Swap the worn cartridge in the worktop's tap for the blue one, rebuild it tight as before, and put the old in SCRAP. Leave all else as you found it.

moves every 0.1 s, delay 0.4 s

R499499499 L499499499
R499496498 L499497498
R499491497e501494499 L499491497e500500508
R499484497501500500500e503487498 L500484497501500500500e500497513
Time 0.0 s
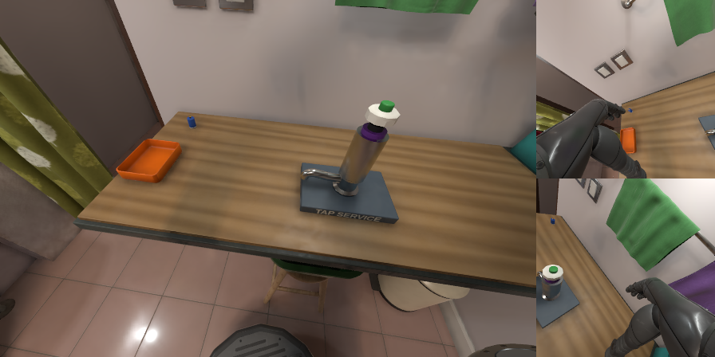C547 R596502320500600500477500597096t515488623i521606624m504606625r487607622l472604602e621507244 L480493316500600500523500403096t515512623i521394624m504394625r487393622l472396602e429483252

R499478497e503480496 L500479497e502491511
R500475498e500475497 L499475497e505488508
R500473499e498473497 L499473499e508486506
R499476500e500475497 L499476500e507486505
R498478500e501477497 L498479500e505485504
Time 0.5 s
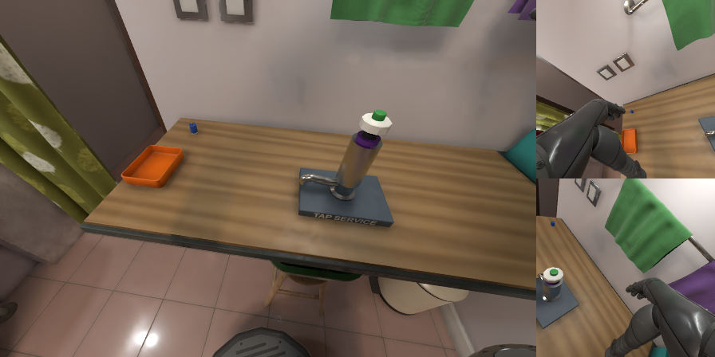C545 R595502322500600501477500597096t515488623i521606624m504606625r487607622l472604602e620507246 L480493319500600501524501403096t515512623i521394624m504394625r487393622l472396602e428488259

R498478500e501477497 L498479501e504484502
R498477500e500476498 L499478500e506484502
R499478500e500478498 L499479500e506485503
R499479501e500478498 L498481501e505485503
R498480501e501479498 L498481501e504485502
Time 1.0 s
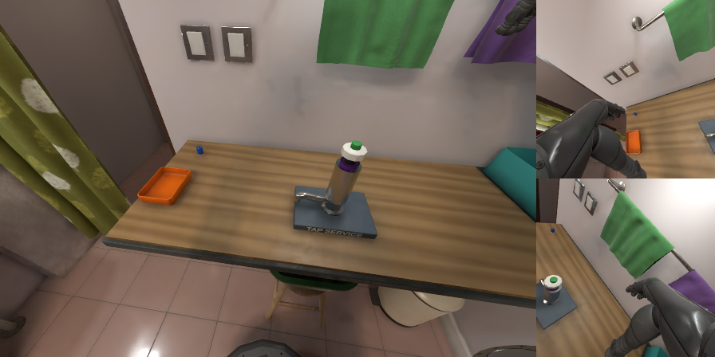C542 R593504329500600501477500597096t515488623i521606624m504606625r487607622l472604602e618507252 L478494326500600501524501403096t515512623i521394624m504394625r487393622l472396602e429493269

R498481501e501479499 L498481501e505485503
R498480501e500479500 L499480501e506486504
R499480501e501480500 L499481501e506486504
R499482501e501481500 L498483501e504486503
R498485501e503484500 L498486501e501486502
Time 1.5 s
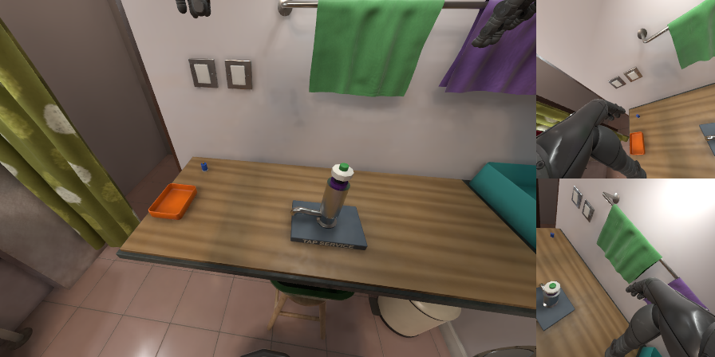C540 R592505335500600500477500597096t515488623i521606624m504606625r487607622l472604602e616507256 L477496331500600501524501403096t515512623i521394624m504394625r487393622l472396602e430498275

R498490500499500500500e504489501 L498491500499500500500e499489502
R498496500 L498496500
hold
hold
hold
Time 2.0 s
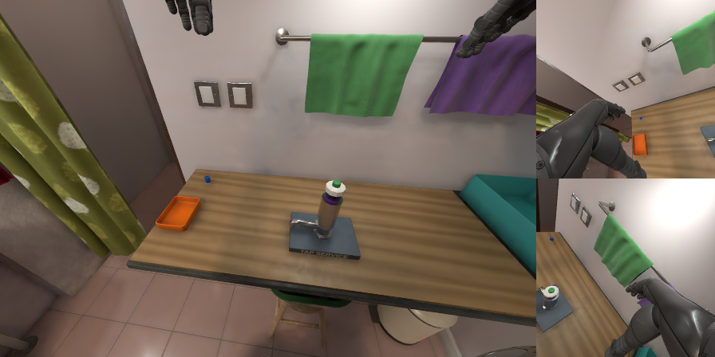C538 R591508339500600500477500597096t515488623i521606624m504606625r487607622l472604602e616508259 L476499335500600500524500403096t515512623i521394624m504394625r487393622l472396602e430502280

hold
hold
Rr500497501
Ri501500500m501500500r500476499l501488505
Ri502500500m502500500r501442481l505457504
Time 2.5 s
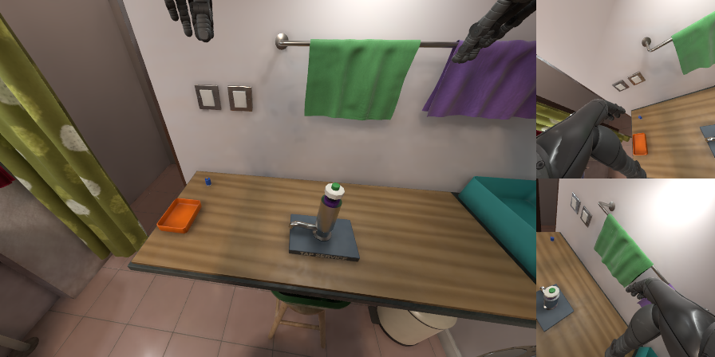C538 R591508339500600500477500597096t515488623i521606624m504606625r487607622l472604602e616509259 L476499335500600500524500403096t515512623i521394624m504394625r487393622l472396602e430502280

Ri502500500r502440455l507437481
Rr502462451l505450456
Rr501489467l503478458
Rr501499488l501498477
Rl500501491
Rr501500498l500501496
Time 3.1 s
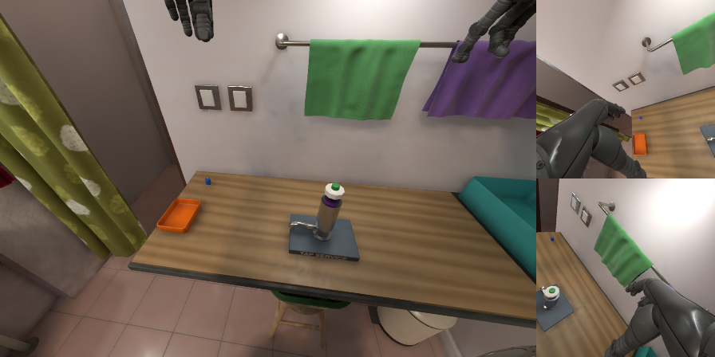C538 R591508339500600500477500597096t515488623i523605624m506606625r489543591l477548597e616509259 L476499335500600500524500403096t515512623i521394624m504394625r487393622l472396602e430502280

Rr500500498 Lr500504501
Rr500501496 Li501500500m501500500r500524499l501512505
Rl500500499 Li502500500m502500500r501558481l504543504
Rr500500498 Li502500500r502560455l507563481
Lr503538450l506550456
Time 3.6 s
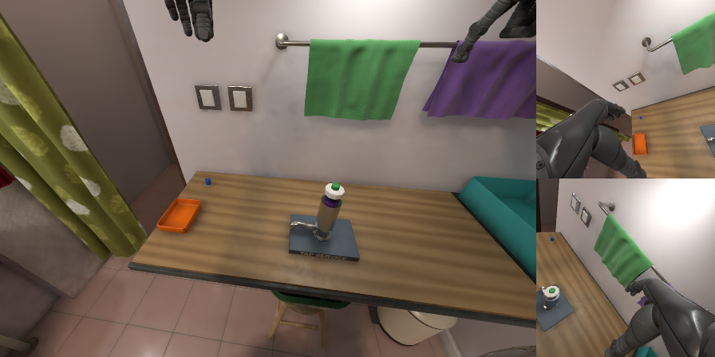C538 R591508339500600500477500597096t515488623i523606624m506606625r490540569l478539560e616509259 L476499335500600500524500403096t515512623i521394624m504394625r487393622l472396602e430502280

Lr501511467l503522459
Lr501501489l500502478
Lr500500498l500499491
Lr500500498
Re497495494 Lr500499496
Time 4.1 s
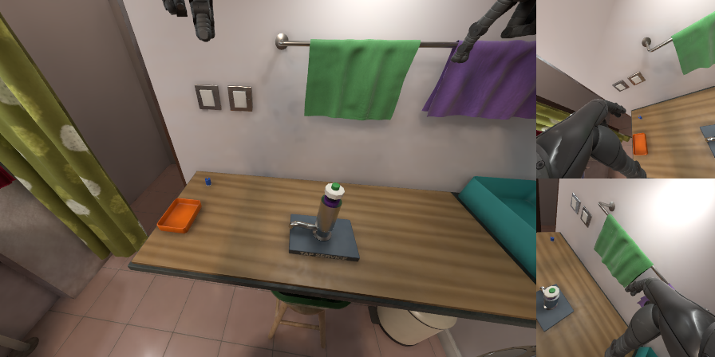C538 R591508339500600500477500597096t515488623i523606624m506606625r490540566l478539559e616509259 L476499335500600500524500403096t515512623i523394624m506394625r490460576l479462575e430502280

Re494489489
Re493488488 Lr500500498
Re493488489 Lr500500499
R500503498t500504501i500493501m500496500e497494489 L495503499500503499500t500496501i501507501m500504500
R501514495501498500500t500510501i500487501m500490500e507507490 L486511497500510500500t500490501i501513501m500510500e473506498
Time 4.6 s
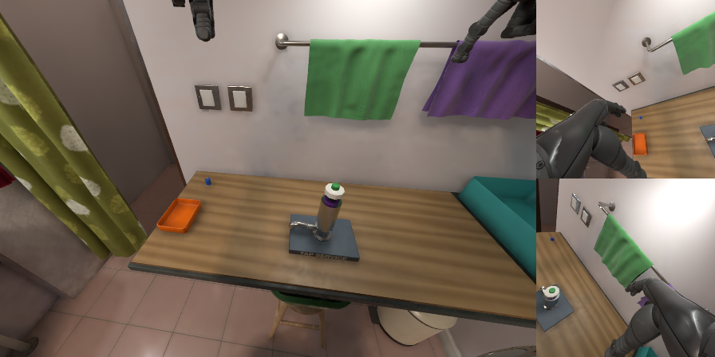C538 R591508339500600499477501597096t515488623i523606624m506606625r490540566l478539559e615506256 L476499335500600500524500403096t515512623i523394624m506394625r490460568l478461560e430502279

R503529491500497500500t500511501i501486501m500488500 L476521494500518500500t500489501i500514501m500512500e452510493
R506542487500496500500t500513500i501488500m500488500 L465531491500526500500t500487500i500510500m500512500e436519488
R506548484500494499500t500511500i500496500m500489500 L460536490500530499500t500495500i500504500m500505500e434532489
R506548484500494499500t500506500i500496500m500495500 L460536490500530499500t500495500i500502500m500505500e443539491
R505544486500495500500i499500500m501500500 L463533491500528500500t500494500i500503500r500500499l500499499
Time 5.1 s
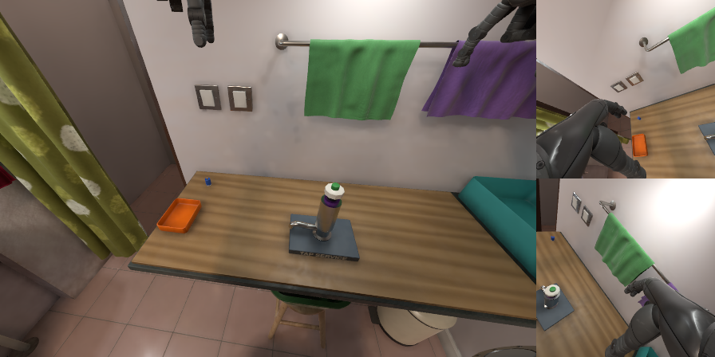C538 R592513337500600500475500597088t515495624i523595626m506600625r490540566l478539559e617507250 L472503334500600500513500401088t515505624i524405626m506401625r490460566l478461560e418505278

R505542487499495500500t500506500i500497500m500499500e514541490 L466531492499527500500t500498500i500501500m500501500
R505539488499495500500t500501500i500499500m500499500e508528483 L468529492499525500500t500499500m500501500
R503538488500496499500t500505500i500498500m500497500e504517475 L467530492500525500500i500499500l501500500
R491540488500495499500t500498500i500501500 L462534490500529500500
R478539489500494500500 L457539489499533500500r500500501
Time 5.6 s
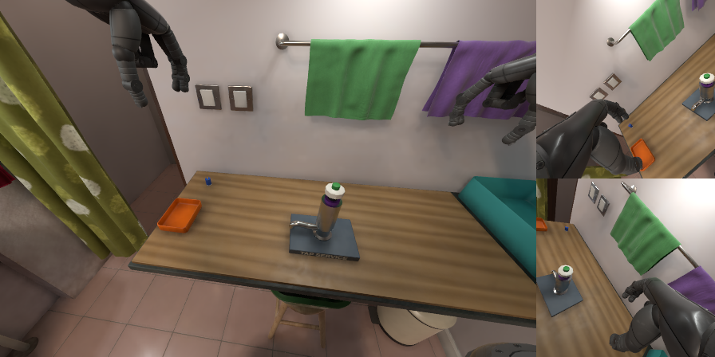C538 R596538329500600500465500594067t515506624i523587626m506589625r490540566l478539559e630533246 L452521329500600501461500408068t515494624i524413626m506411625r490460566l478461559e389524273

R461526496499494500500i500501500 L455541489499534500500
R448512502499494500500 L455541491499534500500
R441504506500495500500 L457540492500534500500
R442501507500496500500 L460537492500532500500
R448499506500496500500 L470527493500524500500
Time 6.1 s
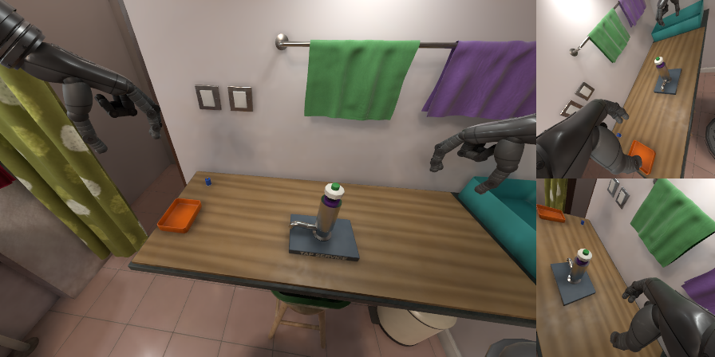C538 R591560324500600500456500590064t515508624i524587626m506586625r490540566l478539559e631539238 L433541324500600500419500442068t515494624i524412626m506411625r490460566l479461559e376545266

R456499505500496500500e484550582 L481517495500516500500e497504496
R457499505500497501500e474542578 L488511497500510501500e498498497
R449498505500496500500e463525575 L494505498500505501500e499498499
R442498505500495499500
R440499505500495500500 L499499499
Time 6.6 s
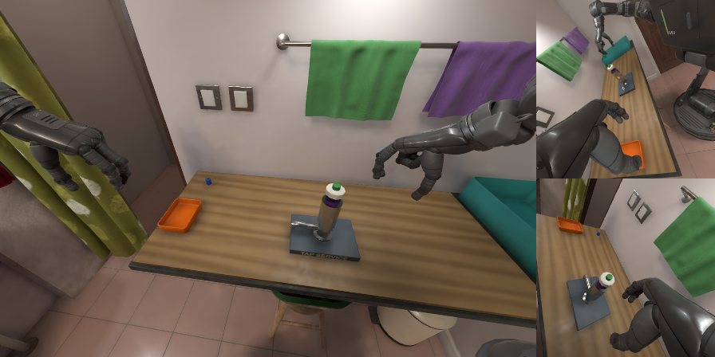C538 R561562326501600500448500586064t515507624i524587626m506586625r490540566l478539559e629554271 L413559319501600500400501492068t515494624i524412626m506411625r490460566l479461559e373555261

R440499505500495500500e456494547
R440499505500495500500e456490540
R441498504500495500500e456485534
R441499504500495501500e457485528
R441499505501495501500
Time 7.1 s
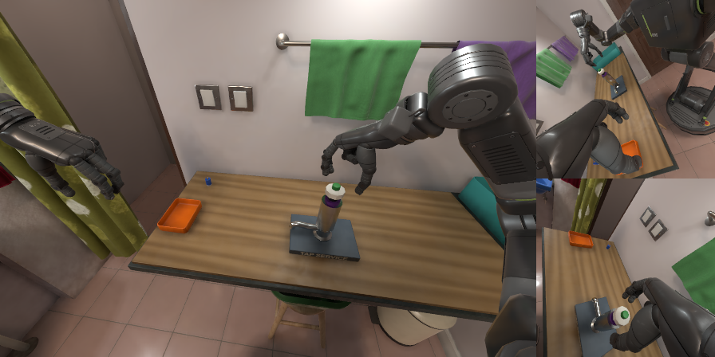C538 R532562329501600500442500581064t515507624i524587626m506586625r490540566l478539559e606560306 L411562319500600500400500499068t515494624i524412626m506411625r490460566l479461559e372555260

R442499505501495501500
R443499505500495501500
R443499505500495501500
R449499504500496501500 L501499499
R462499503500497501500
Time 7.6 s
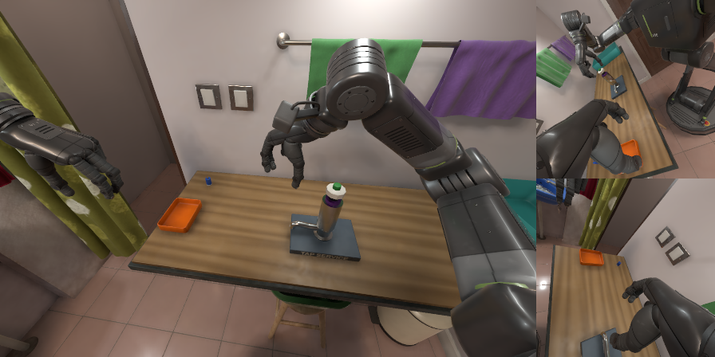C538 R500561333501600500435501576064t515507624i524587626m506586625r490540566l478539559e579553322 L411561318500600500400500499068t515494624i524412626m506411625r490460566l479461559e372555260

R476499502501498501500
R490499501
hold
hold
hold
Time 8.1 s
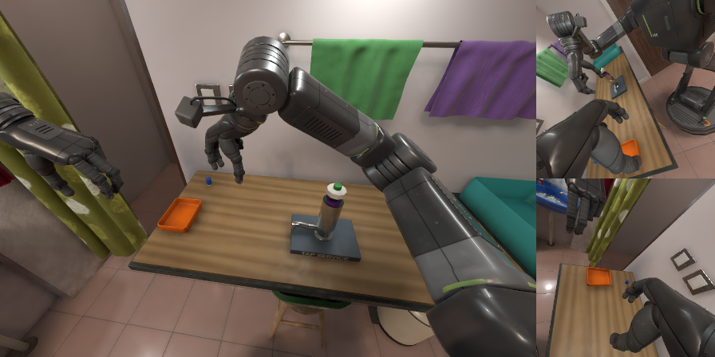C538 R474561335501600500430501571064t515507624i524587626m506586625r490540566l478539559e560551326 L411562318500600500400500499068t515494624i524412626m506411625r490460566l479461559e373555260

hold
hold
R502499499 L501498499
R503498498 L502498498
hold
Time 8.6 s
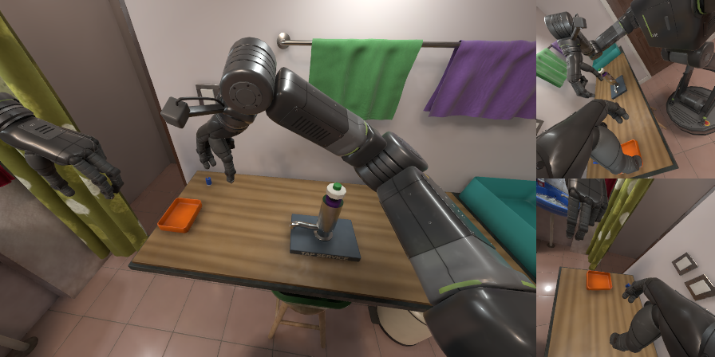C538 R471561336501600501429500571064t515507624i524587626m506586625r490540566l478539559e557551326 L411561318500600500400500499068t515494624i524412626m506411625r490460566l479461559e373555260

hold
hold
B500499498
B500494489
B500486473
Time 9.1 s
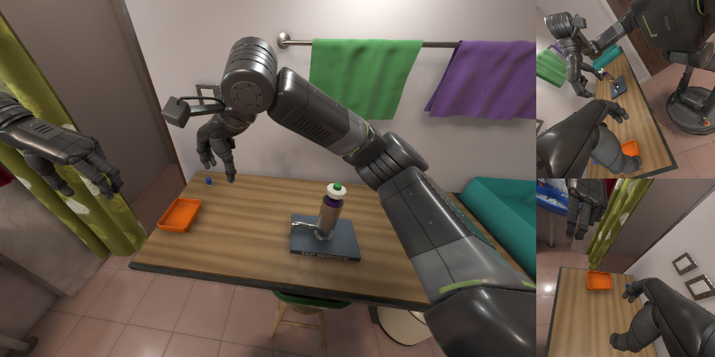C538 R472561336501600500429500570064t515507624i524587626m506586625r490540566l478539559e557551326 L411561318500600500400500499068t515494624i524412626m506411625r490460566l479461559e373555260

B499477456
B498470444
B498465436
B498464434
B498466437
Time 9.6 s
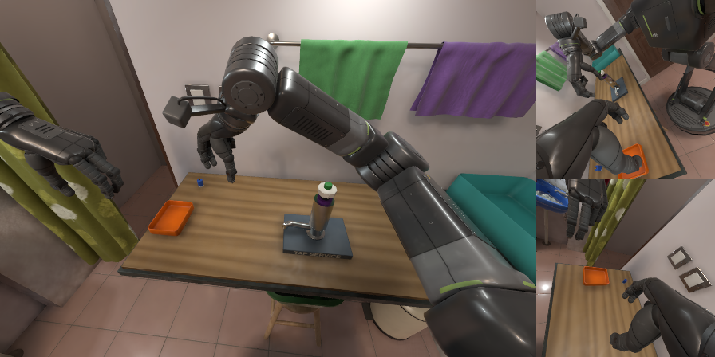C538 R473561336501600501429500571064t515507624i524587626m506586625r490540566l478539559e560551327 L412562319501600500400501499068t515494624i524412626m506411625r490460566l479461559e375555261

B498470442
B498476454
B499483468
B500491484
hold
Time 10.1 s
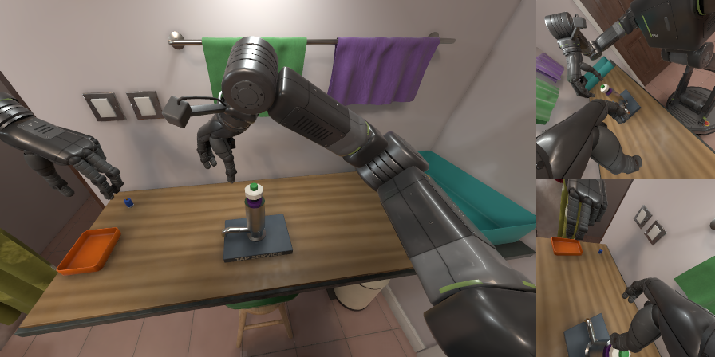C539 R471561335500600500429500570064t515507624i524587626m506586625r490540566l478539559e556550325 L411561318500600500400500499068t515494624i524412626m506411625r490460566l479461559e371555259

hold
hold
hold
hold
R505511501
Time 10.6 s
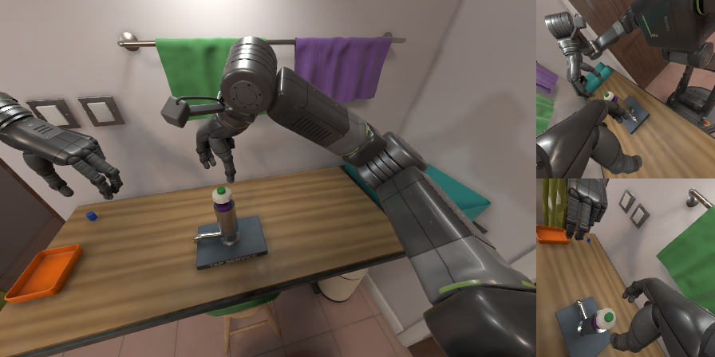C538 R471561335501600500429500570064t515507624i524587626m506586625r490540566l478539559e557551326 L411561318500600500400500499068t515494624i524412626m506411625r490460566l479461559e372555260

R504523501
R502529501
R501530500t500503500i500498500m500497500
R501528499t500509500i500492500m500492500
R501523499t500512500i500489500m500488500
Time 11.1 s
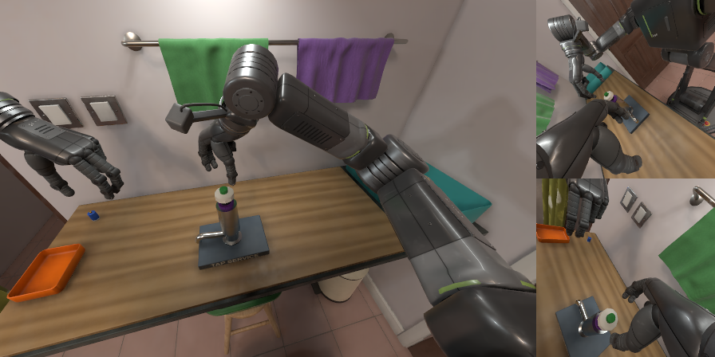C538 R472566336501600500429500571064t515507624i524587626m506586625r490540566l478539559e559554326 L411561318500600500400500499068t515494624i524412626m506411625r490460566l479461559e372555260

R501513499t500511500i500489500m500488500
Rt500510500i500488500m500488500
Rt500497500i500499500m500495500
Rt501511498i499495499m500496498r500500499l501500499
Rt502525494i499489497m500491496r500500497l501500497
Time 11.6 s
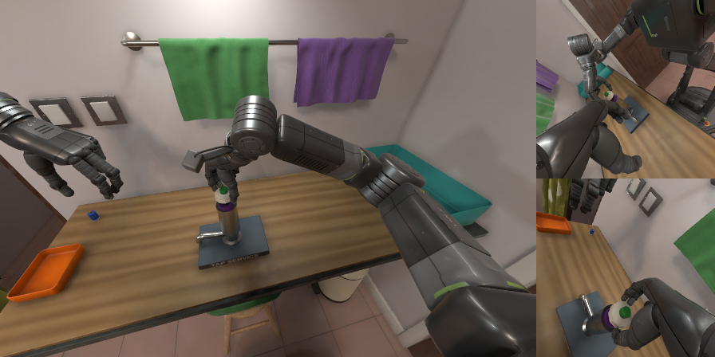C538 R472580336501600500429500570043t515518624i524577626m506575625r490540566l478539559e562562325 L411561318500600500400500499068t515494624i524412626m506411625r490460566l479461559e373555260

Rt503536489i498484496m499486494
Rt503533490i499483496r500500497
Rt503534489i498481495m499483494r500500497l501500498
Rl501501498
Rr500500497l500501498
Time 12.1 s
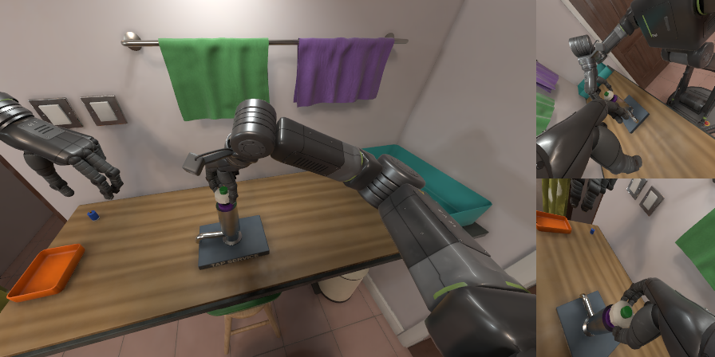C538 R472580336501600501429500570039t515519624i524575625m506572625r490540564l479539557e562563325 L411561318500600500400500499068t515494624i524412626m506411625r490460566l479461559e373555260

Rr500500497l500500498
hold
R502498499r500501498l500501498
R502496499
R502494499
R501490499t502533489r499501499l500501499
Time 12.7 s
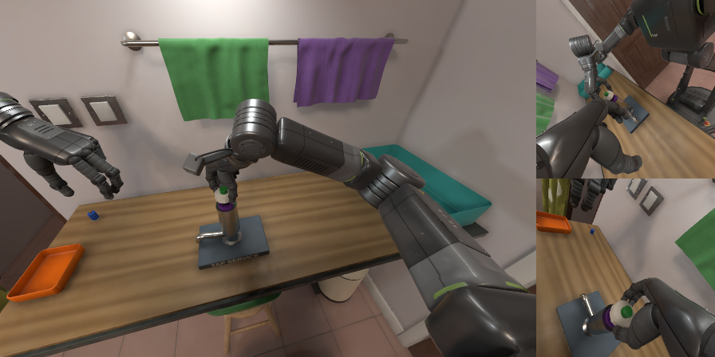C538 R472580336501600501429500570039t515520624i523575625m506572625r491540559l479540553e562563325 L411561318500600500400500499068t515494624i524412626m506411625r490460566l479461559e373555260

R501487499
R502485498
R502489498r500501499l500500499
R501490500
R501490500
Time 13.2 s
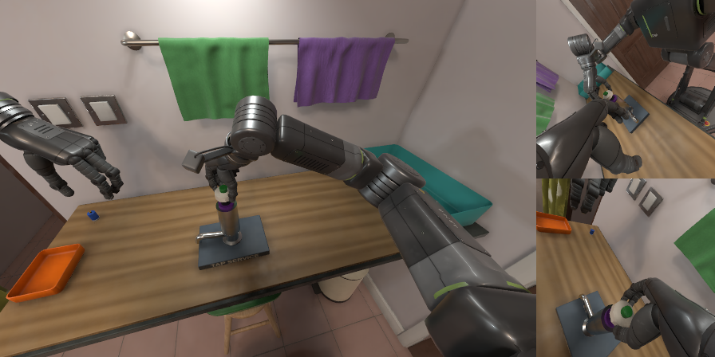C538 R472577336500600501429500570039t515520624i523574625m506572625r490541557l478542552e561561325 L411561318500600500400500499068t515494624i524412626m506411625r490460566l479461559e373555260

R501491500
R502493499
R502496499
hold
R501498499
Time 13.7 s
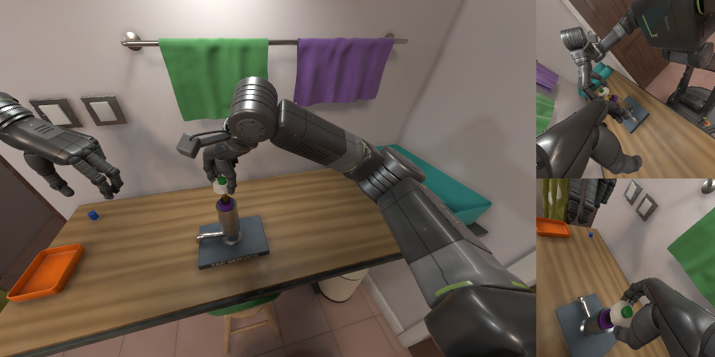C538 R472571336501600500429500570039t515520624i523574625m506572625r490542556l478542551e560558326 L411561318500600500400500499068t515494624i524412626m506411625r490460566l479461559e373555260

hold
R501499499
hold
R507497500t503530491i499483496m500485495r500501499
R516494503500501500500t502527493i499484497m500486496
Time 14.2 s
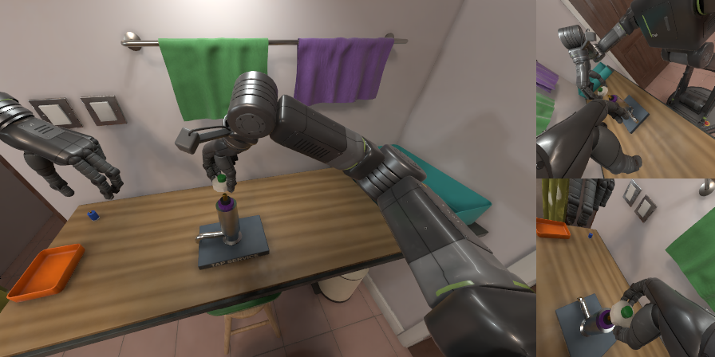C538 R472570336501600501429500570039t515520624i523574625m506572625r490542556l478542551e560557326 L411561318500600500400500499068t515494624i524412626m506411625r490460566l479461559e373555260

R529494507500503500500t502525494i499485497m500487496
R543497510500504500500t502524494i498486497
R550504512500505500500t502523494i498487497m500488496e545506489 L509500501500503500500e502497504
R548513512500505500500t502522495 L520501505500507500500e506492510
R544523511500505500500 L534503509500512500500e513493520
R539533510500505500500i499488498m500489497 L546505513500518500500e523498532
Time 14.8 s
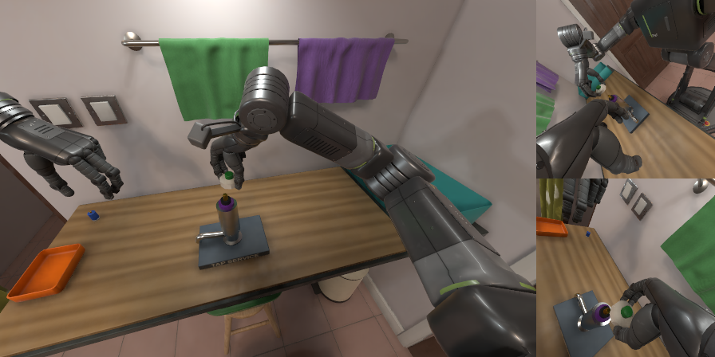C538 R481569339501600501431500573039t515519624i524574625m506572625r490543556l478542551e570558324 L411561318500600500400500499068t515494624i524412626m506411625r490460566l479461559e373555260

R537540510500506500500t502521495 L554507515500521501500e529494536
R536542509499506500500 L557507516501522501500e534490537
R536542508500505500500 L558507515501522500500e539491537
R535542508500505500500t503521496 L557507515500522499500e543490534
R534541508500505500500 L555506515500522500500e549491532
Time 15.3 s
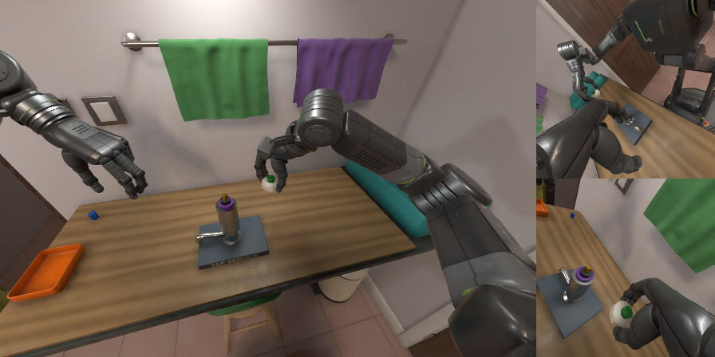C538 R505581345500600501439500579039t515519624i524574625m507572625r490543556l478542551e593567314 L428564323500600499402501521068t515494624i524412626m506411625r490460566l479461559e382552273

R534541508500506500500 L554507514501521500500e553488531
R532540508500505500500 L547507512501518500500e548486522
R529537507500505500500 L534504509501513500500e539485515
R521530505501504500500 L519501504500508499500e524490507
R512523502 L505501500500503499500e509495502
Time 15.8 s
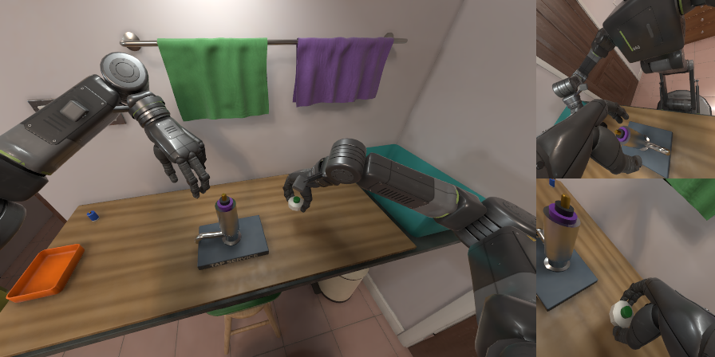C538 R524605350500600500447500585039t516519624i524574626m507572625r490543556l478542551e610574299 L459568332500600500420500560068t515494624i524412626m506411625r490460566l479461559e407546291

R506517500500501500500 L499500499e502499500
R502513500 L498498499501500500500
R501509500
R501505499
Rt501511498i499494499m499495498
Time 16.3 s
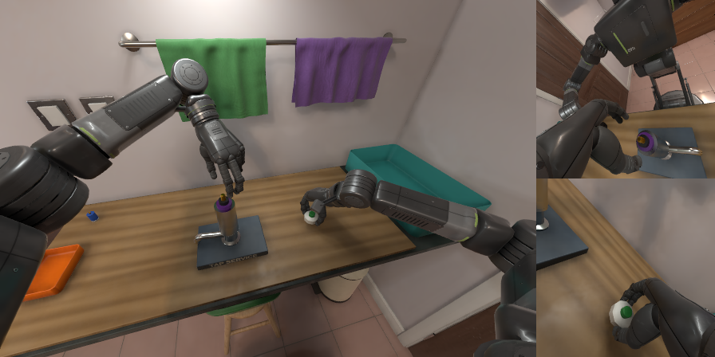C539 R536622353500600500453500588039t516519624i524574626m507572625r490543556l478542551e615575291 L472570336500600500432500573068t515494624i524412626m506411625r490460566l479461559e417541295

Rt499500500i500500501m500500501
Rt500499500i500501500m500501500
Rt500499500i500501500m500502500
R499499499t500498500i500502499m500502499
Rt500498500i500503500m500503500
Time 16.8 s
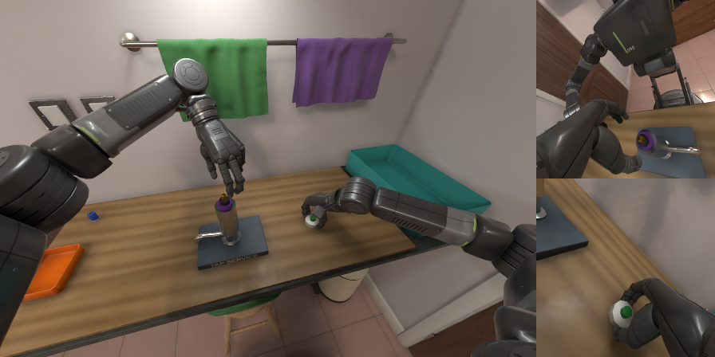C538 R537627353500600500453500588040t516518624i524574626m507572625r490543556l478542551e615576290 L472570336500600500432500573068t515494624i524412626m506411625r490460566l479461559e418541295

Rt500492500i500508500m500509500r500499504l500499503
Rt500491500i500509500m500511500
Rt500493500r500498507l501498506
Rt500497500r500499504l501499503
Rl500500502
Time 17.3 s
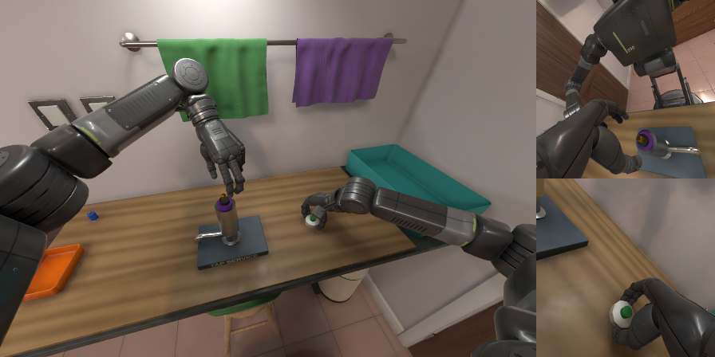C538 R537627354500600500453500588050t515514625i524579626m507577626r490542556l478541551e615576290 L472570336500600500432500573068t515494624i524412626m506411625r490460566l479461559e418541295

Rr500500502l500500502
hold
Rr500500502
Rr500500502l500500502
hold
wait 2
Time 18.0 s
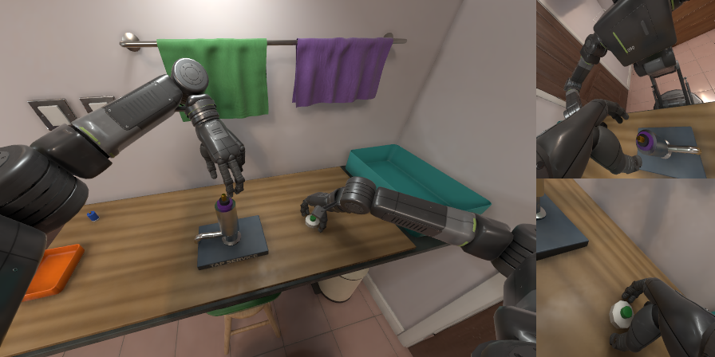C538 R537627354500600500453500588064t515507625i524586626m507586625r490541564l478540558e615576290 L472570336500600500432500573068t515494624i524412626m506411625r490460566l479461559e418541295

hold
R498498499 L498498498
R497498499
L498499498
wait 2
R499486498 L498509499500508500500
R499473498e501496501 L498519499500516500500e511505504
R500469499e501490503 L499525499500520500500e514504505
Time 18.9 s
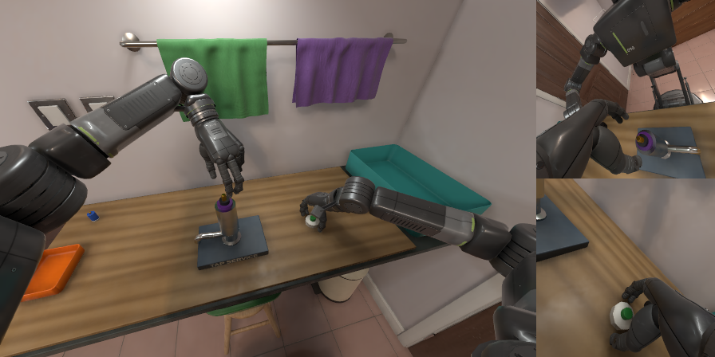C538 R536627354500600500453500588064t515507625i524586626m507586625r490541566l478540559e615576291 L471570336500600500432500573068t515494624i524412626m506411625r490460566l479461559e417541295

R500474499e501493502 L499526499500521500500e515503504
R500483499e501494501 L499528498500522500500e516503505
R499494498 L499527498500522500500t500497500i500502500m500503500e517504504
L499523499500519500500t500492500i500508500m500508500e514504503
L499518498500516500500t500488500i500511500m500512500e512502503
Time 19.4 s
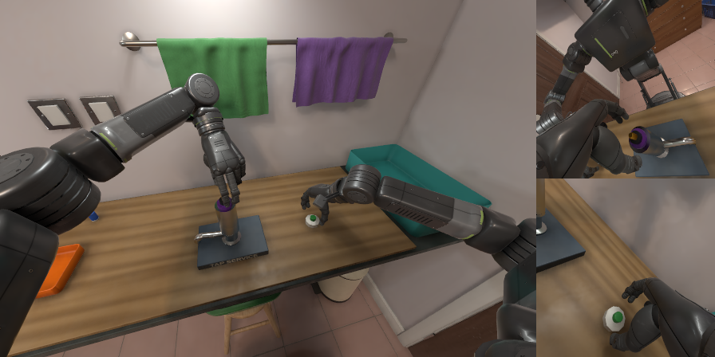C538 R536615354500600500453500588064t515507625i524586626m507586625r490541566l478540559e615573291 L471580336500600500454500589068t515494624i524412626m506411625r490460566l479461559e423543297

L499510498500509500500t500488500i500511500m500512500e507500501
Lt500490500i500512500m500512500
Lt500497500i500502500m500501500r500500499
L499500500501500500500t500486498i499507499m500505498r500500497l500500498
Lt501474494i498511497m500510496
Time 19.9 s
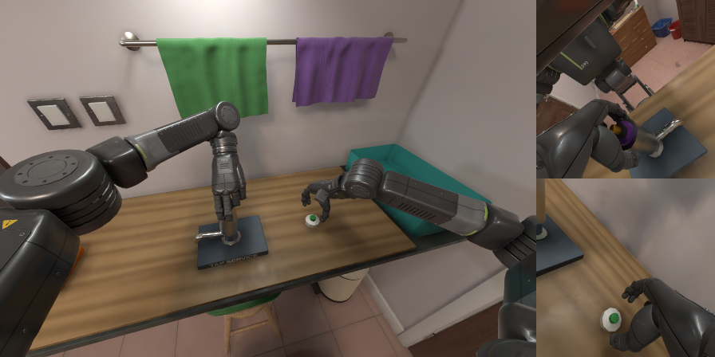C538 R536614353500600500453500588064t515507625i524586626m507586625r490541566l478540559e615572292 L471592336500600500484500599051t515486624i524420626m506421625r490460566l479461559e428545298

Lt502472493i498514497m500513496r500500497l500500497
L499499499t502471493i498518497m500516496r500500497
Lt502472493r500500497l501499498
Lr500500497l501499498
Lr500500497l501499498
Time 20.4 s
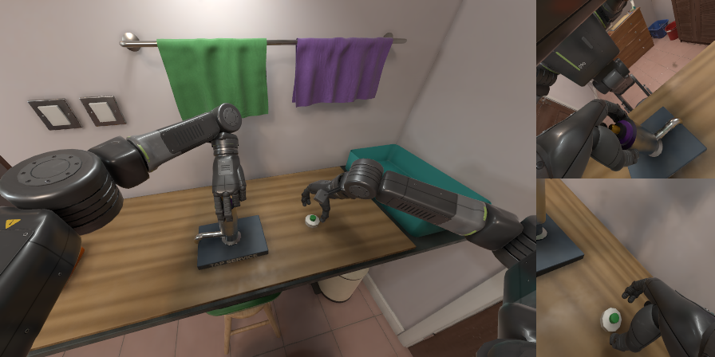C538 R536614353500600500453500588064t515507625i524586626m507586625r490541566l478540559e615572292 L471592336500600500485500599046t515483624i524421625m506422625r490460563l479461557e429545298

hold
Li499517497r500499497l500500498
L499499499500498500500
L499499499500492500500
L499499499500483500500r499499499l500499499
L499499499500473500500
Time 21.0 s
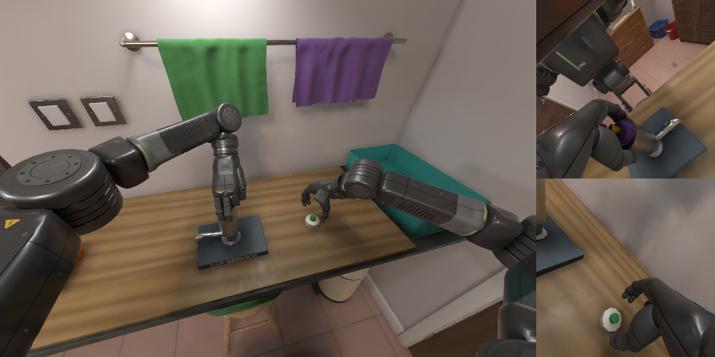C538 R536614353500600500453500588064t515507625i524586626m507586625r490541566l478540559e615572292 L471592336500600500485500599046t515483624i524422626m506423625r490460559l479459554e429545298

L499499499501466499500t507472493r500499499l500499499e469500493
L500500499501460499500
Re500500500 L500500499500454500500e458496484
L499500499500449500500i497516497r499499499
L499500499501444500500e452490473
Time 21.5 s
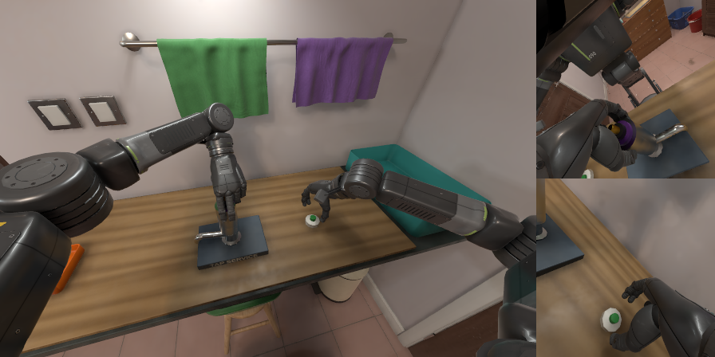C538 R536614353500600500453500588064t515507625i524586626m507586625r490541566l478540559e615572292 L471592336499600500456500590046t511483624i525422626m507422626r490458557l478459552e419545296

L499500499501444499500e459481471
L499500498500445499500
L499499498500451499500
L500500498500459500500e494463481
L501500498500461500500
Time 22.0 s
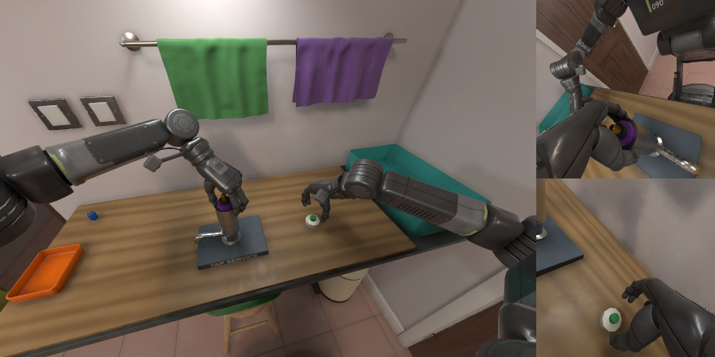C538 R536614354500600500453500588064t515507625i524586626m507586625r490541566l478540559e616572292 L471593336499600500402499519046t517484625i524422625m506424625r490458556l478458551e396540284

L501499498501465500500e520446486
L501500498501468500500m500512496
L501500498500470500500e543447490
L501499499500471500500
L500499499500471500500e541468494
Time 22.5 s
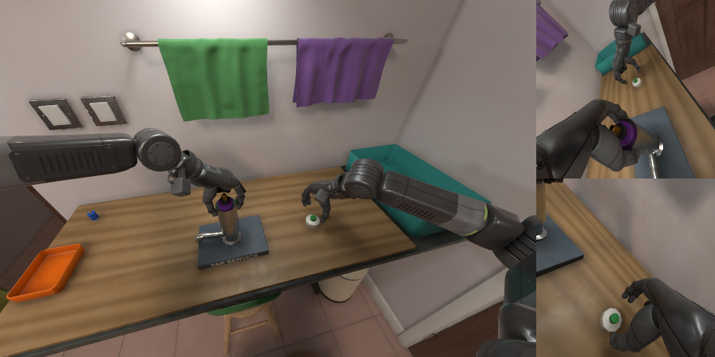C538 R537614354500600500453500588064t515507625i524586626m507586625r490541566l478540559e616572292 L471592336499600500421499439046t516485625i524423625m506425625r489457556l478458551e396518274

L500500499500471500500e521489501
L501500499500471500500t504469492e507504508
L501500499500469500500e502512513
L501500500500460501500e504521522
L501499500500449501500e509532532
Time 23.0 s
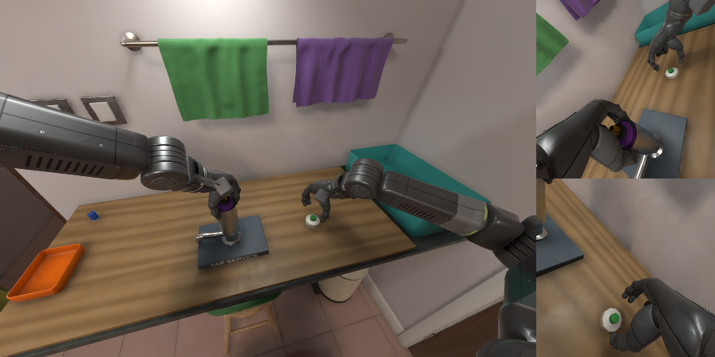C538 R536614354500600500453500588064t515507625i524586626m507586625r490541566l478540559e615572292 L470592336500600499465499406046t515485624i523423625m506424625r489457556l478458551e414498270

L501499500500443501500e517536536
L501499500500442501500
L501499500500442501500
L501499500500443500500t504477495i499511498m500510497e538520520
L501499500500446500500t502492499i500504499m500504499e523535522
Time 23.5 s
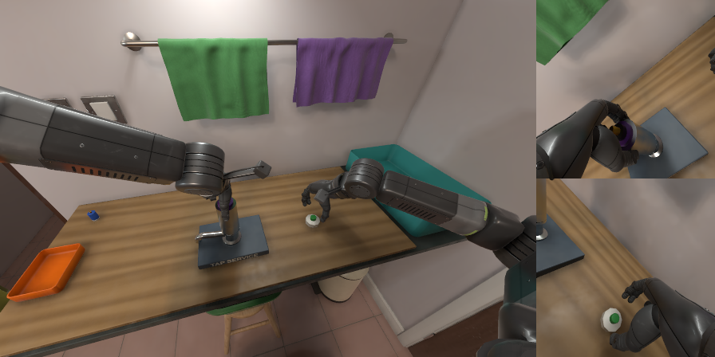C538 R536614354500600500453500588064t515507625i524586626m507586625r490541566l478540559e616572292 L470592336501600499540499408046t514484624i523423625m506424625r489457556l478458551e418511283

L500499500500455500500t501501500i500499500m500501500e512542521
L500499500499473500500t501502500m500499500
Lt502502500i500499500
Lt502502500i500498500m500498500
Lt501506500i500494500m500496500r500501501l500501501
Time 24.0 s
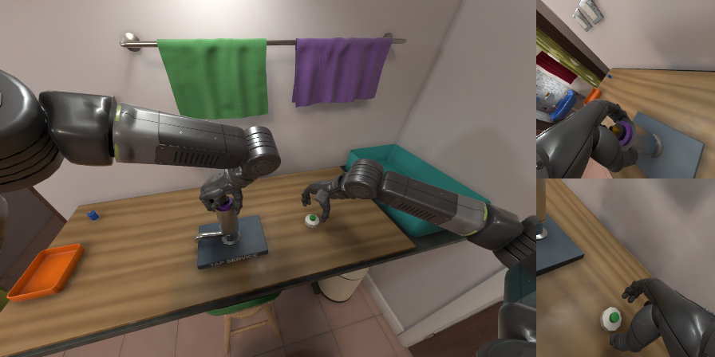C538 R536614354500600500453500588064t515507625i524586626m507586625r490541566l478540559e615572292 L470592336501600500598500480047t513484624i524422625m506423625r489457556l478458551e431520292

Lt501504500m501495500r501503503l500500503
Lt501502500i500497500r500502506l500501504
L499499499500509500500i500501500m501499500r500501505l501503504e495502500
L499499499500526500500t500499500i500501500l501502504e490488494
L498499498500541500500r500500502l501501504e483478488
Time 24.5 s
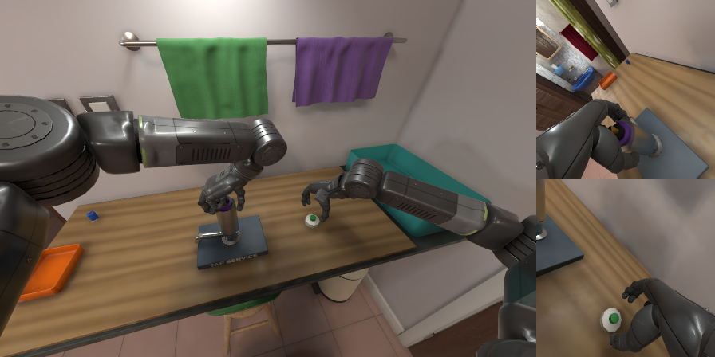C538 R536614353500600500453500588064t515507625i524586626m507586625r490541566l478540559e615572292 L471592336500600500600500504055t514489624i524419625m505419625r490458556l478458551e433527294

L498498498500549500500r500500502
L499499498500552500500r500500502
L499499499500553500500r500500502
L499499499500554499500r500500502
L499499499500554499500
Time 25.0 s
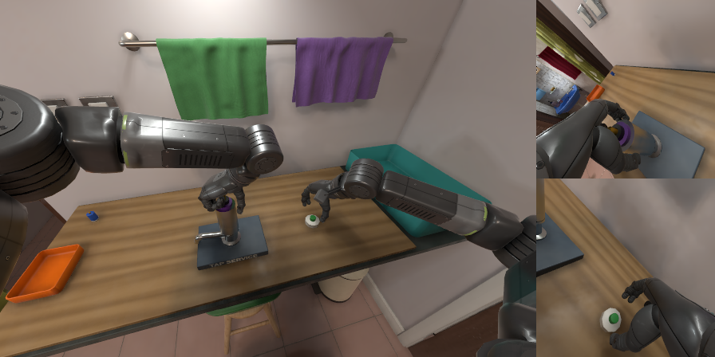C538 R536614353500600500453500588064t515507625i524586626m507586625r490541566l478540559e615572292 L470592336500600499591500460059t515490624i524417625m507416625r490460563l479461558e424521290

L499499499500553500500e455512480
L500499499500550500500
L500499499500547499500
L499499500500542499500e477515488
L498500500500539499500
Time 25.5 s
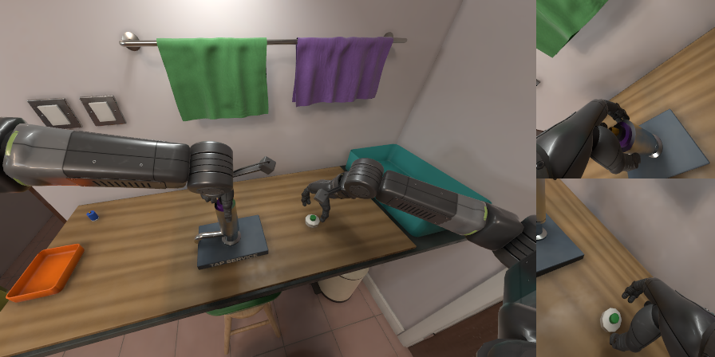C538 R536614353500600500453500588064t515507625i524586626m507586625r490541566l478540559e615572292 L471592336500600499514499401059t515490624i524417625m507416625r490460566l479461559e400524281

L499500500500538499500
L499499500500538499500e494521502
L499499499500537500500
L499499499500540500500
L499499499500544500500e513524516
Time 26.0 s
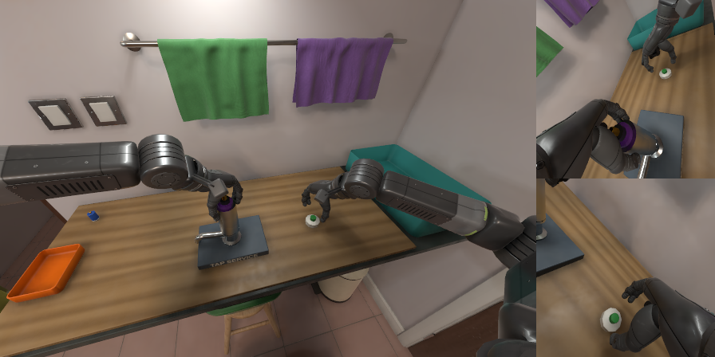C538 R537614354500600500453500588064t515507625i524586626m507586625r490541566l478540559e616572292 L471592336499600500436499423059t515490624i524417625m507416625r490460566l479461559e389534276

L500499499500548500500
L500499499501550500500
L500500498500553500500e539511526
L500499498500554500500
L500499499501552500500t500495500i500505500m500504500
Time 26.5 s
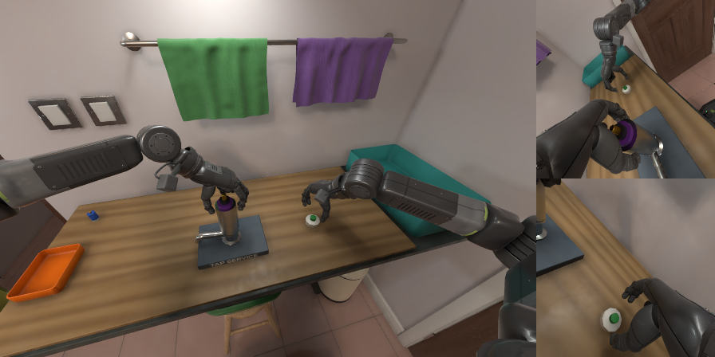C538 R537614353500600500453500588064t515507625i524586626m507586625r490541566l478540559e616572292 L471592336499600500401499489059t515490624i524417625m507416625r490460566l479461559e394546283

L499500498500548500500t500489500i500510500m500510500e547499519
L499499498500538501500t500488500i500512500m500512500
L499498499501519501500t500496500i500501500m500505500
Lt500491499i499504499m500501499r500499499l500500499
Lt501482497i499508499m499504498r500500497l500500497
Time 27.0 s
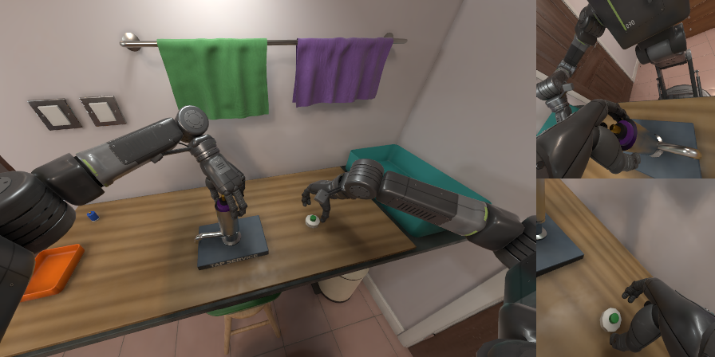C538 R536614353500600500453500588064t515507625i524586626m507586625r490541566l478540559e615572292 L471592336501600500436501577054t515488624i524419625m507418625r490460566l479461559e417550296

L498499499500493501500t501478496i499512498m499508497l501500497
L499499499500476501500t502480496r500500497
L499499499501459501500t502478496i499515498m500511497r500500497l501499498e462501487
L498498498501449500500i499514498l501499498e451497479
L498498498500445499500r500500497l500500498
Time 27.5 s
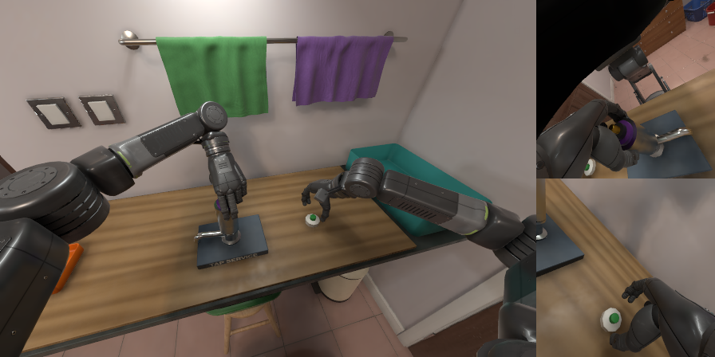C538 R536613353500600500453500588064t515507625i524586626m507586625r490541566l478540559e615572292 L471591336501600500456500590048t515484624i524421626m506422625r490460564l478461557e420549297

L499499499500443499500l500500498e454490472
L499499499501445500500t504478496r500499497l500500498
L500498498501451500500e473477476
L500498498501455499500i498513498r500499498l500499498e484468480
L500499498500459499500
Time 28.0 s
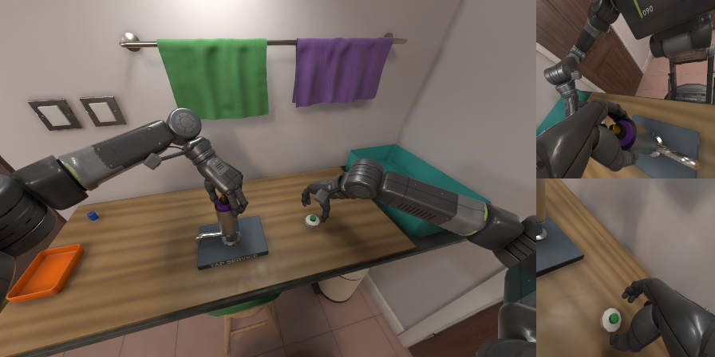C538 R536614353500600500453500588064t515507625i524586626m507586625r490541566l478540559e616572292 L471593336499600500404499527046t513484624i524422625m506423625r490460560l479460554e397548286

L500499498500462500500
L500498498501464500500t505477495m500509498r499499499l500499499
L501499498501465500500
L501499499500465501500e512486504
L501499499500464501500r500498499e510502510
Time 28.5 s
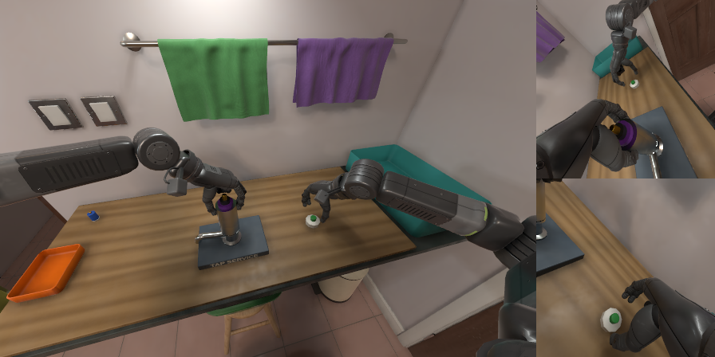C538 R537614353500600500453500588064t515507625i524586626m507586625r490541566l478540559e616572292 L471592336500600499418499443047t513484625i524422625m506424625r490459557l478459551e389532276

L501499499500460500500
L501499499500453500500
L502498499500448501500e543484521
L502498500500444502500
L502498500500443502500e552491521
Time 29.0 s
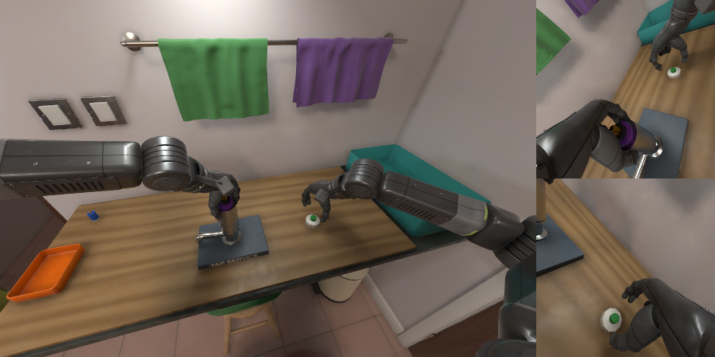C538 R537614354500600500453500588064t515507625i524586626m507586625r490541566l478540559e616572292 L470592336500600499472499404047t514485624i524423625m506424625r490457556l478458551e395525278

L501498500500443501500
L501498500500443501500t507476495
L501498500500443501500e543509515
L501498501500445501500t504486498i499507499m500505499e534522516
L501498501500450500500t500498500i500501500m500501500e522532516
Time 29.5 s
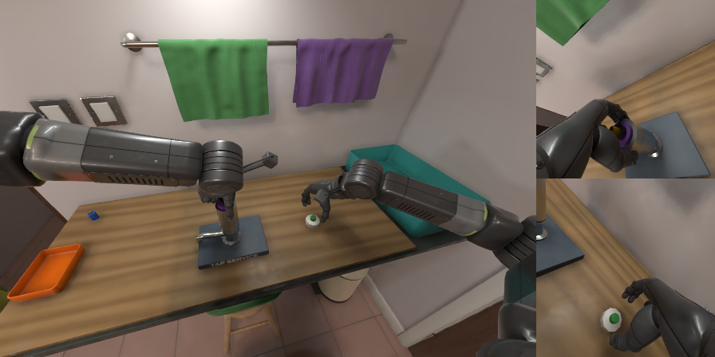C538 R536614354500600500453500588064t515507625i524586626m507586625r490541566l478540559e616572292 L470592336501600499566499425047t513485624i524423625m506424625r490457555l478458551e419521289

L500498501500460500500t500501500i500499500m500500499
L500499500500479500500t501502500m500500499
L500499499499494500500t501502500i500499500m500499500
Lt501503500i500498500m500499500
Lt501505500i500495500m500496500r500502502l500501502
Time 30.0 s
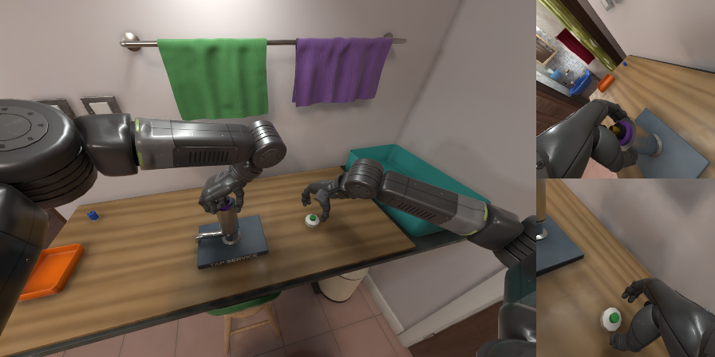C538 R536614354500600500453500588064t515507625i524586626m507586625r490541566l478540559e615572292 L471592336501600500599499515049t512485624i524421625m506422625r490457555l478458551e433531296

Lt501503500r500501504l500501503
L499499499500501500500t502502500i500498500r500502507l501502506
L499499499500515500500l500500504
L499499498500534500500t501500500i500501500r500501503l500500502e488486494
L499499498501547500500r500500502l500500502e485472488
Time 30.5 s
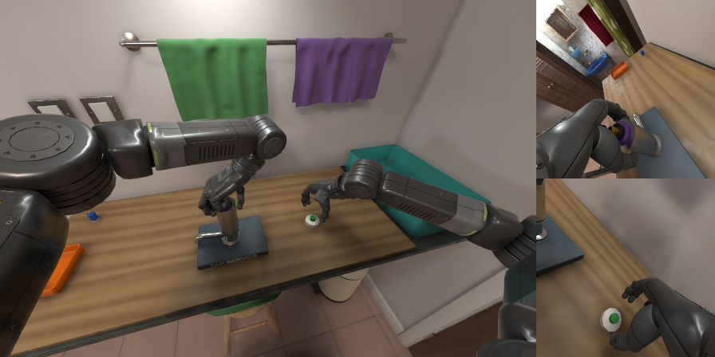C538 R536614353500600500453500588064t515507625i524586626m507586625r490541566l478540559e615572292 L471592336501600500597499526057t513489624i524417626m506418625r490458557l478459552e434532296

L498498498501553500500m500501500r500500502e476473485
L498498498500555500500r500500502
L498499499499555500500r500500502l501500501
L499499500500556500500l501500501
L499499499500556499500r500501501
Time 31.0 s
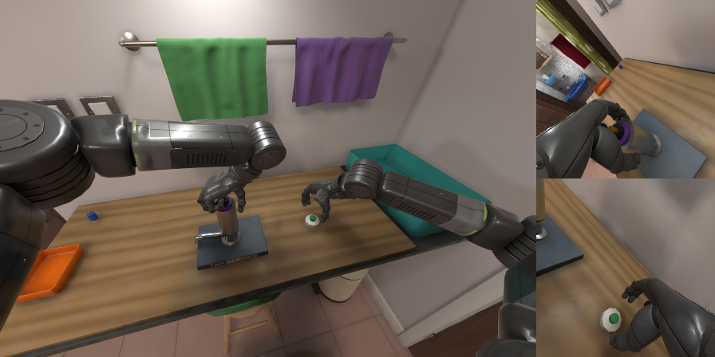C538 R536614353500600500453500588064t515507625i524586626m507586625r490541566l478540559e615572292 L471592336500600500596500471059t515490624i524417625m506416625r490459563l478460557e426523291

L499499499500555499500l500501501e452512479
L499499499500554500500
L500499499500550500500
L499500499500545499500e474516486
L499499500500541499500
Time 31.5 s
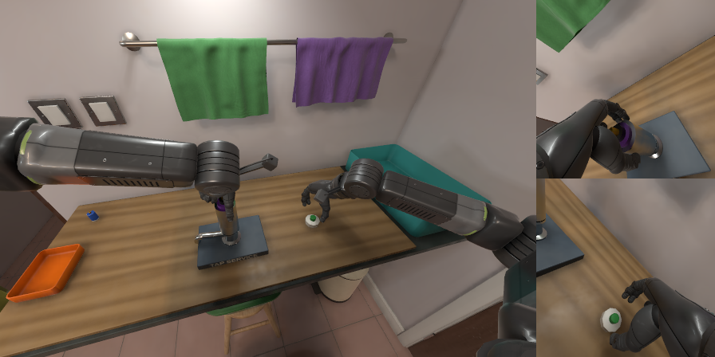C538 R536614353500600500453500588064t515507625i524586626m507586625r490541566l478540559e615572292 L471592336500600499533499405059t515490624i524417625m506417625r490459566l479460559e406524285

L499499500500538499500
L499499500500538499500e493521501
L499499500500538500500
L499499499500540500500e504524510
L499500499500543500500
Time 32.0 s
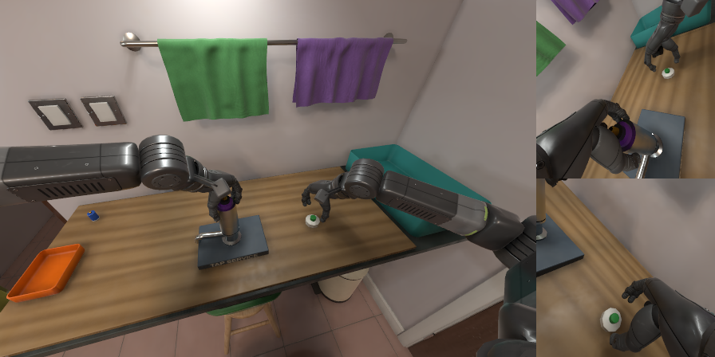C538 R537614354500600500453500588064t515507625i524586626m507586625r490541566l478540559e616572292 L471592336499600500439499421059t515490624i524417625m506417625r490460566l478461559e389534276

L499499499500546500500
L500500498500551500500e530519525
L500499499500555500500
L500499499500556500500e548505528
L500498498501555500500t500495500i500504500m500504500
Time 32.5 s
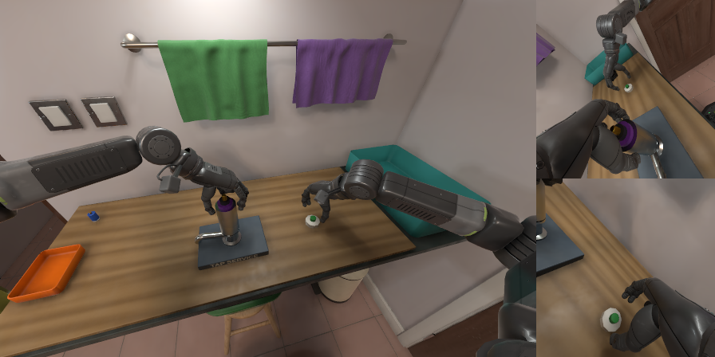C538 R537615354500600500453500588064t515507625i524586626m507586625r490541566l478540559e616572292 L471592336499600500401499484059t515490624i524417625m506417625r490460566l478461559e393548283

L500499498501551500500t500489500i500510500m500510500e549496519
L499499498500539501500t500488500i500512500m500512500
L498499499500520501500t500499500i500504500m500504500
Lt500491499i499503499m500501499r500499499l501500499
Lt501482497i499507499m500504498r500500497l501500497
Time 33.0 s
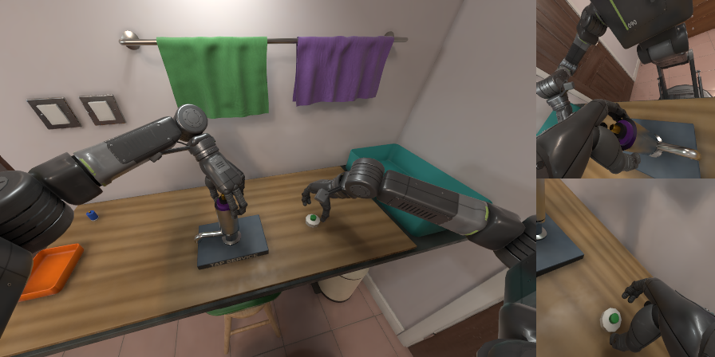C538 R536614353500600500453500588064t515507625i524586626m507586625r490541566l478540559e616572291 L471591336501600500428500569057t515489624i524417626m506418625r490460566l478461559e411550294

L498500499501493501500t502478496i499510498m500508497
L499499499501476501500r500500497
L498499499500459501500t503478496i499514498m500512498r500500497l501499498e463501488
L498499499500449500500i499513498m500511498l501499498
L498499498501444500500r500500497l500499498e450498476
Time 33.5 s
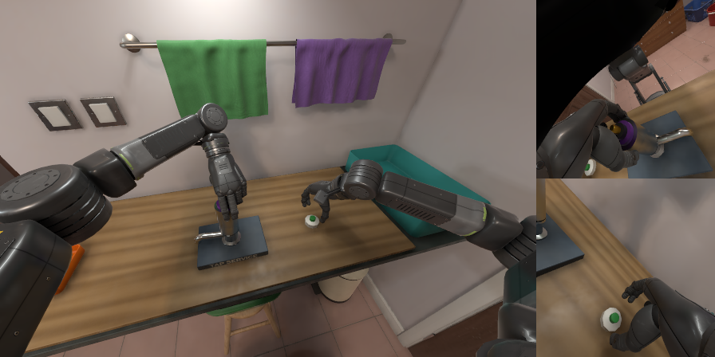C538 R536615353500600500453500588064t515507625i524586626m507586625r490541566l478540559e615572292 L471592336501600500456500590047t514484624i524421626m506422625r490460564l479461557e420550297

L498499498501444500500r500500497l500500498
L499499498500445500500e461483472
L499499498500449499500r500499498l500499498e472474475
L500499498501454499500
L500499498501458500500e492466484
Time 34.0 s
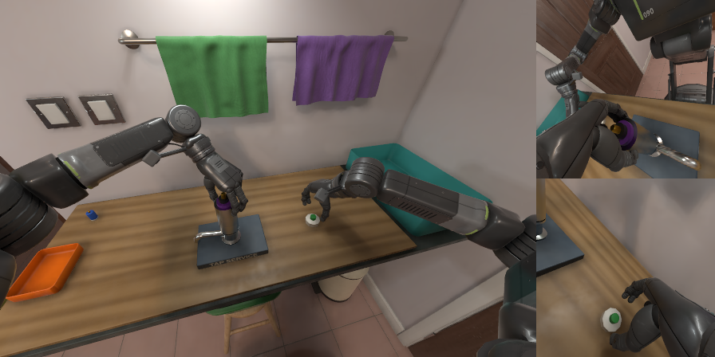C539 R536613353500600500453500588064t515507625i524586626m507586625r490541566l478540559e616572292 L471591336499600500404499527046t514484624i524422625m506423625r490460560l479460554e397548286

L500499498500462500500t504477495r500499499l500499499
L501499498500463500500
L501499498501463500500
L501499497501462500500t505477495r499499499e510490504
L501499498500462500500e510505511
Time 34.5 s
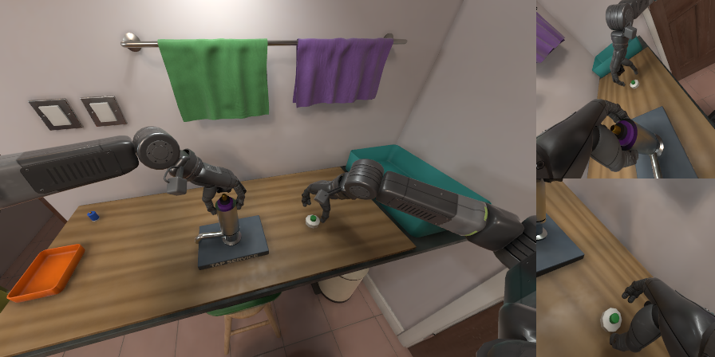C538 R537614353500600500453500588064t515507625i524586626m507586625r490541566l478540559e616572292 L471591336499600500418499443046t514484624i524423625m506424625r490459558l479459552e389533276

L502499498500458500500
L502499498500451500500
L502499499500447500500e543485521
L503499499501445501500
L503499500501444501500e551492521
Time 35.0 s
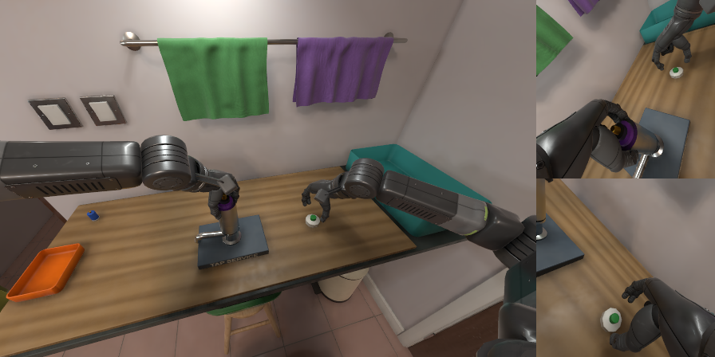C538 R537614354500600500453500588064t515507625i524586626m507586625r490541566l478540559e616572292 L470591336500600499475499403046t515485624i524423625m506424625r490458556l478458551e396527279

L502499500500443500500
L502498500500443500500
L502498501500443500500e541507513
L502496501500446500500e532517513
L501494501501451501500e524522512
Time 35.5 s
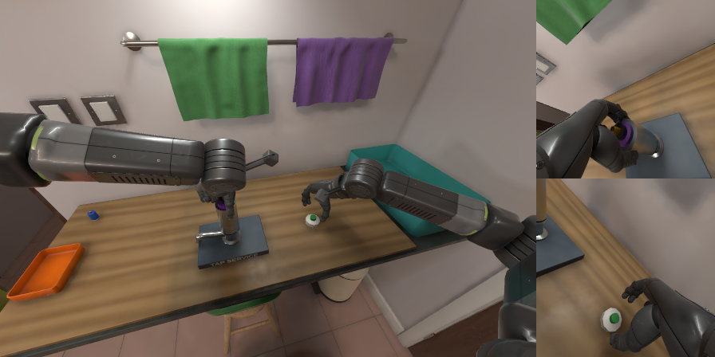C538 R537614354500600500453500588064t515507625i524586626m507586625r490541566l478540559e616572292 L470591336500600500561499421046t513485624i524423625m506424625r490458556l478458551e414522288

L500494501500464500500e517511506
L500495501500483500500
hold
hold
Lt506477495i498512498r500499499
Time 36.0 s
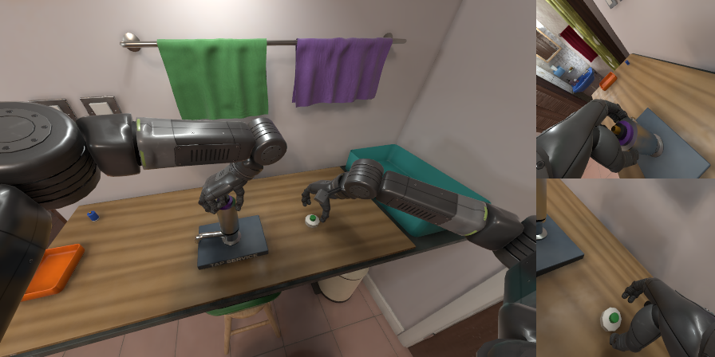C538 R536614354500600500453500588064t515507625i524586626m507586625r490541566l478540559e615572292 L471591335500600500599500517046t514484624i524423625m506424625r490458556l478458551e434530296

L499494500501502499500
L499488500501504499500
L499480501501508500500
L499472501501512500500t503477496e500479492
L499465500501514500500e499474489
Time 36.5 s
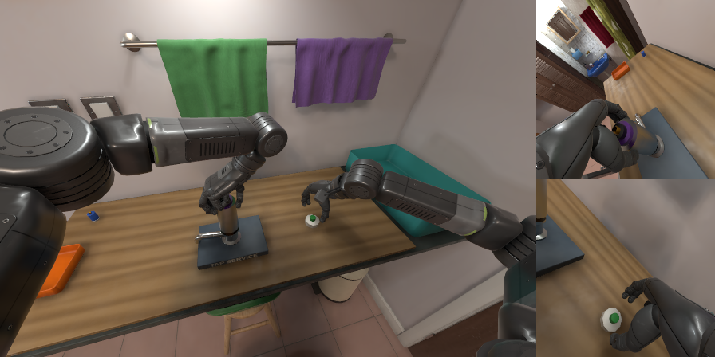C538 R536614354500600500453500588064t515507625i524586626m507586625r490541566l478540559e615572292 L471590336500600499597500525046t515484624i523422625m506424625r490457556l478458551e435530296

L499461500501516500500e497474488
L499459499500518500500t500477495e497472485
L499458498500518500500e500466481
L498460498500518500500e498468479
L495463498500518500500e492476482
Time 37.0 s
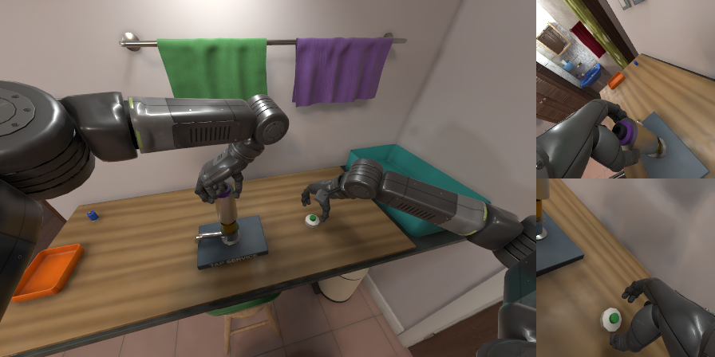C538 R536614353500600500453500588064t515507625i524586626m507586625r490541566l478540559e615572292 L471577336500600500600500506046t518484624i523422625m506424625r490457556l478458551e433519291

L487471499500518500500e483486486
L478480500500517500500t499477495e473491486
L471491501500517499500e466496487
L466500501500518500500
L466509500501518500500
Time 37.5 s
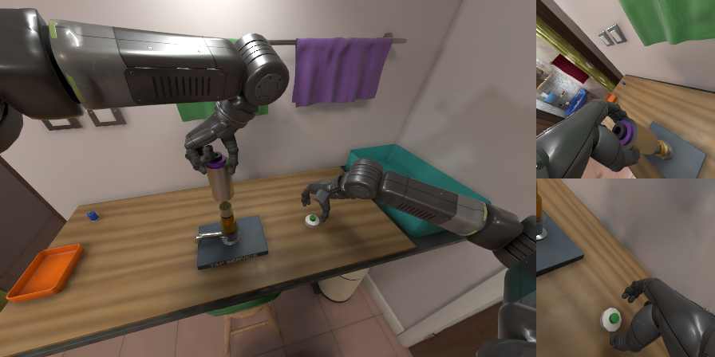C538 R536614353500600500453500588064t515507625i524586626m507586625r490541566l478540559e615572292 L469557336500600499596500472046t517484624i523422625m506424625r490457556l478458551e428505282

L469517500500517500500
L472523500500518500500
L474526500500518500500
L475529500500518500500
L475530500500517500500e468519486
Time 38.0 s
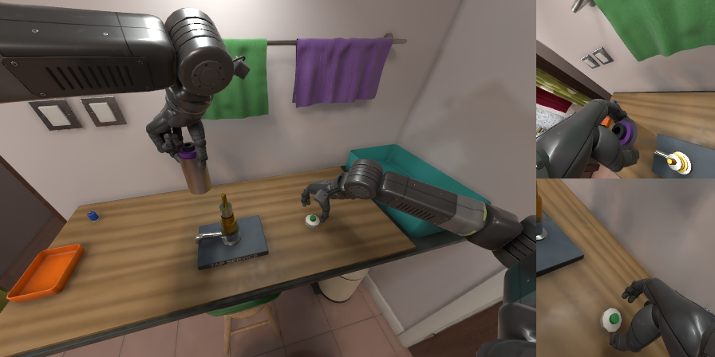C538 R536614354500600500453500588064t515507625i524586626m507586625r490541566l478540559e615572292 L453557337500600500581500441046t515484624i523422625m506424625r490457556l478458551e407507275

L475529500501517500500e470519484
L475529500501518500500e469523483
L475529500500517499500e471525483
L475530500500517499500e474524482
L476530500500517500500
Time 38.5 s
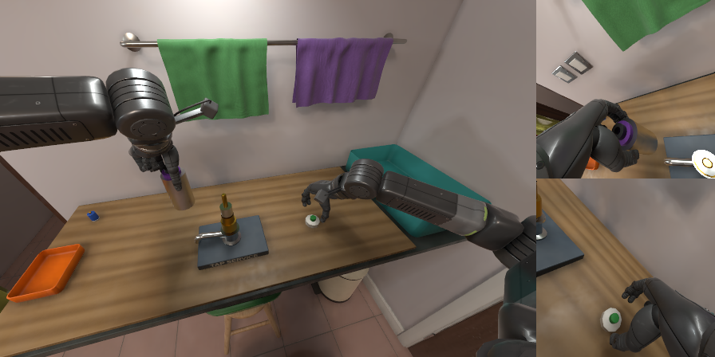C538 R537614353500600500453500588064t515507625i524586626m507586625r490541566l478540559e616572292 L439572338500600499557500418046t515484624i523422625m506424625r490457556l478458551e389518268

L476530500500518500500
L477528500501518500500
L477528500501517500500
L481526499500515500500
L487523499500512500500
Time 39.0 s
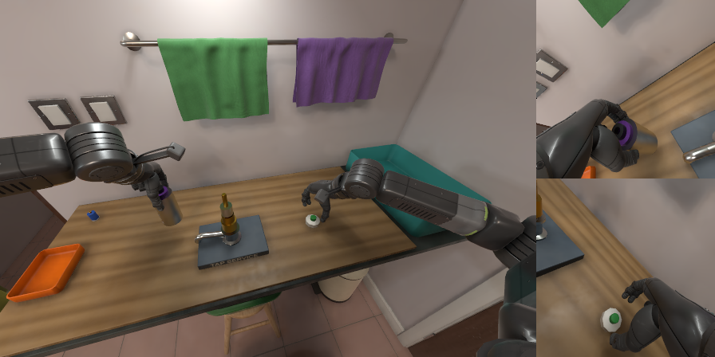C538 R537614354500600500453500588064t515507625i524586626m507586625r490541566l478540559e616572292 L426589338500600499526499404046t515484624i523422625m506424625r490457556l478458551e375531258

L492519500500510500500e496507495
L496514500500508500500
L498508500501505500500
L500506498
L500504498
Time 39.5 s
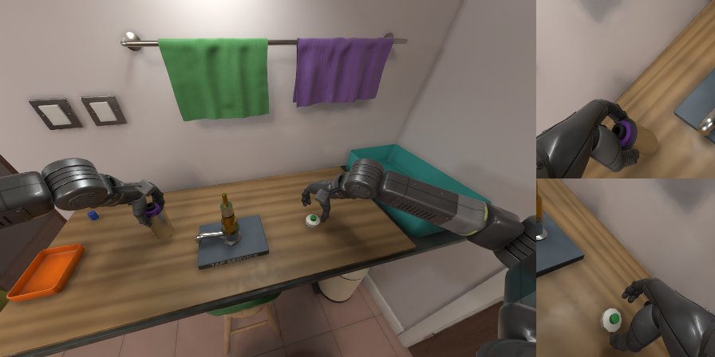C538 R537614354500600500453500588064t515507625i524586626m507586625r490541566l478540559e616572292 L417604339500600499498499400046t515484624i523422625m506424625r490457556l478458551e370540252

L500503499
L500502499
Lt500477495i500512498m500510497
Lt500488499i500506500m500505499
Lt501500500i499500500m500501500
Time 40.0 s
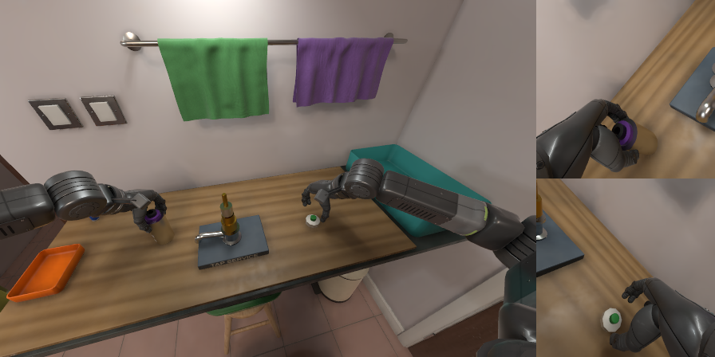C538 R537614354500600500453500588064t515507625i524586626m507586625r490541566l478540559e616572292 L416609339499600500492500400046t515484624i523422625m506424625r490457556l478458551e369542252

Lt500501500i499499500m500499500
Lt500501500i499498500m500499500
Lt500501500i500498500m500498500
Lt500502500i500497500m500497500
Lt500508500i500492500m500491500r500501504l500502502
Lt500509500m500490500l501502503
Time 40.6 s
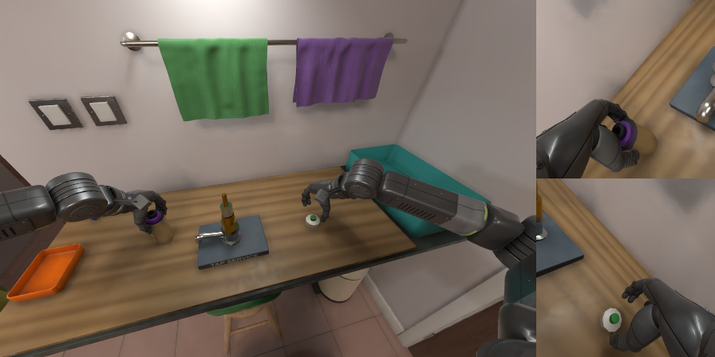C538 R537614354500600500453500588064t515507625i524586626m507586625r490541566l478540559e616572292 L416610339500600500492500400051t515487624i523420626m506422625r490457556l478458551e369542252

Lt500506500m500493500r500502507l501502505
Li501498500l500500504
Lr500500503l500500503
Lr500500502
Lr500500502l500500502
hold
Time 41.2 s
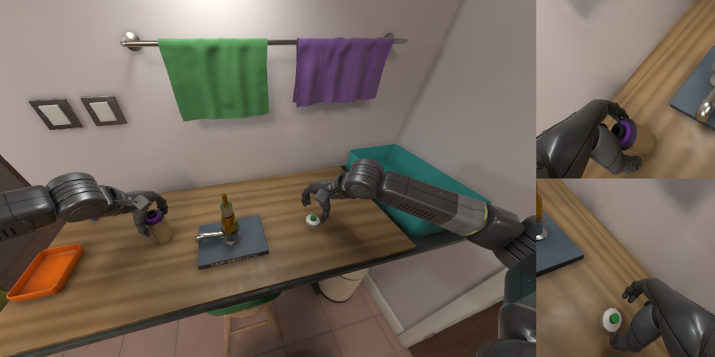C538 R537614354500600500453500588064t515507625i524586626m507586625r490541566l478540559e616572292 L416610339500600500492500400068t515495624i523412626m506412625r490459562l479461556e369542252

Lr500500502
Ll501500501
hold
L501499499
Ll500501501
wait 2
L500488500500510500500
L500476499500520500500
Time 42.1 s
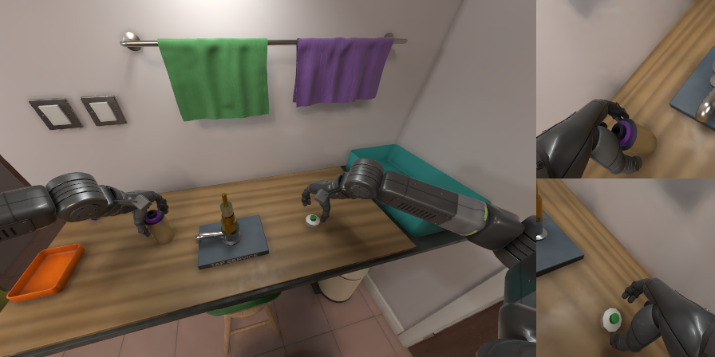C538 R537614354500600500453500588064t515507625i524586626m507586625r490541566l478540559e616572292 L416610339500600500492500400069t515495624i524411626m506412625r490459566l479460559e369542252

L502468499500528500500
L504465499500533500500
L511463499500538500500e502506507
L524463498499544500500
L536464497499548500500t500495500i500504500m500505500
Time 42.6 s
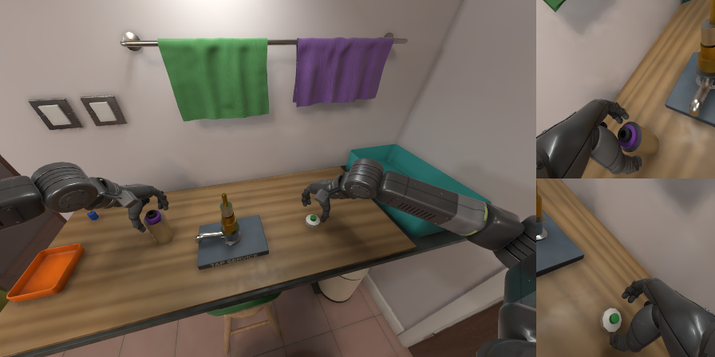C538 R537614354500600500453500588064t515507625i524586626m507586625r490541566l478540559e616572292 L416603339499600500472499404069t515495624i524411626m506412625r490459566l478461560e369541250

L542467497500548500500i500509500
L546469497500549499500i500504500m500505500e531494544
L546473496500548500500t500496500i500504500m500505500e538492546
L548476496500548500500t500496500i500503500e547492548
L550483496500549500500t500496500e555494547
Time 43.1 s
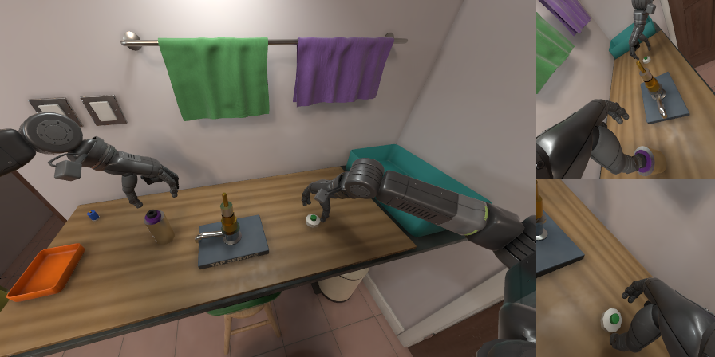C538 R537614354500600500453500588064t515507625i524586626m507586625r490541566l478540559e616572292 L431581338499600500408499461062t515492624i524415626m506415626r490459566l478461560e375541263

L550490496500547500500t500495500m500503500r500500499l501500499e560495542
L550495496500547500500t500499500m500501500r500501500l501500500e565496536
L542500496500541500500
L527504496500530500500t500501500
L512505497500518500500
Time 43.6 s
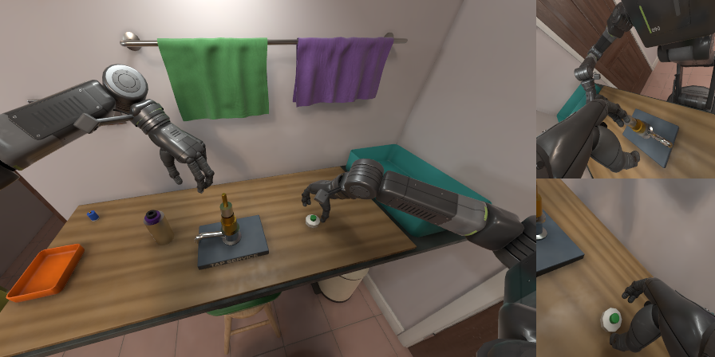C538 R537614353500600500453500588064t515507625i524586626m507586625r490541566l478540559e616572292 L457571337500600500413500549051t515486624i524421626m506420626r490459566l479461560e401538287

L503503498
hold
hold
hold
L500510498500511500500
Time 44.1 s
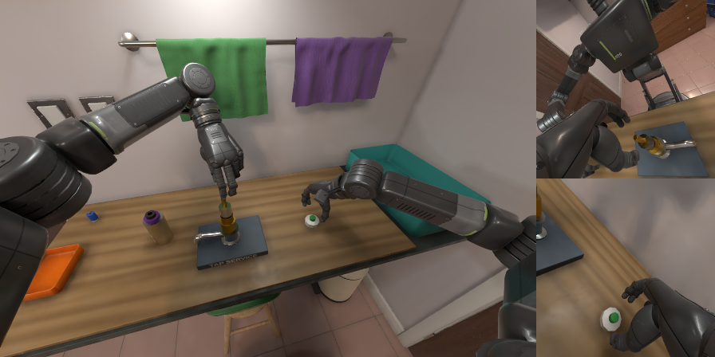C538 R536614353500600500453500588064t515507625i524586626m507586625r490541566l478540559e615572292 L471573336500600500446500584050t515486624i524421626m506421626r490460566l479461560e421539295

L500523498500522500500e517504505
L500530499500528500500e523494504
L499531499501531500500e524491503
L498531499501531500500e523497503
L499531498500531500500t500497500i500503500m500503500e522502503
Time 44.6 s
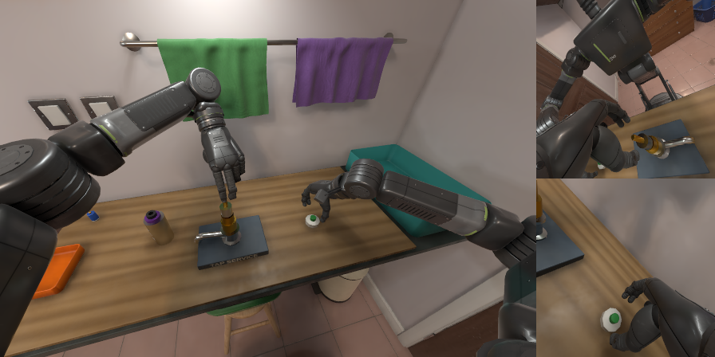C538 R536614353500600500453500588064t515507625i524586626m507586625r490541566l478540559e615572292 L471578336500600500460500592050t515486624i524421626m506421626r490460566l479461560e425540297

L499529498500528500500t500492500i500509500m500509500e517506503
L499523498500522500500t500488500i500513500m500512500e511509503
L499513498500513500500t500489500i500513500m500513500e508506503
L499504499500505500500t500489500i500507500m500511500
Lt500497499i499504499m500502499
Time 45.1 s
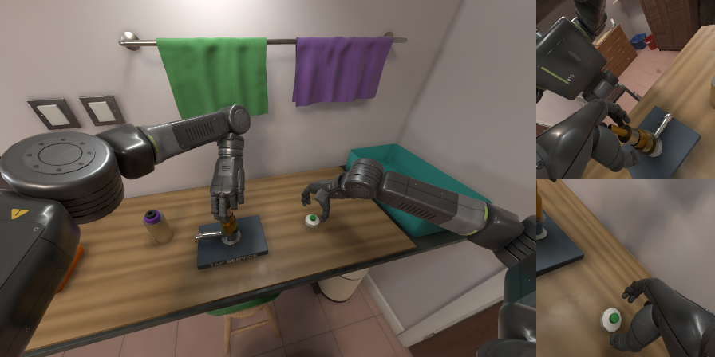C538 R536614353500600500453500588064t515507625i524586626m507586625r490541566l478540559e615572292 L471595336500600500516500599044t515483625i524424626m506424626r490460566l479461560e435539298

Lt501486496i498510497m500507496r500499498l500499498
Lt503475491i498515495m500512493r500500497l500500497
Lt503472490i498516495m500514494r500500497l501500497
L499498499r500500497l501500497
L499498499r500500497
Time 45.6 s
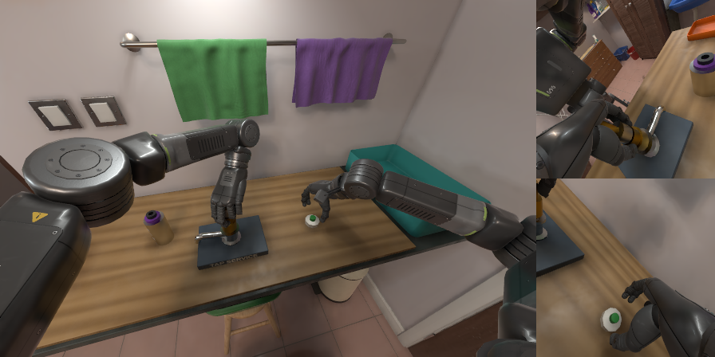C538 R536614354500600500453500588064t515507625i524586626m507586625r490541566l478540559e615572292 L471599336500600500528500596028t515475625i524432626m506433626r490460566l479461559e437541299

Lr500500497l500500498
Lr500500497l500500498
hold
Lr500499497l500499498
L499498499500498500500
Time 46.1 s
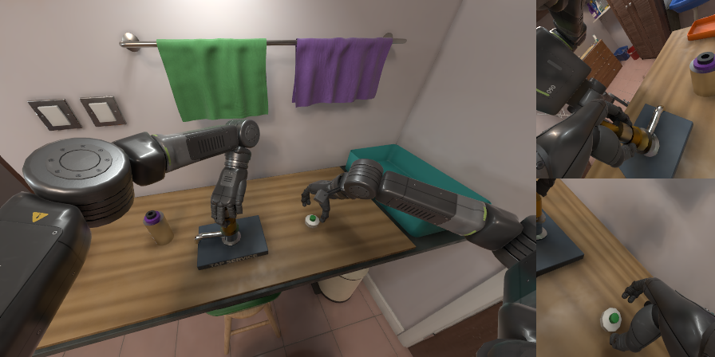C538 R536614353500600500453500588064t515507625i524586626m507586625r490541566l478540559e615572292 L471599336500600500528500596026t515473624i524433626m506433625r490460561l479461555e437541299

L499498499501491500500e495506501
L499498499501483499500r500499499l500499499
Re501501499 L499498499500474499500t505477492i497515495m499513495l500499499e484515500
L499498499500466500500t507474491i497516495m499514494r499499499l500499499
L500498499500461500500t509474491r499499499l500499499
L502498499501459500500t512474491i497514495m500515494
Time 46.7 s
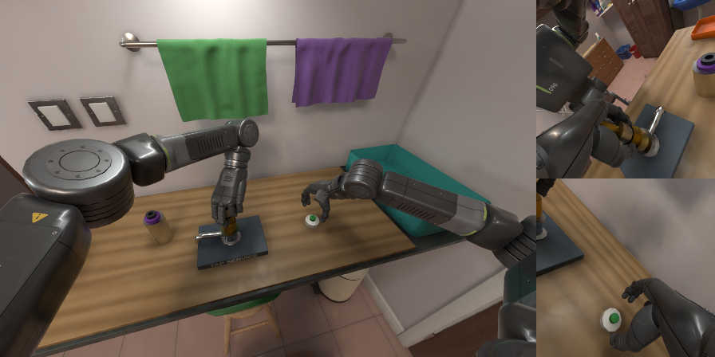C538 R536614353500600500453500588064t515507625i524586626m507586625r490541566l478540559e615572292 L471599336500600500519500598026t513473624i525433626m506433625r490459558l479460552e434543299

L502498500501466499500t515474491r500499499
L502498500500476499500
L501498499500480499500
L499498499501481499500
L498498498501481500500t503473491i496517495m499512495r500499500
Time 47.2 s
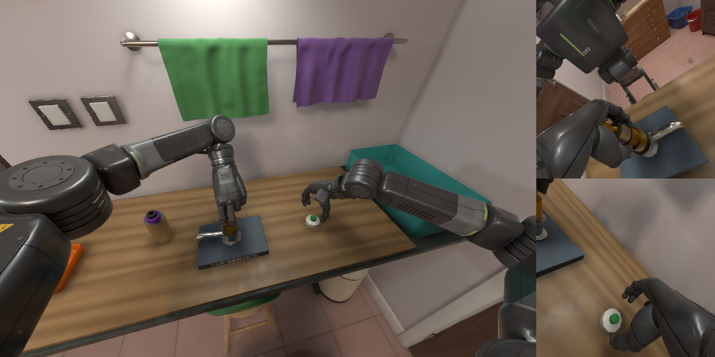C538 R537614353500600500453500588064t515507625i524586626m507586625r490541566l478540559e616572292 L471599336499600500455500590024t509473623i526435625m506432625r490458556l478458551e420547297

L499498498500480500500
L499499498500467500500e471494486
L499499499500452500500t502473490
L499499498500446500500e460483473
L499499498501447500500
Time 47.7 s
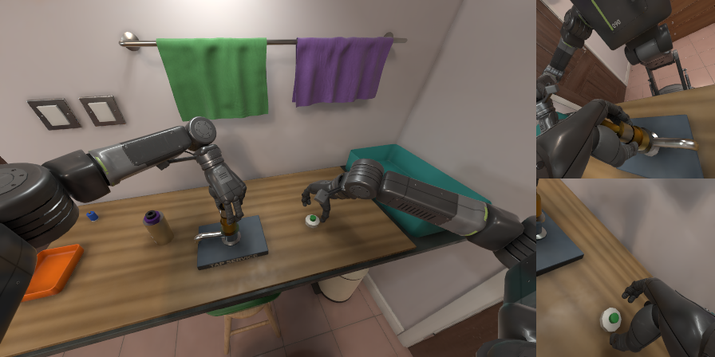C538 R536614353500600500453500588064t515507625i524586626m507586625r490541566l478540559e615572292 L471599336499600500425499567025t518474624i525433626m506435625r490457556l478458551e409547293

L500499499501452499500e480469477
L500499499500457499500
L500498499500462499500e506454486
L500499499500467500500
L501499499500472500500t503473490m501511495
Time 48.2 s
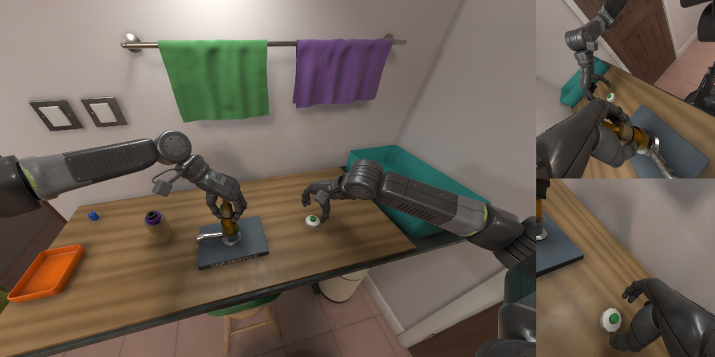C538 R537615354500600500453500588064t515507625i524586626m507586625r490541566l478540559e616573292 L471600336499600500401499484025t517474624i525434626m505435625r490457556l478458551e392537280

L501499499500475500500
L501499499500476500500
L500499499500476501500
L500499499500477501500e536474496
L500499499500478500500e509496501
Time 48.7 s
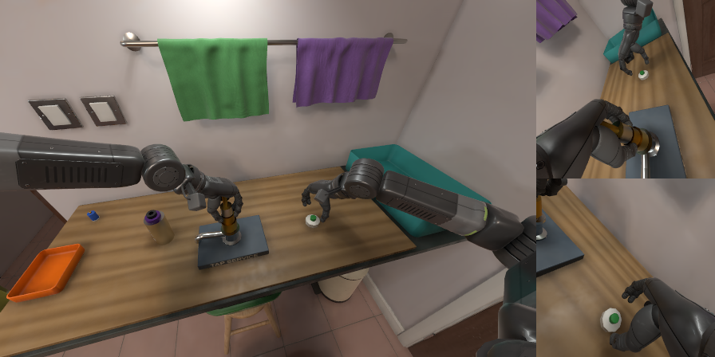C538 R537614354500600500453500588064t515507625i524586626m507586625r490541566l478540559e616572292 L471599336500600500430500429025t515474624i524434625m505435625r490457556l478458551e402512275

L499499500500478500500e496508505
L499498500501478500500e494511508
L500499500501469500500e496516513
L500499500500456500500e502525522
L500498500500447500500e509533529
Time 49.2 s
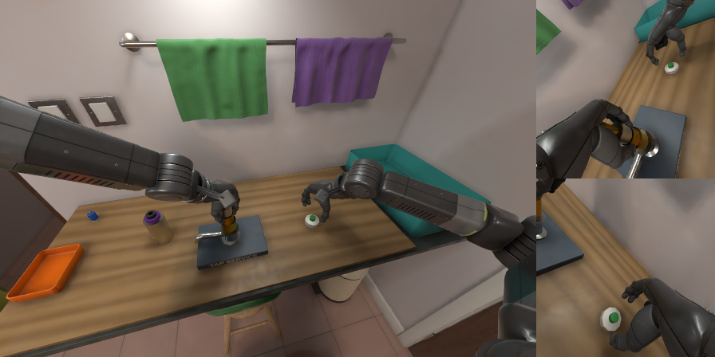C538 R536614354500600500453500588064t515507625i524586626m507586625r490541566l478540559e615573292 L470599336500600499465499406025t514474624i525434625m506434625r490457556l478458551e414501274

L500498500500445500500e519533530
L500498500500444500500
L500498500499445500500
L500498500499444500500
L501498500500446500500t507473491i497514495m500511496e526531519
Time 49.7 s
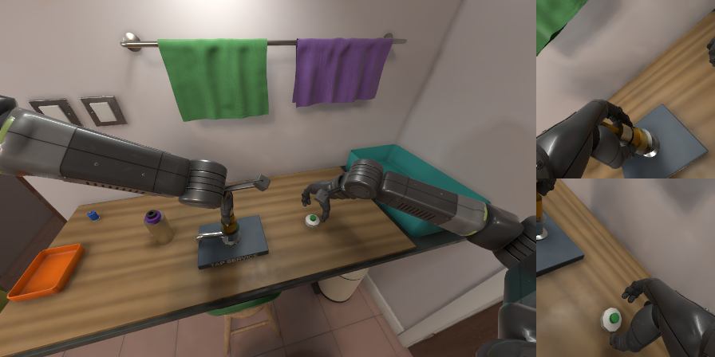C538 R536614354500600500453500588064t515507625i524586626m507586625r490541566l478540559e616573292 L470599336501600500539500408025t514474624i525435626m506434625r490457556l478458551e417515285

L501498500500448500500t503487497i498507498m500505498e515547521
L500498500499453500500t500501500i500501500m500501500e510548517
L500499499499467500500t500502500i500499500m500500499
L500499499500485500500t501502500i500499500m500499500
Lt501502500i500498500m500499500
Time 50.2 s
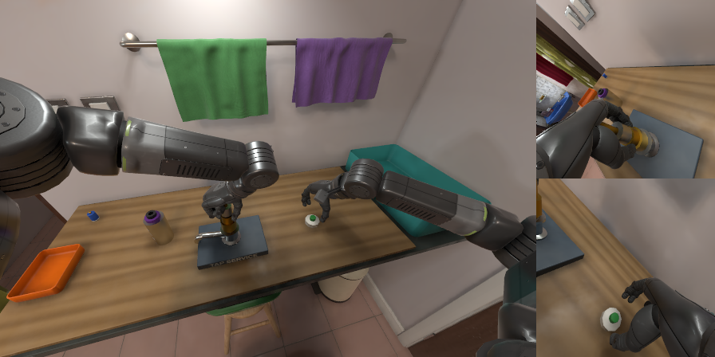C538 R536614354500600500453500588064t515507625i524586626m507586625r490541566l478540559e615572292 L470599336500600501599500486025t513474624i524434626m506434625r490457556l478458551e432529295

Lt501503500i500497500m500498500
Lt501504500i499492499m500495499r500500503l500501501
Lm500495499r500502506l501502505
Lt501502501i499496500m500497500r500501504l500502504
L498499498r500502505l501502504
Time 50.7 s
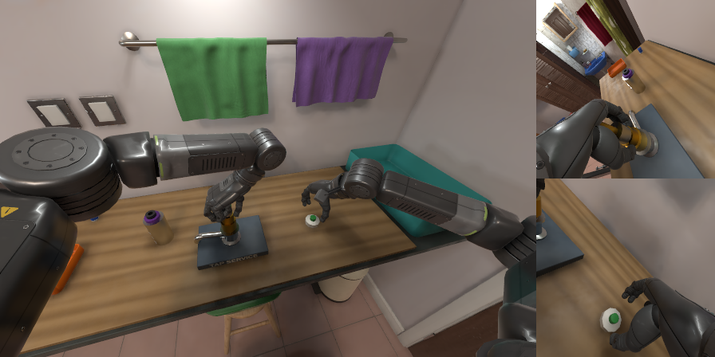C538 R536614353500600500453500588064t515507625i524586626m507586625r490541566l478540559e615572292 L471599336500600500597500525031t513477624i525432626m506430626r490457556l478458551e434536297

L498499498i500501500r500502503l501502503
Lt501499500r500502503l501501503
Li500501500r500500502
Lr500500502
L500499499500504500500l500499501
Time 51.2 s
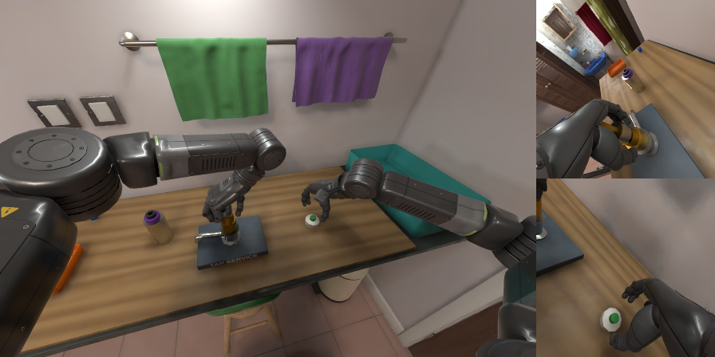C538 R536614353500600500453500588064t515507625i524586626m507586625r490541566l478540559e615572292 L470599336500600500597500525041t514481625i524425626m506426625r490459562l478461556e433536297

L499499499500519500500e492500499
L499499499500536500500l500499501e487484494
L499499498500547499500l500500501e482472489
L498498498500553500500
L498499498500555500500
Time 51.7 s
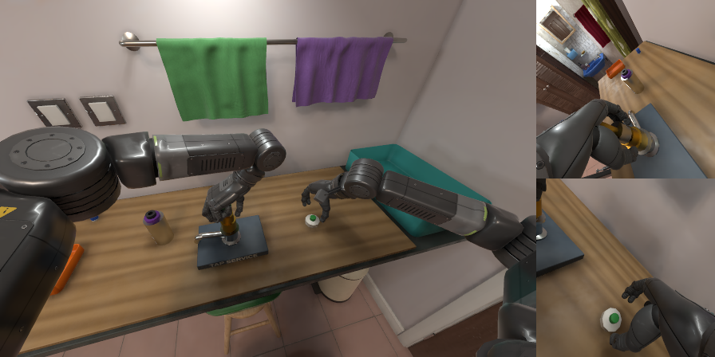C538 R536614353500600500453500588064t515507625i524586626m507586625r490541566l478540559e615572292 L470599336500600500599500513039t515480624i524426625m506426625r490460566l479461559e432536297

L499499499500555500500
L499499500500554500500
L499499499500555500500
L499499498500555499500e454507477
L499499499500553499500
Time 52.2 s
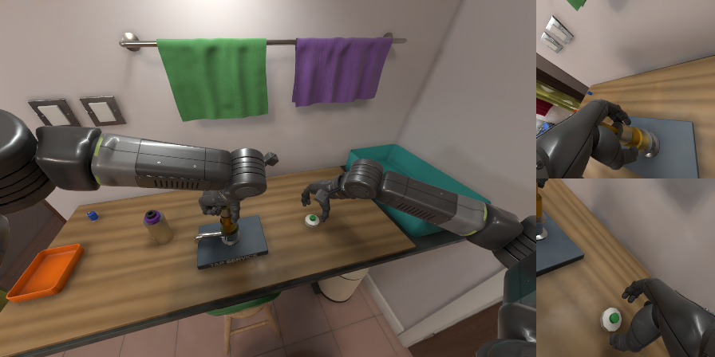C538 R536614353500600500453500588064t515507625i524586626m507586625r490541566l478540559e615572292 L470599336500600500566500425039t515480624i524426625m506426625r490460566l479461560e415528291

L499499500500547499500
L499500499500542499500e478510486
L499499500500539500500
L499499500500536500500
L499499500500535499500
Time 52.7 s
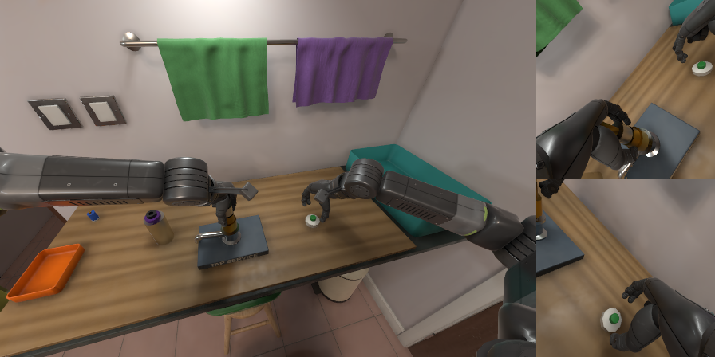C538 R536614354500600500453500588064t515507625i524586626m507586625r490541566l478540559e616572292 L471599336499600500473499404039t515480624i524426625m506426625r490460566l479461560e394532280

L500499500500536499500e495531504
L499499499500539500500
L498500499500542500500
L499500499500547500500
L500499498500552500500
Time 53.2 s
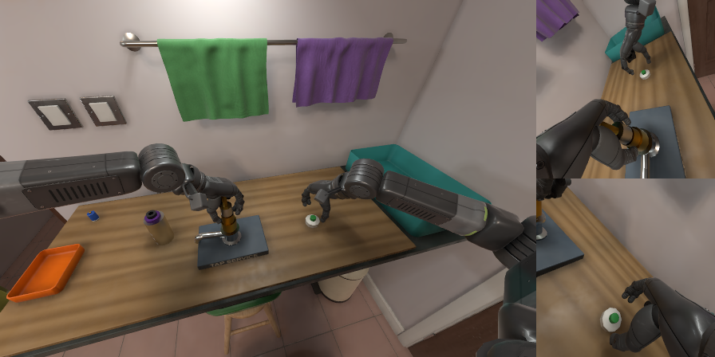C538 R537614354500600500453500588064t515507625i524586626m507586625r490541566l478540559e615572292 L471599336500600500417500444039t515480624i524426625m506426625r490460566l479461560e388541278

L501499498500555500500
L501499499501555500500e545505527
L500499499501555500500
L499499499500555500500
L499499498500555501500e553488517
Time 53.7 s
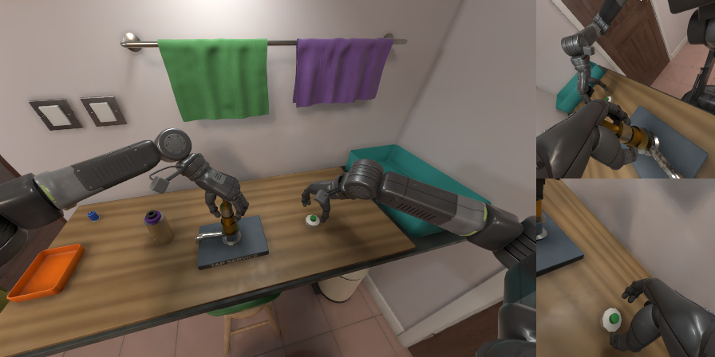C538 R536614353500600500453500588064t515507625i524586626m507586625r490541566l478540559e616572292 L471599336500600500405500531039t515480624i524426625m506426625r490460566l479461560e400555288

L499499498501556501500i500501500e550475512
L499498499501553501500t500494500i500506500m500506500e545468506
L498498499501547502500t500488500i500512500m500512500e537468501
L498498499501533501500t500488500i500512500m500512500e524476499
L498499499500514501500t500497499i500502499m500500499
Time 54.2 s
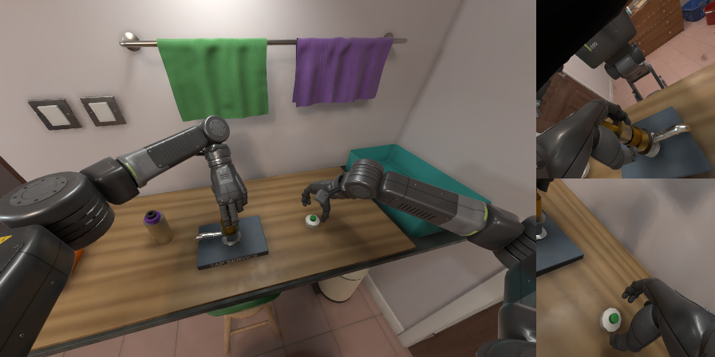C538 R536614353500600500453500588064t515507625i524586626m507586625r490541566l478540559e615572292 L471599335502600500479501598039t515480624i524426625m506426625r490460566l479461560e426550298

Lt501489496i499504497m500501497r500499498l500499498
Lt501480493i498508496m500505496r500500497l501500497
L498499499501500500500t502480494i498509497m500507497l501499497
L498498499501489500500t502480494i499512497m500509497r500500497l501499497
L499498499501471500500r500500497e483515501
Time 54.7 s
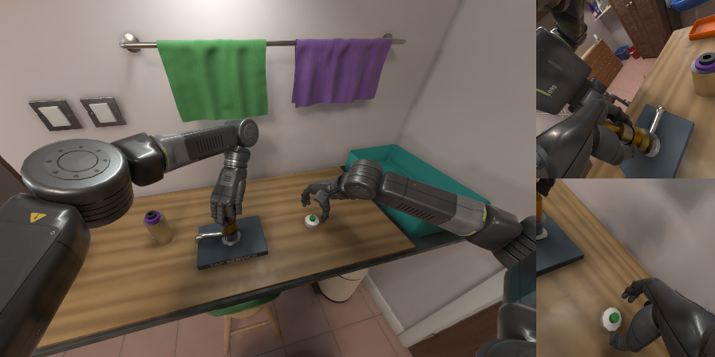C538 R536614354500600500453500588064t515507625i524586626m507586625r490541566l478540559e615573292 L470599336500600500527500596028t515475625i524432625m506432625r490460565l478461559e436541299

L499499499500457500500l500500498
L498499499500449500500t503484496i498510498m500507498r500500497l500500498
L499498499500445500500t504486496i498508498l500500498e454501489
L499498499501445499500t504484496i498510498r500499497l500499498
L499499499501444499500t504482495m500508498l500499498e448492478
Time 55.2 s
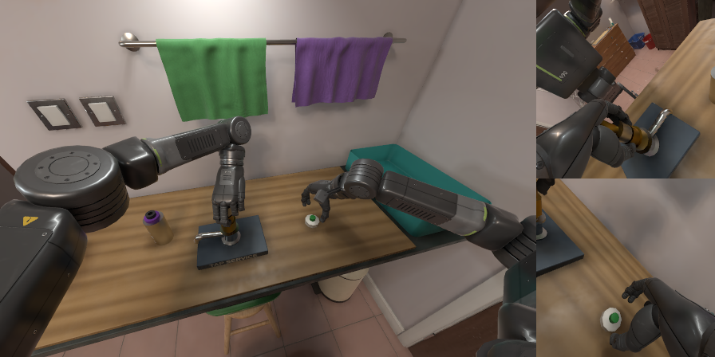C538 R536614353500600500453500588064t515507625i524586626m507586625r490541566l478540559e615572292 L470599336500600500490500600026t514473624i524432625m506432624r490460561l479460555e429545298

L499499499500444500500t503480494i498512497m499509497
L499499498500445500500r499499499l500499499e457485473
L499499499501444500500e464474471
L499499499501448499500
L500499499501454499500m500507498r500499499e490462479
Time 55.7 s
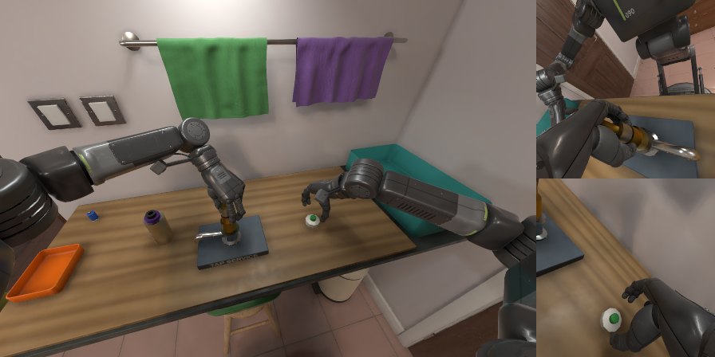C538 R536614353500600500453500588064t515507625i524586626m507586625r490541566l478540559e616572292 L471599336499600500409499542026t515473624i524432625m506433625r491459557l478459552e404543289

L500499499501459500500t502487497i499508498m501504499l500500499
L500499499501467500500r500499499e518451488
L500499499500475499500
L501499499500479500500t503485496m500505499
L501499499500481500500t503482495i499509498m499506498e543456494
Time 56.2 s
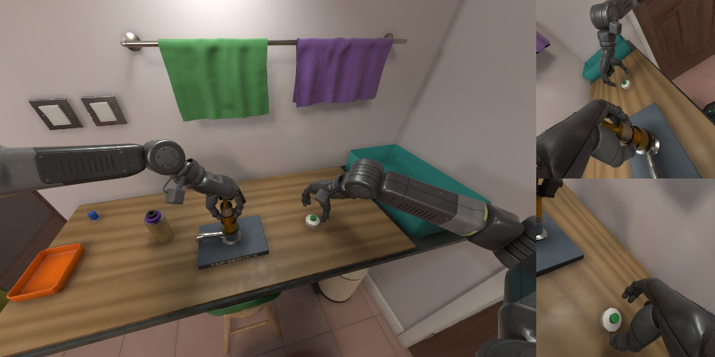C538 R537614354500600500453500588064t515507625i524586626m507586625r490541566l478540559e616572292 L471599336499600500412499453026t515474624i523432625m506433624r490458556l478458551e395525278

L500499499500481500500t504480494i499510498m499507498e551458493
L500499499500481500500t504479493i499510497e545469494
L500499499500483500500t504479494e529483496
L500499499500485500500e518491498
L499499500500486500500
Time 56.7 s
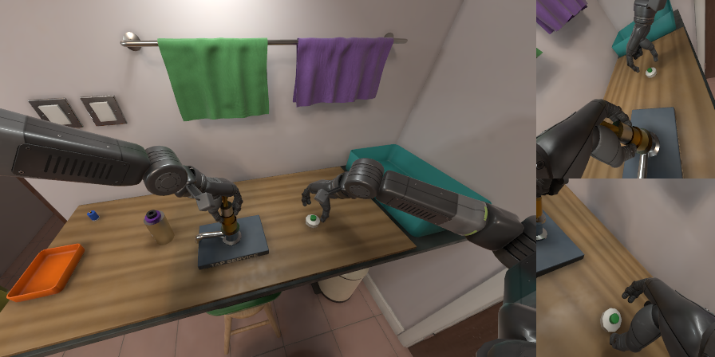C538 R537614354500600500453500588064t515507625i524586626m507586625r490541566l478540559e616572292 L471599336500600500438500422027t515474624i524433625m506433625r490457556l478458551e414501273

L500499500500485500500e499502502
L500499500500485500500t503482495m500506498e492507504
L500499500500486500500t504479494m500507498e492508505
L500499500500486500500e494507505
L500499500500478500500e495511509
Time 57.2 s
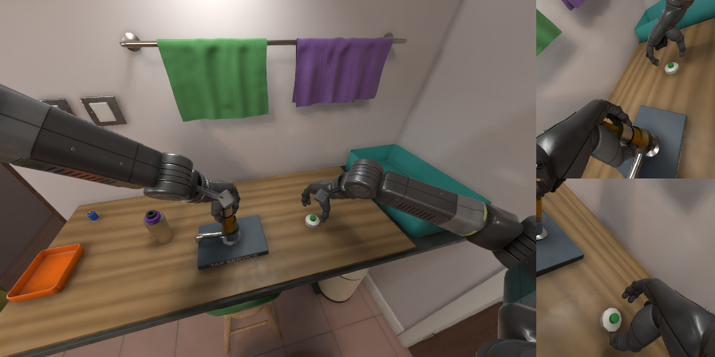C538 R536614354500600500453500588064t515507625i524586626m507586625r490541566l478540559e615572292 L470599336499600500463499407026t515474624i524432625m506433625r490457556l478458550e421497272

L500499500500463500500e497519517
L500499500500452500500e502527524
L500499500500446500500e508535530
L500499500500444500500e517536531
L500499500500444500500
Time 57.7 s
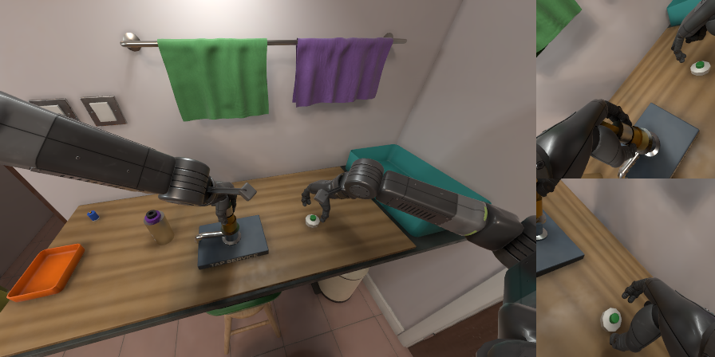C538 R536614354500600500453500588064t515507625i524586626m507586625r490541566l478540559e616572292 L470599336499600499503499400026t515474624i524433625m506434625r490457556l478458550e418503277

L500499500500444500500
L500498500500444500500e524532520
L500498500500446500500t503487497i499506499m500504499e512550523
L499499500499450499500t501498500i500501500m500501500e507554520
L498499500499462500500t501501500i500500499m500500499
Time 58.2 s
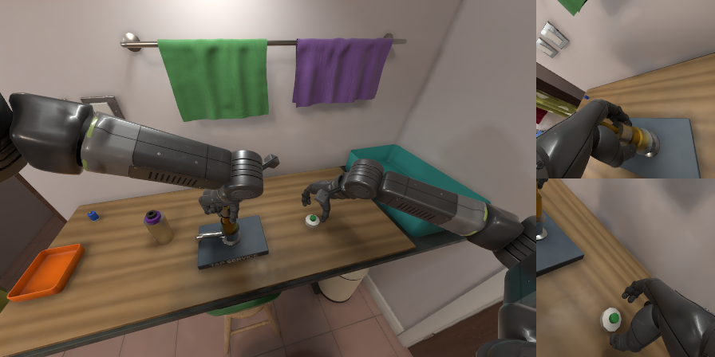C538 R536614354500600500453500588064t515507625i524586626m507586625r490541566l478540559e615572292 L470599336500600500587500451026t514474624i524433625m506433625r490457556l478458550e429517290

L498499499499479500500t501502500i500499500m500500499
Lt502501500i500498500m500498500
Lt501502500i500497500m500498500
Lt501504500i500496500m500495500r500501502l500501502
Lm500496500r500501504l500501503
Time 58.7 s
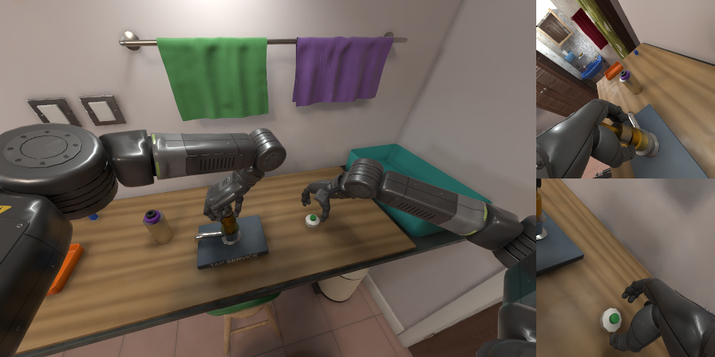C538 R536614353500600500453500588064t515507625i524586626m507586625r490541566l478540559e615572292 L470598336500600500597500525030t513477624i524432625m506431625r490457556l478458550e434536297

L500499499500501500500t501502500r500503505l501502506
L500499499500515500500i500499500r500501506l501501503e494503500
L500499499500532500500e488488495
L498499498500544500500r500500504l501501503e484473490
L498499498500551500500r500500502
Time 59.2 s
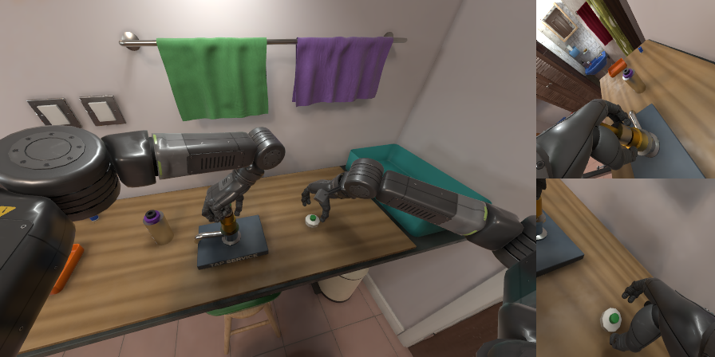C538 R536614353500600500453500588064t515507625i524586626m507586625r490541566l478540559e615572292 L470598336500600500597500525039t514480624i524427625m506426625r490459559l478459554e434536297

L499499498500553499500r500500502
L499499499500554499500l500500502
L499499500500554500500r500500501
L499499499500554500500
L499499499500554499500e455505478
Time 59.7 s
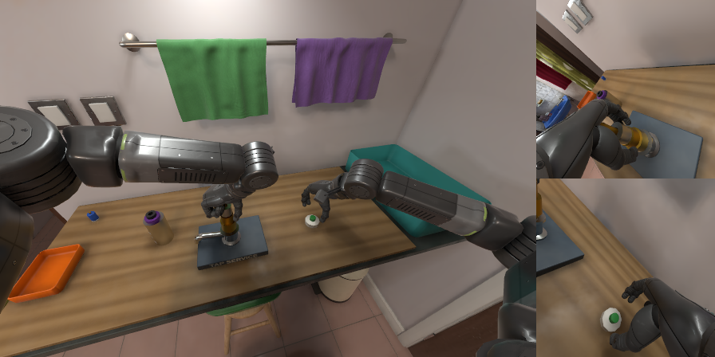C538 R536614353500600500453500588064t515507625i524586626m507586625r490541566l478540559e615572292 L470599336500600499584499446039t515480624i524427625m506426625r490460565l479461558e421528293

L499499499500553499500
L499498499500550500500
L499499499500544499500e475509484
L499500500500541499500
L499499500500538499500
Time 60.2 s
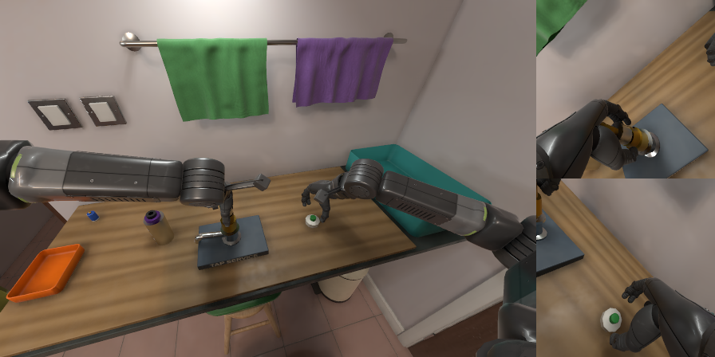C538 R536614353500600500453500588064t515507625i524586626m507586625r490541566l478540559e615572292 L470598336499600499496499400039t515480624i524427625m506426625r490460566l479461560e398530282

L499499500500535499500
L499499500500536499500e493529502
L499499499500537500500
L499499499500539500500
L499499499500544500500
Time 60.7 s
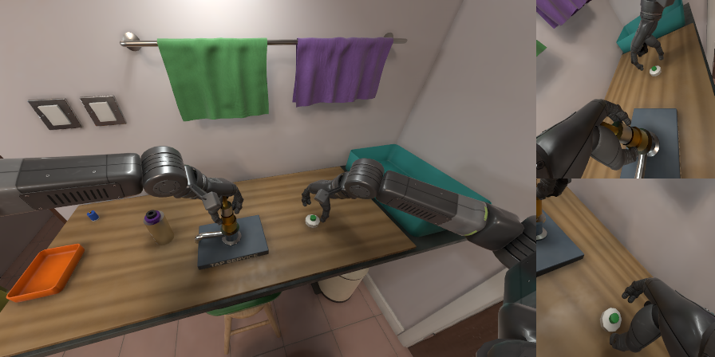C538 R537614354500600500453500588064t515507625i524586626m507586625r490541566l478540559e616572292 L471598336499600500428499431039t515480624i524427625m506426625r490460566l479461560e388537277

L500500499500550500500
L500500499501553500500
L500499499501555500500e542508527
L500499498500555500500
L500499498500555500500e552497523
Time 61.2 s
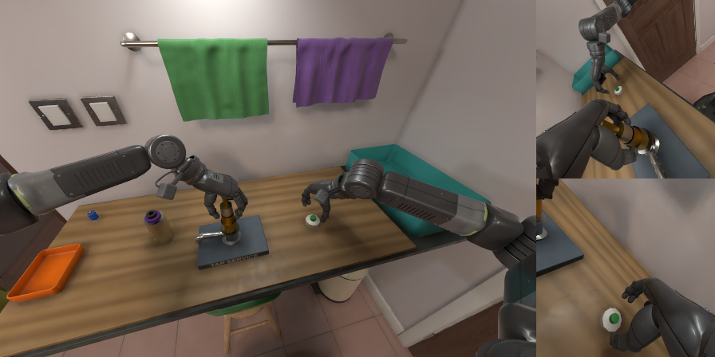C538 R537614354500600500453500588064t515507625i524586626m507586625r490541566l478540559e616572292 L471599336499600499400499502039t515480624i524427625m506426625r490460566l479461560e394552284

L499499499501554501500
L499498499501556501500e553483515
L499499498500553501500t500495500i500504500m501505500e547473509
Re500501500 L498498499501547502500t500489500i500509500m501510500e539467504
L498498499501536501500t500488500i500511500m500512500e530472501
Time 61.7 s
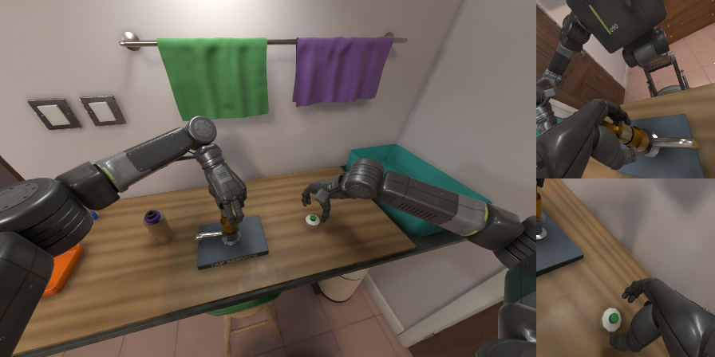C538 R536614353500600500453500588064t515507625i524586626m507586625r490541566l478540559e615573292 L471599336501600500441501581039t515480624i524427625m506426625r490460566l479461560e413555294

L498499499501518501500t500499500i499499500m500500499
Lt500492497i499501499m500501498r500500498l500500499
Lt501484495i498505498m500504497r500500497l501500497
L499499499500500500500t501480494i499509498m500508497
L499498499500492500500i499509498r500500497l501499497
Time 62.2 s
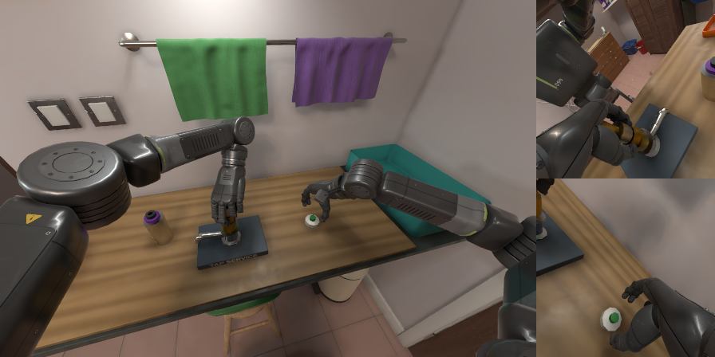C538 R536614353500600500453500588064t515507625i524586626m507586625r490541566l478540559e615573292 L470598336500600500521500598028t515475625i525432626m506433626r490460566l479461560e435541299

L499498498500475500500t502481494i499511497m500511496r500500497l501500497e485513501
L499499498501460500500
L499499499500450500500r500500497l500500498
L499498499500447499500t503480494m499510497l500500498
L499498499501446499500e449498484
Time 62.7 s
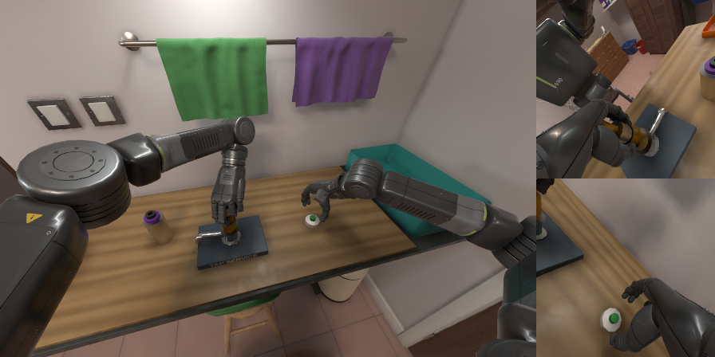C538 R536614353500600500453500588064t515507625i524586626m507586625r490541566l478540559e615573292 L470598336500600500505500600026t514473624i524432625m507432625r490460562l479460556e432543298

L499499499501445500500r500499498l500499498
Re500499500 L499499499500445500500e452491476
L499498499500446499500
L500499499501446499500r499499499l500499499e464478472
L500499499501447500500
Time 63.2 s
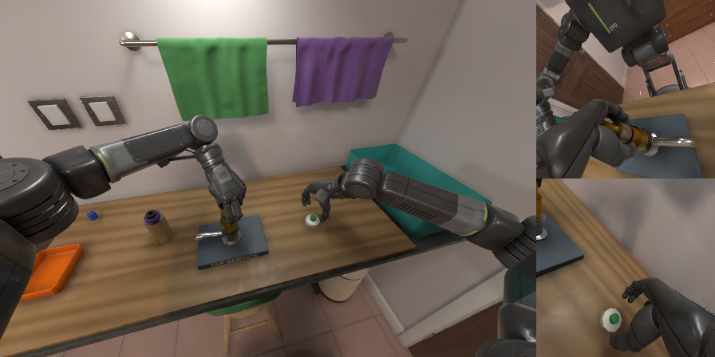C538 R536614353500600500453500588064t515507625i524586626m507586625r490541566l478540559e616573292 L471599336499600500419499559026t514473624i524432625m506432625r490460559l479460553e408545292

L500498499501454499500e490461479
L500498500500459499500r500499499
L500498500500464499500
L500499500500472500500e526452492
L501499500500477500500
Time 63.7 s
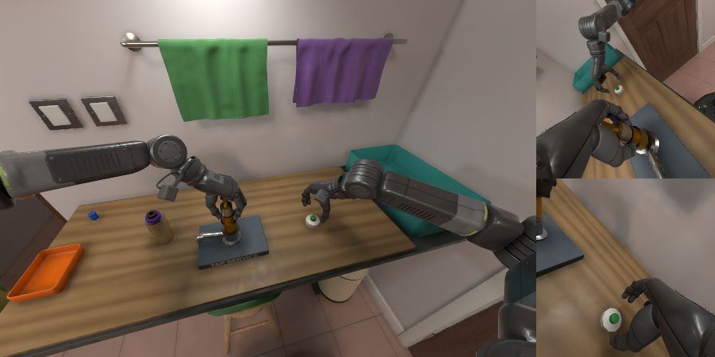C538 R537614354500600500453500588064t515507625i524586626m507586625r490541566l478540559e616572292 L471598336499600500406499467026t515473624i524432625m506433625r490459557l478459551e393531279

L501499500500478500500
L500499500500478500500e559453491
L499499500500479500500e551466492
L499499500500482500500e529484496
L499499500500484500500e511495499
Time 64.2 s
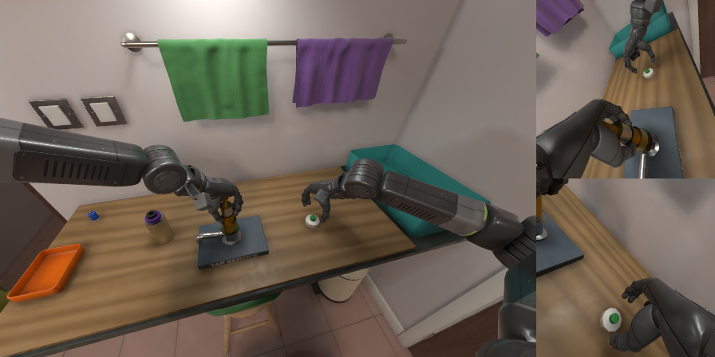C538 R537614354500600500453500588064t515507625i524586626m507586625r490541566l478540559e616572292 L471599336500600500435499424026t515474624i524433625m506433625r490458556l478459551e408506274

L499499500500484500500e500502502
L499499500501484500500e493506504
L499498501501484500500e492508505
L499498501500484500500e494508506
L499499500500473500500e496513511
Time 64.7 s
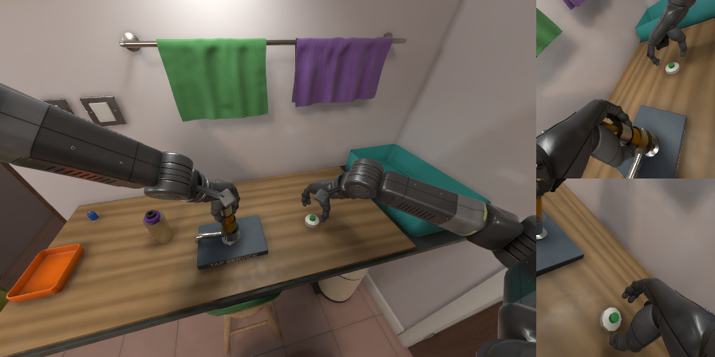C538 R536614353500600500453500588064t515507625i524586626m507586625r490541566l478540559e615572292 L470598336499600499464499407026t515473624i524433625m506433625r490458556l478459551e421496272

L500499501500457500500e500522521
L499499501500447500500e505531528
L499499501500445500500e510538532
L499498500500445500500e517537530
L499499500500445500500
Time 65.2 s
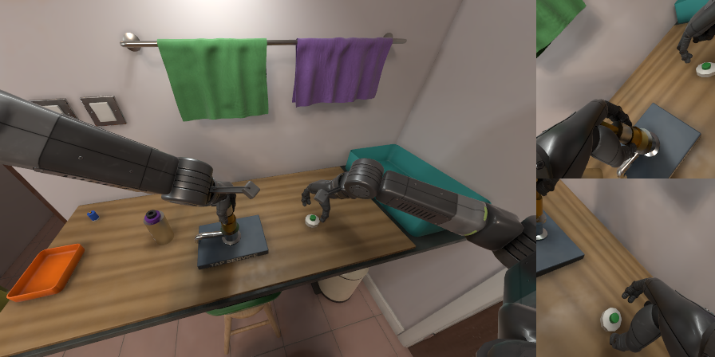C538 R536614354500600500453500588064t515507625i524586626m507586625r490541566l478540559e615572292 L470598336500600500512500401026t515474624i524433625m506433625r490458556l478459551e418504278

L499499500500445500500
L499498499500444500500t504480495i498507499m500507498r500499499e523533519
L500498499500449500500t502491498i499503499m500503499e512549521
L499499499499455500500t500501500i500501500m500501500r500501500e509548517
L498499499499469499500t501502500i500500499m500500499r500501500
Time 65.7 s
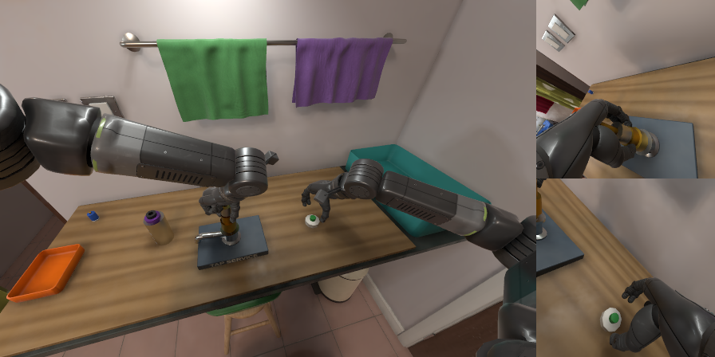C538 R536614354500600500453500588064t515507625i524586626m507586625r490541566l478540559e615572292 L470598336500600500592500460026t513474624i524434625m506433625r490458556l478459551e430519291

L499499498499487499500t501502500i500499500m500499500
Lt502501500i500497500m500498500
Lt501503500i500495500m500496500
L500499499500500500500t502504500i500495500m500496500r500502503l500500503
Lt501503500r500501506l500501503
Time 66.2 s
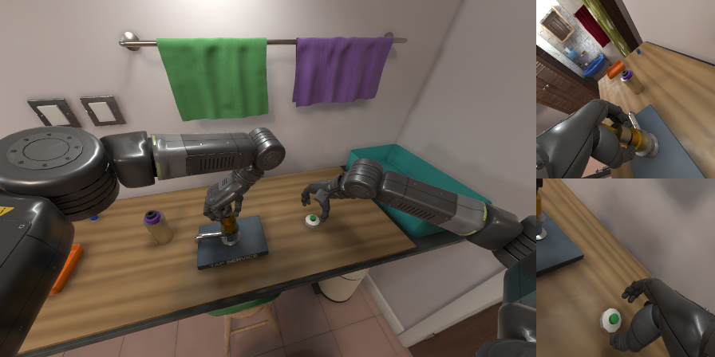C538 R536614353500600500453500588064t515507625i524586626m507586625r490541566l478540559e615572292 L470598336500600500597500525030t512477624i524433625m506432625r490458556l478459551e433536297

L499500499500506500500t501501500m500498500r500501504l501502506
L499500498500523500500r500500503
L499499498500541500500t501500500r500499504l500500503e485479492
L499498498500551499500l500500502e479472488
L498498498500556500500l500500502
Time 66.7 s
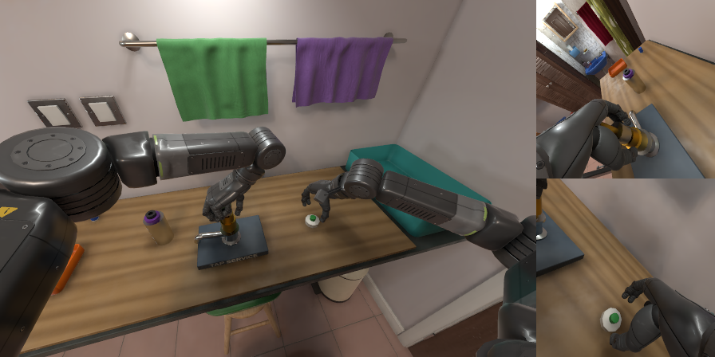C538 R536614353500600500453500588064t515507625i524586626m507586625r490541566l478540559e615572292 L470598336500600500597500522039t514480624i524427625m506427625r490460561l478460555e433536297

L498499499500559500500r500500502
L499499500500559500500
L500499499500558500500r500501501
L500499498500557499500
L499499498500554499500e456509477
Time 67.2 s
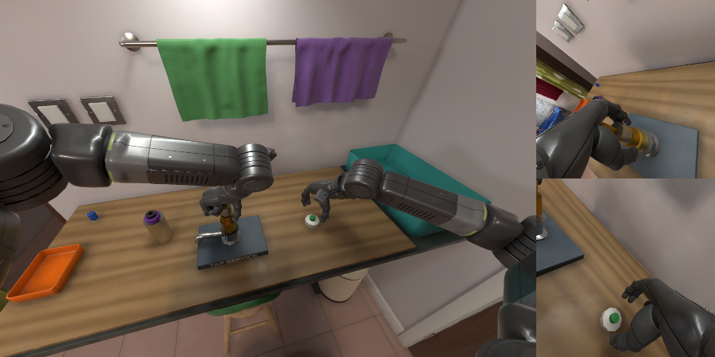C538 R536614353500600500453500588064t515507625i524586626m507586625r490541566l478540559e615572292 L470598336500600500575500434039t515480624i524427625m506426625r490459565l479461559e418527291

L499499499500550500500
L499499500500546500500
L499499500500540499500
L499499500500536499500
L499499500500536499500
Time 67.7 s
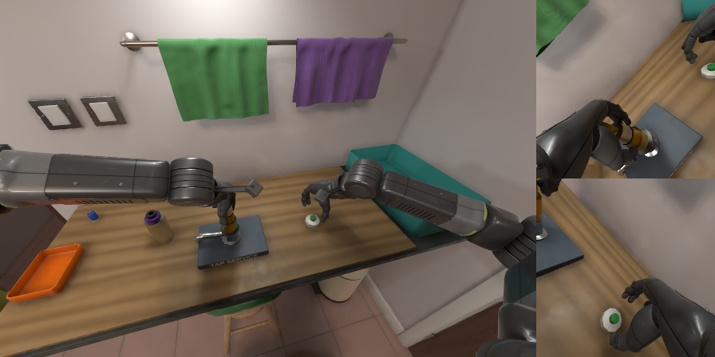C538 R536614354500600500453500588064t515507625i524586626m507586625r490541566l478540559e616572292 L471598336499600500480499402039t515480624i524427625m506426625r490460566l479461559e395531280

L499499500499536499500e496515501
L499499500500536500500
L499499499501538500500
L499500498500542500500e511525514
L500499499500544500500
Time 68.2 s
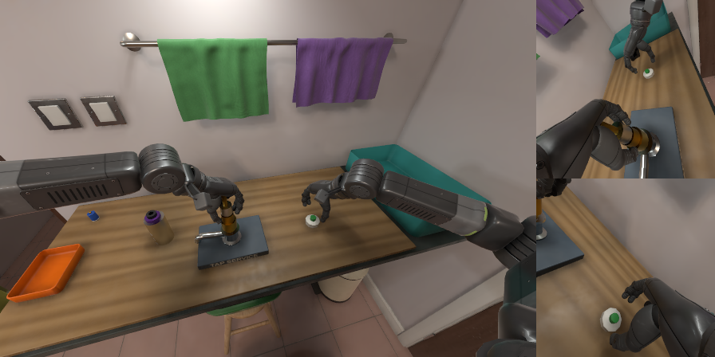C538 R537614354500600500453500588064t515507625i524586626m507586625r490541566l478540559e616572292 L471598336500600499421499439039t515480624i524427625m506426625r490460566l479461559e388538277

L500499499500550500500
L500501498500556500500
L500499498500558500500e548505527
L500499499500558500500t500499500m500501500
L500498499501555500500t500493500i500506500m500507500
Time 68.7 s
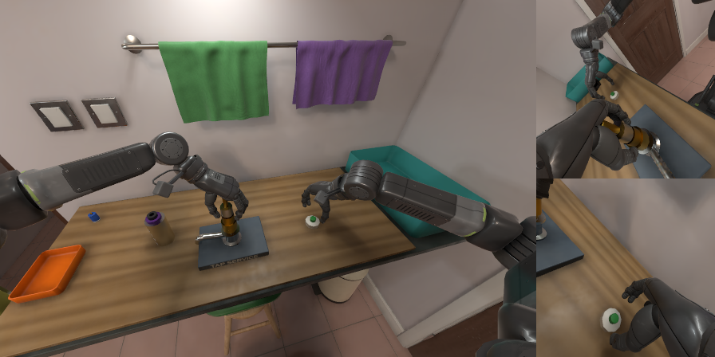C538 R537615354500600500453500588064t515507625i524586626m507586625r490541566l478540559e616573292 L470599336499600500401499516039t515480624i524427625m506426625r490460566l479461559e397552286

L499498498501549501500t500488500i500511500m500512500e546494514
L498498498500532501500t500489500m500511500
L498499499500512502500t500499499i499499500m500499499
Lt500490497i499501499m500501498r500500498l500500499
L497499499501499501500t501482494i498506497m500505496r500500497l501500497
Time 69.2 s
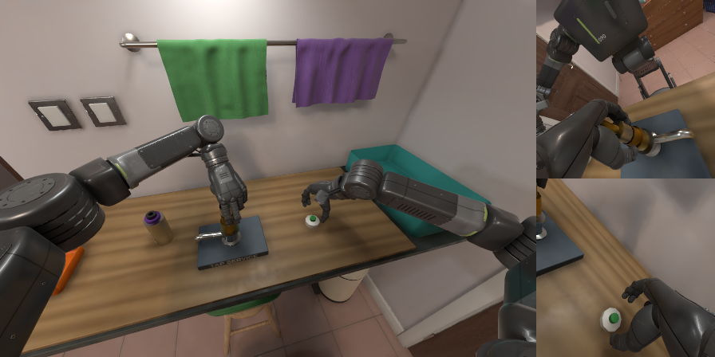C538 R536614353500600500453500588064t515507625i524586626m507586625r490541566l478540559e615572292 L471599336501600500463500593029t515476624i524431625m506432625r490460566l479461559e422552297

L498499499501484500500t502480494i499509497m500508496
L499499499501465500500t503480494i499511497m500511496r500500497e469502492
L498498499501451500500r500500497l500500498
L498498498500444500500m500510497l500500498e448500479
L498498498500440500500r500500497l500499498
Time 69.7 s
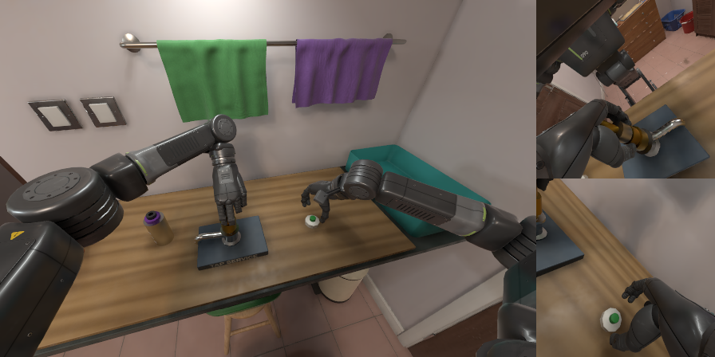C538 R536615353500600500453500588064t515507625i524586626m507586625r490541566l478540559e615573292 L470599336500600500465500594027t514473624i523431625m506432624r490460563l479461557e422552297

L499498499500440500500e451491471
L499498499500445499500t504481495r500499497l500499498
L499498498501450499500e472474475
L500498498501455499500
L500498498501459499500t504480494i498510498r499499498l500499498e491467485
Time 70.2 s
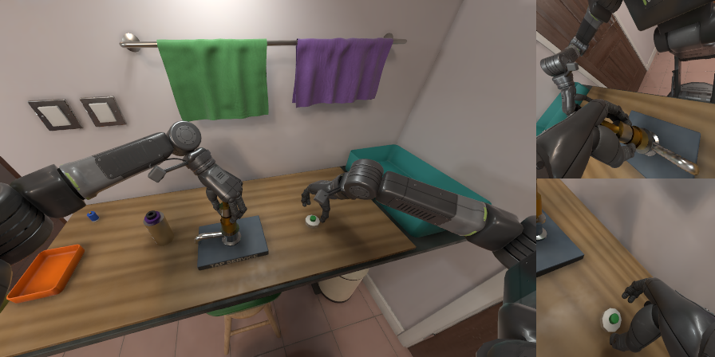C538 R536614353500600500453500588064t515507625i524586626m507586625r490541566l478540559e616572292 L471598336499600500402499520026t514473624i524432625m506433625r490460559l479460554e397551286

L500498498500464499500
L500499499500466500500t504482495i498508498m500508498e506464493
L500499499500467500500t504480494i499509497m499509497r500498499e510470497
L500499498501466500500e507491502
L500499499501466500500e503510507
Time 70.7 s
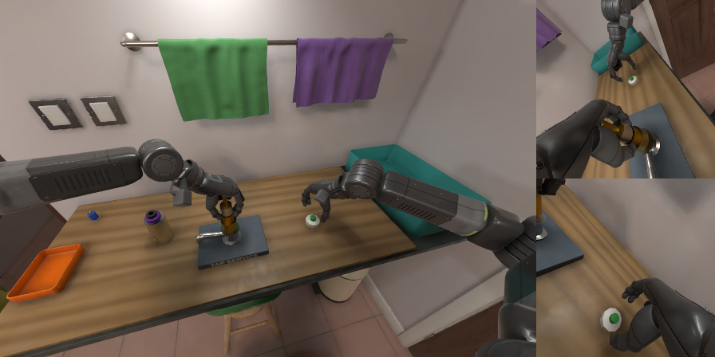C538 R537614354500600500453500588064t515507625i524586626m507586625r490541566l478540559e616572292 L470598336499600500418499442026t514474624i524432625m506433625r490458556l478459551e389536277

L500499499500464500500e506519513
L500499499500455500500
L501499500500447500500
L501498500500443500500
L501498500500441500500
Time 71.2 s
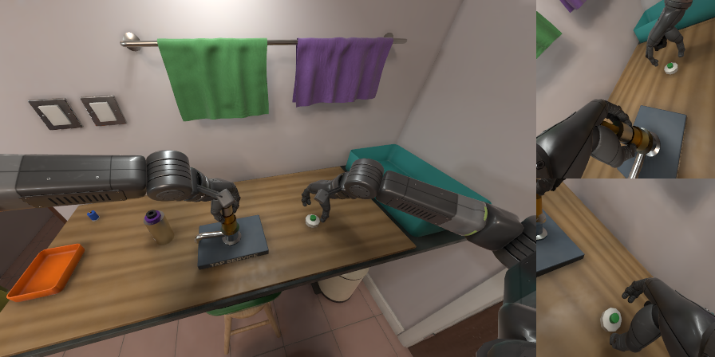C538 R537614354500600500453500588064t515507625i524586626m507586625r490541566l478540559e616572292 L470598336499600500469499405026t514474624i524432625m505434625r490457556l478458551e393533279

L500499500500440501500e553494522
L500498500500440501500t506479494i498509498
L500498500500440501500e549496513
L500497501500442500500e544497509
L500494501500445500500e530516510
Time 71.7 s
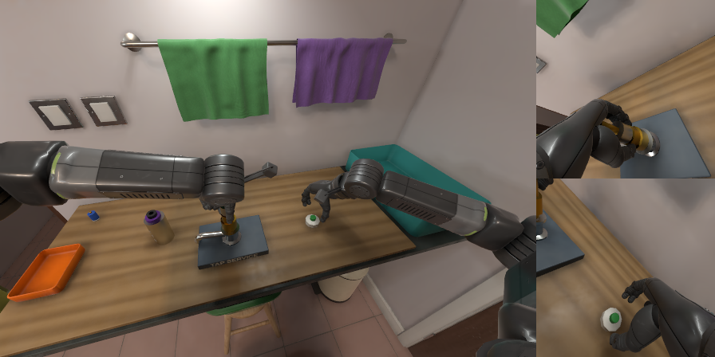C538 R536614354500600500453500588064t515507625i524586626m507586625r490541566l478540559e615572292 L470598336501600499567499426026t513474624i524433624m505434624r490457556l478458551e414531292

L499493500499455500500e518520508
L498497498499475500500e510508503
Lt501480494i498511497m501507498
Lt500483495i499510497m501505498
hold
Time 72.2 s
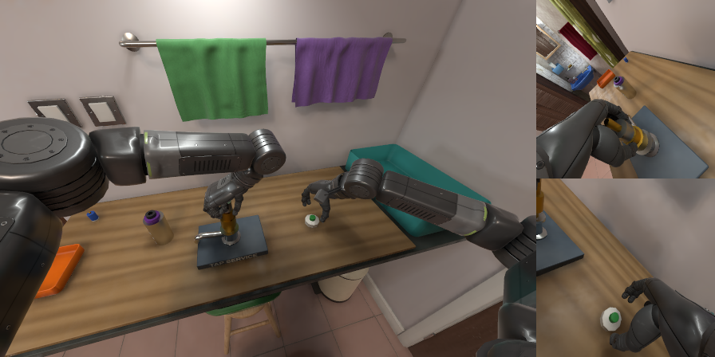C538 R536614353500600500453500588064t515507625i524586626m507586625r490541566l478540559e615572292 L470596336500600500598500519026t517473624i524431625m505435624r490457556l478458551e432535297

Lt500487496i499508498m500504499
hold
L499497499
L499491498500503500500
L499483498500507500500
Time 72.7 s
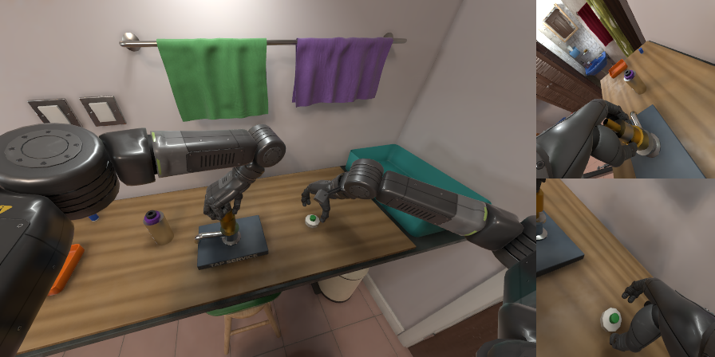C538 R536614353500600500453500588064t515507625i524586626m507586625r490541566l478540559e615572292 L470596336500600500597500525026t516473624i524431625m506434625r490457556l478458551e433535297

L499476498500511500500
L499470499500514500500t500487497e496478492
L499464499500517500500t500485496i499509498m501506498e497471489
L499461499500518500500t500483495i499511497m501507497e499463484
L500462498500518500500t501480494m500508497e500461481
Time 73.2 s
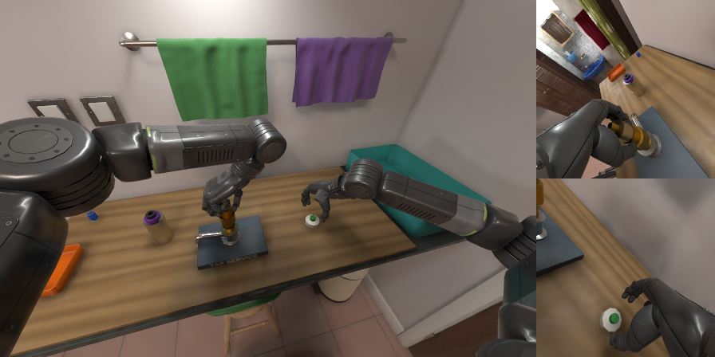C538 R536614353500600500453500588064t515507625i524586626m507586625r490541566l478540559e615572292 L470590335500600500599500516026t516473624i524431625m505434625r490457556l478458551e432531296

L499461498500519500500i498511497e500459477
L496464497500519500500e495465477
L492469495500518500500e487477481
L487478491500517500500e477486484
L481488488500517499500e469492485
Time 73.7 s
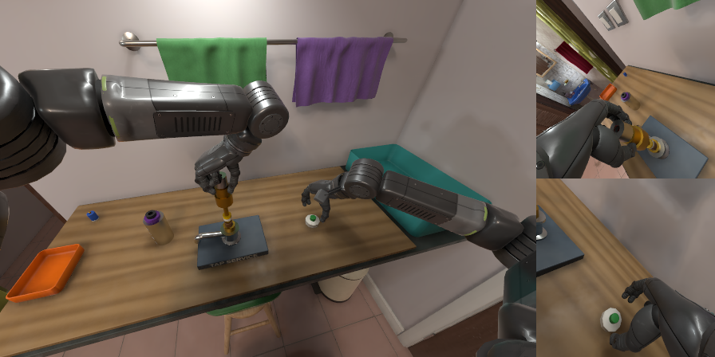C538 R536614353500600500453500588064t515507625i524586626m507586625r490541566l478540559e615572292 L470571336500600500598500482026t515473624i525432625m506434625r490457556l478458551e431512287

L476499486500517499500e464497485
L474508485500517500500e462502485
L475517485500517500500e462507486
L476523486500518500500
L477526487500518500500
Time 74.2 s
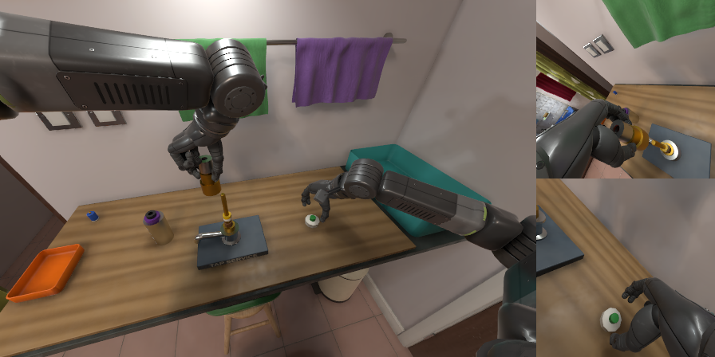C538 R536614353500600500453500588064t515507625i524586626m507586625r490541566l478540559e615572292 L464561332500600499588499453026t515473624i524431625m506434625r490457556l478458551e421504279

R499496499t500503500i499497500m500497500 L478527487500518500500
R497486498t500509500i499491500m500491500 L478527487500518500500
R491474497500499500500t500512500i500488500m500488500 L478527486500519500500
R479466494500497500500t500511500i500488500m500488500 L478526486500518500500e467520479
R467461490500495500500t500510500i500495500m500495500 L477527486500518500500e467522475
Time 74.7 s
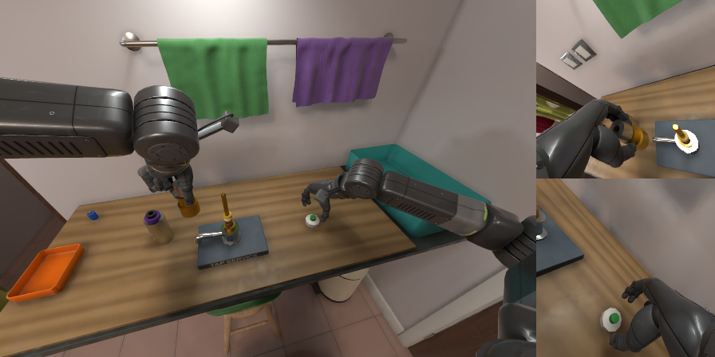C538 R536614354500600500453500588063t515507625i524586626m507586625r490541566l478540559e615572292 L450575324500600499565500424026t515473624i524431625m506434625r490457556l478458551e396511270

R459462488500494500500t500508500i500494500m500495500 L478527487500518499500e468524473
R456463487500494500500t500503500m500496500 L478528487500519500500e468527470
R455464487500494500500i500498500m500499500 L479527487500519500500e471528468
R456466487500494500500t500507498i499495499m499495499r500500499l501500499 L480528487500518500500e476527468
R457465487500494500500t499502500i500499500m500499500r500500501l501499500 L483528489500518500500e479526469
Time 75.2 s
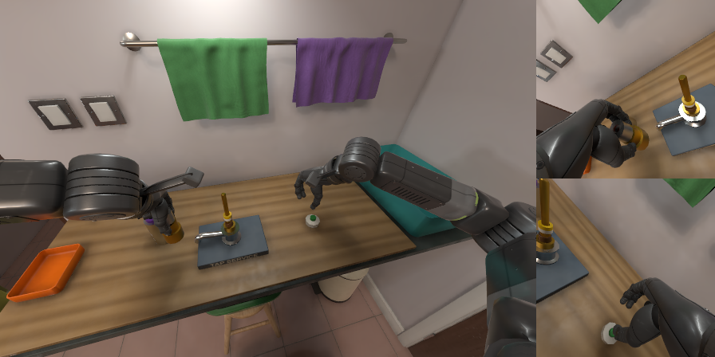C538 R524596350500600500448500585034t515523625i524572626m507572625r490541566l478540559e607571302 L438590317500600499534499406026t515473624i524431625m506434625r490457556l478458551e378524258

R456466487500493500500m500499500 L486529491500518500500e484523473
R454470486500493500500l500500501 L490527493501515500500
R452476486500494500500t500499500 L494523496501513500500
R451486486500494500500 L498517498500510500500e495515492
R454495486501494500500e459490510 L500511499500506500500e496513496
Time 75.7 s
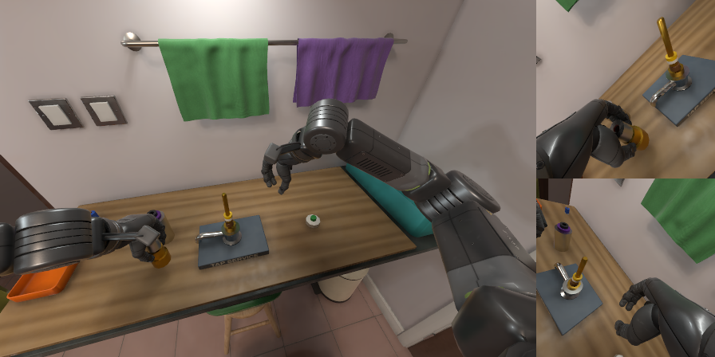C538 R499577344500600500438500578026t515526624i524567625m506568625r490541566l479539559e585564319 L428607312500600499499499400026t515473624i524431625m506434625r490457556l478458551e366538242

R465502489501496500500 L501507499
R479504493500498501500 L502503500500501500500
R491504496 L503503499
L502501499
L501500499
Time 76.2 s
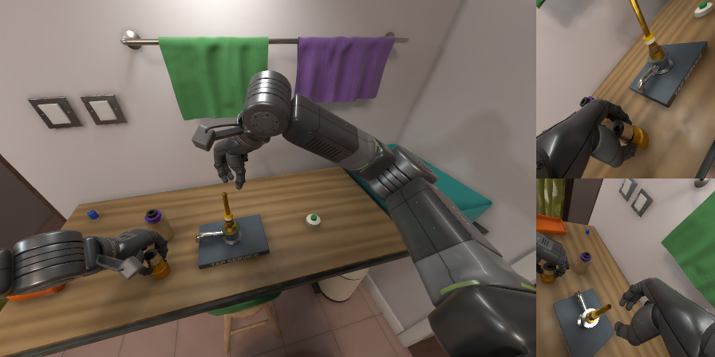C538 R474571337501600500430501571027t515526624i524568626m506568625r490541566l479539560e562557326 L427616311500600500483500401026t515473624i524431625m506434625r490457556l478458551e365545238

Lt501487497i498508498m500506498
Lt500496499i500502499m500502499
Lt500501500i500499500m500499500
Lt500501500i500498500m500498500
Lt500501500i500498500m500498500
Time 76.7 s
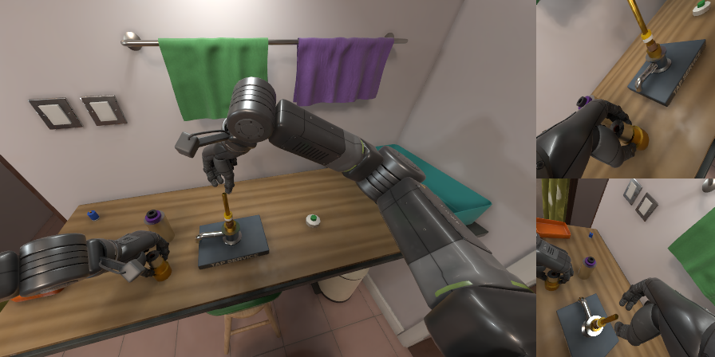C538 R471572336500600500429500571027t515525624i524568626m506568625r490541567l479539560e560558326 L427618311500600499483499402026t515473624i524431625m506434625r490457556l478458551e364546238

Lt500502500i500497500m500497500
Lt500506500i500494500m500493500r500501502l500501501
Lt500510500i500492500m500490500r500502504l500501504
Lt500508500m501492500r500503505l500501503
Lr500501506l501501505
Ll500500503
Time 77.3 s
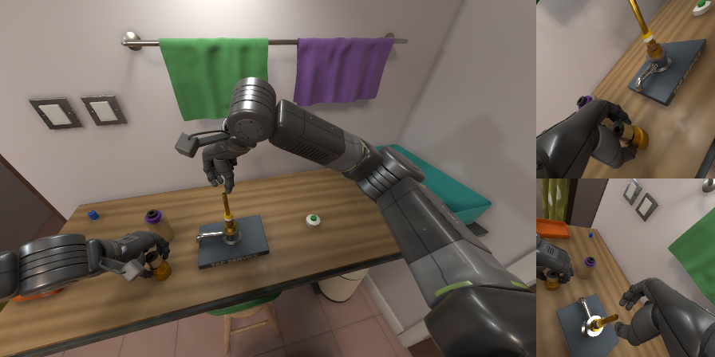C538 R471572336500600500429500571027t515525624i524568626m506568625r490541567l479539560e560558326 L427618311500600499483499401033t515477624i524428625m505430625r490457556l478458551e364546238

Lm500499500r500500504l500500503
hold
Lr500500502l500500502
Lr500500502
Ll501500501
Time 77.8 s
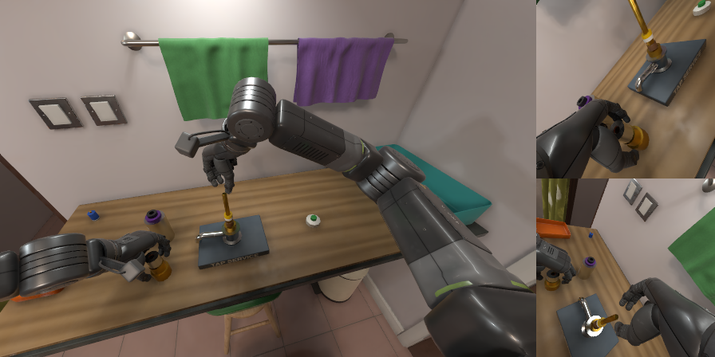C538 R471572336500600500429500571027t515525624i524568626m506568625r490541567l479539560e560558326 L427618311500600499483499401050t515485624i524421625m506421625r490459564l478460557e364546238

Ll501501501
hold
hold
R503499499 L502499500
R504499499 L503499500
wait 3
R500509499 L501490499
R499519499 L501480499
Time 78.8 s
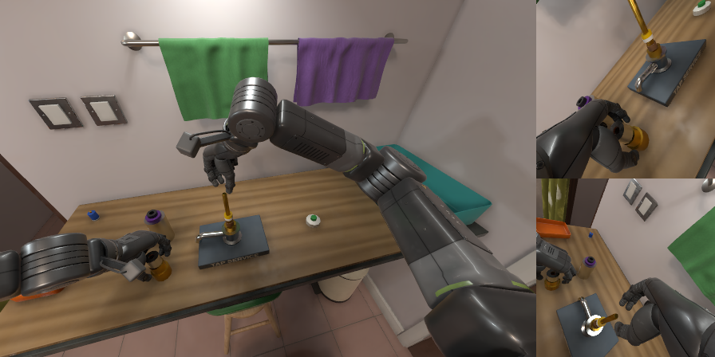C538 R472572336500600500429500571027t515525624i524568626m506568625r490541567l479539560e560558326 L427618311500600499483499401050t515485624i524421625m506421625r490460566l479461559e364546239

R500524499 L502476499
R501525499 L502475499
R502526499 L502475499
R501526499t500503500i500497500m500497500 L502475499t500497500i499502500m500502500e501490496
R501523499t500505500i500494500m500495500 L501475499t500495500i499505500m500505500e501488495
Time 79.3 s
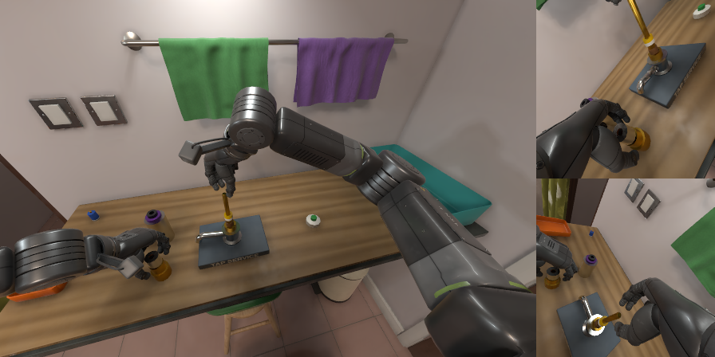C538 R472578336500600500429500571027t515525624i524568626m506568625r490541567l479539560e561563326 L427612311500600500483499401050t515486624i524421625m506421625r490460566l479461559e364543237

R502518499m500495500 L501478500
R502510499t500504500i500494500m500495500 L501487500t500496500i500504500m500505500
Rt500504500i500494500m500495500 Lt500499500i500500501m500501500
Rt500504500i500494500m500495500 Lt501495499i500502500m500502499r500500498l500500498
Rt500504500i500494500m500495500 L501499499t500501500i500499500m500499500r500500499l501500500
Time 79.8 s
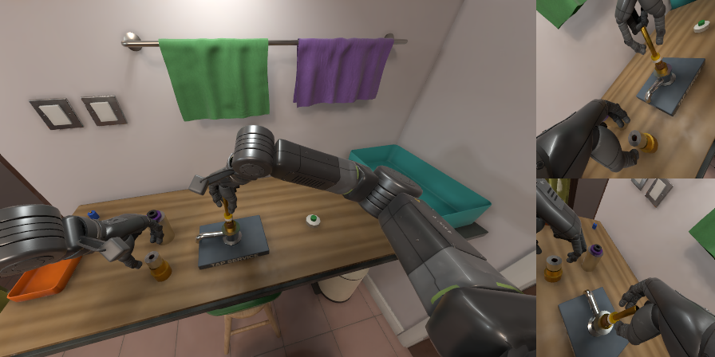C538 R471591336500600500429500571023t515528624i524565626m506566625r490541567l479539560e563569325 L427601311500600500483500401046t515483624i523423625m506423625r490460566l479461559e364539235

Rt500504500i500494500m500495500 Lt500497500i500502500m500502500l501500500
Rt500504500i500494499m500495500 Lt500500501m500501501r500500501l500500501
Rt500501500i500497499m500499500 Lt500498500m500501500
Rt501505498i499497498m500498498r500500499l500500499 Lt500501500
Rt501509497i499497499m499497498r500500497l500500497
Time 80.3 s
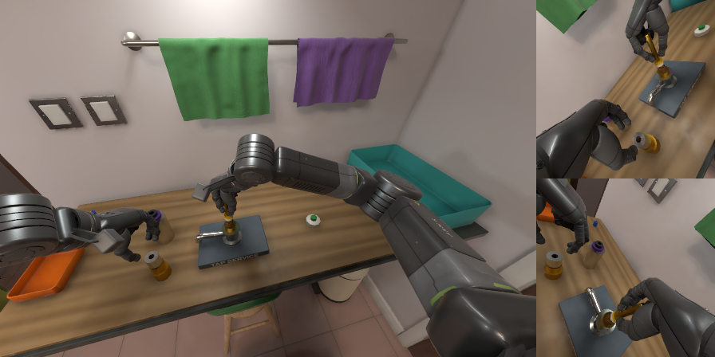C538 R472594336500600500429500571007t515534624i524556626m506557625r490541567l479539560e564571324 L427598311500600499483499401038t515479624i523426625m506427625r490460565l479461559e365538234

Rl501500497
Ri499496499m500496499r500500497
Rm500496498r500500497l501501498
Rl500500498
R501498500r500500497l500500498
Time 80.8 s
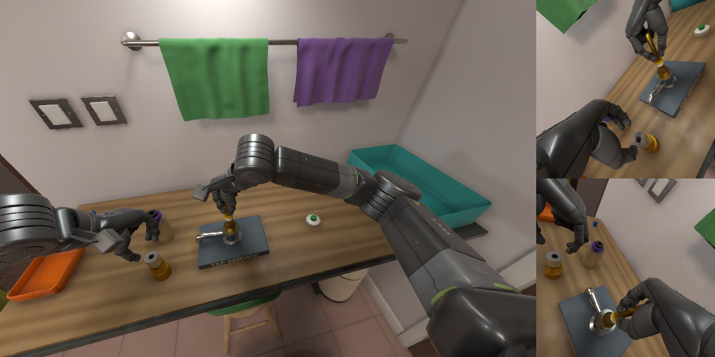C538 R472594336500600500429500571004t515536624i524553626m506556625r490541565l479539558e564571324 L427598311500600499483499401036t515479624i523427625m506428625r490460566l479461559e365538234

R501496500m500496498r500500497l500500498
R501493499
R503491499
R508486500r499501498l500501499
R516482503500502500500
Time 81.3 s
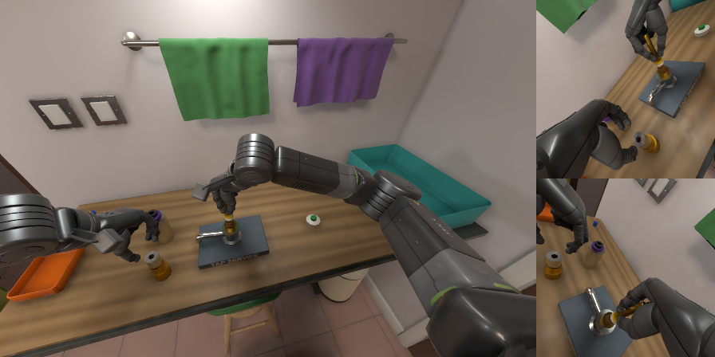C538 R471593336500600500429500571003t515536624i524553626m506556625r490541560l479540554e564571324 L427598311500600499483499401037t515479624i523427625m506428625r490460566l479461559e365538234

R532486507500505500500
R548494511500507500500 L504498500
R556499513500507500500e550499485 L514497506500503500500
R559500514500508500500 L525497513500506500500
R559500515500508500500 L537496520500509500500
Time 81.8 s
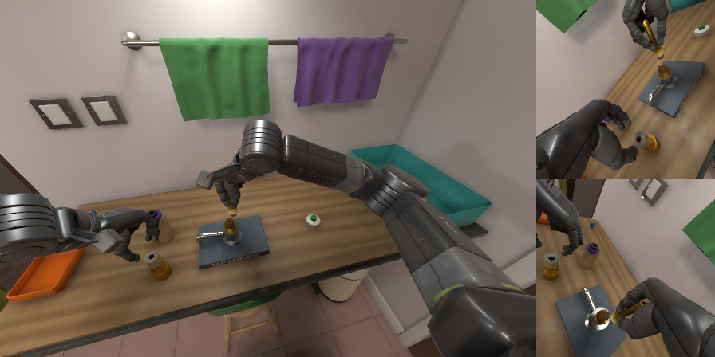C538 R479587338500600500432500573003t515536624i524553626m506556625r490541558l478541553e570568324 L427598311500600499483499401037t515479624i523427625m506428625r490460566l479461559e365538235

R557500514500508500500 L546495526500511500500e523482548
R558500514500508500500 L551495529501513500500
R558501513500508500500 L553495529501513500500
R555500513500508500500 L551497527500513500500
R552499512500508499500 L547498525500512500500e534497540
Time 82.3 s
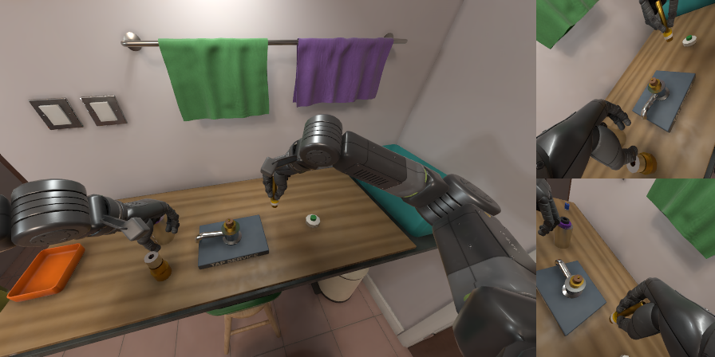C538 R509587346500600500444500583003t515536624i524553626m506556625r490541558l478541553e596568312 L442596319500600499471499404037t515479624i523427625m506428625r490460566l479461559e371532251

R542499509500506499500 L537498520501509499500e528497529
R528499506500504500500 L525498513501506499500
R512499502 L511499506501503499500
hold
hold
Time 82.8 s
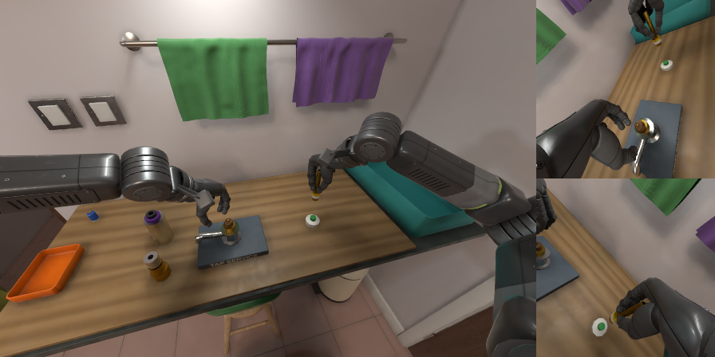C538 R538588353500600500456500590003t515536624i524553626m506556625r490541558l478541553e614565295 L468595334499600499450499414037t515479624i523427625m506428625r490460566l479461559e389529274

L499499498500500500500
R500498499
hold
hold
R498498498 L497499499
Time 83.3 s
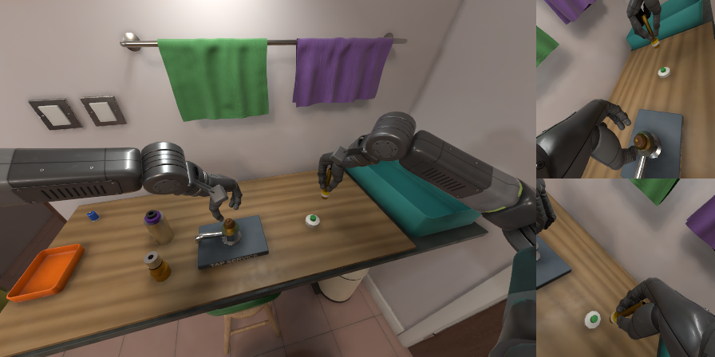C538 R541588354500600500457500590003t515536624i524553626m506556625r490541558l478541553e616564293 L471595336500600500447500415037t515479624i523427625m506428625r490460566l479461559e391529277

R497498498 L496499498
hold
hold
hold
L499506499
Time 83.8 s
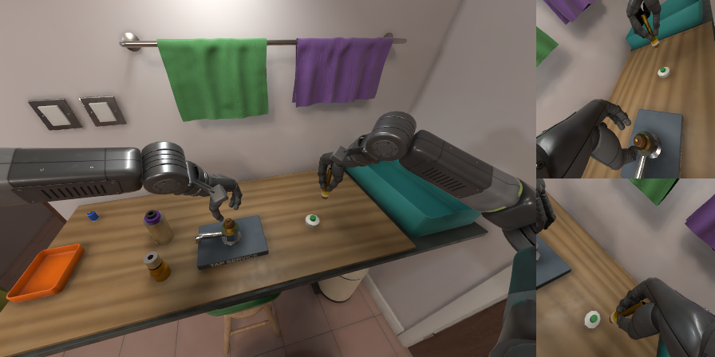C538 R541588354500600500457500590003t515536624i524553626m506556625r490541558l478541553e616564293 L471595336500600500447499415037t515479624i523427625m506428625r490460566l479461559e391529277

L499514499
L499517499
L499517499t500498500i500503500m500502500
L500515499t500492500i500509500m500508500
L500512498t500489500i500512500m500511500
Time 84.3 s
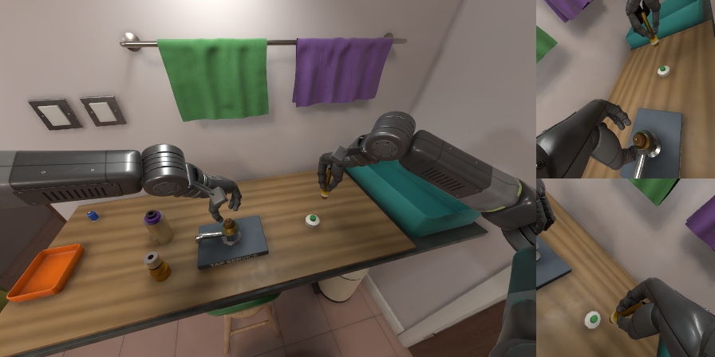C538 R541588354500600500457500590003t515536624i524553626m506556625r490541558l478541553e616564294 L470597336500600500447499415037t515479624i523427625m506428625r490460566l479461559e391530277

L499507498t500489500i500512500m500511500
Lt500491500i500506500m500504500
Lt500502500i500501499m500504500e501498500
Rt499507498r500501499l500500499 Lt501495498i499504498m500502499r500500499
Lt501489496i499508497m500505498r500500497l500500498
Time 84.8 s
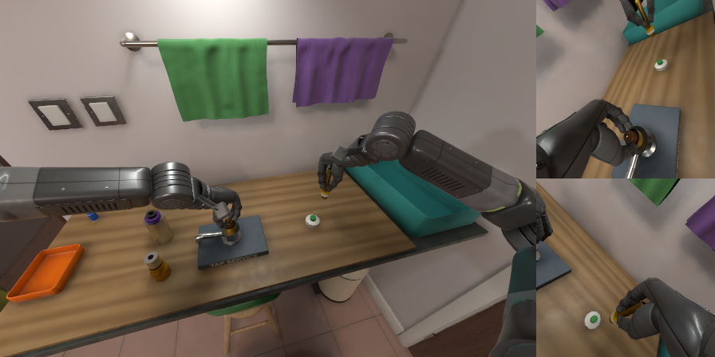C538 R541588354500600500457500590003t515536624i524553626m506556625r490541558l478541553e616564294 L471606336500600500447499415018t515470624i524438626m506438625r490460566l479461559e391535279

Lt502482494i498511497m500506497l501500497
Lr500500497
Lt501484495m499507497r500500497l501499497
L499499499r500500497
L499497499i498511496r500500497l500500498
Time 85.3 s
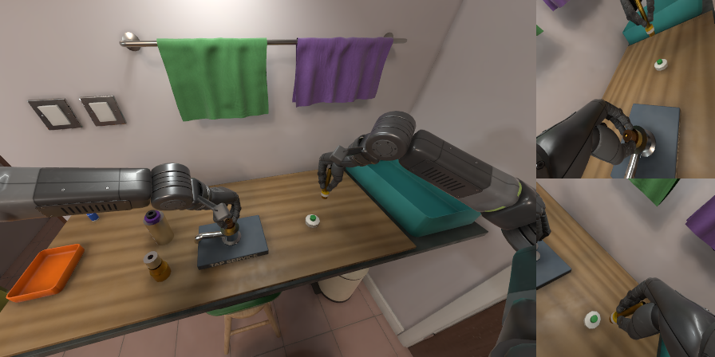C538 R541588354500600500457500590003t515536624i524553626m506556625r490542557l478541552e616564294 L471606336500600500447499415015t515469624i524439626m506440625r490460564l479461558e391535279

L499494499m500507497r500500497l500500498
L499489499
L499485499r500499497l500499498
L495480498500499500500
L487475496500497500500e492486487
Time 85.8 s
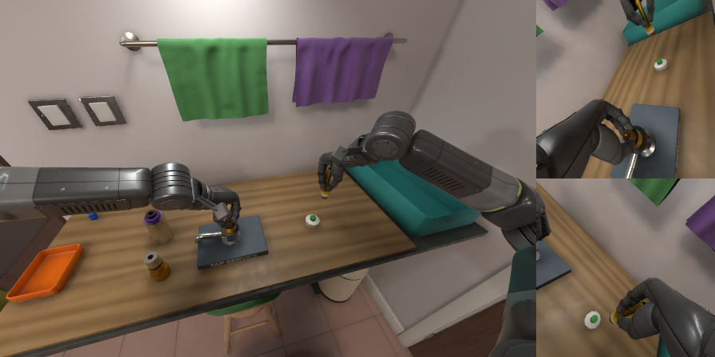C538 R541588354500600500457500590003t515536624i524553626m506556625r490542557l478541552e616564294 L470605336500600499447499415014t515469624i524440626m506440625r490460560l479460554e391534278

L469476493500493500500r499499499l500499499e481487476
L453482489500488500500e472493467
L444486487500486500500e469498461
L443488487500486500500r500498499e471500459
Rt501507498 L443489487500486500500e473504458
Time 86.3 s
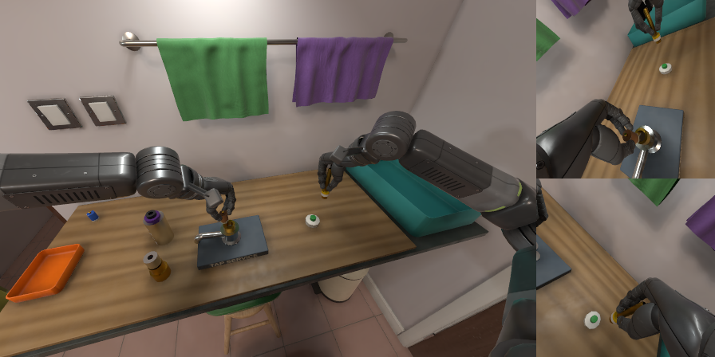C538 R541588353500600500457500590003t515536624i524553626m506556625r490542557l478541552e616564293 L464595335499600500452499412014t515469624i524440625m506440625r490459557l478459552e386529272

L443489487500485501500e476506458
L443492487499485501500e479509459
L442494487500485500500e482511459
L443501487500486500500
R499499499 L442508487500485501500
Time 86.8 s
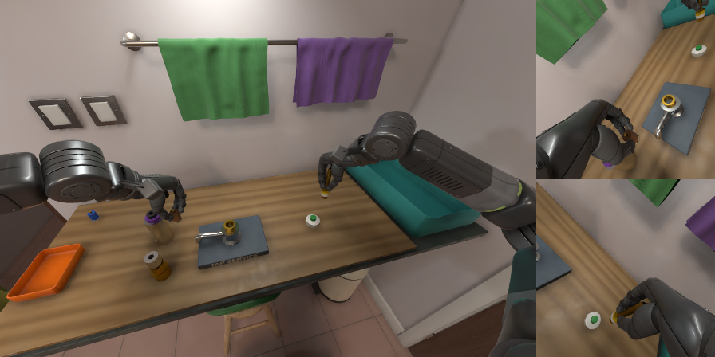C538 R541588354500600500457500590003t515536624i524553626m506556625r490542557l478541552e616564294 L433588328500600500478500403014t515469624i524440625m506440625r490457556l478458551e371530250

L444513488500485501500
L445517488500486500500
L445519488499486500500
L446519488499485501500e497513476
L446519488500485501500
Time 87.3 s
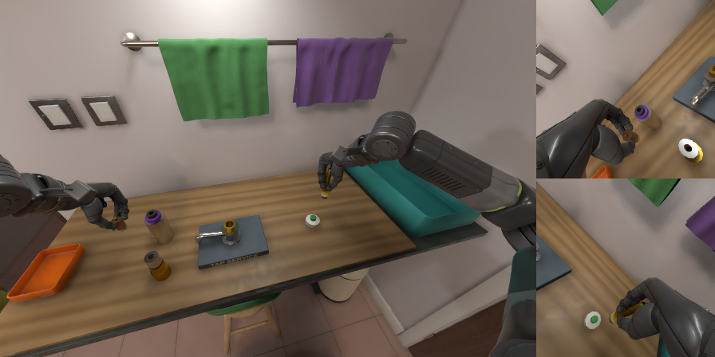C538 R541588354500600500457500590003t515536624i524553626m506556625r490542557l478541552e616564294 L402590322500600500506500400014t515469624i524440625m506440625r490457556l478458551e363540229

L446519488501485501500
L447519488500486500500
L449517489500486500500
L461513492500489501500
L474508495500493501500
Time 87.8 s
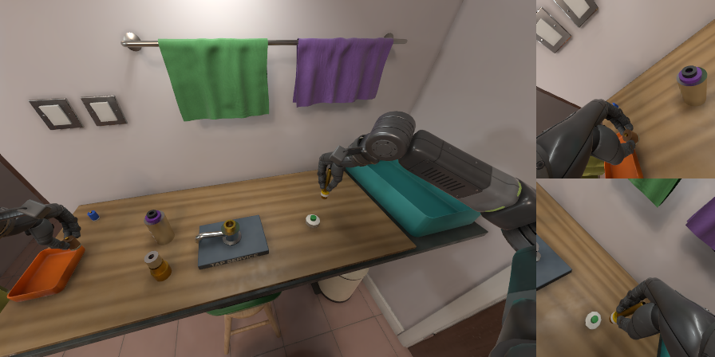C538 R541588354500600500457500590003t515536624i524553626m506556625r490542557l478541552e616564294 L372602315500600500533500406014t515469624i524440625m506440625r490457556l478458551e361549215

L487503497
L497500499500499500500
L501499500
hold
L501499500500500501500
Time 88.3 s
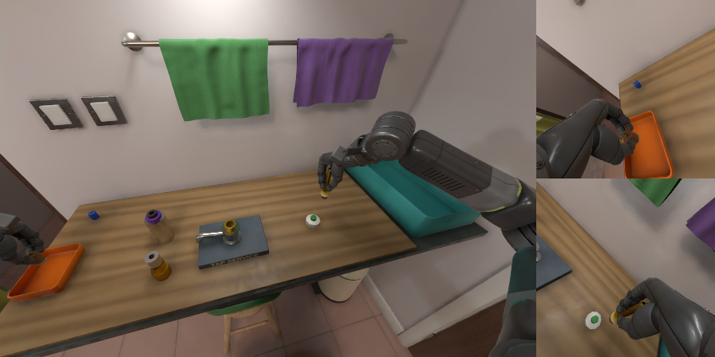C538 R541588354500600500457500590003t515536624i524553626m506556625r490542557l478541552e616564294 L353608311500600500549500413014t515469624i524440625m506440625r490457556l478458551e361552211

hold
L501505500
L500514500
L499520501
L499521501
L500517500
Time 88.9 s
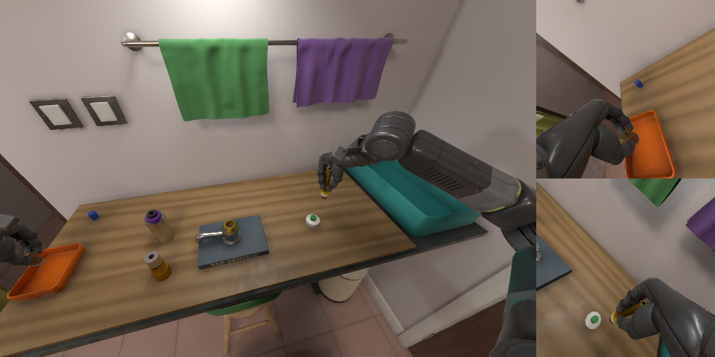C538 R541588354500600500457500590003t515536624i524553626m506556625r490542557l478541552e616564294 L353609311500600500549500413014t515469624i524440625m506440625r490457556l478458551e361552212

L501512499
L501507500
L501505500
L500504500
hold
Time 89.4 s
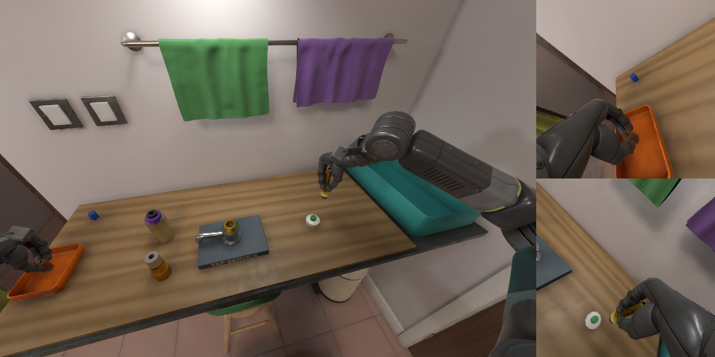C538 R541588354500600500457500590003t515536624i524553626m506556625r490542557l478541552e616564294 L353619311500600499549500413014t515469624i524440625m506440625r490457556l478458551e361553213

Lt501492498i499505498m500504498
Lt500499500i500499500m500500501
Lt500501500m500499500
Lt500501500i500498500m500498500
Lt500502500i500498500m500497500
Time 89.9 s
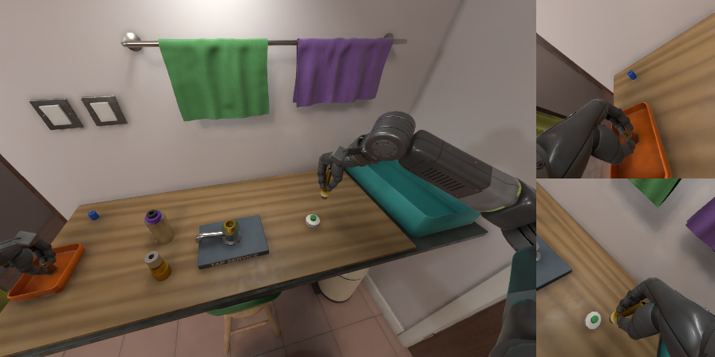C538 R541588354500600500457500590003t515536624i524553626m506556625r490542557l478541552e616564294 L352621312500600500549500413014t515469624i524440625m506440625r490457556l478458551e361553214

Lt500502500i500497500m500497500
Lt501509500i500490500m500491500r500502504l500502502
Lt501510500i500488500m500489500r500501503l501502503
Lr500502507l501502506
Lm500495500r500500504
Lr500500504l500501503
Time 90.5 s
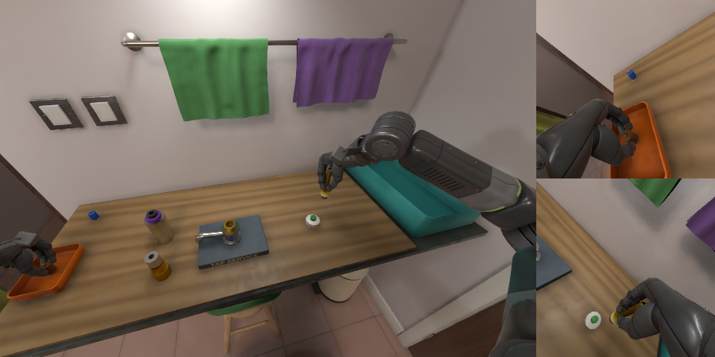C538 R541588354500600500457500590003t515536624i524553626m506556625r490542557l478541552e616564294 L352622312500600500549500413022t514472624i524436625m506436625r490457556l478458551e361553214

Lr500500502l500500502
Lr500500502l500500502
hold
Lr500501501
Lr500501501
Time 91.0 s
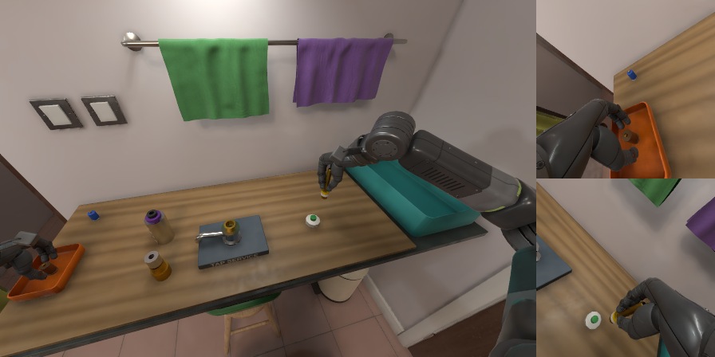C538 R541588354500600500457500590003t515536624i524553626m506556625r490542557l478541552e616564294 L352621312500600500549500413042t515482624i524425625m506425625r490459563l479461557e361553214

hold
Lr500500501
Lr500500501
L502499500
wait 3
L500487504
L499476512
L498477529
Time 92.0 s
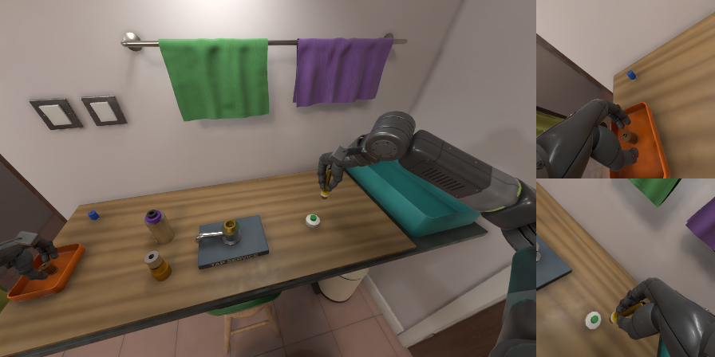C538 R541588354500600500457500590003t515536624i524553626m506556625r490542557l478541552e616564294 L353621312500600500549500413042t515482624i524425625m506425625r490460566l479461559e361553214

L497484546
L495490557
L495494560
L495495560500501500500
L495495556e521499559
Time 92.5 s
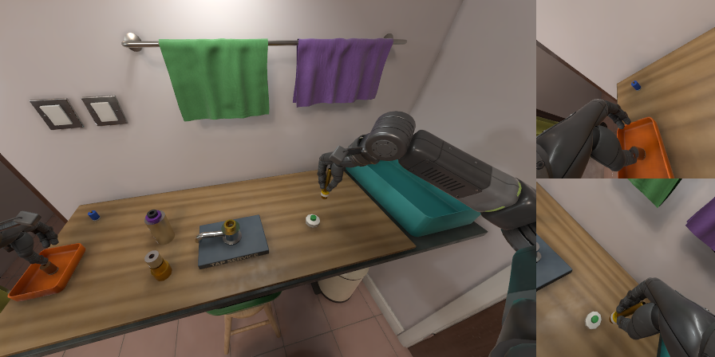C538 R541588354500600500457500590003t515536624i524553626m506556625r490542557l478541552e616565294 L352613324500600500549500413042t515482624i524425625m506425625r490460566l479461559e361549226

L496496545e521500548
L497496530
L498497514
hold
hold
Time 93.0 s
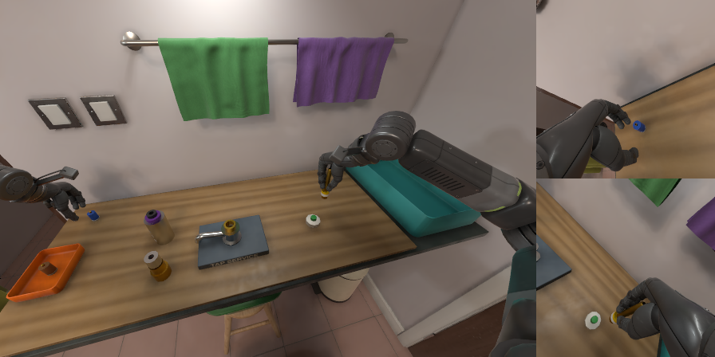C538 R541588354500600500457500590003t515536624i524553626m506556625r490542557l478541552e616564293 L349611354501600498548498412042t515482624i524425625m506425625r490460566l479461559e371547256

hold
hold
hold
L500507499i500501500
L500515498t500495500i500503500m500502500r500500499
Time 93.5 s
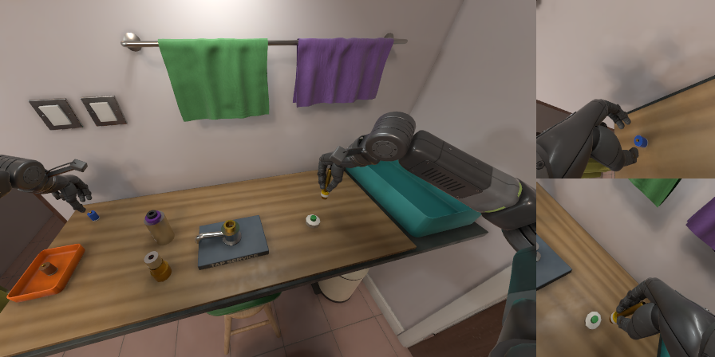C538 R541588353500600500457500590003t515536624i524553626m506556625r490542557l478541552e616564294 L349611358500600499548499412042t515482624i524425625m506425625r490460566l479461559e373548260

L500519498t500498500i500502500r500501500
L499518499t500498500m500501500r499500500
L500517499t500493499i500504499m500504499r500500499l500500499
L501514499t500496500i500505500m500504500r500499500l501500500
L501507499t500492500i500510500m500509500
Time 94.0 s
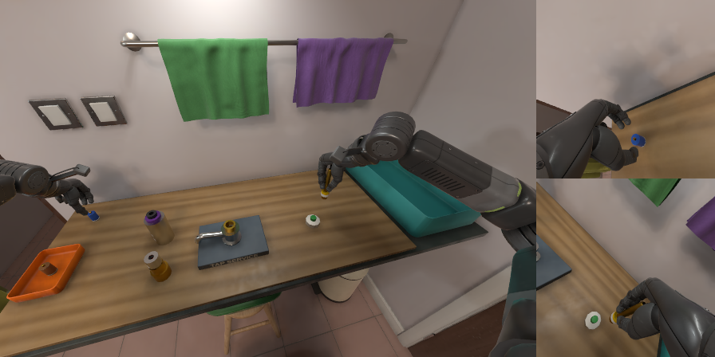C538 R541588354500600500457500590003t515536624i524553626m506556625r490542557l478541552e616564294 L348616358500600499548499412038t515479624i524427625m506426625r490460566l479461559e373550261

L500501499t500491501i500511501m500510501r500500501l500500501
Lt500490500i500511500m500511500
Lt500494500i500506500m500505500
Lt500498499m500501499
Lt501490497i499505498m500503498r500500498l501500499
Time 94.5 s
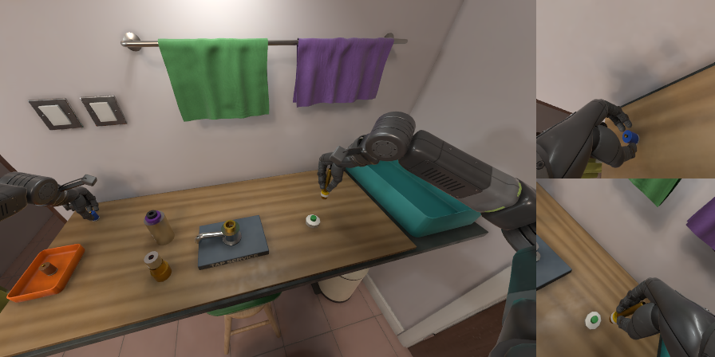C538 R541588354500600500457500590003t515536624i524553626m506556625r490542557l478541552e616564294 L348623358500600499548499412021t515471624i524436626m506435625r490459566l479461559e373554262

Lt502484495i498508497m500506497r500500497l501500497
Lt502481494i498509497m500507497
Li498509497r500500497l501500497
Li498510496m500508497r500500497l501500497
hold
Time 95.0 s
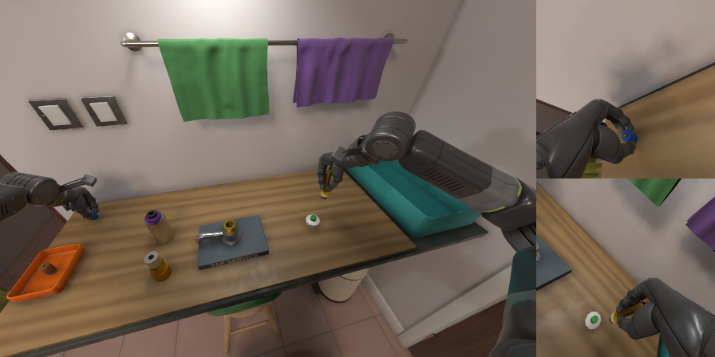C538 R541588354500600500457500590003t515536624i524553626m506556625r490542557l478541552e616564294 L348623358500600499548499412015t515469624i524440626m506438625r490460565l479461559e373554262

L500498498r500500497l500500498
Li498510497l500500498
hold
Lr500499497l500499498
hold
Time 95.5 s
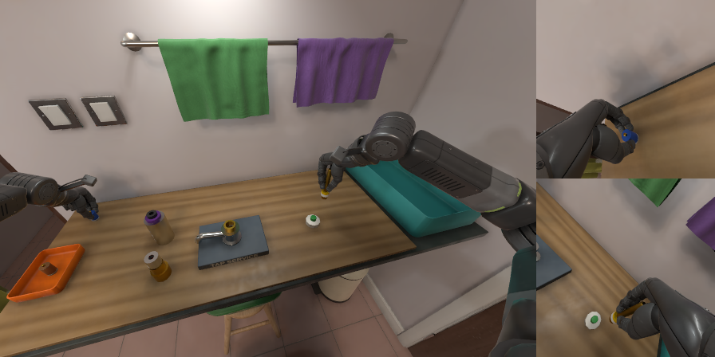C538 R541588354500600500457500590003t515536624i524553626m506556625r490542557l478541552e616564294 L348623358500600499548499412014t515468624i524440625m506439625r490460561l479461554e373554261

L501497499
L501494499
L506490498501502500500t503482494r499499499l500499499
L516486497501504500500
L529480494500507500500e494485489
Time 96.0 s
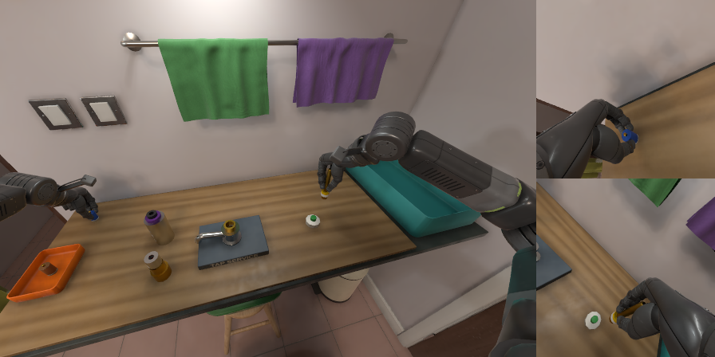C538 R541588354500600500457500590003t515536624i524553626m506556625r490542557l478541552e616564294 L348622357500600499548499412014t515468624i524440626m506439625r490459557l479460552e373553261

L541473492500511500500r500498499l500499500e494481485
L547469491500513500500e495481487
L551467491499514500500
L550468490499513500500
L550468490500513499500
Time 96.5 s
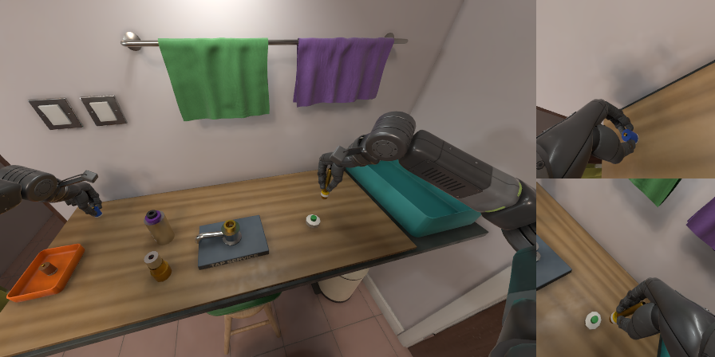C538 R541588353500600500457500590003t515536624i524553626m506556625r490542557l478541552e617564293 L357615356500600500541500409014t515468624i524440626m506439625r490458556l478459551e371549258

L551468490500514499500
L551469490499514499500e503485499
L552472491499514500500e505485503
L553479490500513500500e506488506
L556487489500513499500e506492508
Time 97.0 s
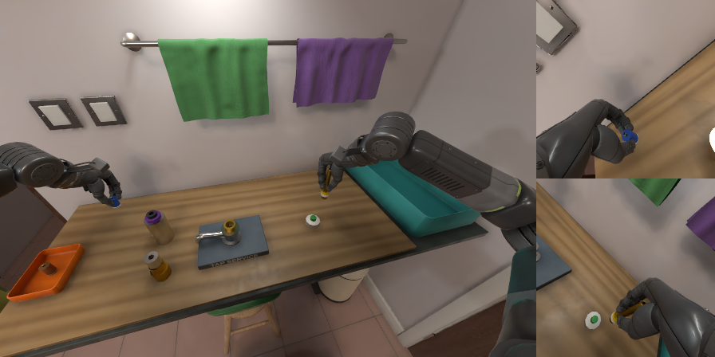C538 R541588354500600500457500590003t515536624i524553626m506556625r490542557l478541552e616564294 L387596351500600500514500401014t515468624i524440626m506439625r490457556l478458551e369540251

L557494489500514499500e508493512
L558499489500514500500e510493515
L559502489500513500500e512494518
L557504489500513499500e514497521
L557507489500514499500e516497523
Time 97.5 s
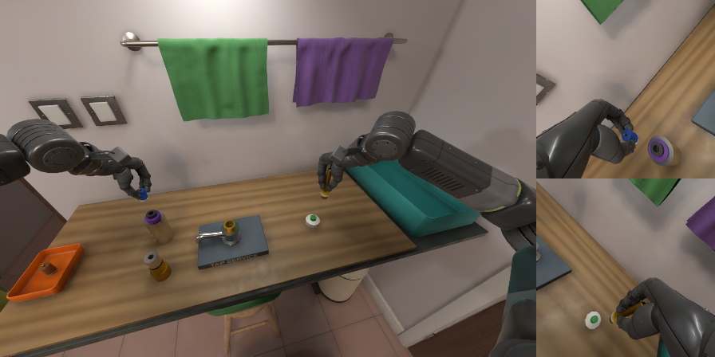C538 R541588354500600500457500590003t515536624i524553626m506556625r490542557l478541552e616564294 L417587346500600500488500401014t515468624i524440626m506439625r490457556l478458551e372533254

L557510489500514500500e519499526
L556510489500513500500e521498526
L552511490500512499500e522500525
L544510491500510499500e520502522
L533512492500508499500e517504518
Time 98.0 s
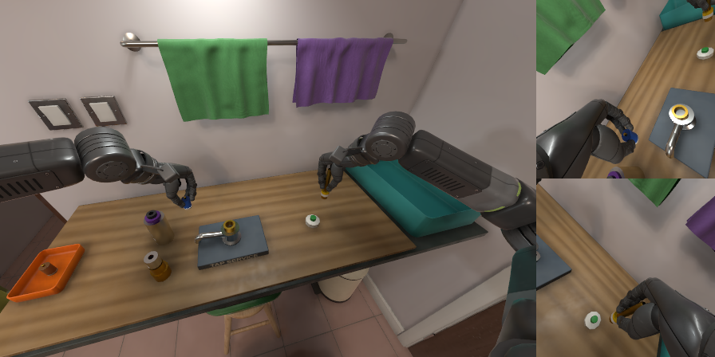C538 R541588354500600500457500590003t515536624i524553626m506556625r490542557l478541552e616565294 L449591340499600500463499407014t515468624i524440626m506439625r490457556l478458551e381531266

L518513495500505500500
L507511497
L502504498501501499500
hold
hold
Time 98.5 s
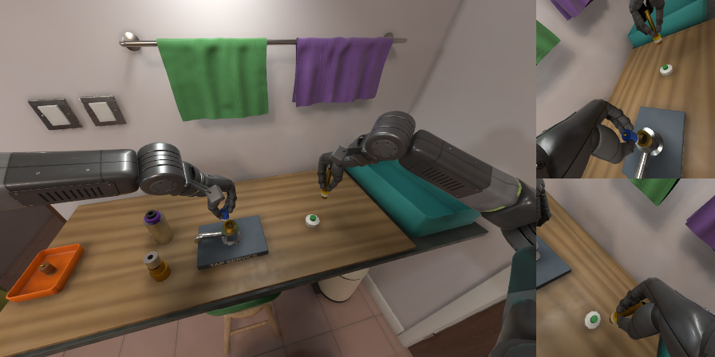C538 R541588354500600500457500590003t515536624i524553626m506556625r490542557l478541552e616564294 L470598336499600499447499415014t515468624i524440626m506439625r490457556l478458551e390532277

hold
hold
Rt502507498i498496499m500495498
L497499499
hold
hold
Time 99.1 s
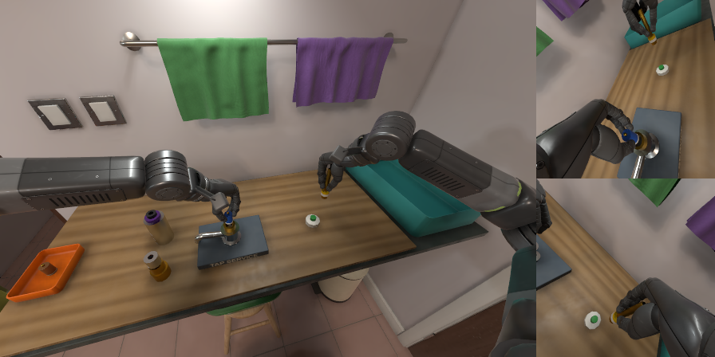C538 R541588354500600500457500590003t515536624i524553626m506556625r490542557l478541552e616564294 L471599336500600500447500415014t515468624i524440626m506439625r490457556l478458551e390533277

hold
hold
L500500498500500498500
L500501497500500496500
L499502497
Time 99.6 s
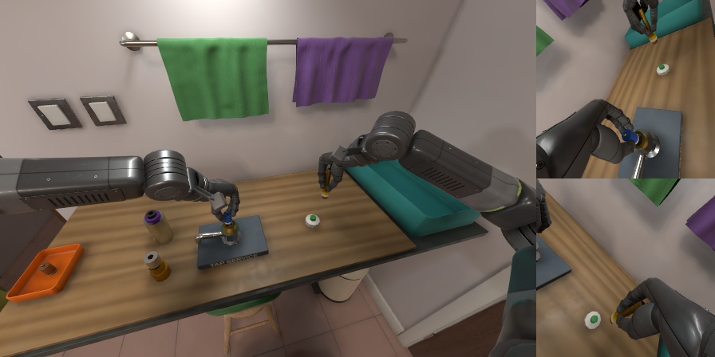C538 R541588354500600500457500590003t516536624i524553626m507555625r490542557l478541552e616564294 L471599336500600500447500415014t515468624i524440626m506439625r490457556l478458551e390533277

L499503498
Rt500507498m500496498 L499505499
L499505499
L499504498
L499504498
L499504499
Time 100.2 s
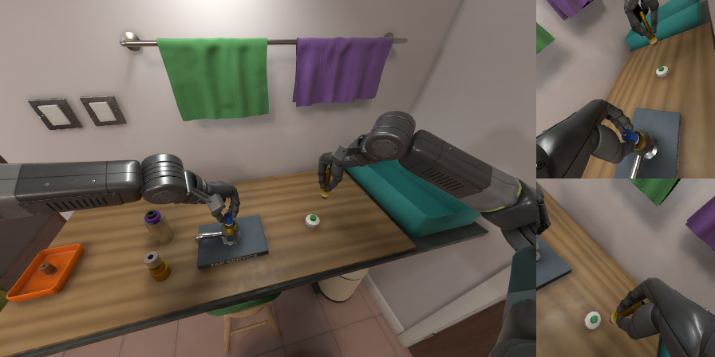C538 R541588354500600500457500590003t516536624i524553626m507555625r490542557l478541552e616564294 L471601335503600500447502415014t515468624i524440626m506439625r490457556l478458551e389535277

L499504499
L500504499
L500504498
L499504498t504483494
L499505499
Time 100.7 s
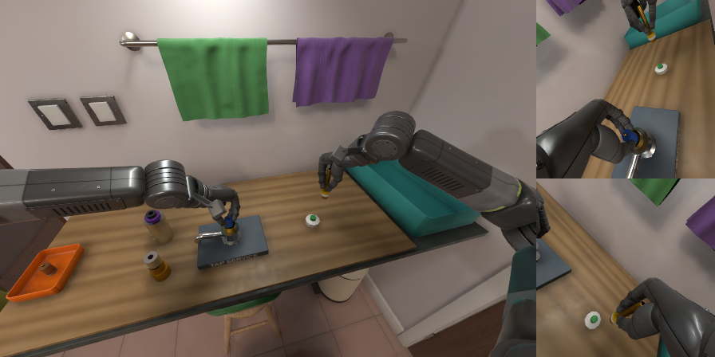C538 R541588354500600500457500590003t516536624i523553626m507555625r490542557l478541552e616564294 L471604335503600500447502415014t515468624i524440626m506439625r490457556l478458551e389537277

L499499499
Rt499507498
hold
hold
hold
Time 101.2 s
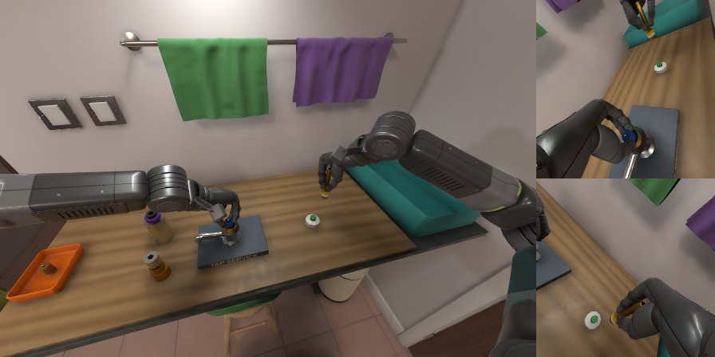C538 R541588354500600500457500590003t516536624i523553626m507555625r490542557l478541552e616564294 L471606336504600500447502415014t516469624i524441626m506439625r490457556l478458551e389538278

hold
Lt502483495m499506498
Lt501492498i499505499m500503499
Lt500501500i500499500m501500500
Lm501499500
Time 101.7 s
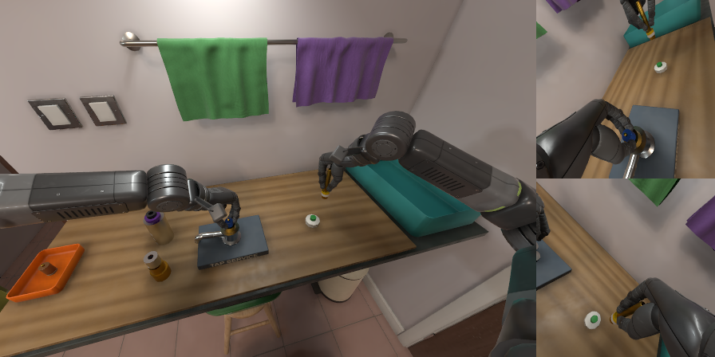C538 R541588354500600500457500590003t515536624i523553626m507555625r490542557l478541552e616564294 L471606335503600500447502415014t516469624i524440626m506439625r490457556l478458551e389538278

Lt500501500i500498500m500498500
Lt500501500i500498500m500497500
Lt500503500i500497500m500496500
Lt500509500i500490499m500491500r500501502l500500502
Lt499508500r500502506l501502505
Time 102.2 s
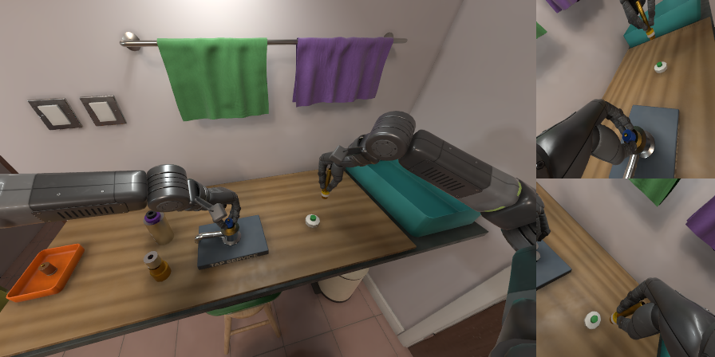C538 R541588354500600500457500590003t515536624i523553626m507555625r490542557l478541552e616564294 L471606335503600500447502415018t516471625i524438626m507438625r490457556l478458551e389538278

Lt499504500r500502504l500501503
Lt499501500r500503504l501502505
Lm500499500r500502504l500500503
hold
L498491498l500500502
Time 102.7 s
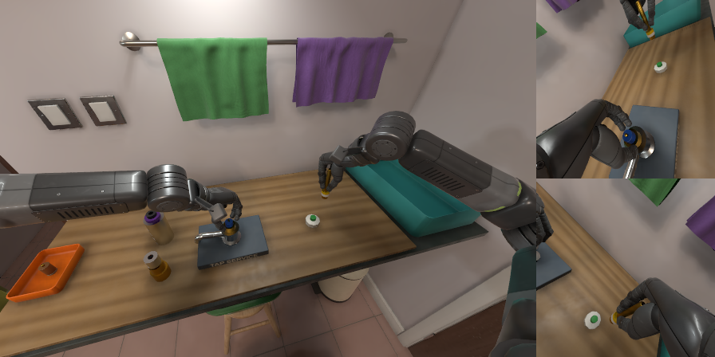C538 R541588354500600500457500590003t515536624i523553626m507555625r490542557l478541552e616564294 L471606335503600500447502415036t515479625i524428625m507429625r490459560l478460555e389538278

L497480497500499500500r500500502
R492498496500499500500i500497499 L488475492500497500500r500499501
R482498494500497500500 L475477485500494500500r500499501
R467498491500496500500 L462485478500491500500t500506500i500494500m500494500r500499501l501501501e473493467
R455498487500494499500 L453494473500488500500t500507500i500493500m500493500e469499460
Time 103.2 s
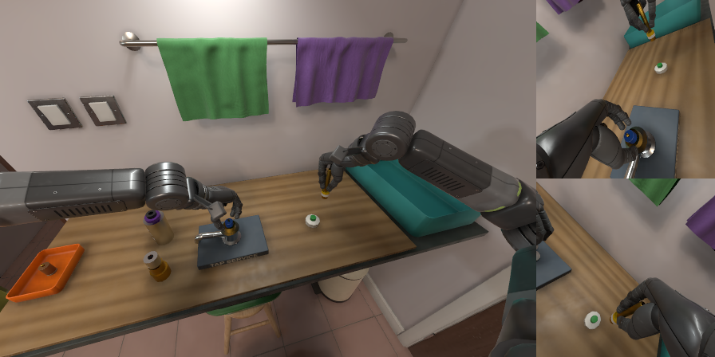C538 R541588354500600500457500590003t515536624i523553626m507555625r490542557l478541552e616564294 L470602335503600500447502415037t515479625i524428625m507428625r490461565l478460559e388536277

R448498486500493499500 L450501471499487500500e470504457
R447497486500492500500 L451504472499488501500e472507455
R447498485500492501500 L452506472499488502500e475511454
R447498485500493500500 L454507472499488502500e478513452
R447498485501493500500 L462507477500490502500
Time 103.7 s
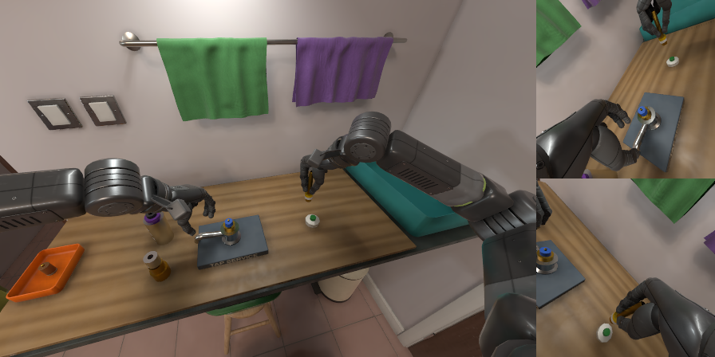C538 R523587349500600499449501586003t515536624i524552626m507555625r490542557l478541552e605567305 L450596324503600500463502407049t515485625i524421625m507421625r490460566l479461560e374534258

R448498486501492500500 L473508484500493502500
R448498487500492501500 L485505491499496501500
R449499487500493501500 L496502497
R457501488500494500500
R468503490500495500500e471498506
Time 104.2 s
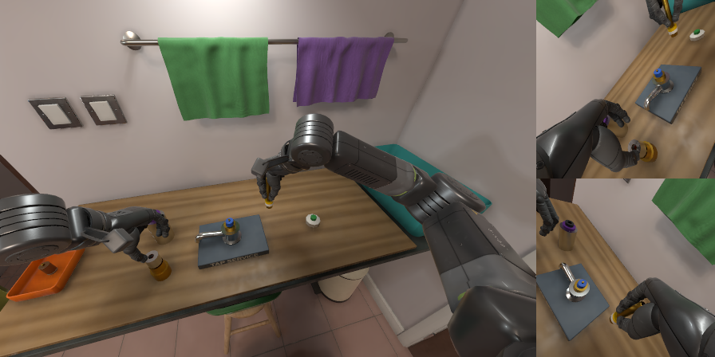C538 R493587342501600500437500578003t515536624i524552626m507555625r490542557l478541552e582569320 L428600311501600501482501402050t515486625i524421625m507421625r490460566l479461560e364541236

R480506494500497501500e485501502
R491509496500498501500
R497508498
R500503499
hold
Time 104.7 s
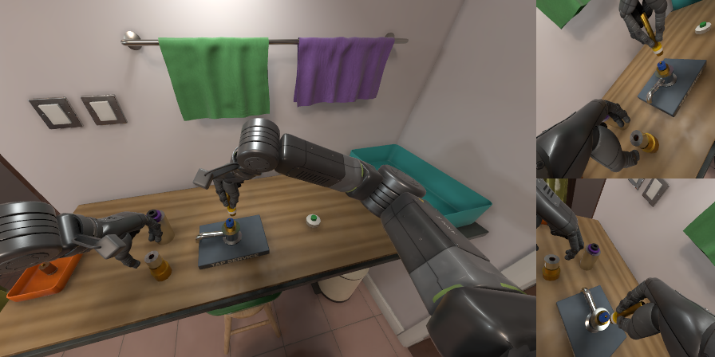C538 R472589336501600499429501571003t515536624i524552626m507555625r490542557l478541552e563569325 L427601311501600500484500401050t515486625i524421625m507421625r490460566l479461560e364542234

hold
R502499499
hold
R503499500
R504499500 L503498500
R504499500
L503499499
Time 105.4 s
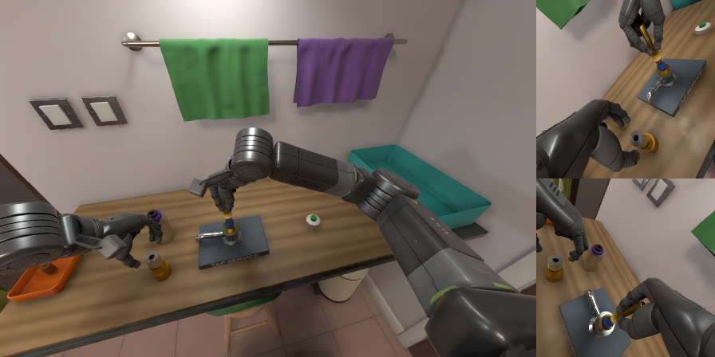C538 R471591336500600499429500570003t515536624i524552626m507555625r490542557l478541552e562570325 L427601311501600500483500401050t515486625i524421625m507421625r490460566l479461560e364542235

hold
hold
R501499498
R499500497
R498501497
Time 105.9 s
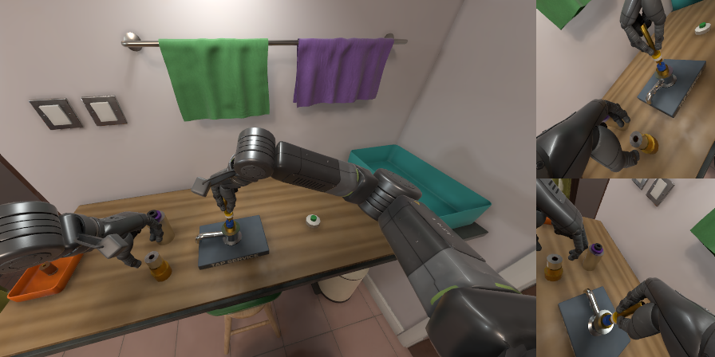C538 R472591336500600499429500570003t515536624i524552626m507555625r490542557l478541552e563570324 L427601311500600500483500401050t515486625i524421625m507421625r490460566l479461560e364541235

R499502498t501508498m499496498
R501502499
R502502499
R502502499
R502503499
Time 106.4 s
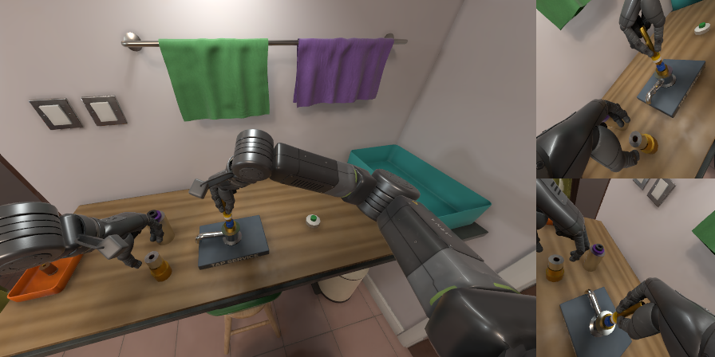C538 R471592336500600499429501570003t515536624i524552626m507555625r490542557l478541552e562571324 L427601311500600500483500401050t515486625i524421625m507421625r490460566l479461560e364541235

R501498500
R502498500
hold
hold
hold
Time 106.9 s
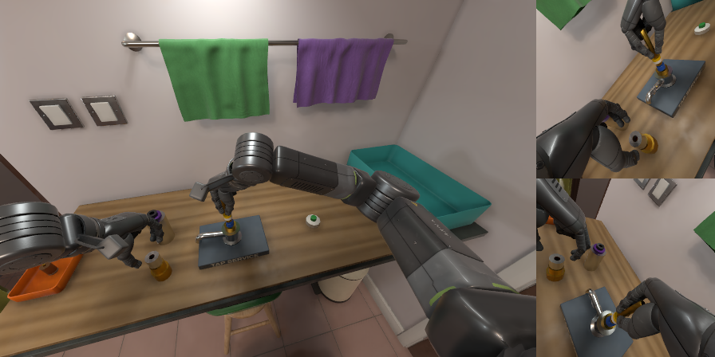C538 R471593336500600499429500570003t515536624i524553626m506556625r490542557l478541552e562571325 L427601311500600500483500401050t515486625i524421625m507421625r490460566l479461560e364541235

R501499499
R501498499
R501496499
R501495500
hold
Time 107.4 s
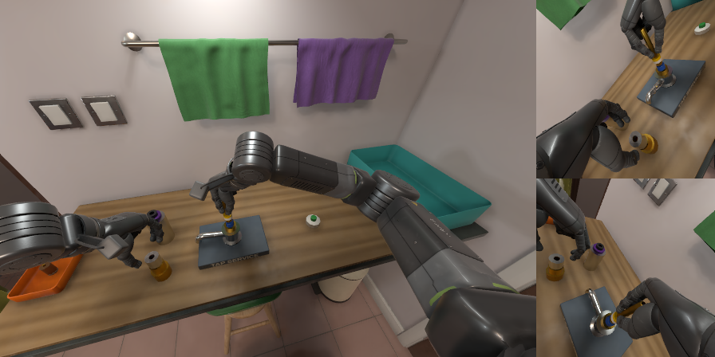C538 R471593336500600499429500570003t515536624i524553626m506556625r490542557l478541552e563571324 L427601311500600500483500401050t515486625i524421625m507421625r490460566l479461560e364541235

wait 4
R501498498
hold
R501499499
hold
hold
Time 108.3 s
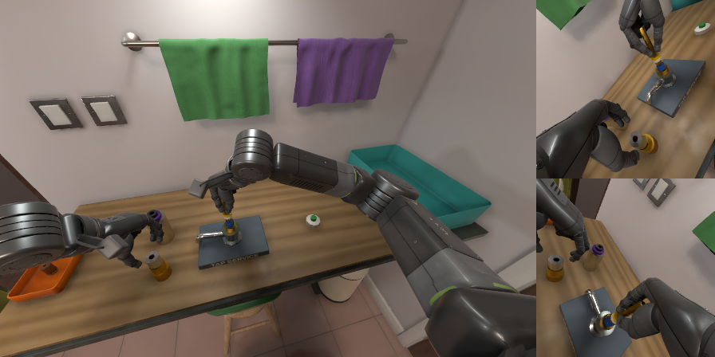C538 R471592336500600499429500570003t515536624i524553626m506556625r490542557l478541552e562571324 L427601311500600500483500401050t515486625i524421625m507421625r490460566l479461560e364541235

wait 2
R502499499t499507498i499496498m500496499
R502500499
R502502499
R502503499
R502502500
R501499499
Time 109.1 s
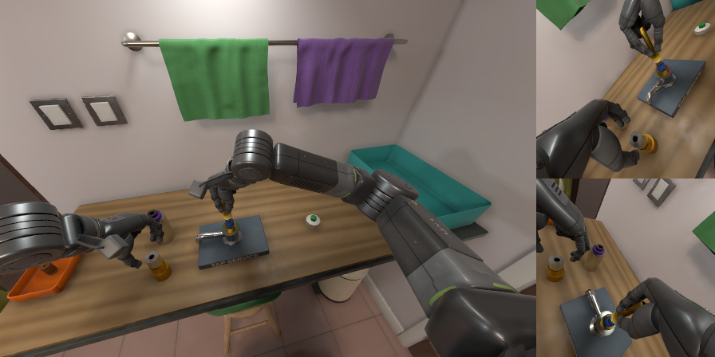C538 R471592335500600499429500570003t515536624i524552625m506556626r490542557l478541552e562571324 L427601311501600500483500401050t515486625i524421625m507421625r490460566l479461560e364541235

hold
R502499500
R502499500
hold
hold
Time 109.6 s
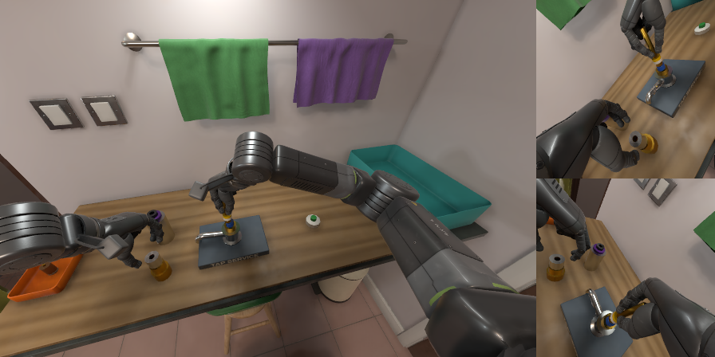C538 R471593335500600499429500570003t514536624i524552625m506556626r490542557l478541552e562571324 L427601311500600500483500401050t515486625i524421625m507421625r490460566l479461560e364541235

R501497500
R501495500
Rt501507497i499498499m500495497
hold
hold
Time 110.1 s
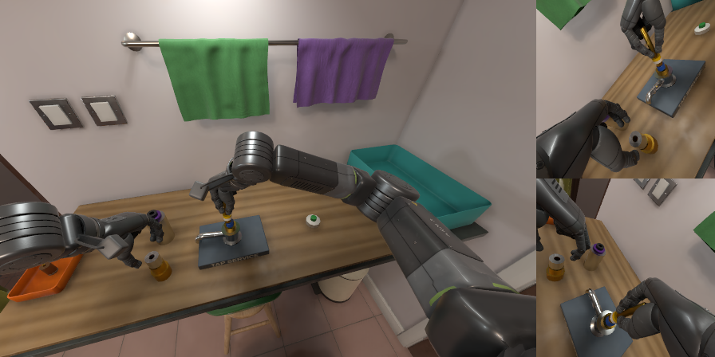C538 R471592335500600499429501570003t514536624i524552625m506556626r490542557l478541552e562571324 L427601311500600500483500401050t515486625i524421625m507421625r490460566l479461560e364541235

hold
R502498499
R503499499
hold
R503501499
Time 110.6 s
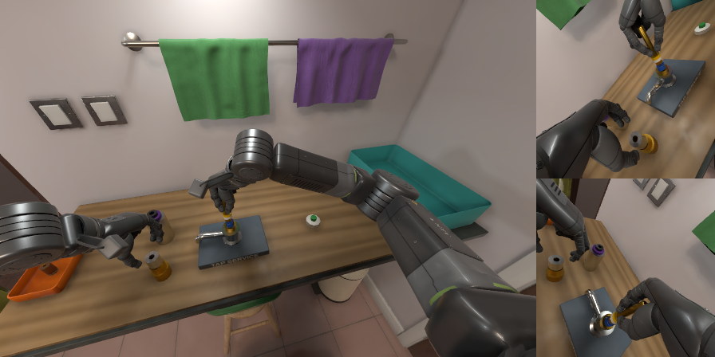C538 R471592336500600499429500570003t515536624i524552625m507556625r490542557l478541552e562571324 L427601311500600500483500401050t515486625i524421625m507421625r490460566l479461560e364541235

R502502499
R502502500
R501502500
R501502499
R501499499
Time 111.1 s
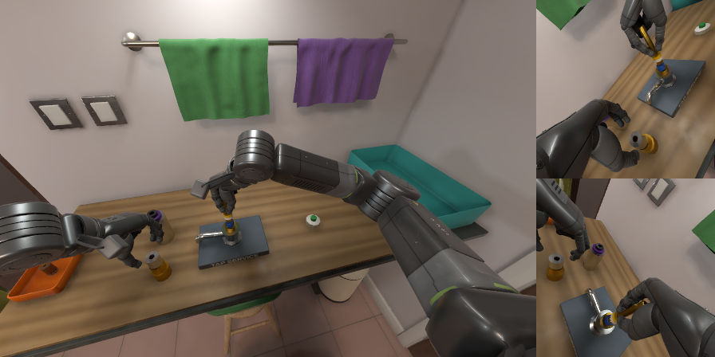C538 R471592335500600499429500570003t515536624i524552625m507556625r490542557l478541552e563571324 L427601311500600500483500401050t515486625i524421625m507421625r490460566l479461560e364541235

hold
hold
hold
hold
hold
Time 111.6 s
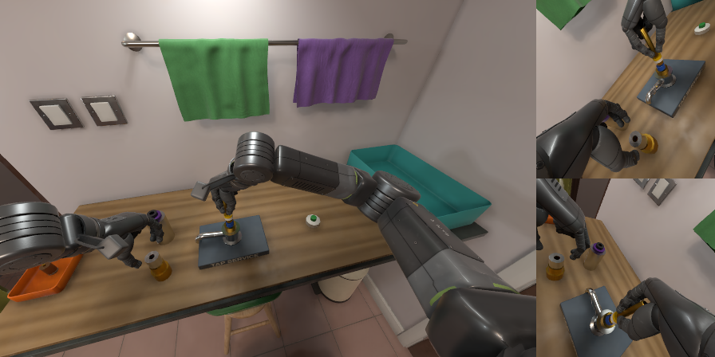C538 R471593336500600499429500570003t515536624i524552625m507555625r490542557l478541552e563572324 L427601311500600500483500401050t515486625i524421625m507421625r490460566l479461560e364541235

R502497499
R502495499
R501495499
hold
hold
hold
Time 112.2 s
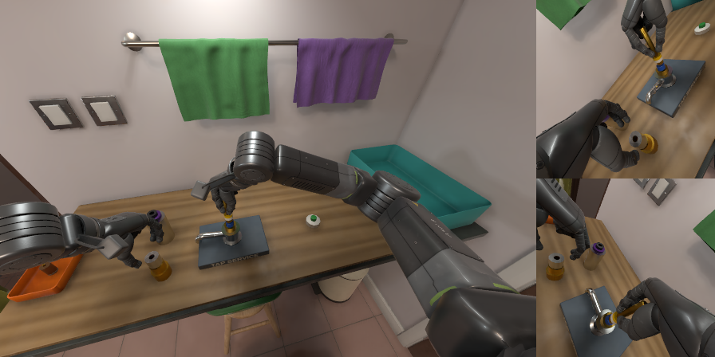C538 R472592336500600499429501570003t515536624i524552625m507556625r490542557l478541552e563571324 L427601311500600500483500401050t515486625i524421625m507421625r490460566l479461560e364541235

R501499500
R500499501
R500500501
R501501501
R501502500
R501503499
R501503499
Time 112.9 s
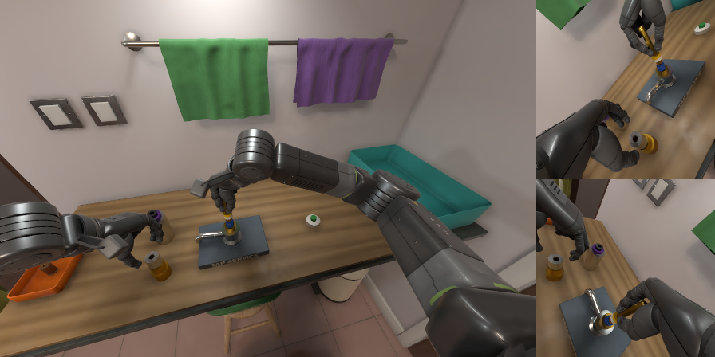C538 R471592336500600499429500570003t515536624i524552625m507556625r490542557l478541552e562571324 L427601311500600500483500401050t515486625i524421625m507421625r490460566l479461560e364541235

R502502499
R502502499
R501502499
R501501499
R501499499
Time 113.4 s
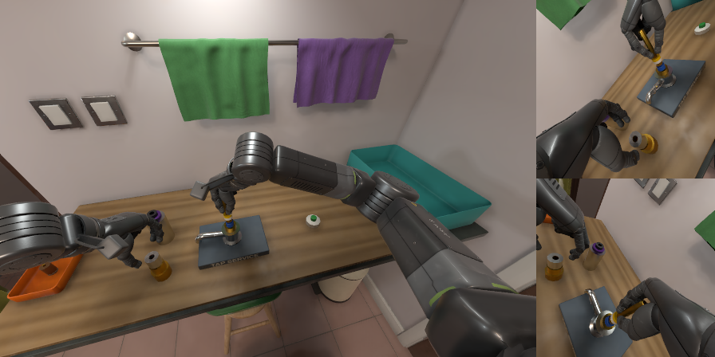C538 R471594336500600499429501570003t515536624i524552625m507556625r490542557l478541552e563572324 L427601311500600500483500401050t515486625i524421625m507421625r490460566l479461560e364541235

hold
hold
hold
hold
hold
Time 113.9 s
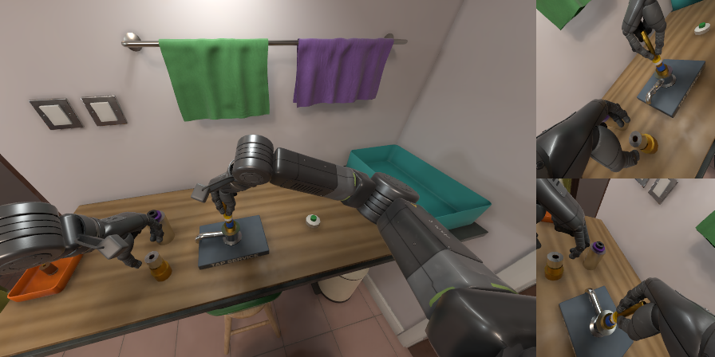C538 R471594336500600499429500570003t515536624i524552625m507555625r490542557l478541552e563573324 L427601311500600500483500401050t515486625i524421625m507421625r490460566l479461560e364541235

Rt501506499 L501509500
Rt500503500i500499500m500498500 L501521500
Rt500500499i500501500m500501500 L501527500
Rt500499500i500501500 L501528500t500495500i499503500m500503500
Rt500498500i500502500m500502500 L501525500t500489500i499508500m500508500
Rt500498500i500503500m500502500 L501521499t500486500i500512500m500512500
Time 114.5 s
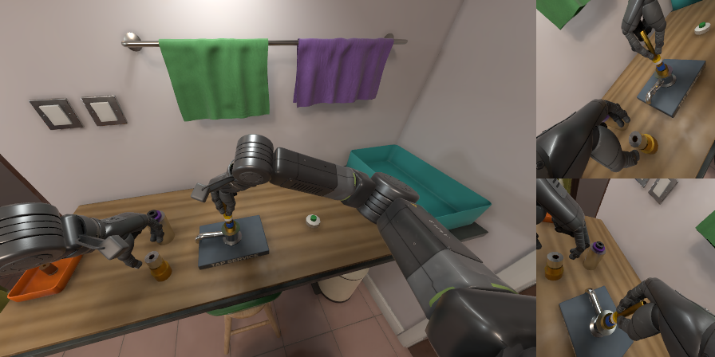C538 R471594336500600499429500570003t515536624i524552625m507555625r490542557l478541552e563573324 L427604311500600500483500401050t515486625i524421625m507421625r490460566l479461560e364543236

Rt500496500i500504500m500504500 L501511499t500488500i500512500m500512500
R502497499t500490500i500513500m500510500r500499504l500499503 Lt500502500i500512500m500512500
R502488499t500489500i500514500m500512500 Lt501495498i500500499m500500499l500500499
R501478500i499511500 Lt501485495i499502498m499502497r500500497l500500498
R501471500t500497500r500498504l501498503 Lt502474493i499503498m499503497l501500497
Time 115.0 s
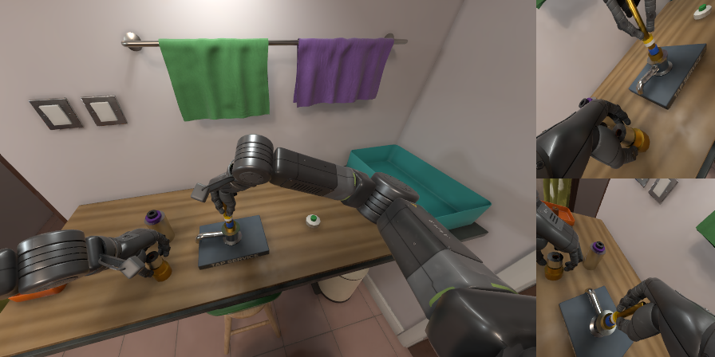C538 R471594336500600499429501570008t515533624i524555625m507558625r490542557l478541552e563573324 L427618311501600499483499401031t515476625i524430625m507430625r490460566l479461560e364548238

R501468499t500500501l501498503 Lt502479494i499507498m499507497r500500497
R501467499r500499503l501499503 Lt502481495i499510498m500510497r500500497l501500497
R503468499t500501500r500500502 Li499511497r500500497
R510474501500501500500 Lr500500497l500500498
R519482504500502500500t500498500i500502500m500502500r500501502l500501501 Lr500500497l500500498
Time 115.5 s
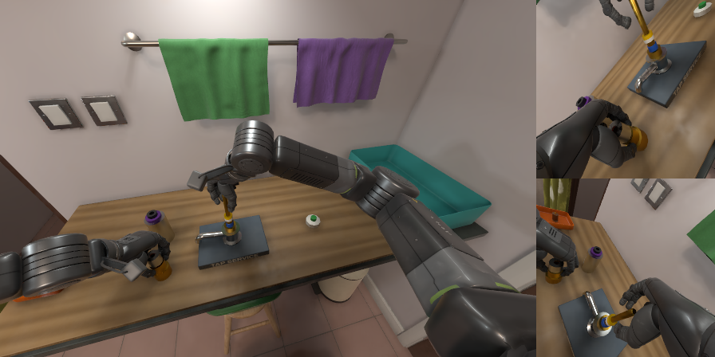C538 R471586336500600499429500570033t515522624i524570625m507570625r490541561l478539555e561568325 L427618311500600500483500401027t515473624i524431625m506431625r490460564l479461558e364548238

R535491509500504500500t500492500i500508500m500507500
R548500512500505500500t500487500i500513500m500513500l500501501 Lr500499497l500499498
R553511513500506500500t500486500i500514500m500513500
R550521512500506500500t500491500i500509500e548513483
R547530512500506500500 Lr499499499l500499499
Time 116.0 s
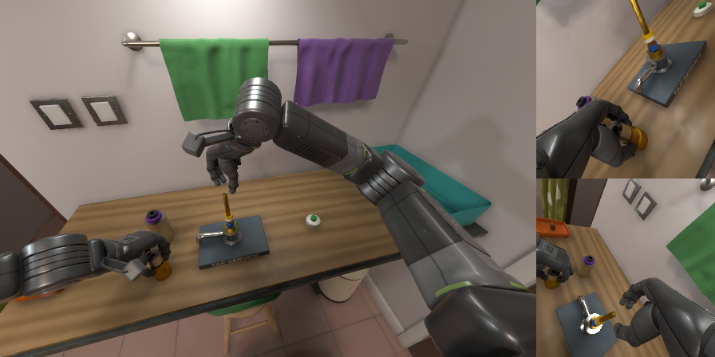C538 R477572338500600499430500572034t515522624i524571625m507572625r490540566l479539559e566561325 L427618311501600500483500401027t515473624i524432625m506432625r490460559l479461554e364548239

R543534510500506500500
R542537510500506500500
R541537510501506500500 Lr500498499l500499499
R542537511501506500500
R542536511500506500500
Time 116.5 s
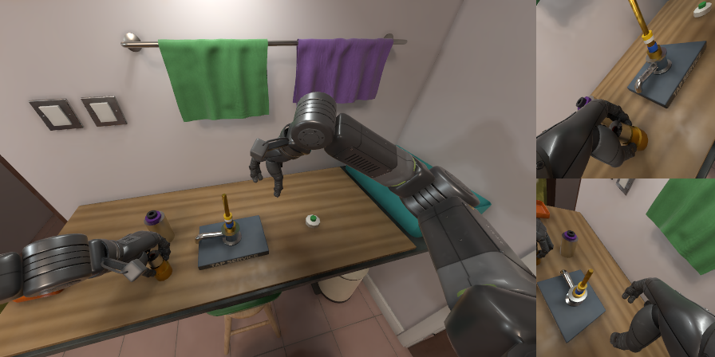C538 R503582345500600499439500579063t515508625i524586626m507586625r490540566l478539559e591569315 L427618311500600500483500401027t515473624i524432625m506432625r490459557l479459552e364549238

R541536510500506500500
R537534509500506500500
R528527507
R518520504500503500500
R509510502
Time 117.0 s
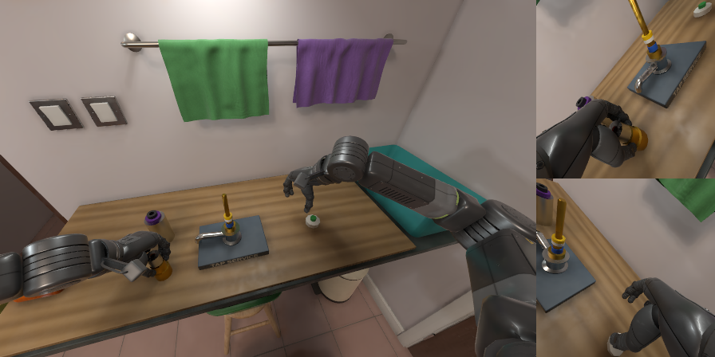C538 R525603351499600500448500586063t515508625i524586626m507586625r490540566l478539559e610575298 L427618311500600500483500401027t515473624i524432625m506432625r490457556l478458551e364549239

R502502500
hold
hold
hold
hold
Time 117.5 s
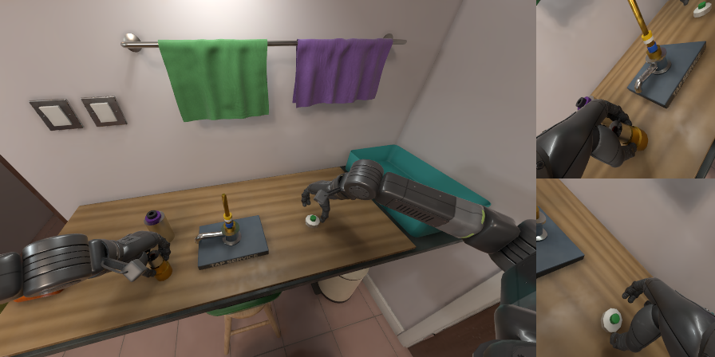C538 R537614354499600500453500589063t515507625i524586626m507586625r490540566l478539559e615575292 L427618311500600500483500401027t515473624i524432625m506432625r490457556l478458551e363549239

R499499500
R498499500 L499499500
hold
hold
hold
L500496499
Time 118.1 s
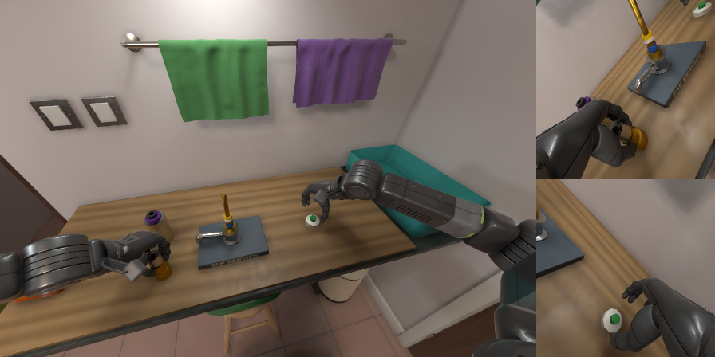C538 R536614354500600500453500588063t515507625i524586626m507586625r490540566l478539559e615575292 L427618311500600500483500401027t515473624i524432625m506432625r490457556l478458551e363549239

L500493499
L501490500500497500500
L503487501500493500500
L505481502500489500500e504489510
Re501497501 L506476503500486500500e505485515
L508474504500484500500e508484518
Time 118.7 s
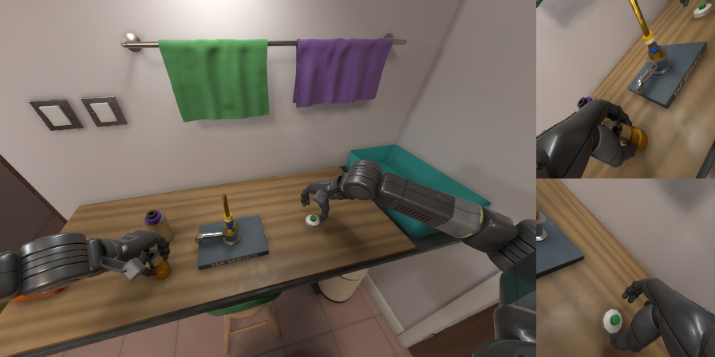C538 R536614354500600500453500588063t515507625i524586626m507586625r490540566l478539559e615575292 L427616311500600500484500401027t515473624i524432625m506432625r490457556l478458551e364548238

L510471506500483500500
L512472506500482500500
L514472507500481501500
L515474508500482501500
L517474509500482500500
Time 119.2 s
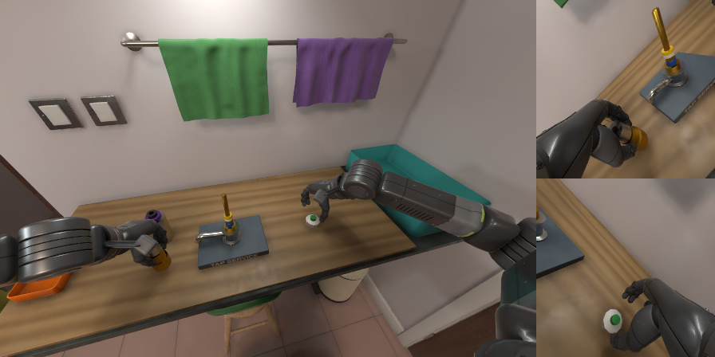C538 R536614354500600500453500588063t515507625i524586626m507586625r490540566l478539559e615574292 L430605313501600500509500400027t515473624i524432625m506432625r490457556l478458551e367540247

L517475509500482500500e528476529
L517475510500482500500e529475526
L518475509500482500500
L518474509500481500500t501481495i498510498
L517475509500482500500
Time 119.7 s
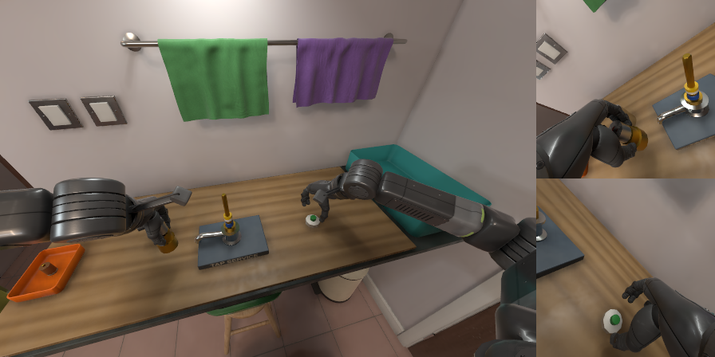C538 R536614354500600500453500588063t515507625i524586626m507586625r490540566l478539559e615574292 L438591317501600500542500409027t515473624i524432625m506432625r490457556l478458551e379528263

L517475509500482500500
L517475509500482500500e535474511
L517475509500482500500e540465504
L517475509500482500500e542465500
L517476508500482500500e542471500
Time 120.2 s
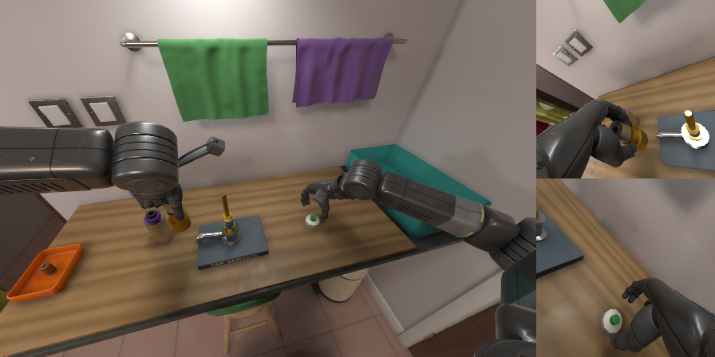C538 R536614354500600500453500588063t515507625i524586626m507586625r490540566l478539559e615574292 L447579323500600500569500427027t515473624i524432625m506432625r490457556l478458551e392520273

L518477509501481500500e541481504
L519481511501482500500e538493509
L520489512500483500500
L521495512500483500500
L518504510500482500500e529517520
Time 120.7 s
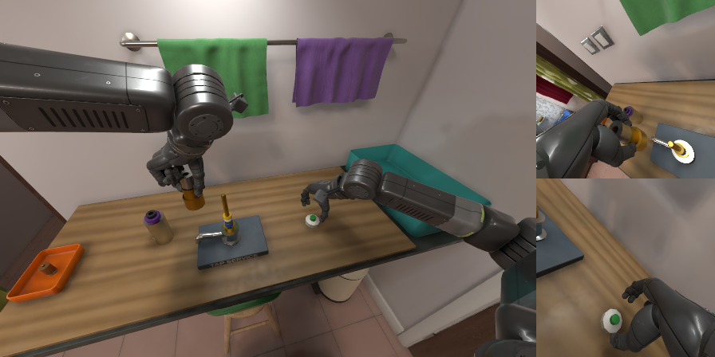C538 R536614354500600500453500588063t515507625i524586626m507586625r490540566l478539559e615574292 L457566328500600500589500455027t515473624i524432625m506432625r490457556l478458551e413504276

L513513506500482500500e519526523
L507521503501482500500e512527520
L502525501501482500500
L500524499500484500500
L500520498500487500500
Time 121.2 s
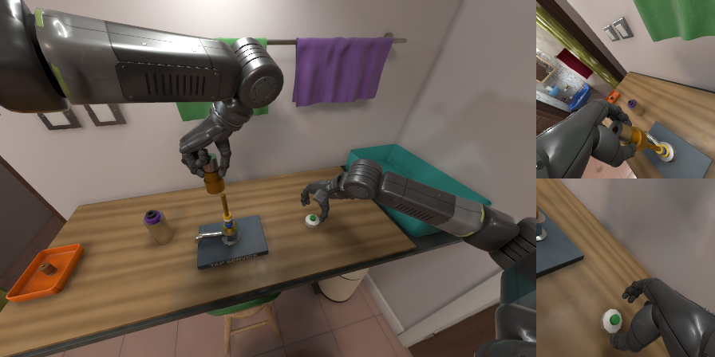C538 R535614354499600500453500588063t515507625i524586626m507586625r490540566l478539559e614574292 L469563335500600500600500492027t515473624i524432625m506432625r490457556l478458551e434509285

L500515498500491499500
L499510499500494499500
L499505499500496500500
L499500498
hold
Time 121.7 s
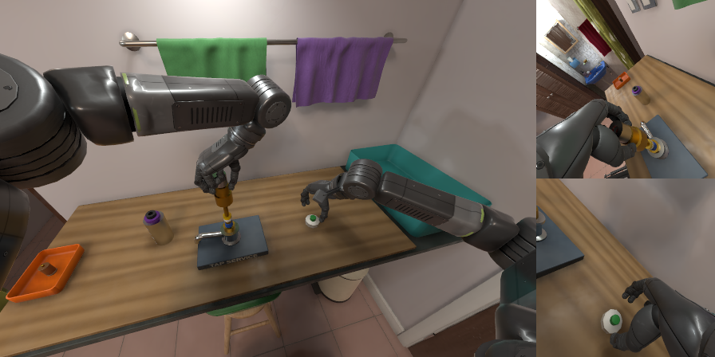C538 R535614353499600500453500588063t515507625i524586626m507586625r490540566l478539559e615574292 L471575336500600500598500522027t515473624i524432625m506432625r490457556l478458551e437518291

hold
hold
hold
hold
L498499498
hold
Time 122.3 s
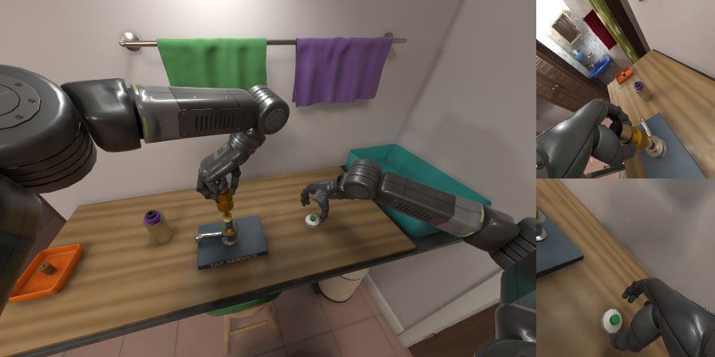C538 R535614353499600500453500588063t515507625i524586626m507586625r490540566l478539559e615574292 L471578336500600500597500526027t515473624i524432625m506432625r490457556l478458551e437520292

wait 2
L500499498500500501500
L501499498500500503500e509497499
L501501498500500503500e510497499
L500503499e505501501
L499504499e501504502
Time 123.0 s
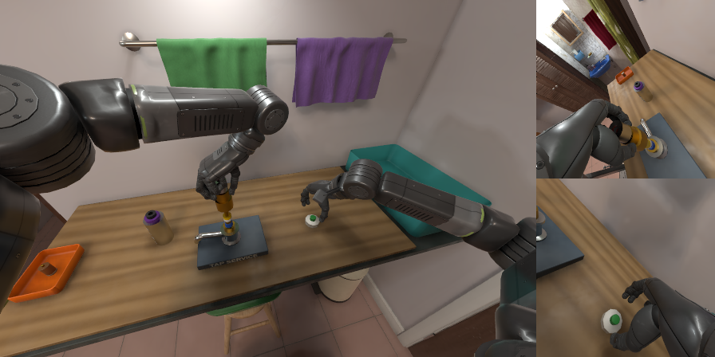C538 R535614353499600500453500588063t515507625i524586626m507586625r490540566l478539559e615574292 L470578336499600500597501526027t515473624i524432625m506432625r490457556l478458551e437520292

L498504499e500504502
L499504498e500505502
L500503498
L500504498
L499504498
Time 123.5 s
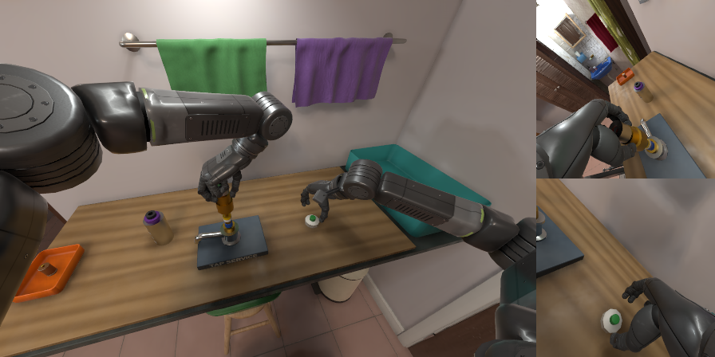C538 R535614353499600500453500588063t515507625i524586626m507586625r490540566l478539559e614574292 L471580336497600500596503526027t515473624i524432625m506432625r490457556l478458551e439520292

L499504498e499506503
L499504499e499507503
L499504499e500505502
L499504499
L499503499
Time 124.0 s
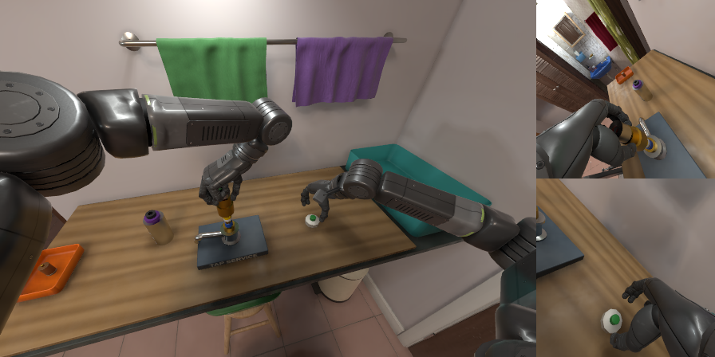C538 R535614353499600500453500588063t515507625i524586626m507586625r490540566l478539559e614574292 L471583335497600500596503526027t515473624i524432625m506432625r490457556l478458551e438522293

L499504498
L499504498e500507503
L499504499e499508503
L499504499
L499503499
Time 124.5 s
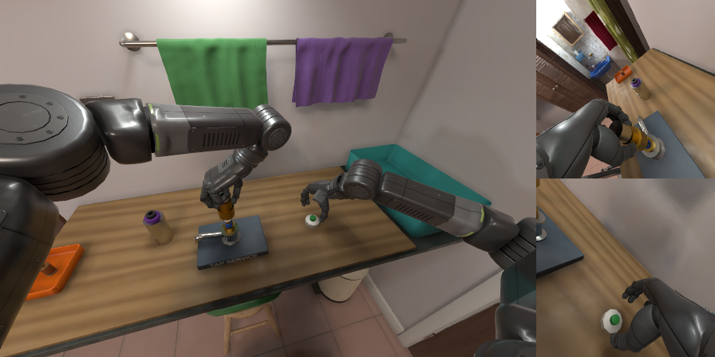C538 R535614353499600500453500588063t515507625i524586626m507586625r490540566l478539559e615574292 L471586336497600500596503526027t515473624i524432625m506432625r490457556l478458551e438524294

L499504498
L499504498
L499504499e500506502
L499504499e500508503
L499504498
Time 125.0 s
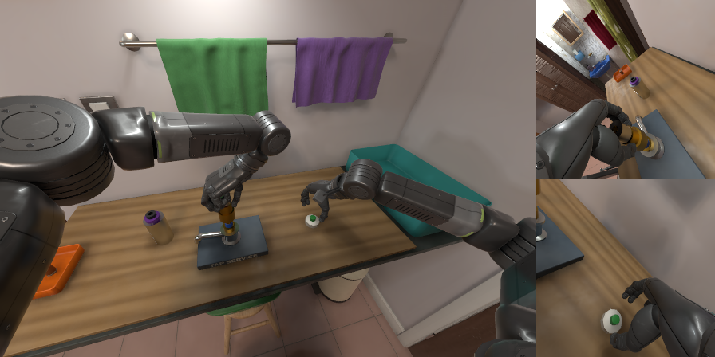C538 R535614353499600500453500588063t515507625i524586626m507586625r490540566l478539559e615574292 L471589336497600500596503526027t515473624i524432625m506432625r490457556l478458551e437527295

L499504498
L499504499
L499504499
L500504498e501506502
L500503498e501508503
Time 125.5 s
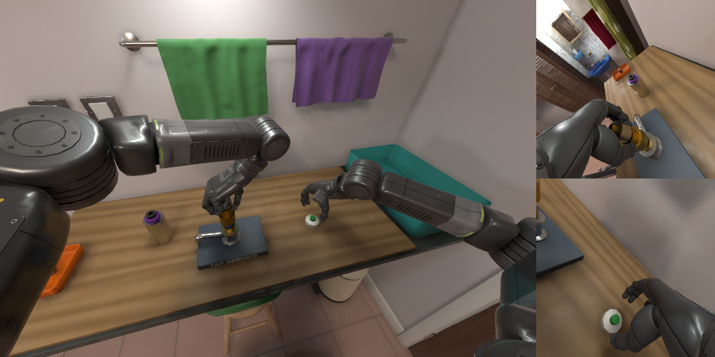C538 R535614353499600500453500588063t515507625i524586626m507586625r490540566l478539559e615574292 L471592336497600500596503526027t515473624i524432625m506432625r490457556l478458551e437530296

L499503499
L499504499
L499503498i498511497
L499503498
L499503499
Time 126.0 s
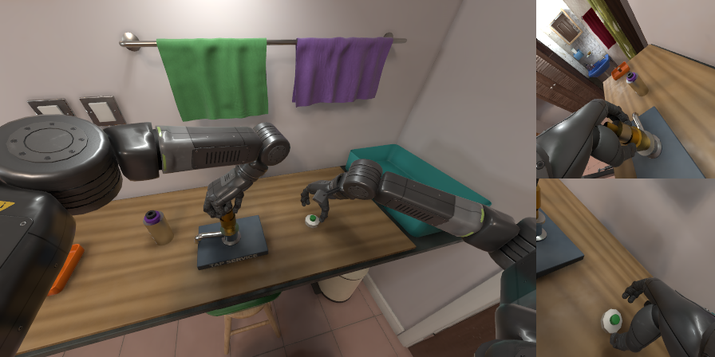C538 R535614353499600500453500588063t515507625i524586626m507586625r490540566l478539559e615574292 L471595336497600500596503526027t515473624i524432625m506432625r490457556l478458551e436533297

L499503499
L499503498e500507502
L499504498e500507502
L499498499e502499500
hold
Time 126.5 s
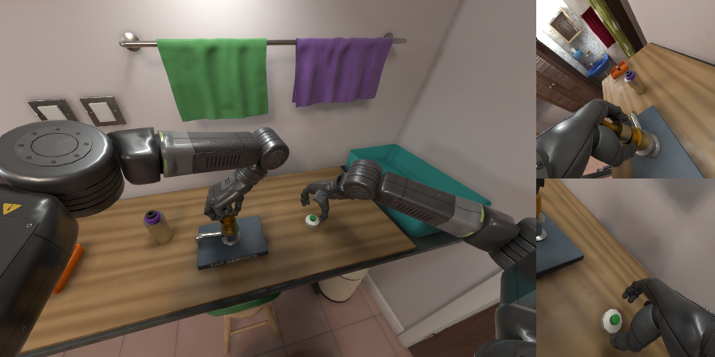C538 R535614353499600500453500588063t515507625i524586626m507586625r490540566l478539559e615574292 L471598336497600500596503526027t515474624i523432625m506432625r490457556l478458551e436534297

hold
hold
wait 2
L499499498500519501500e491504500
L499499498500538501500
L499499498501548500500
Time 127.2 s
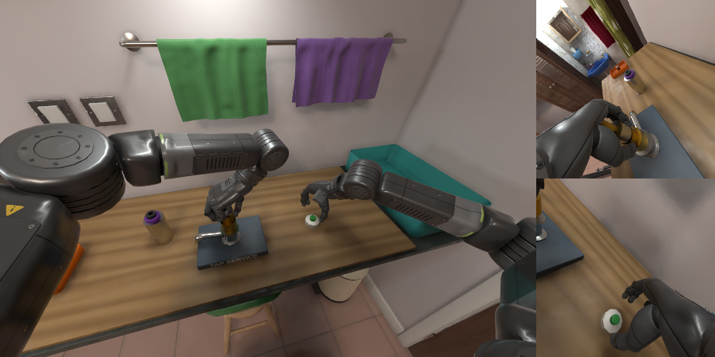C538 R535614353499600500453500588063t515507625i524586626m507586625r490540566l478539559e615574292 L471598336497600500596503526027t514474624i523432625m506432625r490457556l478458551e436535297

L498499498501552499500e469482489
L497499498500554500500
L497499498500554501500
L497499499500554500500e456495481
L497499499500555500500t499481495m500508497
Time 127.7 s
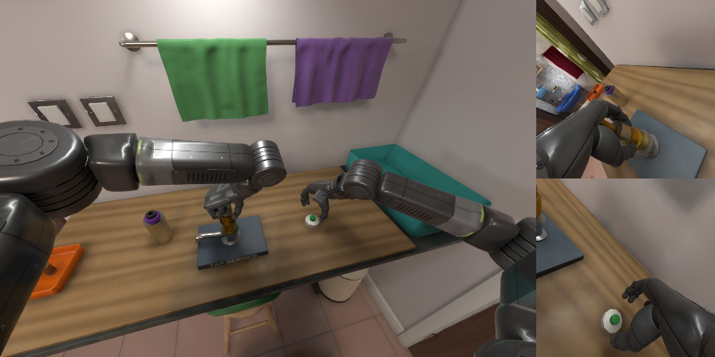C538 R535614353499600500453500588063t515507625i524586626m507586625r490540566l478539559e614574292 L471598336498600503591503459027t515474624i523432625m506432625r490457556l478458551e424531295

L497499499500555500500e452506475
L497499499500554500500
L497499500500547499500e466510478
L497500500499541499500
L497500500499538499500
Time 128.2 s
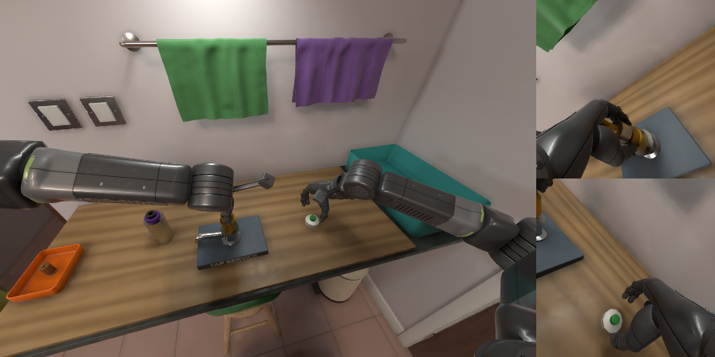C538 R536614354499600500453500588063t515507625i524586626m507586625r490540566l478539559e615574292 L470598335500600503511503401027t516474624i523432625m506433625r490457556l478458551e400530284

L497500500500536499500
L498499501500534499500
L498499501500533499500e495528503
L498499501499535499500e498541507
L498499501499538499500
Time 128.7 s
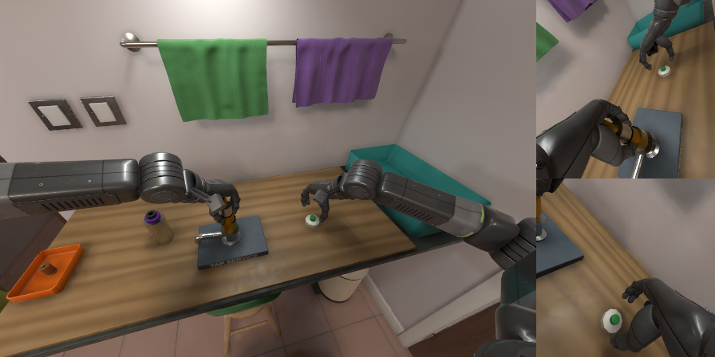C538 R536614354499600500453500588063t515507625i524586626m507586625r490540566l478539559e615574292 L470598335502600502437503423027t515473624i523431625m506432625r490457556l478458551e387535275

L498499501499541499500t498482495
L499499501499547500500
L499499501499553500500e538514528
L499500501499555499500
L500500501499556499500e555501531
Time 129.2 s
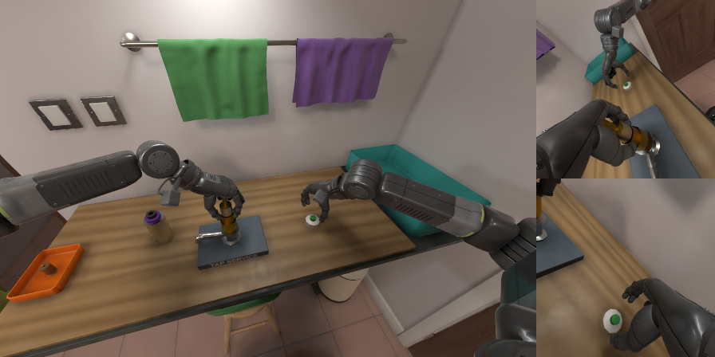C538 R536614354499600500453500588063t515507625i524586626m507586625r490540566l478539559e615574292 L470598336503600500402503481027t515473624i523431625m506432625r490457556l478458551e389552280

L500499501499555500500
L500499501499553501500
L500499500498546500500e551489513
L501499499498539500500e543477508
Re500499500 L501500499500537501500t499488496i499510497m500508497e541466504
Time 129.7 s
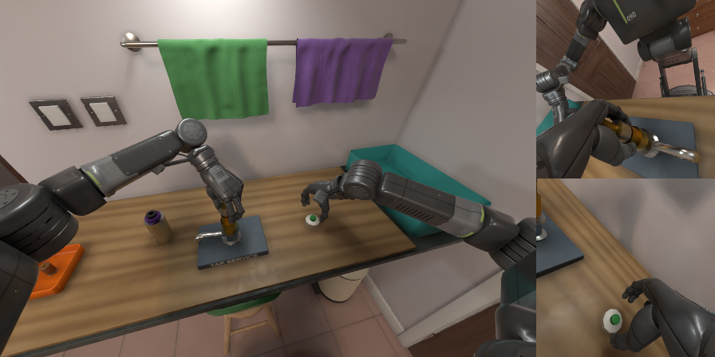C538 R536614353500600500453500588063t515507625i524586626m507586625r490540566l478539559e615574292 L470598336501600498433502574027t515472624i523431625m506431625r490457556l478458551e414555295

L501499499500539501500t500496499i500503499m500503499e543462500
L501499499500538500500t501500500i500499500m500499500e537470498
L500499499499525500500t501501500i500498500
Lt500502500i500499500m500498500
Lt499502500i500498500m500497500
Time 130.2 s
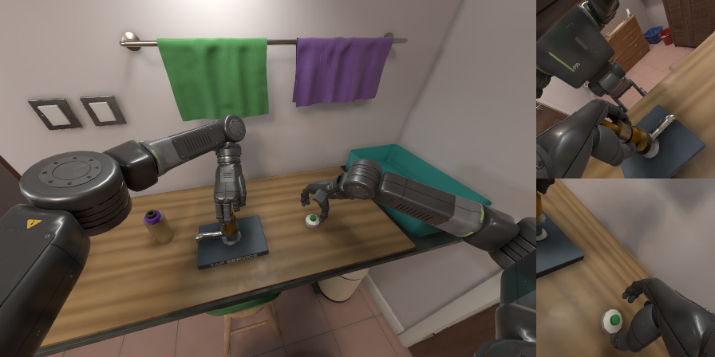C538 R536614354499600500453500588063t515507625i524586626m507586625r490540566l478539559e615574292 L471599336498600497506503600027t514473624i523431625m506431625r490457556l478458551e437542299

Lt500506500i500496500m500495500r500501501l500501501
L499499499500500500500r500501502
L500499498500497500500i500499500m500499500r500502506l501502505
L500499498501481500500i500501500r500501504l501501504e488509502
L500499498501462500500e471517501
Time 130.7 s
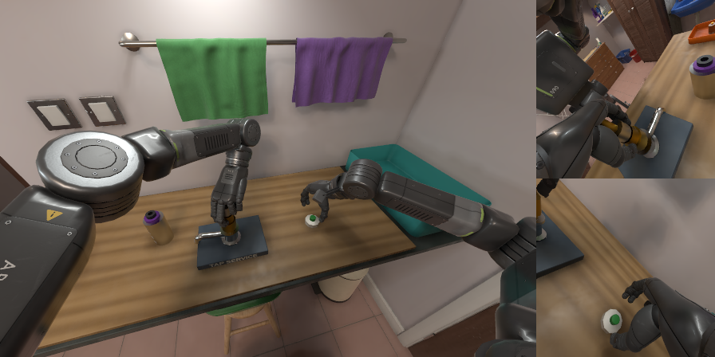C538 R535614353500600500453500588063t515507625i524586626m507586625r490540566l478539559e615574292 L470599336498600497527504596035t515476624i523427625m506427625r490457556l478458551e442538298

L498499498501450499500r500502503l501501503e455520499
L497499498501445499500r500502503
L498499497501442500500r500501503l500501503
L499497497501441500500r500500502e440502479
L500498497501441500500
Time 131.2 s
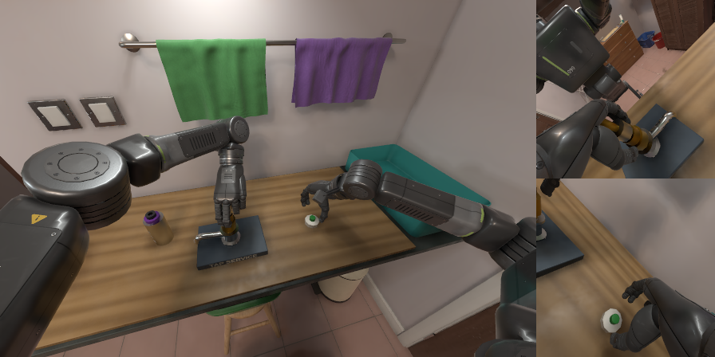C538 R535614353499600500453500588063t515507625i524586626m507586625r490540566l478539559e614574292 L470599336499600498479502598040t515480624i523426625m506426625r490459562l479461556e429544298

L500498498501442500500r500499501l500499501
L500499498501443500500r500499501e459479470
L500499498501446499500
L500498498501453499500e486463478
L500498498501460499500
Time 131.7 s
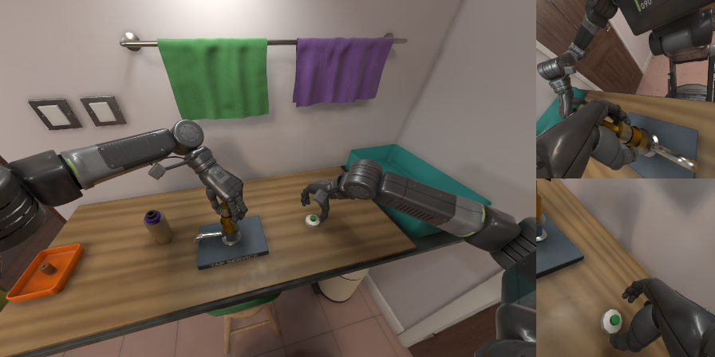C538 R536614353499600500453500588063t515507625i524586626m507586625r490540566l478539559e615574292 L470599336499600499403500525040t515480624i523426625m506426625r490460565l478461559e400544287

L500499498500464500500
L501499498500469500500e527447491
L500499499500477500500
L499499499500482500500
L499499499500483500500e544460494
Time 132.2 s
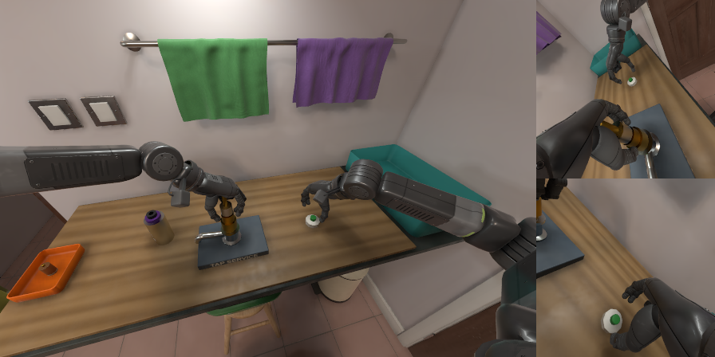C538 R536614354499600500453500588063t515507625i524586626m507586625r490540566l478539559e615574292 L471599336500600500417500444040t515480624i523426625m506426625r490460566l478461560e394523276

L499498499501483500500e552460492
L499499498500483500500e542473493
L499499498499483500500e521488497
L499499499500479500500e496504503
L499499500501469499500e487513509
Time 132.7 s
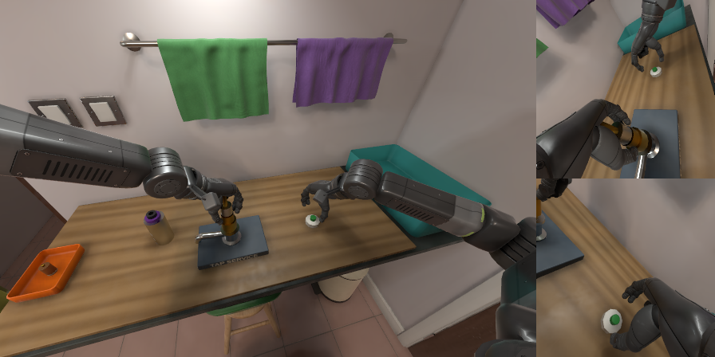C538 R536614354500600500453500588063t515507625i524586626m507586625r490540566l478539559e615574292 L471598336500600500443501418040t515480624i523426625m506426625r490460566l478461560e416500272

L498499501501460499500e500511511
L500498501500454500500e509514517
L502499499500449500500e508527526
L501499499500445500500e507540533
L499500499500442500500e516541533
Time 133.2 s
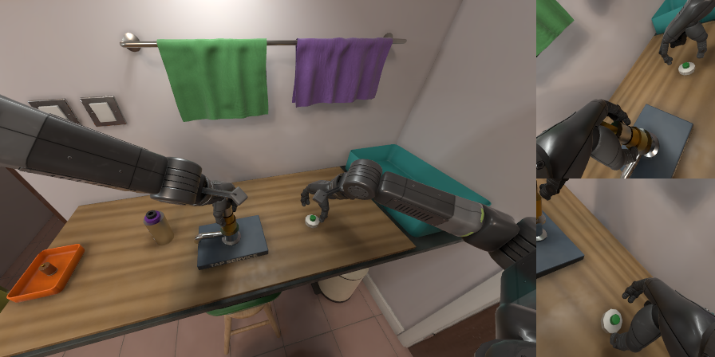C538 R536614354500600500453500588063t515507625i524586626m507586625r490540566l478539559e615574292 L470599336501600501491501400040t515480624i523426625m506426625r490460566l478461560e419500274

L498501498499441500500
L500500498499442500500e533528522
L501499498500444500500t500495500i500506500m500505500e522542523
L500500497500449500500t500489500i500511500m500511500e511551521
L498501497499463500500t500488500i500512500m500512500e506542514
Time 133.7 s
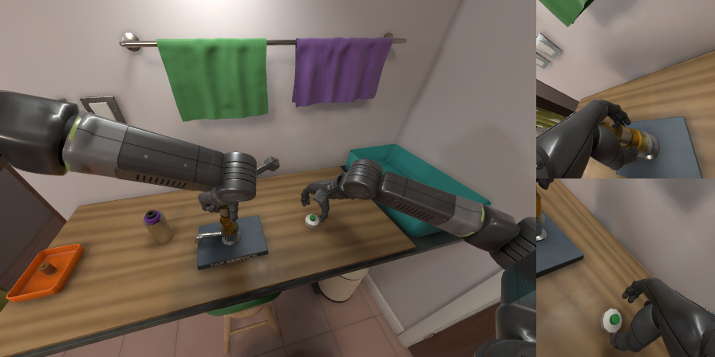C538 R536614354500600500453500588063t515507625i524586626m507586625r490540566l478539559e615574292 L470598336500600501581501441040t515480624i523426625m506426625r490460566l478461560e426517289

L498501498499483500500t500500499i500500499m500500499
Lt501492498i500500499m500502498r500500499l501500499
Lt503483495i499503498m499505497r500500497l501500497
Lt503479494i499507498m499509497
L499500499500511499500t502481494i499508498r500500497e495502500
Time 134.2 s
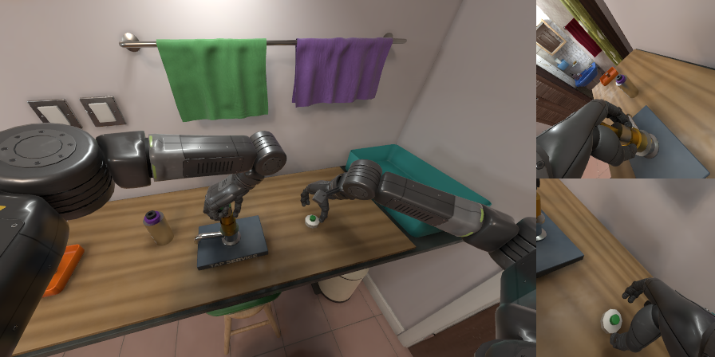C538 R535614353500600500453500588063t515507625i524586626m507586625r490540566l478539559e615574292 L470598336499600501599501513028t514476625i524434626m507432626r490460566l478461560e432536297

L499500499500529499500t502480494i499510497m500511496r500500497l500500498e489487495
L499499499500544500500l500500498e482473489
L498499499500553500500i499510498r500500497l501499498e474476487
L499500499500557500500t500482495i499508498m500509497r500500497l501499498
L499500499500559500500t500480494i499509498m500510497l500499498
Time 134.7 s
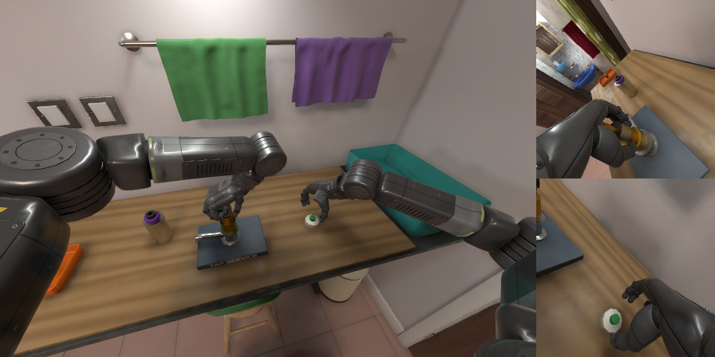C538 R535614353499600500453500588063t515507625i524586626m507586625r490540566l478539559e614574292 L470598336500600501600500493026t516473624i523433625m506432625r490460562l479461556e429534296

L498500499500559500500r500499498l500500498
L498500499500558499500r499499498l500500498
L499500499500556499500t499480494m500509497l500499498e455510477
L499500500500552500500
L499500500500547500500r500499499
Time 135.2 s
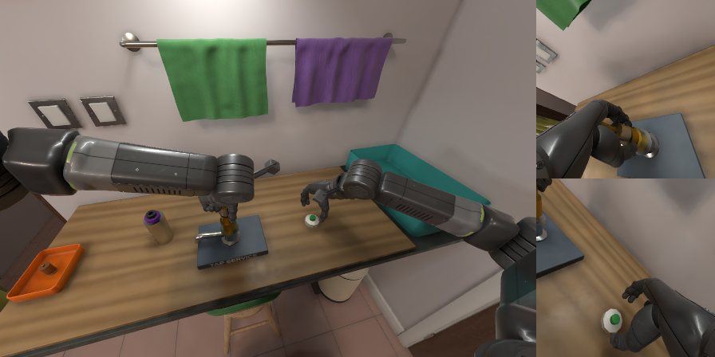C538 R535614354499600500453500588063t515507625i524586626m507586625r490540566l478539559e615574292 L471598336500600501543501410026t517474624i524434625m506432625r491460558l479459553e409528288

L499500500500542499500
L499500500500537499500
L499500500500535499500t499480494r500498499
L499500500500534499500
L499500500499534499500e497530505
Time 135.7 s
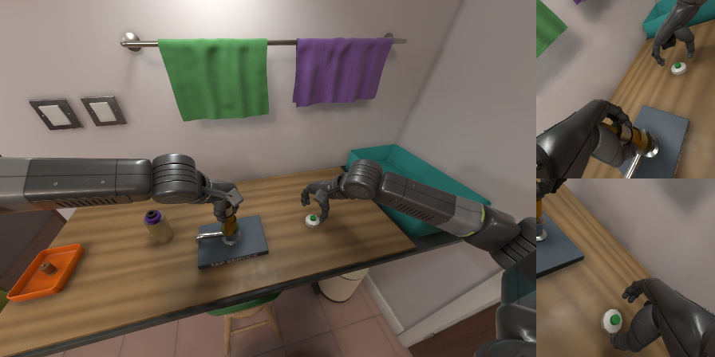C538 R536614354499600500453500588063t515507625i524586626m507586625r490540566l478539559e615574292 L471598336500600500452500412026t517474624i524434625m507432625r490458556l478458551e391533278

L499500500499535499500
L499500500499538500500
L499500500499544500500
L499500500499550500500
L499500500499554499500
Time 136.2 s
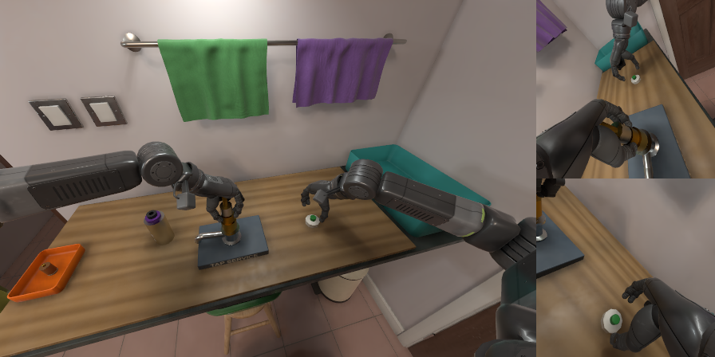C538 R536614354499600500453500588063t515507625i524586626m507586625r490540566l478539559e615574292 L471599336500600500409500460026t517474624i524434625m507432625r490457555l478458551e388546279

L500500500499557499500e548505528
L500500500499559500500t498480494
L500500500500559501500
L500500500500558500500e556487518
L500500499499558500500t498485496i499507498m500507498e553475512
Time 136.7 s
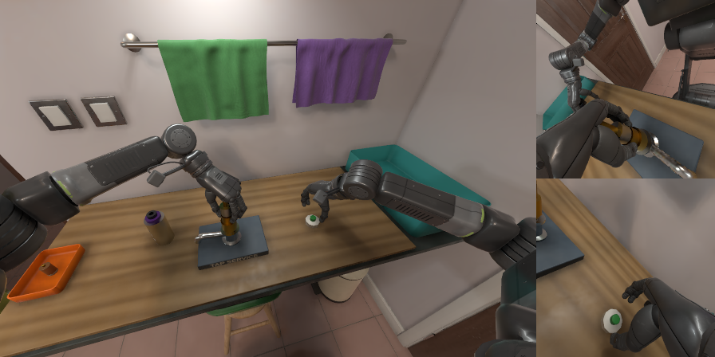C538 R536615354500600500453500588063t515507625i524586626m507586625r490540566l478539559e615574292 L470599336500600500414500550026t517473624i524434625m507432625r490457555l478458551e404555291

Re500501500 L501500499499553501500t499495499i500503499m500503499e548466505
L501499499500545501500t500501500i500499500m500499500e538467501
L500499499500527501500t500501500i500499500m500499500
Lt500502500i500498500m500498500
L498499499500502500500t499502500i500498500m500498500
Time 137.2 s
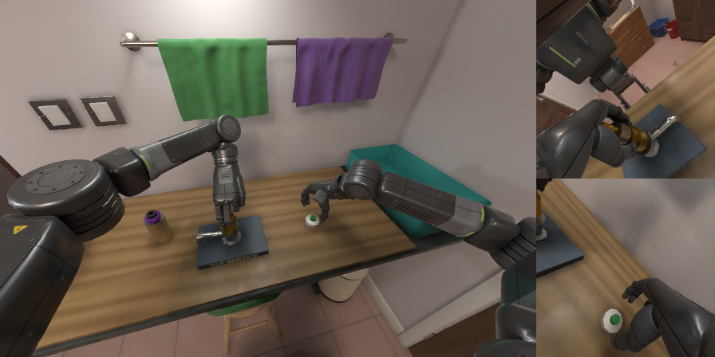C538 R536614354499600500453500589063t515507625i524586626m507586625r490540566l478539559e615574292 L470599336500600500504500600027t516474624i524433625m507431625r490457555l478458551e432545299

Lt499504500i500496500m500496500
Lm500497500r500501501l500501501
L500499498t499503500i499497500r500501502l501503503
Lr500502506l500502505
L500499498r500501504
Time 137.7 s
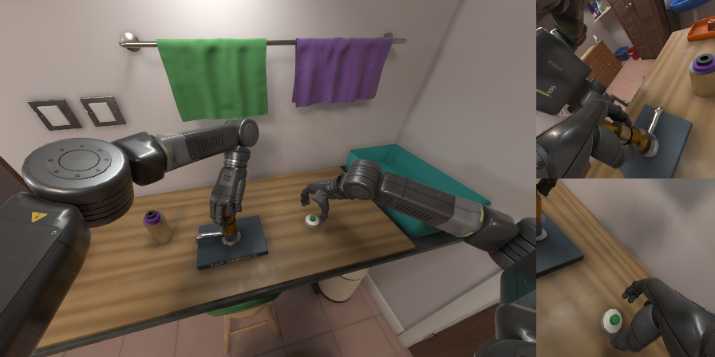C538 R535614353500600500453500588063t515507625i524586626m507586625r490540566l478539559e615574292 L470599336500600500528501596034t517477624i524429625m507428625r490457555l478458551e437541298

L500499498r500501506l500500502
L500500498r500501505l501500502
Le504497500
hold
Lr500500501l500500502
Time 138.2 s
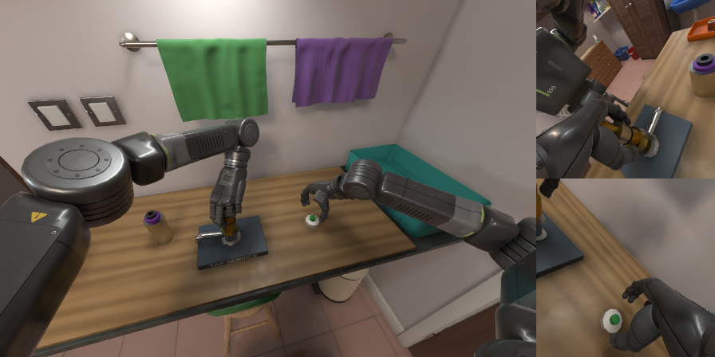C538 R535614353499600500453500588063t515507625i524586626m507586625r490540566l478539559e615574292 L470599336499600500528501596039t516480624i524426625m507426625r490459561l478461556e437541299

L500498498500489500500e494509501
L499499498500471500500l500500502e481519502
L498500499500455500500
L498500499500446500500
L499498498500442500500
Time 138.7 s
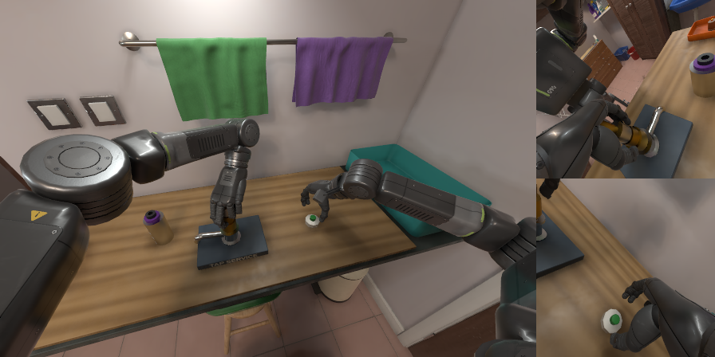C538 R535614353499600500453500588063t515507625i524586626m507586625r490540566l478539559e614574292 L471599335499600500522501598039t516480624i524426625m507426625r490460566l479461558e436541299

L499498498501441500500
L499498498501441499500
L500498498500442499500e449490472
L500498498500443499500
L500499498501446499500e466475472
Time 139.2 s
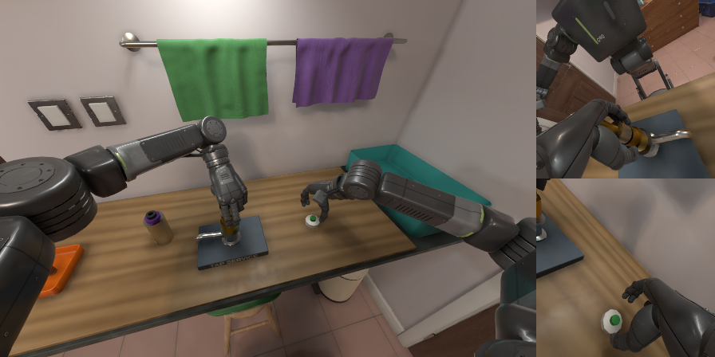C538 R536614353499600500453500588063t515507625i524586626m507586625r490540566l478539559e615574292 L470599335499600499430499572039t516480624i524426625m507426625r490460566l479461559e413546294

L500500498501450499500
L500498498501457499500
L500498498501463499500e506455486
L500499499500466500500
L500499499500472500500
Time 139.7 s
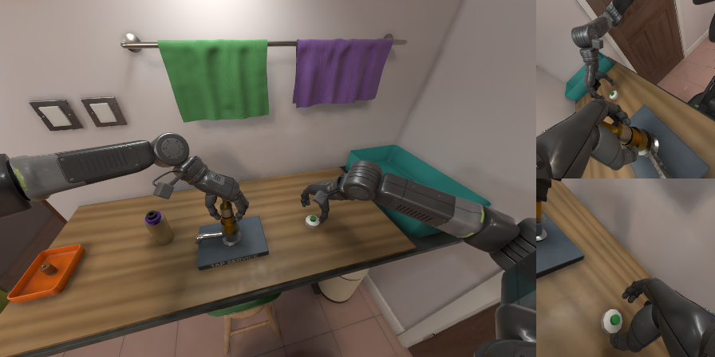C538 R536615353499600500453500588063t515507625i524586626m507586625r490540566l478539559e615574292 L471599336500600499403500477039t516480624i524426625m507426625r490460566l479461559e392536280

L500499499500480500500
L500499499500483500500
L500499499500484500500e545461494
L499499498500485500500e547465493
L498498498500485500500e536476494
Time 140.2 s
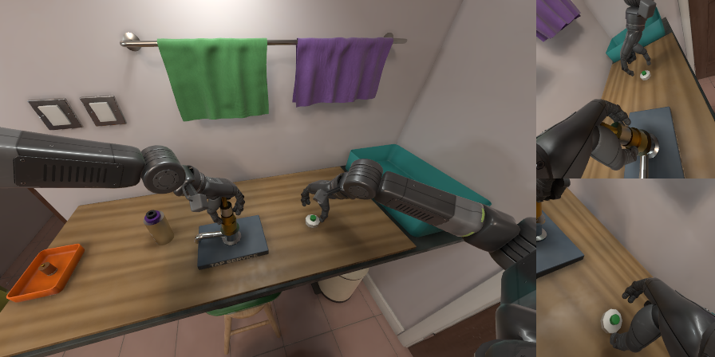C538 R536614354499600500453500588063t515507625i524586626m507586625r490540566l478539559e615574292 L471599336501600500430500428039t516480624i524426625m507426625r490460566l479461559e402512275

L499499498500485500500e521488497
L499499499500483500500
L499499500500473499500e492509506
L499499501500463499500
L500499500501457500500e506513515
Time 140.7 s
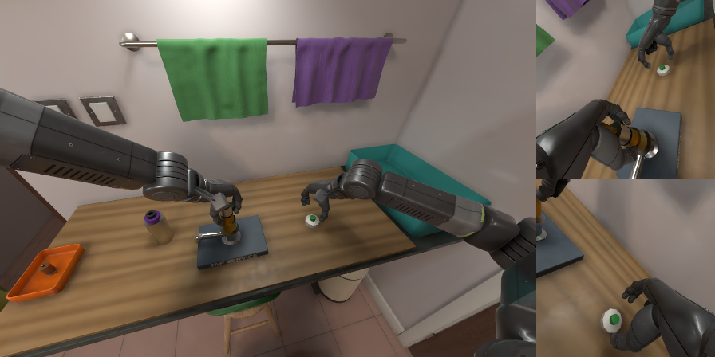C538 R536614354499600500453500588063t515507625i524586626m507586625r490540566l478539559e614574292 L471599335500600500453500412039t516480624i524426625m507426625r490460566l479461559e421497272

L501499499500451500500e503525524
L500499500500446500500e504537531
L499500499500443500500e508547535
L499500498499443500500t499497500i500503500m500503500e519541531
L498500498499447500500t499492500i500508500m500509500
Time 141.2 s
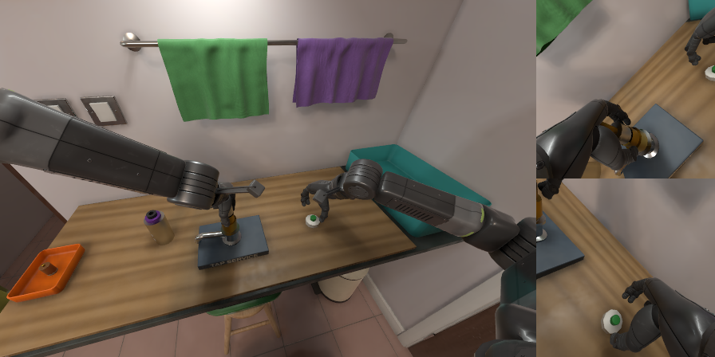C538 R536614354499600500453500588063t515507625i524586626m507586625r490540566l478539559e615574292 L471599336501600501522501402039t516480624i524426625m507426625r490460566l479461559e420504279

L500500498499456500500t499489500i500511500m500512500e527519515
L500500498500475501500t500492500m500508500
Lt502496499i500500499m499502498
Lt504487496i499503498m499505496r500500497l500500498
L500500498499505499500t504479493i498506497m499509495l501500497e495504501
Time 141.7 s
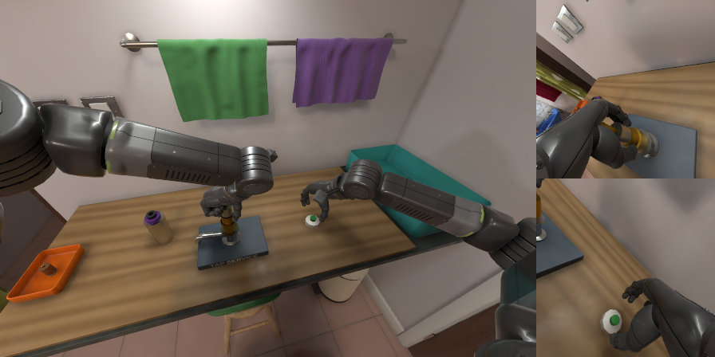C538 R536614354499600500453500588063t515507625i524586626m507586625r490540566l478539559e615574292 L471599336500600501593500464029t514475625i524432626m507431626r490460566l479461559e430522292

L499499498500521499500t503481494i498508498r500500497
L499499499500539500500t502481494i498511497m499512496r500500497l501499497
L499499499500551500500t500484496i499510498m500510497r500500497
L499499499500557499500t499487497i500508498m500508498r500500497l500500498
L499499499500558499500i500507499m501507498r500500497l500500498e451501480
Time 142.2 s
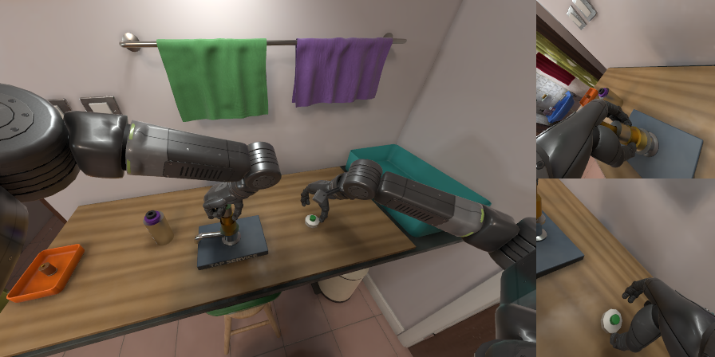C538 R535614354499600500453500588063t515507625i524586626m507586625r490540566l478539559e614574292 L471599336500600500591500458027t516473624i523432625m506432625r490460563l479461557e427523292

L500499499500557500500l500500498
L500499499501553500500t499485496m500507498r500499497l500499498e459509479
L500499499500549499500t500482495i499508498m500508497l500499498
L500499499500544499500t500481495
L500499499500537499500t500479494i498509498m500510497r499499499l500499499e483509491
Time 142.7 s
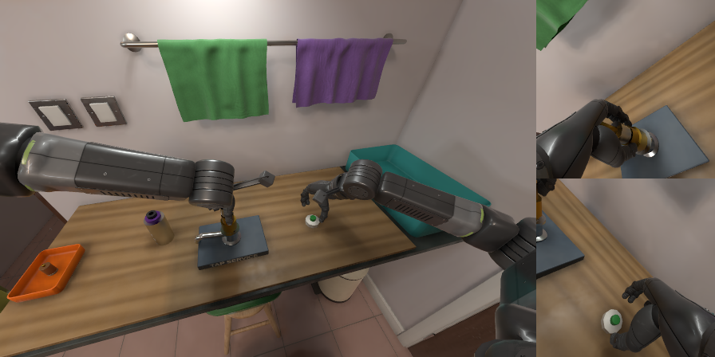C538 R536614354499600500453500588063t515507625i524586626m507586625r490540566l478539559e615574292 L471599336500600500511500401027t516474624i524433625m506433625r491460559l479460553e404523283

L500499499501533500500
L500499499501533500500r499498499
L500499499500534500500
L500499499500534500500
L500500499500535500500
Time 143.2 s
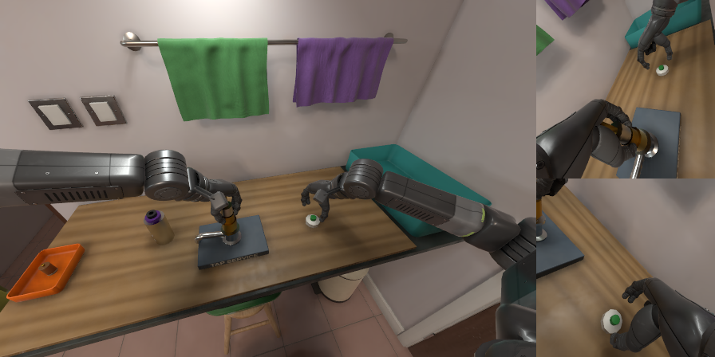C538 R536614354500600500453500588063t515507625i524586626m507586625r490540566l478539559e615574292 L471599335501600500437500422026t515474624i523434625m506433625r490458556l478459551e391528276

L500500499500539500500
L500500499500544500500
L500500499500550500500
L500500499500554500500e539513527
L500500499500558501500
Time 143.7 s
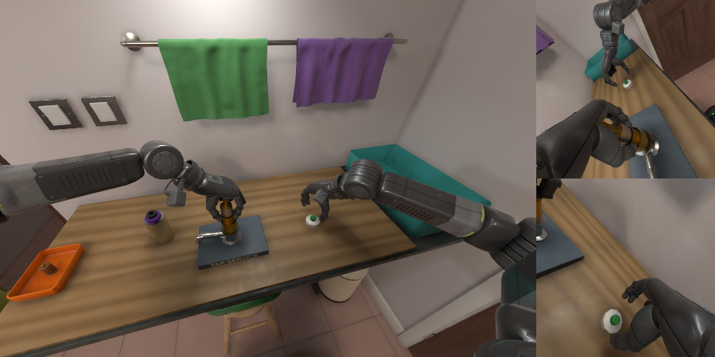C538 R536614354500600500453500588063t515507625i524586626m507586625r490540566l478539559e615574292 L471599336500600500403500477026t516474624i523434625m506433625r490457556l478458551e390545280

L500500499500560501500t498479494i499509497
L500500499500559501500e559498524
L501500499500560501500e559491518
L501499498500559502500t498487497i499506499m500506498e554481511
Re500500500 L501499498500554502500t499497500i500502500m500502500e547470505
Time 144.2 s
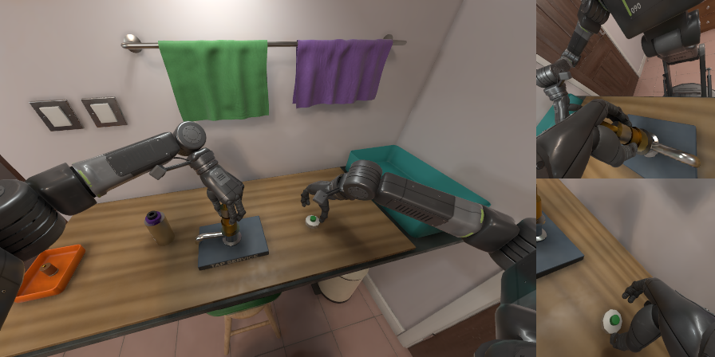C538 R536615354500600500453500588063t515507625i524586626m507586625r490540566l478539559e615574292 L471600336501600500429501571026t517474624i523433626m506433625r490457556l478458551e411553294

L500499498500543502500t500501500i500499500m500499500e534471500
L499499498500524501500t499501500i500499500m500499500
L498499499500508501500t499502500i499499500m500498500
Lt499502500i499498500m500497500
Lt499505500i500495500m500494500r500501502l500501501
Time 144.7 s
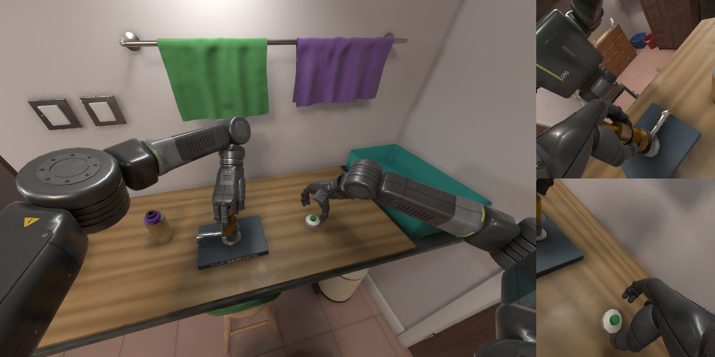C538 R536614353499600500453500588063t515507625i524586626m507586625r490540566l478539559e615574292 L471599335501600500521500598028t517475625i524431626m506433626r490457556l478458551e435542299

L499499498500500501500t499504500m500494500r501503503l500501504
Li500498500m500497500r500502506l500501503
Lr500501504l501501505
L499499499500487500500l500500503
Re500500500 L499499499501469500500t499500500r500500502l500500503e482516501
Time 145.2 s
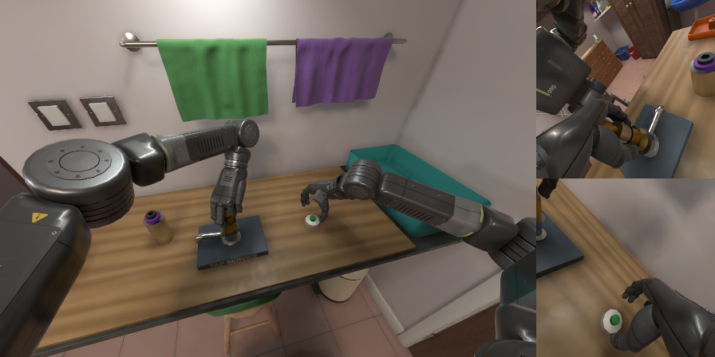C538 R535614353500600500453500588063t515507625i524586626m507586625r490540566l478539559e615574292 L471599335500600499527501596039t516480625i524426626m506426626r490459558l478459552e437541299

L498499499501456500500r500500502
L497499498500448500500r500500502
L498499498500445500500r500500502l501500501
L499499498500445499500r500500502
L500498498500445499500r500500502
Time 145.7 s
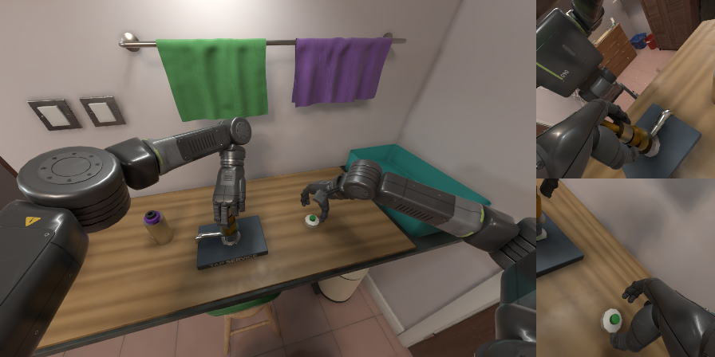C538 R535614353499600500453500588063t515507625i524586626m507586625r490540566l478539559e614574292 L470599336499600500488500599040t515481625i523426626m506426626r490460563l478460558e429545298

L500498498500444499500l500501501e449493475
L500499498501444500500
L500499498501445500500e463476471
L500499498501449499500
L500499498501456499500e488465480
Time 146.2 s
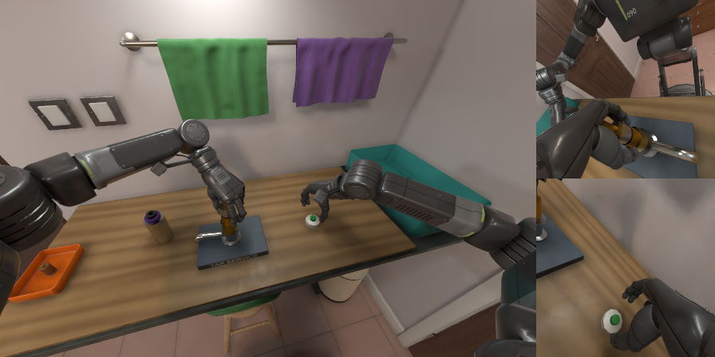C538 R536614353499600500453500588063t515507625i524586626m507586625r490540566l478539559e615574292 L471599335500600499408500540040t515481625i523426626m506426626r490460566l479460559e403546289

L500499498501461499500
L500498499500467500500e512454489
L501499499500474500500
L500499499500477500500e530454494
L499499499500477500500
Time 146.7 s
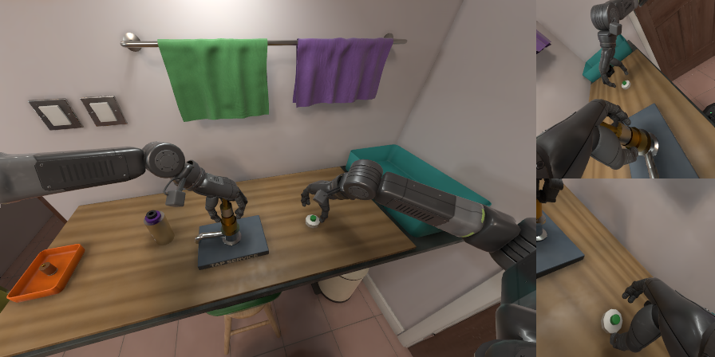C538 R536614354500600500453500588063t515507625i524586626m507586625r490540566l478539559e615574292 L471599336500600500412500452040t515481625i523426626m506426626r490460566l478461559e392529277

L499499499500478500500
L499499498500479500500e550462493
L499498498500480500500e529481496
L499499498500481499500
L498499500500481499500e491509505
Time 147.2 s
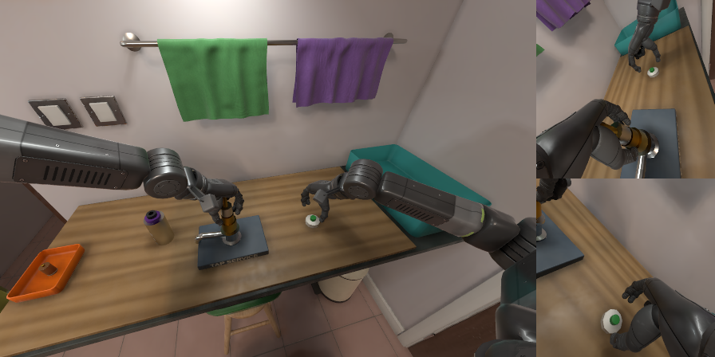C538 R536614354499600500453500588063t515507625i524586626m507586625r490540566l478539559e615574292 L471599336500600500441500419040t515481625i523426626m506426626r490460566l478461559e411504274

L499499500500482500500e489512507
L500499500501481500500e493512508
L500499499501469500500e497518514
L501499499500456500500e503526522
L500499499500448500500e510535530
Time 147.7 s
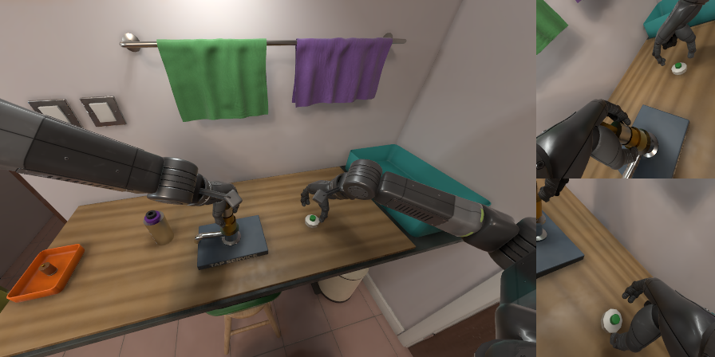C538 R536614354500600500453500588063t515507625i524586626m507586625r490540566l478539559e615574292 L471599336501600500473500404040t515481625i523426626m506426626r490460566l478461559e415502274

L499499499500445500500e521533530
L498500499499445500500
L499500498499445500500
L500499498500445500500e536520518
L501499498500446500500t500497500i500503500m500502500e523539521
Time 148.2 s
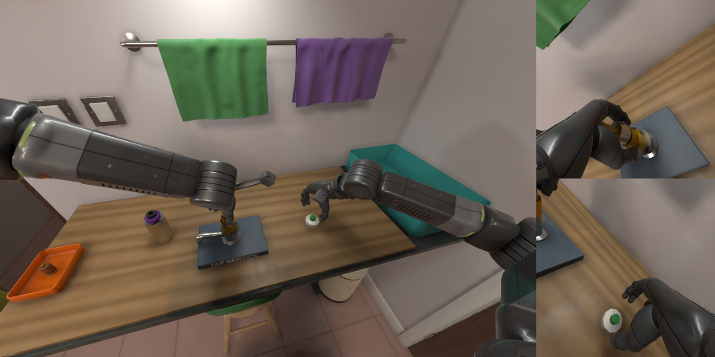C538 R536614354499600500453500588063t515507625i524586626m507586625r490540566l478539559e615574292 L471599336501600501552501415040t515481625i523426626m506426626r490460566l478461559e418516286

L499500499500449500500t500492500i500508500m500508500e511551520
L497501499499455500500t500487500i500513500m500513500e511541514
L498500498499471500500t500496499i500502499m500504499
Lt501491497i500502498m500502497r500500499l501500499
Lt504479493i499506497m499506496r500500497l501500497
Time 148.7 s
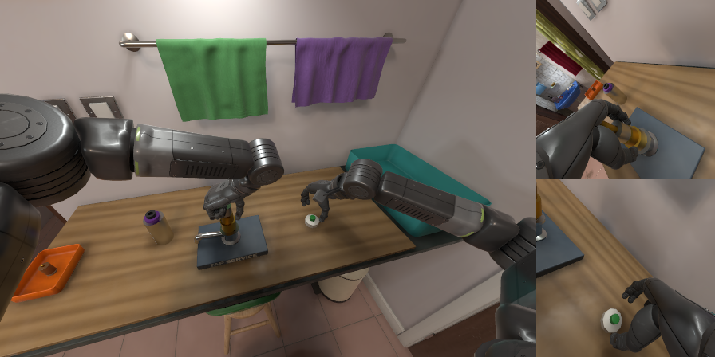C538 R535614354499600500453500588063t515507625i524586626m507586625r490540566l478539559e614574292 L471599336500600501600500500034t515478625i523429626m506428626r490460566l478461559e431532296

Lt504471490i498513496m499512495
L499499499500501500500t503474490r500500497
L498499499500515500500t502473490i498515496m500514495r500500497l501500498e494499499
L499499498500534500500l501499498
L499498499501547500500r500500497l500499498e483473490
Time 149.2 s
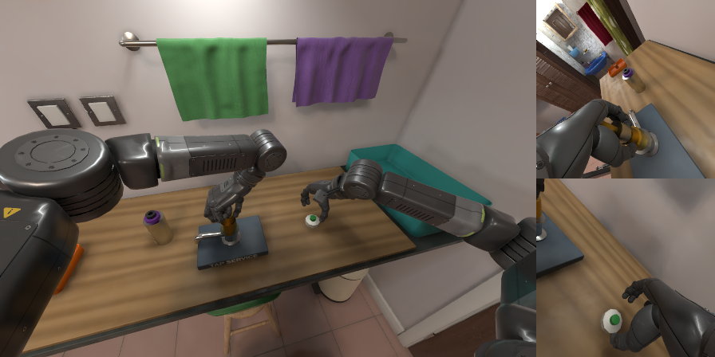C538 R535614353499600500453500588063t515507625i524586626m507586625r490540566l478539559e615574292 L471599335499600500597500526027t516473624i524432625m506431625r490460563l479461557e434537297

L499499499500554500500i498515496r500500497l500500498e477468486
L499499499500556500500
L499499499500557499500r500499497l500499498
L499499499500557499500
L499499499500557500500
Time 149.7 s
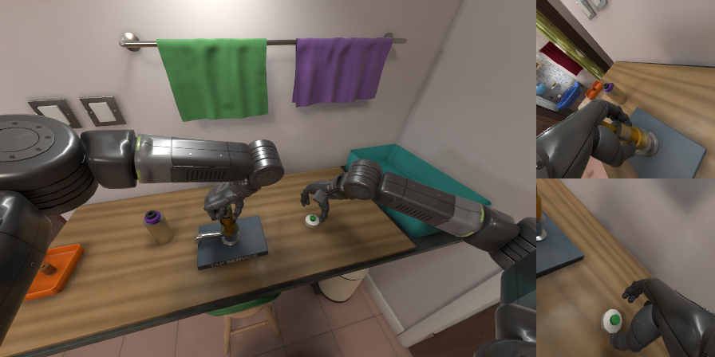C538 R535614353499600500453500588063t515507625i524586626m507586625r490540566l478539559e615574292 L471599336499600501592501461026t516473624i524433625m506432625r490460560l479460554e426529294

L500499499500555500500r500499499l500499499
L500499499500554500500e458510477
L500499499500549500500
L500499499500542499500r499498499
L500499499500538499500e483508489
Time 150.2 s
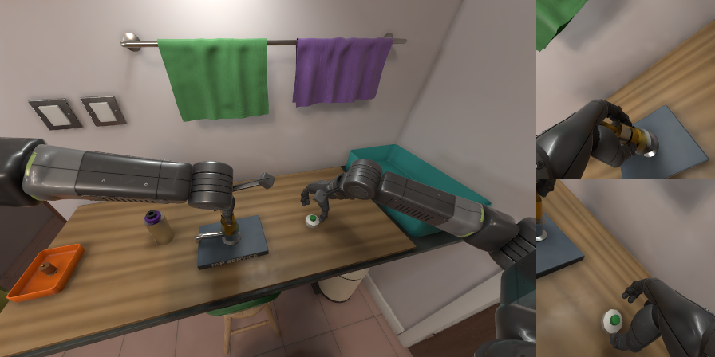C538 R536614354499600500453500588063t515507625i524586626m507586625r490540566l478539559e615574292 L471599335500600500519500402026t515473624i524433625m506432625r490459557l479459552e406528286

L500499499500537500500
L500499499500536500500
L501499499500536499500e493538504
L500499499500536500500e498547508
L500499499500539500500
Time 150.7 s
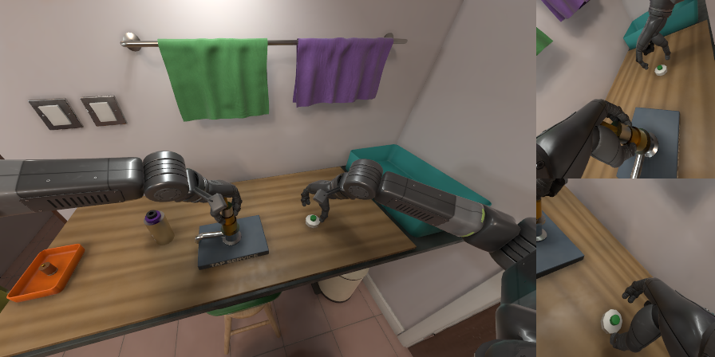C538 R536614354499600500453500588063t515507625i524586626m507586625r490540566l478539559e615574292 L471599335500600500435500424026t515473624i524433625m506432625r490457556l478458551e389534277

L500499499500542500500
L500499499500547500500
L500499499500553500500e537511527
L501499498500551500500
L501499498500544500500
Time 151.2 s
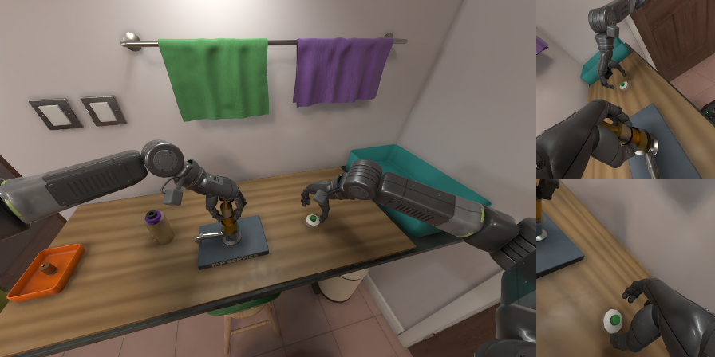C538 R536614354500600500453500588063t515507625i524586626m507586625r490540566l478539559e615574292 L471599336501600499401500485026t516474624i524434625m506433624r490457556l478458551e391553282

L500499498500533501500
L500499498500524501500t501471490m500511496
L500499498500519501500e521495509
L500499498500517501500
L500499498500517501500
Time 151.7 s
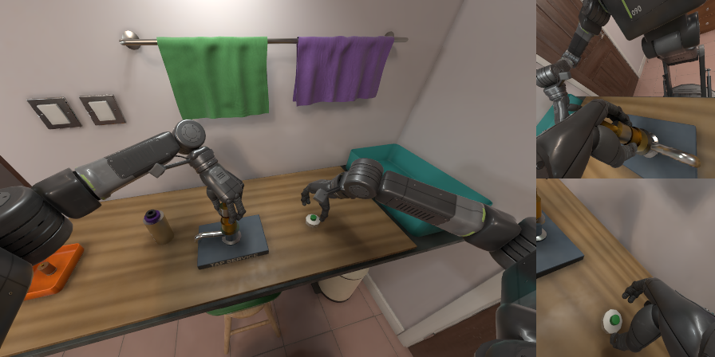C538 R536614353499600500453500588063t515507625i524586626m507586625r490540566l478539559e615574292 L471599335501600499422501562026t516474624i524434625m506433624r490457556l478458551e409556292

L500499498500517501500
L500499498500517501500
L500499498500517501500e518493505
L499499497500518501500e516489503
L499499497501518501500t496471489
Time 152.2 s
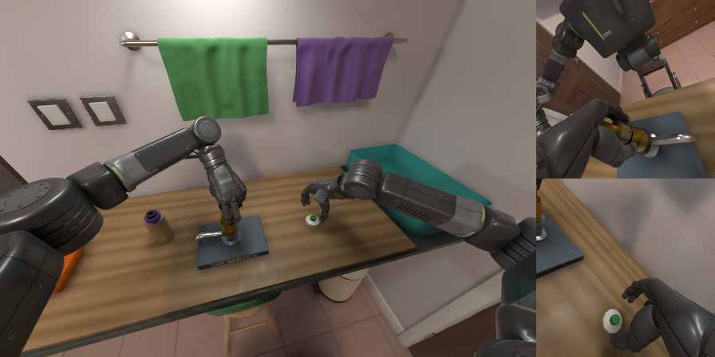C538 R536614353499600500453500588063t515507625i524586626m507586625r490540566l478539559e615574292 L471599335501600499446501584026t518474624i524433625m507433625r490457556l478458551e418555296

L499499498500517501500e516493503
L499499498500517501500e517488503
L499498497500515501500
L498499498500511501500t494471489m500508497
L498499498500507501500
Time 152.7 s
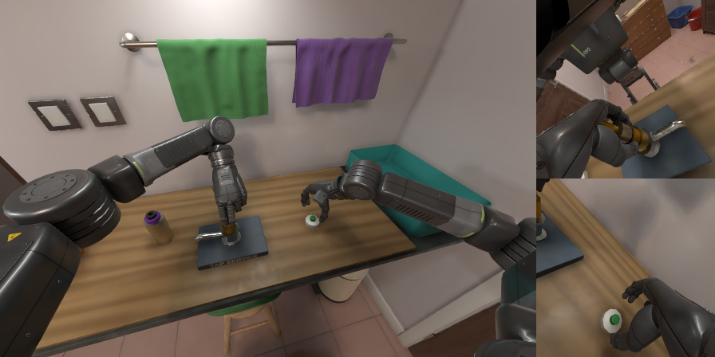C538 R536614353499600500453500588063t515507625i524586626m507586625r490540566l478539559e615574292 L471599335501600499474501597026t520474624i524432625m506434624r490457556l478458551e425551298

L498498498500506501500t493472489e507496501
L498499498500506501500
L498499498501506501500e505495500
L498498498501507500500t492472490
L498499498500507500500e507493500
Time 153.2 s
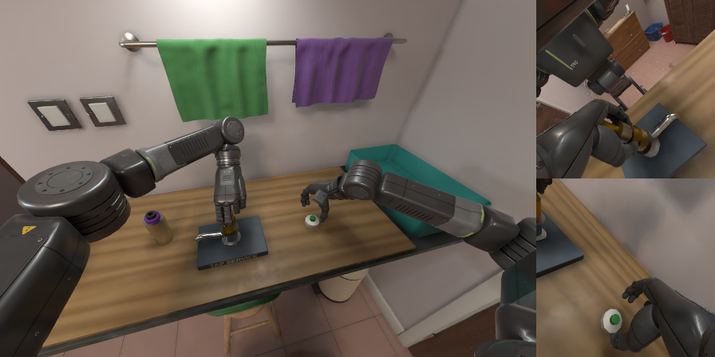C538 R535614353499600500453500588063t515507625i524586626m507586625r490540566l478539559e615574292 L471599335500600499492501600025t520473624i524432625m506434624r490457556l478458551e430548299

L498499498500506501500t491472490
L498498498500506501500e507494500
L498499498500507501500t490472489
L498499498501507500500e506493499
L498499498501509500500
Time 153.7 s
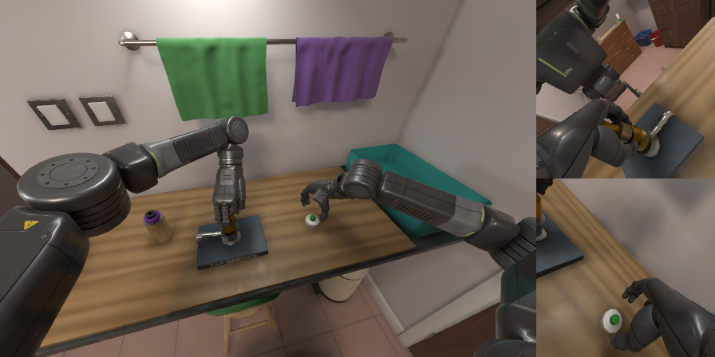C538 R535614353499600500453500588063t515507625i524586626m507586625r490540566l478539559e615574292 L471599335500600499502501600025t519473624i524432625m506434624r490457556l478458551e432546299

L498499498500514501500e512490499
L498499498500517501500
L499499498500499500500
Lt491473489i498516495m501509497
hold
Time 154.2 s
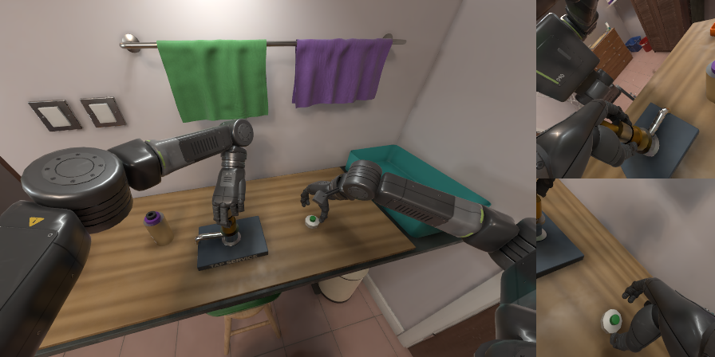C538 R535615353499600500453500588063t515507625i524586626m507586625r490540566l478539559e614574292 L471600336500600499518501598025t517473624i524432625m505434625r490457556l478458551e435543299

L499499498
hold
hold
Lt496476492i498514496m501508497
Lt496489497i499507499m501504499
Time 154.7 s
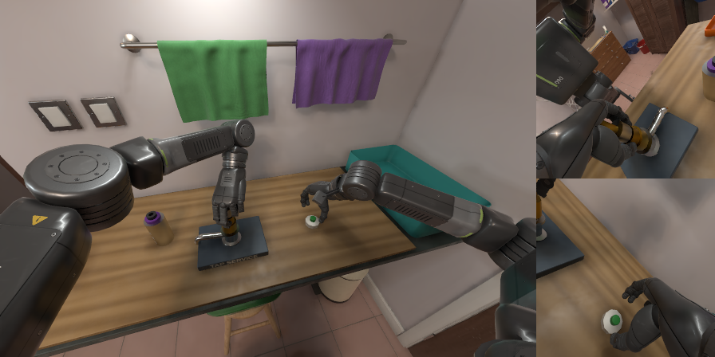C538 R535615353499600500453500588063t515507625i524586626m507586625r490540566l478539559e615574292 L471600336500600499516501599025t516473624i524432625m505434625r490457556l478458551e435543299

Lt500501500i500499500m500499500
hold
Lt499501500i500498500m500498500
Lt499501500i500498500m500498500
Lt499503500i500496500m500496500
Lt499510500i500491500m500489500r500502504l501502502
Lt499511500r500501503l500501503
Lt499507500m501493500r500502507l501502506
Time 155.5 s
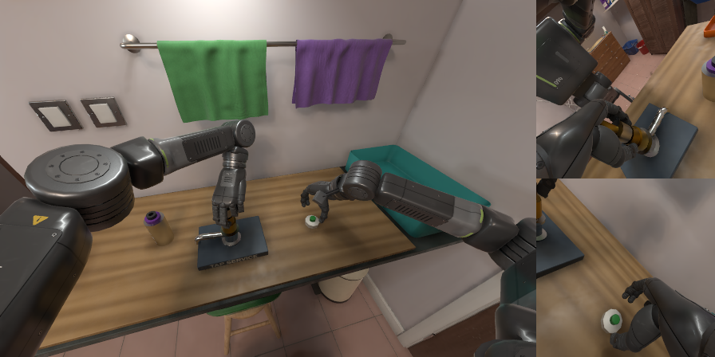C538 R535615354499600500453500588063t515507625i524586626m507586625r490540566l478539559e615574292 L471600336500600499517501599031t516476624i524429626m505431625r490457556l478458551e435543299

Lr500500504
Lr500500504l500500503
Lr500500502l500500502
L499491499500492500500t500506500i500494500m500494500r500500502l500500502
L499479499500480500500t500509500i500491500m500491500
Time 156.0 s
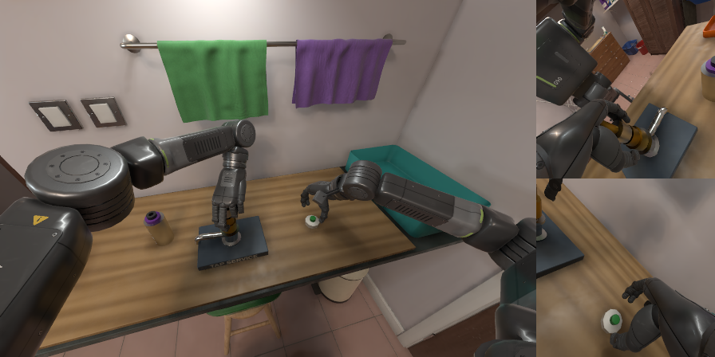C538 R535615354499600500453500588063t515507625i524586626m507586625r490540566l478539559e615574292 L471600336500600499517501599051t515486624i524421626m506420625r490459562l479461557e435543299

L499465498501467500500r500500501e477496496
L498455498501455500500r500501501e468489494
L494452499500448499500e458483487
L491454499500446499500r500501501e451480480
L479467499500447500500e444482473
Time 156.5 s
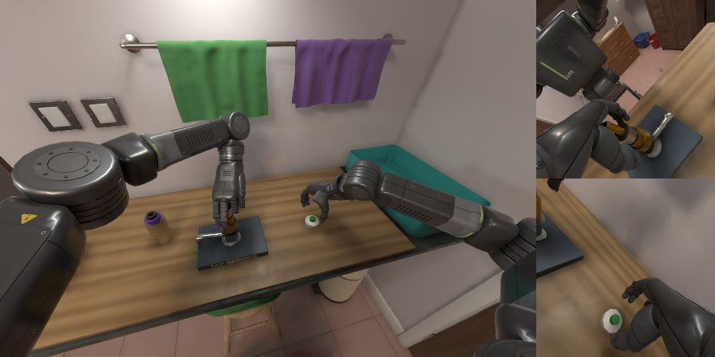C538 R535615353499600500453500588063t515507625i524586626m507586625r490540566l478539559e614574292 L471592336500600500489500599066t515493624i524413626m506413625r490459565l478461559e430541298

L465480500500446500500e437487465
L454494501500446499500e436491457
L450503501500446499500
L449510501500445500500
L452517501500446500500e459495450
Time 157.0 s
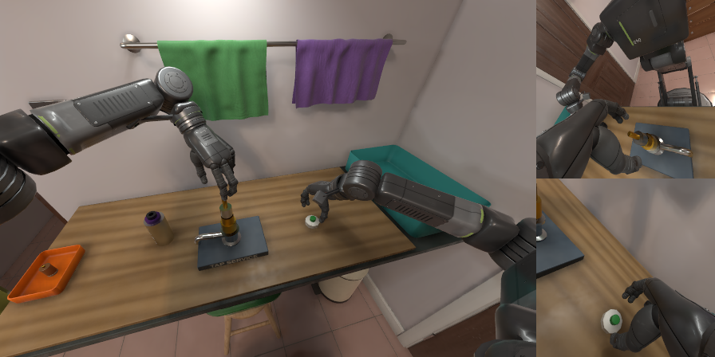C538 R535615354499600500453500588063t515507625i524586626m507586625r490540566l478539559e615574292 L462572336499600500410499543069t515495624i524412626m506412625r490460566l478461559e402532285

L456522501500448500500e470492454
L457525501500448500500e480488460
L461525501500451500500e489486470
L465523501500455500500e497482479
L469521502500460500500e503482489
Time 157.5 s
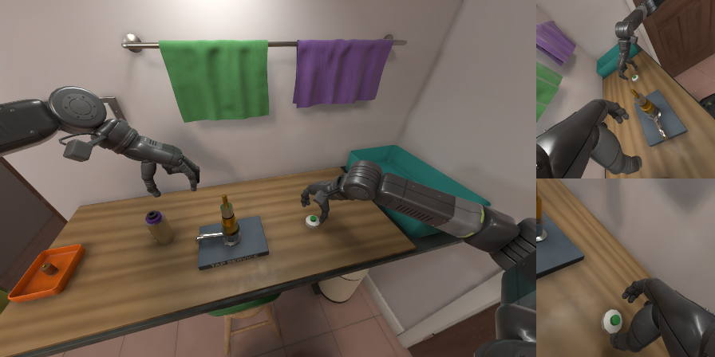C538 R536615354499600500453500588063t515507625i524586626m507586625r490540566l478539559e615574292 L436579338500600500416500446069t515495624i524412626m506412625r490460566l478461559e377529260

L476518502500467501500e502493497
L483513501500475501500e498504500
L491507500500487501500e498505501
hold
hold
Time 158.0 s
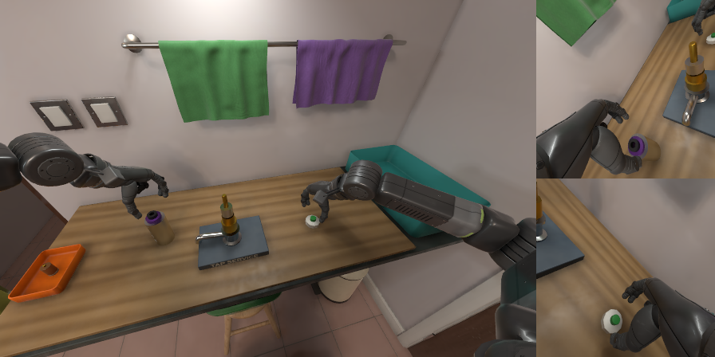C538 R536615354500600500453500588063t515507625i524586626m507586625r490540566l478539559e615574292 L418592339501600499479500402069t515495624i524412626m506412625r490460566l478461559e374522250

L500498500500500500500
hold
L500502499
L501511499e497510503
L502520500e495519506
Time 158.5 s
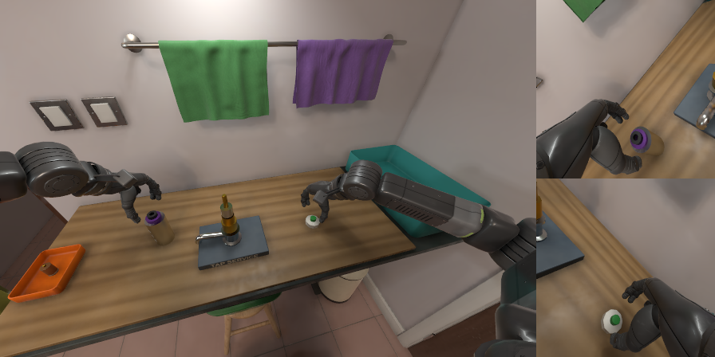C538 R536615354500600500453500588063t515507625i524586626m507586625r490540566l478539559e615574292 L416594339500600499491500400069t515495624i524412626m506412625r490460566l478461559e374523250

L501526500e493525506
L500527500t500496500i500502500m500503500e493526505
L499524499t500491500i500508500m500509500e495520503
L499519499t500488500i500511500m500512500e498512503
L500509499t500489500i500511500m500512500e500504502
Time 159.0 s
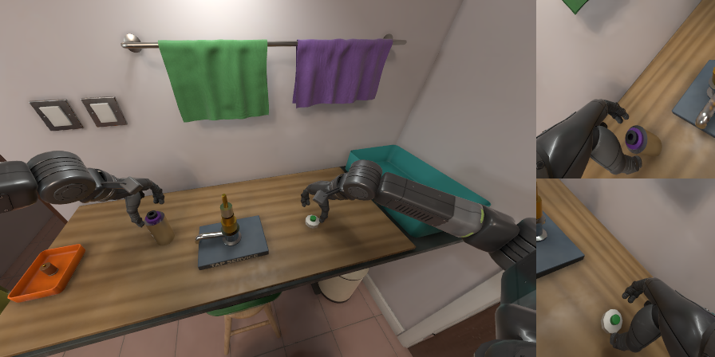C538 R536615354499600500453500588063t515507625i524586626m507586625r490540566l478539559e615574292 L416602339500600499490499400069t515495624i524412626m506412625r490460566l478461559e372531252

Lt500494500i500512500m500511500
Lt500496500i500501500m500500499
L500500499t501487498i499503499m500502499r500500497l501500498
Lt502477496i499506498m500505498
Li499508498m500507498r500500497l501500497
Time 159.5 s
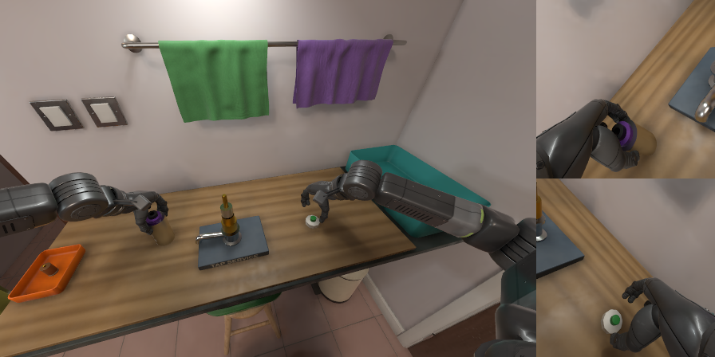C538 R536615354500600500453500588063t515507625i524586626m507586625r490540566l478539559e615574292 L416610339500600499491500400048t515486625i524423626m506424626r490460566l478461559e371536254

Lt502478496i499513498m499512497r500500497
Lr500500497l501500498
Lr500500497l500500498
Lm500510498r500500497l500500498
hold
Lr500499497l500499498
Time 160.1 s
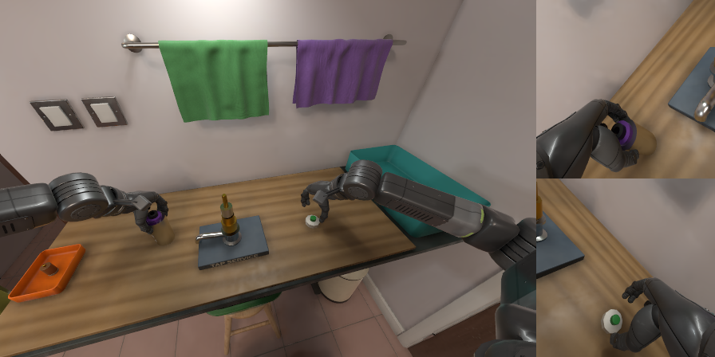C538 R536615354500600500453500588063t515507625i524586626m507586625r490540566l478539559e615574292 L416610339500600499491499400047t515484624i524422625m506423625r490460562l479461556e371536254

L500499499
L500497499
L501493499500499500500r500499499l500499498
L504488499500496500500
L509484499500493500500
L514477498500490500500r499499499
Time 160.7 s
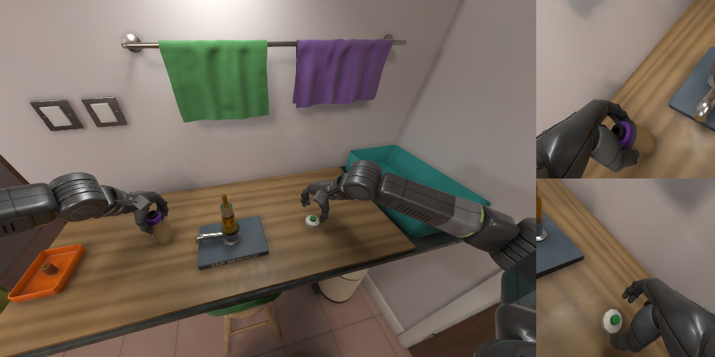C538 R536615354500600500453500588063t515507625i524586626m507586625r490540566l478539559e615574292 L416610339500600499491499400047t515484624i524423625m506424625r490459557l478460552e371536253

L518471498500486500500
L521466498500483500500
L523465498500482500500e519474514
L524464498500482500500e523471515
L524465497500482501500
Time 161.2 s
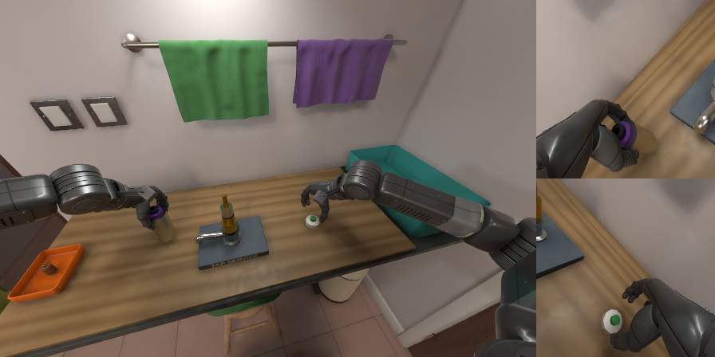C538 R536615354500600500453500588063t515507625i524586626m507586625r490540566l478539559e615574292 L421602339501600499504499400047t515484624i524423625m506424625r490458556l478459551e374531256

L524463497500481500500
L524464498500482500500
L524465498500482500500
L525465497500482500500e534474512
L525466498500482500500e536475510
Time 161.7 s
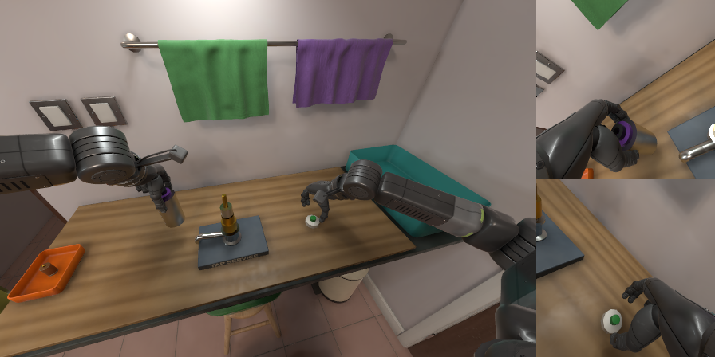C538 R536615354500600500453500588063t515507625i524586626m507586625r490540566l478539559e615574292 L433583338500600500537500407047t515484624i524423625m506424625r490458556l478459551e386517263

L525466498500482500500e537478510
L526469497500482500500e538482510
L528472497500482500500e540484510
L531479496500482500500e542489511
L532486497500482500500e543493512
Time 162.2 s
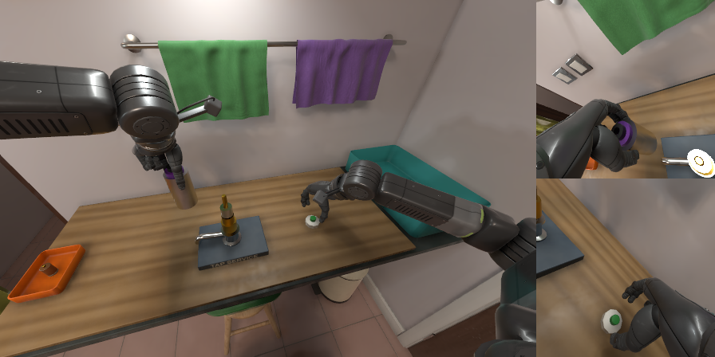C538 R536615354500600500453500588063t515507625i524586626m507586625r490540566l478539559e615574292 L447564338501600500567500426047t515484624i524423625m506424625r490458556l478459551e404504270

L530499497500482500500e540499513
L525509497500483500500e535504514
L516521498500483500500e526510515
L507529499500483500500e515519519
L502533499500484499500e505528523
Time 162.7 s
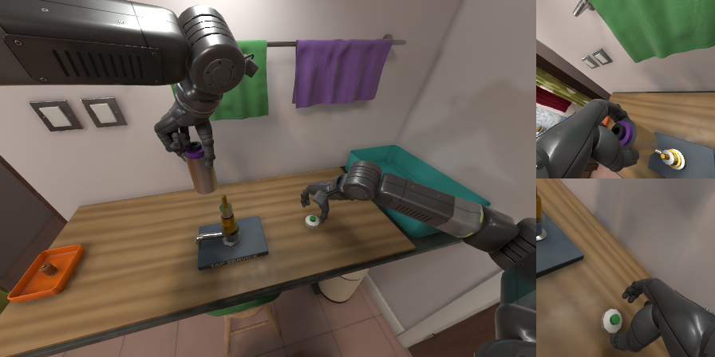C538 R536615354499600500453500588063t515507625i524586626m507586625r490540566l478539559e615574292 L464553337500600500588500453047t515484624i524423625m506424625r490458556l478459551e426499276

L500534499500485499500e500534524
L499532499500485500500e498536523
L499528498500487500500e499534520
L499521498500491500500e499525513
L499514498500494500500e501517508
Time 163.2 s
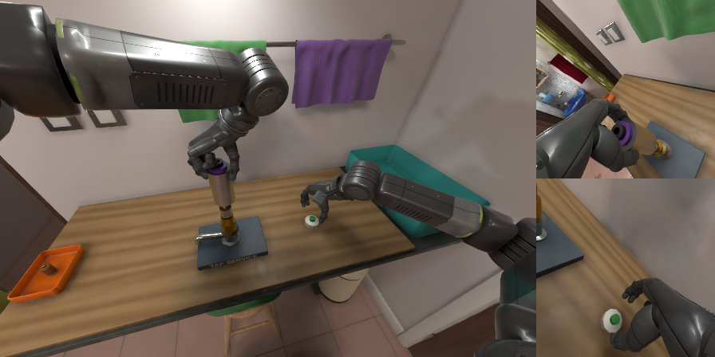C538 R535615354499600500453500588063t515507625i524586626m507586625r490540566l478539559e614574292 L470568336501600500599499483047t515484624i524423625m506424625r490458556l478459551e433510286

L499506498501497500500e501508504
hold
hold
hold
hold
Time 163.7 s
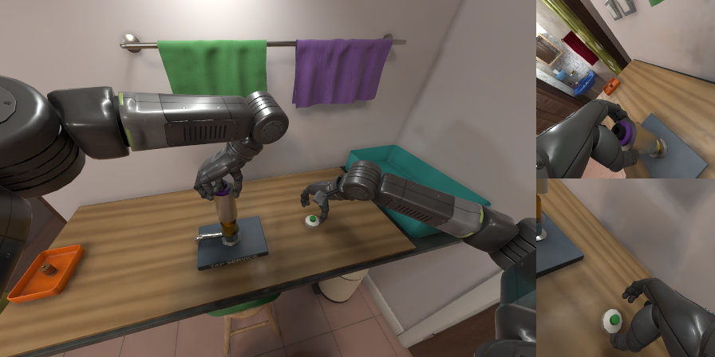C538 R535615353499600500453500588063t515507625i524586626m507586625r490540566l478539559e615574292 L470580336500600500600500502047t515484624i524423625m506424625r490458556l478459551e432522292

hold
L499498499
L499498500
hold
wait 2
L499500498499500500500
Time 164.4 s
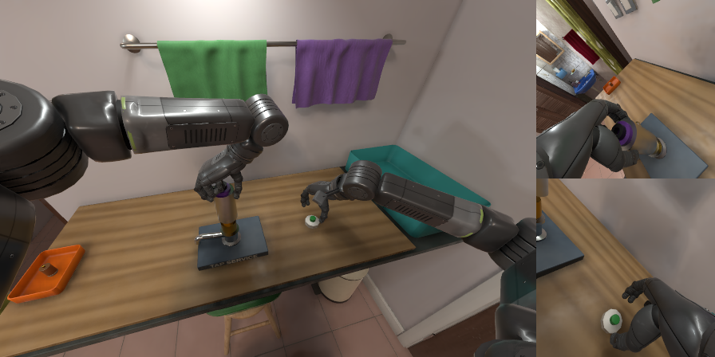C538 R535615354499600500453500588063t515507625i524586626m507586625r490540566l478539559e615574292 L470580336500600501600500502047t515484624i524423625m506424625r490458556l478459551e432522293

L499501497
L499503496499500500500
L499503496
L499503497
L499503498e500507503
L499504498e500509504
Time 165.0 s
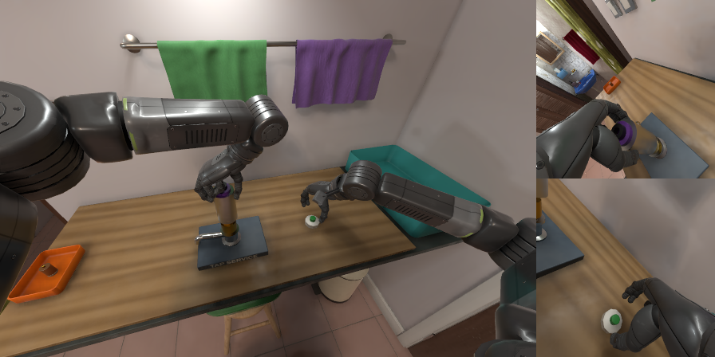C538 R535615354499600500453500588063t515507625i524586626m507586625r490540566l478539559e615574292 L470581336500600499600500502047t515484624i524423625m506424625r490458556l478459551e432523293

L499504499
L499504499
L499504498
L500503498
hold
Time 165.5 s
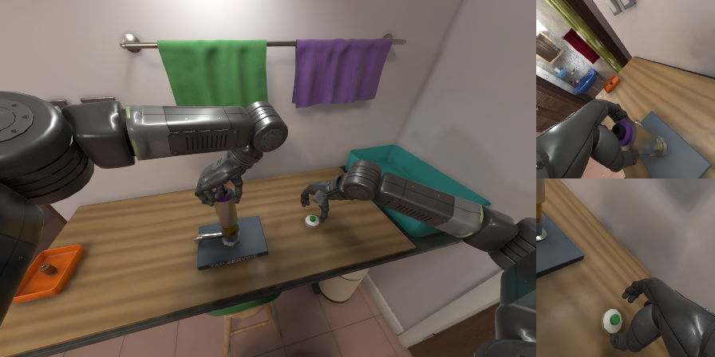C538 R535615354499600500453500588063t515507625i524586626m507586625r490540566l478539559e615574292 L470584335500600499600500502047t515484624i524423625m506424625r490458556l478459551e431526294

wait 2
L499499499
L499500499
L499502498
L499503498
L499503499
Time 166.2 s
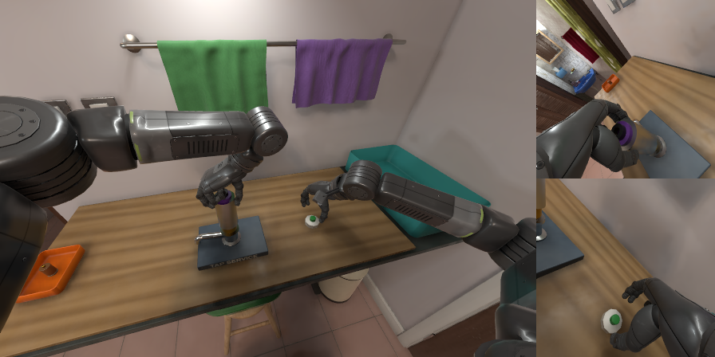C538 R535615354499600500453500588063t515507625i524586626m507586625r490540566l478539559e615574292 L470586335500600499600500502047t515484624i524423625m506424625r490458556l478459551e431527294

L499503499
L499504498
L499504498
L499503499
L499503499
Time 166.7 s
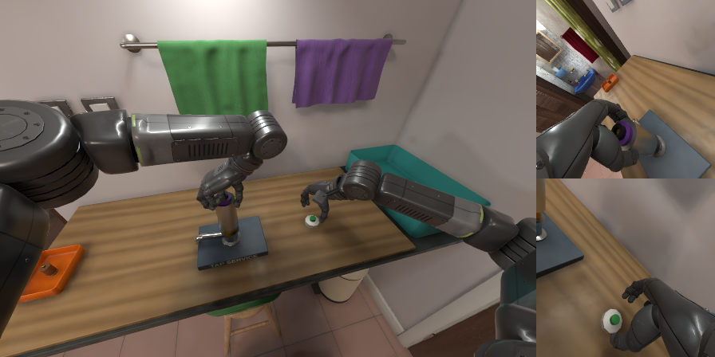C538 R535615354499600500453500588063t515507625i524586626m507586625r490540566l478539559e615574292 L470588335500600499600500502047t515484624i524423625m506424625r490458556l478459551e431528295

L499504499
L499504499e501508503
L500503499t502477496i498512499m500511497r500499500e500509503
L499503498
L499503498
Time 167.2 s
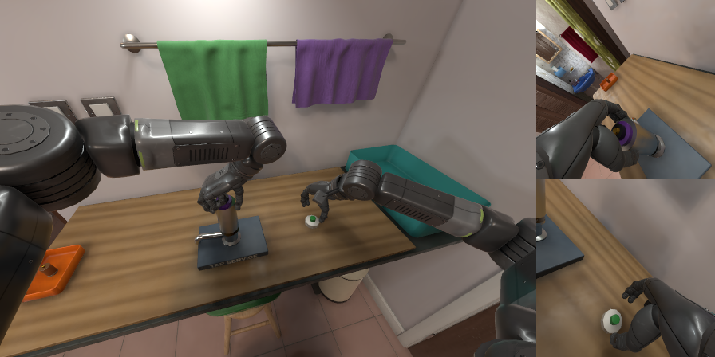C538 R535615354499600500453500588063t515507625i524586626m507586625r490540566l478539559e615574292 L470591335500600499600500502047t515484624i524423625m506424625r490458556l478459551e431530295

L499499499
hold
L499499499
R499498499
hold
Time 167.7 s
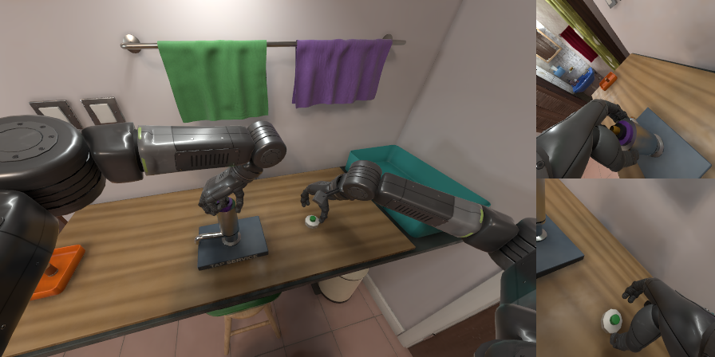C538 R535615354499600500453500588063t515507625i524586626m507586625r490540566l478539559e615574292 L470592335500600499600500502047t515484624i523422626m506424625r490457556l478459551e430532296

hold
L499499499500503500500
L499499499500519500500e498480493
L499499499500537500500e489467486
L498499499500550500500e477474485
L498499500500556500500
L498499500500558499500
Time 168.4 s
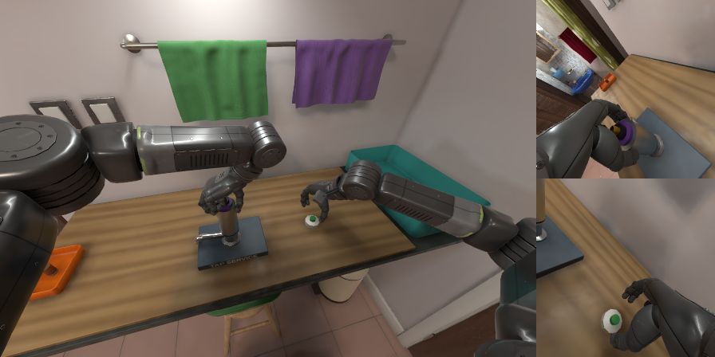C538 R535615354499600500453500588063t515507625i524586626m507586625r490540566l478539559e614574292 L470592335500600499600500490047t514484624i523423626m506424625r490457556l478459551e429529295

L499499501500559499500
L499499501500558500500
L500499500500557500500e454515479
L500499500500552500500
L500500500500547499500e471515484
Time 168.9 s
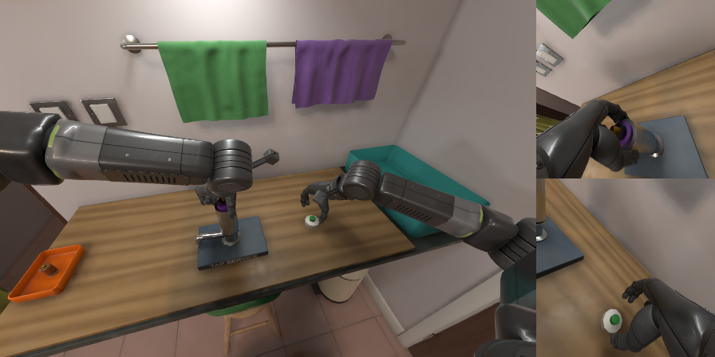C538 R535615354499600500453500588063t515507625i524586626m507586625r490540566l478539559e615574292 L470592336499600499543500410047t515485625i523423626m506424625r490457556l478459551e409523286

L500499500500543499500
L500499500501540500500
L500499500500539500500
L500499500500538500500
L500500500500539499500t500477495i499511498
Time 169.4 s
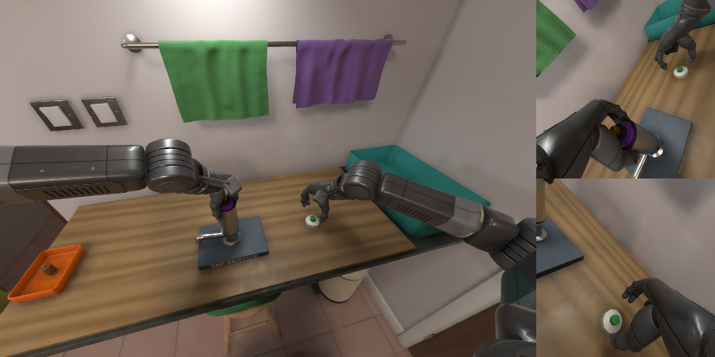C538 R536615354499600500453500588063t515507625i524586626m507586625r490540566l478539559e615574292 L470592336499600500452499412047t515485625i523423626m506424625r490457556l478459551e391531277

L500499499500540500500
L500499499501543500500
L501500499500550500500
L501499499500555500500
L501499499500558500500e546507528
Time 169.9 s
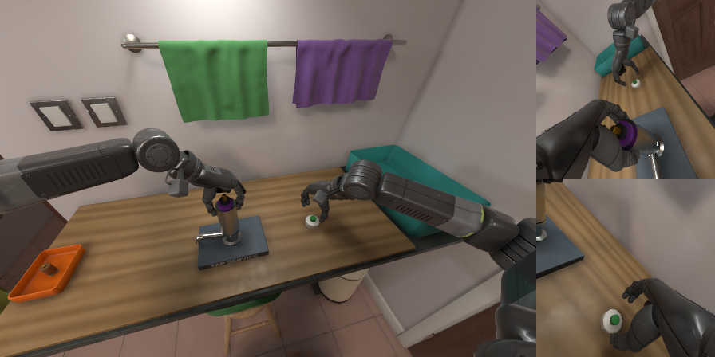C538 R536615354500600500453500588063t515507625i524586626m507586625r490540566l478539559e615574292 L471592337500600501406500467047t516485625i523423626m506424625r490457556l478459551e389544280

L500499498501559501500
L500499498501559501500
L500500498500557501500t499485498i499508499m500507498e555490518
L500500498500550501500t500497500i500502500m500502500e548478512
Re500498501 L500499498500542502500t500501500i500499500m500499500e540471506
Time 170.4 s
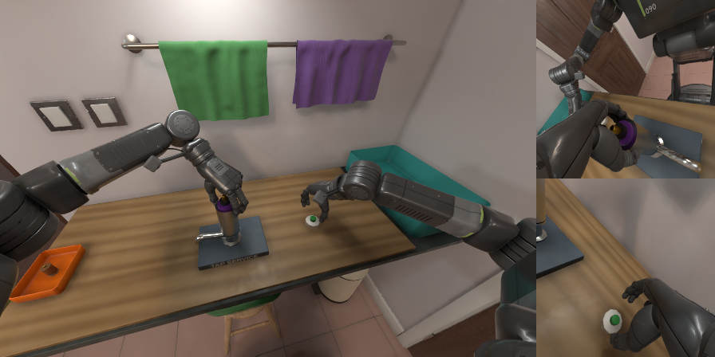C538 R536615354500600500453500588063t515507625i524586626m507586625r490540566l478539559e615574292 L471593336501600501416501554046t516484624i524422626m506424625r490457556l478459551e404552290

L499499498500525502500t500501500i500499500m500499500e526477502
Lt499502500i500498500m500498500
L498498499501502501500t499502500i500498500m500497500
Lt499505500i500495500m500494500r500501502l500501501
Lt499503500i500497500r500501504l501502505
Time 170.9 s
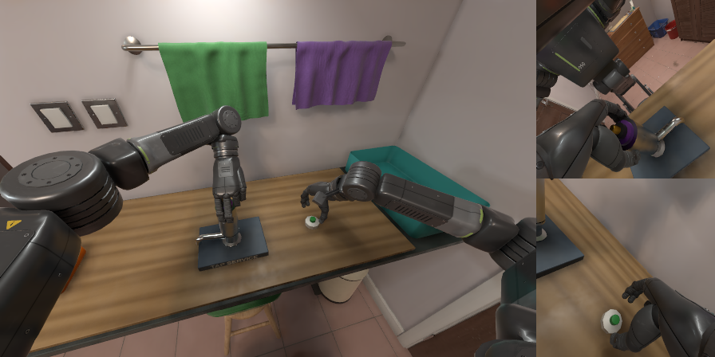C538 R535615354499600500453500588063t515507625i524586626m507586625r490540566l478539559e615573292 L471593336502600499493501600050t517486625i524420626m506423625r490457556l478459551e430542298

R500501499 L499499498500497500500m500497500l500501504
R502510499 L499499498500481500500r500501506
R502520499t500503500i500498500m500497500 L499500499500464500500l501501504
R501524499t500509500i500492500m500492500 L497500499500452500500r500501505l501501504e458499489
R499522498t500512500i500489500m500488500 L497499498500445500500t500499500r500500502l501501504
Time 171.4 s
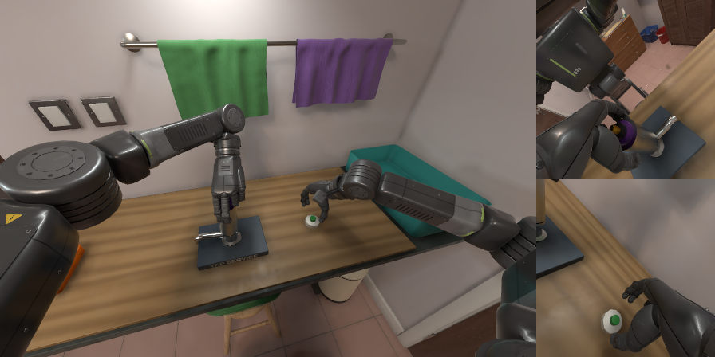C538 R535615354499600500453500588063t515507625i524586626m507586625r490540566l478539559e615573292 L471592336501600500493500600059t516490625i524416626m506417625r490458560l478460554e430541298

R499512498t500511500i500488500m500488500 L498498498500443500500r500500502e448492478
Rt500501500i500488500m500488500 L499498498500443500500e453487475
Rt500503499i500500499m500499499r500500499 L499498499500443500500e458481471
Rt501513498i499498499m499498498r500500497l501500498 L499499499500443499500e466472469
R500500499t502524495i499497498m499496497 L500499499501447499500
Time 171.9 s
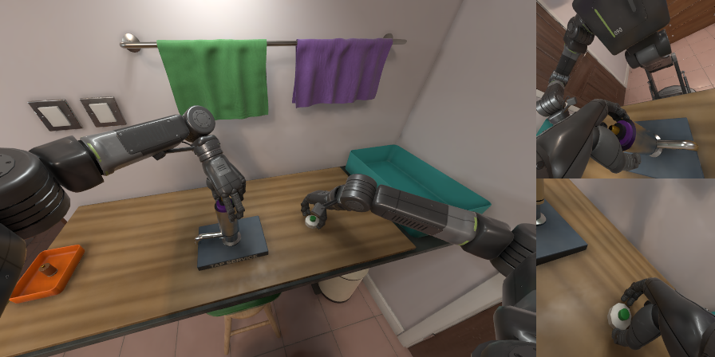C538 R536626353500600500453500588044t515517625i524576626m507575625r490540566l478539559e615576290 L471593336500600501418499557059t515490625i524416626m506417625r490459565l479461559e408540291

Rt502521496i499493499m499493498r500500497l501500497 L500498499501451499500e496455476
Rt501521496i499488498m500488497r500500497 L500499499501454499500
Rt501520496r500500497l501500498 L500499499500458500500e541432482
Rr500500497l500500498 L501499499500460500500
Rr500500497l500500498 L499498499501468500500e570441484
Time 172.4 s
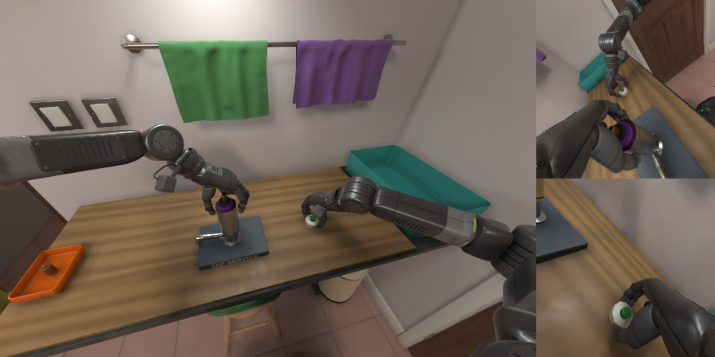C538 R537626354500600500453500588041t515519624i524576625m506575625r490540563l479539557e616576291 L471593336500600500408500460059t515490625i524416626m506417625r490459566l479461560e395523277

L498498499501478500500e545469490
Rr500501497l500501498 L498499499500483499500e523488495
L497500500500484499500e515494497
L498499500500485500500e514495498
Rr500501499l500501498 L500498500500485500500e511496500
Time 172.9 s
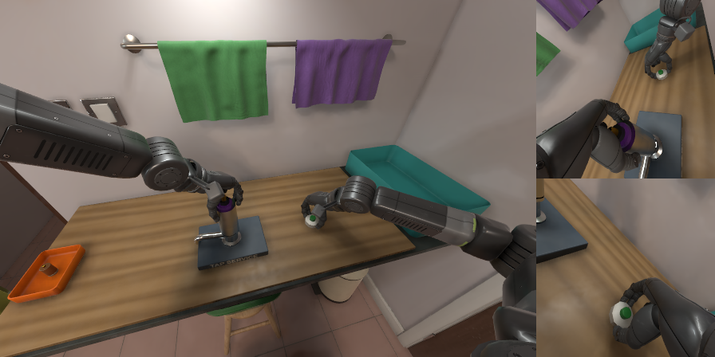C538 R536626354499600500453500588041t515519624i524574625m506574625r490540559l479539554e614577291 L470593336499600500449500414059t515490625i524416626m506417625r490459566l479461560e420494269

L501499499500485500500e504500502
L500499499500483500500e498504504
Rr499501499 L499500500500469500500e495511511
L499499500500454500500e496520522
L500499500500446500500e500529531
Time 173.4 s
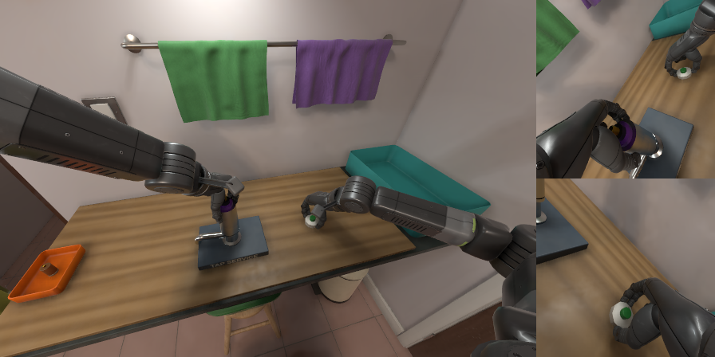C538 R536626354499600500453500588041t515519624i524574625m506574625r490542557l478541551e615577291 L470593336500600500476500403059t515490625i524416626m506417625r490459566l479461560e426492268

L500499500500444500500e504538536
L499500499500444500500e510542536
L499500498500444500500t500498500i500501500m500502500e521534529
L500500498500448500500t500493500i500506500m500508500e522534525
L500500498499455500500t500488500i500511500m500512500e513539523
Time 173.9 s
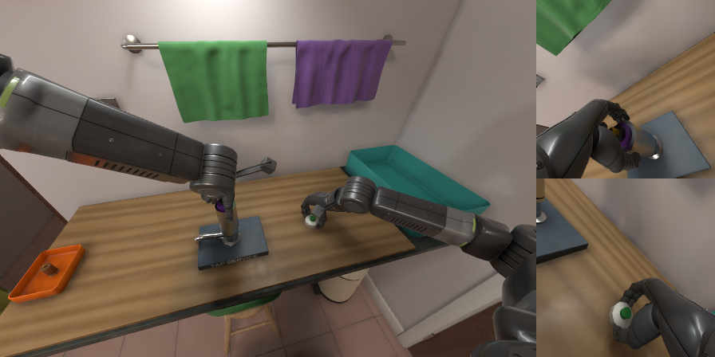C538 R536626354499600500453500588041t515519624i524574625m506574625r490542556l478541551e615577291 L471592337500600500556500417059t515490625i524416626m506417625r490459566l479461560e425504281

L498500498499472500500t499489500i500511500m500511500
L499500498499490500500t500498499i500500499m500502499e503511505
Lt501488498i499502499m500504498r500500498l500499498
L500500498500502500500t502480496i499506498m499509496r500500497l501500497
L499500499500517500500t502478496i499509499m499511497l501500497
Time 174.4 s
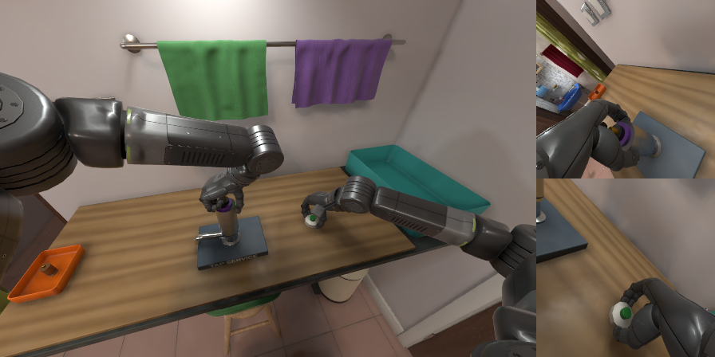C538 R536626354499600500453500588041t515519624i524574625m506574625r490542556l478541551e615577290 L470592336500600500599500487048t515486625i524424626m507422626r490459566l479461560e432522292

L499500499500535500500t501478496i499511498m500513497r500500497l501499497
L498499499500547500500t501478496r500500497l501500497
L498499499500554499500l500500498
L499500499500557499500r500500497l500500498
L499500499500556500500
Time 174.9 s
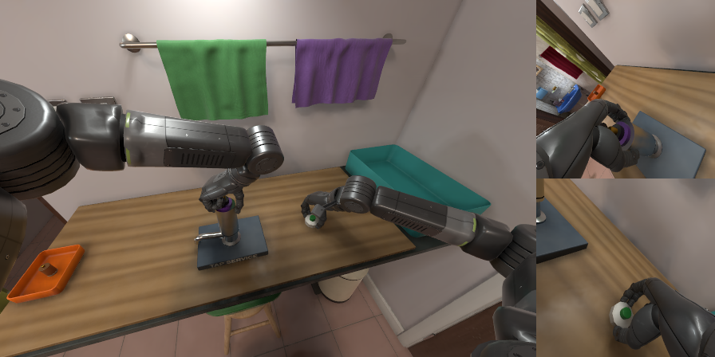C538 R536626354499600500453500588041t515519624i524574625m506574625r490542556l478541551e615576291 L470592336499600500593500463047t516484624i524423625m506422625r490459563l479461556e427521291

L499500499500556500500e451508479
L499500499500556499500t499477496i499509499r500499497l500499498
L498500499501550499500
L498500500501543499500e474514486
L498500500500539500500
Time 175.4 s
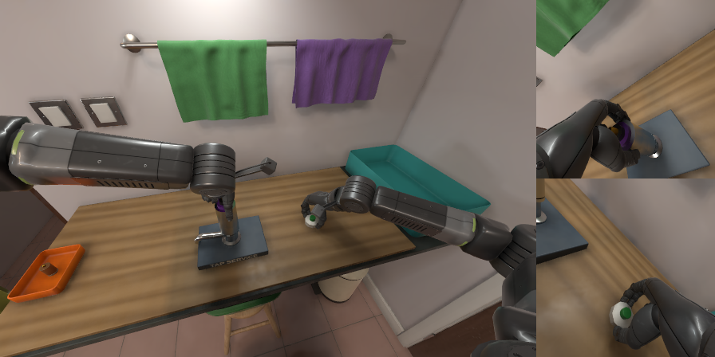C538 R536626354499600500453500588041t515519624i524574625m506574625r490542556l478541551e615577291 L471593336499600499514499401047t517485624i524424625m506423625r490460559l479460553e403523283

L498500500500538500500r500499499l500499499
L498500501500537499500e488528500
L498500501499537499500e493541507
L498500501499538499500
L498500501499540499500
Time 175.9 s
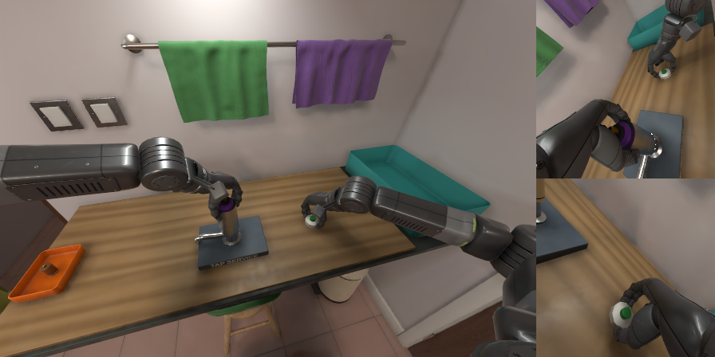C538 R537626354499600500453500588041t515519624i524574625m506574625r490542556l478541551e615577291 L471593336499600500442500418047t517484624i524424625m506422625r490459557l478460551e391529277

L498500501500543500500
L498500501500549500500t498477495r499499500
L498500501499554500500
L499500501499557500500e548507530
L499500501499558500500
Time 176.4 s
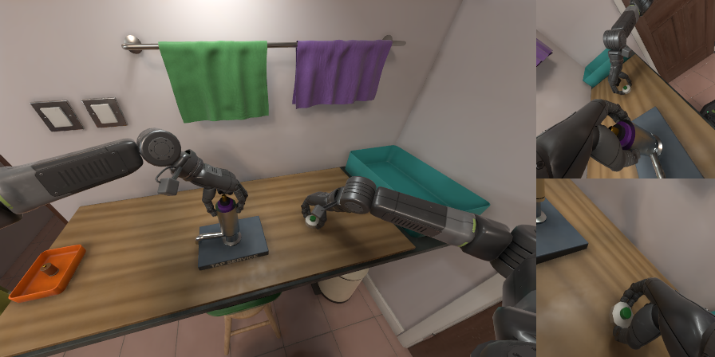C538 R537626354499600500453500588041t515519624i524574625m506574625r490542556l478541551e615577291 L471593336499600501401499487047t517484625i524423625m507422625r490458556l478459551e391549282

L499500501499558500500t497478495i498511498e557496524
L500500501499556500500t498486498i499507499m500509498e556484518
L500500500499549501500t500497500i500502500m500502500e548477511
Re500500500 L500500500499541501500t500501500i500499500m500499500e541471505
R499499499 L500499500500524500500t500502500i500499500
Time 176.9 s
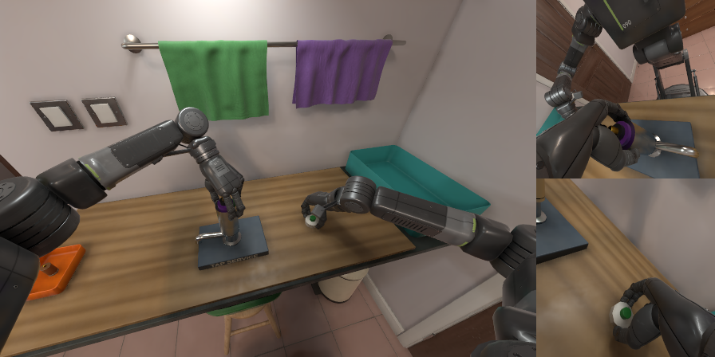C538 R537626354500600500453500588041t515519624i524574625m506574625r490542556l478541551e615577291 L470593336500600501439500580047t517483624i525423625m507421625r489457556l478459551e415552296

L500499500500508500500t500502500i500498500m500499500
Lt500503500i500498500m500498500
Lt500505500i499496500m500496500r500501502l500501501
L499499498t499504500m500496500r500500504l501502505
Lt498502500i499498500r500501504l500501504
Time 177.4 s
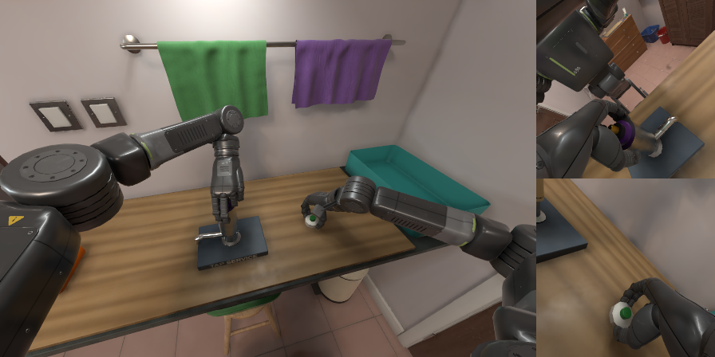C538 R536626354499600500453500588041t515519624i524574625m506574625r490542556l478541551e615577291 L470593336501600500495500600051t517486624i525420625m507419625r489457556l478459551e430543298

R500498499t502527493i498487497m500487496r500501500 L499498498500490500500m500501500r501503504l500501503e495497499
R500495499t502528492i498486497m500486496 L499499498500473500500i500501500r501502504l501501504
R499491499 L499499498500458500500r500502504l501501504e466497492
R498485499 L498499498500449500500r500500502l501500504
R499482499 L498498498500446500500r500500502l500500502e448504483
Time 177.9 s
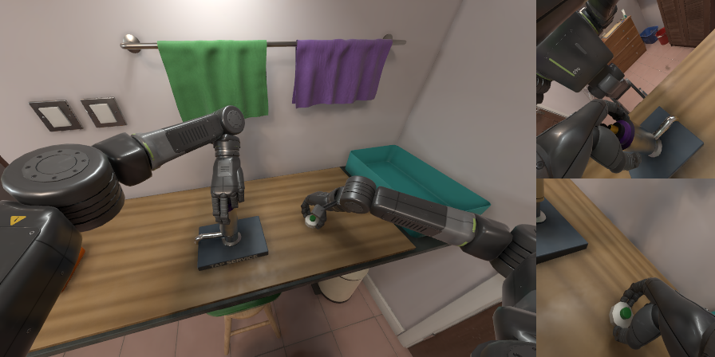C538 R536626354499600500453500588041t515519624i524574625m506574625r490543556l478541551e615576290 L470593336500600500489500599060t516490625i524416625m507415625r490459561l478460555e430542298

R500480498 L500499498501445499500
R500480498t502520495i498489498m500489497r500500499l500501500 L501499499501445499500e452492473
R500482499t502519496i499490498 L500498499501444499500
R500488499 L500498498500447499500e470474472
R499494499m500490498 L500498498500451499500
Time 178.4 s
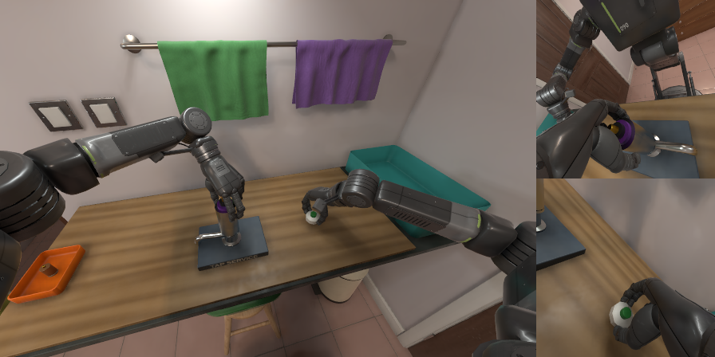C538 R537619354500600500453500588040t515519624i524574625m506575625r490543556l478541551e616574291 L470594336499600500414499551058t515490625i524417625m507416625r490460565l479461559e406542290

L500499499501454500500e497456479
L500499499501460500500
R500499499t502523495i498489498m500489497 L501498499501464499500e529443486
R500499499t502527493i498487497m500487496 L501499499500466499500
Rt502529492i498486497m500486495 L500498499500471499500
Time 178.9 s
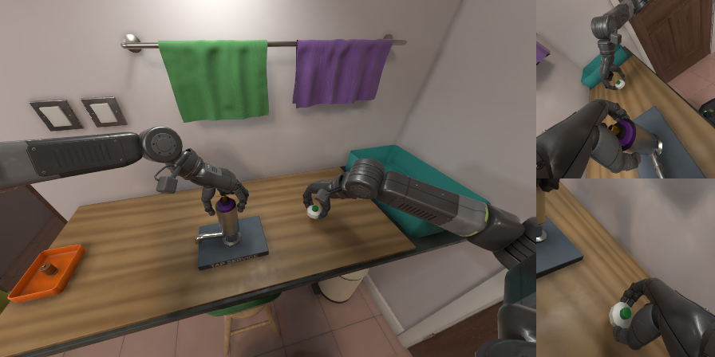C538 R537614354499600500453500588041t515518624i524574625m506574625r490543556l478542551e616573292 L471593336499600500410499457058t515490625i524417625m507417625r490460565l479461559e393525277

L499498498500477500500
L498499498500480500500e551468490
L498499499500481500500e533483494
L499499500500481500500e522491497
L499499500500479500500e513497500
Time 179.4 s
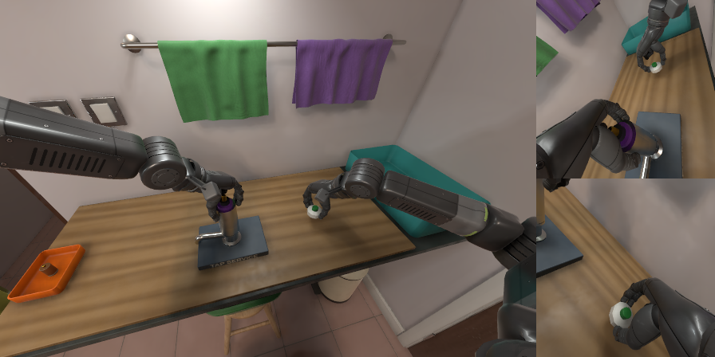C538 R537614354499600500453500588040t515519624i523574625m507574625r490543556l478542551e615573292 L471593336500600500447500415058t515490625i524417625m507417625r490460565l479461559e416496269

L500499499500469500500e504504507
L500499500500457499500e500511514
L500499500501451499500e502519522
L500500500500447500500e506527529
L500499499500445500500e508534534
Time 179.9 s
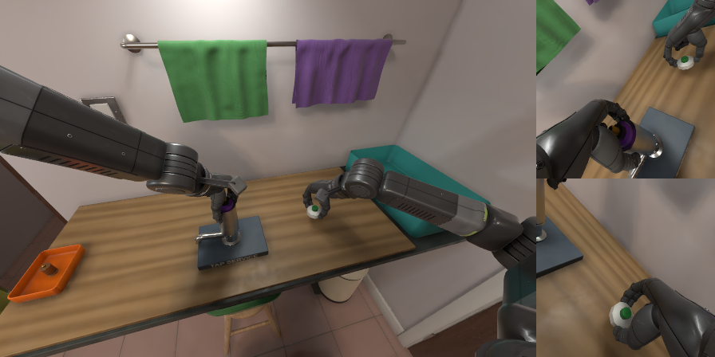C538 R536614354499600500453500588040t515519624i523574625m507574625r490543556l478542551e615573292 L470593336499600500488500401058t515490625i524417625m507417625r490460565l479461559e427492269

L500500499500445500500e509542536
L499500499499445500500e513545534
L499500498499445500500t500499500i500501500m500501500e513549531
L499500498500448500500t500494500i500507500m500507500e510551527
L499501498499453500500t500488500i500512500m500512500e508551522
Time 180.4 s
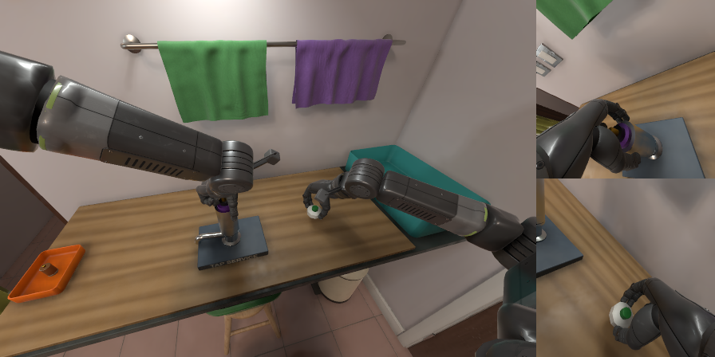C538 R536614354499600500453500588040t515519624i523574625m507574625r490543556l478542551e615573292 L470593337500600501576501435058t515490625i524417625m507417625r490460565l479461559e429508284

L498500497499468500500t500489500i500512500m500512500e506536514
Lt500499500i500501500m499502499
L500501497500498499500t501487498i499504499m499505498r500499499l500499499
Lt502475495i498508498m499510496r500500497l501500497
L500500498t501470493i498513497m499514496
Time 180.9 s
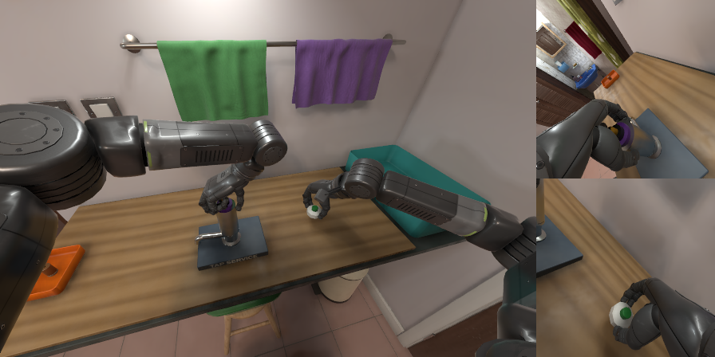C538 R536614354500600500453500588040t515519624i523574625m507574625r490543556l478542551e615573291 L470593336499600500599501517048t515486625i524424626m507422626r490460565l479461559e433532296

Lt500472493r500500497l501499497
L499500498500505500500t500471493i498516497m500516496r500500497l501500497
L500500498500521500500l500500498
L500500498500537500500r500500497l500500498e487481492
L499500498500547499500e480475488
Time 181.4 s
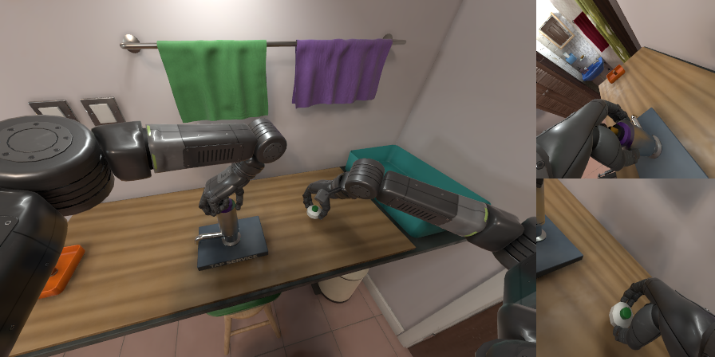C538 R536614353499600500453500588040t515519624i523574625m507574625r490543556l478542551e615573291 L470593336500600500598500519046t516484624i524424625m506422625r491460562l479461556e433532296

L499500498499552500500t500470492r499499497l500499498
L499500498499554500500
L498500498500554500500
L498500498500554500500t499470492i499515497r500499499l500499499
L498500499500553500500
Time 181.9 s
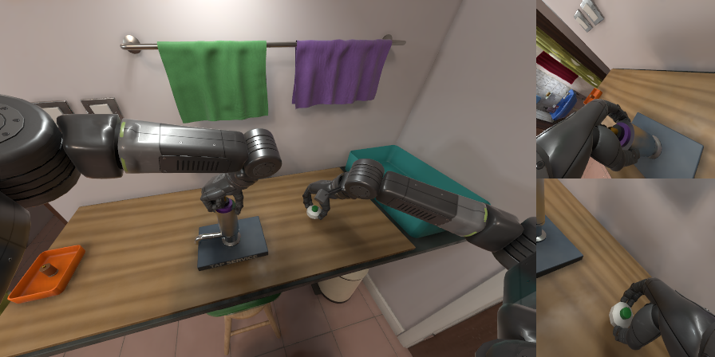C538 R536614354499600500453500588040t515519624i523574625m507574625r490543556l478542551e615573292 L470593336500600500588500453046t516484625i524424625m506422625r490460558l479460553e424525292

L498500499500553500500e455512479
L497500499500552500500r500498499l500499499
L497500499500549499500
L497500500500545499500e476514486
L497500501500541500500
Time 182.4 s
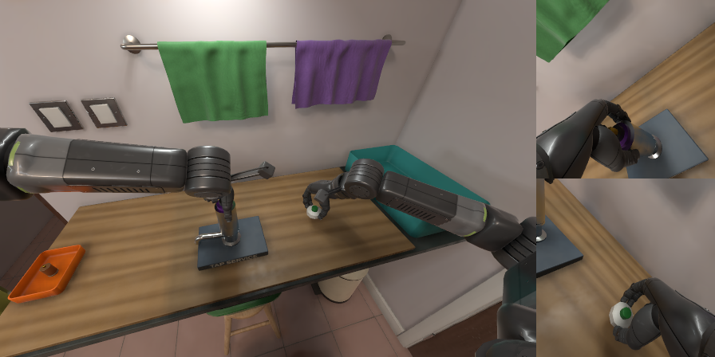C538 R536614354499600500453500588040t515519624i523574625m507574625r490543556l478542551e615573292 L471593336499600500508500400046t516484625i524425625m507423625r490459557l478459552e400527283

L497500501500539500500
L497500501500539499500e491529501
L497500502500539499500e497538507
L497500502500542499500
L497500502500541499500
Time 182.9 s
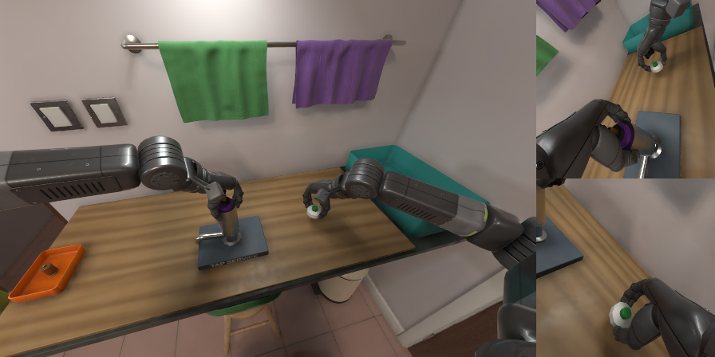C538 R536614354499600500453500588040t515519624i523574625m507574625r490543556l478542551e615573292 L471593336499600500436499423046t516484624i524425625m507423625r490457556l478458551e389533277

L498500502500536499500
L498500503500530500500
L498500503500523500500e516504512
L499500502500518500500
L499500502500517500500
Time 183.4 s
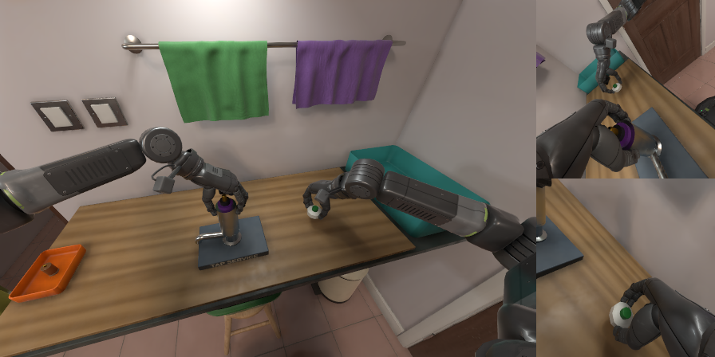C538 R537614354499600500453500588040t515519624i523574625m507574625r490543556l478542551e616573292 L471593336500600500400500493046t516484624i525425625m507423625r490457556l478458551e392551283

L499500502500517499500t497470492
L499500502501516499500
L499500502501516500500
L499500502500517500500
L500500502500517500500e518497510
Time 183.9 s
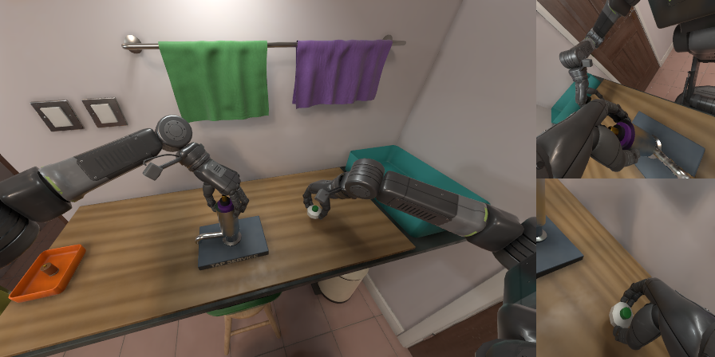C538 R537614354499600500453500588040t515519624i523574625m507574625r490543556l478542551e616573292 L471593336500600499404500526046t517484625i525425625m507423625r490457556l478458551e398553287

L500500502500517500500
L500500502501515500500t494470492
L500500502501511500500
L500500502500508500500
L499500502500507499500t491470492
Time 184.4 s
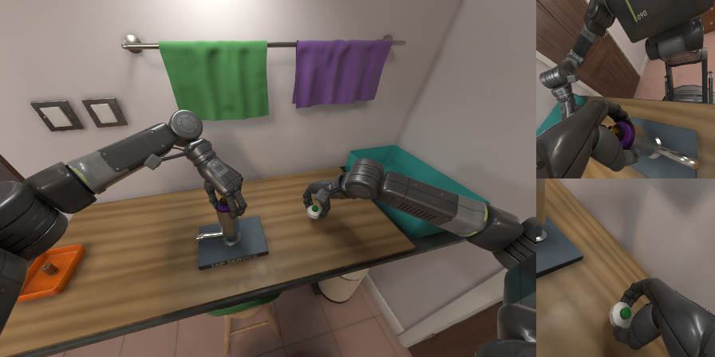C538 R537614354499600500453500588040t515519624i523574625m507574625r490543556l478542551e616573292 L470593336500600499418500557046t519484624i524424625m506423625r490457556l478458551e407553293

L499499499500499500500
hold
Lt489471492m501514496
Rt503528492
hold
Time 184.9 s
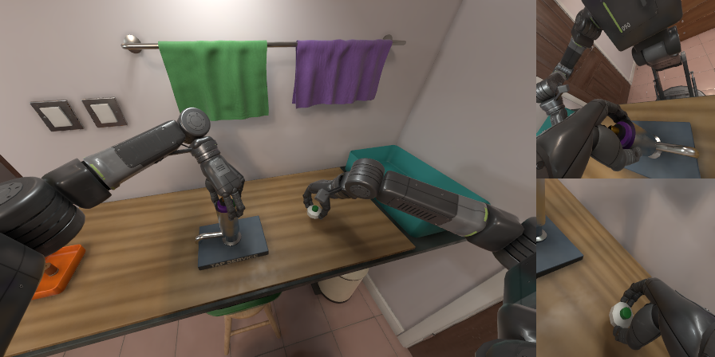C538 R537614354499600500453500588040t515519624i523574625m507574625r490543556l478542551e615573292 L470593336500600499424500565045t520483624i524424625m506423625r490457556l478458551e410553294

Lt494480496i499511498m501510498
Lt497494499i500503499m500503499
Lt500501500i500499500m500499500
Lt499501500i500499500m500499500
Lt499501500i500498500m500498500
Lt499502500i500498500m500498500
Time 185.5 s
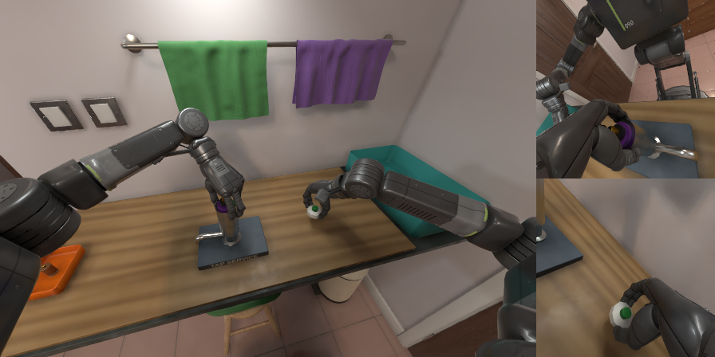C538 R537614354499600500453500588040t515519624i523574625m507574625r490543556l478542551e616573292 L470593335500600499423500563047t520484625i524423625m506423626r490457556l478458551e409553293

Lt498506500i500494500m500494500r500501502l500501501
Lt497510500i500490500m500490500r500502504l501502503
Lt497508500i500492500m500493500r500501503l501502506
Lt497504500i500496500r500501506l500501504
R497496498 L500496499500498500500
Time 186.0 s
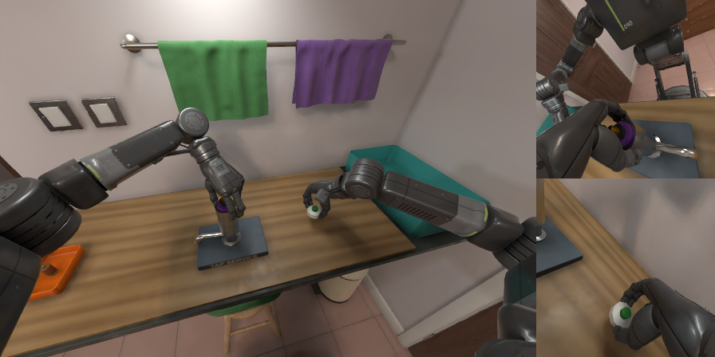C538 R536614354499600500453500588040t515519624i523574625m507574625r490543556l478542551e615573292 L470593336500600499423500564054t519488625i524419625m506419626r490457556l478458551e409553293

R489488496500499500500 L499485499500489500500r500501505l500500502
R479479493500497500500 L498471498501479500500t499499500r500500502
R467468490500495500500 L496458497501469500500r500500502e473477484
R460460488500494500500 L490453493500461500500l500500502
R457457487500494499500 L477465484500457499500
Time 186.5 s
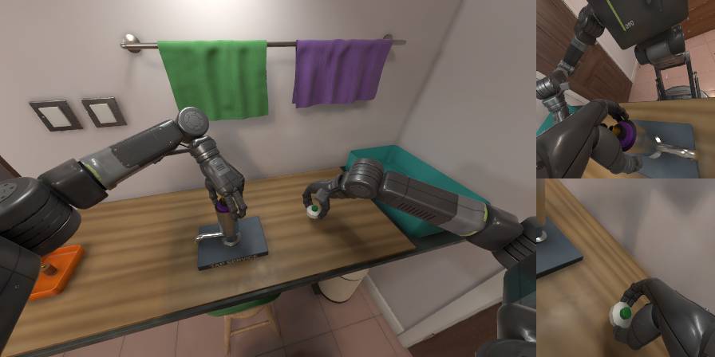C538 R535612353499600500453500588040t515519624i523574625m507574625r490543556l478542551e614573293 L470590336499600499419500559069t516495625i524412625m506412626r490460564l478460556e408552292

R456457487500494499500 L464480476501456499500l501500501e443486450
R456457487500493500500 L453492470500456500500l501501501e443489439
R457458487500493500500 L450496467500457499500e451491434
R458459487500494500500 L450499466500457500500e460496433
R457461487500494500500 L450499466499456500500e468500433
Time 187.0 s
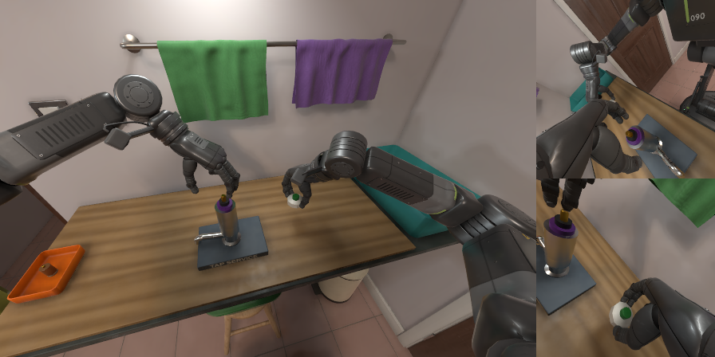C538 R514592348500600500444500583040t515519624i523574625m507574625r490543556l478542551e599571309 L461572330499600500400499490068t515495625i524412625m506412626r490460566l478460559e385541275

R453471487500494500500 L450499466499456500500e476504436
R451482486500494501500 L451498467500457500500e483507440
R454492487501495501500 L451498468500458500500e490508446
R461500488501496500500 L455499470499461501500
R473507492500497500500 L465499476499468501500
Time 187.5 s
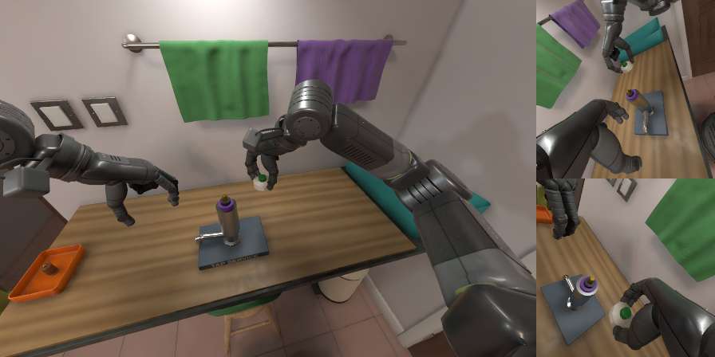C538 R490571341500600499434500575040t515519624i523574625m507574625r490543556l478542551e575561323 L433571312500600500440500420068t515495625i524412625m506412626r490460566l479461560e365540239

R487511496 L477498484499478501500
R498507499 L490498493499489501500
hold
hold
hold
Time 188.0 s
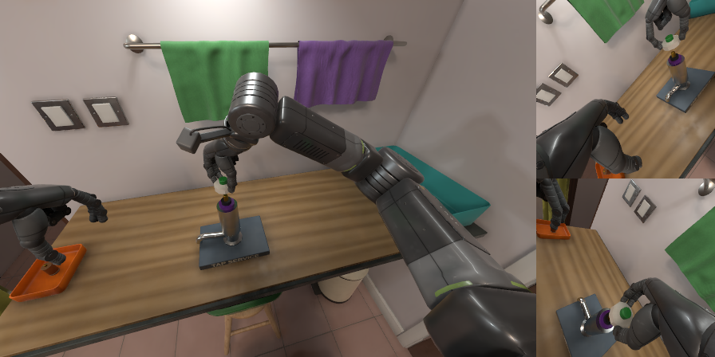C538 R472572337500600500429501571040t515519624i523574625m507574625r490543556l478542551e559560327 L412571299500600501500501400068t515495625i524412625m506412626r490460566l479461560e362545218

R500499499
hold
L502499500
L503499500
hold
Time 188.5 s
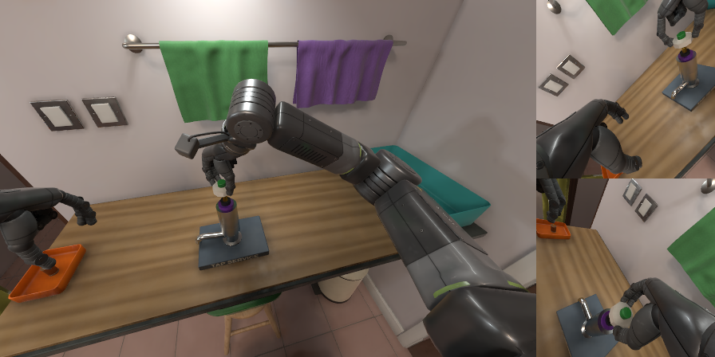C538 R471573336500600500429500571040t515519624i523574625m507574625r490543556l478542551e559560326 L411571298499600500503500400068t515495625i524412625m506412626r490460566l479461560e362545217

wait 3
R502500499t502528493m500485495
R503501499
R503503500
R502503500
R501503499
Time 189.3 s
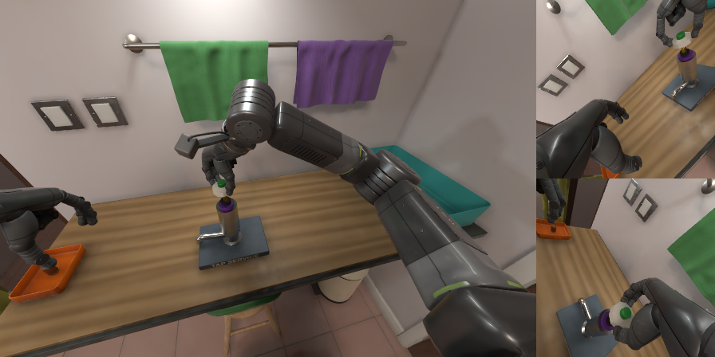C538 R471573336500600500429500571040t515519624i523574625m507574625r490543556l478542551e559560326 L411571298499600500503500400068t515495625i524412625m506412626r490460566l479461560e362545217

R501504499
R501504500
R502504500
R502504500
R502504499
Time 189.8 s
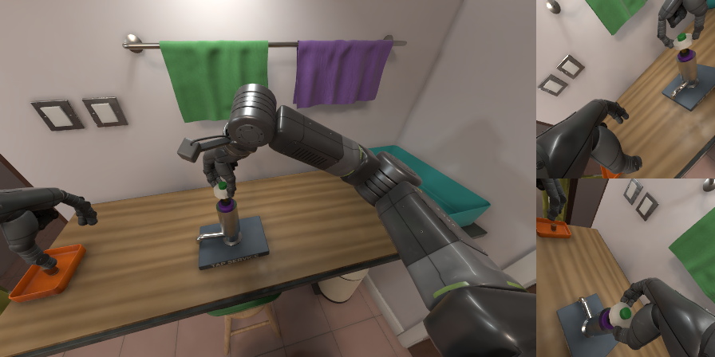C538 R471575336500600500429500571040t515518624i524574625m507574625r490543556l478542551e560562326 L411571298499600500503500400068t515495625i524412625m506412626r490460566l479461560e362545217

R501504499
R501505500
R501505500
R502504499
R502499499
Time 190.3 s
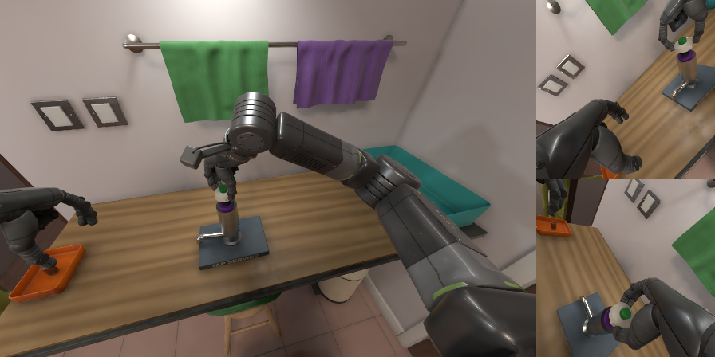C538 R472578336500600500429500571040t515518624i524574625m507574625r490543556l478542551e560563326 L411571298499600500503500400068t515495625i524412625m506412626r490460566l479461560e362545217

R501498500
hold
hold
hold
hold
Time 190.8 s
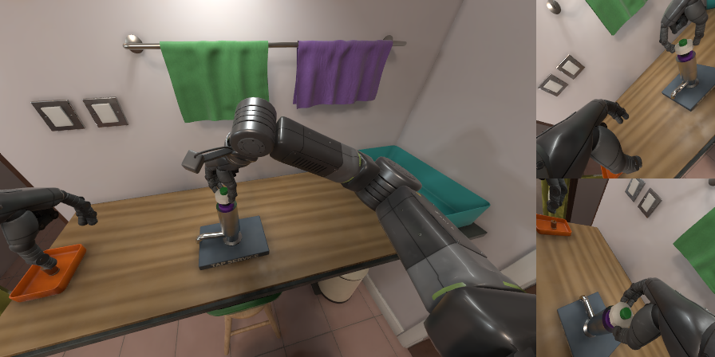C538 R472579336500600500429500571040t515518624i524574625m507574625r490543556l478542551e560564326 L411571298499600500503500400068t515495625i524412625m506412626r490460566l479461560e362545218

Rt503540486i498481495m499480492
Rt505547480i498477493m498476490
R501500499t505550478i497474492m498474489
R501501499
R502503500
R502505500
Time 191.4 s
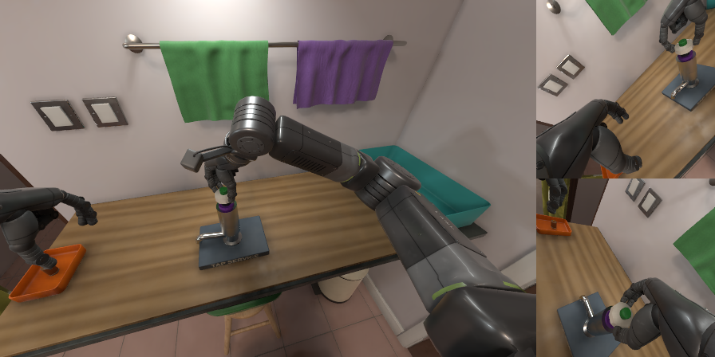C538 R471579336500600500429500571040t514519624i524573625m507574625r490543556l478542551e560564326 L411571298499600500503500400068t515495625i524412625m506412626r490460566l479461560e362545217

R502507500
R501510500
R501512500
R502514500
R502515501t507549478m501475490
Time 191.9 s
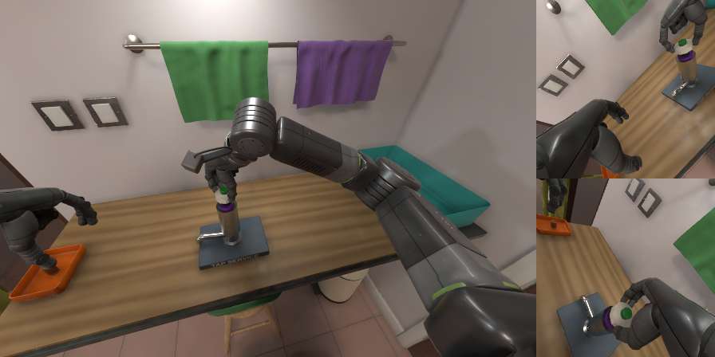C538 R471579337499600500429499571039t514519624i523573625m505574625r490543556l478542551e561564326 L411571299499600500503500400068t515495625i524412625m506412626r490460566l479461560e362545218

R502517501
R502520501
R502522501
hold
R503515501
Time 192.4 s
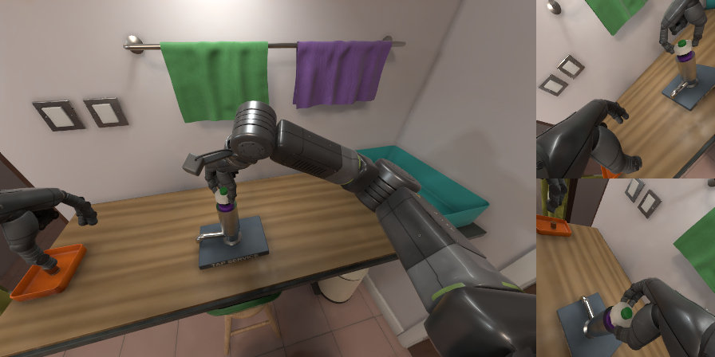C538 R471580337499600501429498571039t514520624i523573625m506574624r490543556l478542551e561565327 L411571299499600500503500400068t515495625i524412625m506412626r490460566l479461560e362545218

R502512501
R502510502
R502508501
R502506500
R502503500
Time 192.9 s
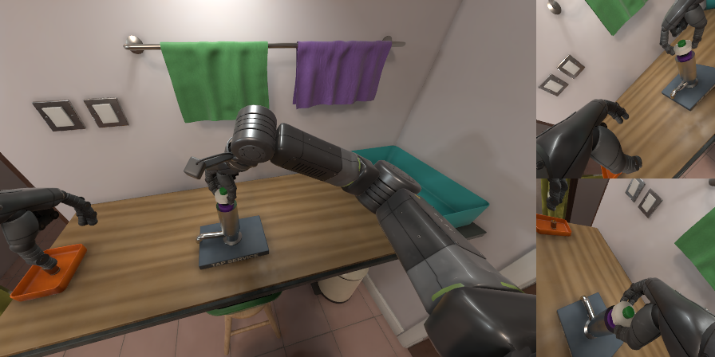C538 R471581337498600501429498571037t514521624i524573625m506573624r490543556l478542551e561566327 L411571299499600500503500400068t515495625i524412625m506412626r490460566l479461560e362545218

R502501500
R502501500
R502501500
Rt506547479m499475491
hold
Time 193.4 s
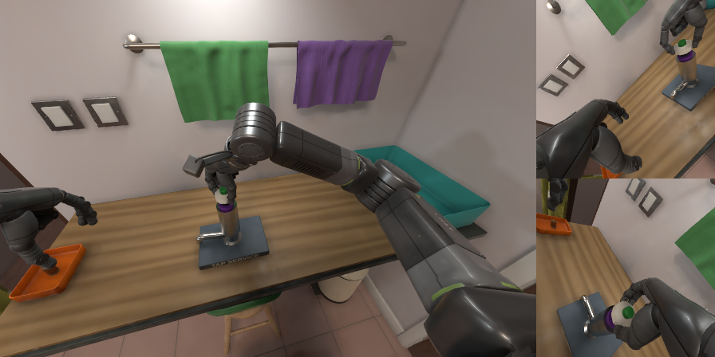C538 R471580336499600500429499571037t514521624i524573625m506573624r490543556l478542551e561565326 L411571298499600500503500400068t515495625i524412625m506412626r490460566l479461560e362545218

Rt505541484i498478494m499479492
R502500500t502518496i499491498m500491497
R502499500t500499500i499500500m501500500
Ri499501500m501501500
R501499499t500499500i500502500m500502500
Rt500499500i500502500m500502500
R501498500t500497500i500504500m500504500r500500501
R502489500t500490500i499511501m500511500r500499502l500499501
R503478499t500489500i500512500m500512500r500498506l500498503
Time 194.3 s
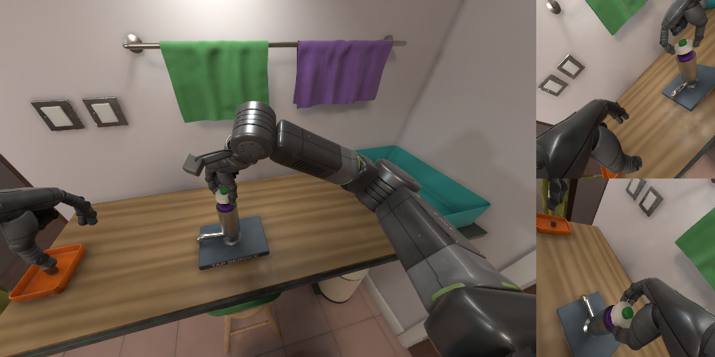C538 R471580336500600500429500571043t515518624i524575625m507575625r490543556l478542551e561565326 L411571298499600500503500400068t515495625i524412625m506412626r490460566l479461560e362545217

R511472498500501500500t500492500i500507500m500507500r500499504l501498505
R523471498500503500500t500497500i500501500m500501500r500499506l502497505
R538478497500505501500r500499505l501499505
R550488496500506500500t500501500l500500504
R555495496500507500500r500500502
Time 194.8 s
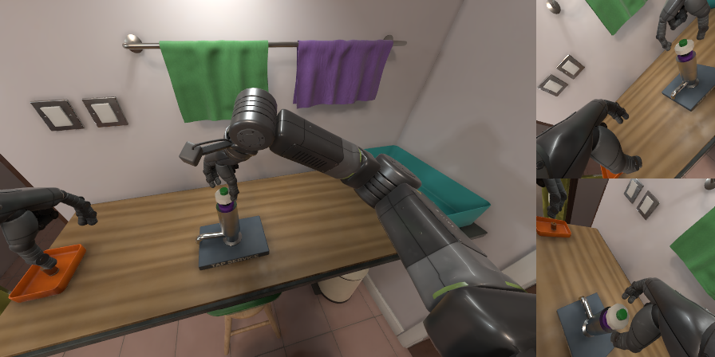C538 R473573336500600500430500571065t515507624i524587625m506587625r490541560l478540554e561561326 L411571298499600500503500400068t515495625i524412625m506412626r490460566l479461560e362545217

R556497495500507500500r500500501e547501485
R555497495500507499500e549498481
R556497495499507499500e548500477
R556496495499507500500
R555497496500507500500
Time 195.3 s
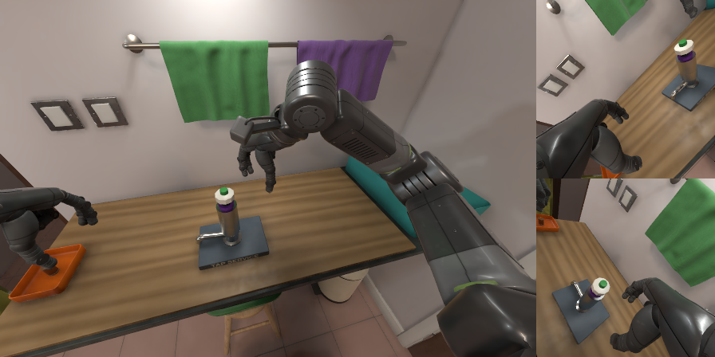C538 R498566334499600500439499579064t515507624i524586626m506586625r490541565l478539559e581559321 L411571298499600500503500400068t515495625i524412625m506412626r490460566l479461560e362545217

R554496496500507499500
R552497496500507499500
R542497497500506500500
R530498498500504500500
R515499499499502499500
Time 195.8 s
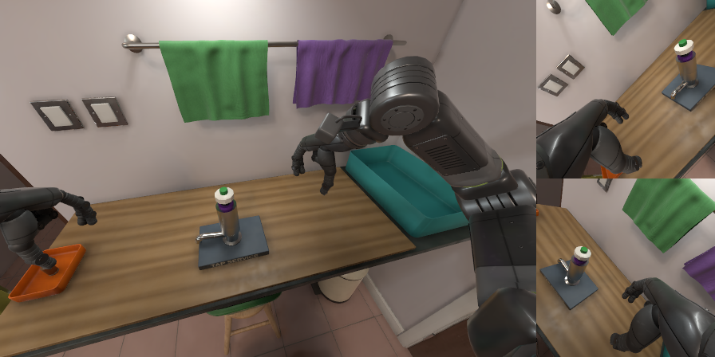C538 R528564332499600500450499587064t515507624i524586626m506586625r490540566l478539559e607559305 L411571298499600500503500400068t515495625i524412625m506412626r490460566l479461560e361545217

hold
hold
R499500501500500500500
hold
hold
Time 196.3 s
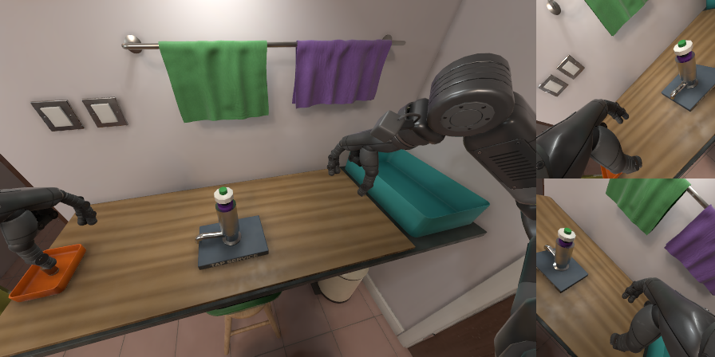C538 R542563331500600500456500590064t515507624i524586626m506586625r490540566l478539559e617558294 L411571298499600500503500400068t515495625i524412625m506412626r490460566l479461560e361545218

hold
hold
hold
hold
hold
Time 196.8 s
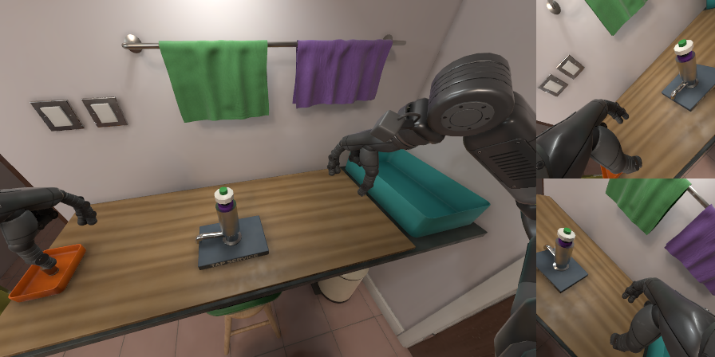C538 R542564331500600500456500590064t515507624i524586626m506586625r490540566l478539559e617558294 L411571298499600500503500400068t515495625i524412625m506412626r490460566l479461560e361545218

hold
hold
hold
hold
hold
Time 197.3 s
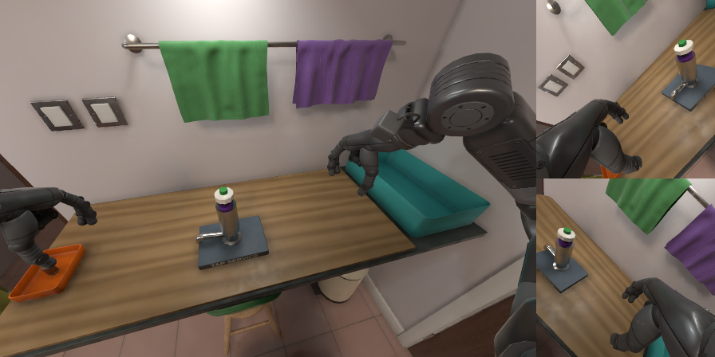C538 R542564331500600500456500590064t515507624i524586626m506586625r490540566l478539559e617558294 L411571298499600500503500400068t515495625i524412625m506412626r490460566l479461560e361545217

done
